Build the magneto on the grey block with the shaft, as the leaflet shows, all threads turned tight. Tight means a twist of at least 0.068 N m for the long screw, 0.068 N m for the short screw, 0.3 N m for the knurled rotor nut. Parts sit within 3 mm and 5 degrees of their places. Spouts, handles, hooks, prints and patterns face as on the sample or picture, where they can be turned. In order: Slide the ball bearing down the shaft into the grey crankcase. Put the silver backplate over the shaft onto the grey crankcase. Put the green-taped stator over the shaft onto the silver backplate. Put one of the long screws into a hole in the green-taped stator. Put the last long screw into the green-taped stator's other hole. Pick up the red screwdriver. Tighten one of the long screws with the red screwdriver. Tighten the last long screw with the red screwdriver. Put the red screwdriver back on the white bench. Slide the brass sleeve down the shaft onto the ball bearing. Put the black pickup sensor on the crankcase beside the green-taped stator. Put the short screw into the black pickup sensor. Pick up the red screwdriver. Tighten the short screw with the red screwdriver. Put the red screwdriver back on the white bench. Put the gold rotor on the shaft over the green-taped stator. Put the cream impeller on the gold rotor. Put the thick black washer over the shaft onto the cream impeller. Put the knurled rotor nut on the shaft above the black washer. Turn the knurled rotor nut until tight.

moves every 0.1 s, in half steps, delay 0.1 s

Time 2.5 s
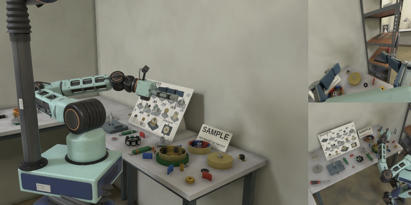C514 R528564543595518474475490404138e375565547

hold
B500501499
B502503497
B503507494
B505510490
B506514487
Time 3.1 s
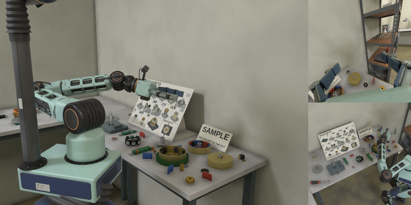C514 R527564543595518473474490404138e375565549

B508517484
B509520481
B511523478
B512525475
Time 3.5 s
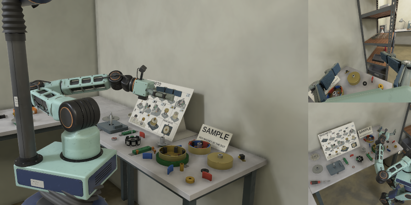C514 R524564544593518469470490405138e372565557

B513528473
B514530471
B515532470
B516533468
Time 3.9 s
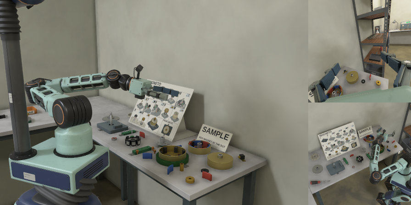C514 R519564546590518461462490408138e369565571

B517535466
B518536464
B518537463
B518538463
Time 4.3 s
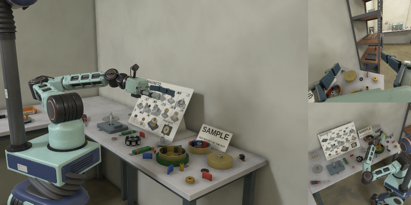C514 R513564549586518452453490412138e366565589

B519539463
B519538464
B518538463
B518537464
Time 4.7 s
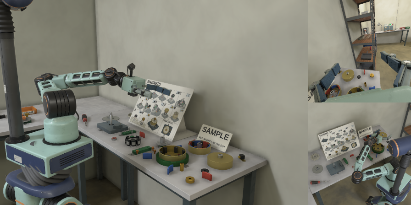C514 R507564552581518444445490417138e365565610

B517536465
B517535466
B516533468
B516531469
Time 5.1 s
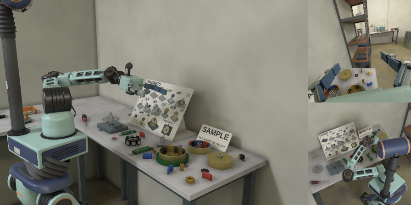C514 R501564557573518434435490425138e367565629

B514529471
B513528473
B512525476
B511523478
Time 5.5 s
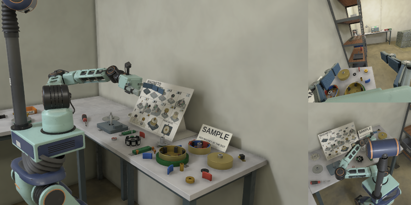C514 R497564561567518428428490431138e370565645

B509520481
B507517484
B506513487
B505510490
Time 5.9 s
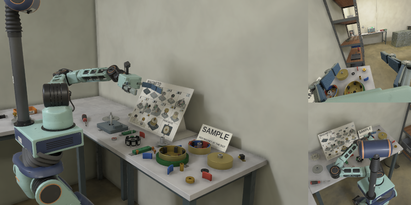C514 R494564564562518424424490436138e372565655

B503507493
B502504496
hold
hold
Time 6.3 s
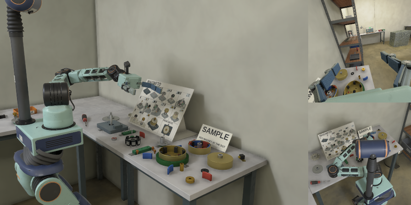C514 R493564565561518423423490437138e373565659

hold
hold
hold
E508499
E531498
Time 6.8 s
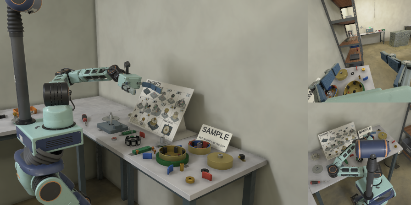C514 R493564565560518422423490437138e374565659

E559495
E578494
E576494
E553496
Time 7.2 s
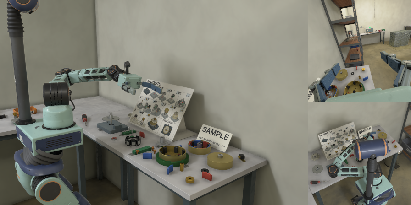C514 R493564565560518422423490437138e373565659

hold
hold
hold
hold
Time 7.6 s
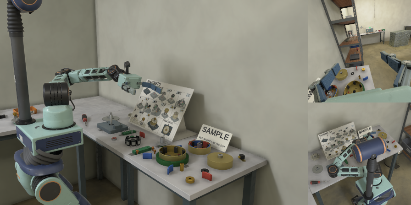C514 R493564565560518422423490437138e373565659

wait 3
R500502500
R499506497503502499500
R499514494507504500500
R500522493512506500500
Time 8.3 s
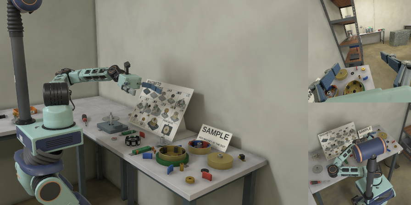C514 R493565564560519422422491438138e374565659

R498530492513508501500e514474500
R496538491518510502500
R493546488521514501500
R492552490523516501500e524466499
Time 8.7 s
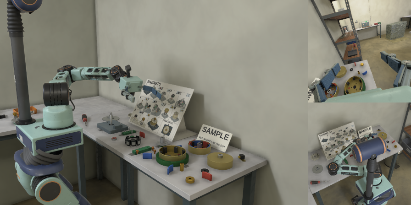C514 R493572562554529421418498443138e377560659

R491556492528518501500e524456499
R485560493531520500500e529450495
R482568495533526500500e533442493
R477572502536528499500e539440487
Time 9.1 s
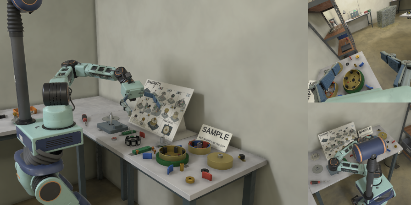C514 R490585561542545422410509457138e382552659

R474572507538532500500e540438485
R471570515538534500500e542436482
R468570525539538501500e547432475
R463566531538542503500e547430471
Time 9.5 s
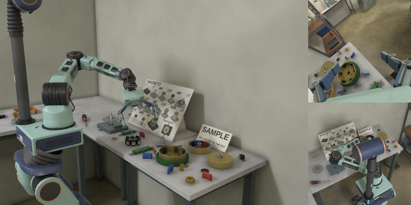C514 R484601563523566429403518485138e391540656

R463558540538544503500e547426464
R461550551538548503500e547424456
R457540560539550506500e547424449
R459528569538552508500e545424444
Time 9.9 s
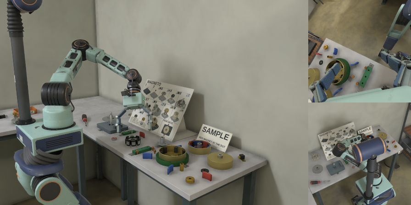C514 R475613573500585447404515524138e401525649

R459516579537554509500e542422434
R441508604537556516500e531424429
R382504655540552535500e506432435
R307490699539542558500e482440446
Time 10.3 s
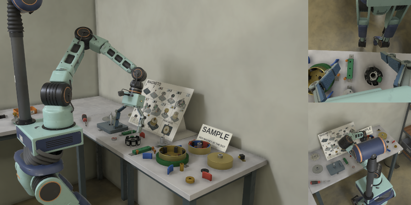C514 R463617594474594477422494562138e409509636

R269464687529526573500e475452453
R305458589510498566500e498468463
R383480471494466546500e527484472
R444500402488444533500e547496478
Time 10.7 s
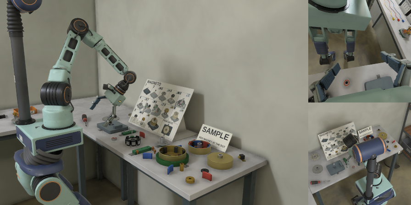C514 R421611622433574492441454566138e404498625

R475504382489434529500e551500480
R495500388494430525500e546498480
R513500397498428522500e543496477
R533500407500424522500e539498475
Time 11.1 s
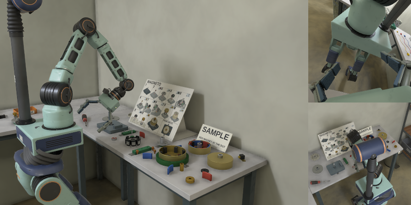C514 R416611599433559454425444536138e414497620

R551502421503422521500e537496471
R564504441507424519500e532496468
R576510458511422516500e528494468
R587512479512420515500e526492467
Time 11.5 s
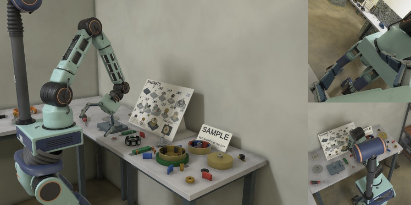C514 R428611583461553425427432490138e422496613

R592514501513422513500e521492466
R596514521515422510500e518492464
R595514541516422508500e516490463
R592510561517424506500e513490465
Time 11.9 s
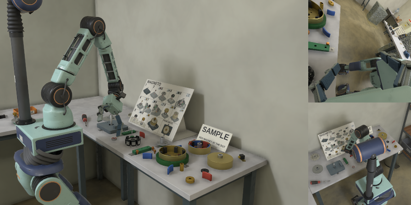C514 R448614584503560420454430446138e427494606

R588504578518426502500e508488465
R581494592517426499500e505490463
R571488605515428495500e505490463
R548484604514440492500e507494471
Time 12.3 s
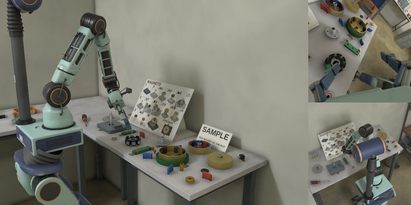C514 R467614602541569441492438422138e430491597

R509492586518462490500e516500479
R465504558521492492500e525510490
R445510538523510493500e533518497
R442508532523516493500e535520496
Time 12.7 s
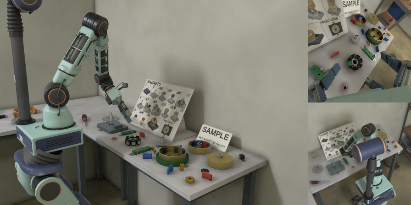C514 R467613618556573460504449414138e433492593

R445502527522516495500e534520495
R449498524522516495500e532520494
R454494523522516495500e530518493
R460490522521516497500e530518491
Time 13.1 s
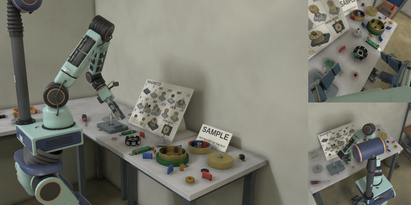C514 R455613625556576467491465407138e440496592

R464488520521514497500e526516488
R468488517521514497500e524516489
R473486516518512497500e521514490
R477486514517512499500e520514491
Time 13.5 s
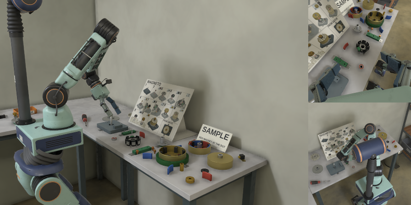C514 R448610629555579474480481404138e446500590

R479486510515512498500e519512493
R483486508513510499500e514510492
R487488509513508499500e513510491
R488490507513508499500e512508493
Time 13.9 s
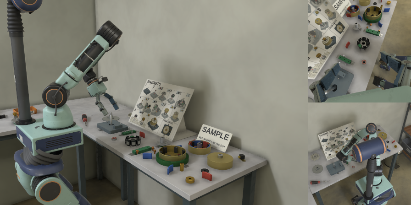C514 R443607632555581478472493404138e449502588

R491490506508506498500e508506498
R494492506506504499500e507504497
R496496502e505504496
R497498501502502501500
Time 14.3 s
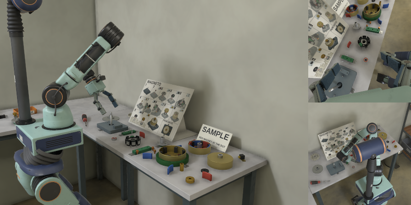C514 R442605633555582482469500405138e451504587

hold
R500500500500500500500
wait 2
R501494498500504500500
R499496497500510500460
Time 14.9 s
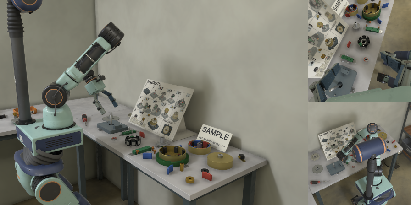C514 R441604633554582482468500405138e452504586

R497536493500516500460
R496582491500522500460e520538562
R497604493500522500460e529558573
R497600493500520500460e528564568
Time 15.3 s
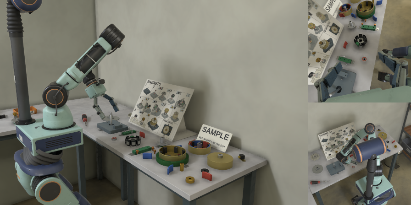C514 R441612631552582475457500410122e453507593

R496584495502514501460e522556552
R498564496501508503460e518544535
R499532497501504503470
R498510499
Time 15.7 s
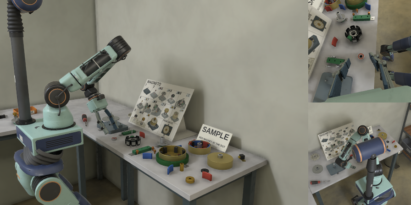C514 R441631630549581469447500415064e458520606

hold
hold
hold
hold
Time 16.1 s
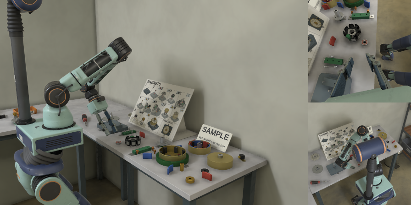C514 R440632630548582469447500415049e458521606

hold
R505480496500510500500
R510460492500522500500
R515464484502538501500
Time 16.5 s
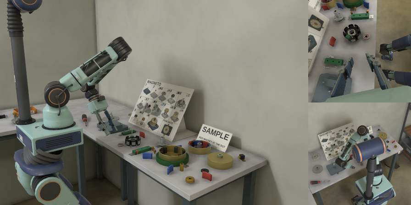C514 R441631630547582468444500417049e458519605

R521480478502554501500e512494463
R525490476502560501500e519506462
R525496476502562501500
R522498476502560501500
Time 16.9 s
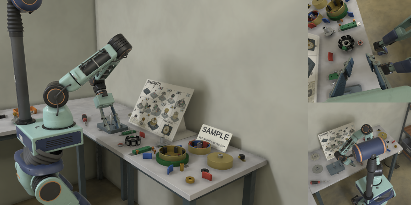C514 R445625625532583454418501443049e460517596

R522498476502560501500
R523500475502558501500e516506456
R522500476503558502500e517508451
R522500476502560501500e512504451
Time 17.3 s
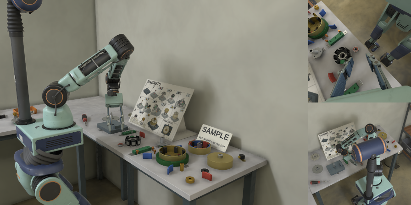C514 R450625620508584446401500485049e463517588

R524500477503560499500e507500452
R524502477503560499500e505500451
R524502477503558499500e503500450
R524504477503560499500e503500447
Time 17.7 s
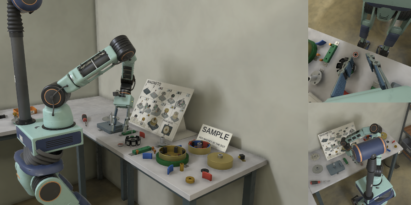C514 R454625615484585450405500531049e465518577

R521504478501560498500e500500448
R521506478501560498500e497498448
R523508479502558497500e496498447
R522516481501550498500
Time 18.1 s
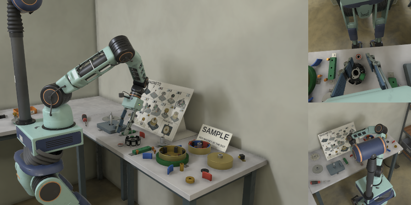C514 R459626610464586463429500571049e465518565

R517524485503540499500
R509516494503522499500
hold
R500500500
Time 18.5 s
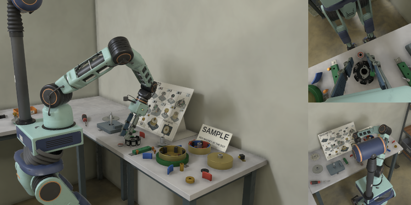C514 R463630607456586477453500588049e465519557

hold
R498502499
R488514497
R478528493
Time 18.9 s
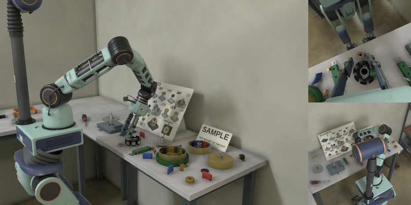C514 R462630607456587477453500588049e465519557

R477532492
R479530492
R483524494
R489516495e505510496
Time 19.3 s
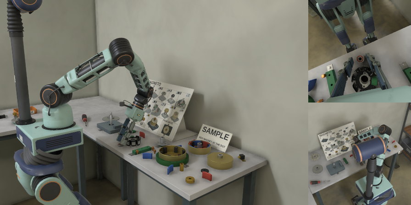C514 R457637605456587476453500588049e466520558

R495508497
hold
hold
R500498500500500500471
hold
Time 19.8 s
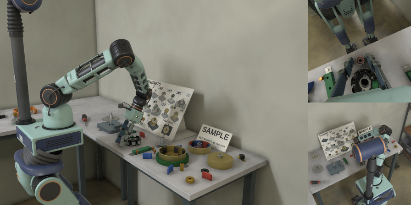C514 R456638605456587476453500588049e467521557

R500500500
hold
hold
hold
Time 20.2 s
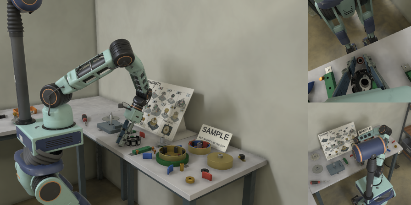C514 R456638605456587476453500588029e466521557

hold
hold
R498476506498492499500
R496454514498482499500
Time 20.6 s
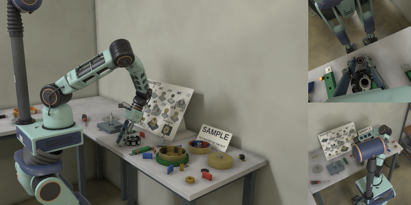C514 R456638605456587476452500588029e466521557

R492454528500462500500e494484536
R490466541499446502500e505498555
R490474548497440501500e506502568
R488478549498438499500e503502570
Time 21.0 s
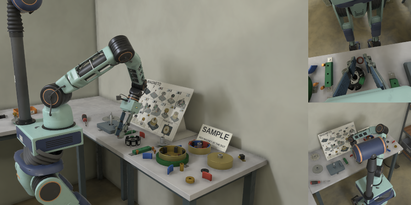C514 R455628612466587463427500569029e465518565

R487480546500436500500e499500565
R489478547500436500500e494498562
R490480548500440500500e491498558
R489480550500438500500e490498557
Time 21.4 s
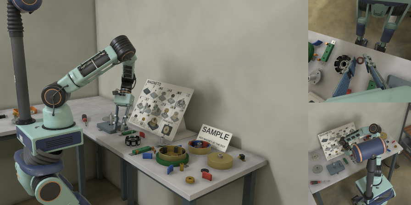C514 R453624622487586451404500527029e465518580

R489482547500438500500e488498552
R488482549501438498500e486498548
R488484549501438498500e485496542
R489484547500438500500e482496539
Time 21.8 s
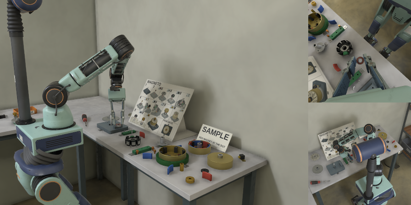C514 R450620633511587451402501480029e462518591

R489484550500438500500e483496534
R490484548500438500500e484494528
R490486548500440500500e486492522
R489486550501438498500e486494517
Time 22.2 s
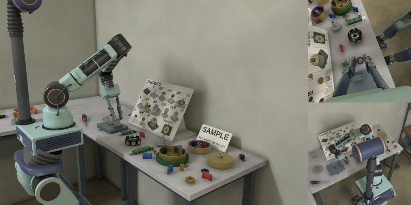C514 R448616644532586461423500437029e459516599

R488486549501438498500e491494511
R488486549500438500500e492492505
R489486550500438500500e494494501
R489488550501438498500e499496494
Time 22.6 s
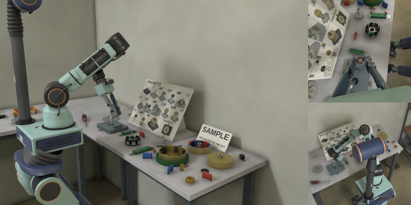C514 R446613655546587480460500408029e456515602

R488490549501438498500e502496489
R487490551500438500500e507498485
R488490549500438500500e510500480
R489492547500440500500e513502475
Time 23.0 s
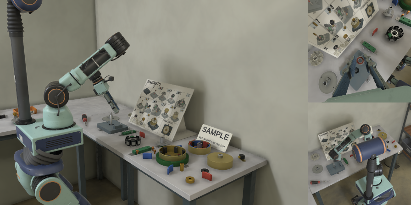C514 R444611666550586503507500400029e456514601

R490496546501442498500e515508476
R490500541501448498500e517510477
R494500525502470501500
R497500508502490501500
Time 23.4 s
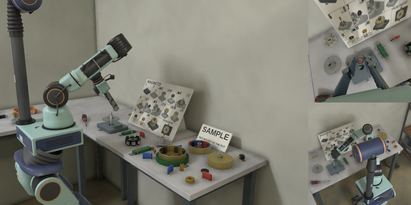C514 R441611676545586523546500411029e459516596

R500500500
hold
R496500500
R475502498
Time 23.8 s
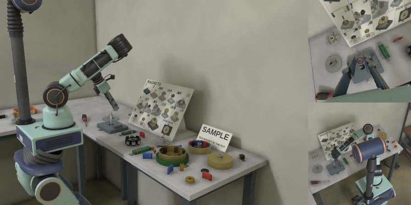C514 R441611676544586524547501412029e460516595

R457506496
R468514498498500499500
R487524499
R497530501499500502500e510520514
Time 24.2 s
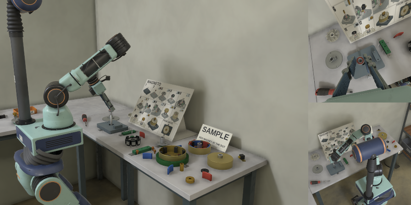C514 R435613676545586524547500412029e457515600

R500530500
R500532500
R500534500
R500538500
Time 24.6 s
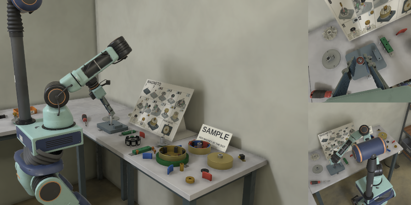C514 R435620676544586524547500412029e459519603

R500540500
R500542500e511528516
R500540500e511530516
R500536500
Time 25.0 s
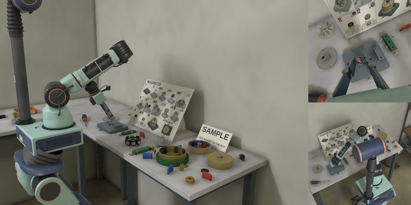C514 R435628676544586524547500412029e460524607

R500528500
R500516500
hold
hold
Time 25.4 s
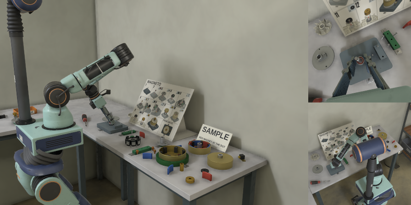C514 R435633676545586524547500412029e461527610

R500500500
hold
hold
hold
R500500500500500500511
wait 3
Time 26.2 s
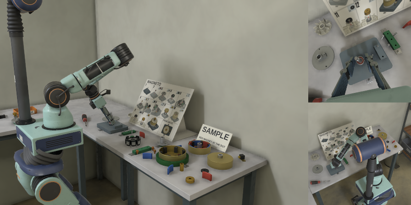C514 R435633676545586524547500412040e461527610

hold
hold
R503492499492500512500
R503484499487500525476
R506484499485500531500
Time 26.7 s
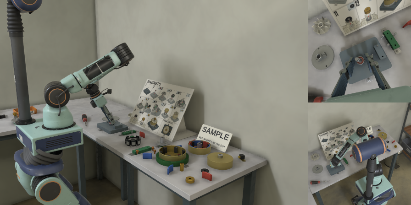C514 R435632676539590520547499412040e461527608

R503492499484500533500e528522463
R502500501483500530500e528534475
R503504502483500530500
R502506501483500530500
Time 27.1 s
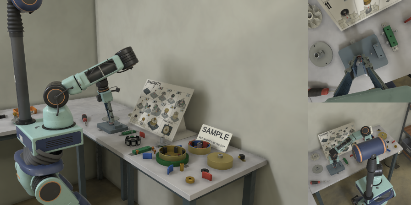C514 R435630676516598509547500412016e467531600

R500508500486500529500
R500510500491500518500
R503510499
R500514500
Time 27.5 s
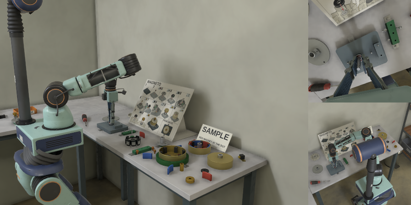C514 R435632676499600500547500412016e471538599

R500518500
R500524500
R500532500
R500540500e507522504
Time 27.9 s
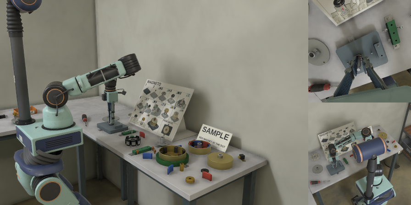C514 R435633676500600501547501412016e471538599

R500546500e507528507
R500546500
R500546500
hold
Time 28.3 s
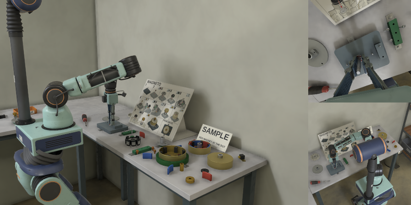C514 R435635676500600501547501412016e471541600

hold
R500520500500500500527
R498502499
R495486497
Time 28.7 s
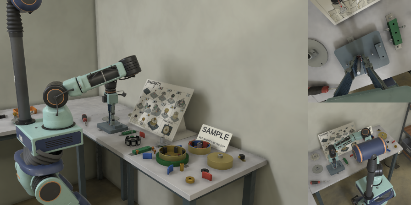C514 R435635676500600500547500412017e471540600

R490472494
R485470490e498484492
R479478489e499488494
R470478491503502495500e490476501
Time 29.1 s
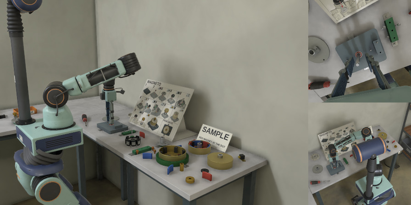C514 R433630674500600500547500412043e470537599

R462474500506504487500e480464513
R457474527512508474500e456450550
R459478557518512461500e430444584
R463484583520512458500e416460605
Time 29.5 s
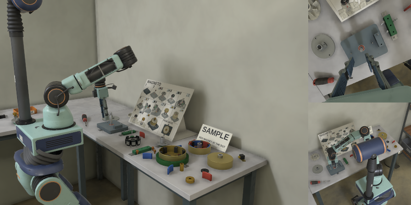C514 R425625678515599507543500410043e465530603

R476492596518512461500e416486610
R488498604514512466500e419508605
R493502604512510470500e424522594
R495506604512508474500e426532583
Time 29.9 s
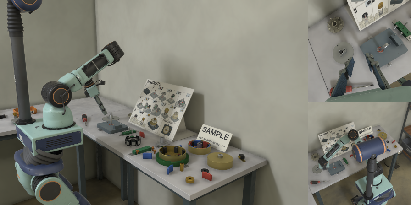C514 R421623699543589515534499406043e447525626

R500510597510506478500e433538571
R503518578507504481500e447542557
R503524552506502487500
R503518525
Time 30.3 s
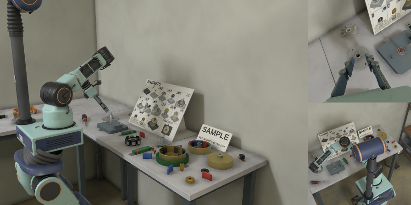C514 R420626718558580518530500405043e432533642

hold
hold
hold
R513516501500502500500
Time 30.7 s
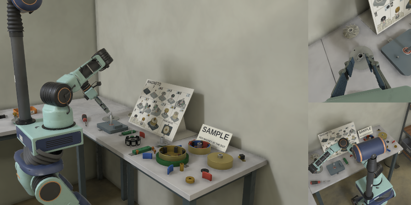C514 R420627720559579519530500405043e430536645

R524528503
R526534507
R523530505
R517524504
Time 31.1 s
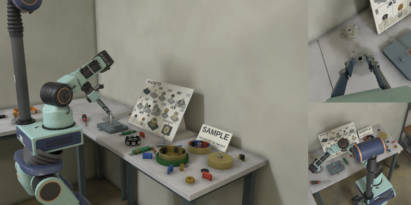C514 R425633721559579518529500404043e431538645

R512516503
hold
R502502501
R500500500500500500470
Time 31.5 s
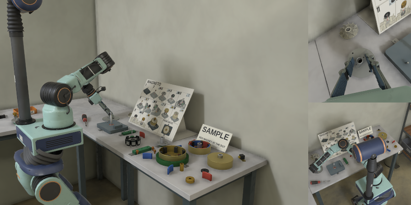C514 R427636721559579518529500404043e432540646

hold
hold
R499502502
hold
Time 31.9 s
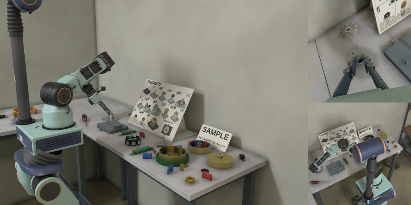C514 R427636721559579518529500404024e432540646

hold
hold
hold
R499476497500498500500e508488491
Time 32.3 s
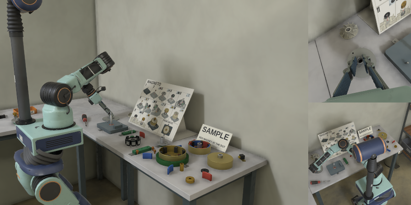C514 R427636721559579518529500404023e432540646

R499450487500494500500e517468477
R499428464500482500500e531436451
R500424441500470500500e545416426
R501422427501464498500e546410409
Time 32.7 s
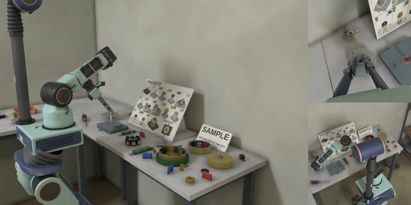C514 R427625716557579524539500408023e436533640

R501426425498460499500e542414396
R501432420498456499500e540418381
R505444418498452499500e539428368
R509470423498446499500e540452362
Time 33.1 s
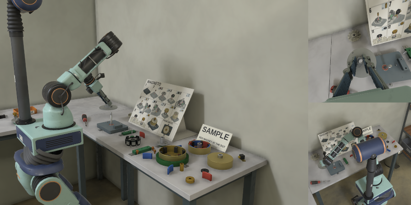C514 R427609699546579541566501425023e446514617

R514490426499440497500e544474357
R515500431499440497500e542490356
R515500436498440499500e535502356
R519500448498440499500e522508365
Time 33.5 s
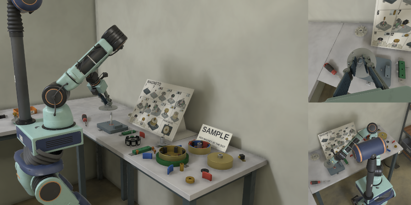C514 R430607683524579557592500461023e455507586

R524498463498440499500e507506388
R522502476500446500500e498506421
R523504486501456498500e514524445
R520502491502468497500e526540460
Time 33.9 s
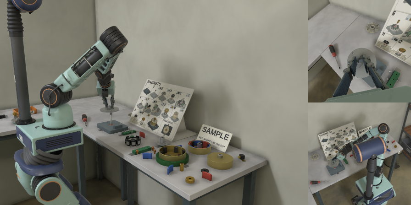C514 R434608676498579561600501502023e458508561

R509500494
hold
hold
hold
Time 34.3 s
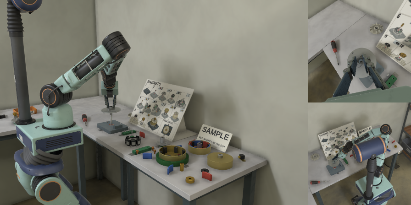C514 R435608675493579561599500512023e461513556

R497514501500502500500
R494528501500504500500
R496534500500504500500
R499532497
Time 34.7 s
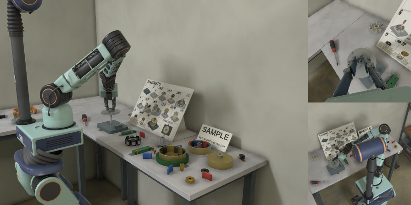C514 R435612675494579561599500510023e461513559

R500534500
R500534500
R500536500
R501534498
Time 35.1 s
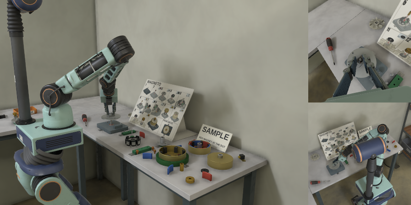C514 R435620675494579561600500509023e465518562

R500528500
R498522499
hold
R501502498
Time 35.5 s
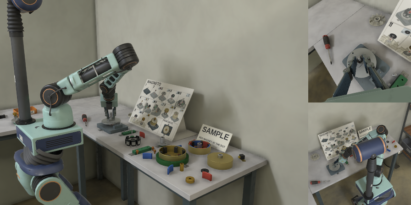C514 R435626675494579561600500510023e470525563

hold
R500500500
hold
R500508500
R502518501
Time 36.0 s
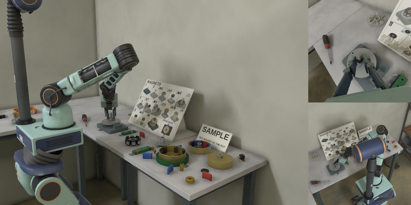C514 R435626675494579561600500509023e470526563

R502522501
R500520500
R501512498
hold
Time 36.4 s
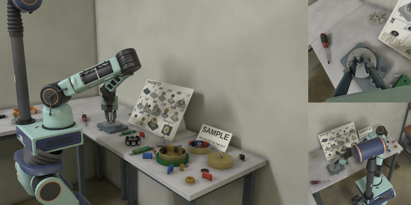C514 R435630675494579561600500510023e473531564

hold
R500498500500500500500
hold
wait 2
R500500500500500500510
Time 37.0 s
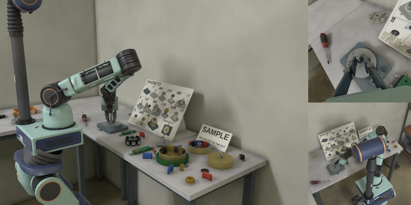C514 R435631675494579561600500510023e473531564

R500500500500500500509
hold
hold
hold
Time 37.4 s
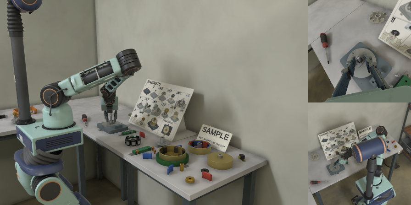C514 R435631675494579561600500510032e473531564

hold
R500492496
R501478491
R501450484
R503428481500502500500e440406471
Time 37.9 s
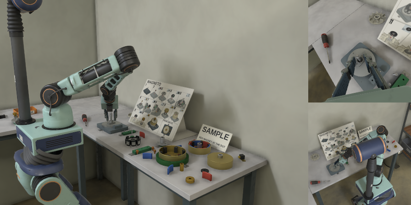C514 R435627674494579562600500510032e471528563

R517420477498514499500e428406464
R533426481497526501540e431422463
R549450486499542502540
R561478494499554502540
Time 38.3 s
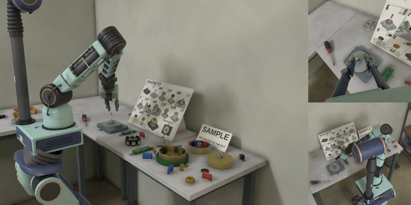C514 R440610669503579561600500495038e457509556

R562496497499558502540
R554502494500558500540
R544506487500560500532e512504541
R537510479500560500500e508500548
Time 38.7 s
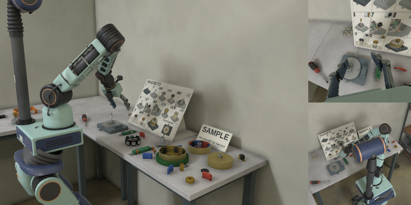C514 R453609667528580553588500453092e455506558

R529512469499560502500e500494552
R522512462499560502500e494490553
R518514452499560502500e492492550
R518516442499560502500e492494542
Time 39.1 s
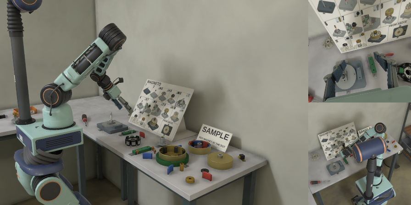C514 R459612660548580535558501419102e456505569

R514516433499560502500e492494535
R513514428499558502500e494496527
R514516421498560503500e497498519
R514520414498560503500e501502513
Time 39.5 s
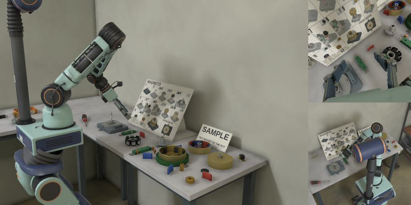C514 R462615645558581511517501401102e454504576

R512522410499560502500e503504507
R509522411499560502500e506506502
R511524419499558502500e510512499
R516526430499558502500e517516499
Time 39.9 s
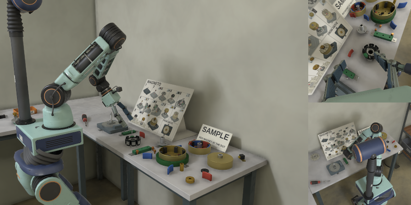C514 R464619625556581484472501404102e455505577

R516530449499548502500e523524505
R514532466499536502500
R508522484499520502500
R503506495500506500500
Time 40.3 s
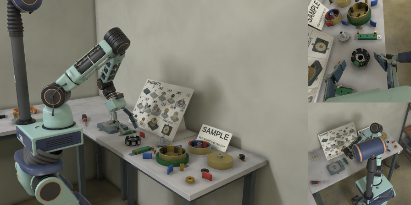C514 R467626615547582467442500418102e459510577

R500500500
hold
hold
hold
R502516501
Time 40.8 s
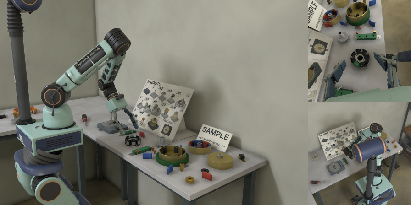C514 R467626615547582466441500419102e459510578

R504534500
R509538496
R512532493
R513528491e517522496
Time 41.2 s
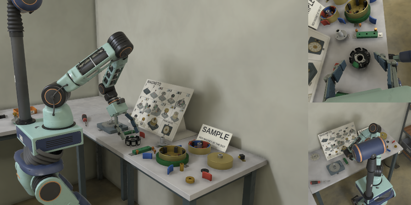C514 R469632614547582466441500419102e462514580

R513528491e518524495
R512522493
R508514495
hold
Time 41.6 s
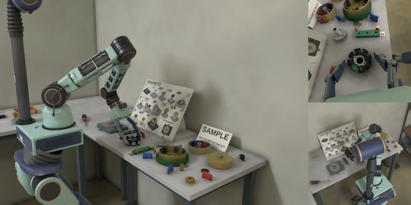C514 R471638613547582466441500419102e465519580

hold
R500500500500500500472
hold
hold
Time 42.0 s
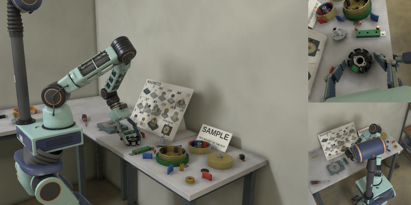C514 R472638612547582466441500419098e466519580

hold
hold
hold
hold
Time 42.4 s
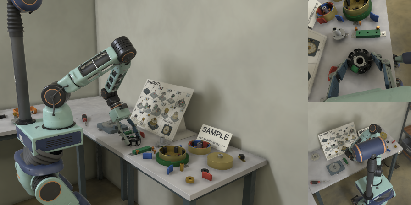C514 R472638612547582466441500419084e466519580

hold
R496474502500504500500
R491450511500512500500
R477438533502530501500
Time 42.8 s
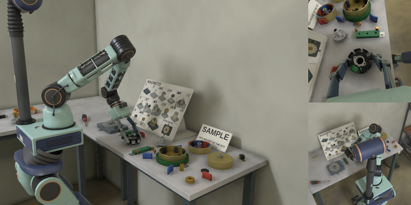C514 R471635613546582465440500420084e465518579

R462438552502550501500e488492542
R455438564500560500500e492504557
R452442564500560500500e492506557
R452448564503560502500
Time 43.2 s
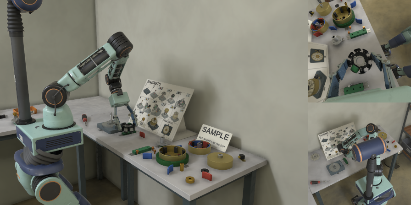C514 R463621624529582451414500448084e461514586

R455454559506560502500
R459462557511560502500
R463472555516556501500e497498505
R471486550523554501500e500494486
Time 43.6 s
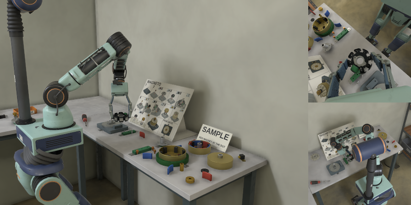C514 R453612638505585448400501491084e459514595

R475496546529554499500e499488471
R477498544529552495500e494480465
R477498544529552492500e486474470
R473498547523554493500e486476481
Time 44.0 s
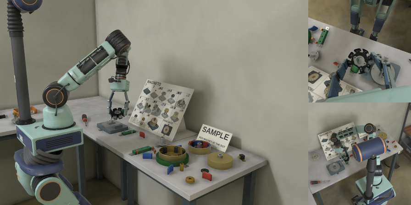C514 R447611648491594468405501532084e458512590

R473498549517556496500e486482496
R475500546506558502500e491496513
R475498546498560506500e499508523
R479498544494558513500
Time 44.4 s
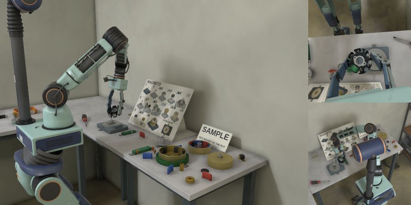C514 R442611657484597482424500565084e455509590

R484498540493556519500
R486500536493556522500
R487498535493556522500
R488498533495556523500e521524492
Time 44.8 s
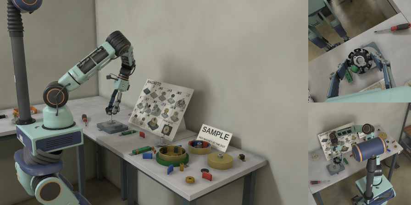C514 R438611668462592489465497594084e458513594

R492498531495554523500e523524486
R491502530495552523500e520520487
R492504528495546518500e516516486
R496502517497528512500e508510491
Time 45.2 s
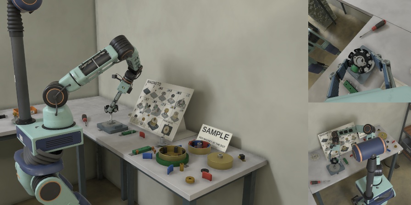C514 R436611675445584503505499600084e462518592

hold
R500498500
hold
R498502499
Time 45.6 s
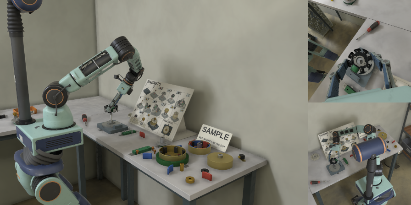C514 R435612676443582507513500599084e463519591

R497514498
R494528498500498500500
R496536500
R499538502
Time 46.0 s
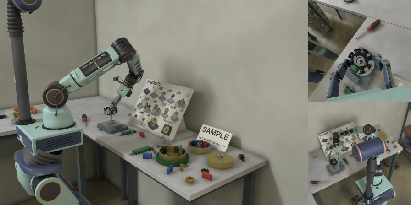C514 R434616676443582507512501599084e464521592

R502538501
R501536498
R501532498
R500526500e511518502
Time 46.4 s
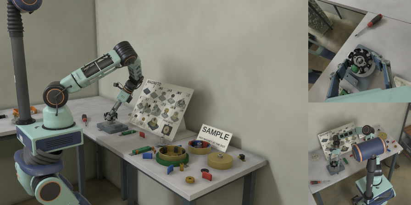C514 R434625676443582507512501599084e466525594

hold
R500502500
hold
hold
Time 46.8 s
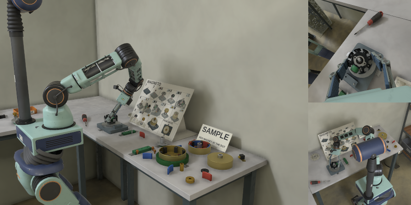C514 R434627676443582507512500599084e467527595

R502508501
R502518501
R500520500
R500514500
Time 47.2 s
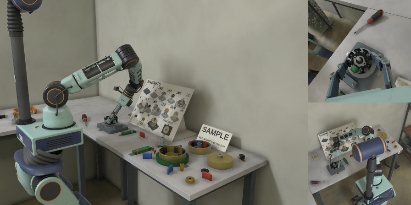C514 R435630676443582506512501599084e468529596

hold
hold
R500504500501500498510
hold
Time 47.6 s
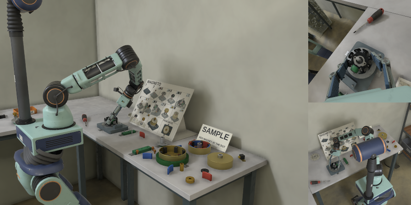C514 R434631676443582506512501599084e468529596

hold
hold
hold
hold
R503488499
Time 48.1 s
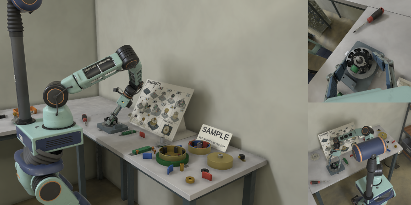C514 R434632676443582507512500599094e468529596

R507474500
R514446497
R519422496500498500500
R525410494499488497500e486470489
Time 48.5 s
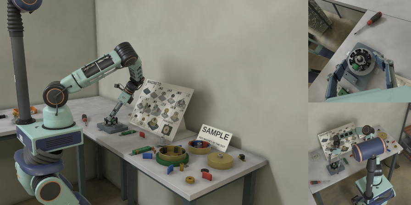C514 R437623676444582507512500599094e467526594

R529418492499474494460
R525452490502458489460
R519488489504446483460
R516508489505442482460
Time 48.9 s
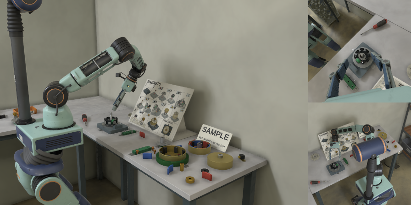C514 R442609674449586495488498599078e463520595

R518512490507442478460
R519512489510442478463e489494514
R516512489511444479500e492492505
R518514490512442481500
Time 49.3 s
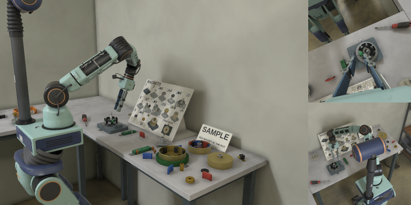C514 R446612671468593482446498584022e460520601

R518512490510442485500
R518512490508440488500
R518512490505440492500e504504498
R516514489505440496500
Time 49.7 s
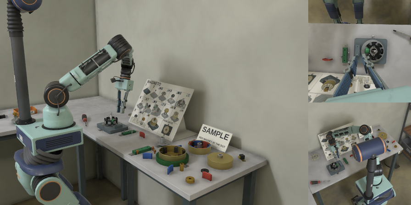C514 R450614669487597479415499552021e459518601

R519514489504440498500
R519512489506440499500
R518512490508440498500e512506477
R516514489510440499500e518508469
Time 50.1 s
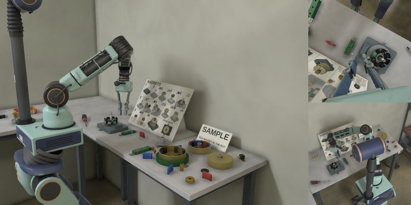C514 R455617666497598479400499509021e460519599

R518514490512440500500e516506463
R518512490512440503500e518508457
R515512491514440504500e520512454
R516516489514440504500e524518451
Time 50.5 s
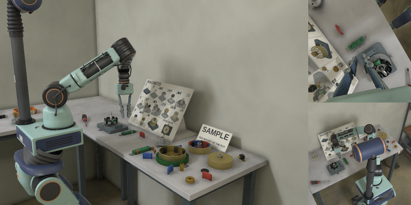C514 R458620664503599489407499463021e464521591

R516520489513442506500e526526452
R514526492510452506500e524532463
R510532495507464504500e519532477
R506522499503478502500
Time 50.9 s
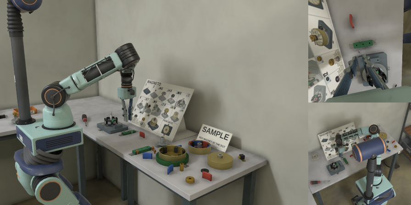C514 R461626662501600499429500430021e470526581

R503508499
hold
hold
R500512496
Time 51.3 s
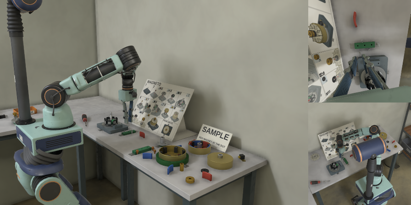C514 R462628662500600500433500425021e471529580

R501526491
R504530490
R505528492
R504520493
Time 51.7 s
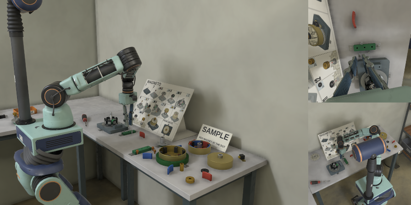C514 R462633661500600500433500425021e472530580

R503514495
hold
hold
R500500500500500500479
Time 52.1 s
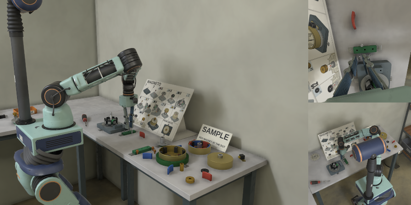C514 R463635660500600500433500426021e472531579

hold
hold
hold
hold
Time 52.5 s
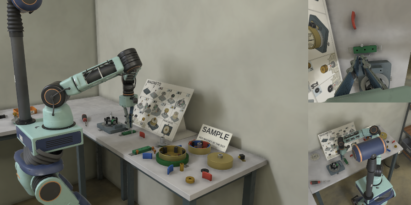C514 R463635660500600500433500426008e472531579

hold
hold
hold
R500488500
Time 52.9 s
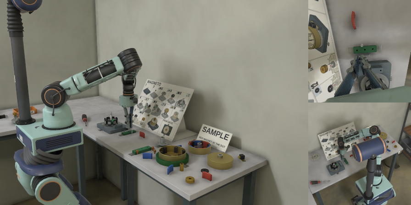C514 R463635660500600500433500426007e472531579

R500478500e499496494
R500472500
R499474502500498500500
R491468506500486500500
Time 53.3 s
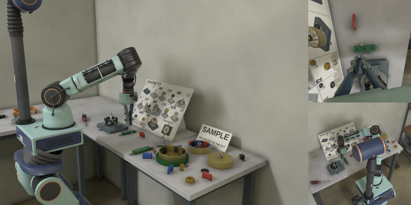C514 R463631660500600500433500425007e472530578

R481462514498472499500
R473468521498458499500
R465476525500448500500e502508520
R464484527500444500500e503514521
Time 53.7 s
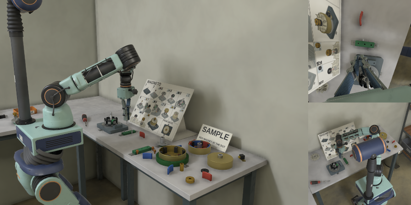C514 R458623663500600500454500411007e471527580

R465486525500444500500e501512524
R464486527500444500500e502512527
R464486527501444498500e501512529
R464488527501444498500e500512531
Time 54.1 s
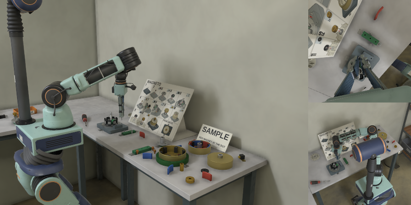C514 R451620669500600500495500400007e471530585

R462490526500442500500e498512532
R464492527500444500500e497514534
R465494525500446500500e496514533
R466498523500450500500e497514531
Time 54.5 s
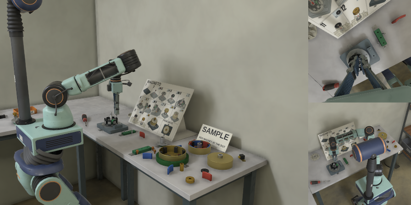C514 R443618675500600500538500408007e471533592

R470502521500456500500e497512527
R483504513500472500500e498510518
hold
hold
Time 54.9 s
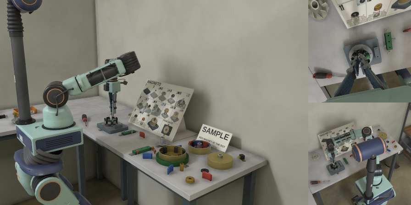C514 R438618679500600499562500421007e470536598

hold
R502504501
R502510501
R503512499
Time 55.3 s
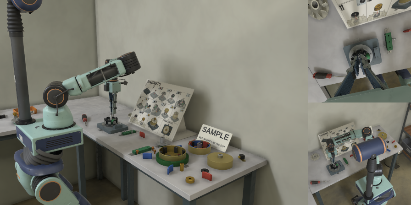C514 R438619679499600500561500421007e470536598

R503510499
R503510499
R502510501
R500510500
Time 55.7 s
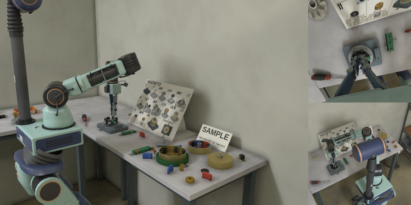C514 R438621679499600500561500421007e470537598

R498508499
R498508499
R500510500
R500512500
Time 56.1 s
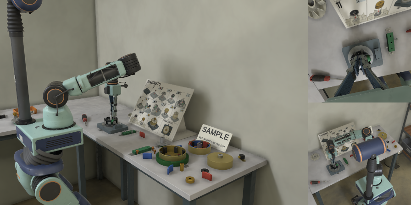C514 R438623679500600500561500421007e470537599

R500510500
R500506500
hold
R500502500
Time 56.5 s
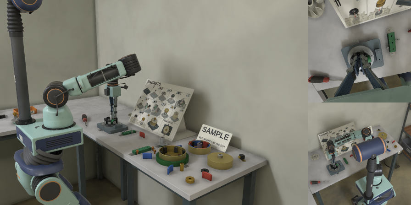C514 R438625679499600500561500421007e471538599

hold
R500500500500500500510
R500498500500500500506
hold
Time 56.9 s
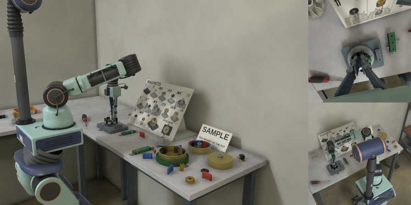C514 R438623680500600502561502421012e471538599

hold
hold
hold
hold
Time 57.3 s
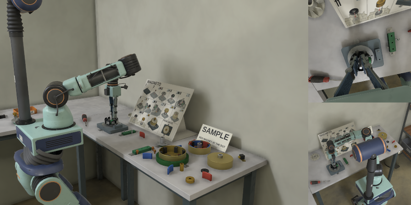C514 R438625679499600500561500421013e471538599

R500492500
R500476500e500496496
R500448500
R502428494500502500500
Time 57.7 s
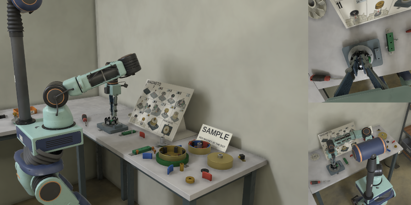C514 R438621679499600500561500421013e471538599

R512436470501514498500
R528458442500528500507e504468434
R547480426499532502500e512484415
R560500424500526500500e513496413
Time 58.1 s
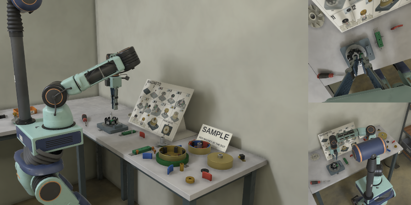C514 R442609670500600501550501413016e470530590

R564526429500520500500
R564548437497516501500
R564560441497512501500
R559560448498512499500e511528445
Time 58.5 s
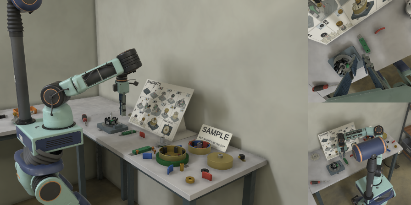C514 R456616655500600500536500407020e473531572

R545556460501508498500
R528548475500506500500
R513526487
hold
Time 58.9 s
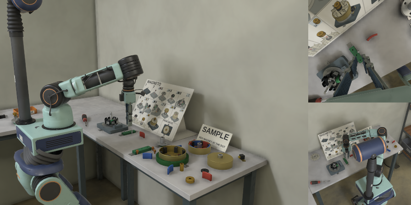C514 R464627647499600500531500405020e475536562

hold
hold
R500514504
R501526506
R505530508
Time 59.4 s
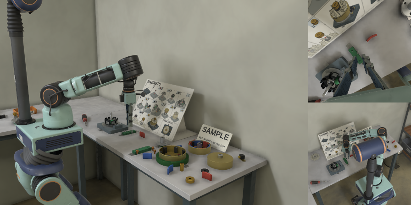C514 R465629647500600500531500405020e475537563

R508528505e507520507
R507522504e507518504
R506514502
R502506501
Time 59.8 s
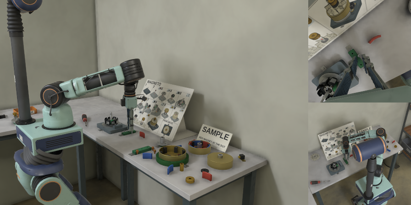C514 R466635648499600500531500405020e476541565

hold
hold
R500500500501500498480
hold
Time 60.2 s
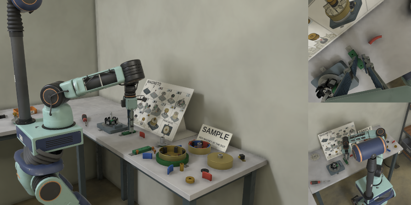C514 R466635648500600500531500405020e477541565

hold
hold
hold
hold
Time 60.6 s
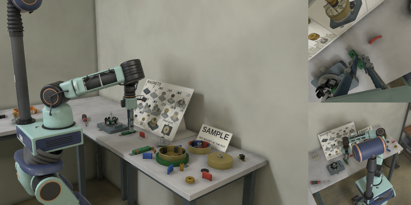C514 R466636648500600501531500405015e476541565

hold
hold
hold
hold
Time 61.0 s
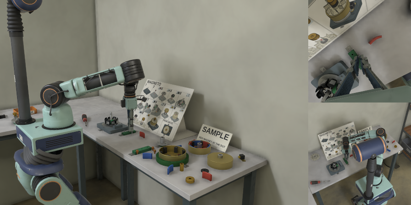C514 R466636648500600500531500405007e476541565

R500488500
R500474500
R500470500
R494472498
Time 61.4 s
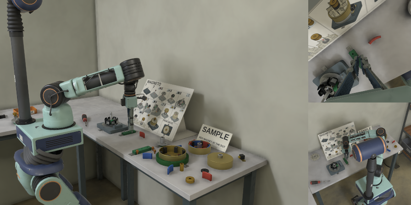C514 R466633648500600501531500405007e476539564

R466464497499496502500e493482496
R432458495499494502500e489472502
R411462502498494499500e489468517
R402470513500492500500e491474537
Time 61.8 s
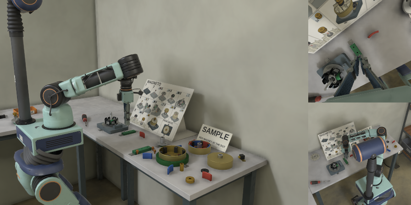C514 R459625648500600500533500406007e474534564

R403476533499490502500e493482560
R407480552499490502500e492488583
R425486573499492502500e491496596
R443492585501492503500e487504598
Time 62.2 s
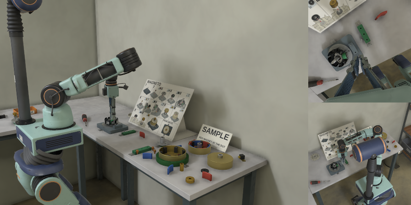C514 R438619655501600500539500408007e472530577

R462500578502494501500e487510580
R476506560503496499500
R488504533
R496500510502498501500
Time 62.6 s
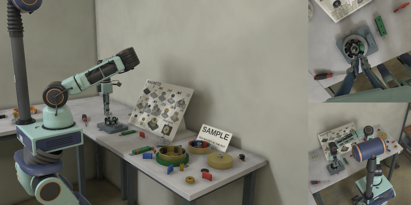C514 R429619671501600499543499410007e469531596

hold
R501500498502500501500
hold
hold
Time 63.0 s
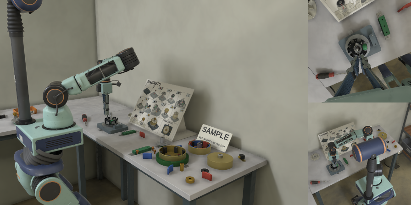C514 R428619672500600501544500410007e469531596

R502502501
R502506504
R502508504
R502510504
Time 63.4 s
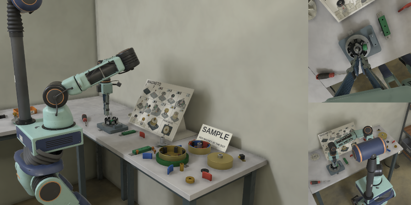C514 R429619673500600501544501410007e469532596

R502510504
R502510504
R500508500
R498508499
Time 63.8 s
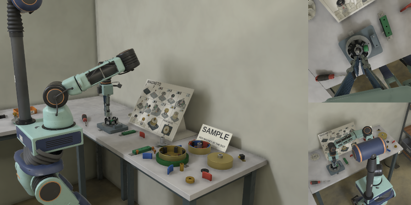C514 R429621673500600501544501410007e469533597

R498508499
R500508500
R500510500
R500512500
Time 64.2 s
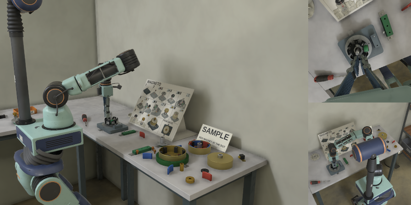C514 R429623673500600501544501410007e469533597

R502510501
hold
R500500500
hold
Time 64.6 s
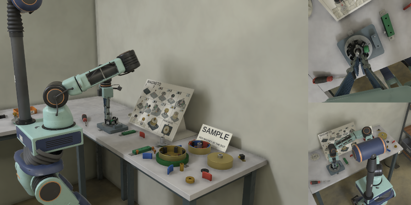C514 R429625673500600501544501410007e469534598

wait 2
R501500498
R502500497
R503500495
R503500495
R502500497
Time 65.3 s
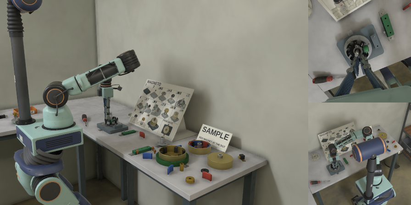C514 R429625673500600501544501410007e469534597

R502500497
hold
hold
hold
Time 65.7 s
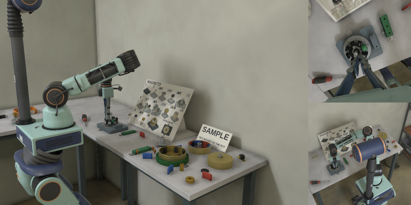C514 R430625672500600501544501410007e470534596

R499500502
R499502502
hold
hold
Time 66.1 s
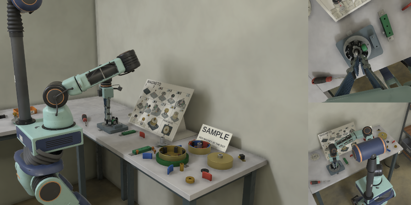C514 R430625672500600501544501410007e470534597

hold
R500500500500500500510
R500500500500500500506
hold
hold
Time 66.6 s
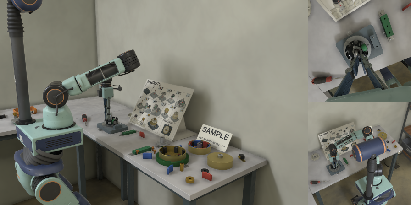C514 R430625672500600501544501410012e470534597

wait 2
R500488500e501500498
R496476502500504500500e497494501
R482470517501520498500e485482519
R465472532499536497500
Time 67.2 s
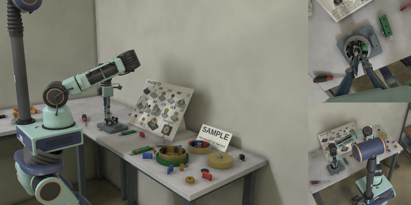C514 R429623672500600501543501410013e469533596

R450480544500550496500
R444492550500558496500
R442498553500562496500e450486575
R442502553500562496539e447494575
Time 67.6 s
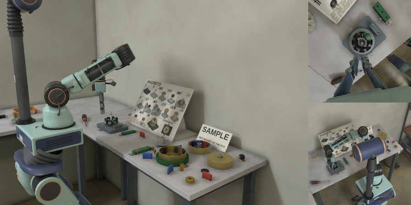C514 R420618681504600500509500400013e461527609

R441506552499564494500e443496575
R443508552499562494500e440502571
R442510553498562496500e439508570
R443510552498562496500e436512566
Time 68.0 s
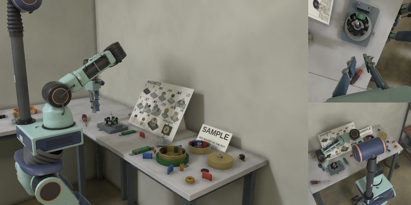C514 R407620693508600496462499408036e448526626

R442512551498564496500e435520565
R441516552497562498500
R442520553497562498500
R443522552497560498500
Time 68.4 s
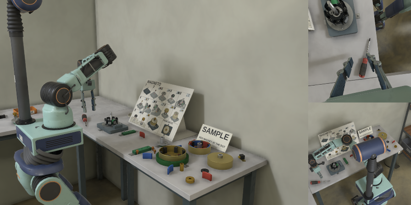C514 R395622705508599489424499435052e434531640

R454528542497548498500
R467532529498536499500
R483522515501520498500
hold
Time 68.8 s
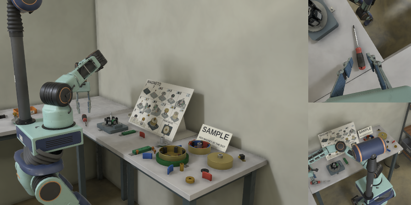C514 R385628714505598483405500468052e420539650

R499500502502500501500
hold
R500502500
R503514502e505514503
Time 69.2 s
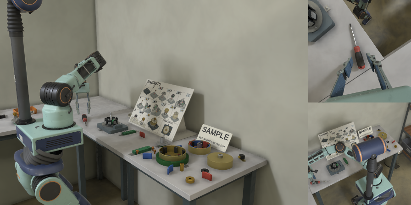C514 R384629715505598483404500471052e420540651

R506530506
R506538506
R502536501
R500528500
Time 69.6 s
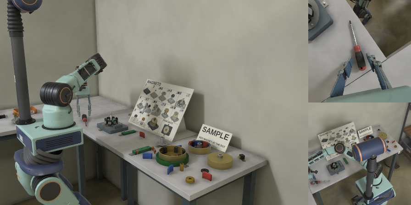C514 R385635716505598483404500471052e420543652

R500520500
hold
R500502500
hold
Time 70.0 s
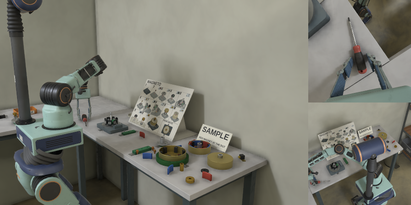C514 R385639715505598483404500471052e420545653

R500500500500500500469
hold
hold
hold
hold
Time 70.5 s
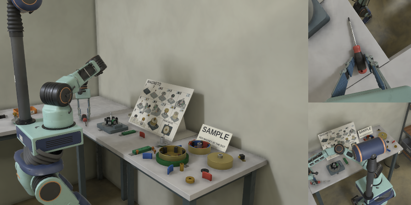C514 R385639716505598483404500471034e420545653

hold
hold
hold
hold
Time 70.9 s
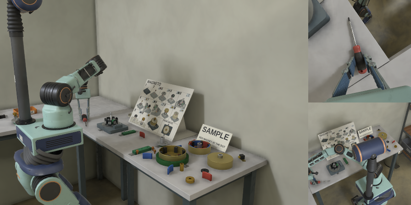C514 R385639716505598483404500471031e420545653

hold
R503476499502498501500
R506452499508496503500
R512430496523488508500e558440454
R521422490535478515500
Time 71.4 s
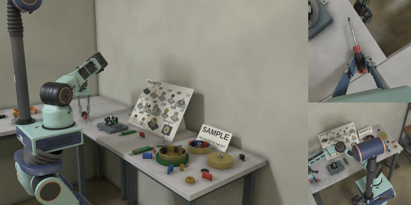C514 R386633715504599489405500468031e422541651

R527422487540472519500
R527430487541470521500
R527444484542470524500e603478395
R528456482539472525500
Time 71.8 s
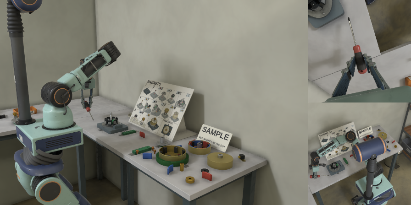C514 R391617713489597520414500449031e442526631

R524492485526482519500
R515528488511492509500
R507530493502496504500
hold
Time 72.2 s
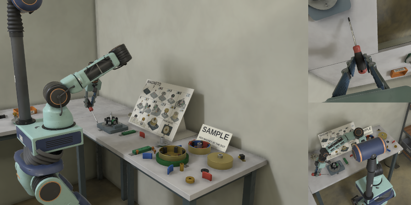C514 R395617709475591533420500440031e458528615

hold
hold
R508504491
R517504480499500497500
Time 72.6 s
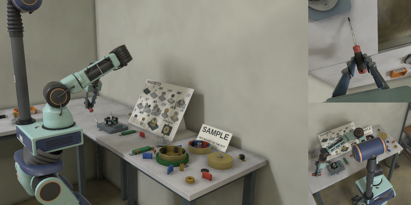C514 R396618709474591533421500439031e459529615

R523486472493500493500
R524466466483500486500
R529460462476500482500e481468500
R533458459474500481500
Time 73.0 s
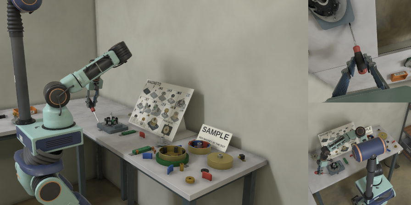C514 R400613703480594527420500439031e458525612

R535462456473500478500
R532464454473500478500
R532472454474500481500
R536480454476500482500e482482503
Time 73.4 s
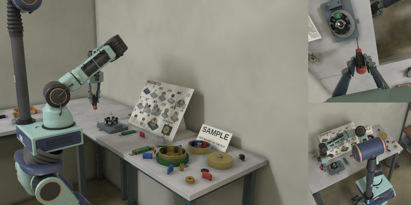C514 R407605693493599509421500439030e453518611

R531488463484500488500
R524492470493500493500
R519496474
R516498479
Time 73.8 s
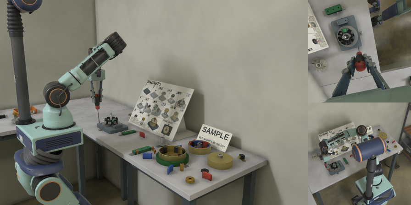C514 R413602686499600501421500439030e452514609

R510498488
R506500494
hold
hold
R498492503
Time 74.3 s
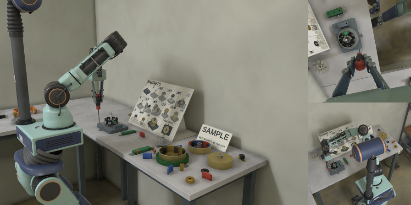C514 R415602684499600501421500439030e453513606

R495480508495494497500
R494466510498454496500e502510515
R496456510499410497500e516524508
R503444502500394500500e520524498
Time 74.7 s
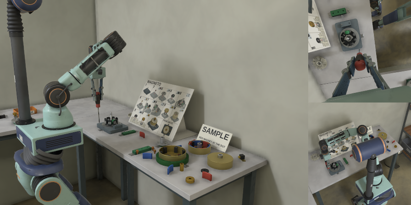C514 R414598685500600499431500428030e452514608

R510440492500392500500e524522489
R529458469501390498500e537526469
R549482448499388497500e550536451
R556496441499388497500e553546446
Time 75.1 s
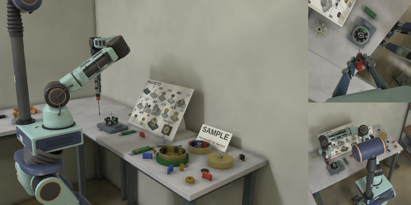C514 R417587683500600500506500400030e458519605

R551500447498388499500e547548452
R541500455497388498500e540550464
R533500464498388496500e528532468
R522504473499388497500e517520473
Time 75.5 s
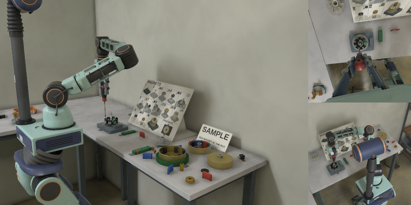C514 R428586671500600500579500439030e468530595

R515504481498396499500
R508504491498436499500
R503500499500478500500
hold
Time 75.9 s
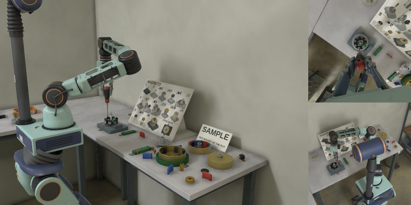C514 R432587666500600500600500504030e472535591

hold
R499500516
R498500529
R499504528
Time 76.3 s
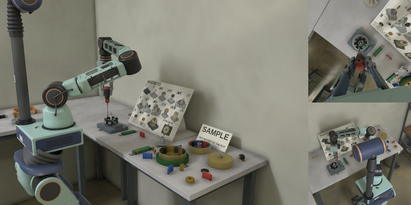C514 R432587668500600500600500506030e471535592

R501506517
R502506508
R501506503
R500508500
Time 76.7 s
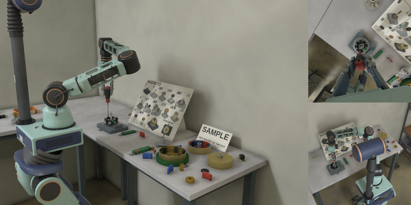C514 R431588672500600500600500506030e470535596

R500508500
R500508500
R500508500
R500508500
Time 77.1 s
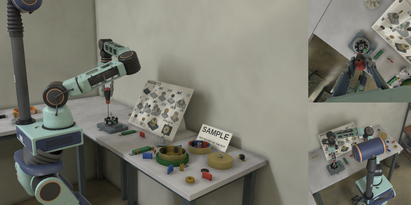C514 R431590672500600500600500506030e471536596

R500508500
hold
hold
R498508499500546500500e499492494
R498508499501592503500e493476488
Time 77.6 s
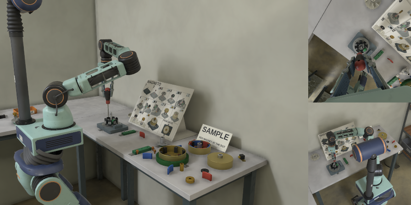C514 R431590672500600500600500506030e471536596

R497508501501608503500e488464485
R497508501501612503500e484460488
R496508502499610502500e481458488
R496508502501612503500e479456489
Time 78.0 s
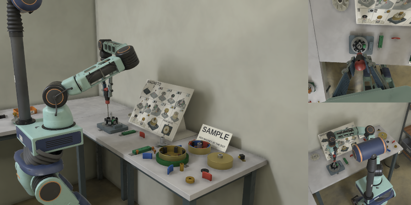C514 R431590672500600500576500435030e468528593

R496508502501614503500e477456488
R496508502501606503500e476458489
R498508503501580503500e481468493
R499506502502554501500e486480496
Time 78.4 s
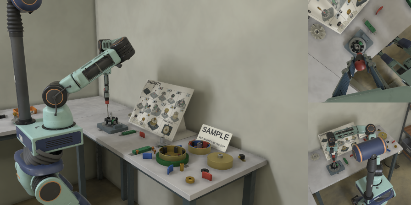C514 R431590672500600500505500400030e463518591

R499506502500540500500
R499506502500538500500
R499506502502538501500
R499506502502542501500
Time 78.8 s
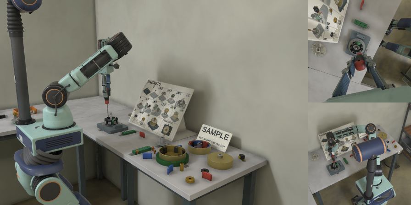C514 R430590672500600500469500405030e460514590

R499506502501568503500e482476498
R500508504501594503500
R500508504501606503500e461458499
R500508504499612502500e458460499
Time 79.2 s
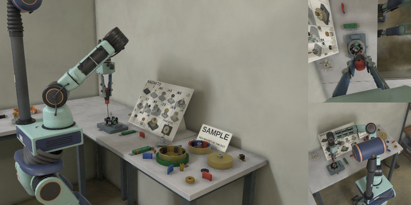C514 R430590673500600500427500432030e455508590

R501508503499610502500e455460500
R501508503502612501500e453460499
R502508501502612501500e454464501
R501508503501612503500e452466505
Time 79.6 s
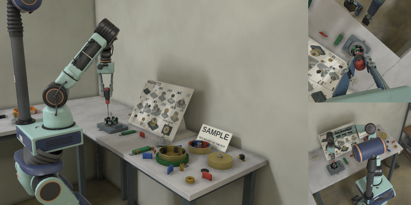C514 R431590673500600500400500498030e445499590

R502508501501614503500e451468507
R500508500500612500500e451472507
R500508500500610500500e455476507
R503510499501612503500e458480506
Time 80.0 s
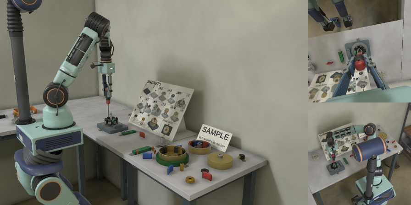C514 R431590673500600500433500574030e434492591

R503510499501612503500e460482507
R501510498502610501500e462484507
R499510497500612500500e463486505
R499510497502612501500e467490507
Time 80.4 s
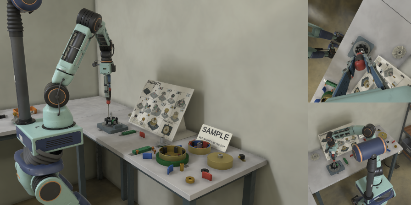C514 R432590673500600500520500598030e426488592

R499510497501614503500e470490507
R499510497499610502500e474492507
R498510499499612502500e476494508
R497510498500606500500e478496505
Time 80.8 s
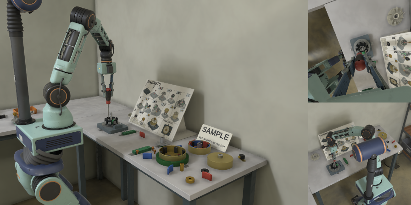C514 R432590673500600500587500550030e419485593

R498510499500568500500
hold
R500510500500504500500
hold
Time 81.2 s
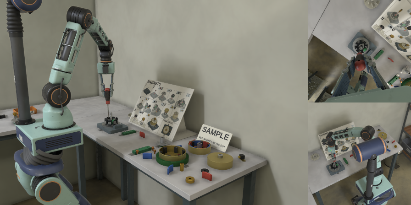C514 R431590672500600500600500503030e416485593

R500508500500498500500
R500500500500488500500
R500492500500472500500
R500490500498434499500
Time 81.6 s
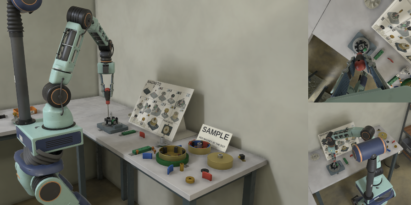C514 R432590672500600500600500505030e416485593

R501494503499400497500
R502498504500386500500e527506496
R501500503500382500500
R501500503498384499500e535510494
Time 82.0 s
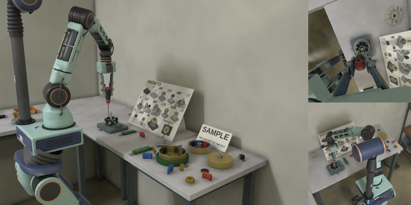C514 R432588673500600500575500566030e419485592

R498500503499384497500
R498500503500382500500e539514494
R497500501500384500500
R499500502498384499500e545522493
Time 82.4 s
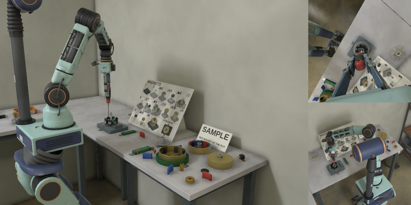C514 R431588673500600500496500600030e426488591

R496500500499382497500
R497500501499382497500e551528495
R497498498498380499500
R498500499498380499500e556536498
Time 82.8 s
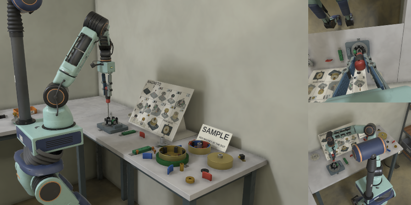C514 R431588673500600500420500560030e436493590

R498500499500382500500
R498500499500384500500e553542498
R498500499499382497500
R499500497499382497500e550548503
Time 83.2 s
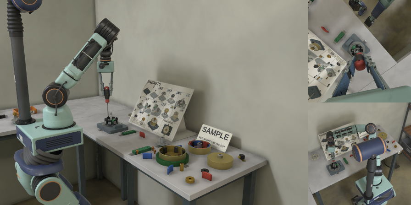C514 R430588673500600500401500485030e448501589

R500500496499382497500
R502500497500380500500e544552505
R499500497498382499500e542554508
R501500498499384497500
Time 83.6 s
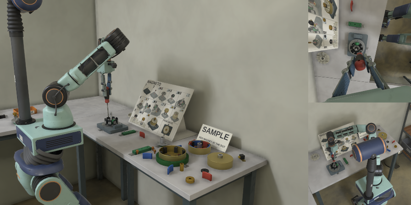C514 R430588672500600500461500408030e458512590

R501500498501382498500e531550510
R501500498501382498500
R503500499499382497500e526550514
R503500499499384497500
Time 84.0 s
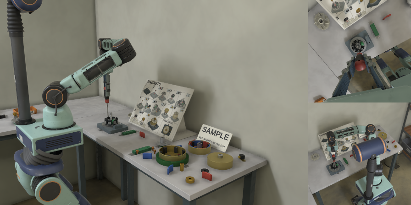C514 R431588672500600500547500412030e465523591

R502500501499382497500e521548516
R503500499499382497500
R502502501499392497500e514544516
R502510501500432500500
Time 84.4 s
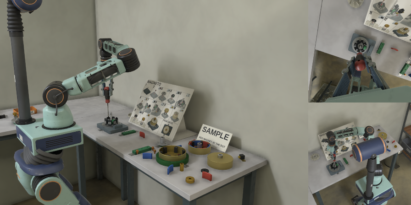C514 R431588672500600500598500481030e470533595

R502518501500476500500
R500512500500496500500
hold
hold
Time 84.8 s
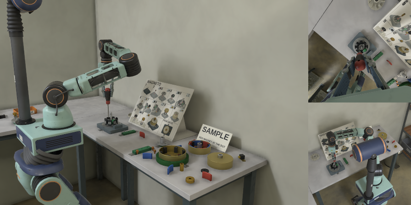C514 R432590672500600500599500512030e471538596

R498506499499548502500
R498506499501596503500e491468487
R497506498501612503500
R496506500501614503500e484460488
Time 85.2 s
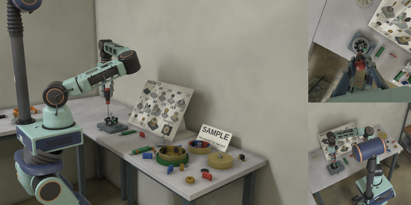C514 R431590672500600500598500478030e470534595

R496506502499614502500
R496506502499612502500
R497506501501614503500e479456489
R497508501501614503500
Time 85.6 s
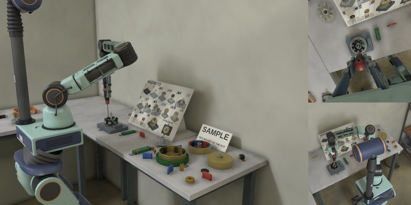C514 R431590672500600500548500412030e466524592

R498508503501616503500e472456492
R498508503501610503500e471458493
R498508503501580503500e477468495
R499508502501554503500e483480496
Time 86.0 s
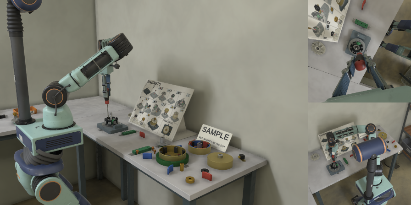C514 R430590672500600500467500406030e460514591

R499508502500542500500e487484499
R499508502500540500500
R499508502501540503500
R500508500501544503500
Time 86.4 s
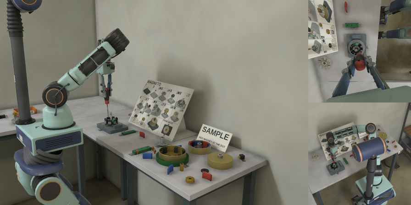C514 R430590673501600500436500423030e457510590

R499508502501570503500e476476497
R501508503501598503500e465466499
R501508503501610503500e457460501
R501508503501616503500e454460502
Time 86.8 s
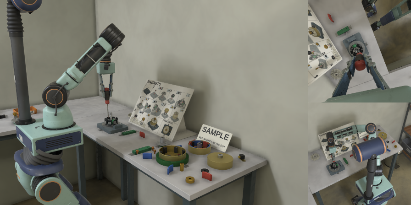C514 R430590673500600500407500463030e451504590

R501508503501616503500e451462502
R501508503501612503500e452466505
R502510501501614503500e452468505
R502510501501616503500e452470505
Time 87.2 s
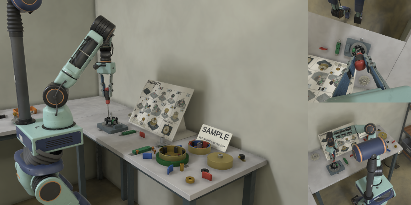C514 R431590673500600500411500545030e441496590

R503510499501616503500e454474506
R503510499501614503500e458480506
R501510498501616503500e460482507
R501510498499616502500e460484507
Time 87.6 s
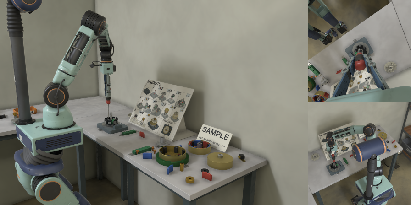C514 R432590673500600500476500597030e430490591

R499510497499616502500e462486507
R499510497501616503500e468488506
R499510497501614503500e471490505
R499510497499614502500e474492507
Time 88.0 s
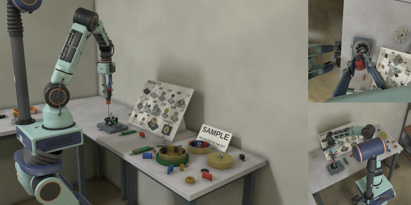C514 R432590673500600500558500581030e422486592

R498510499499616502500e476494508
R498510496501606503500e480494506
R499510497502566501500e489496502
R498510499500526500500
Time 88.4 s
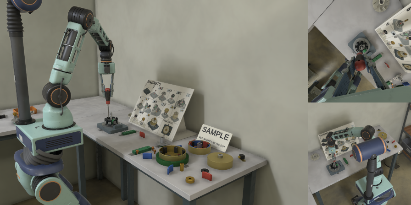C514 R432590672500600500599500513030e416485593

hold
hold
R502500501499490502500
R502492501499472502500
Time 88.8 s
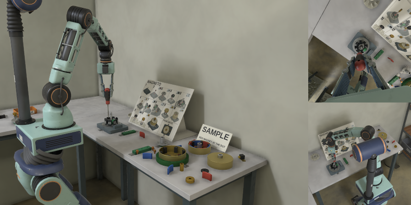C514 R431590672500600500600500502030e416484593

R502490501500436500500
R500492500501400498500
R501498503499386497500e527508496
R502500504499382497500
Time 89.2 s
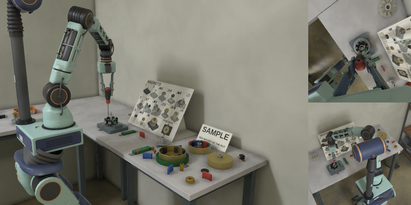C514 R431589672500600500588500547030e417485592

R502500504500384500500
R498500503500382500500e538514496
R496500502498384499500
R497500501499382497500e542518494
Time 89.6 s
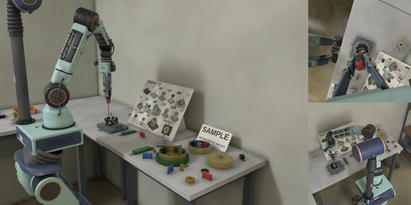C514 R432589673500600500519500598030e425487591

R497500501501382498500
R497500501498380499500
R497498501498382499500e552530497
R497500501498382499500
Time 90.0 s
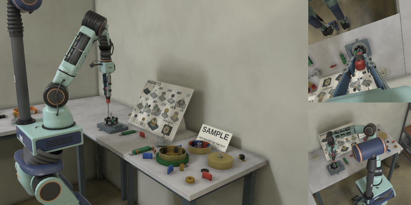C514 R431589673500600500434500576030e434491590

R498500499500384500500e554536497
R497500498500386500500e554540497
R499500497499384497500
R499500497499382497500e551544502
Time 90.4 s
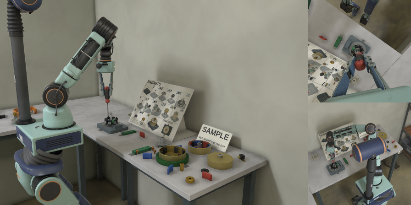C514 R430589673499600500400499497030e446499589

R499500497499382497500
R499500497500384500500e547550504
R499500497500382500500
R501500498499382497500e540552509
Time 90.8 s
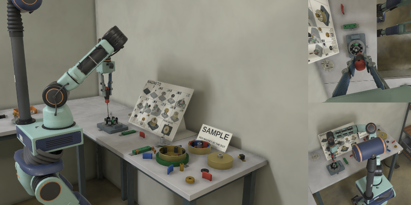C514 R430589673500600500441500419030e456509589

R501500498499382497500
R501500498499382497500e531552510
R503500499501382498500
R503500499501382498500e526550512
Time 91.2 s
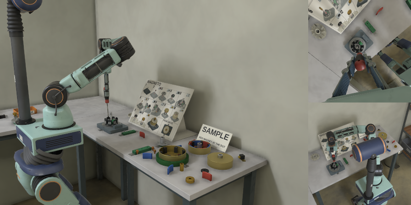C514 R431589672500600500526500404030e464521591

R503500499499382497500
R503500499499382497500e520548517
R503500499499382497500
R502502501499390497500e514542516
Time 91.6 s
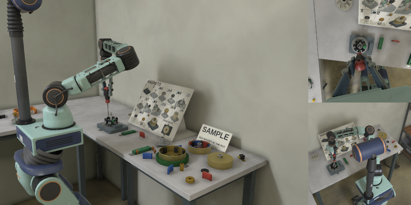C514 R431589672500600500592500460030e469531594

R500510500498432499500
R500518500500476500500
R500514500
hold
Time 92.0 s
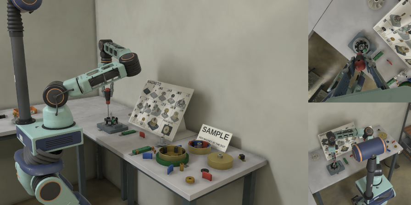C514 R432590672500600500599500512030e471538596

hold
R500506500499548502500
R498506499499596502500e491470487
R497506501501612503500
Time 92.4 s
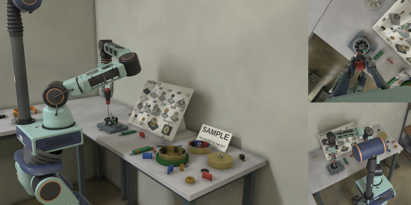C514 R431590672500600500600500499030e471536596

R497506501501612503500e485460486
R497506501499616502500
R494506501499616502500e480454487
R496506502501614503500
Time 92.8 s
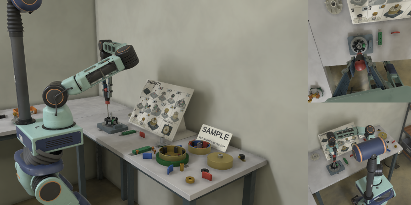C514 R431590672500600500566500425030e468527593

R496506502501616503500e476456489
R498506503501614503500
R498508503501612503500e469456492
R498508503501614503500e468456494
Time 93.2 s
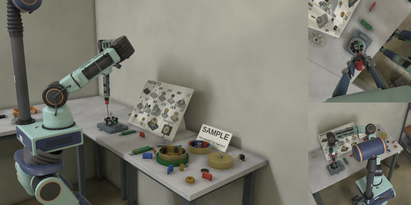C514 R430590672500600500486500401030e462517591

R498508503501614503500e464454496
R500508504501614503500e460454496
R500508504501616503500e456456498
R501508503501614503500e455458500
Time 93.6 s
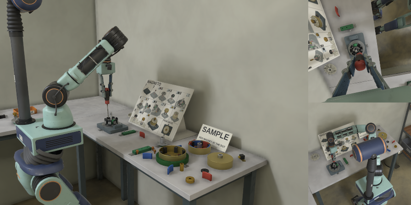C514 R430590673500600500417500445030e454507590

R501508503501608503500e458462499
R501508503501584503500e467472500
R501508503500556500500e477482502
R500508500500542500500
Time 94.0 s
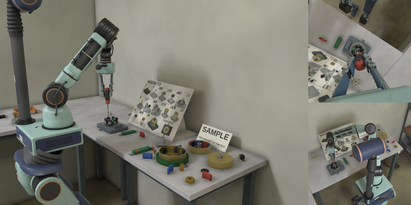C514 R431590673500600500401500517030e445499590

R502508501501540503500
R502508501501540503500
R500508500500544500500
R500508500500570500500e473482502
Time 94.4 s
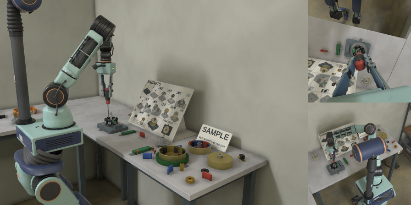C514 R431590673500600500411500545030e441496590

R503510499501600503500e465478504
R503510499501612503500e456476505
R503510499501614503500e455478507
R501510498501614503500e458482506
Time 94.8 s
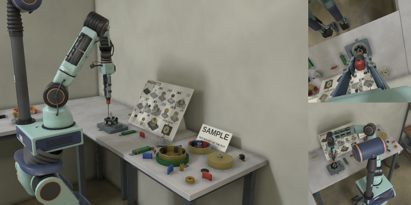C514 R431590673500600500457500590030e433491591

R501510498501614503500e462484507
R501510498499614502500e464486508
R499510497499614502500e467488507
R499510497501616503500e468490506
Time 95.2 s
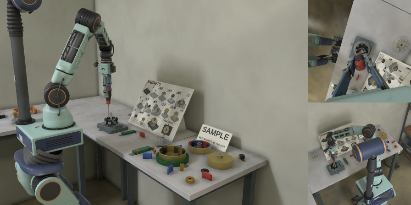C514 R432590673500600500539500592030e424487592

R499510497502616501500e472490506
R498510499499614502500e477494507
R498510499501608503500e480494506
R499510497502568501500
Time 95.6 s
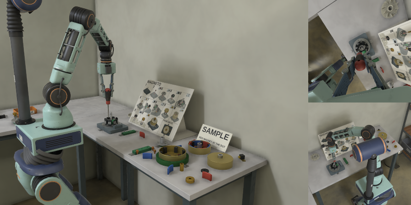C514 R432590672500600500595500532030e418485593

R498510499500526500500
hold
hold
R502500501500490500500
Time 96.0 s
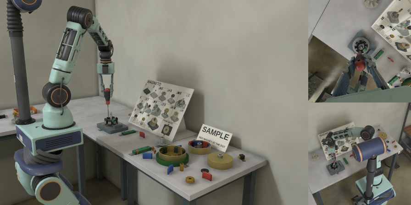C514 R431590672500600500600500502030e416484593

R502492501500472500500
R502490501500436500500
R502492501500402500500
R501498503498386499500e529508495
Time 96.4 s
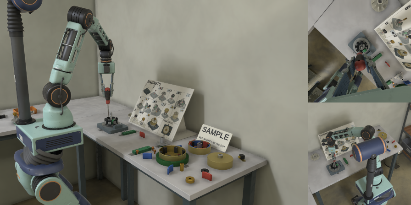C514 R431589672500600500596500527030e417485593

R500500504499382497500
R501500503501382498500
R499498502500382500500e538514493
R499498502498384499500
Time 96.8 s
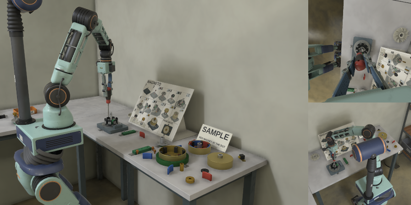C514 R431589673500600500539500592030e422486592

R498500503498382499500e545522496
R496500502498382499500
R497500501500382500500e549526493
R497500501500382500500
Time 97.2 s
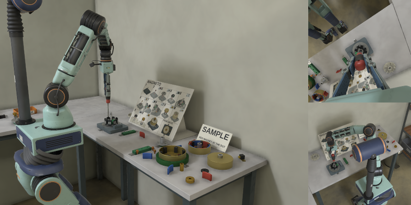C514 R431589673500600500453500588030e432491590

R498500499501382498500e555532495
R498500499499380497500
R497500498498384499500e552540500
R497500498498382499500
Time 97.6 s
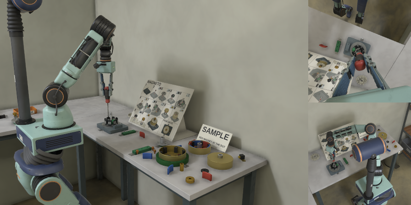C514 R431589673500600500402500518030e443497589

R499500497501384498500e549546501
R499500497501382498500
R501500498499382497500e546550506
R499500497499382497500
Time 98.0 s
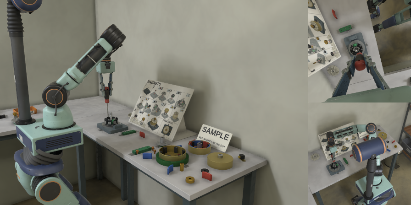C514 R430589673500600500424500435030e454507589

R499500497498382499500e540552509
R502500497498382499500
R503502499499382497500e533552512
R503500499501384498500
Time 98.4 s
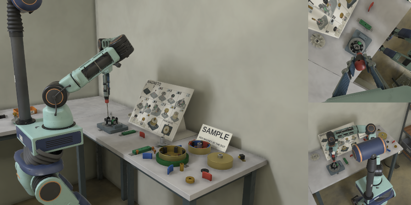C514 R430589672500600500504500400030e463518591

R503500499501384498500e526550512
R503500499499382497500
R503500499499382497500e518548516
R502500501499382497500
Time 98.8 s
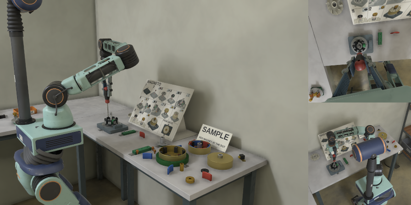C514 R431589672500600500581500441030e469529594

R502502501499390497500e512542515
R502510501500432500500
R500518500500476500500
R500512500
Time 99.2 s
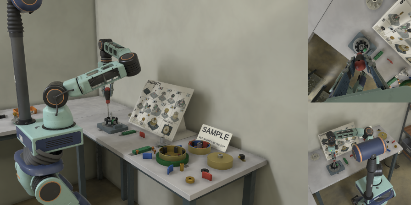C514 R431590672500600500599500511030e471538597

hold
R500506500
hold
R500506500500510500500
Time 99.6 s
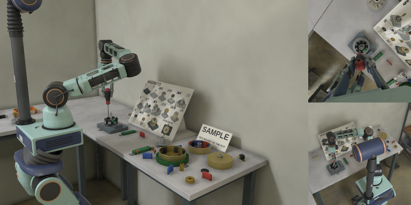C514 R431591672500600500599500513030e471538597

R500506500499548502500
R498506499499590502500e493472488
R497508498499608502500
R496508500499614502500e487460487
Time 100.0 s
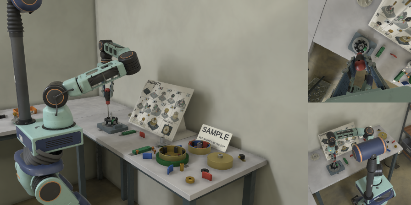C514 R431591672500600500598500478030e471535595

R497508501499614502500e484460488
R497508501499610502500e481458488
R497508501501584503500e485468490
R497508501500554500500e492480495
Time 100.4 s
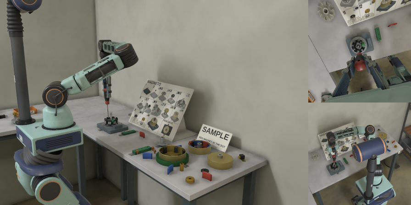C514 R431591672500600500549500413030e467526593

R499508502500542500500
R499508502499540502500
R502508501501540503500
R500508500501544503500
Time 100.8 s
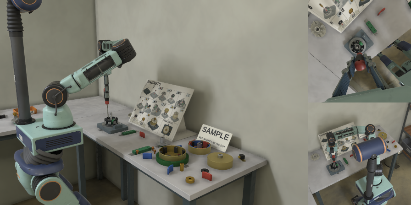C514 R430591672500600500516500401030e465521592

R499508502499570502500e484476495
R498508503499598502500e474464496
R498508503499610502500e468456494
R498508503501614503500e464454494
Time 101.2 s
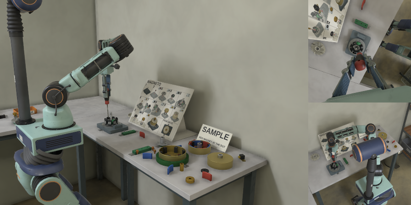C514 R430591673500600500465500406030e461515591

R499508502501612503500e461454494
R501508503501616503500e459456498
R501508503501616503500e455458500
R501508503499616502500e454458502
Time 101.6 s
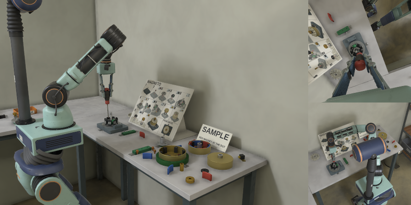C514 R430591673500600500407500463030e452505590

R501510503499616502500e453460503
R502510501501614503500e451464502
R502510501501616503500e451466502
R502510501501616503500e452470505
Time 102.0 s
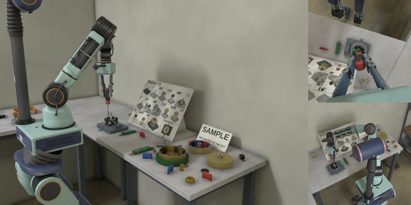C514 R431590673500600500411500546030e442497590

R502510501499614502500e454474506
R501510498502614501500e456476505
R501510498502614501500e457478504
R501510498501616503500e458482506
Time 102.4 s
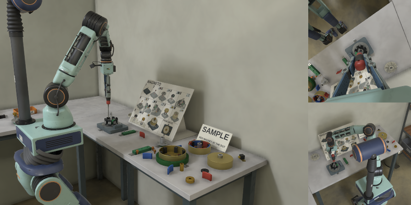C514 R431590673500600500476500597030e432490591

R501510498501616503500e461486509
R499510497500614500500e465486506
R499510497502614501500e470488507
R501510498501618503500e472490506
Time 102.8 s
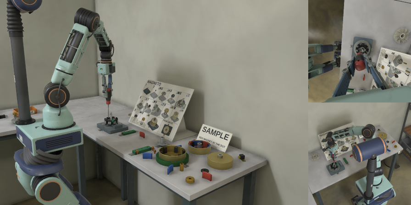C514 R431590673500600500557500582030e423487592

R501510498501616503500e474494507
R499510497500606500500e475494506
R499510497500566500500
R501510498500526500500
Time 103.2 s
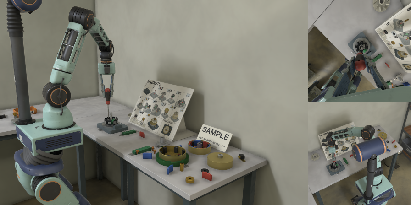C514 R431590672500600500599500513030e417485593

hold
hold
R500500500500490500500
R502492501500472500500
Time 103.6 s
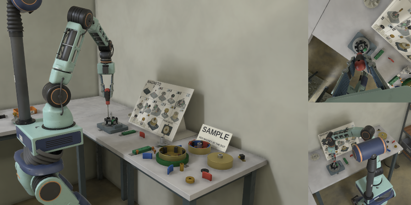C514 R431590672500600500600500502030e416485593

R502490501498436499500
R502494501498402499500
R501500503500386500500e530508493
R500500504500382500500
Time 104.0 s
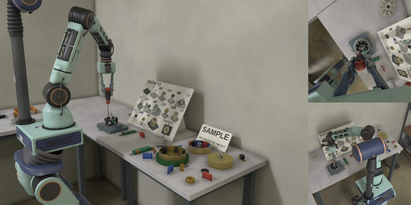C514 R432589672500600499588500547030e418485593

R501500503501384498500e535512494
R498500503501384498500
R499500502498384499500
R499498502498382499500e545520496
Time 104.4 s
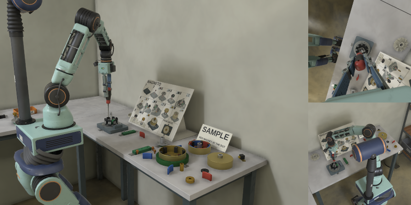C514 R431589673500600500518500598030e426488591

R499500502500382500500
R497500501500384500500e549526493
R496500500499382497500e551532495
R497500501499380497500
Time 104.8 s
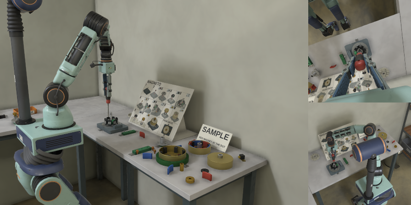C514 R431589673499600500435500576030e436492590

R498500499498384499500e553536498
R498500499500384500500
R498500496500384500500e552544497
R498500496499382497500
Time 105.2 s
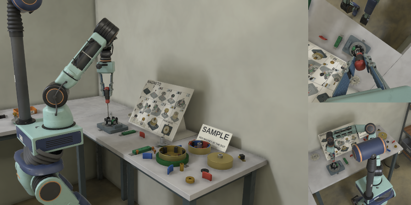C514 R431589673500600500400500496030e447500589

R499500497499384497500e547548504
R498500499499382497500
R501500498501382498500e543552506
R499500497498382499500
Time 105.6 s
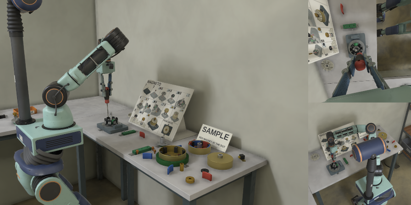C514 R430589673500600500440500420030e457511590

R502500497498382499500e534552510
R501500498499380497500
R504500498501382498500e527550510
R504500498501384498500
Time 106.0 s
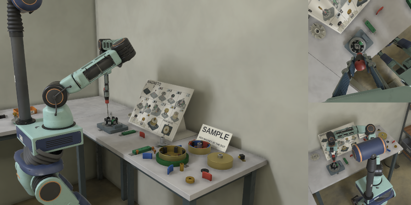C514 R431589672500600500526500404030e465522592

R504500500499382497500e522550514
R502500501499382497500
R502500501499380497500e515546517
R502502501501392498500
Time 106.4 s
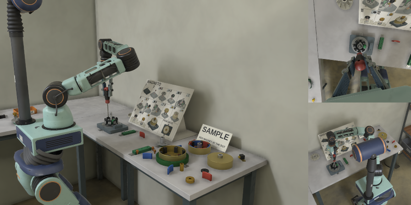C514 R431589672500600500592500461030e470532595

R502510501500432500500
R500516500500476500500
R500512500
R500506500500500500500
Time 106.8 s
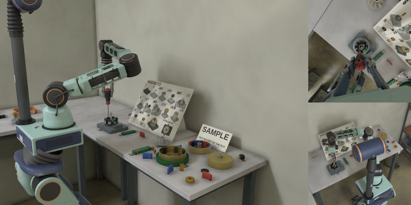C514 R432591672500600500599500512030e472538596

hold
hold
R498508499500548500500e498490496
R498508499500596500500e494474491
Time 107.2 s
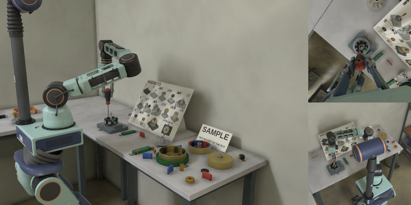C514 R432591672500600500599500512030e472538596

R498508499499614502500e490464486
R497508501501614503500e487462487
R497508501499614502500e484458488
R496508502499614502500e481456488
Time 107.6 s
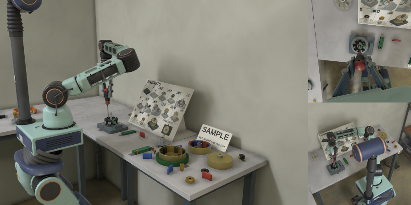C514 R431591672500600500580500440030e469531594

R497508501499614502500e479456489
R497508501501614503500e476454489
R499508502501614503500e473454490
R498508503499614502500e469454492
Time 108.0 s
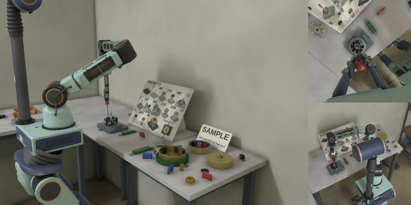C514 R430591672500600500508500400030e465521592

R498508503499614502500e467454496
R498508503501616503500e464452494
R501508503501614503500e463454495
R501508503501610503500e462458497
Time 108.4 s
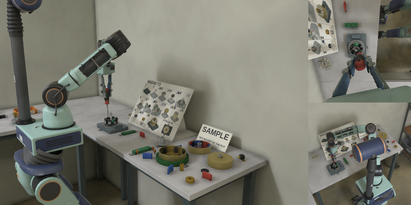C514 R430591673500600500430500428030e457511590

R501508503499584502500
R499508502500554500500
R500508500500542500500
R502510501501540503500
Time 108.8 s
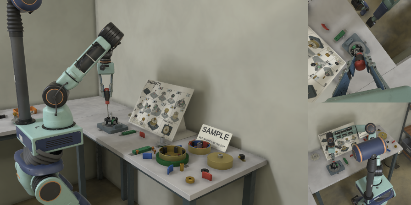C514 R430591673500600500402500483030e450503590

R502510501501540503500
R502510501500544500500e487490501
R501510503500570500500e477482502
R502510501501598503500e460470503
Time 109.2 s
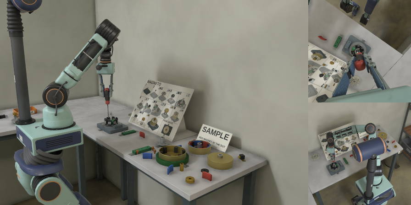C514 R430591673500600500401500513030e447500590

R502510501501612503500e453466503
R503510499501616503500e452468505
R503510499501612503500e454472506
R503510499501614503500e455476507
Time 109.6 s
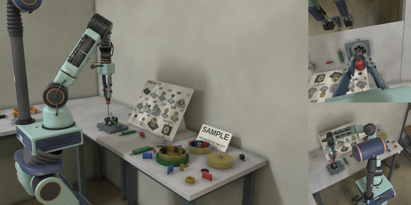C514 R431591673500600500439500579030e437493591

R501510498499616502500e457480508
R501510498499616502500e460482507
R501510498502616501500e461484506
R499510497502616501500e465486506
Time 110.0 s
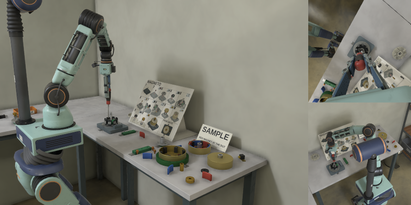C514 R432591673500600500508500600030e428489592

R501512498501614503500
R501512498501608503500
R499512497500586500500
R501500503500464500500e511504498
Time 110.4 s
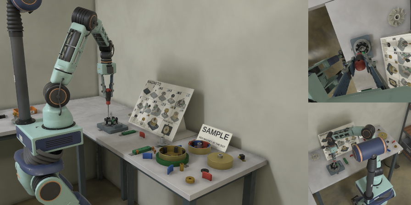C514 R432591673499600500585500553030e420486593

hold
hold
hold
hold
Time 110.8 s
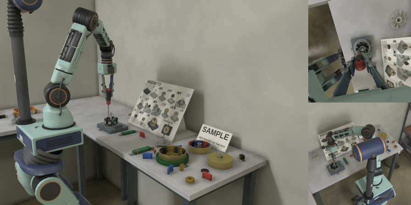C514 R432591673499600500575501566030e422486592

R500504500500516500500
R500506500500528500500
R500506500500532500500
R500506500500532500500
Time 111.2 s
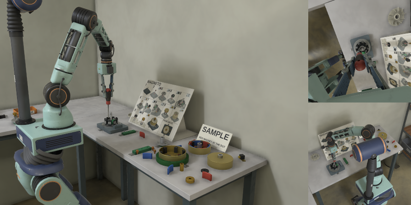C514 R432591673500600500582500558030e421486593

R500506500500522500500
hold
hold
R501498498
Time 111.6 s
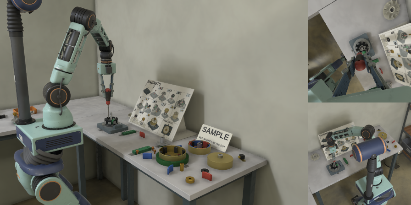C514 R432591673500600500589500546030e420486593

R501490498500494500500
R502490501500456500500
R501494503501414498500e526506493
R501500503501394498500
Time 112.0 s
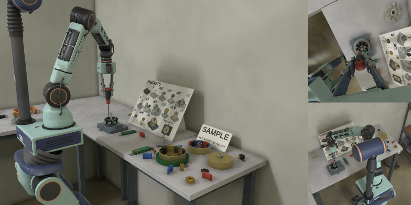C514 R432589673500600500582500557030e420486593

R499498502500390500500
R499496502500390500500e536514492
R499494502501392498500
R500490500501390498500e541518488
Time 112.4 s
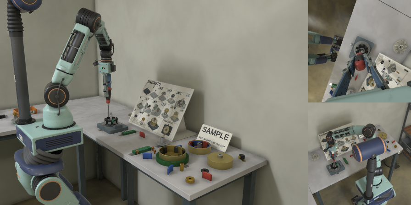C514 R432589673499600500514500599030e427488591

R501488498500392500500e546522487
R506490494500392500500e548524488
R508492491501392498500e549526486
R510496492501392498500e551532487
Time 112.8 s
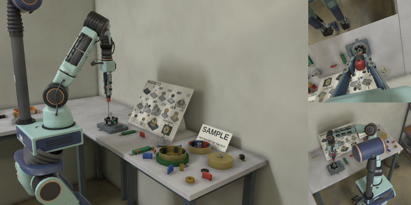C514 R432587673498600501436498577030e436492588

R513498491499392497500e554538489
R515500495499392497500e555542495
R515500498501392498500e555546499
R515500502500390500500e553550503
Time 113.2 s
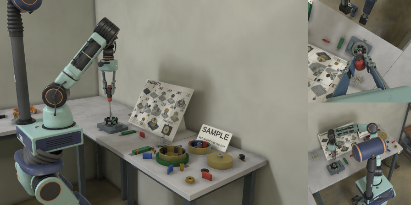C514 R435586671499600500400499505030e448500586

R514500504501390498500e548550507
R512500508501390498500e542550512
R511500509501392498500e535548515
R508500510501392498500e531548518
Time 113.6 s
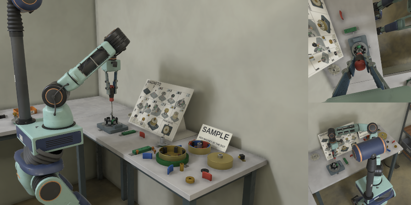C514 R438586672498600500430499429030e459511587

R505498510501390498500e528546520
R501498510501392498500e523544519
R499500509502392497500e520542520
R500500507502392497500e519542519
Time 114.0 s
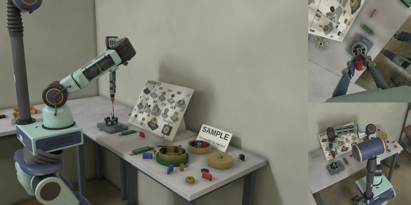C514 R439586674498600499505499400030e465522591

R500500507501390498500
R501500506501390498500e514538519
R501500506501392498500e507520512
R500502504501392498500
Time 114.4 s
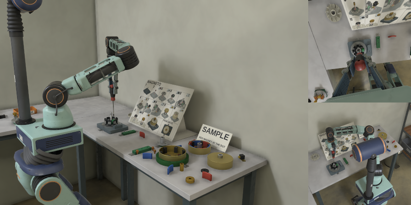C514 R439586676499600500577501437030e469531595

R501502503501400498500
R501502503501436498500
R500500500501476498500
hold
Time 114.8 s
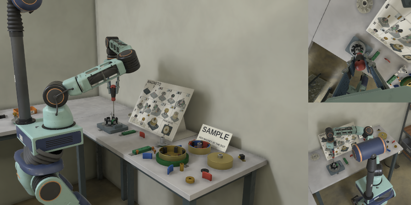C514 R439586677499600499600501499030e470534597

R500500500
hold
R501506506
R501510510
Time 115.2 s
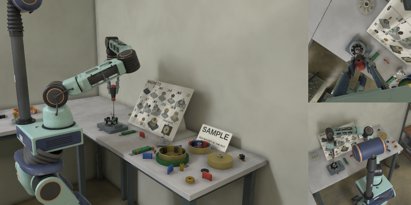C514 R439586677500600500600500501030e470534597

R499510509
R500506504
R500506500
R501508498
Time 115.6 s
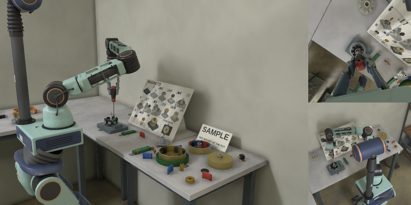C514 R439588678500600500600500501030e470535598

R500508500
R500508500
R500508500
R500508500
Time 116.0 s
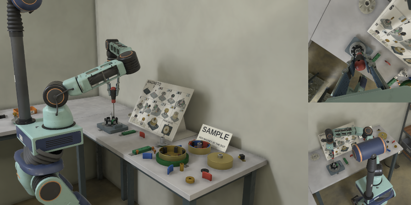C514 R439590678499600500600501501030e470535598

hold
R502510501
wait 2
R500508500500546500500
R498508499499592502500e491474492
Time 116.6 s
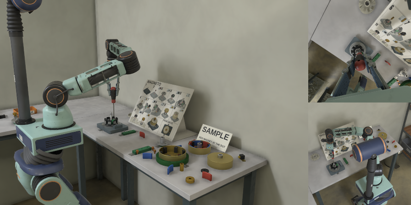C514 R439590678499600500600501497030e470535598

R498508499499612502500e489470491
R497504501499610502500e485464493
R497504501499612502500
R497504501499612502500e479460492
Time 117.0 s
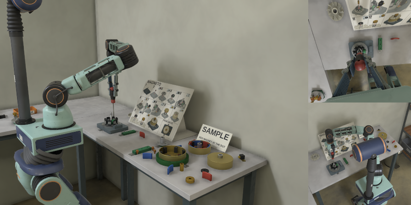C514 R439590678499600500566501424030e468528596

R497504501499612502500
R497504501499612502500e477460495
R497506501499610502500
R497506501498610503500
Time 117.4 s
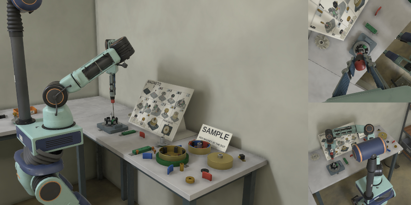C514 R438590678499600500487500401030e463519594

R499506502498614503500e471462498
R496506502498612503500
R498506503498612503500e467462500
R497506501499610502500
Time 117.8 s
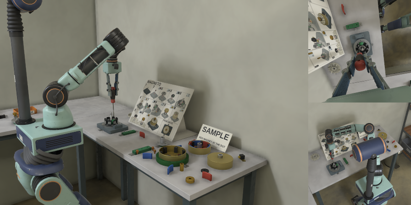C514 R438590679499600500417499444030e456510593

R499506502500612504500e464464501
R499506502500612504500
R499506502498612503500e461470506
R499506502499612502500
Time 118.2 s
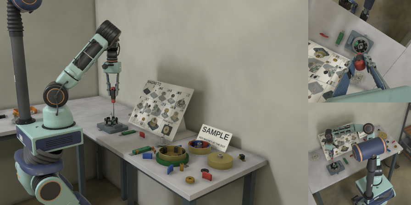C514 R439590679499600501403499524030e447501593

R499506502499612502500e461472506
R500506500501610503500
R500508500501612503500
R500508500501612503500e464482508
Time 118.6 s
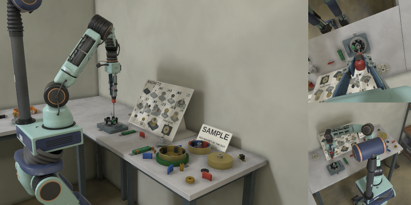C514 R439590679499600501454499589030e438495594

R500508500499610502500e469486508
R500508500501610503500e467486510
R501508498501610503500e467486507
R500508500499612502500e469488508
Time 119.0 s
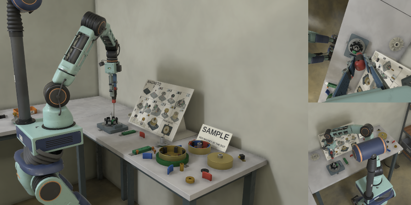C514 R439590679500600500535500594030e430491596

R498508499499612502500e470490509
R499508497500614500500e471490508
R499508497500612500500e474492507
R499508497499604502500e477494509
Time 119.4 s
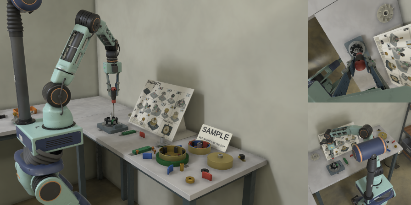C514 R439590678500600500594500535030e424489598

R500508500499564502500e487496506
Re495498504
R500508500498504499500
hold
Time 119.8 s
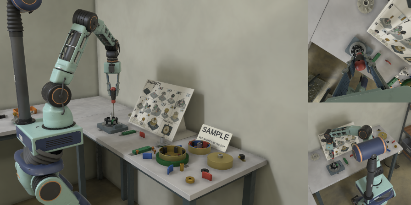C514 R439590678499600500600501497030e421488599

hold
R501498498500488500500
R501492498500470500500
R500490500501434498500
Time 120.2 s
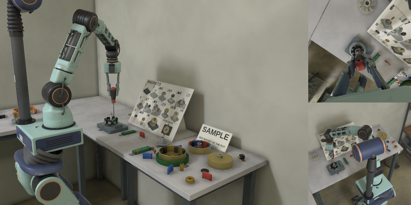C514 R439590678499600500600501503030e420488599

R499494502501400498500e521506492
R501498503499384497500
R502500504501384498500
R498500503500382500500e536514492
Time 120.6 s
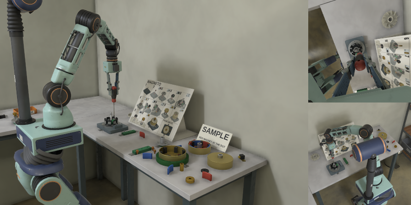C514 R439589679500600500571500570030e424488597

R499498502500382500500
R499498502501380498500
R497500501501384498500e539518491
R497500501501384498500
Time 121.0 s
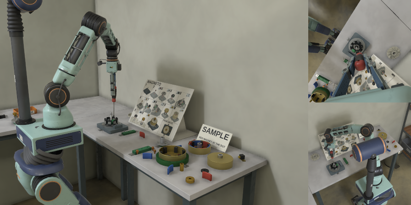C514 R439588679499600501490499599030e431491595

R499500502500382500500e546526494
R496500500500382500500
R497500501501382498500e546530494
R498500499501384498500
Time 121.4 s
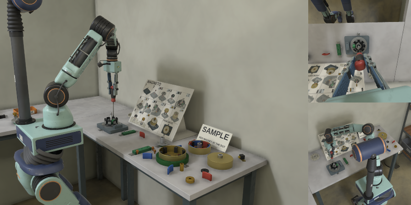C514 R438589679498600500416498554030e441496594

R499500497501382498500e545538496
R499500497501382498500
R499500497501382498500e543542499
R498500499501384498500
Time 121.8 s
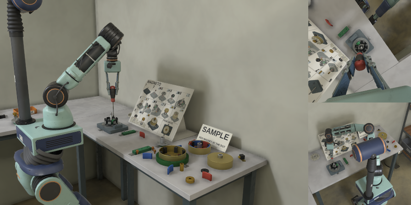C514 R438588679498600500405498468030e450504593

R499500497501382498500e540544504
R500500496501384498500
R502500497501382498500e533546507
R501500498501380498500
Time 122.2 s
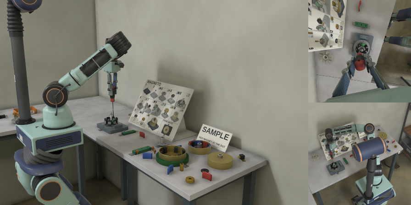C514 R438588678498600500465499406030e459514593

R503500499502382497500e527546510
R503500499502384497500
R501500498501382498500e523544512
R502500501499382497500
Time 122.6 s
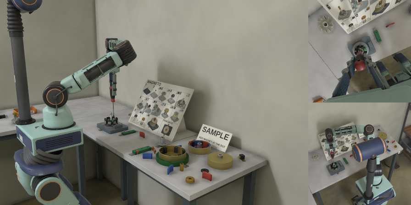C514 R439589678499600500552500415030e465523594

R502500501501382498500e517540511
R502500501501384498500
R502502501501390498500e512536510
R500508500501432498500
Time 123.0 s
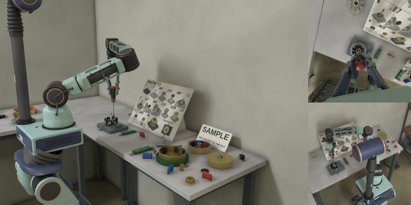C514 R439589678499600500599501487030e469532597

R500516500
hold
R500504500500500500500
hold
hold
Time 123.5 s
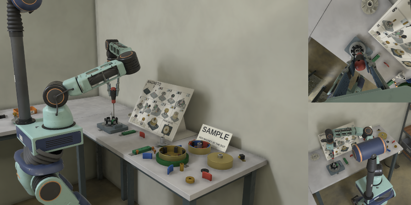C514 R439590678499600500600501507030e470536598

R500506500499548502500e498492496
R498506499499596502500
R498506499499610502500e489470491
R496508500499614502500
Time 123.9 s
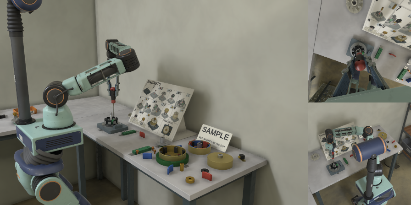C514 R439590678499600500593501463030e469533597

R497508501499614502500e485464493
R497508501498614503500e484464492
R497508501498612503500e481464493
R497508501498612503500e478462493
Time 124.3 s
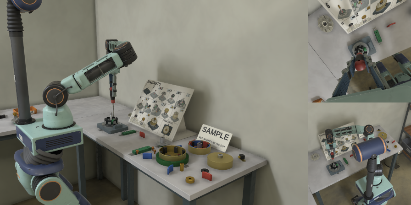C514 R439590678499600500534500406030e466525595

R497508501498614503500e475460494
R497508501498614503500e474460496
R497508501498614503500e472460496
R496508502498616503500e468460498
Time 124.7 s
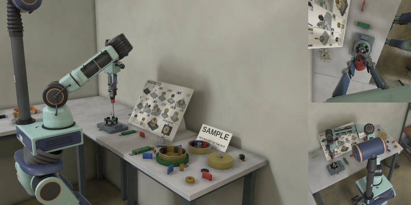C514 R438590678499600500452500412030e461516593

R496508502498614503500e467462500
R498508503498616503500e464462501
R499508502498614503500e464464501
R499508502500614504500e463464502
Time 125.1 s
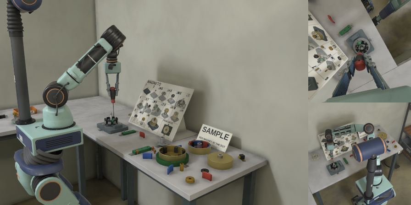C514 R438590679499600500402499479030e453507593

R499508502500614504500e460464503
R499510502500614504500e461468506
R499510502498614503500e461472506
R499510502501612503500e461474506
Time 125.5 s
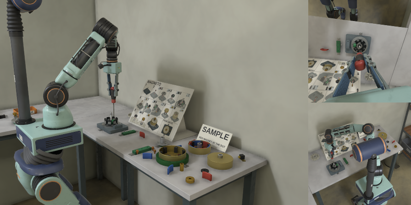C514 R439590679499600500420499560030e444499594

R500510500501614503500e461476506
R500510500501616503500e462480507
R500510500500614504500
R501510498501614503500
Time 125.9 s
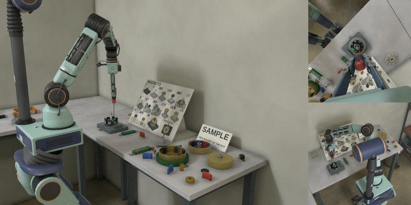C514 R439590679500600500492500600030e435493595

R501510498501614503500
R500510500499614502500e473488509
R500510500499614502500e477492509
R499510497499616502500e474492507
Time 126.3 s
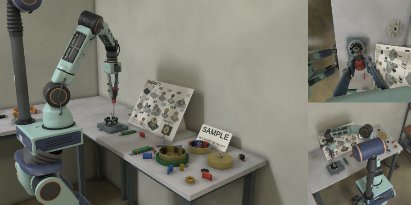C514 R439590679500600500569500572030e427490597

R499510497501616503500e474492507
R499510497499608502500e472492511
R498510499499566502500e480496509
R500510500500524500500
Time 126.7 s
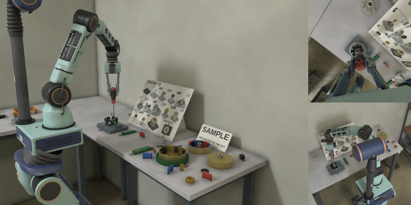C514 R439590678499600500600501501030e421488599

R500510500
hold
R500508500500500500500
R500500500500490500500
R500492500500472500500
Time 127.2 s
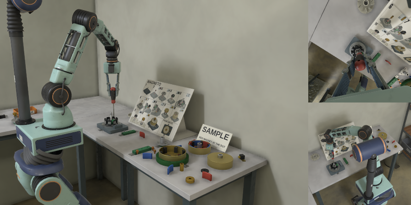C514 R439590678500600500600500499030e420488599

R502492501500436500500
R502494501500402500500
R501498503501388498500e528508494
R500498504501382498500
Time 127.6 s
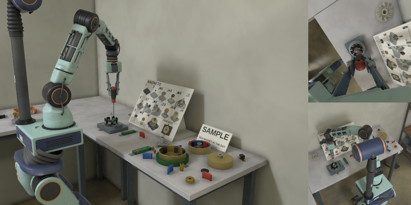C514 R439589678499600500586501552030e422488598

R499500502501380498500
R499500502501382498500e534512491
R499500502501382498500
R499500502500382500500
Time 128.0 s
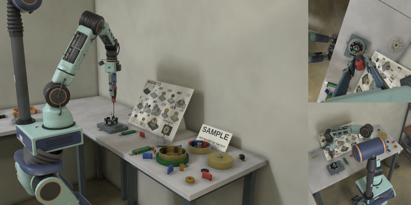C514 R439589679500600501512499599030e428490596

R497500501500384500500e540520493
R497500501501382498500
R498500499501382498500e543526492
R498500499499384497500
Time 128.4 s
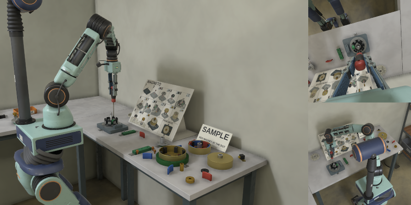C514 R439589679499600501438498579030e437494594

R498500499501382498500e546534494
R498498499501382498500
R499500497501382498500e547538497
R498500499501384498500
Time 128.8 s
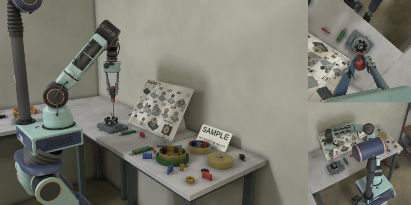C514 R438589679499600501401499490030e447501593

R499500497501382498500e544542502
R499500497499382497500
R501500498499382497500e537546505
R501500498501382498500
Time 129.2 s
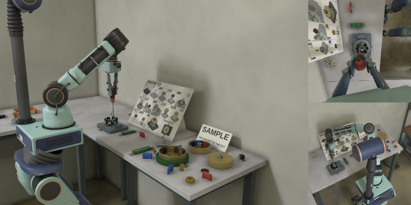C514 R438589678499600500447499415030e456510593

R504500498501384498500e533546504
R501500498501384498500
R501500498501384498500e525544509
R503500499501382498500
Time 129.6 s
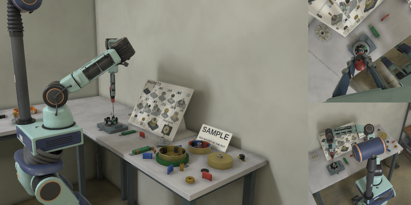C514 R439589678499600500521500402030e463520594

R503500499501382498500e521542511
R502500501501384498500
R502500501501382498500e516540512
R502502501501390498500
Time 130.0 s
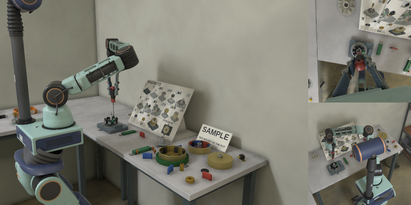C514 R439589678499600499594501466030e468529596

R501510503501434498500
R499516502501476498500
R500512500
hold
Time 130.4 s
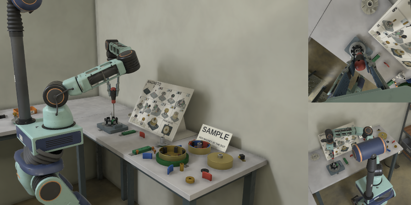C514 R439590678500600500600500507030e470534598

hold
R500508500499548502500e499496497
R498508499499596502500e493480493
R498508499499610502500e488468490
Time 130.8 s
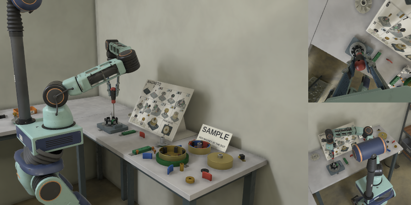C514 R439590678499600500600501493030e470534597

R498508499499612502500e485464490
R497508501498614503500e484462492
R497508501498616503500e481462493
R497510501498616503500e478460493
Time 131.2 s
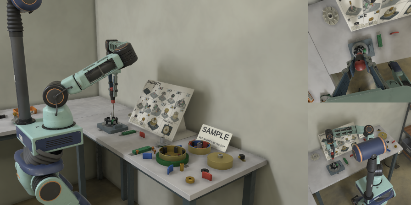C514 R439590678499600500553500416030e466526595

R497510501498616503500e478460493
R497510501498616503500e475460494
R497510501498614503500e472462496
R497510501498614503500e471462498
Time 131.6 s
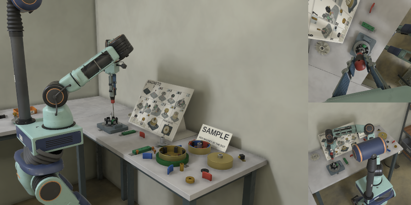C514 R438590678499600500471500404030e461517594

R497510501498610503500e469462500
R499510502498582503500e476472501
R499510502499556502500e485484502
R499510502499542502500
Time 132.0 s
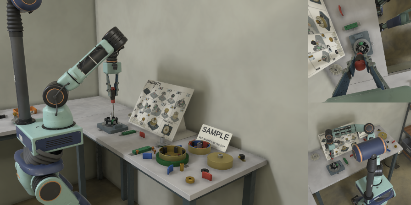C514 R438590679499600500417499445030e455509593

R499510502499538502500
R500510500499538502500
R500510500501544503500
R500510500501570503500e481482500
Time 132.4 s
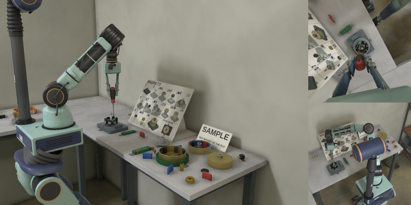C514 R438590679499600500404499471030e452506593

R499510502498600503500e469474504
R499510502498612503500e461470506
R499510502500614504500e461470506
R500510500500616504500e461472506
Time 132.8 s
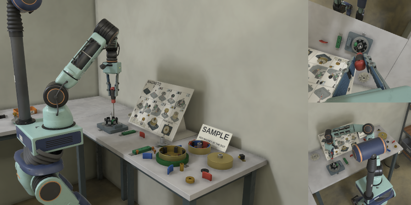C514 R439590679499600500409499541030e445500594

R500510500500616504500e461474509
R500512500499614502500e461478509
R500512500499614502500e463482510
R502512501500614504500e466484509
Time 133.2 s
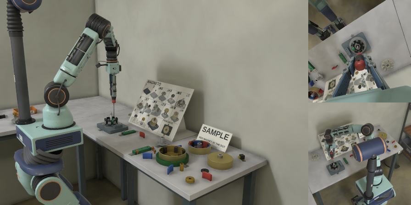C514 R439590679500600500471500596030e436494595

R503512499500616504500e466484509
R501512498499614502500e469486508
R498512499499614502500e471488508
R499512497499616502500e471490508
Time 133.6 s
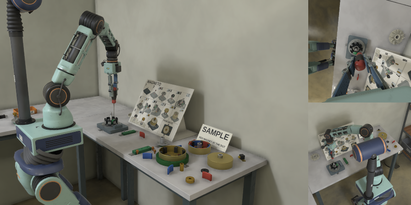C514 R439590679500600500553500585030e428490597

R499512497499614502500e473492509
R499512497499614502500e476494508
R499512497499608502500e480496509
R499512497499566502500
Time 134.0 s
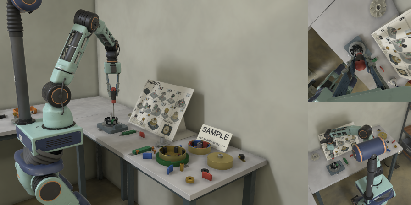C514 R439590678500600500599500517030e422488599

R500512500499526502500
R500512500
hold
R501510498500498500500
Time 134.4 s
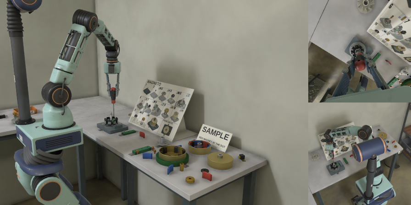C514 R439590678500600500600500497030e420488599

R501502498500490500500
R500492500500474500500
R502490501500436500500
R502494501501400498500
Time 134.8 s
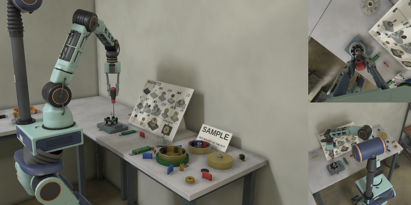C514 R439589678499600500599501514030e420488598

R501500503501386498500e529508492
R500500504501382498500
R501498503501382498500
R499498502501382498500e533514493
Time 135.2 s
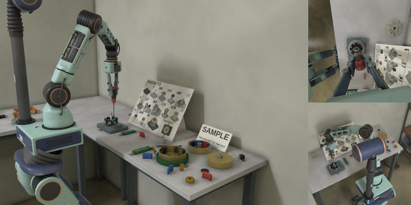C514 R439589679499600501554500584030e425489597

R497500501498384499500
R499500502500382500500e540518493
R499500502501382498500
R498500499501384498500e543522492
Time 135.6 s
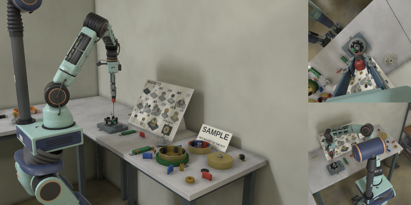C514 R439589679499600501468499595030e433492595

R496500500501384498500
R498500499501382498500e546532494
R498500499501382498500
R498500499501382498500
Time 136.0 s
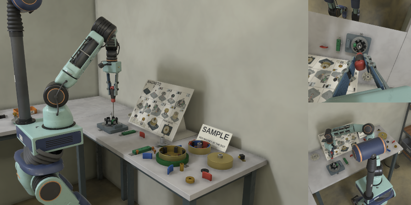C514 R438589679499600501406498534030e442498593

R499500497499384497500e545538500
R499500497499384497500
R501500498500384500500e542544501
R499500497501382498500
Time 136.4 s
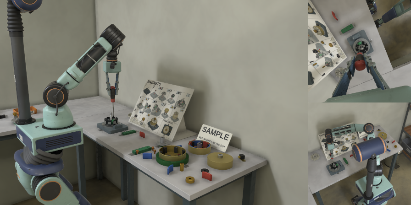C514 R438589679498600500415499447030e452506593

R501500498501384498500e537544505
R501500498501382498500
R503500499501382498500e533548507
R501500498501382498500
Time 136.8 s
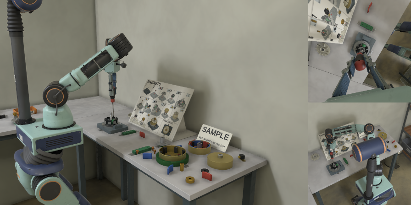C514 R438589678498600500487499401030e460515593

R501500498501380498500e525546509
R503500499501384498500
R503500499501382498500e520542510
R502500501502382497500
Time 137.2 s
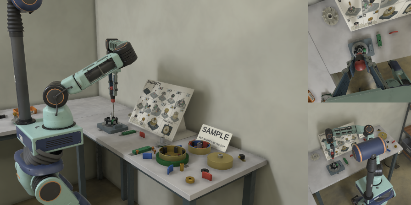C514 R439589678499600499570501428030e466525595

R502500501502382497500e516540512
R502502501501392498500
R502512501500432500500
R500518500500476500500
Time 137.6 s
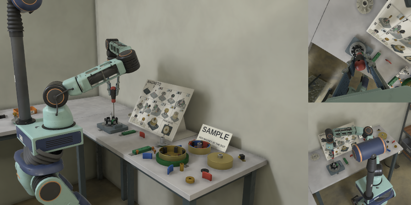C514 R439590678499600500600501502030e470534597

R498512499
R500508500
R500508500498500499500
hold
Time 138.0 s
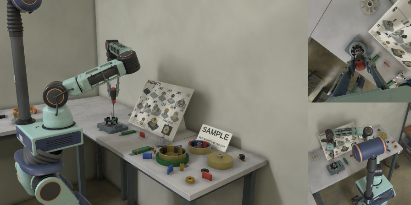C514 R439591678499600500600501507030e470535597

R500508500500508500500
R500508500499548502500e499496497
R500508500499590502500e494482494
R498508499499612502500e489468491
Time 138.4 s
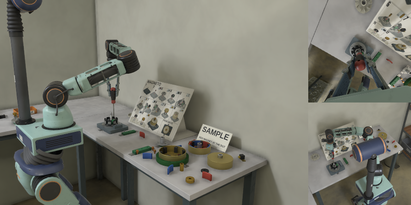C514 R439591678499600500599501483030e470534597

R498508499499614502500e485462490
R497508501498614503500e484462492
R497508501498614503500e481462493
R497508501498616503500e478460493
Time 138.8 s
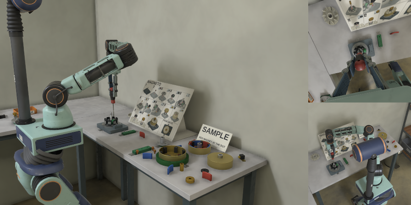C514 R439591678499600500553501415030e467527595

R497508501498614503500e478462493
R497508501498614503500e476460497
R497508501498610503500e473462497
R497508501498584503500e479472499
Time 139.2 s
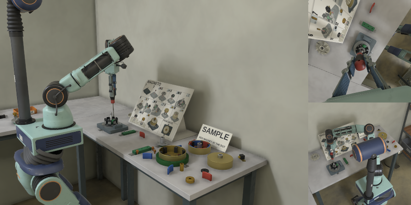C514 R438591678499600500472500404030e462518594

R499508502498556503500e487484501
R499508502499542502500
R498508499499538502500
R498508499499538502500
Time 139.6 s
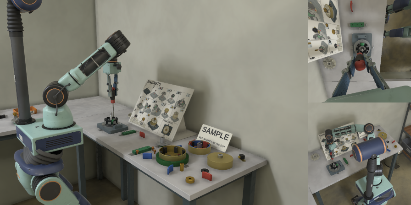C514 R438591678499600500436500424030e458512593

R500508500499546502500
R499508502498572503500e483482501
R499508502498598503500e475474503
R499510502498612503500e465466504
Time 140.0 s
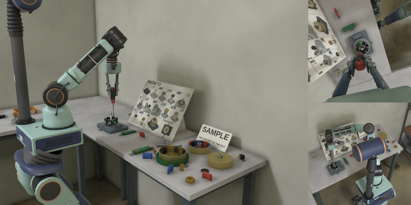C514 R438591679499600500409499460030e454508593

R499510502498612503500e460464503
R499510502500616504500e459466505
R499510502500616504500e461470506
R499510502498614503500e461474506
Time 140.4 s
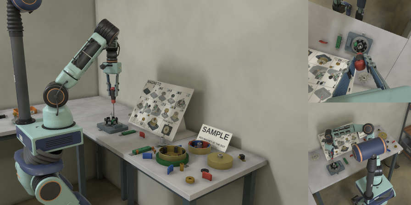C514 R439591679499600501409499542030e445500594

R500510500500612504500e461476509
R500510500501612503500e462476507
R500510500501614503500e463480510
R500510500501616503500e463482510
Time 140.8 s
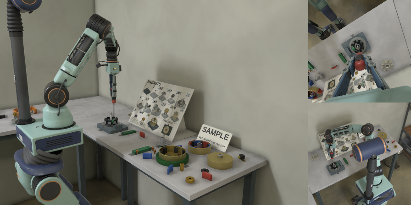C514 R439591679500600501471499596030e436494595

R501510498501614503500e466486509
R501510498501614503500e469486508
R501510498501614503500e470488509
R500512500499616502500e472490511
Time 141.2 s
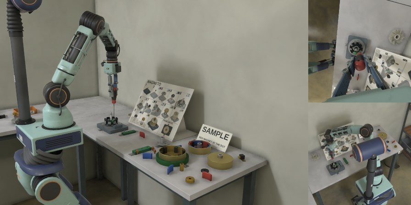C514 R439590679500600500553500585030e429491597

R498512499499614502500e472492511
R499512497499614502500e473492509
R499512497499608502500e473492509
R501512498499568502500e480496509
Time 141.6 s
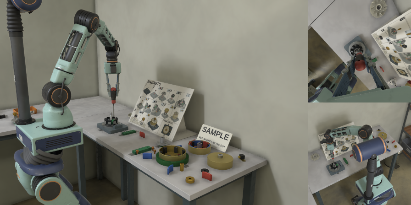C514 R439590678500600500599500517030e422488599

R500512500500524500500e492500505
hold
hold
R500500500500490500500
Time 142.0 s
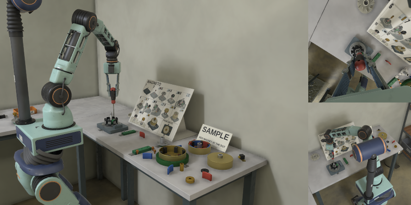C514 R439590678500600500600500498030e420488599

R500492500500472500500
R502490501500436500500
R502494501500402500500
R502498504501386498500e528506494
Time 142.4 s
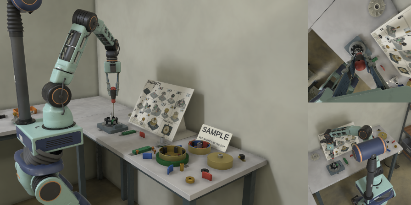C514 R439589678499600500594501533030e420488599

R501498503501384498500
R499500502501384498500
R498500503501382498500e534514491
R499500502501382498500
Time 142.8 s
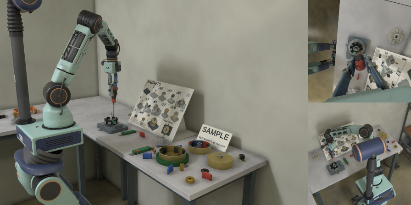C514 R439589679500600500534500594030e426489597

R500500500500384500500
R497500501500382500500e540520493
R497500501501384498500
R497500501501382498500e543524492
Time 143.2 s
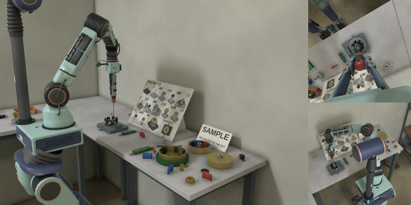C514 R439589679499600501448499586030e434493595

R497498501501380498500
R498500499501382498500e546532494
R498500496501382498500
R499500497501380498500e547538497
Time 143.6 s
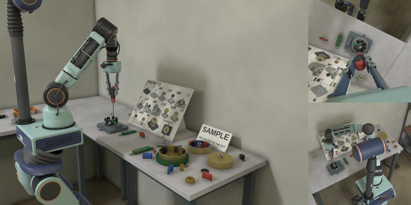C514 R438589679498600501401498512030e443499593

R499500497499384497500
R501500498499384497500e542542501
R498500499501382498500
R501500498501382498500e539546501
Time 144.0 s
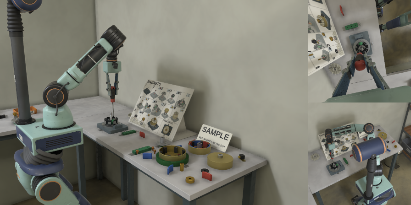C514 R438589678498600500429499430030e453507593

R502500497501384498500
R502500497501382498500
R501500498501382498500e531546508
R501500498499382497500
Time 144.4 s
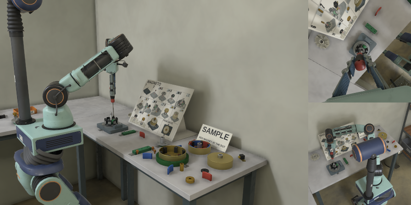C514 R438589678498600500511500401030e461516593

R503500499499384497500e524544511
R502500501501380498500
R503500502501382498500e520544513
R502500501501384498500
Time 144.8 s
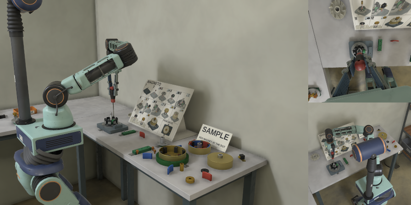C514 R439589678499600499584500446030e466526595

R502502501501390498500
R500510500501430498500e511528505
R500518500
R500514500500496500500
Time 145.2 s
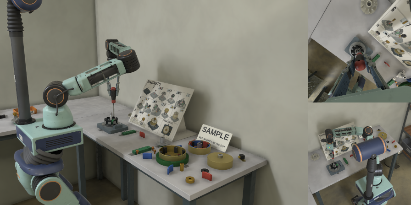C514 R439591678499600500600501507030e470534597

hold
hold
R500508500499548502500
R498508499499596502500e489472491
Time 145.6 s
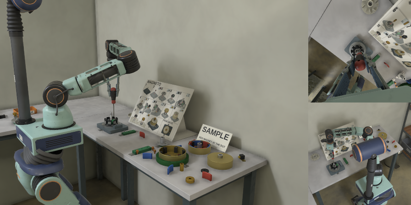C514 R439591678499600500600501503030e470535597

R498508499499612502500e487468491
R498506499499612502500e486464489
R498506499498614503500
R497506501498614503500e480460494
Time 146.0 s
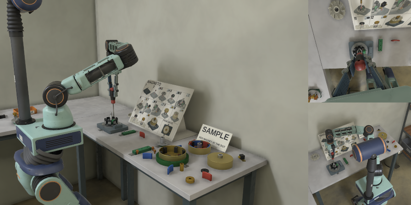C514 R439591678499600500570501429030e467527595

R497508501496616502500
R497508501496614502500e476460497
R497508501498616503500e474462496
R497508501498610503500e473464494
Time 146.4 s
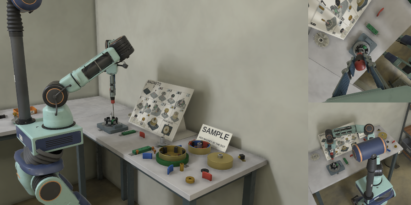C514 R438591678499600500492500400030e462518594

R497508501499584502500e478472498
R497508501499556502500
R500508500498542503500
R500508500498538503500
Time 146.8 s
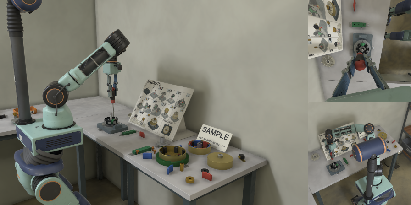C514 R438591678499600500441500419030e457512593

R497508501499538502500
R497508501499544502500
R499508502498572503500e483480501
R499508502500600504500e473474502
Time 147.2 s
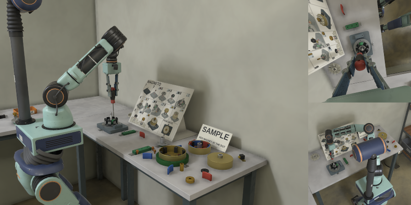C514 R438591679499600500418499442030e454508593

R499508502500612504500e464468501
R499508502498612503500e460466503
R499508502498616503500e461468506
R499508502500616504500e461470506
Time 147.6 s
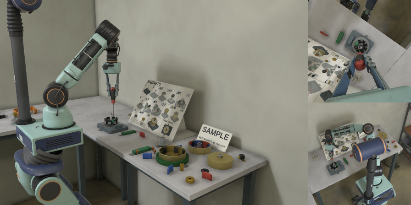C514 R439591679499600500402499520030e446501594

R500508500501616503500e459472505
R500510500501612503500e460476507
R502510501500616504500e461478509
R502510501500616504500e463482510
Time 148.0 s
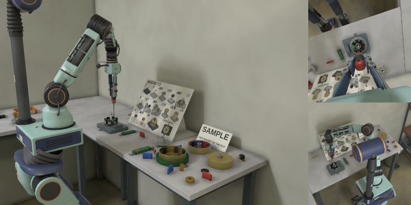C514 R439591679500600501451499587030e437495595

R500510500499616502500e466484509
R500510500499610502500
R501510498501584503500
R502500501500500500500
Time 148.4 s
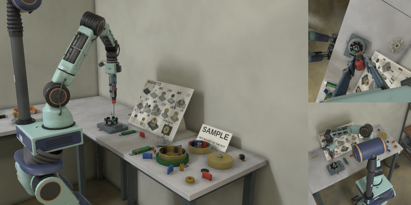C514 R439591679500600500529500596030e429491597

hold
hold
hold
R500500500500502500500
hold
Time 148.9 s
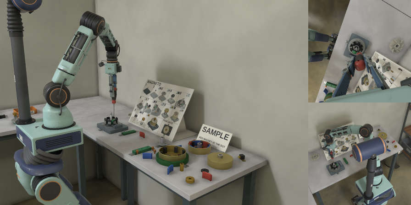C514 R439591679500600500522500598030e429491597

R500502500500510500500
R500506500500522500500
R500506500500530500500
R500506500500532500500
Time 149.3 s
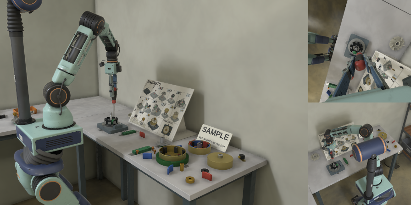C514 R439591679500600500530500596030e428490597

R502506501500524500500
Re506502499
hold
hold
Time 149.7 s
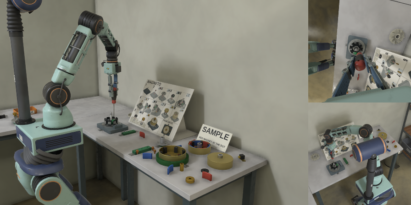C514 R439591679500600499544501590030e427490598

hold
R500496500
R500480500500500500500
R493452500502490501500
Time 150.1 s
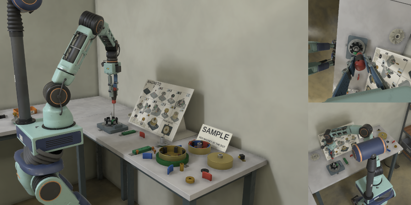C514 R439590679500600499544501590030e428490598

R485436502502478501500
R471460505500460504500
R461486509498444506500
R457506508500438507500e522512507
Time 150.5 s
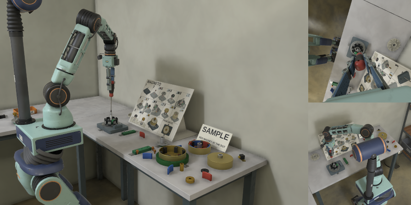C514 R435580680497600500523501597030e425488595

R454510509500436507500e525516509
R457512508500438507500e526518514
R456514510500438507500e526520519
R457514508498438506500e524522525
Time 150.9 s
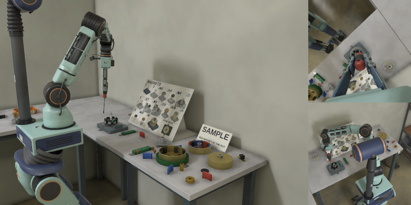C514 R425583682492600497475501597030e430491598

R454516509496436507500e523526531
R457518508496438507500e520530536
R457518508497440505500e516530539
R455516507495438504500e514530542
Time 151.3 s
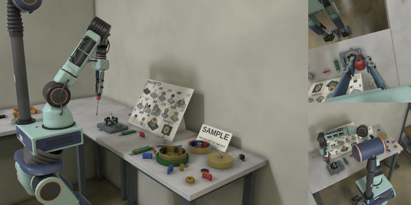C514 R415587684490599490433500574030e435497605

R457518508495438504500e507530545
R457522508493438503500e502532549
R458522506494438501500e497534550
R457522508494438501500e489532550
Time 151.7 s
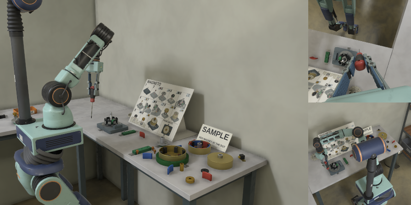C514 R406591685494598482406500534030e436504615

R457524508493440500500e485532550
R457528508494438498500e482532550
R460532507496442500500
R472538506496458500500
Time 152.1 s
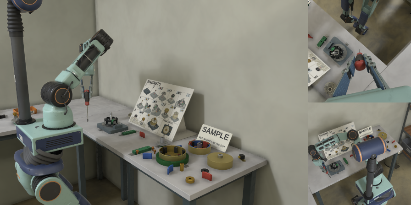C514 R396597687504597476401501488030e433511626

R482546505497476501500
R489544517499490502500
R491538530
R485532545502500501500
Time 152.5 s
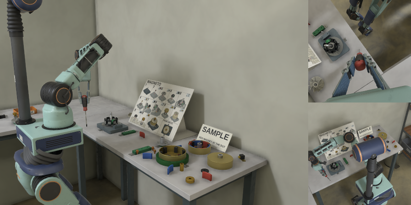C514 R393606690508596475404500471030e431517633

R482540555506502502500e484540537
R484546554508502503500e488542533
R487548551510502504500
R485550550
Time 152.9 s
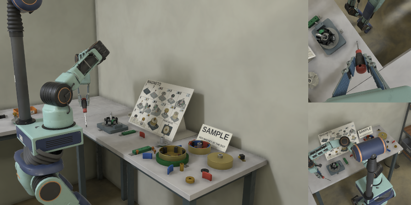C514 R389613701507597476404500471030e426526642

R485552545508500503500
R489556540510500504500
R490558534
R492556528508502503500
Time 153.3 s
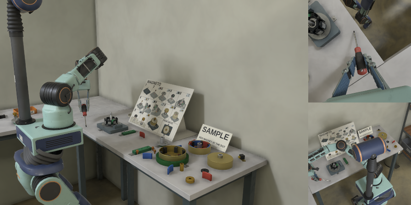C514 R387625710506598480404500471030e422534648

R493556522e502532511
R497544512506500502500e505528510
R497532508
R498524506
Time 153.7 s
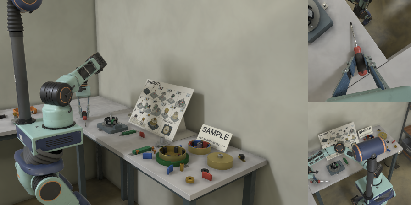C514 R386636714505598482404500472030e420542652

R498522506
R501516503
hold
hold
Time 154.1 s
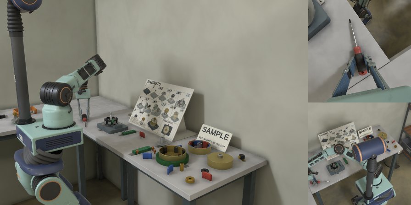C514 R385639715505598482404500471030e419544653

R500502500502500501514
hold
hold
hold
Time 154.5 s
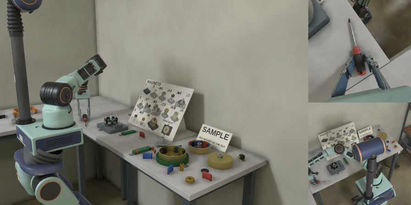C514 R385640715505598483404500471044e420544652

hold
hold
R499488502
R499476502
R499470502
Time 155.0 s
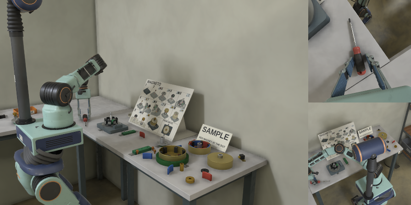C514 R385639715505598483404500472044e420544652

R504472498
R521466475498496499500
R539460449497492498500
R556464431495490497500e557454456
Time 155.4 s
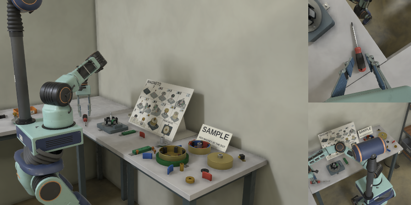C514 R387632713506598483405500470044e422538650

R564472422492490497500e560460450
R566476419490490496500e553458446
R564476418490490496500e547458445
R565476416490488496500e545458441
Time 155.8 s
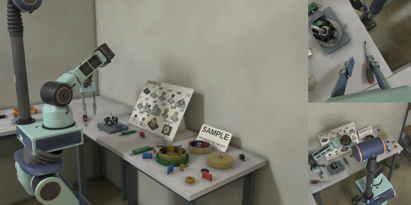C514 R400625696509597480407501463044e434528638

R567476417490488496500e543460437
R567478417490490496500e537462434
R566480419490490496489e533464433
R567484417490490496500e529466433
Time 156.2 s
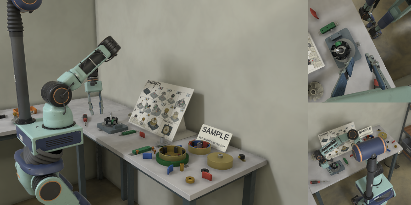C514 R414619678513596475410501456044e444518624

R567486417492490497500e525468431
R568490415493490496500e522470429
R571494415492490495500e519474429
R570498416492490495500e515476431
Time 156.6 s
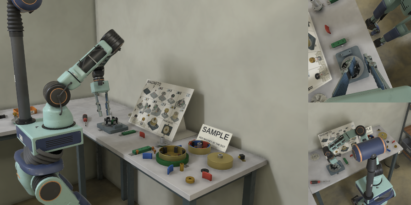C514 R429616659517594472414501449033e449511608

R567500417493490496500e511476431
R568500415493490496500e505478429
R567500417493490496500e502480430
R570500416492490495500e497480430
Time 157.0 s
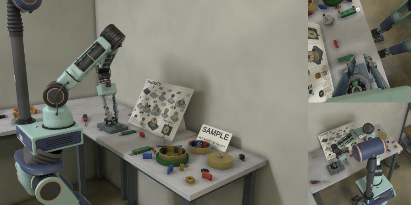C514 R444616641522593469418501442033e452505592

R569500418493490496500e494480432
R569500418494492494500e489482431
R567498417494492494500e485482434
R567500417493490493500e483484434
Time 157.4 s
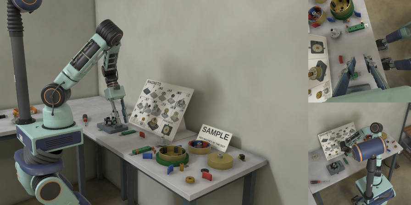C514 R459616622527590467423500436033e451501575

R570500416493490493500e480486438
R569500418494490494500e479488439
R570502416494490494500e478490441
R568504415494492494500e479494447
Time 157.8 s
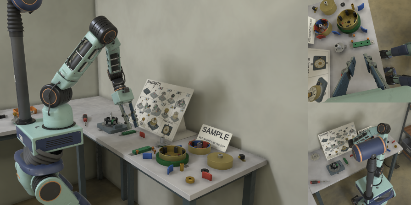C514 R474616604533588466428500431033e447498561

R568506415494492494500e481496448
R570508416496490495500e482498450
R570508416497490493500e481502452
R569508418495492492500e486506455
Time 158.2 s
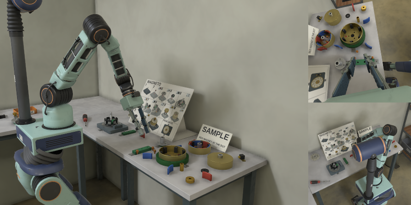C514 R489618585538586466433500426033e442497548

R570508416495492492500e490510456
R570510416496492495500e490512456
R568510420496492495500e494516458
R569508418495492492500e495518459
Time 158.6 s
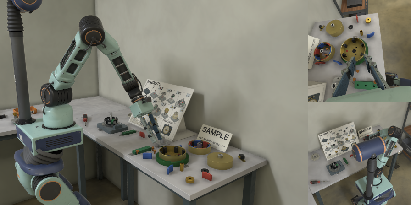C514 R503620566543583466438500422033e440499538

R570508416495490492500e495518459
R568508420497490493500e497522460
R566510423496492495500e500526462
R551518438496494495500e509530468
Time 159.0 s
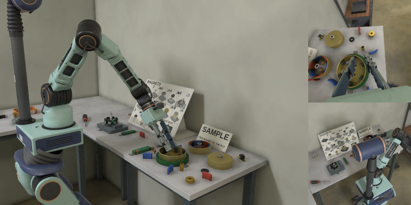C514 R518622548549581467443500418033e438503529

R536524459498496496500
R517518480
hold
hold
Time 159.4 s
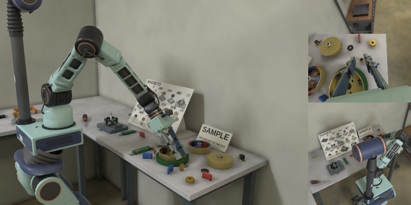C514 R526626538551579467446500416033e440509524

hold
hold
hold
R498500496500476500500
R492498490500452500500
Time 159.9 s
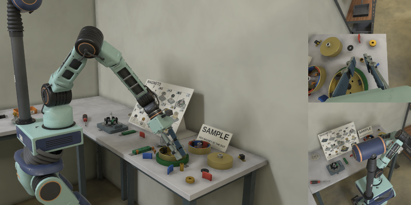C514 R526626538552579467446500416033e440509524

R487496487500442500500
R488498490500440500500
R488500490500442500500
R487500487500442500500
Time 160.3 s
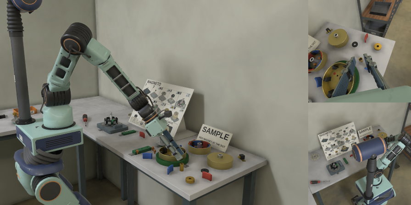C514 R525626536560579490483500401033e429505518

R488500490501442498500
R489500491501448498500
R493500493500468500500
R498500499500488500500
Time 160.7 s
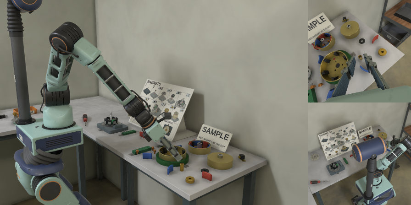C514 R522626534560579516526500403033e422505514

R501500503500498500500
hold
R502502501
R510512504
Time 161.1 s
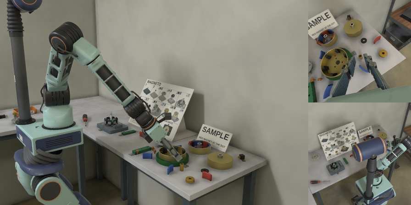C514 R522626533559579519531500405033e423505514

R521524504
R525530506
R522528507
R516520505
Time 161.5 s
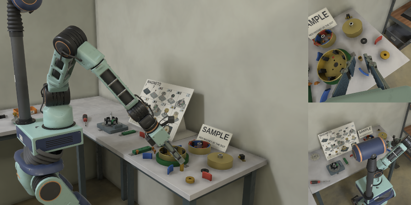C514 R525630534558579519531501405033e427509512

R511514505
R506506502
hold
hold
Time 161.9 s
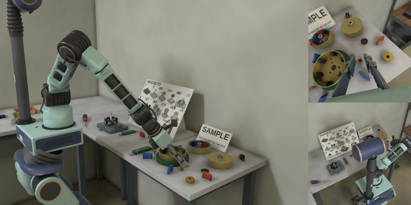C514 R528634535559579519531500405033e430512511

R500500500500500500479
hold
hold
hold
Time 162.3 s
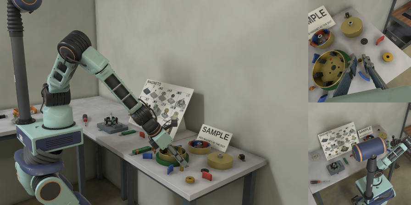C514 R528634535559579519530500405017e430512511

hold
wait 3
R496474502
R492448509
R478436531
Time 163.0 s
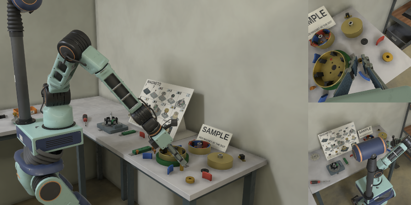C514 R528632535559579519530500405016e429511512

R462438556500496500500
R449450572500494500500
R441464581500494500500
R442472584502494501500
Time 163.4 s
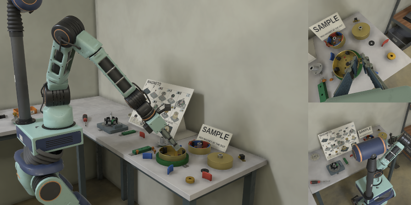C514 R520618546559579520532500405016e421498522

R443474582502494501500
R440474583500494500500
R441474586500494500500
R457474589502492501500
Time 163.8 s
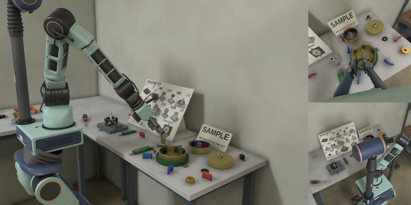C514 R507612565558579522536499407016e412492527

R475474595502492501500
R486480600502492501500
R489486607502492501500
R488492608500492500500
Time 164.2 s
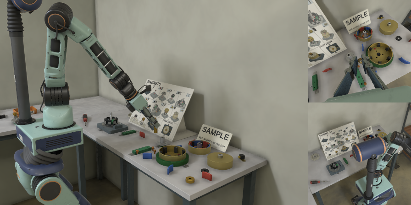C514 R501607585556579525540500408016e411486538

R483496608500494500500
R475498603503494499500
R468500603503494499500
R460500600502494501500
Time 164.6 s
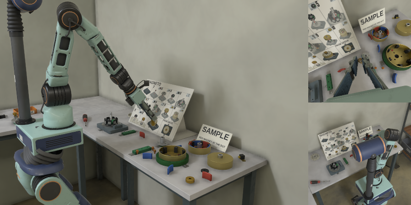C514 R497606609555579527545500410016e418485548

R453500596500494500500
R446498592500494500500
R439500589502494501500
R433500583
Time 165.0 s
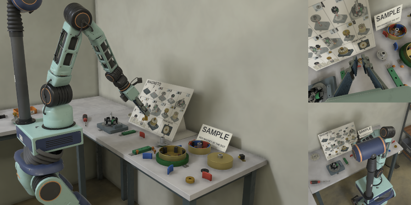C514 R487606630554579529548499412016e423485557

R427500577502496501500
R422500574502494501500e518504542
R417500568502494501500e518506542
R415500559500494500500e510506544
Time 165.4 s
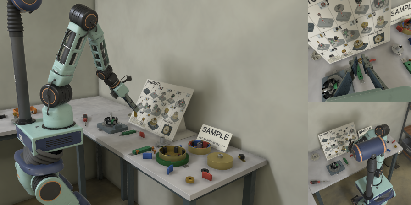C514 R471605648553579532551500414016e427485567

R408500555499492502500e505504548
R402500549501492503500e498504548
R401500544502492501500e497504550
R400502534502492501500e495504549
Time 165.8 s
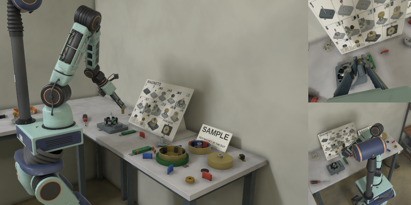C514 R451605660551579534555500416016e428486578

R402502528499492502500e493504548
R418504521499492502500e495508544
R440508516501494503500e499508535
R470506507502496501500e500506519
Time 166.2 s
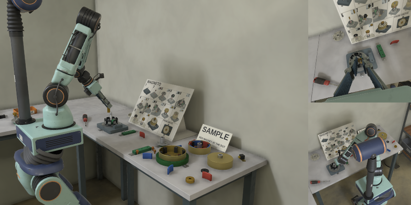C514 R431606667550579537560500420016e427487589

R490502501e500502504
hold
R500500500499500502500
hold
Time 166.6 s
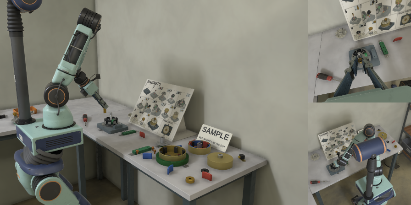C514 R427607668549579538561501421016e427488591

hold
R518500516
R535500534
R537506538500500500500
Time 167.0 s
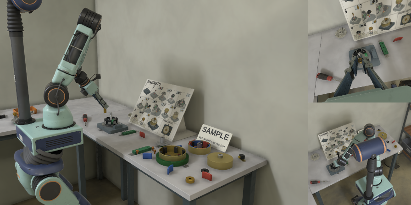C514 R428607669548579538561500421016e428488591

R531512529501500498500
R518518516
R504522505
R500524500
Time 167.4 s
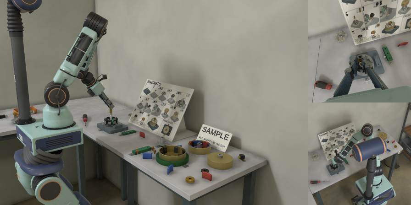C514 R435609675549579538561500421016e433492596

R500526500
R500530500e523526524
R498536499
R500540500
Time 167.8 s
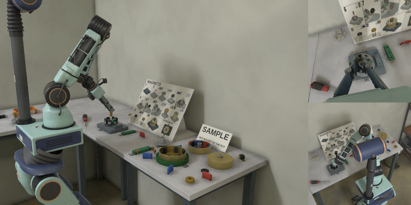C514 R435615675549579538561500421016e437497600

R500538500
R500532500
R500526500
R501514498
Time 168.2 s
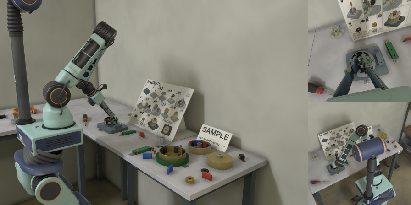C514 R435623675549578538561500421016e441503607

hold
hold
R500500500
R500500500500500500510
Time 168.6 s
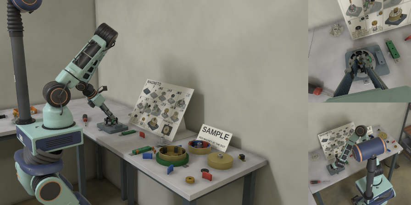C514 R435625675549579538561500421016e442504608

hold
hold
hold
hold
hold
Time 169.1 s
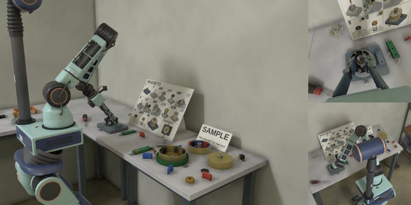C514 R435625675549579538561500421025e442504608

R499490497
R496476495
R490448489e472458458
R491428480500502500500e458440435
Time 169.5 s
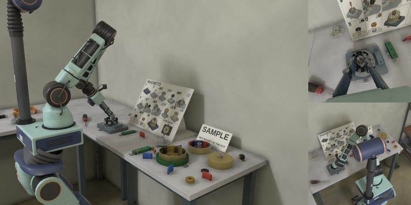C514 R434622675549579538561500421026e440502606

R523434467500504500500e458444421
R561458463501508498500e473460423
R589484464501508498500
R598498465499508497513
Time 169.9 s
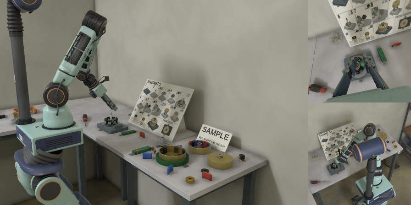C514 R442609668551578536558501418026e433491590

R599504464499508497500
R598506458501506498500e516502453
R596506450501506498500e515504450
R592506445501506498500e510502452
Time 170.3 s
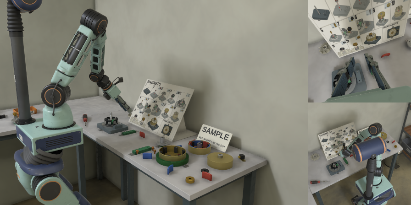C514 R464610659553578534554500416039e434489579

R585506441501506498500e507502452
R583508432501506498500
R578508426499506497500
R573508423499508497500
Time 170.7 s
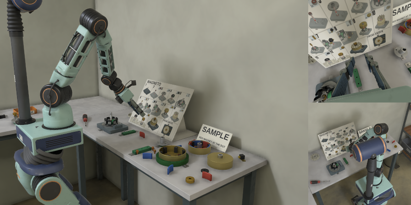C514 R482612644555577532550500413039e436490568

R569508418501508498500
R562508414501508498500
R558508409499508497500e502512437
R555510410500508496500e503516436
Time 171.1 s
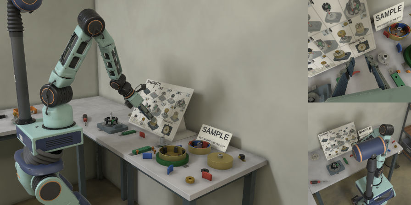C514 R497614626557576529545500411039e436491557

R567510422502508497500e507520448
R580508435501508498500e515522462
R587508442498508499500
R590508441499508497500
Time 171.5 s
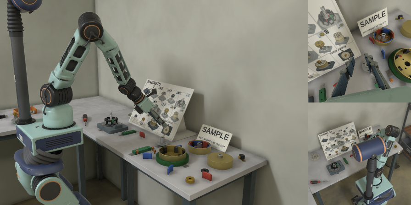C514 R512616609560575527540501408039e438495545

R591508442499508497500
R589508443501508498500
R588508444501506498500
R590508441499508497500
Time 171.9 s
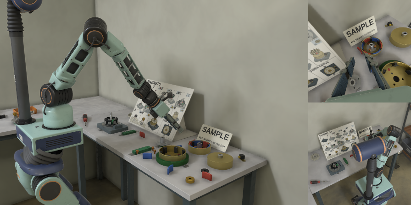C514 R532618596562575524535501406039e443500542

R588508444499508497500
R588508444499508497500
R589508443501508498500
R591508447502508497500
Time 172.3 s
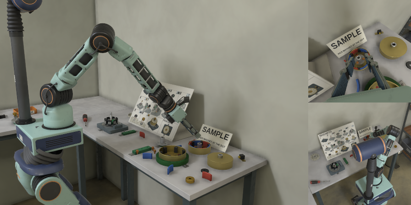C514 R551620583564574520530500405039e449505542

R592510449500508496500
R593512450499506497500
R595514456501506498500
R598516458501508498500
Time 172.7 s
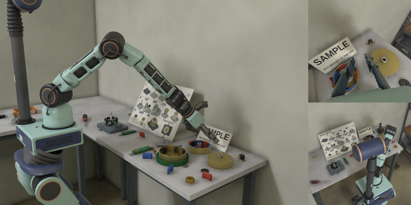C514 R572623572566573518526500403039e458513548

R600518462499508497500
R595518470499506497500
R574524476499506497500
R550528485
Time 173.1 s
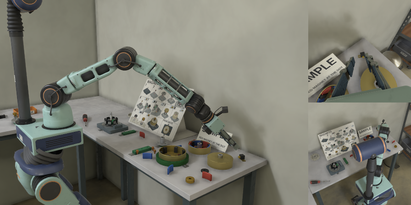C514 R590626565567572516522501403039e470527559

R526518493
R508508498500502500500
hold
hold
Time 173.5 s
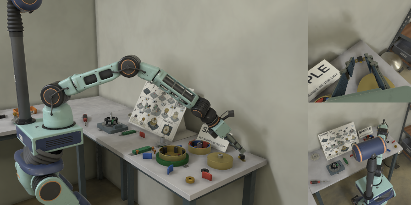C514 R597630562568572514521500402039e474535562

hold
hold
R498514503500502500500
R500526504
R506532506500502500500
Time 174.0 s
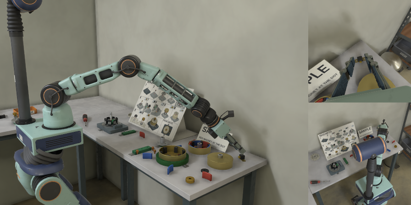C514 R597631563568572514520500402039e474535562

R512526503
R512518503
R509512501
R504506500
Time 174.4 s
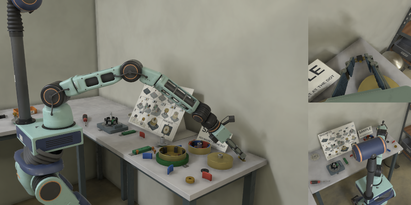C514 R599637564568572513519500402039e476541563

hold
hold
R500500500500500500471
hold
hold
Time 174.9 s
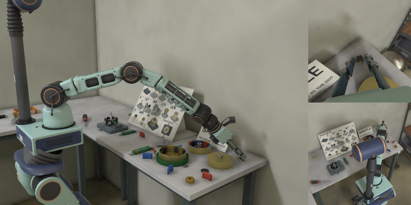C514 R600637564568572513519500402039e477542564

hold
hold
hold
hold
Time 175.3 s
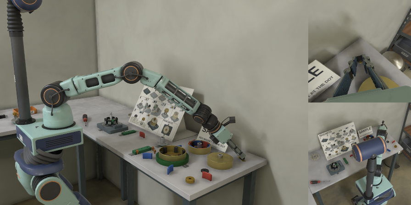C514 R600637564568572513519500402020e477542564

hold
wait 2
R493474503500502500500
R481452511500504500500
R454446532500510500500
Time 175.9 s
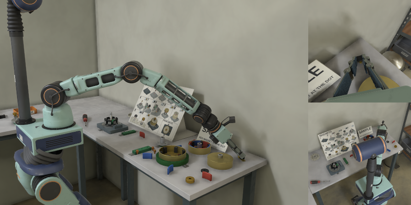C514 R599636564568572513519500402020e476540564

R426462550500516500500
R412466560500518500500
R410470556501518503500
R410472556501518503500
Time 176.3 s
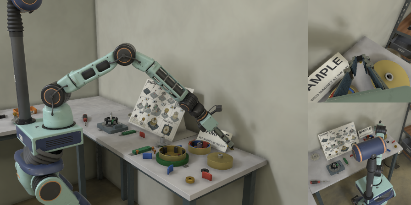C514 R585626573570571506508500400020e467521568

R407472560499520502500e445434567
R407476557499520502500e443442582
R409478558501520503500e441450578
R407480560501520503500e440458568
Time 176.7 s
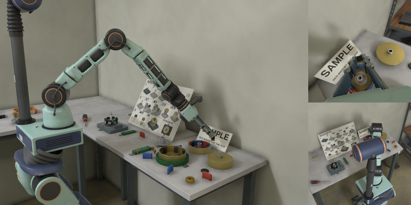C514 R566619586570571496494500400020e456506579

R406484559499520502500e442464561
R406494559499520502500
R407500560500522500500
R407502560500522500500
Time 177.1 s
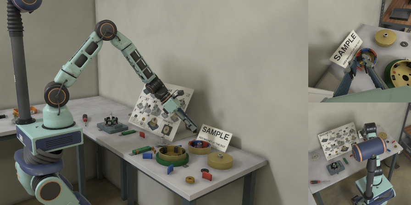C514 R546615599568572486479500402020e444498591

R406502561499520502500
R407500560499520502500
R406502561501522503500
R407502560502522501500
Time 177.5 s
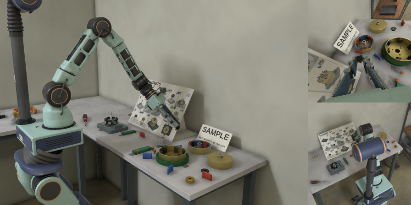C514 R525615612565571475464500407020e435495599

R404502562500520500500
R406504561499520502500
R406506561499522502500
R409508561500522500500
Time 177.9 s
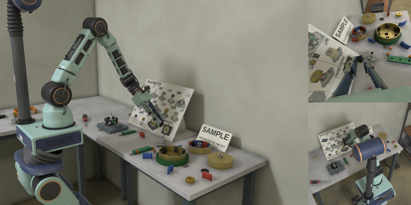C514 R505615625561572466451500413020e429495607

R406512561502520501500
R405514563502520501500
R407516560499520502500
R407516560499520502500
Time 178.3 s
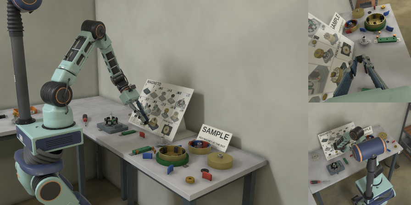C514 R484617638555572457438501422020e425499617

R409516558502520501500e490534546
R407516560502520501500
R413516554500520500500
R425518547500516500500
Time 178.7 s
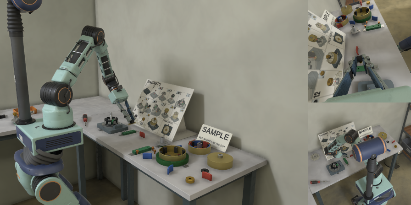C514 R464621651547572449427500432020e422506628

R445518534499512502500
R472510518
R491504506502502501500
hold
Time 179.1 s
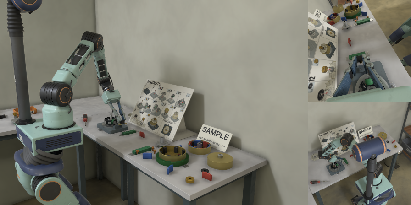C514 R452624659542571444421500439020e419512635

hold
R482498510
R463498521
R465506521
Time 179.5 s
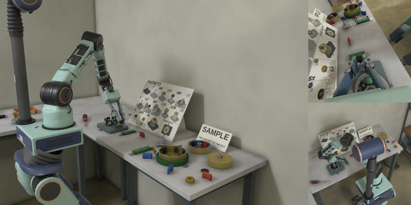C514 R450624660542572445420500439020e419512635

R480514513500502500500
R492518505
R496522502
R496524502
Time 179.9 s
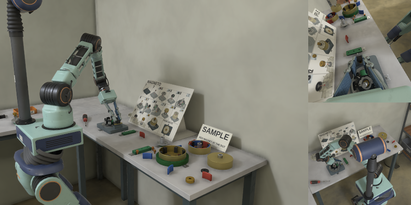C514 R445625663543571444420501440020e417515638

hold
hold
R497516501
R496508502
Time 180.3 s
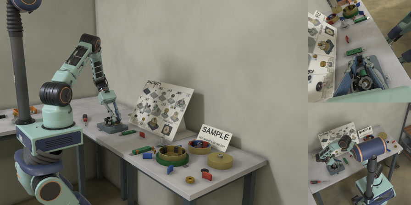C514 R445625663544570444420502440020e416515639

R496502502
R496496502
hold
R500494500
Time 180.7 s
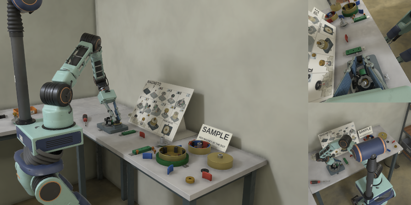C514 R445625663542572444420500440020e417514638

hold
hold
R500502500
R500504500
R500506500
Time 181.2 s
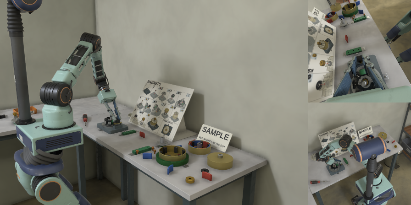C514 R445624663542572444420500440020e417514638

R502508501
R502510501
R500510500
R500508500
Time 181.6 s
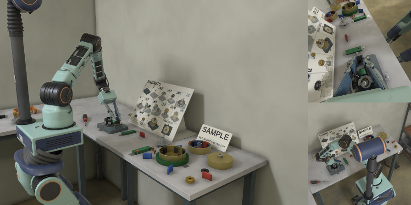C514 R445626664542572444420500440020e417515638

hold
R500502500
hold
hold
R500502500500500500510
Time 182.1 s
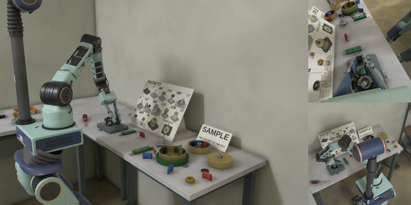C514 R445627664542572444420500440020e417516639

hold
hold
hold
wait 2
R499490502
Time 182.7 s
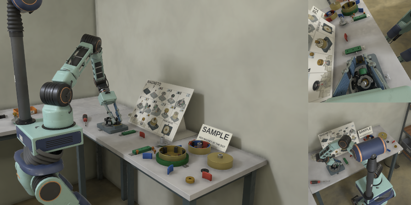C514 R445627664542572444420500440030e417516639

R498478503502500501500
R501460503510498506500
R507450497521498516487
R517462487533498526500
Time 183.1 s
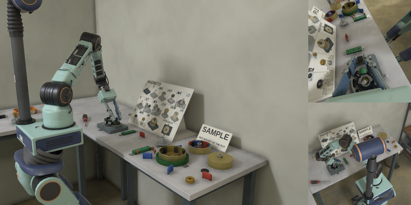C514 R445622664541574447420500439030e417511635

R526486481541498533500
R530498479544498535500
R529504481545498538500
R525524480541498533500
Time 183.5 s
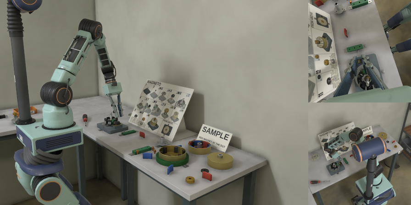C514 R450618660522593472421500438017e423496614

R525548483536498530500
R515558491523498519500
R508554495512500510500
R500532500505500503500
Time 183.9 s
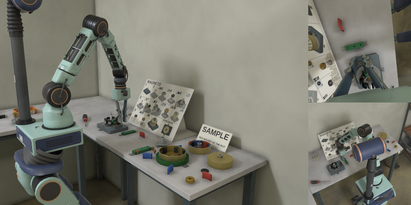C514 R454627657502600498422500437017e433494600

hold
hold
hold
R502512494
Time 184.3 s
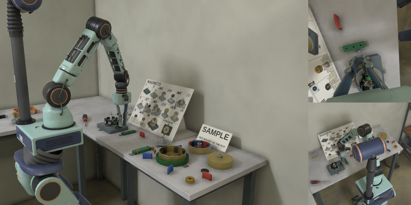C514 R454631657500600500422500437017e435496601

R505524489
R505528489
R505528492
R502522497
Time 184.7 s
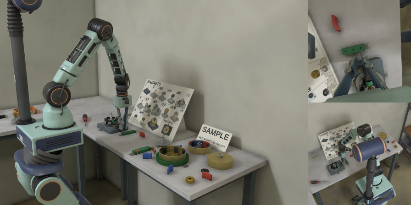C514 R455636655500600500422500437017e437497602

R501514498
R498508499
hold
R500500500
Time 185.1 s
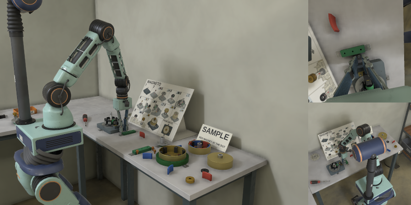C514 R455639654500600500422500437017e438499603

R503498499500500500483
hold
R500500500
hold
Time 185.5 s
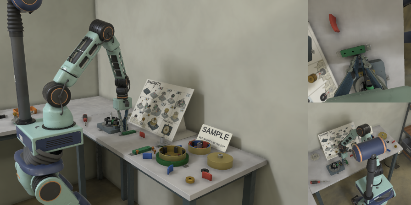C514 R455638654500600500422500437008e438499603

hold
hold
hold
hold
R500488500
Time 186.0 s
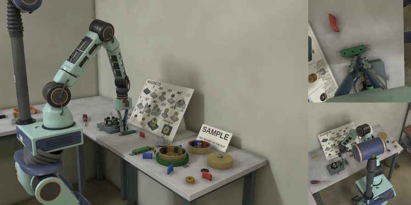C514 R455638654500600500422500437007e438499603

R500476500
R500472500
R500468500500496500500
R494446501500480500500
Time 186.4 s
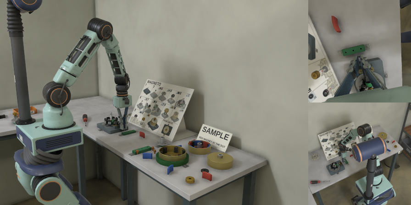C514 R455634654500600500422500437007e436497601

R488428500500464500500
R483444501498450499500
R480472502498442499500
R481492504498438499500
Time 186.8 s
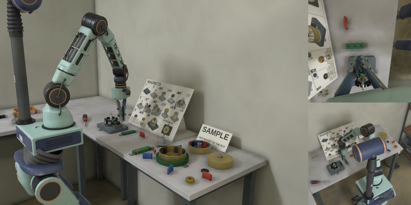C514 R453622655501600500440501420007e432491594

R479498503500438500500e516504489
R480500502500440500500
R480500502500438500500
R479502503500436500500
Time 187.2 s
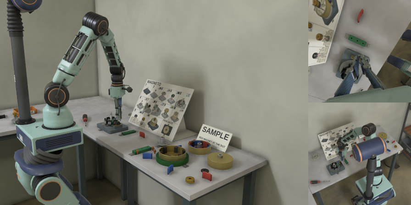C514 R449621655501600500483500402007e434491592

R479502503500438500500
R480502502500438500500
R480506502498440499500
R482520503500446500500
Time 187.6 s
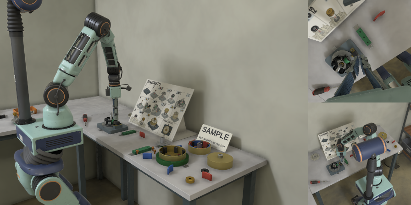C514 R444621656500600500531500405007e436493590

R483530504500454500500
R492520502500472500500
R497506501
hold
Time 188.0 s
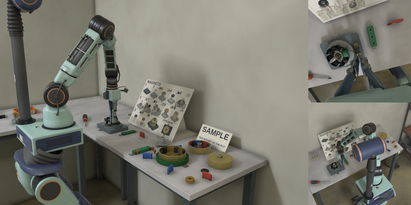C514 R441625656500600500560500420007e440496592

hold
hold
R500504500
R502510501
R501512503
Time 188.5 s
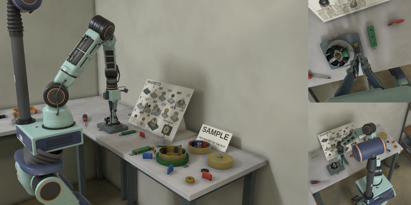C514 R441626656500600500560500420007e440496592

R499510502
R500510500
R500510500
R500510500
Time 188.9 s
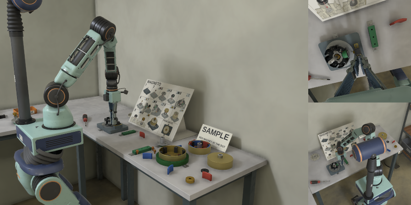C514 R441628657500600500560500420007e441497593

R500508500
hold
R500500500
hold
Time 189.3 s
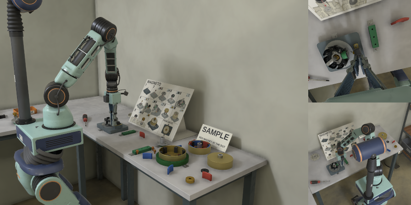C514 R441630657500600500560500420007e442498594

hold
R500500500500500500510
R500500500500500500506
hold
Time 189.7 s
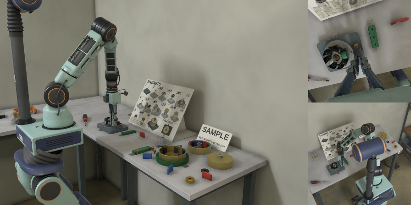C514 R441630657500600500560500420008e442498594

hold
hold
hold
R500490500
R496478502501502498500
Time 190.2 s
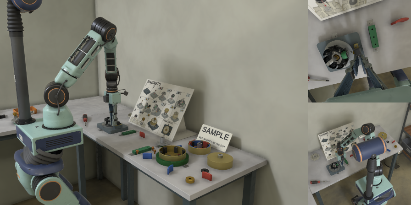C514 R441630657500600500560500420012e442498594

R475462517501516498500
R449452536502532497500
R428472554502546497500
R418484562502552497500
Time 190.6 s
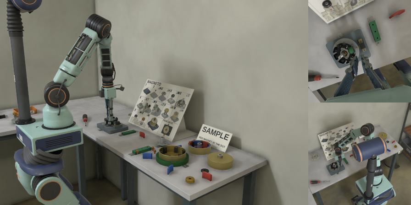C514 R434623662502600501546500411013e436494595

R413488566502556497500
R414490568502560497539
R422494567501562498500
R428496565499562497500
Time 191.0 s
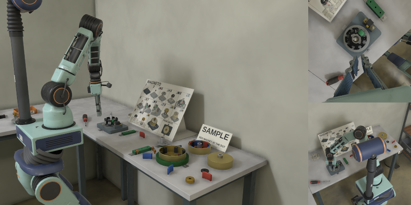C514 R415620677506600500504500400016e425494609

R433500564500562496500
R438500565500562496500
R438500565499564497500
R441504562498562496500
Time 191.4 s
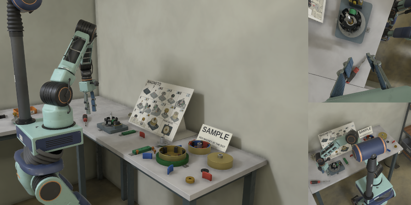C514 R401620691509599495458500409052e415499623

R449510562498564496500
R459516561497562498500
R466522561497562498500
R469526556497560498500
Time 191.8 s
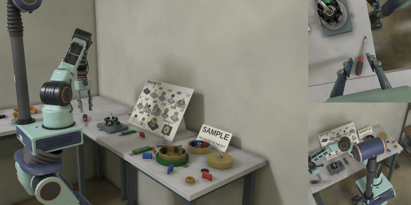C514 R390622705509599487420499439052e406509638

R474532548498552499500
R482534536498540499500
R490522520500520500500
hold
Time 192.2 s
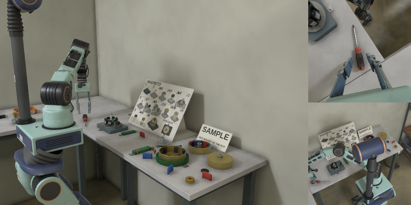C514 R385629714505598482404500471052e400523648

R502498501503500499500
hold
R500502500
R504514505500504500500
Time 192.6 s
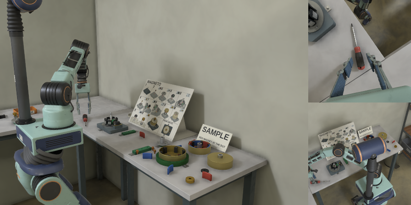C514 R385629715505598483404500471052e399524649

R506530509500508500500
R505538508500506500500
R501536503
R500528500
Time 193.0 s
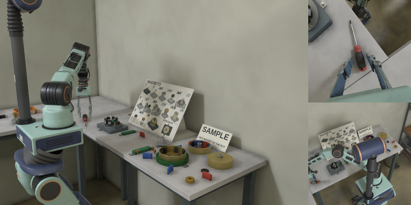C514 R386636716505598483403500475052e400527651

R500520500
R500510500
hold
hold
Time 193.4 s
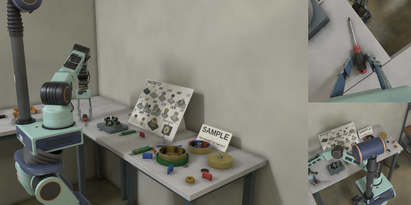C514 R386639716505598483403500475052e399530652

R500500500500500500469
hold
hold
hold
hold
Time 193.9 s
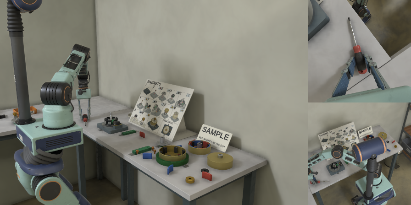C514 R386639716505598483403500475031e399530652

hold
hold
hold
R503476499503500502500
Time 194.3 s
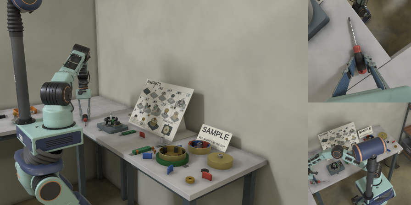C514 R386639716505598483403500475031e399530652

R506450499508496503500e519458477
R517428499522484507500
R528422497535474513500
R535422494541470517500
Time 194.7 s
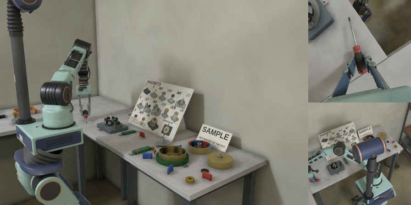C514 R388630716503600492405500470031e404520646

R535432494542470520500
R535444494540468523500
R536456492539470525500
R530494491526480519500
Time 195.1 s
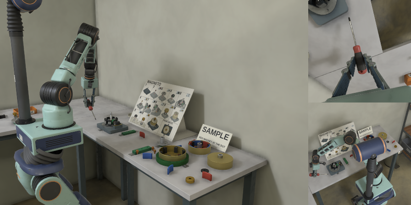C514 R395616715486596523414500448031e419502625

R520528491511490509500
R508528495
R502510497500500500500
hold
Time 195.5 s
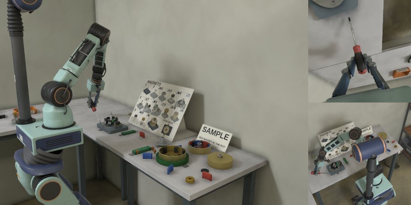C514 R400618713475591533420500440031e431503619

hold
R508504491
R516504479498500499500
R523486472492500495500
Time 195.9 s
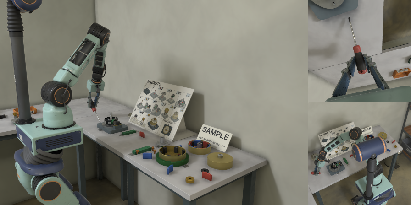C514 R400618712475591533420500440031e432503618

R523466467484500488500
R529458462477500483500
R534456458473500478500
R538462455473500478500
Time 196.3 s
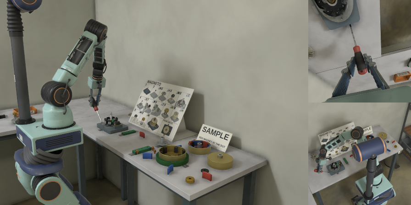C514 R405612705481595525420500440031e428498614

R536464454473500478500
R536472452474500481500
R535478453476500482500
R529488462481500488500
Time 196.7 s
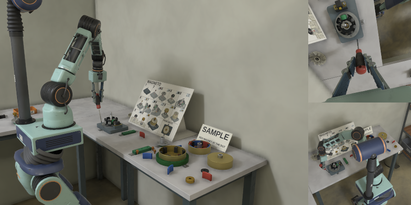C514 R413604696495600507420500440030e421494612

R524492470
R520496472
R517498477498500496500
R510498488
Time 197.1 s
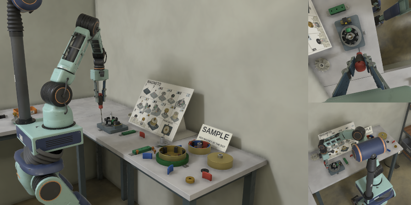C514 R418602689499600501420499440030e420492610

hold
R501500498
hold
hold
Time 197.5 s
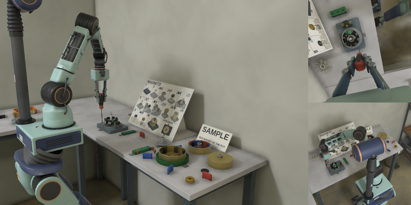C514 R419602687499600501420500440030e420491608

R498490503
R495480508497494498500
R492468512497466498500
R494462510500438500500
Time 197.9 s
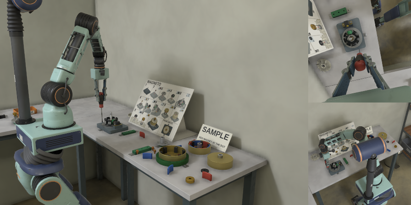C514 R419600688500600499421500439029e419491609

R500448504500424500500
R505442496500422500500
R523456472500422500500e516488456
R542478446500422500500e515484439
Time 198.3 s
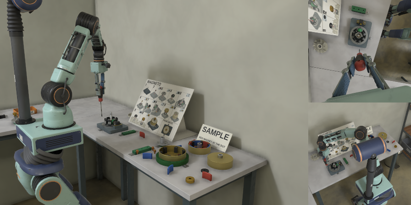C514 R418589688500600499463499407029e421490606

R555492428500422500500e511480431
R555498426498422499500e507482433
R553500427497422498500
R550500432497422498500
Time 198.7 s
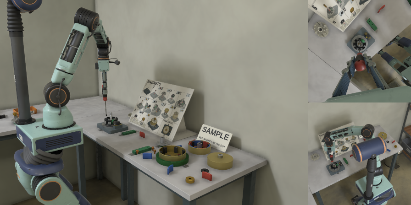C514 R429586674500600500522500402029e423486591

R544500438498422499500
R540502445498420499500
R533504455498420499500
R524506466498422499500e545516460
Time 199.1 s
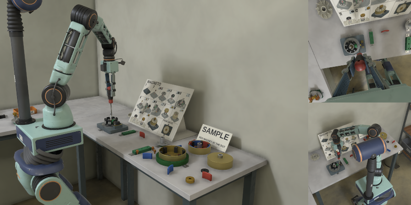C514 R439586660500600500573500431029e424485580

R514512478498422499500e590542460
R508516488498426499500e614564466
R504512498499454502500e578548481
Re528518494
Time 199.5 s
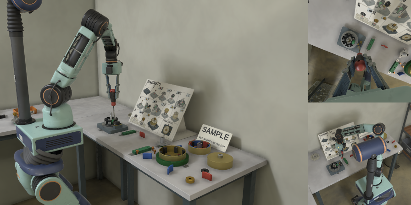C514 R442589655501600500599499483029e440493572

hold
hold
R500502507500500500500e510508504
R500502514e518514509
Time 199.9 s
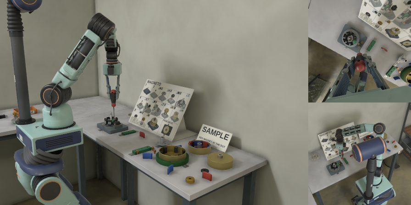C514 R442589655500600500599500490029e444495571

R502504515e521516508
R501506510e522516507
R501506506e519514500
R499506502e518514497
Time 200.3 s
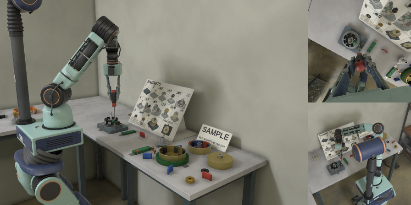C514 R443590658500600499599500490029e448498573

R500508500e518516497
R500508500e517514496
R500508500502500501500e511510498
R500508500e506504499
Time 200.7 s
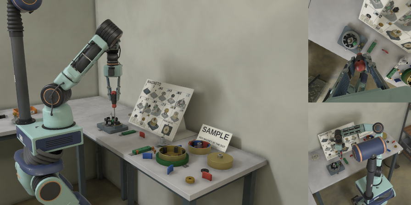C514 R443592658500600500599500490029e452502573

R500508500e502502501
R499508502e502502501
Re503502499
hold
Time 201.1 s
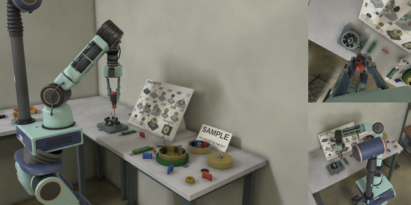C514 R443593658500600499599500490029e452502574

hold
hold
R500508500502546501500
R501508498502594501500
R501508498502610501500
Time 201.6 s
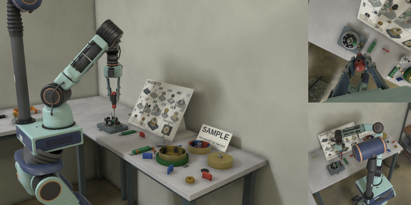C514 R443593658500600500597500477029e451500574

R499506497502612501500
R498508499502614501500
R498508499500614500500
R498508499500614500500
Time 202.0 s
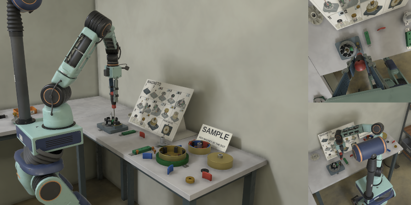C514 R443593657499600500557501418029e438491576

R498508499500610500500
R499508497500614500500
R498508499500612500500
R498508499500612500500
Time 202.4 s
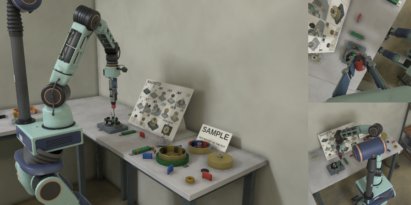C514 R442593657500600500466500406029e426485580

R498506499499606502500e475494513
R501506498499582502500
R501506498500554500500
R499506497500540500500
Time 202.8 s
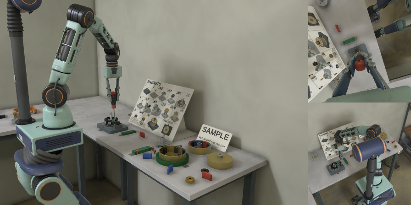C514 R442593657500600500412500453029e419483582

R498506499500538500500
R500506500499538502500
R500506500499542502500
R500506500499568502500
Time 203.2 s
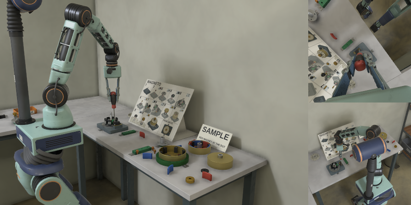C514 R442593657500600501402500481029e417482583

R498506499499596502500
R498506499499608502500
R500506500499612502500
R500506500499612502500
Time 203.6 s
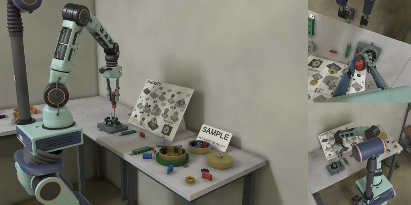C514 R442593658500600501410500544029e414482585

R500506500501612503500
R500506500501612503500
R500506500501612503500
R500506500501612503500e500500504
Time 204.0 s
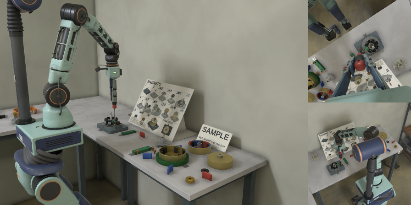C514 R442593658500600500473500596029e411481587

R500506500502614501500
R501506498501612503500
R503506499501612503500
R503506499502612501500
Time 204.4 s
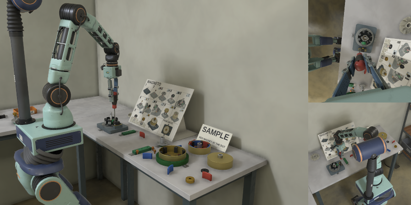C514 R442593658500600500554500584029e410481588

R501506498502612501500
R501506498502612501500
R501506498500606500500
R500506500500566500500
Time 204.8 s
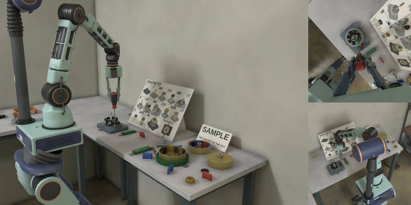C514 R443593658500600500599500516029e408481588

R501506498500524500500
hold
hold
R500498500500488500500
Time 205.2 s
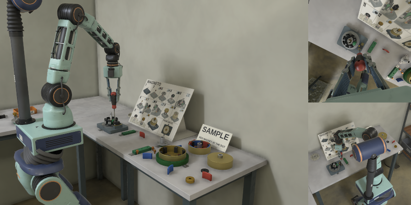C514 R443593658500600500599500486029e407481589

R500490500500470500500
R500490500498434499500
R499494502499400497500
R499498502498386499500
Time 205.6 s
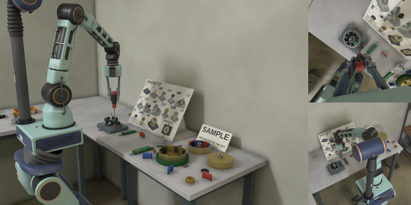C514 R442592658500600500599500513029e407481588

R497500501498384499500e513502494
R499500502500384500500
R500500500500382500500
R498500499498380499500
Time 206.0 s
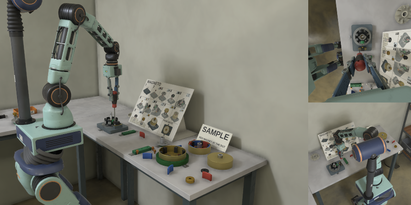C514 R442592658500600500554500584029e409481587

R497500498498382499500
R498500499498382499500
R499500497498384499500
R499500497498384499500
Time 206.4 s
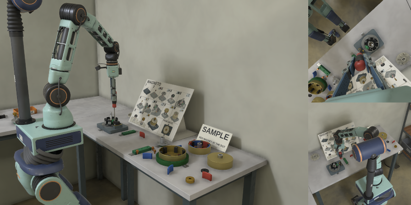C514 R442592658500600500478500597029e411481586

R498500499498380499500e514502490
R501500498498380499500
R501500498498382499500
R501498498500382500500
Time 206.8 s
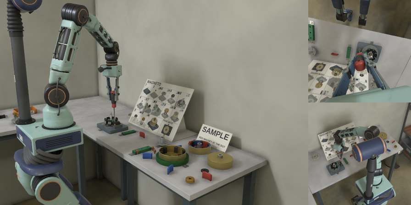C514 R442592657500600500406500533029e413482585

R499500497500382500500
R501500498498380499500e524504489
R503500499499384497500
R503500499498382499500
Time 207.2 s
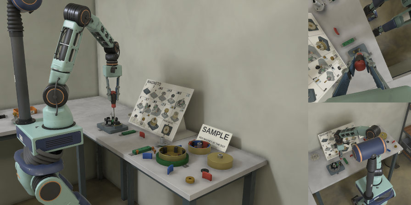C514 R442592657500600500415500447029e417482583

R500500500498384499500e536512485
R502498501500382500500
R502498501500380500500
R501500503501382498500
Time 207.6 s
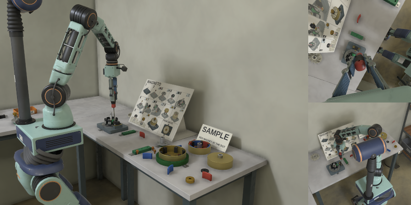C514 R442592657500600500488500401029e424485579

R501500503499382497500
R502500501498380499500
R502500501500384500500
R501500503500386500500
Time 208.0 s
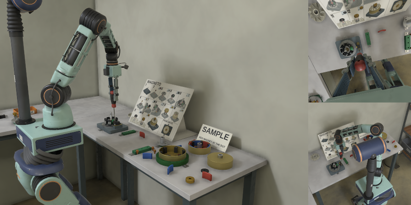C514 R443592657500600500571500430029e436490576

R499500502499392497500
R501508503500430500500e550538496
R500514500500476500500e533528500
R500512500500496500500
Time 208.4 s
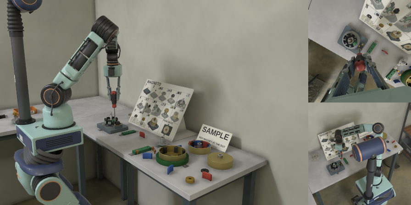C514 R443592658500600500600500495029e448498573

hold
hold
R500504500502548501500e501500498
R500506500502596501500
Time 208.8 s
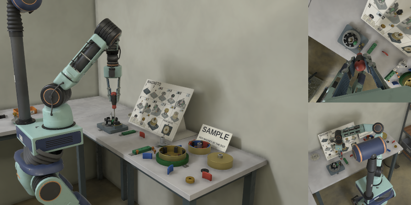C514 R443593658500600500600500497029e450500574

R501506498502614501500
R498506499500612500500
R498506499500614500500e429454519
R499508497500616500500
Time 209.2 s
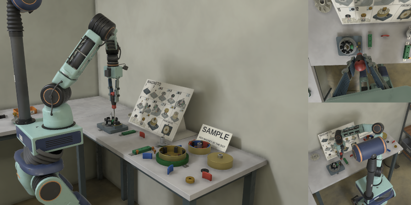C514 R443593657500600500570500429029e442494575

R499508497500616500500
R498508499500616500500
R498508499500616500500
R498508499500614500500
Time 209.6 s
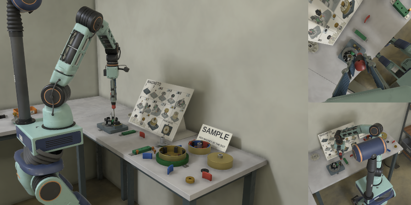C514 R442593657500600500502500400029e428486579

R498508499499614502500
R498508499499614502500
R498508499499614502500
R498508499500608500500
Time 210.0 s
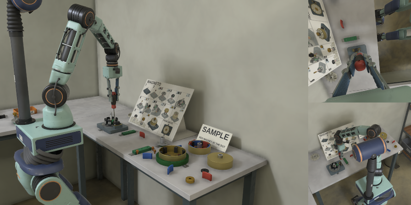C514 R442593657500600500420500441029e419483582

R498508499500584500500
R501508498499558502500
R501508498499542502500
R501508498499540502500
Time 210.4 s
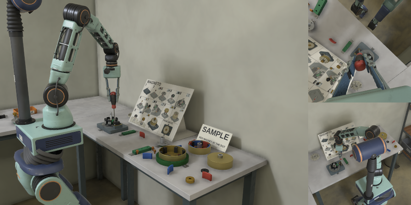C514 R442593657500600500400500498029e415482584

R498508499500538500500
R498508499499544502500e503502502
R500508500499572502500e502502504
R500508500501600503500
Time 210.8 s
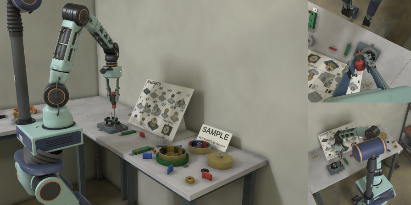C514 R442593658500600501404500528029e414482585

R500508500501612503500
R500508500501616503500
R502508501501616503500
R502508501501614503500
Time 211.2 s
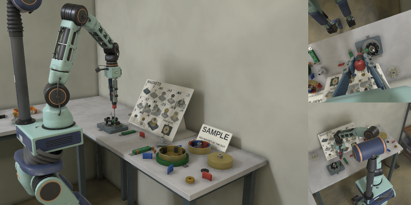C514 R442593658500600501452500588029e412482586

R502508501501614503500
R500508500501614503500
R501508498501614503500
R501508498501614503500
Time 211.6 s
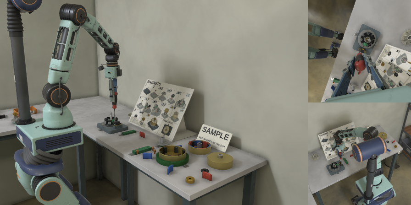C514 R442593658500600500534500594029e410481588

R501508498501614503500
R501508498501616503500
R501508498501616503500
R501508498500608500500
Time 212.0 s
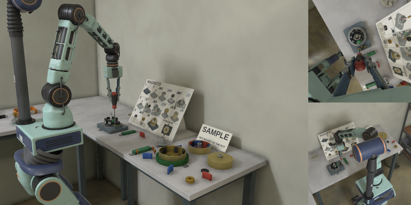C514 R443593658500600500593500537029e408481589

R501508498500568500500
R501508498500528500500
hold
hold
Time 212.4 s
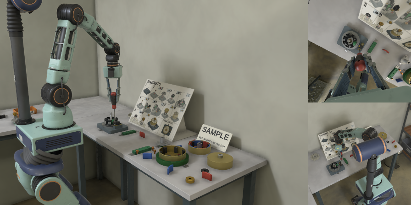C514 R443593658500600500599500487029e407481589

R501498498500490500500
R501490498500472500500
R500488500498436499500e507498493
R499492502498402499500
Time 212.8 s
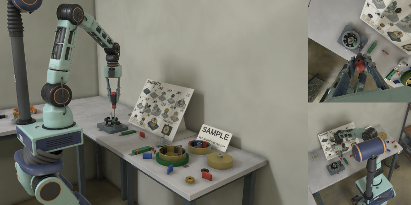C514 R443592658500600500600500497029e406481588

R501498503498386499500
R498500503500380500500
R499500502500382500500
R498500499501382498500
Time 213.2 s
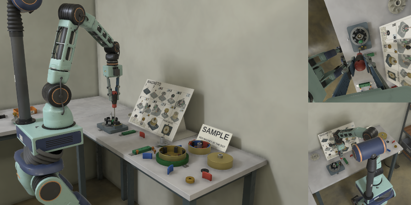C514 R442592658500600500571500570029e409481588

R498500499499384497500
R498498499498380499500
R498500499498382499500
R498500499498384499500e513502491
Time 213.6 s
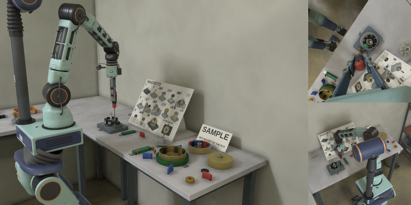C514 R442592658500600500488500599029e409481587

R498500499498384499500
R501500498498382499500
R501500498498382499500
R499500497498382499500
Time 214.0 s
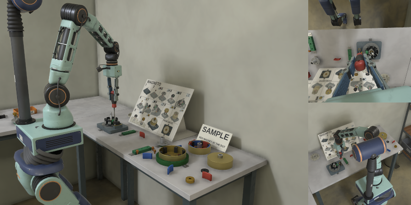C514 R442592658500600500416500554029e412481585

R501500498498382499500
R502500497498384499500e519502489
R501500498498380499500
R501500498500380500500
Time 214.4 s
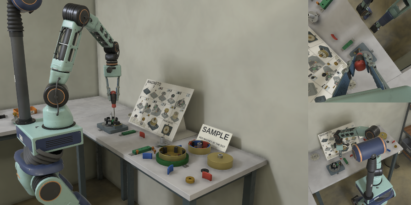C514 R442592657500600500405500468029e415482584

R502498501500382500500
R503498499499384497500
R502500501499380497500e539512484
R499500502498382499500
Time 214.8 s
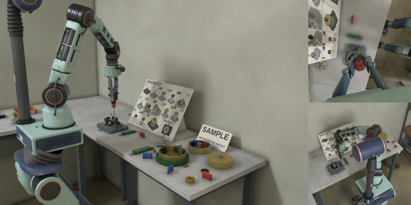C514 R442592657500600500466500406029e420483581

R503500502500384500500
R502500501500384500500
R500500500498384499500
R501500503498382499500
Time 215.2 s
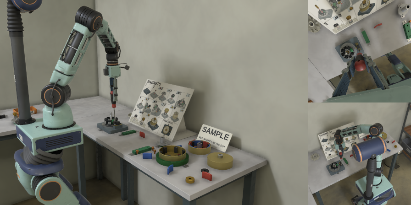C514 R443592657500600500553500415029e431487577

R501500503500382500500
R499500502500390500500
R499508502501432498500e546534494
R499516502500478500500e528522501
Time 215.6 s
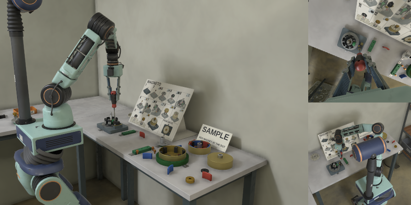C514 R443592658500600500599500487029e444495574

R500514500e513512501
R500506500e503504499
Re501502498
hold
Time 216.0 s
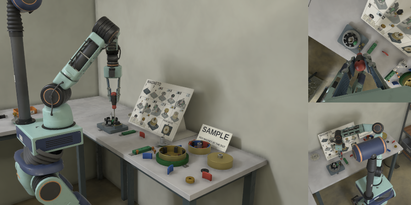C514 R443593658500600500600500497029e448498574

R500506500500508500500e506504499
R500506500502548501500e501500498
R501506498502590501500
R501506498502610501500
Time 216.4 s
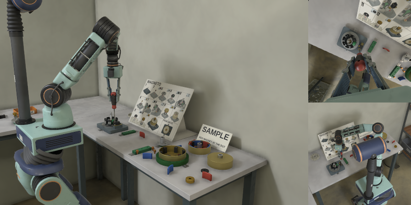C514 R443593658500600500596500474029e448498574

R498508499500616500500
R498508499500616500500e429458521
R499508497500614500500
R499508497500614500500
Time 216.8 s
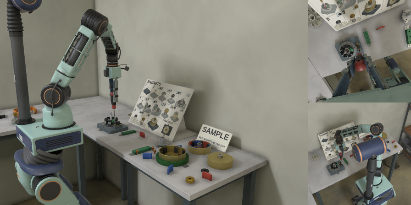C514 R443593657500600500544500410029e436490577

R498508499500608500500
R498508499500584500500
R501508498500556500500
R501508498500544500500
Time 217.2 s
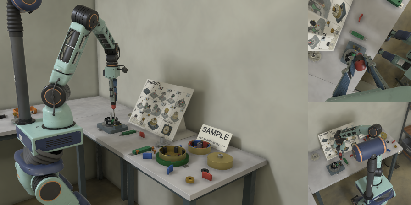C514 R442593657500600500477500403029e425485580

R501508498499540502500
R500508500500538500500
R498508499500546500500
R498508499500572500500
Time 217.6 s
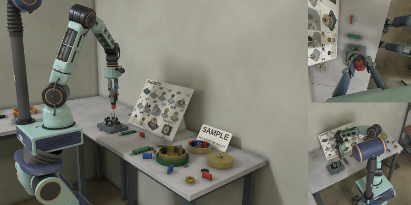C514 R442593657500600501450500414029e422484581

R498508499499598502500
R500508500501612503500
R498508499499614502500
R500508500499614502500
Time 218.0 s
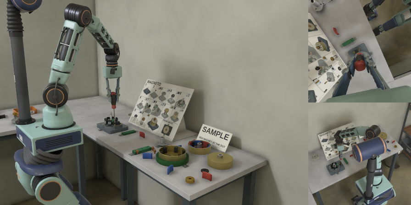C514 R442593657500600501405500469029e417482583

R500508500499614502500
R500508500501614503500
R500508500501616503500
R500508500501616503500e498500506
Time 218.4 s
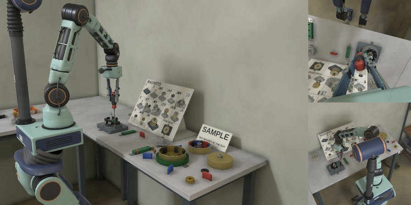C514 R442593658500600501414500551029e413482585

R499508502499614502500
R500508500501614503500
R500508500501614503500
R502508501501614503500
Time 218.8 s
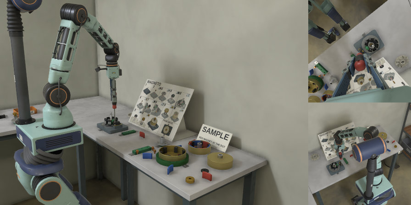C514 R442593658500600500482500598029e411481587

R502508501501612503500
R503508499501614503500
R501508498502614501500
R501508498502614501500
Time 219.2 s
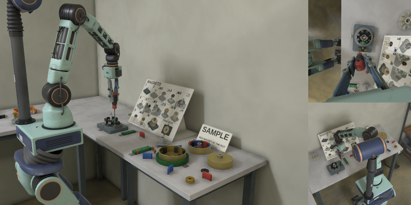C514 R442593658500600500561500579029e409481588

R501508498502616501500
R503508499501614503500
R503508499501608503500
R501508498500570500500
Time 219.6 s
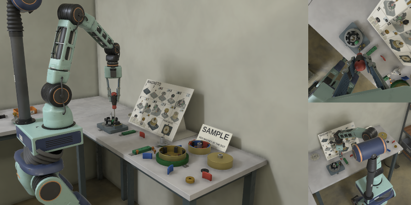C514 R443593658500600500600500507029e407481589

hold
hold
hold
R500498500500490500500
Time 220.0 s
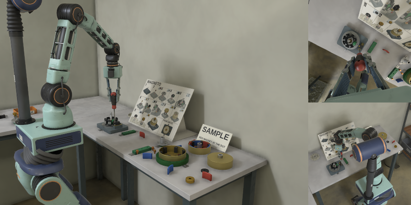C514 R443593658500600500599500487029e407481589

R500490500498472499500
R500488500498436499500
R500494500500402500500
R501498503500388500500e512502493
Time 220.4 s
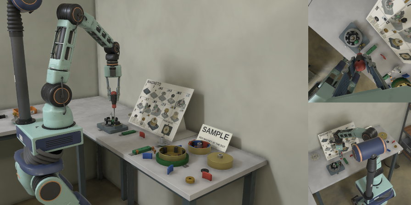C514 R442592658500600500597500523029e407481589

R499500502499382497500
R499500502499382497500
R497498501498382499500
R498498499498382499500
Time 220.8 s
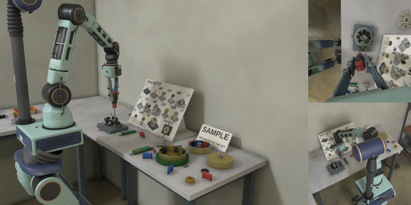C514 R442592658500600500544500590029e408481587

R498500499500382500500
R498500499500382500500
R498500499498382499500
R499500497498384499500e516502494
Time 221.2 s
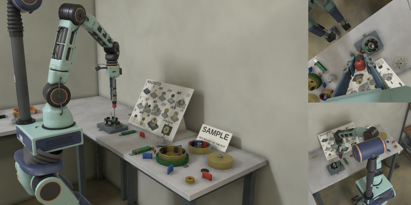C514 R442592658500600500457499590029e409481586

R499500497498384499500
R501500498498384499500
R500500500499382497500
R501500498499380497500
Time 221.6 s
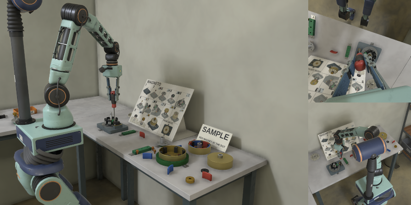C514 R442592657500600500403500523029e412481585

R502500497498382499500
R501500498498382499500e523504491
R501500498498380499500
R503500499498382499500
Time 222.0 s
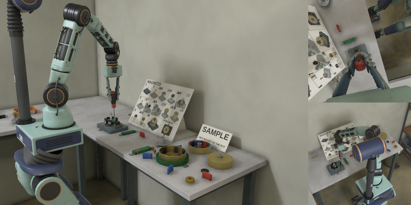C514 R442592657500600500421500438029e415482583

R502500501498382499500
R502500501500384500500
R502498501500382500500e537512483
R502498501501382498500
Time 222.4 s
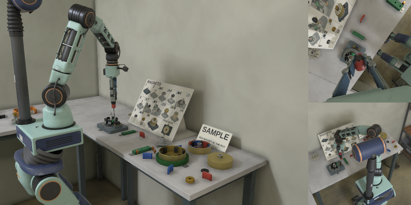C514 R442592657500600500500500400029e421483581

R502500501499382497500
R499500502498384499500
R501500503500386500500e564532481
R502500501500392500500
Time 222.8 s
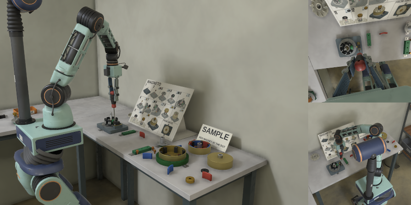C514 R443592657500600500578500437029e431487578

R500500500500400500500
R499504502500428500500e559540490
R499514502500468500500e547534497
R500516500e526520500
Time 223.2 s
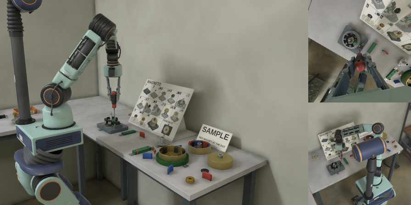C514 R443593658500600500600500495029e444495574

Re508508503
R500506500500500500500
R500506500
hold
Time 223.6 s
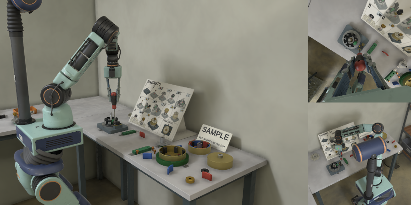C514 R443594658500600500600500497029e447498574

R500506500500526500500e506506499
R501506498502572501500e490492501
R501506498501604503500
R499508497501614503500e435454516
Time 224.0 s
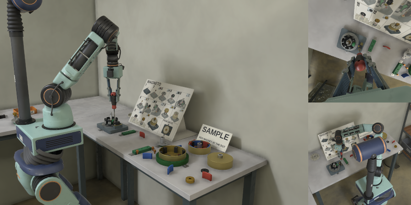C514 R443594658500600500593501463029e447498574

R498508499500596500500
R498506499500568500500
R500508500500548500500
R500508500500540500500
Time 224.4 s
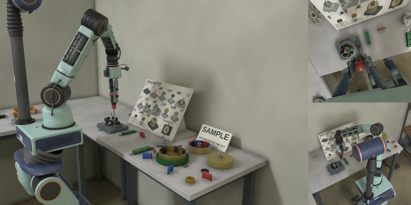C514 R443594657500600500554500416029e436490577

R500508500500538500500
R501508498500540500500
R499508497500556500500
R499508497500586500500
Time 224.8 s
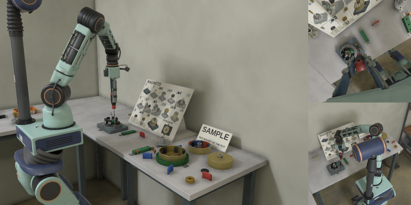C514 R443594657500600500527500404029e432488578

R498508499500592500500
R498508499499566502500
R500508500499546502500
R500508500500542500500
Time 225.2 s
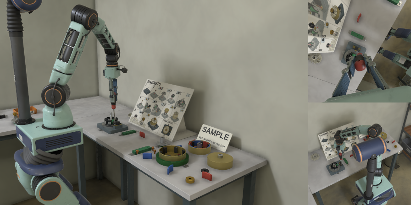C514 R442593657500600500473500404029e424485580

R498508499500540500500
R499508497500538500500
R501508498499556502500
R500508500499586502500
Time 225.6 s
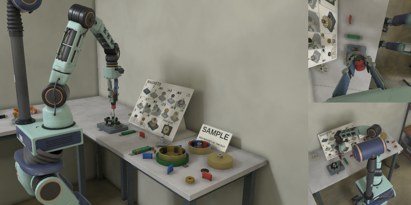C514 R442593657500600501446501416029e421484581

R498508499499608502500
R498508499500616500500
R498508499501616503500
R500508500501616503500
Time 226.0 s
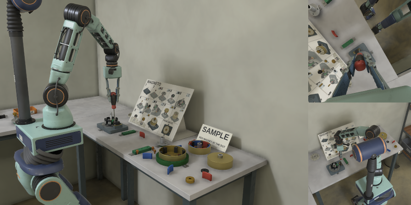C514 R442593657500600501402500479029e416482584

R499508502499614502500
R499508502499614502500
R500508500501616503500e497500508
R500508500501616503500e498500506
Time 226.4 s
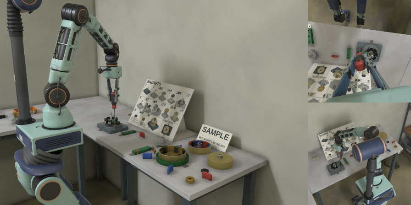C514 R442594658500600500420500559029e412482586

R502508501501614503500e496502507
R502508501501614503500
R502508501501616503500
R500508500500614500500
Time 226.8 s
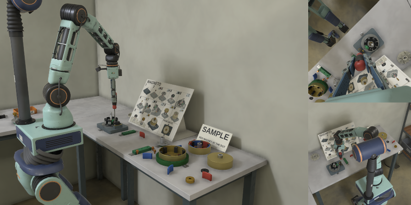C514 R442594658500600500492500600029e411482587

R500508500500614500500
R503508499501614503500
R504508498501616503500
R501508498502614501500
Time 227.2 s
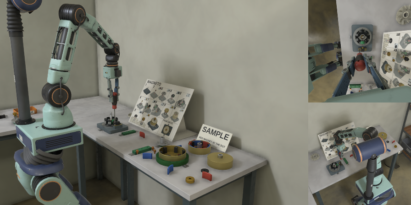C514 R442594658500600500569500572029e409481588

R501508498500616500500
R502508497501616503500
R502508497501590503500
R501508498500544500500
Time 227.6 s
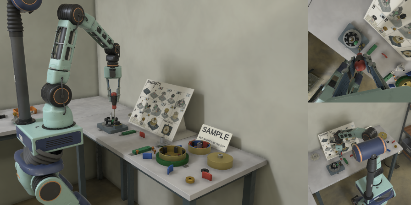C514 R443594658499600501600501498029e407481589

R500508500
hold
hold
R500498500498490499500
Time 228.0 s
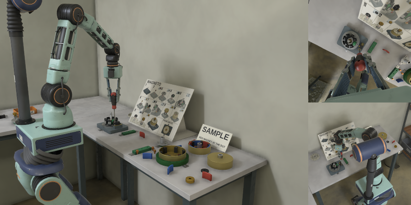C514 R443594658500600501599500487029e407481589

R500490500498472499500
R500488500498436499500
R500492500500402500500
R499498502500386500500
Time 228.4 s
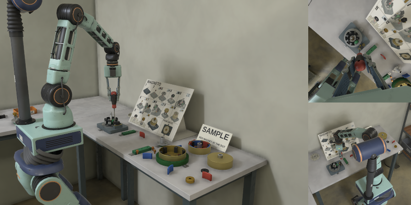C514 R442592658500600500598500522029e407481589

R499500502500382500500e512500493
R499500502499382497500
R500500500499382497500
R497500501498380499500
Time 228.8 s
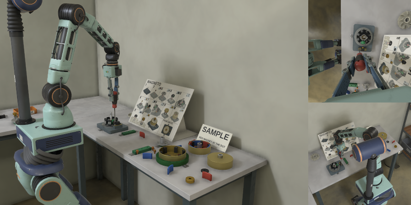C514 R442592658500600500544500590029e408481588

R496500500498380499500
R498500499498384499500
R499498497498384499500
R499500497498382499500e515502491
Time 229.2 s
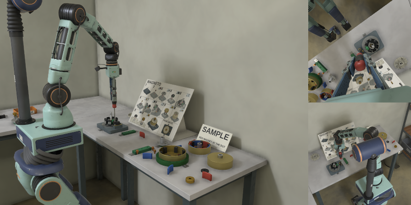C514 R442592658500600500457500590029e409481587

R499500497498382499500
R501500498498382499500
R500500500498380499500
R501500498498382499500
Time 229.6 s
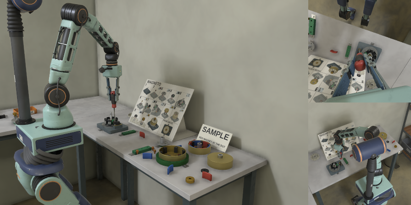C514 R442592657500600500403500523029e412482585

R502500497498382499500
R501500498498384499500
R501500498498382499500
R503498499498382499500e526506488
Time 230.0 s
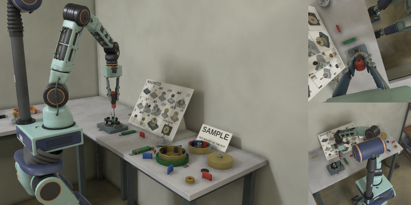C514 R442592657500600500421500439029e415482584

R502498501500380500500
R502500501500380500500
R502500501498382499500
R502500501499384497500
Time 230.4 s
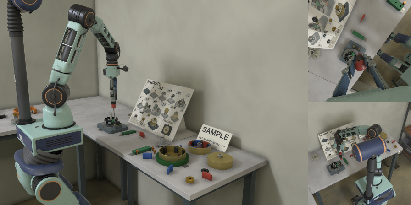C514 R442592657500600500499500400029e421484581

R502500501500382500500e550520482
R502500501500380500500
R501500503500386500500
R499498502499402497500
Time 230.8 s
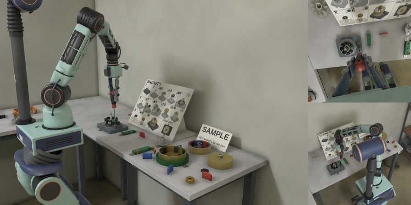C514 R443592657500600500578500438029e431488577

R499498502499414497500
R499502502500426500500e562540488
R502510501499456502500e560542491
R503518499e537528498
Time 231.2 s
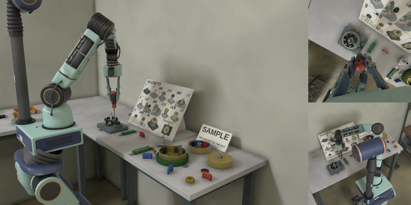C514 R443592658500600500600500494029e443494574

R497512501500498500500e516512501
hold
hold
hold
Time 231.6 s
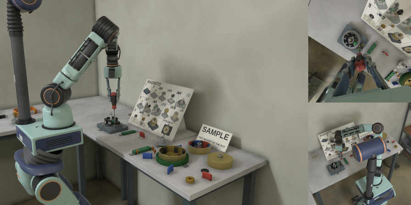C514 R443594658500600500600500497029e448498574

R501506498502548501500e501500498
R501508498502596501500
R501508498501612503500
R498508499499612502500e432456518
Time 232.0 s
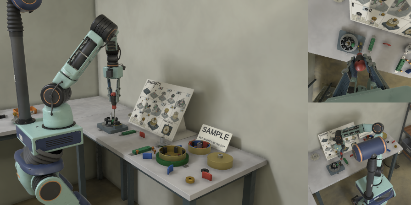C514 R443594657500600500589500454029e446496574

R498508499500614500500
R497508498500614500500
R499508497500616500500
R498510499499616502500
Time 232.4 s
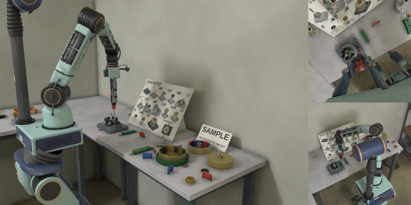C514 R443594657500600500524500403029e432488578

R498510499499614502500
R497510498500616500500
R497510498500614500500
R498510499501614503500
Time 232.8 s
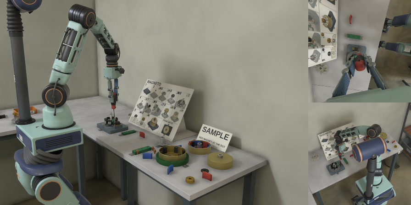C514 R442594657500600500442500418029e421484582

R500510500501614503500
R500510500499616502500
R499510502499616502500e491500511
R500510500501614503500e493500507
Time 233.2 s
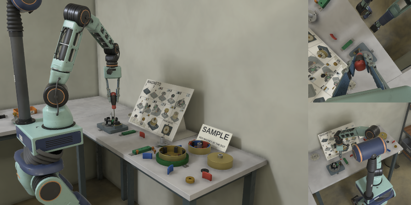C514 R442594657500600500401500489029e416482584

R500510500501614503500e490498508
R499510502499616502500e489498510
R499510502499616502500e492500509
R500510500501614503500e493500507
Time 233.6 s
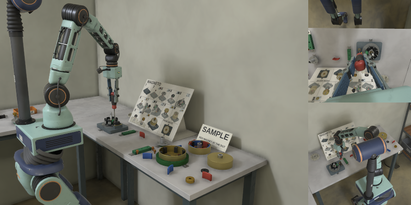C514 R442594658500600500427500568029e413482586

R501510498502614501500e493498507
R500510500501616503500
R502510501501614503500
R502510501501614503500
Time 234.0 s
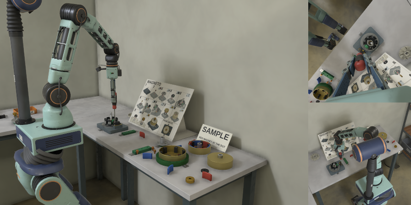C514 R442594658500600500503500600029e411481587

R503510499501614503500
R500500500500472500500
R499500502
hold
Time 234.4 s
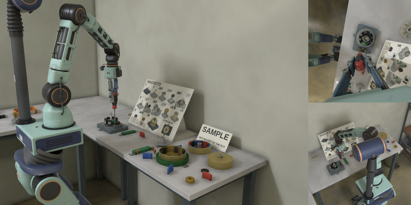C514 R442594658500600500528500596029e410481588

hold
hold
R500488500
R498474499500498500500
R488450500499488502500
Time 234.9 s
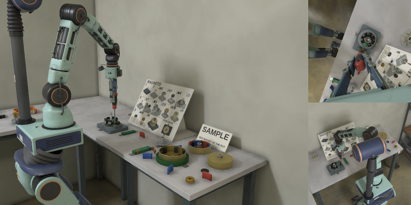C514 R442593658500600500521500598029e410481588

R477438499501476503500
R461456499500460504500
R447486497498444506500
R441504500497438508500
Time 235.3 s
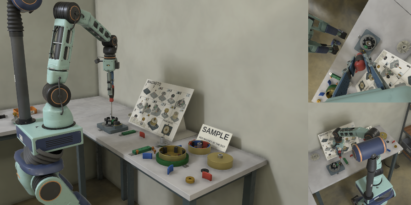C514 R437582658498600500503500600029e404479584

R440508502497438508500
R442512508497438508500
R444514517497436508500
R446516525496438507500
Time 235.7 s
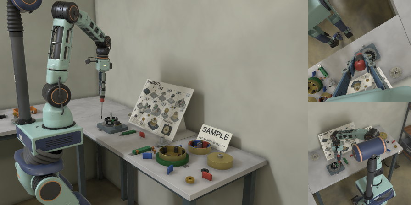C514 R424584659493600496457500590029e403479585

R448518529494438506500e542516539
R449518532494438506500
R449516532494438506500
R448518538495438504500
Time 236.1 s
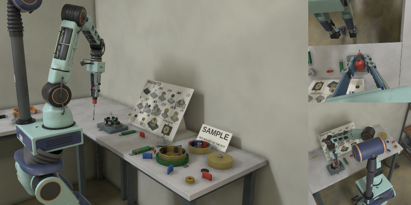C514 R413588665492599488420500560029e411483593

R452522545495438504500
R455524552493438503500
R456526557493440500500
R456528562494440498500
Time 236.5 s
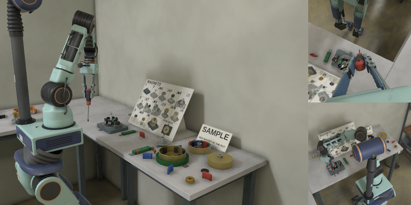C514 R402592674497598480401500515029e417490608

R461532561496442500500
R472540544497458501500
R485544524499478502500
R490544522
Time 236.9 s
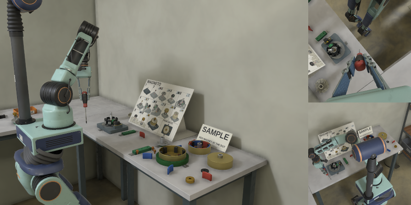C514 R394600687506597475403500475029e417502626

R490538531500498500500
R486534544503500499500
R483538553506500502500e496542540
R484546554507500504500
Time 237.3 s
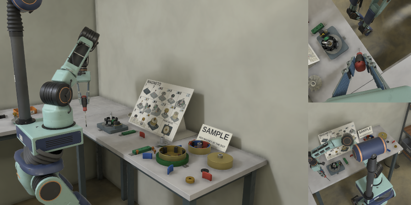C514 R391607694508596475405500470030e415509634

R486552552507502504500
R486550548508502503500
R486552544509500501500
R489556540508500503500
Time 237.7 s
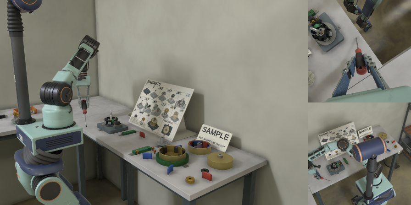C514 R388617705506597477404499470030e413520643

R490556534508500503500
R492558528508502503500
R493556522508502503500
R496544514506500502500
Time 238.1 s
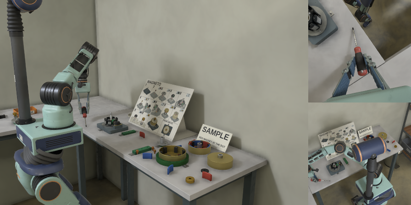C514 R386630712505598481404499471030e411528649

R497532508
R498526506
R500524504
R498514503
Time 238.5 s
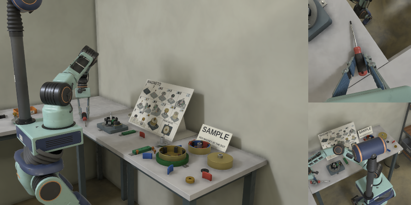C514 R385638714505598482404500470030e410533651

R499506502
hold
hold
R500500500502500501514
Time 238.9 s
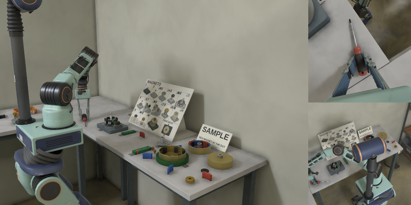C514 R385639715505598483404500470029e410534652

hold
hold
hold
hold
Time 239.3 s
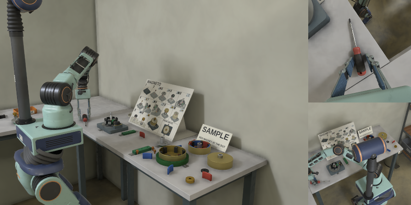C514 R385639715505598483404499471044e410534652

hold
R500490500
R499478502
R499472502
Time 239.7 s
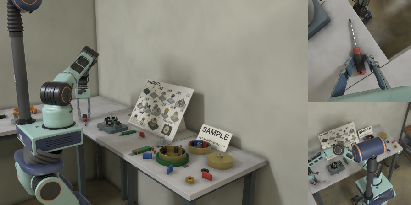C514 R385638715505599483404499471044e410533651

R504470498e507488493
R526464481498496499500e521474482
R550456463497490498500e534458469
R567454448495488497500
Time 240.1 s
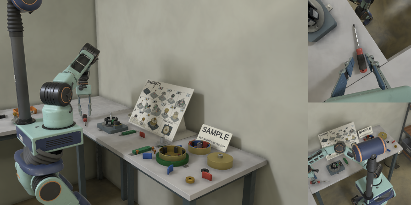C514 R389631712506598483405500468044e412529649

R576462437493486496500
R577466435492486497500
R579466436492486497500
R579466436493486496500
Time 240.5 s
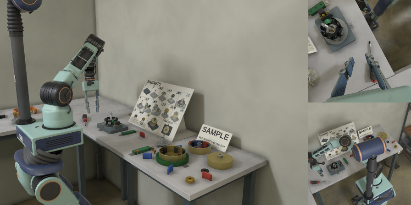C514 R405622698509597480409500459044e421517638

R579466436493486496500e534460446
R579466436493486496500
R582470434490486496500
R580472435492486495500
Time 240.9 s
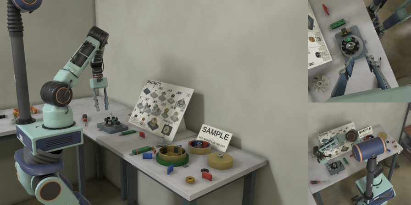C514 R422614684514596477414500449044e428507625

R581474433493486496500
R579478432493488496500
R581484433493488496500e514476448
R583492432493486496500e514480448
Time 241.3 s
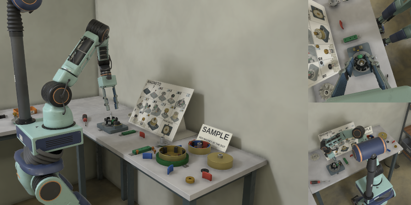C514 R440609669519595474420500440044e431499613

R583496429493486496500e510480452
R582498431494486494500e504482453
R582498431494488494500e503482454
R581500428494488494500e502484456
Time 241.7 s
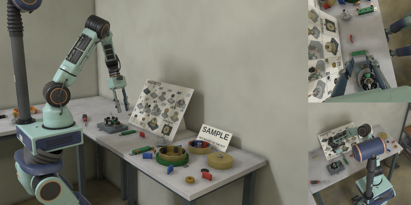C514 R458608654524593473426500432044e434495601

R583500429494486494500e501486458
R583500429494486494500e500488460
R582498431494488494500e499490461
R579498432496488495500e499490461
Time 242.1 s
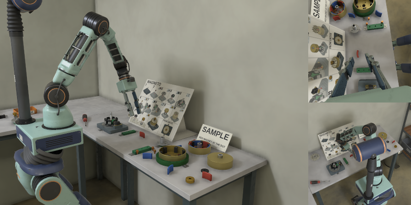C514 R476608638530591472434499425044e434491591

R580500430497486493500e500492462
R581500428495486492500
R582498431494488494500
R582500431496488495500
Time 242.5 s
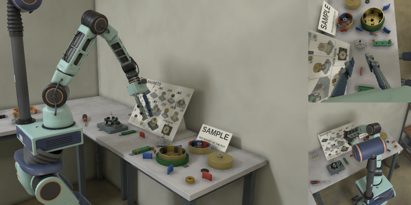C514 R493608622537589473441499419044e434490583

R583504429497486493500
R581506428497486493500
R577508431497488493500
R580510430497488493500e520510468
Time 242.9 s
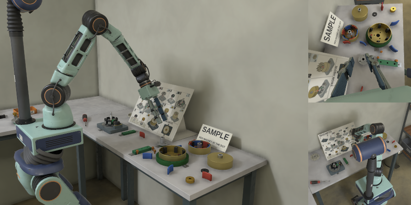C514 R511609606542587475450499414044e436490576

R579510432497488493500e524514466
R581512428498488492500
R578514429498488492500
R578514429497488493500
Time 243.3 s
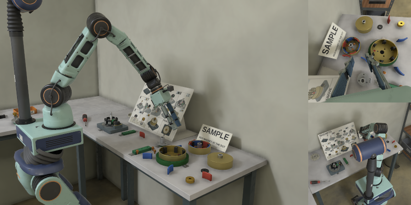C514 R528612591548585477458500409044e441493569

R580514430499490494500
R580516430499490494500
R578514429497488493500e531532458
R577514431498488492500
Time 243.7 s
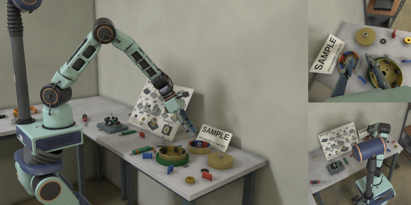C514 R546616575552583480466499406044e448499562

R578514429498488492500
R579514432499488494500
R576516432499490494500
R560522446499492494500
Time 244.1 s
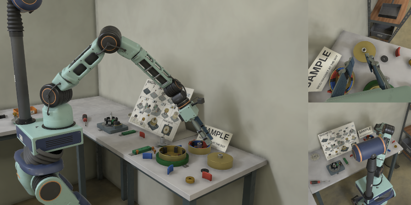C514 R563619559557581484475499403044e455507552

R540526466499494494500
R521516485
R506506499
Re500502496
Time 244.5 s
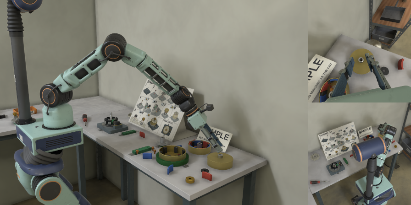C514 R570623552560579486478499402044e460515547

hold
R500500500
R498500503500502500500
R485504509499518494500
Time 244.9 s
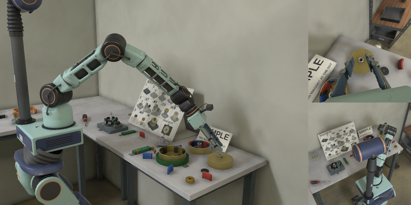C514 R570623552560579486478499402044e460515547

R473506513498534492500
R480500513498526492500
hold
R500500496500502500500
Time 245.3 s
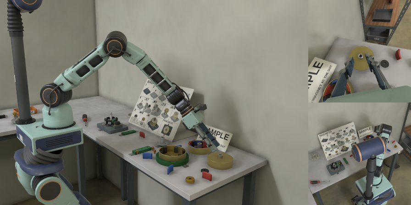C514 R566624554561575474462500408044e460512557

hold
hold
R509514496
R517526492
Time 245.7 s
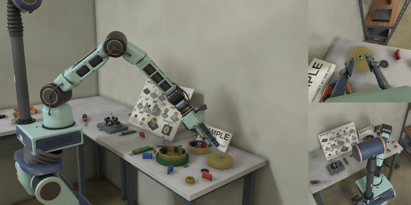C514 R567624554561575474461500408044e460512557

R520532491
R520526491
R516520494
R510514495
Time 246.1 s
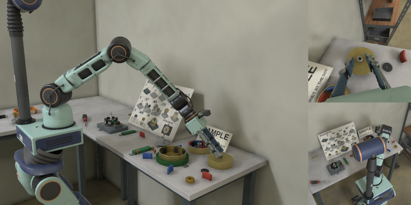C514 R571630552560575474462500408044e464518556

R506508499
hold
R500500500
R500500500500500500466
hold
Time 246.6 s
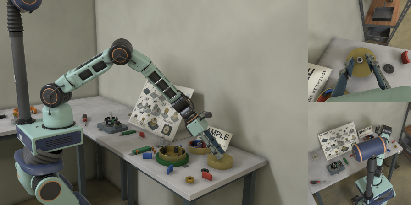C514 R572631552561575474462500408044e466520556

hold
hold
hold
hold
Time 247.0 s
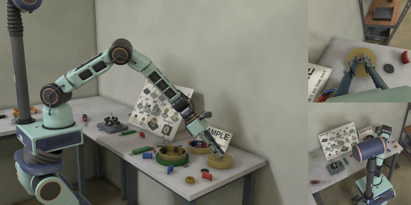C514 R572632552561575474462500408022e466520556

hold
hold
R496476502
R488452511500498500500
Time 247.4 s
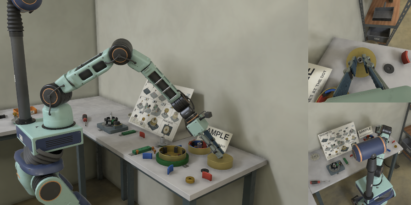C514 R572632552561575474462500408022e466520556

R468432532501492498500
R441428552499488497500e448432507
R430436562498484499500e442432513
R429444564500484500500e443438518
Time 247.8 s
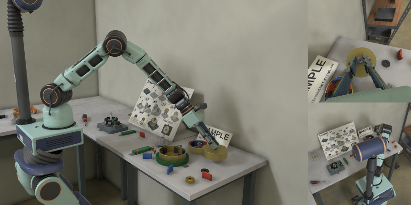C514 R564621558561576478466500406022e458509557

R428448565500484500500
R429450564498484499500
R428454565499484497500
R425456569501484498500
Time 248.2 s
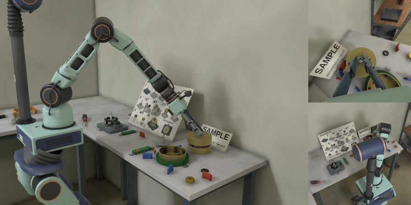C514 R549611572563576485478500402022e445496561

R424462570500484500500
R426470571500484500500
R426482576500484500500
R424490578500484500500e461484516
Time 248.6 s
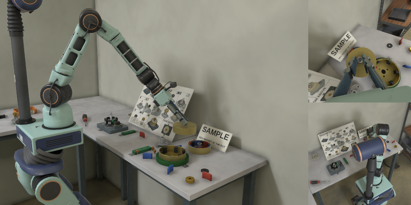C514 R533603587565576493490500401022e431487567

R424496578500486500500e467486515
R427496574501486498500e467488519
R424496578501484498500
R424496575500484500500
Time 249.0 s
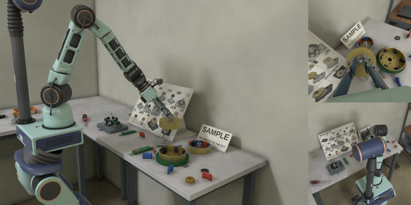C514 R517603604565576501501500400022e423484570

R424496575500484500500
R423496576500484500500
R426496576500486500500
R428496575500486500500
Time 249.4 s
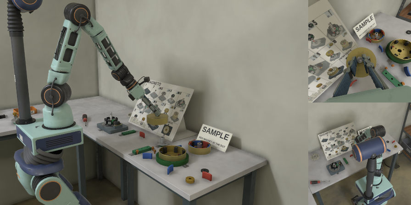C514 R501603621565576508513500401022e417481575

R426496579500484500500
R426496579501486498500
R427496577503486499500
R429496578502486501500
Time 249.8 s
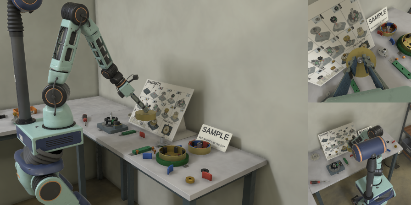C514 R485603638564575515523499403022e414481580

R428494580502486501500e516510520
R429496578500486500500e523510524
R433496576502486501500e518512531
R429496578503486499500e517514537
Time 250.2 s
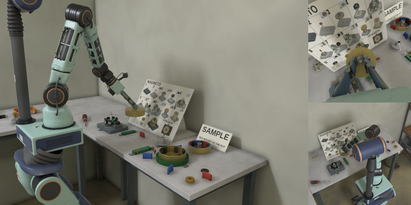C514 R470603656562576521533499406022e418483585

R429496578503486499500e517516540
R432496577502486501500e515518543
R443498563502488501500e513518539
R458500544503492499500e511516531
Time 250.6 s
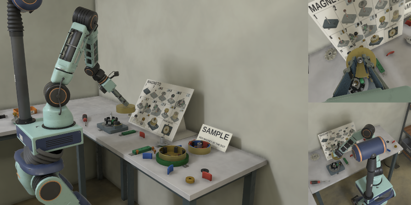C514 R455603673559576527542499409022e422486594

R477500521e505510518
R494496506500498500500e498502503
R501494498e497498498
Re497498498
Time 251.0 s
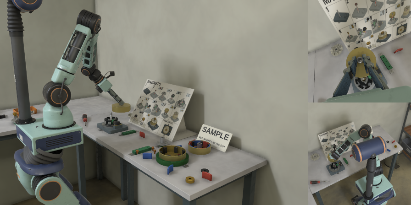C514 R450604680558576529545500411022e424489598

hold
hold
R477496492
R454496487
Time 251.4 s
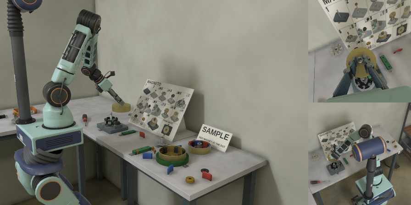C514 R449604679558576529545500411022e424489598

R437494484
R438496482
R452506486
R468518491
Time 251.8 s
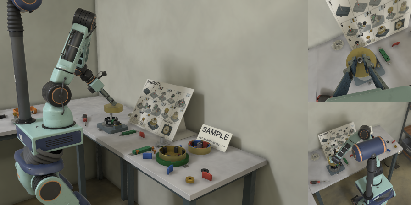C514 R437604676559576530546500411022e419487599

R484524495
R495528497
R499526497
R498524499
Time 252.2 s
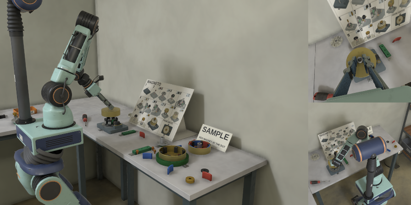C514 R434610675559575530546500411022e421490605

R498522499
R498520499
R498524499
R498528499
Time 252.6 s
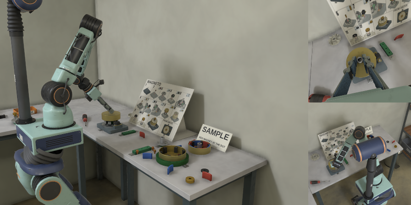C514 R434616675559575530546500411022e424494610

R498526499
R498520499e515520517
R497508498e512512508
R498500499502500501500e503502499
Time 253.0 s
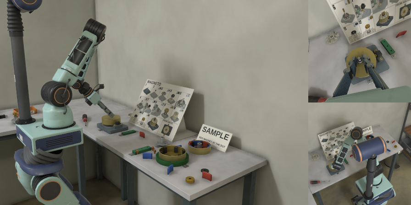C514 R434622675559575530546499411022e427499615

R498500499
hold
R498496499500500500500
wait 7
R498496499500500500510
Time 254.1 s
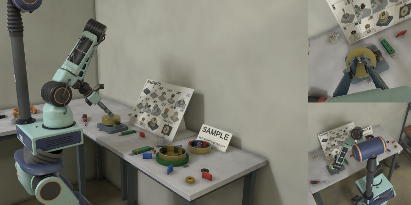C514 R434622675559575530546500411022e428499615

R500500500
hold
hold
hold
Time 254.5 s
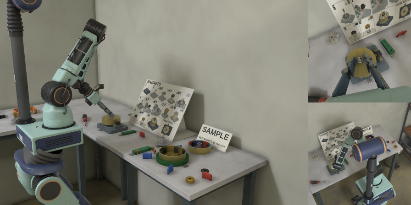C514 R434622675559575530546500411032e428499615

hold
R497492498
R492478497
R485448498
R481428507
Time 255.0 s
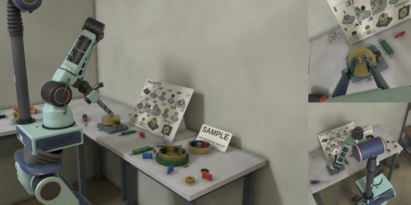C514 R433618675559575530546500411032e426497613

R487446546499500502500
R498480589499498502540
R509508608499498502540e532550561
R518516606499500502540e534560566
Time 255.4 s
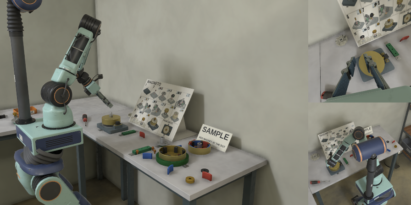C514 R431609688558576530546500411035e423494611

R530524602501500503540e530560562
R540530597502498501540e527560555
R547532597502496501540
R551532594502498501539
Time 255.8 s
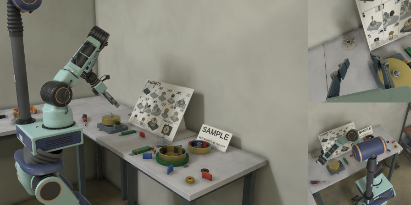C514 R438615710556578529546499411086e429507625

R557534589502498501500
R565538580e523568538
R573540575502498501500e525572535
R573542568e518568531
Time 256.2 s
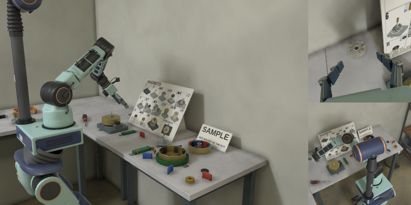C514 R451623728555579529547499412118e434522635

R559544552e512560526
R538542534e507548519
R518526516
R507508504
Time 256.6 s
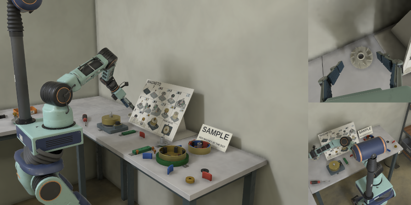C514 R462632739554579529547500412118e436535641

R501500498500498500500
hold
R500500500
R502502501
R511514502500502500500
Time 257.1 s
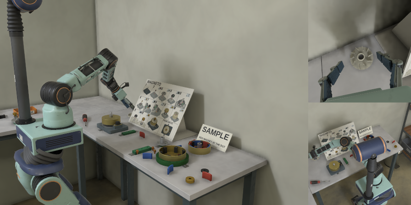C514 R462632738554579529548500412118e437536641

R518530502500504500500
R520534506
R520528510
R516522508
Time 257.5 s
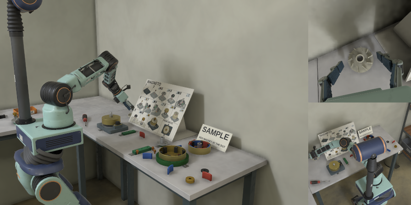C514 R465637739554579529547500412118e437540643

R511516505
R505508503
hold
hold
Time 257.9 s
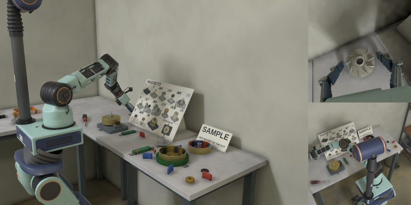C514 R468641741554579528547500412118e437544644

R500500500500500500476
hold
hold
hold
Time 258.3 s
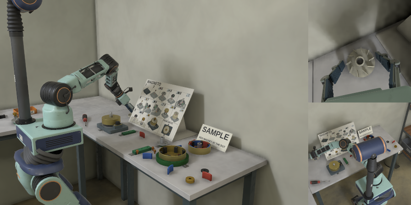C514 R468641741554579529547500412106e437544644

hold
hold
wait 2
R494474494
R485450486500498500500
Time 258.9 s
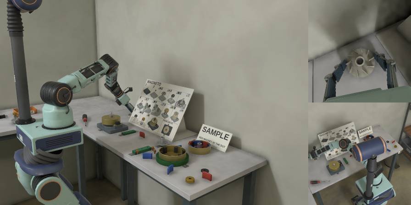C514 R468641741555579529547500412100e437544644

R462444466500496500500e505438470
R440454445500494500500e505428463
R429458433500492500500e498422458
R430460427497492501500e492424457
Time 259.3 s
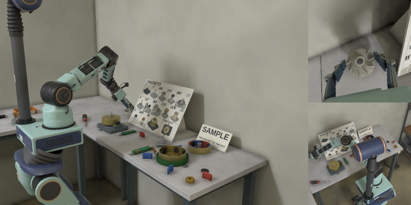C514 R460630734554578531550501413100e438530638

R437464420497492501500e490428453
R444466412497492501500e489428446
R452468408497492501500e487430442
R455470410497492501500e485434441
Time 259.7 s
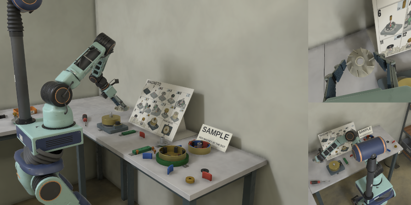C514 R446622716552578535555501417100e436514627

R461472404497490501500e483434434
R469474400497490501500e477436428
R478478396499492502500e471438422
R487484397499492502500e467442422
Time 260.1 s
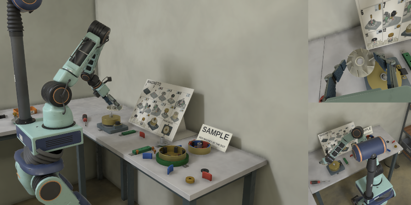C514 R438615696549578538562500421100e432499612

R494492413498494499500e468454435
R496498436498496499500e474470455
R498502466497498501500
R500500488
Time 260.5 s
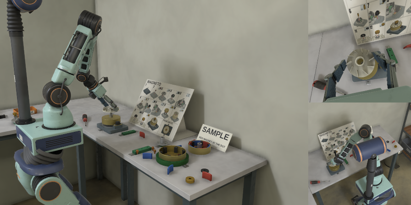C514 R436612677547578541565500424100e425489598

hold
R499500502
R499502502
R501516503
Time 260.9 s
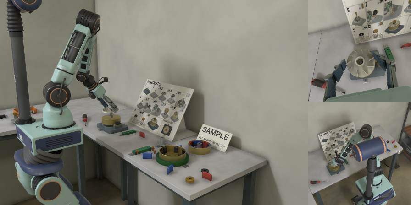C514 R436613676546579540566500424100e424488597

R501530503
R501534503
R500528500
R500526500
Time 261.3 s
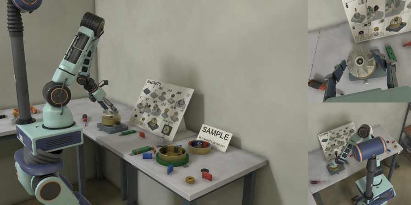C514 R436617676547579540566500424100e429492602

R500524500
R500514500
hold
R501500498
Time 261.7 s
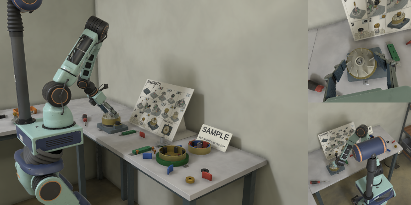C514 R436622676547579540566500425100e432496606

hold
R500500500500500500510
R500500500500500500509
hold
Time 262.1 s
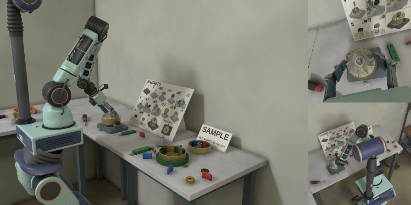C514 R436622676546579540566500425101e432496606

hold
hold
hold
R497490498
R494474494
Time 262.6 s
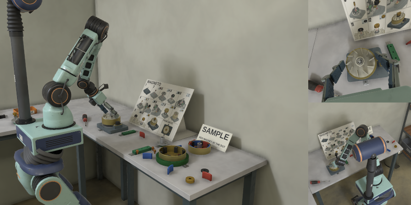C514 R436622676546579540566500425109e432496606

R495448485
R502432475500502500500
R536452462500512500500
R573484452500520500460e486482455
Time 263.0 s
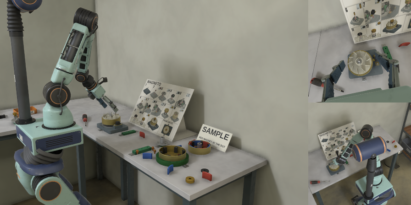C514 R436611672547579540564500424109e422487596

R594504449499522502460
R597508448499520502460
R594510446498520499460
R590510441498520499460
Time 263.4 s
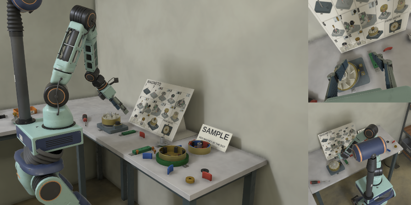C514 R456611660552579532552501414084e421484587

R589510435500518500500
R581508433500518500500
R580508427500518500500
R577508424500518500500e515502469
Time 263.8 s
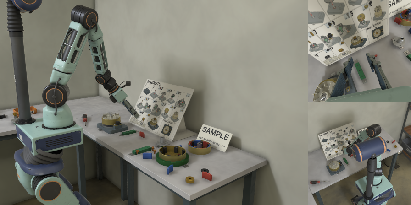C514 R474614646556580524539500408050e424484582

R572508418498518499500e516502467
R566508414498516499500
R559508412499516502500
R556510408499518502500
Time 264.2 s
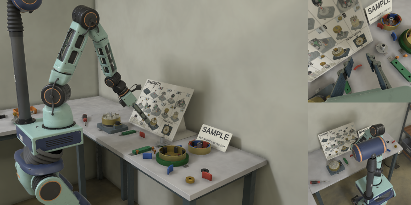C514 R490615627558580517527500404050e426485575

R550508406498518499500
R543510402500518500500
R539510397500520500500
R535510397500520500500
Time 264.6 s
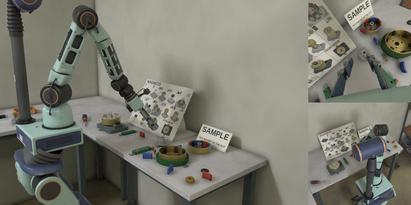C514 R500617606559581509514501401050e427485569

R537510400498520499500
R541510403497520501500
R554510408499520502500
R564508418500520500500
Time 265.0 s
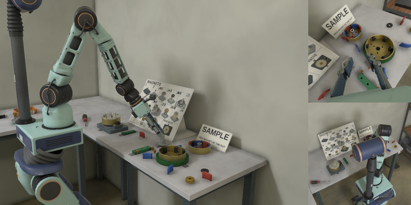C514 R508620584559581500499500400050e429487562

R569510418500520500500e534522477
R569510418500520500500e535522479
R570508416500520500500e535524487
R569508421500520500500e537524495
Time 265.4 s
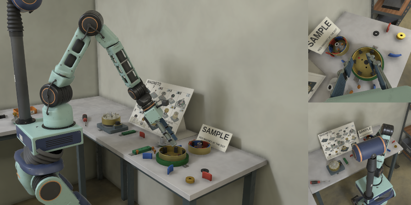C514 R523622565557581491484501401050e436491556

R570510419500520500500e539528499
R569512421500520500500e541530502
R568512420498520499500e544534505
R566516423498518499500e545536500
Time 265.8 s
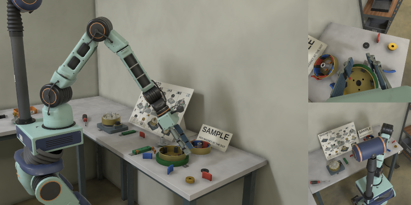C514 R538625547555582483469501405050e445497556

R549528446500514500500e542538494
R529536469500508500500
R513524487
hold
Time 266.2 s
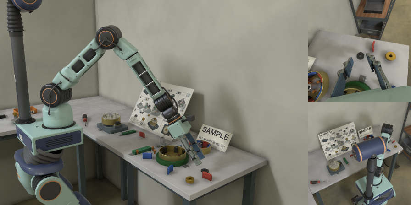C514 R547632536553582478461500408050e454505555

hold
hold
R509514496
R520526491
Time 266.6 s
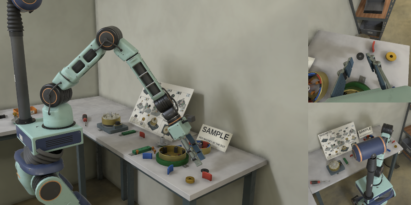C514 R547632536553582478461500408050e454506555

R523532491
R521528492
R516520494
R510514495
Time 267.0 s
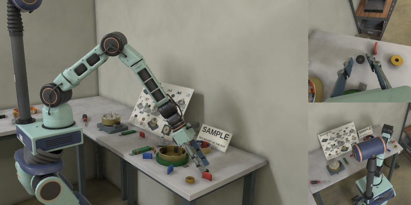C514 R552638534553582478461500408050e459511553

hold
R502502501500502500500
hold
R500500500500500500473
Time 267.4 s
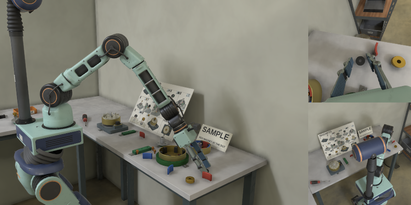C514 R553639534553582477460500408050e461513553

hold
hold
hold
hold
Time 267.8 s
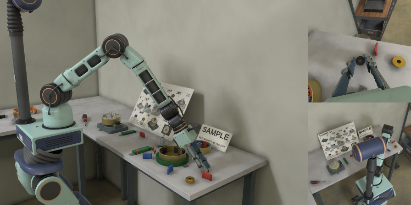C514 R553639534553582477461500408033e461513553

hold
hold
hold
R496476507500498500500
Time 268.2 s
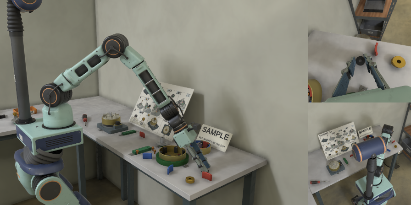C514 R553639534553582477461500408032e461513553

R488452516500496500500
R467446541500490500500
R449454562499484502500
R440456576499482502500
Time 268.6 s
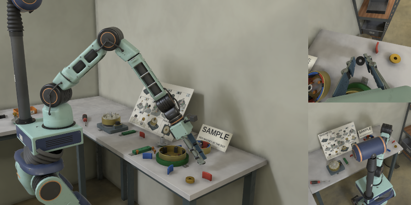C514 R548630540554582481466500406032e456506556

R436460578500482500500
R435460580500480500500
R436462578502480501500
R436464582501480503500
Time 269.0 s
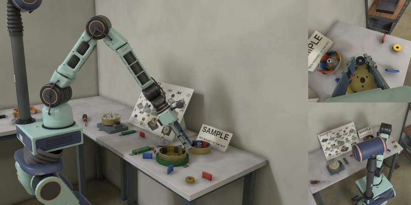C514 R535620557557581488480500402032e443495559

R437466581499480502500
R437470581500480500500
R434474581500480500500
R434480581502480501500
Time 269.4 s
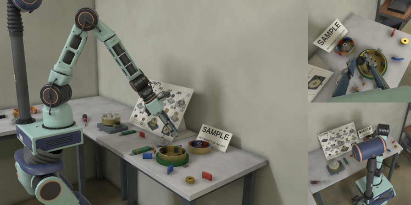C514 R521613575558581497495500400032e430487565

R433488583501478503500
R434496586499478502500
R434500586500478500500
R436502585502478501500
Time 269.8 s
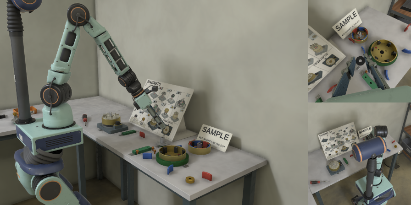C514 R507610594557582505511499401032e420482569

R439500589502478501500
R448500593502480501500
R452502598500480500500
R452500598500478500500
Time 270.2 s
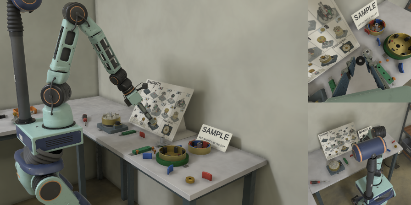C514 R494611614556582515526500404032e416481573

R448498593502480501500
R440498590502480501500
R437500588502480501500e500502514
R432500585500478500500e503504514
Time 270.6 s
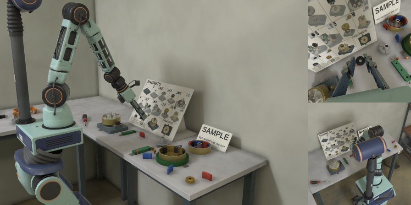C514 R482611635553582523541500409032e415481578

R428498580500480500500
R421498575502478501500
R419500572502478501500
R418500569502478501500
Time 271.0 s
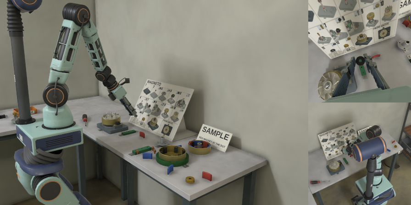C514 R466610652549582531555500416032e415481582

R419500572502478501500
R426500576500478500500
R432500577499480502500
R445504567501482503500
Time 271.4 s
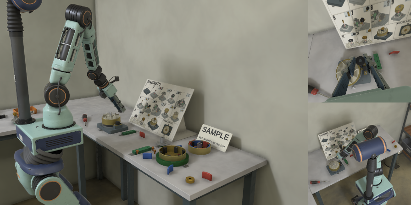C514 R450611668543582538567499426032e416483588

R461506551502486501500e529516525
R480504528
R495500508
hold
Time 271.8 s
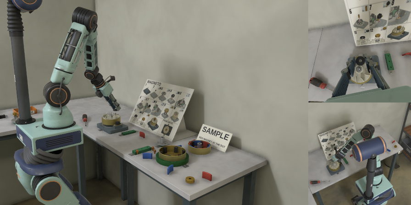C514 R442612678539582542573500432032e421486594

hold
R483500494
R464502489
R463508491
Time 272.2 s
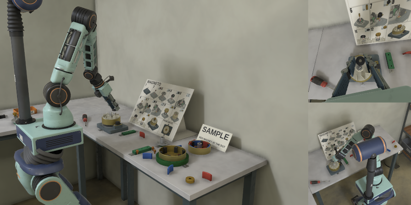C514 R440612677539582542573500432032e420485593

R477518495
R488522497
R496522500
R500522500
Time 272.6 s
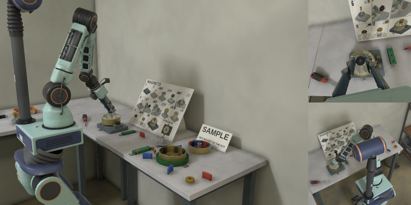C514 R435615676540582542573500432032e421487596

R500520500
R500512500
hold
hold
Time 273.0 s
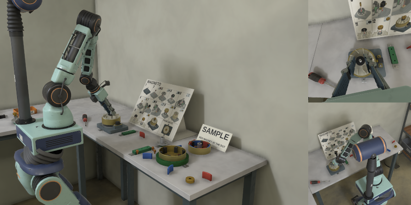C514 R435618676540582542573500432032e424489599

R500500500500500500511
hold
hold
hold
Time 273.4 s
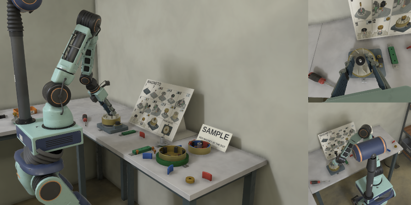C514 R435618676539582542573500432044e424489599

hold
hold
R499490497
R499480490
R513474468498506503500
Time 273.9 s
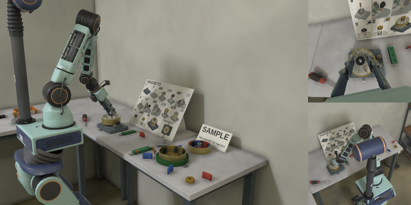C514 R435617676539582542573500432044e424488598

R532476447496514507500
R556486434493520507500
R572498427492524509500
R579504425492524509500
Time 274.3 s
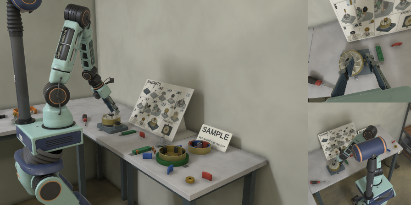C514 R444613663540585534564501424044e415482589

R577504421492524509500
R572504418492524509500
R571504415493522507507
R565506413495522508500e508498469
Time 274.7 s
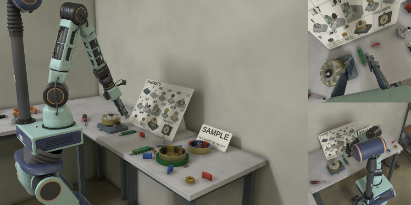C514 R460614645538590523550501413044e412481582

R560506410495522508500e509500468
R555506407493520507500e506500468
R549506401494518506500e506500468
R543508399496518507500e504500467
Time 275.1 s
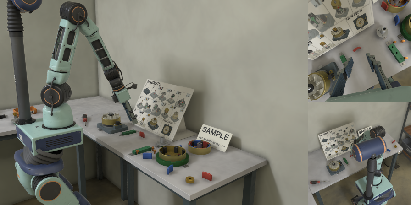C514 R472615625535593514535501406051e414481575

R538508399497518508500
R541506398496520510500
R547506400495520508500
R551508405495520508500
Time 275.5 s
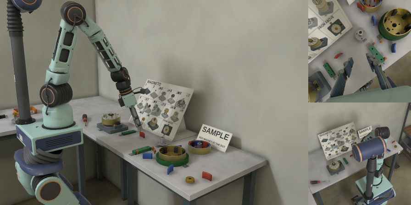C514 R481617603529595508521501402051e416481566

R556508405496520510500
R559508404499520509500
R559508404499520509500
R555508407497520508500
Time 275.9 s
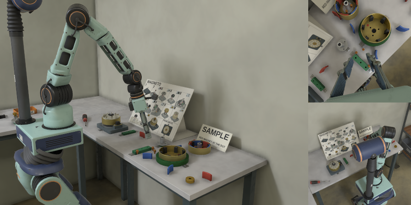C514 R493619582523597503507501400051e423485555

R555508407497520508500
R556510405499520509500
R554510404500518507500
R553512406500518507500
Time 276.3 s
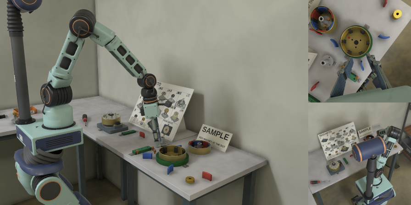C514 R505621561515599500492501400051e431492543

R553512406500518507500
R553512406500518507500
R552512403500518507500
R553512406500518507500
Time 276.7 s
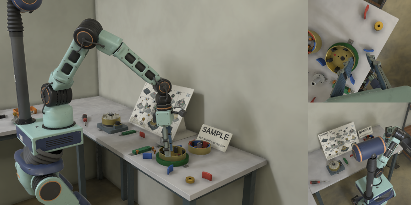C514 R516624540509600499479501402051e438501532

R554512404500518507500
R552512407501518506500
R549514408501518506500
R539520428500514504500
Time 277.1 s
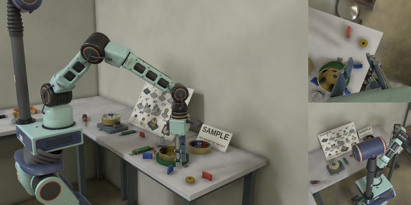C514 R527627520503600500465501406051e446514524

R528526452498508503500
R515518476499504502500
hold
hold
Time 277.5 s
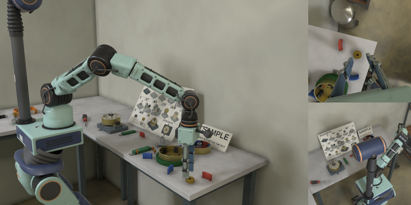C514 R532631511499600501460500408051e453525521

hold
R500512507
R503526514
R507532512
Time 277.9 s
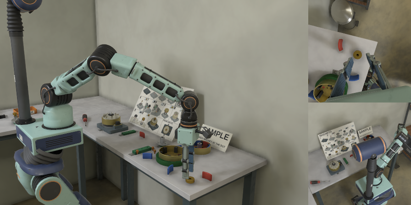C514 R532633512500600500460500408051e453525521

R510530504
R508524498
R507516497
R504508498
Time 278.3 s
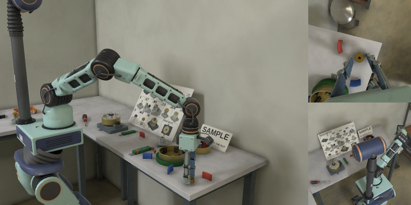C514 R534639512500600500460500408051e456529521

hold
hold
R500498500498500499470
hold
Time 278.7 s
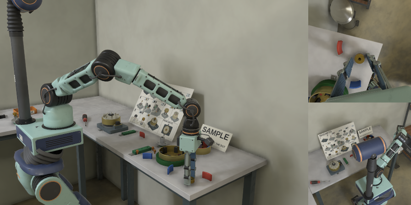C514 R534639512500600500460500408051e456530521

R500500500500500500500
hold
hold
hold
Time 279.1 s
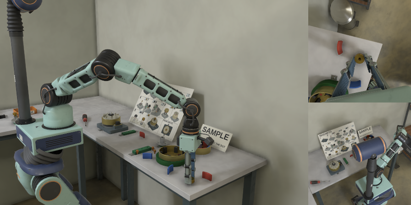C514 R534639512500600500460500408034e456529521

hold
hold
R496476507500498500500e489486495
R490452520500496500500
R474446548500488500500
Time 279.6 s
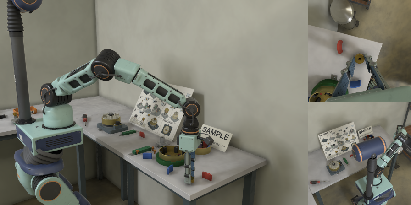C514 R534638513500600500461500408034e455528521

R461454577500482500500
R452458590500478500500
R450462589502478501500
R450464589501478503500
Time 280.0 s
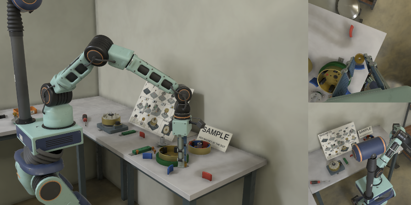C514 R526627527501600499472499404034e448515525

R452462590501478503500
R452464590502478501500
R450466589502478501500
R449466591502478501500
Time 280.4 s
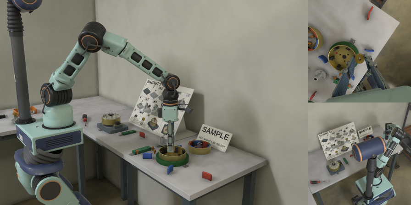C514 R515619546501600499488500401034e441503532

R449468591501478503500
R448472593501476503500
R448478593502476501500
R445486593500476500500
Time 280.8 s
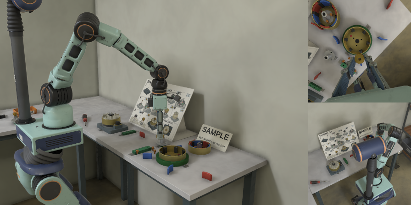C514 R504612567501600500506500400034e435494541

R444494592500474500500e487484527
R444498595502474501500e493490526
R445498590501474503500
R443500594501472503500
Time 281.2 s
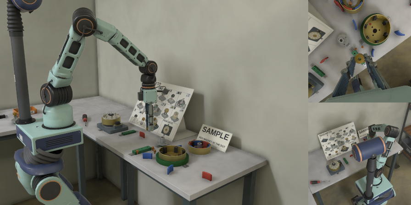C514 R492610587501600500525499403034e431490548

R444500592502474501500
R443500594502474501500
R444500592502474501500
R444498595502474501500
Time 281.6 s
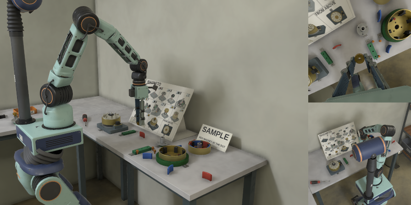C514 R480610607500600499544499410034e431488556

R444500592502474501500
R442500591500472500500
R440500590502472501500
R440498590502470501500
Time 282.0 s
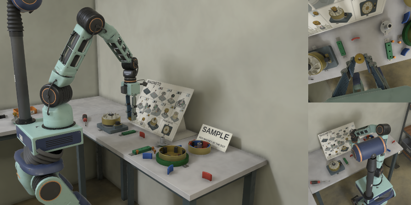C514 R467610628500600499562499421034e435489565

R440498587502470501500
R439500589502470501500
R439500589503470499500
R437498588503470499500
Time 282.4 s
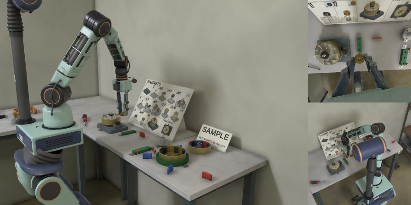C514 R454610648500600500578500438034e440492576

R440498587502470501500
R450502570500476500500
R464506553502482501500
R481504526502490501500
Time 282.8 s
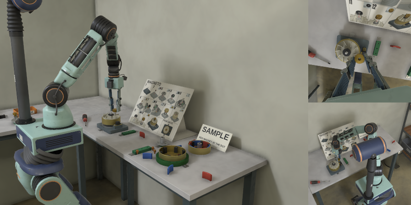C514 R442610666500600499590499456034e443497590

R495502508
hold
hold
R490498512
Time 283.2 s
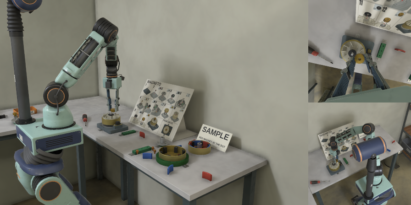C514 R439611670500600500592500460034e444499593

R478500527
R476508530
R481514523
R490516512
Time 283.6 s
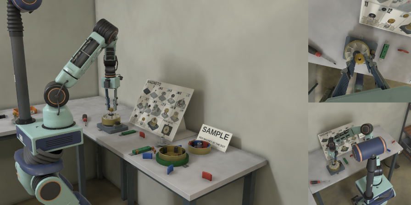C514 R436612674500600500592500460034e444500598

R497514505
R500508500
hold
hold
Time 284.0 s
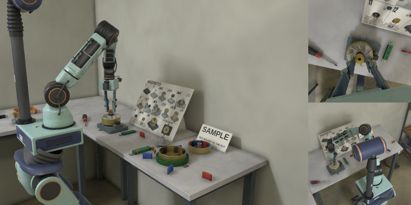C514 R435615676500600500592500460034e444502600

hold
R500500500502546501500
R500502500502594501500
R497500501499608502500
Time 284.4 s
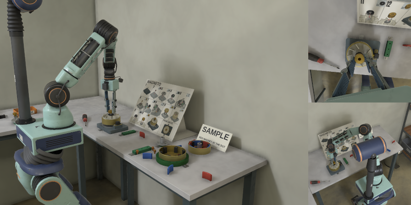C514 R435615676500600501579500439034e443501600

R500500500499608502500
R500498500502610501500
R500498500502610501500
R500498500501610503500e472488506
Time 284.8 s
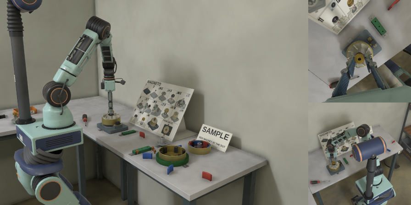C514 R435615676501600500509500400034e434496603

R499500497502612501500
R499500497502610501500
R499500497502610501500
R499500497502610501500
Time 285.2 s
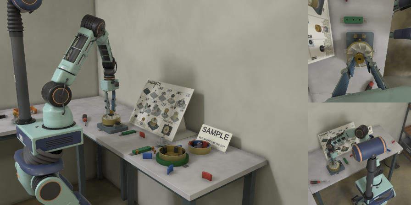C514 R435615676500600499432500427034e428493606

R499500497502610501500
R499500497502612501500
R499500497499610502500
R499500497499610502500
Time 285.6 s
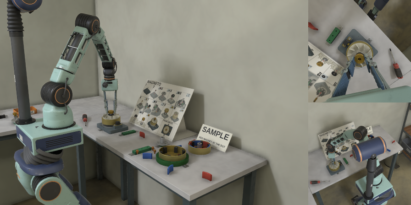C514 R435615676500600500400500502034e421491608

R498500496501610503500
R498500496501612503500
R498500496501610506500
R498500496501610506500
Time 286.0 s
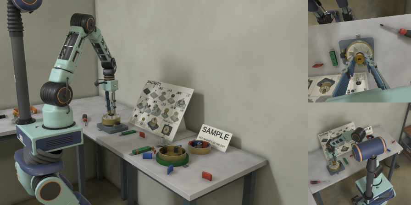C514 R435615676501600499435501576034e415490610

R498500496502610504500
R498500496503608502500
R498500496503610502500
R497500498503610502500
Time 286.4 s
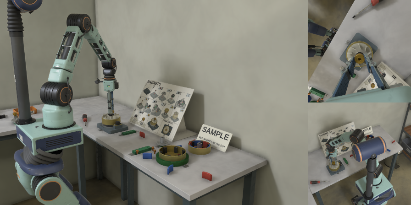C514 R435615676500600499512501599034e410490613

R497500498503612502500
R497500498503612502500
R497502498502608501500
R497502498502610501500
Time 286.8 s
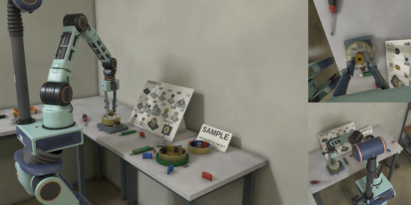C514 R435615676499600500583501556034e405490614

R497502498500602500500e482500505
R498502499500562500500
R498502499500520500500
hold
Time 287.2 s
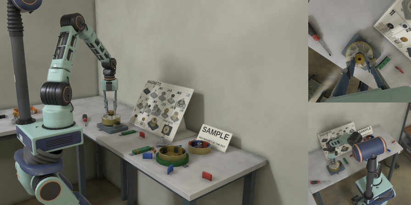C514 R435615676500600500600500500034e401490616

hold
R498502499500500500510
R498502499500500500508
hold
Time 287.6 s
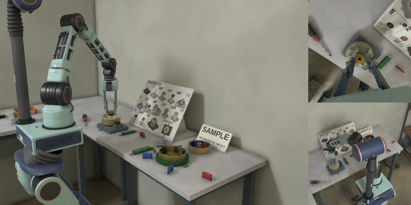C514 R435616676500600500600500500041e401490616

hold
R500500500500474500500
R500500500498430499500
R503498499499400497500
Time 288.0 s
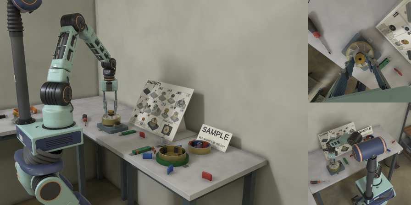C514 R435616676500600500599500515042e402490615

R502498501500390500500
R500500500500390500500
R500500500500390500500
R500498500499390497500
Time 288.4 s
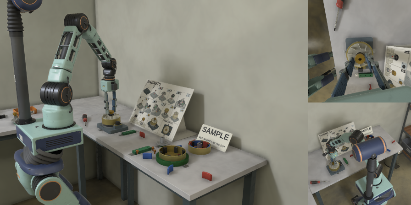C514 R435616676500600500555500583042e406490614

R502498501499390497500
R500500500500392500500
R500502500500392500500
R500500500498388499500
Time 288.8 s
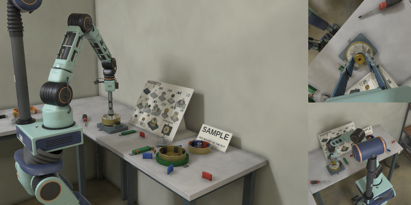C514 R435616676500600500476500597042e411490611

R499500502498390499500
R499500502500392500500
R500500500501390498500
R501500498501390498500
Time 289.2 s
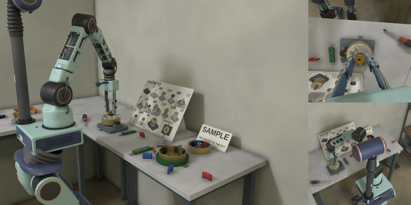C514 R435616676500600500411500546042e416491610

R500500500498392499500
R500500500498390499500e533508490
R500500500499390497500
R501500498501390498500
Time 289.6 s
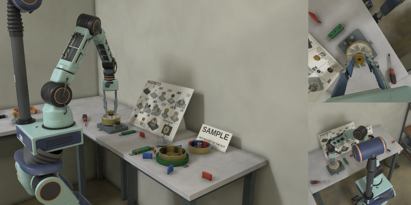C514 R435616676500600500406500465042e422492608

R499500502500390500500
R500500500498390499500
R500500500499390497500
R500500500501390498500
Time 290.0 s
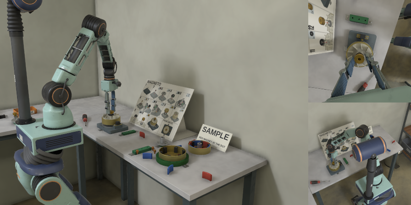C514 R435616676500600500464500407042e429494605

R500500500500392500500
R500500500498416499479
R500500500500458500500
hold
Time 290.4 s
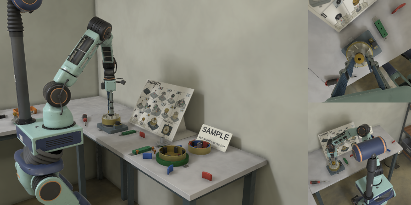C514 R435616676500600500532500405038e436497603

hold
hold
hold
hold
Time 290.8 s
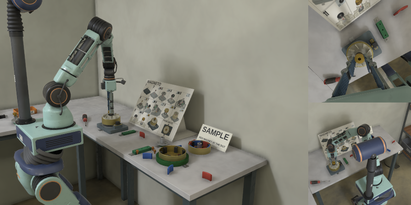C514 R435616676500600500533500406033e436497603

hold
R500502500500546500500
R500502500500594500500
R500502500500610500500
R501502498501610503500
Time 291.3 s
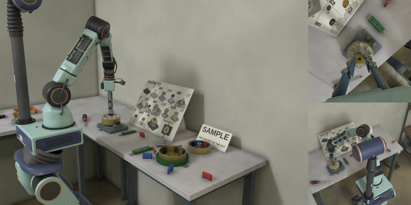C514 R435616676500600500498500400033e432495604

R499502497501610503500e476490508
R499502497502610501500
R499504497502610501500
R499504497501610503500
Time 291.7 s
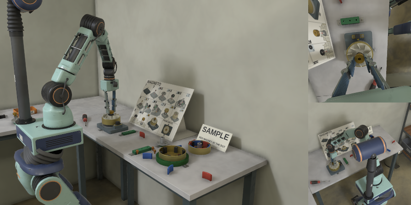C514 R435615676500600500425500434033e426493606

R499504497499608502500
R499504497499610502500
R499504497501612503500
R498504496501610503500
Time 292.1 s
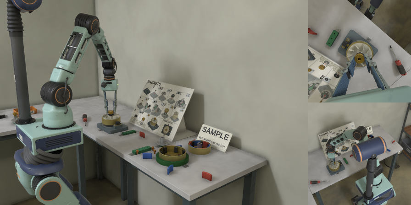C514 R435615676501600500401501512033e419491609

R498504496500610504500
R498504496500610504500
R498504496501608506500
R498504496502610504500
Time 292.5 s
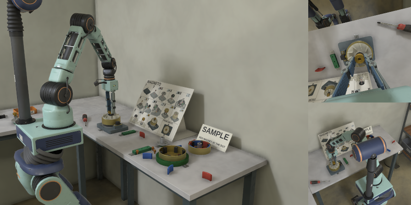C514 R435615676501600500443501582033e413490611

R498504496502610504500
R497504498502608504500
R497504498502610504500
R497504498502610501500
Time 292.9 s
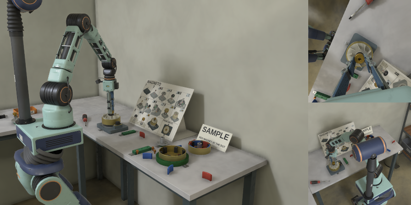C514 R435616676500600500523500597033e408490613

R497504498502608501500
R497504498502608501500
R497504498502610501500e482500505
R498504499502604501500
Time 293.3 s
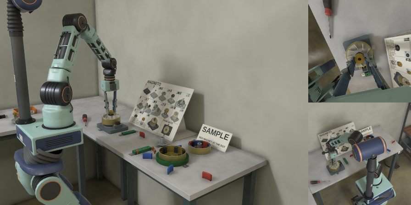C514 R435615676500600500587500549033e403490615

R498504499502566501500
hold
hold
R498504499500500500500
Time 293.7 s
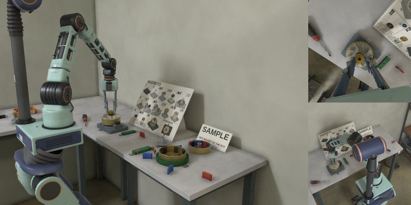C514 R435615676500600501600500500033e401490616

hold
hold
R498504499500498500510
R498504499500498500509
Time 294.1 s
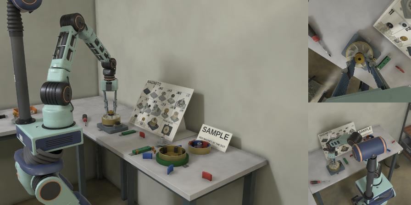C514 R435615676500600501600500500033e401490616

hold
hold
R500500500500492500500
R500500500500452500500
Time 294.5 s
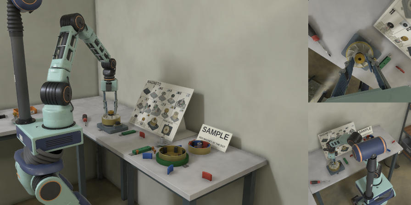C514 R435616676500600500600500500043e401490616

R500500500498412499500
R501500498498394499500
R500500500500390500500
R502500501500388500500
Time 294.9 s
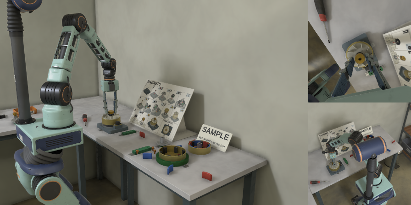C514 R435616676500600500585500553042e404490615

R502500501501388498500
R499500502501392498500
R498498499498392499500
R500500500498390499500
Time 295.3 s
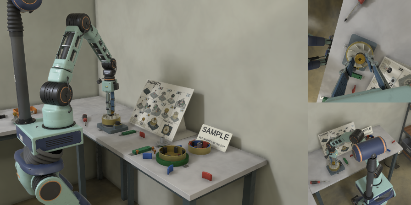C514 R435616676500600500517500599042e409490613

R502500501500390500500
R500500500501390498500
R500500500499390497500
R500500500498390499500
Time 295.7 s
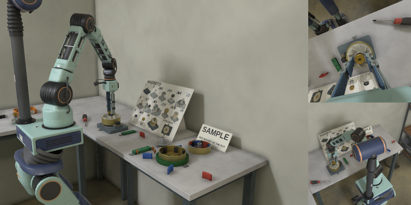C514 R435616676500600500438500579042e414490611

R500500500498392499500
R500500500501390498500
R498500499500390500500
R500500500498390499500e534508488
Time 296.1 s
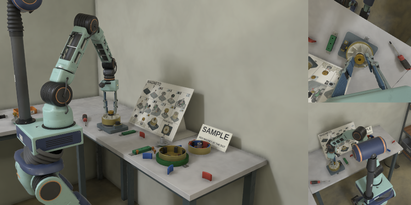C514 R435616676500600500400500506042e420491609

R501500503499390497500
R500500500501390498500
R498500499500390500500
R500500500498390499500
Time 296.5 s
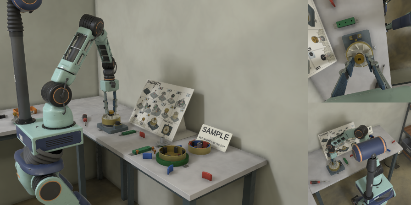C514 R435616676500600500429500429042e427493606

R502500501499390497500
R500500500501392498500
R500500500500400500479
R500500500498436499500
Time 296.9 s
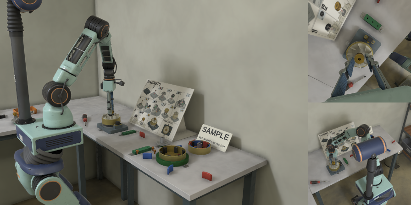C514 R435616676500600500504500400042e433496604

R500500500500478500500
hold
hold
hold
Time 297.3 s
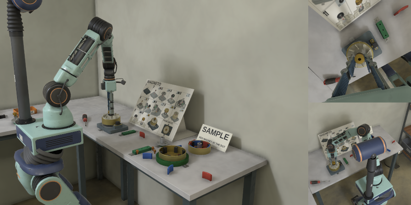C514 R435616676500600500533500406034e436497603

hold
hold
R498500499500546500500
R498502499499594502500
R498502499501612503500
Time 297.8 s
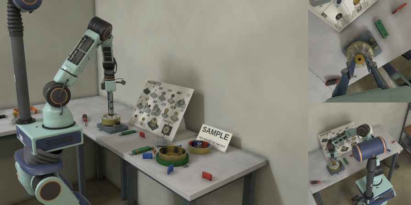C514 R435616676500600500520500402034e435496603

R498502499501610503500
R498502499501610503500
R498502499501610503500
R498504499499612502500
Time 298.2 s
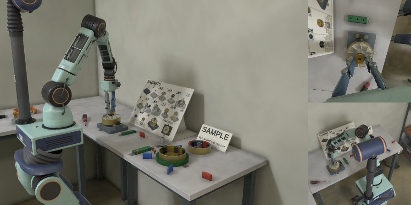C514 R435616676500600500441500419034e427493606

R498504499499610502500
R498504499501610503500
R499504497501610503500e481496507
R499504497501610503500
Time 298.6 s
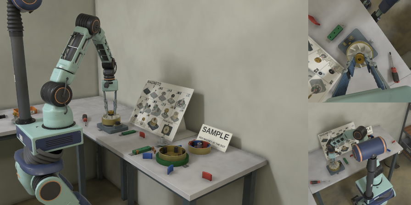C514 R435616676501600500402501480034e420491609

R498504499500612504500
R498504499501612506500
R499504497502610504500
R499504497502610504500
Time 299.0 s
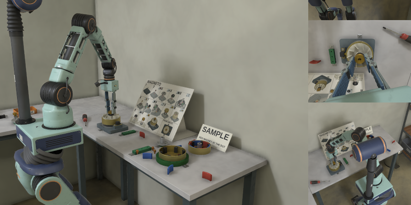C514 R435616676501600499427501569034e415491611

R499504497502612504500
R499504497503612502500
R499504497503612502500
R499504497503612502500
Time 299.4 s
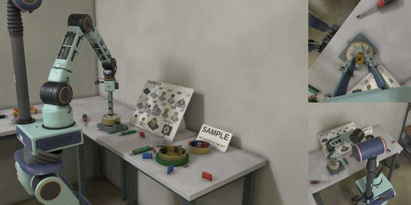C514 R435616676500600499501501600034e410490613

R499504497502612501500
R498504496502612501500
R498504496502610501500
R498504496500610500500
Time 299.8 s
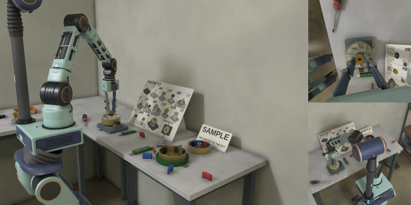C514 R435616676499600500576500565034e405490615

R498504496500604500500
R499504497500566500500
hold
hold
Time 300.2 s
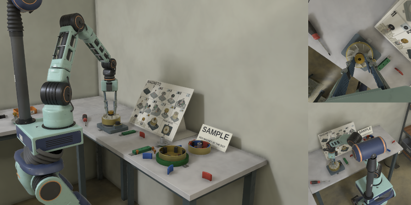C514 R435616676500600501600500502034e400490616

hold
R500500500500500500500
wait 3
R500500500500500500510
R500500500500500500508
hold
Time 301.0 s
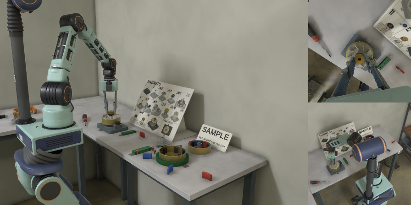C514 R435616676500600501600500500035e400491616

hold
R500500500500482500500
R498502499498440499500
R499504497498404499500
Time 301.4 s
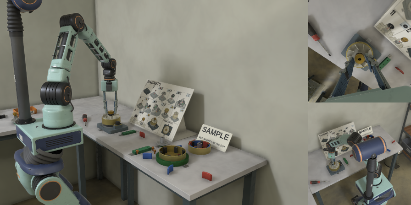C514 R435616676500600501600500506042e400490616

R500502500498390499500
R500500500500390500500
R500500500500390500500
R500500500501388498500
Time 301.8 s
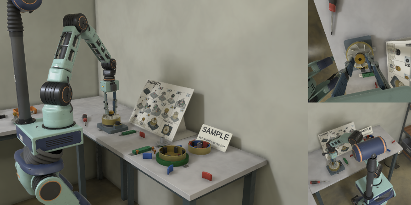C514 R435617676500600500568500574042e405490615

R502500501501390498500
R500500500498390499500
R500500500498390499500
R499500502498390499500
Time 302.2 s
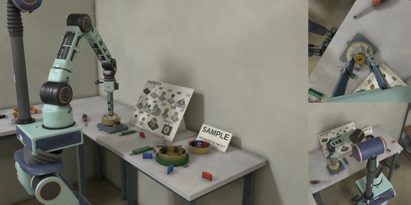C514 R435617676500600500490500599042e410490613

R500500500501392498500
R500500500501392498500
R500500500498390499500
R500500500498388499500
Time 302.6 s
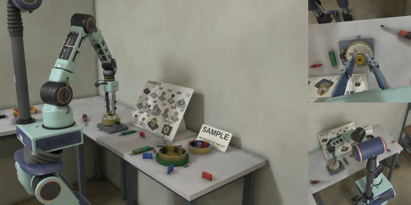C514 R435617676500600500419500559042e415491610

R500500500500390500500
R500498500501392498500
R500500500499388497500
R500500500498388499500
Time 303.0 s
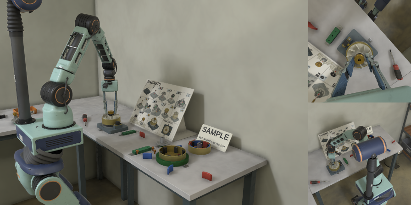C514 R435616676500600500402500479042e421492608

R500500500498392499500e536510488
R500500500501390498500
R500500500501392498500
R500500500498390499500
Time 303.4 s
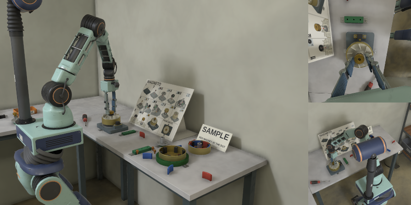C514 R435616676500600500442500419042e428494606

R500500500498390499500
R500500500501406498479
R500500500500452500500
R500500500500486500500
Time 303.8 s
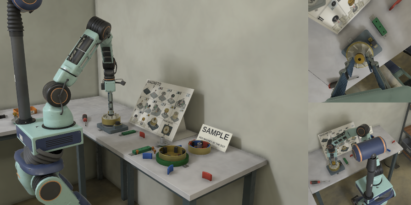C514 R435616676500600500520500402042e435496603

hold
hold
hold
hold
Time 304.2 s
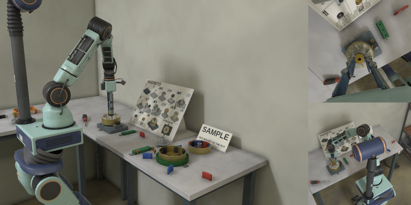C514 R435616676500600500533500406034e436497603

hold
R500502500500546500500
R500502500499594502500
R500502500501610503500
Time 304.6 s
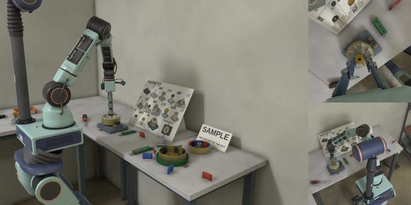C514 R435616676501600500509500400033e434496604

R501504498501608503500
R499504497502610501500
R499504497500612500500
R499504497499612502500
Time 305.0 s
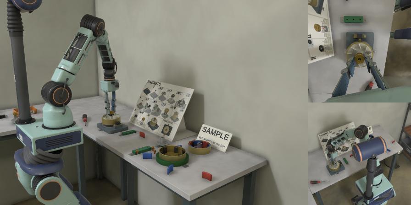C514 R435616676500600500432500427033e427493607

R499504497501610503500
R499504497501608503500
R499504497499610502500
R499504497499610502500
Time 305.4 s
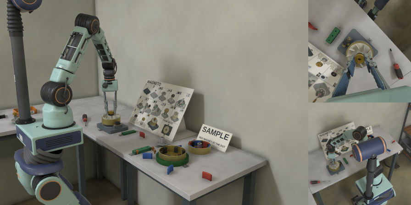C514 R435616676500600500400500501033e420491609

R499504497501612503500
R499504497500610504500
R498504496501612506500
R498504496502612504500
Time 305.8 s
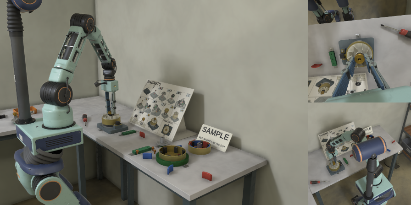C514 R435616676501600500434501575033e414491611

R498504496502612504500
R498504496502612504500
R498504496502612504500
R498504496502610504500
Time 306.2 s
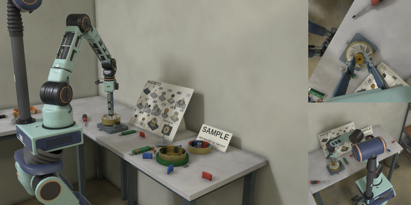C514 R435616676500600500513500599033e409490613

R498504496502610501500
R497504498502612501500e482500505
R498506496502610501500
R498506496502612501500
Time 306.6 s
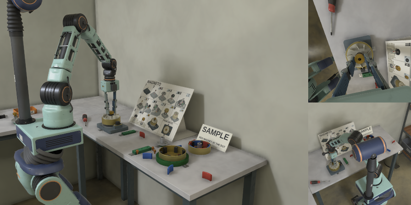C514 R435616676500600500576500565033e404491615

R499506497500602500500
R498506499500564500500
hold
R499506497500504500500
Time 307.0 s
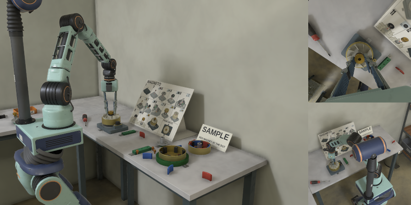C514 R435616676500600501600500501033e400491617

hold
hold
R500500500500500500500
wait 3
R500500500500500500510
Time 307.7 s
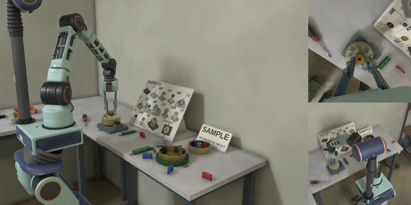C514 R435616676500600501600500499033e400491617

R500500500500500500508
hold
hold
R500500500500496500500
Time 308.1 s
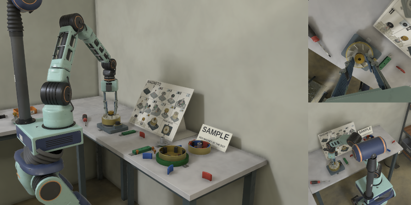C514 R435616676500600501600500499042e400491617

R500502500498460499500
R498504499498416499500
R498504499498396499500
R500500500500388500500
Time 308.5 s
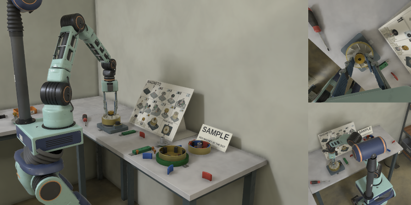C514 R435617676500600500596500530042e402491616

R502500501500390500500
R500500500501390498500
R500500500499388497500
R500500500498390499500
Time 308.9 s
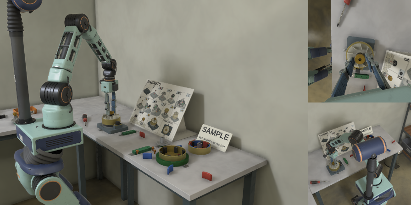C514 R435617676500600500541500591042e407490614

R500500500498388499500
R500500500500388500500
R500500500500392500500
R500500500500392500500
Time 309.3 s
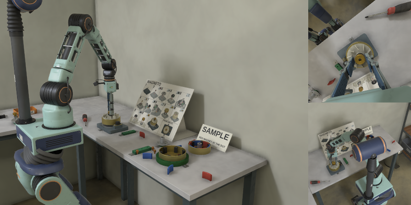C514 R435617676500600500459500591042e412491612

R500500500499390497500
R500500500499390497500
R499500502498390499500
R500500500500390500500
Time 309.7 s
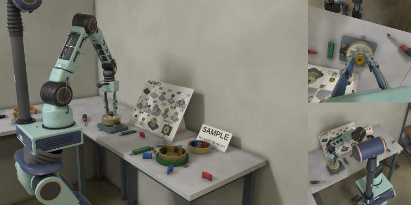C514 R435617676500600500405500531042e417491610

R500500500500390500500
R500500500499390497500
R500500500499390497500
R500500500500390500500e537510486
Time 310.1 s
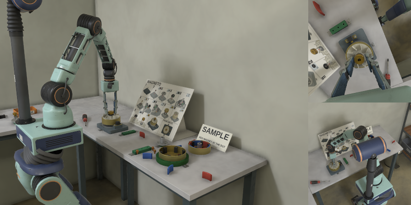C514 R435617676500600500414500450042e423492608

R500500500500390500500
R500500500499390497500
R500500500499392497500
R500500500500394500479
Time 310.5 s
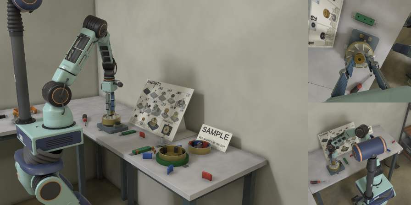C514 R435617676501600500480500402042e431495605

R502500501500426500500
R500500500
R500500500500496500500
hold
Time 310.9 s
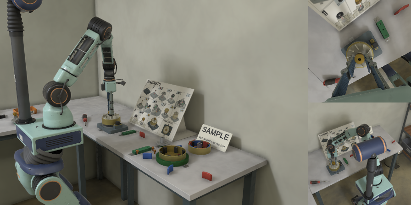C514 R435617676500600500533500406034e436497604

hold
hold
hold
R500500500500546500500
R498502499499594502500
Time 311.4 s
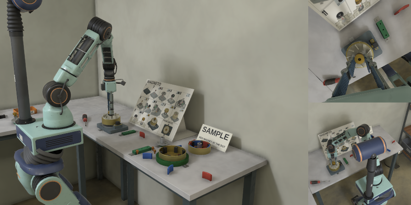C514 R435617676500600500533500406033e436497604

R498502499501610503500
R498502499501610503500
R498502499499610502500
R499502497499610502500
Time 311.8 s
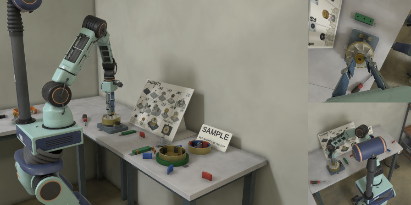C514 R435617676500600500458500409033e428494606

R499502497501612503500
R500500500500496500500
hold
hold
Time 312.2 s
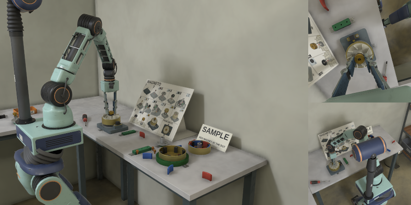C514 R435617676500600500421500439034e424493608

hold
hold
R500500500500512500500
R500500500500526500500
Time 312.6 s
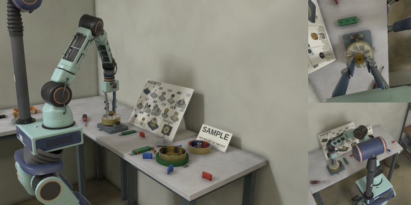C514 R435617676500600500427500432034e425493608

R500500500500532500500
R500500500500532500500
R500500500500520500500
R500500500500508500500
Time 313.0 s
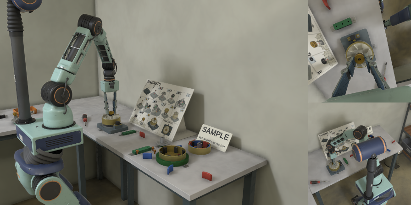C514 R435617676500600500415500448034e423492608

hold
hold
R500500500500510500500
R500500500500518500500
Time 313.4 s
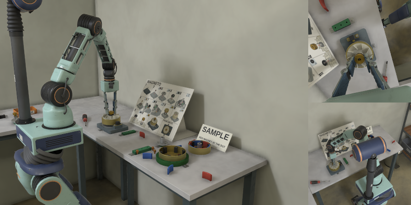C514 R435617676500600500413500450034e423492608

hold
hold
hold
R500500500500504500510
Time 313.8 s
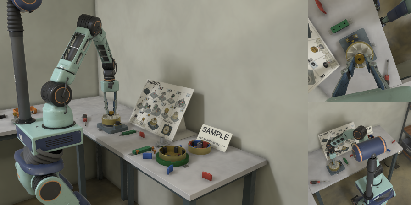C514 R435617676500600499410500456034e423492609

hold
hold
hold
hold
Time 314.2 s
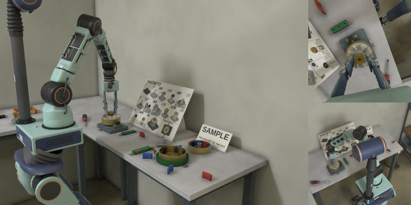C514 R435617676500600499410500457044e423492609

hold
R500476500
R499450494
R489436472
R478436448
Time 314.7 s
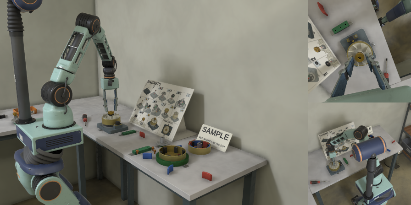C514 R435612676501600500410500457044e421490606

R471438430
R470450424
R474462433
R479472451
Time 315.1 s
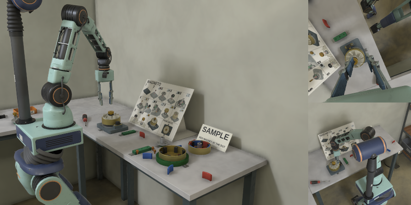C514 R429598662501600500410501457044e408481590

R488486474
R496496491
hold
hold
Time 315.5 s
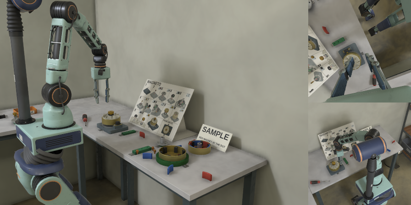C514 R426595655500600500410500457044e401479584

hold
hold
hold
hold
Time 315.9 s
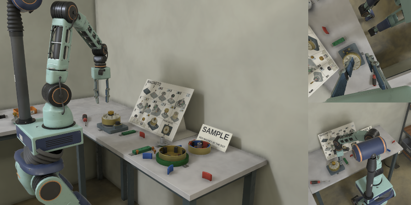C514 R426595655500600500410500457044e401479584

hold
hold
hold
hold
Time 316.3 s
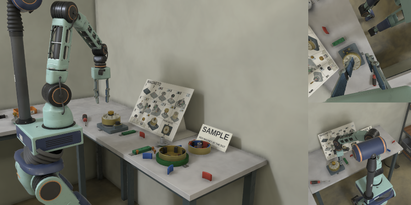C514 R426595655500600500410500457044e401479584

done
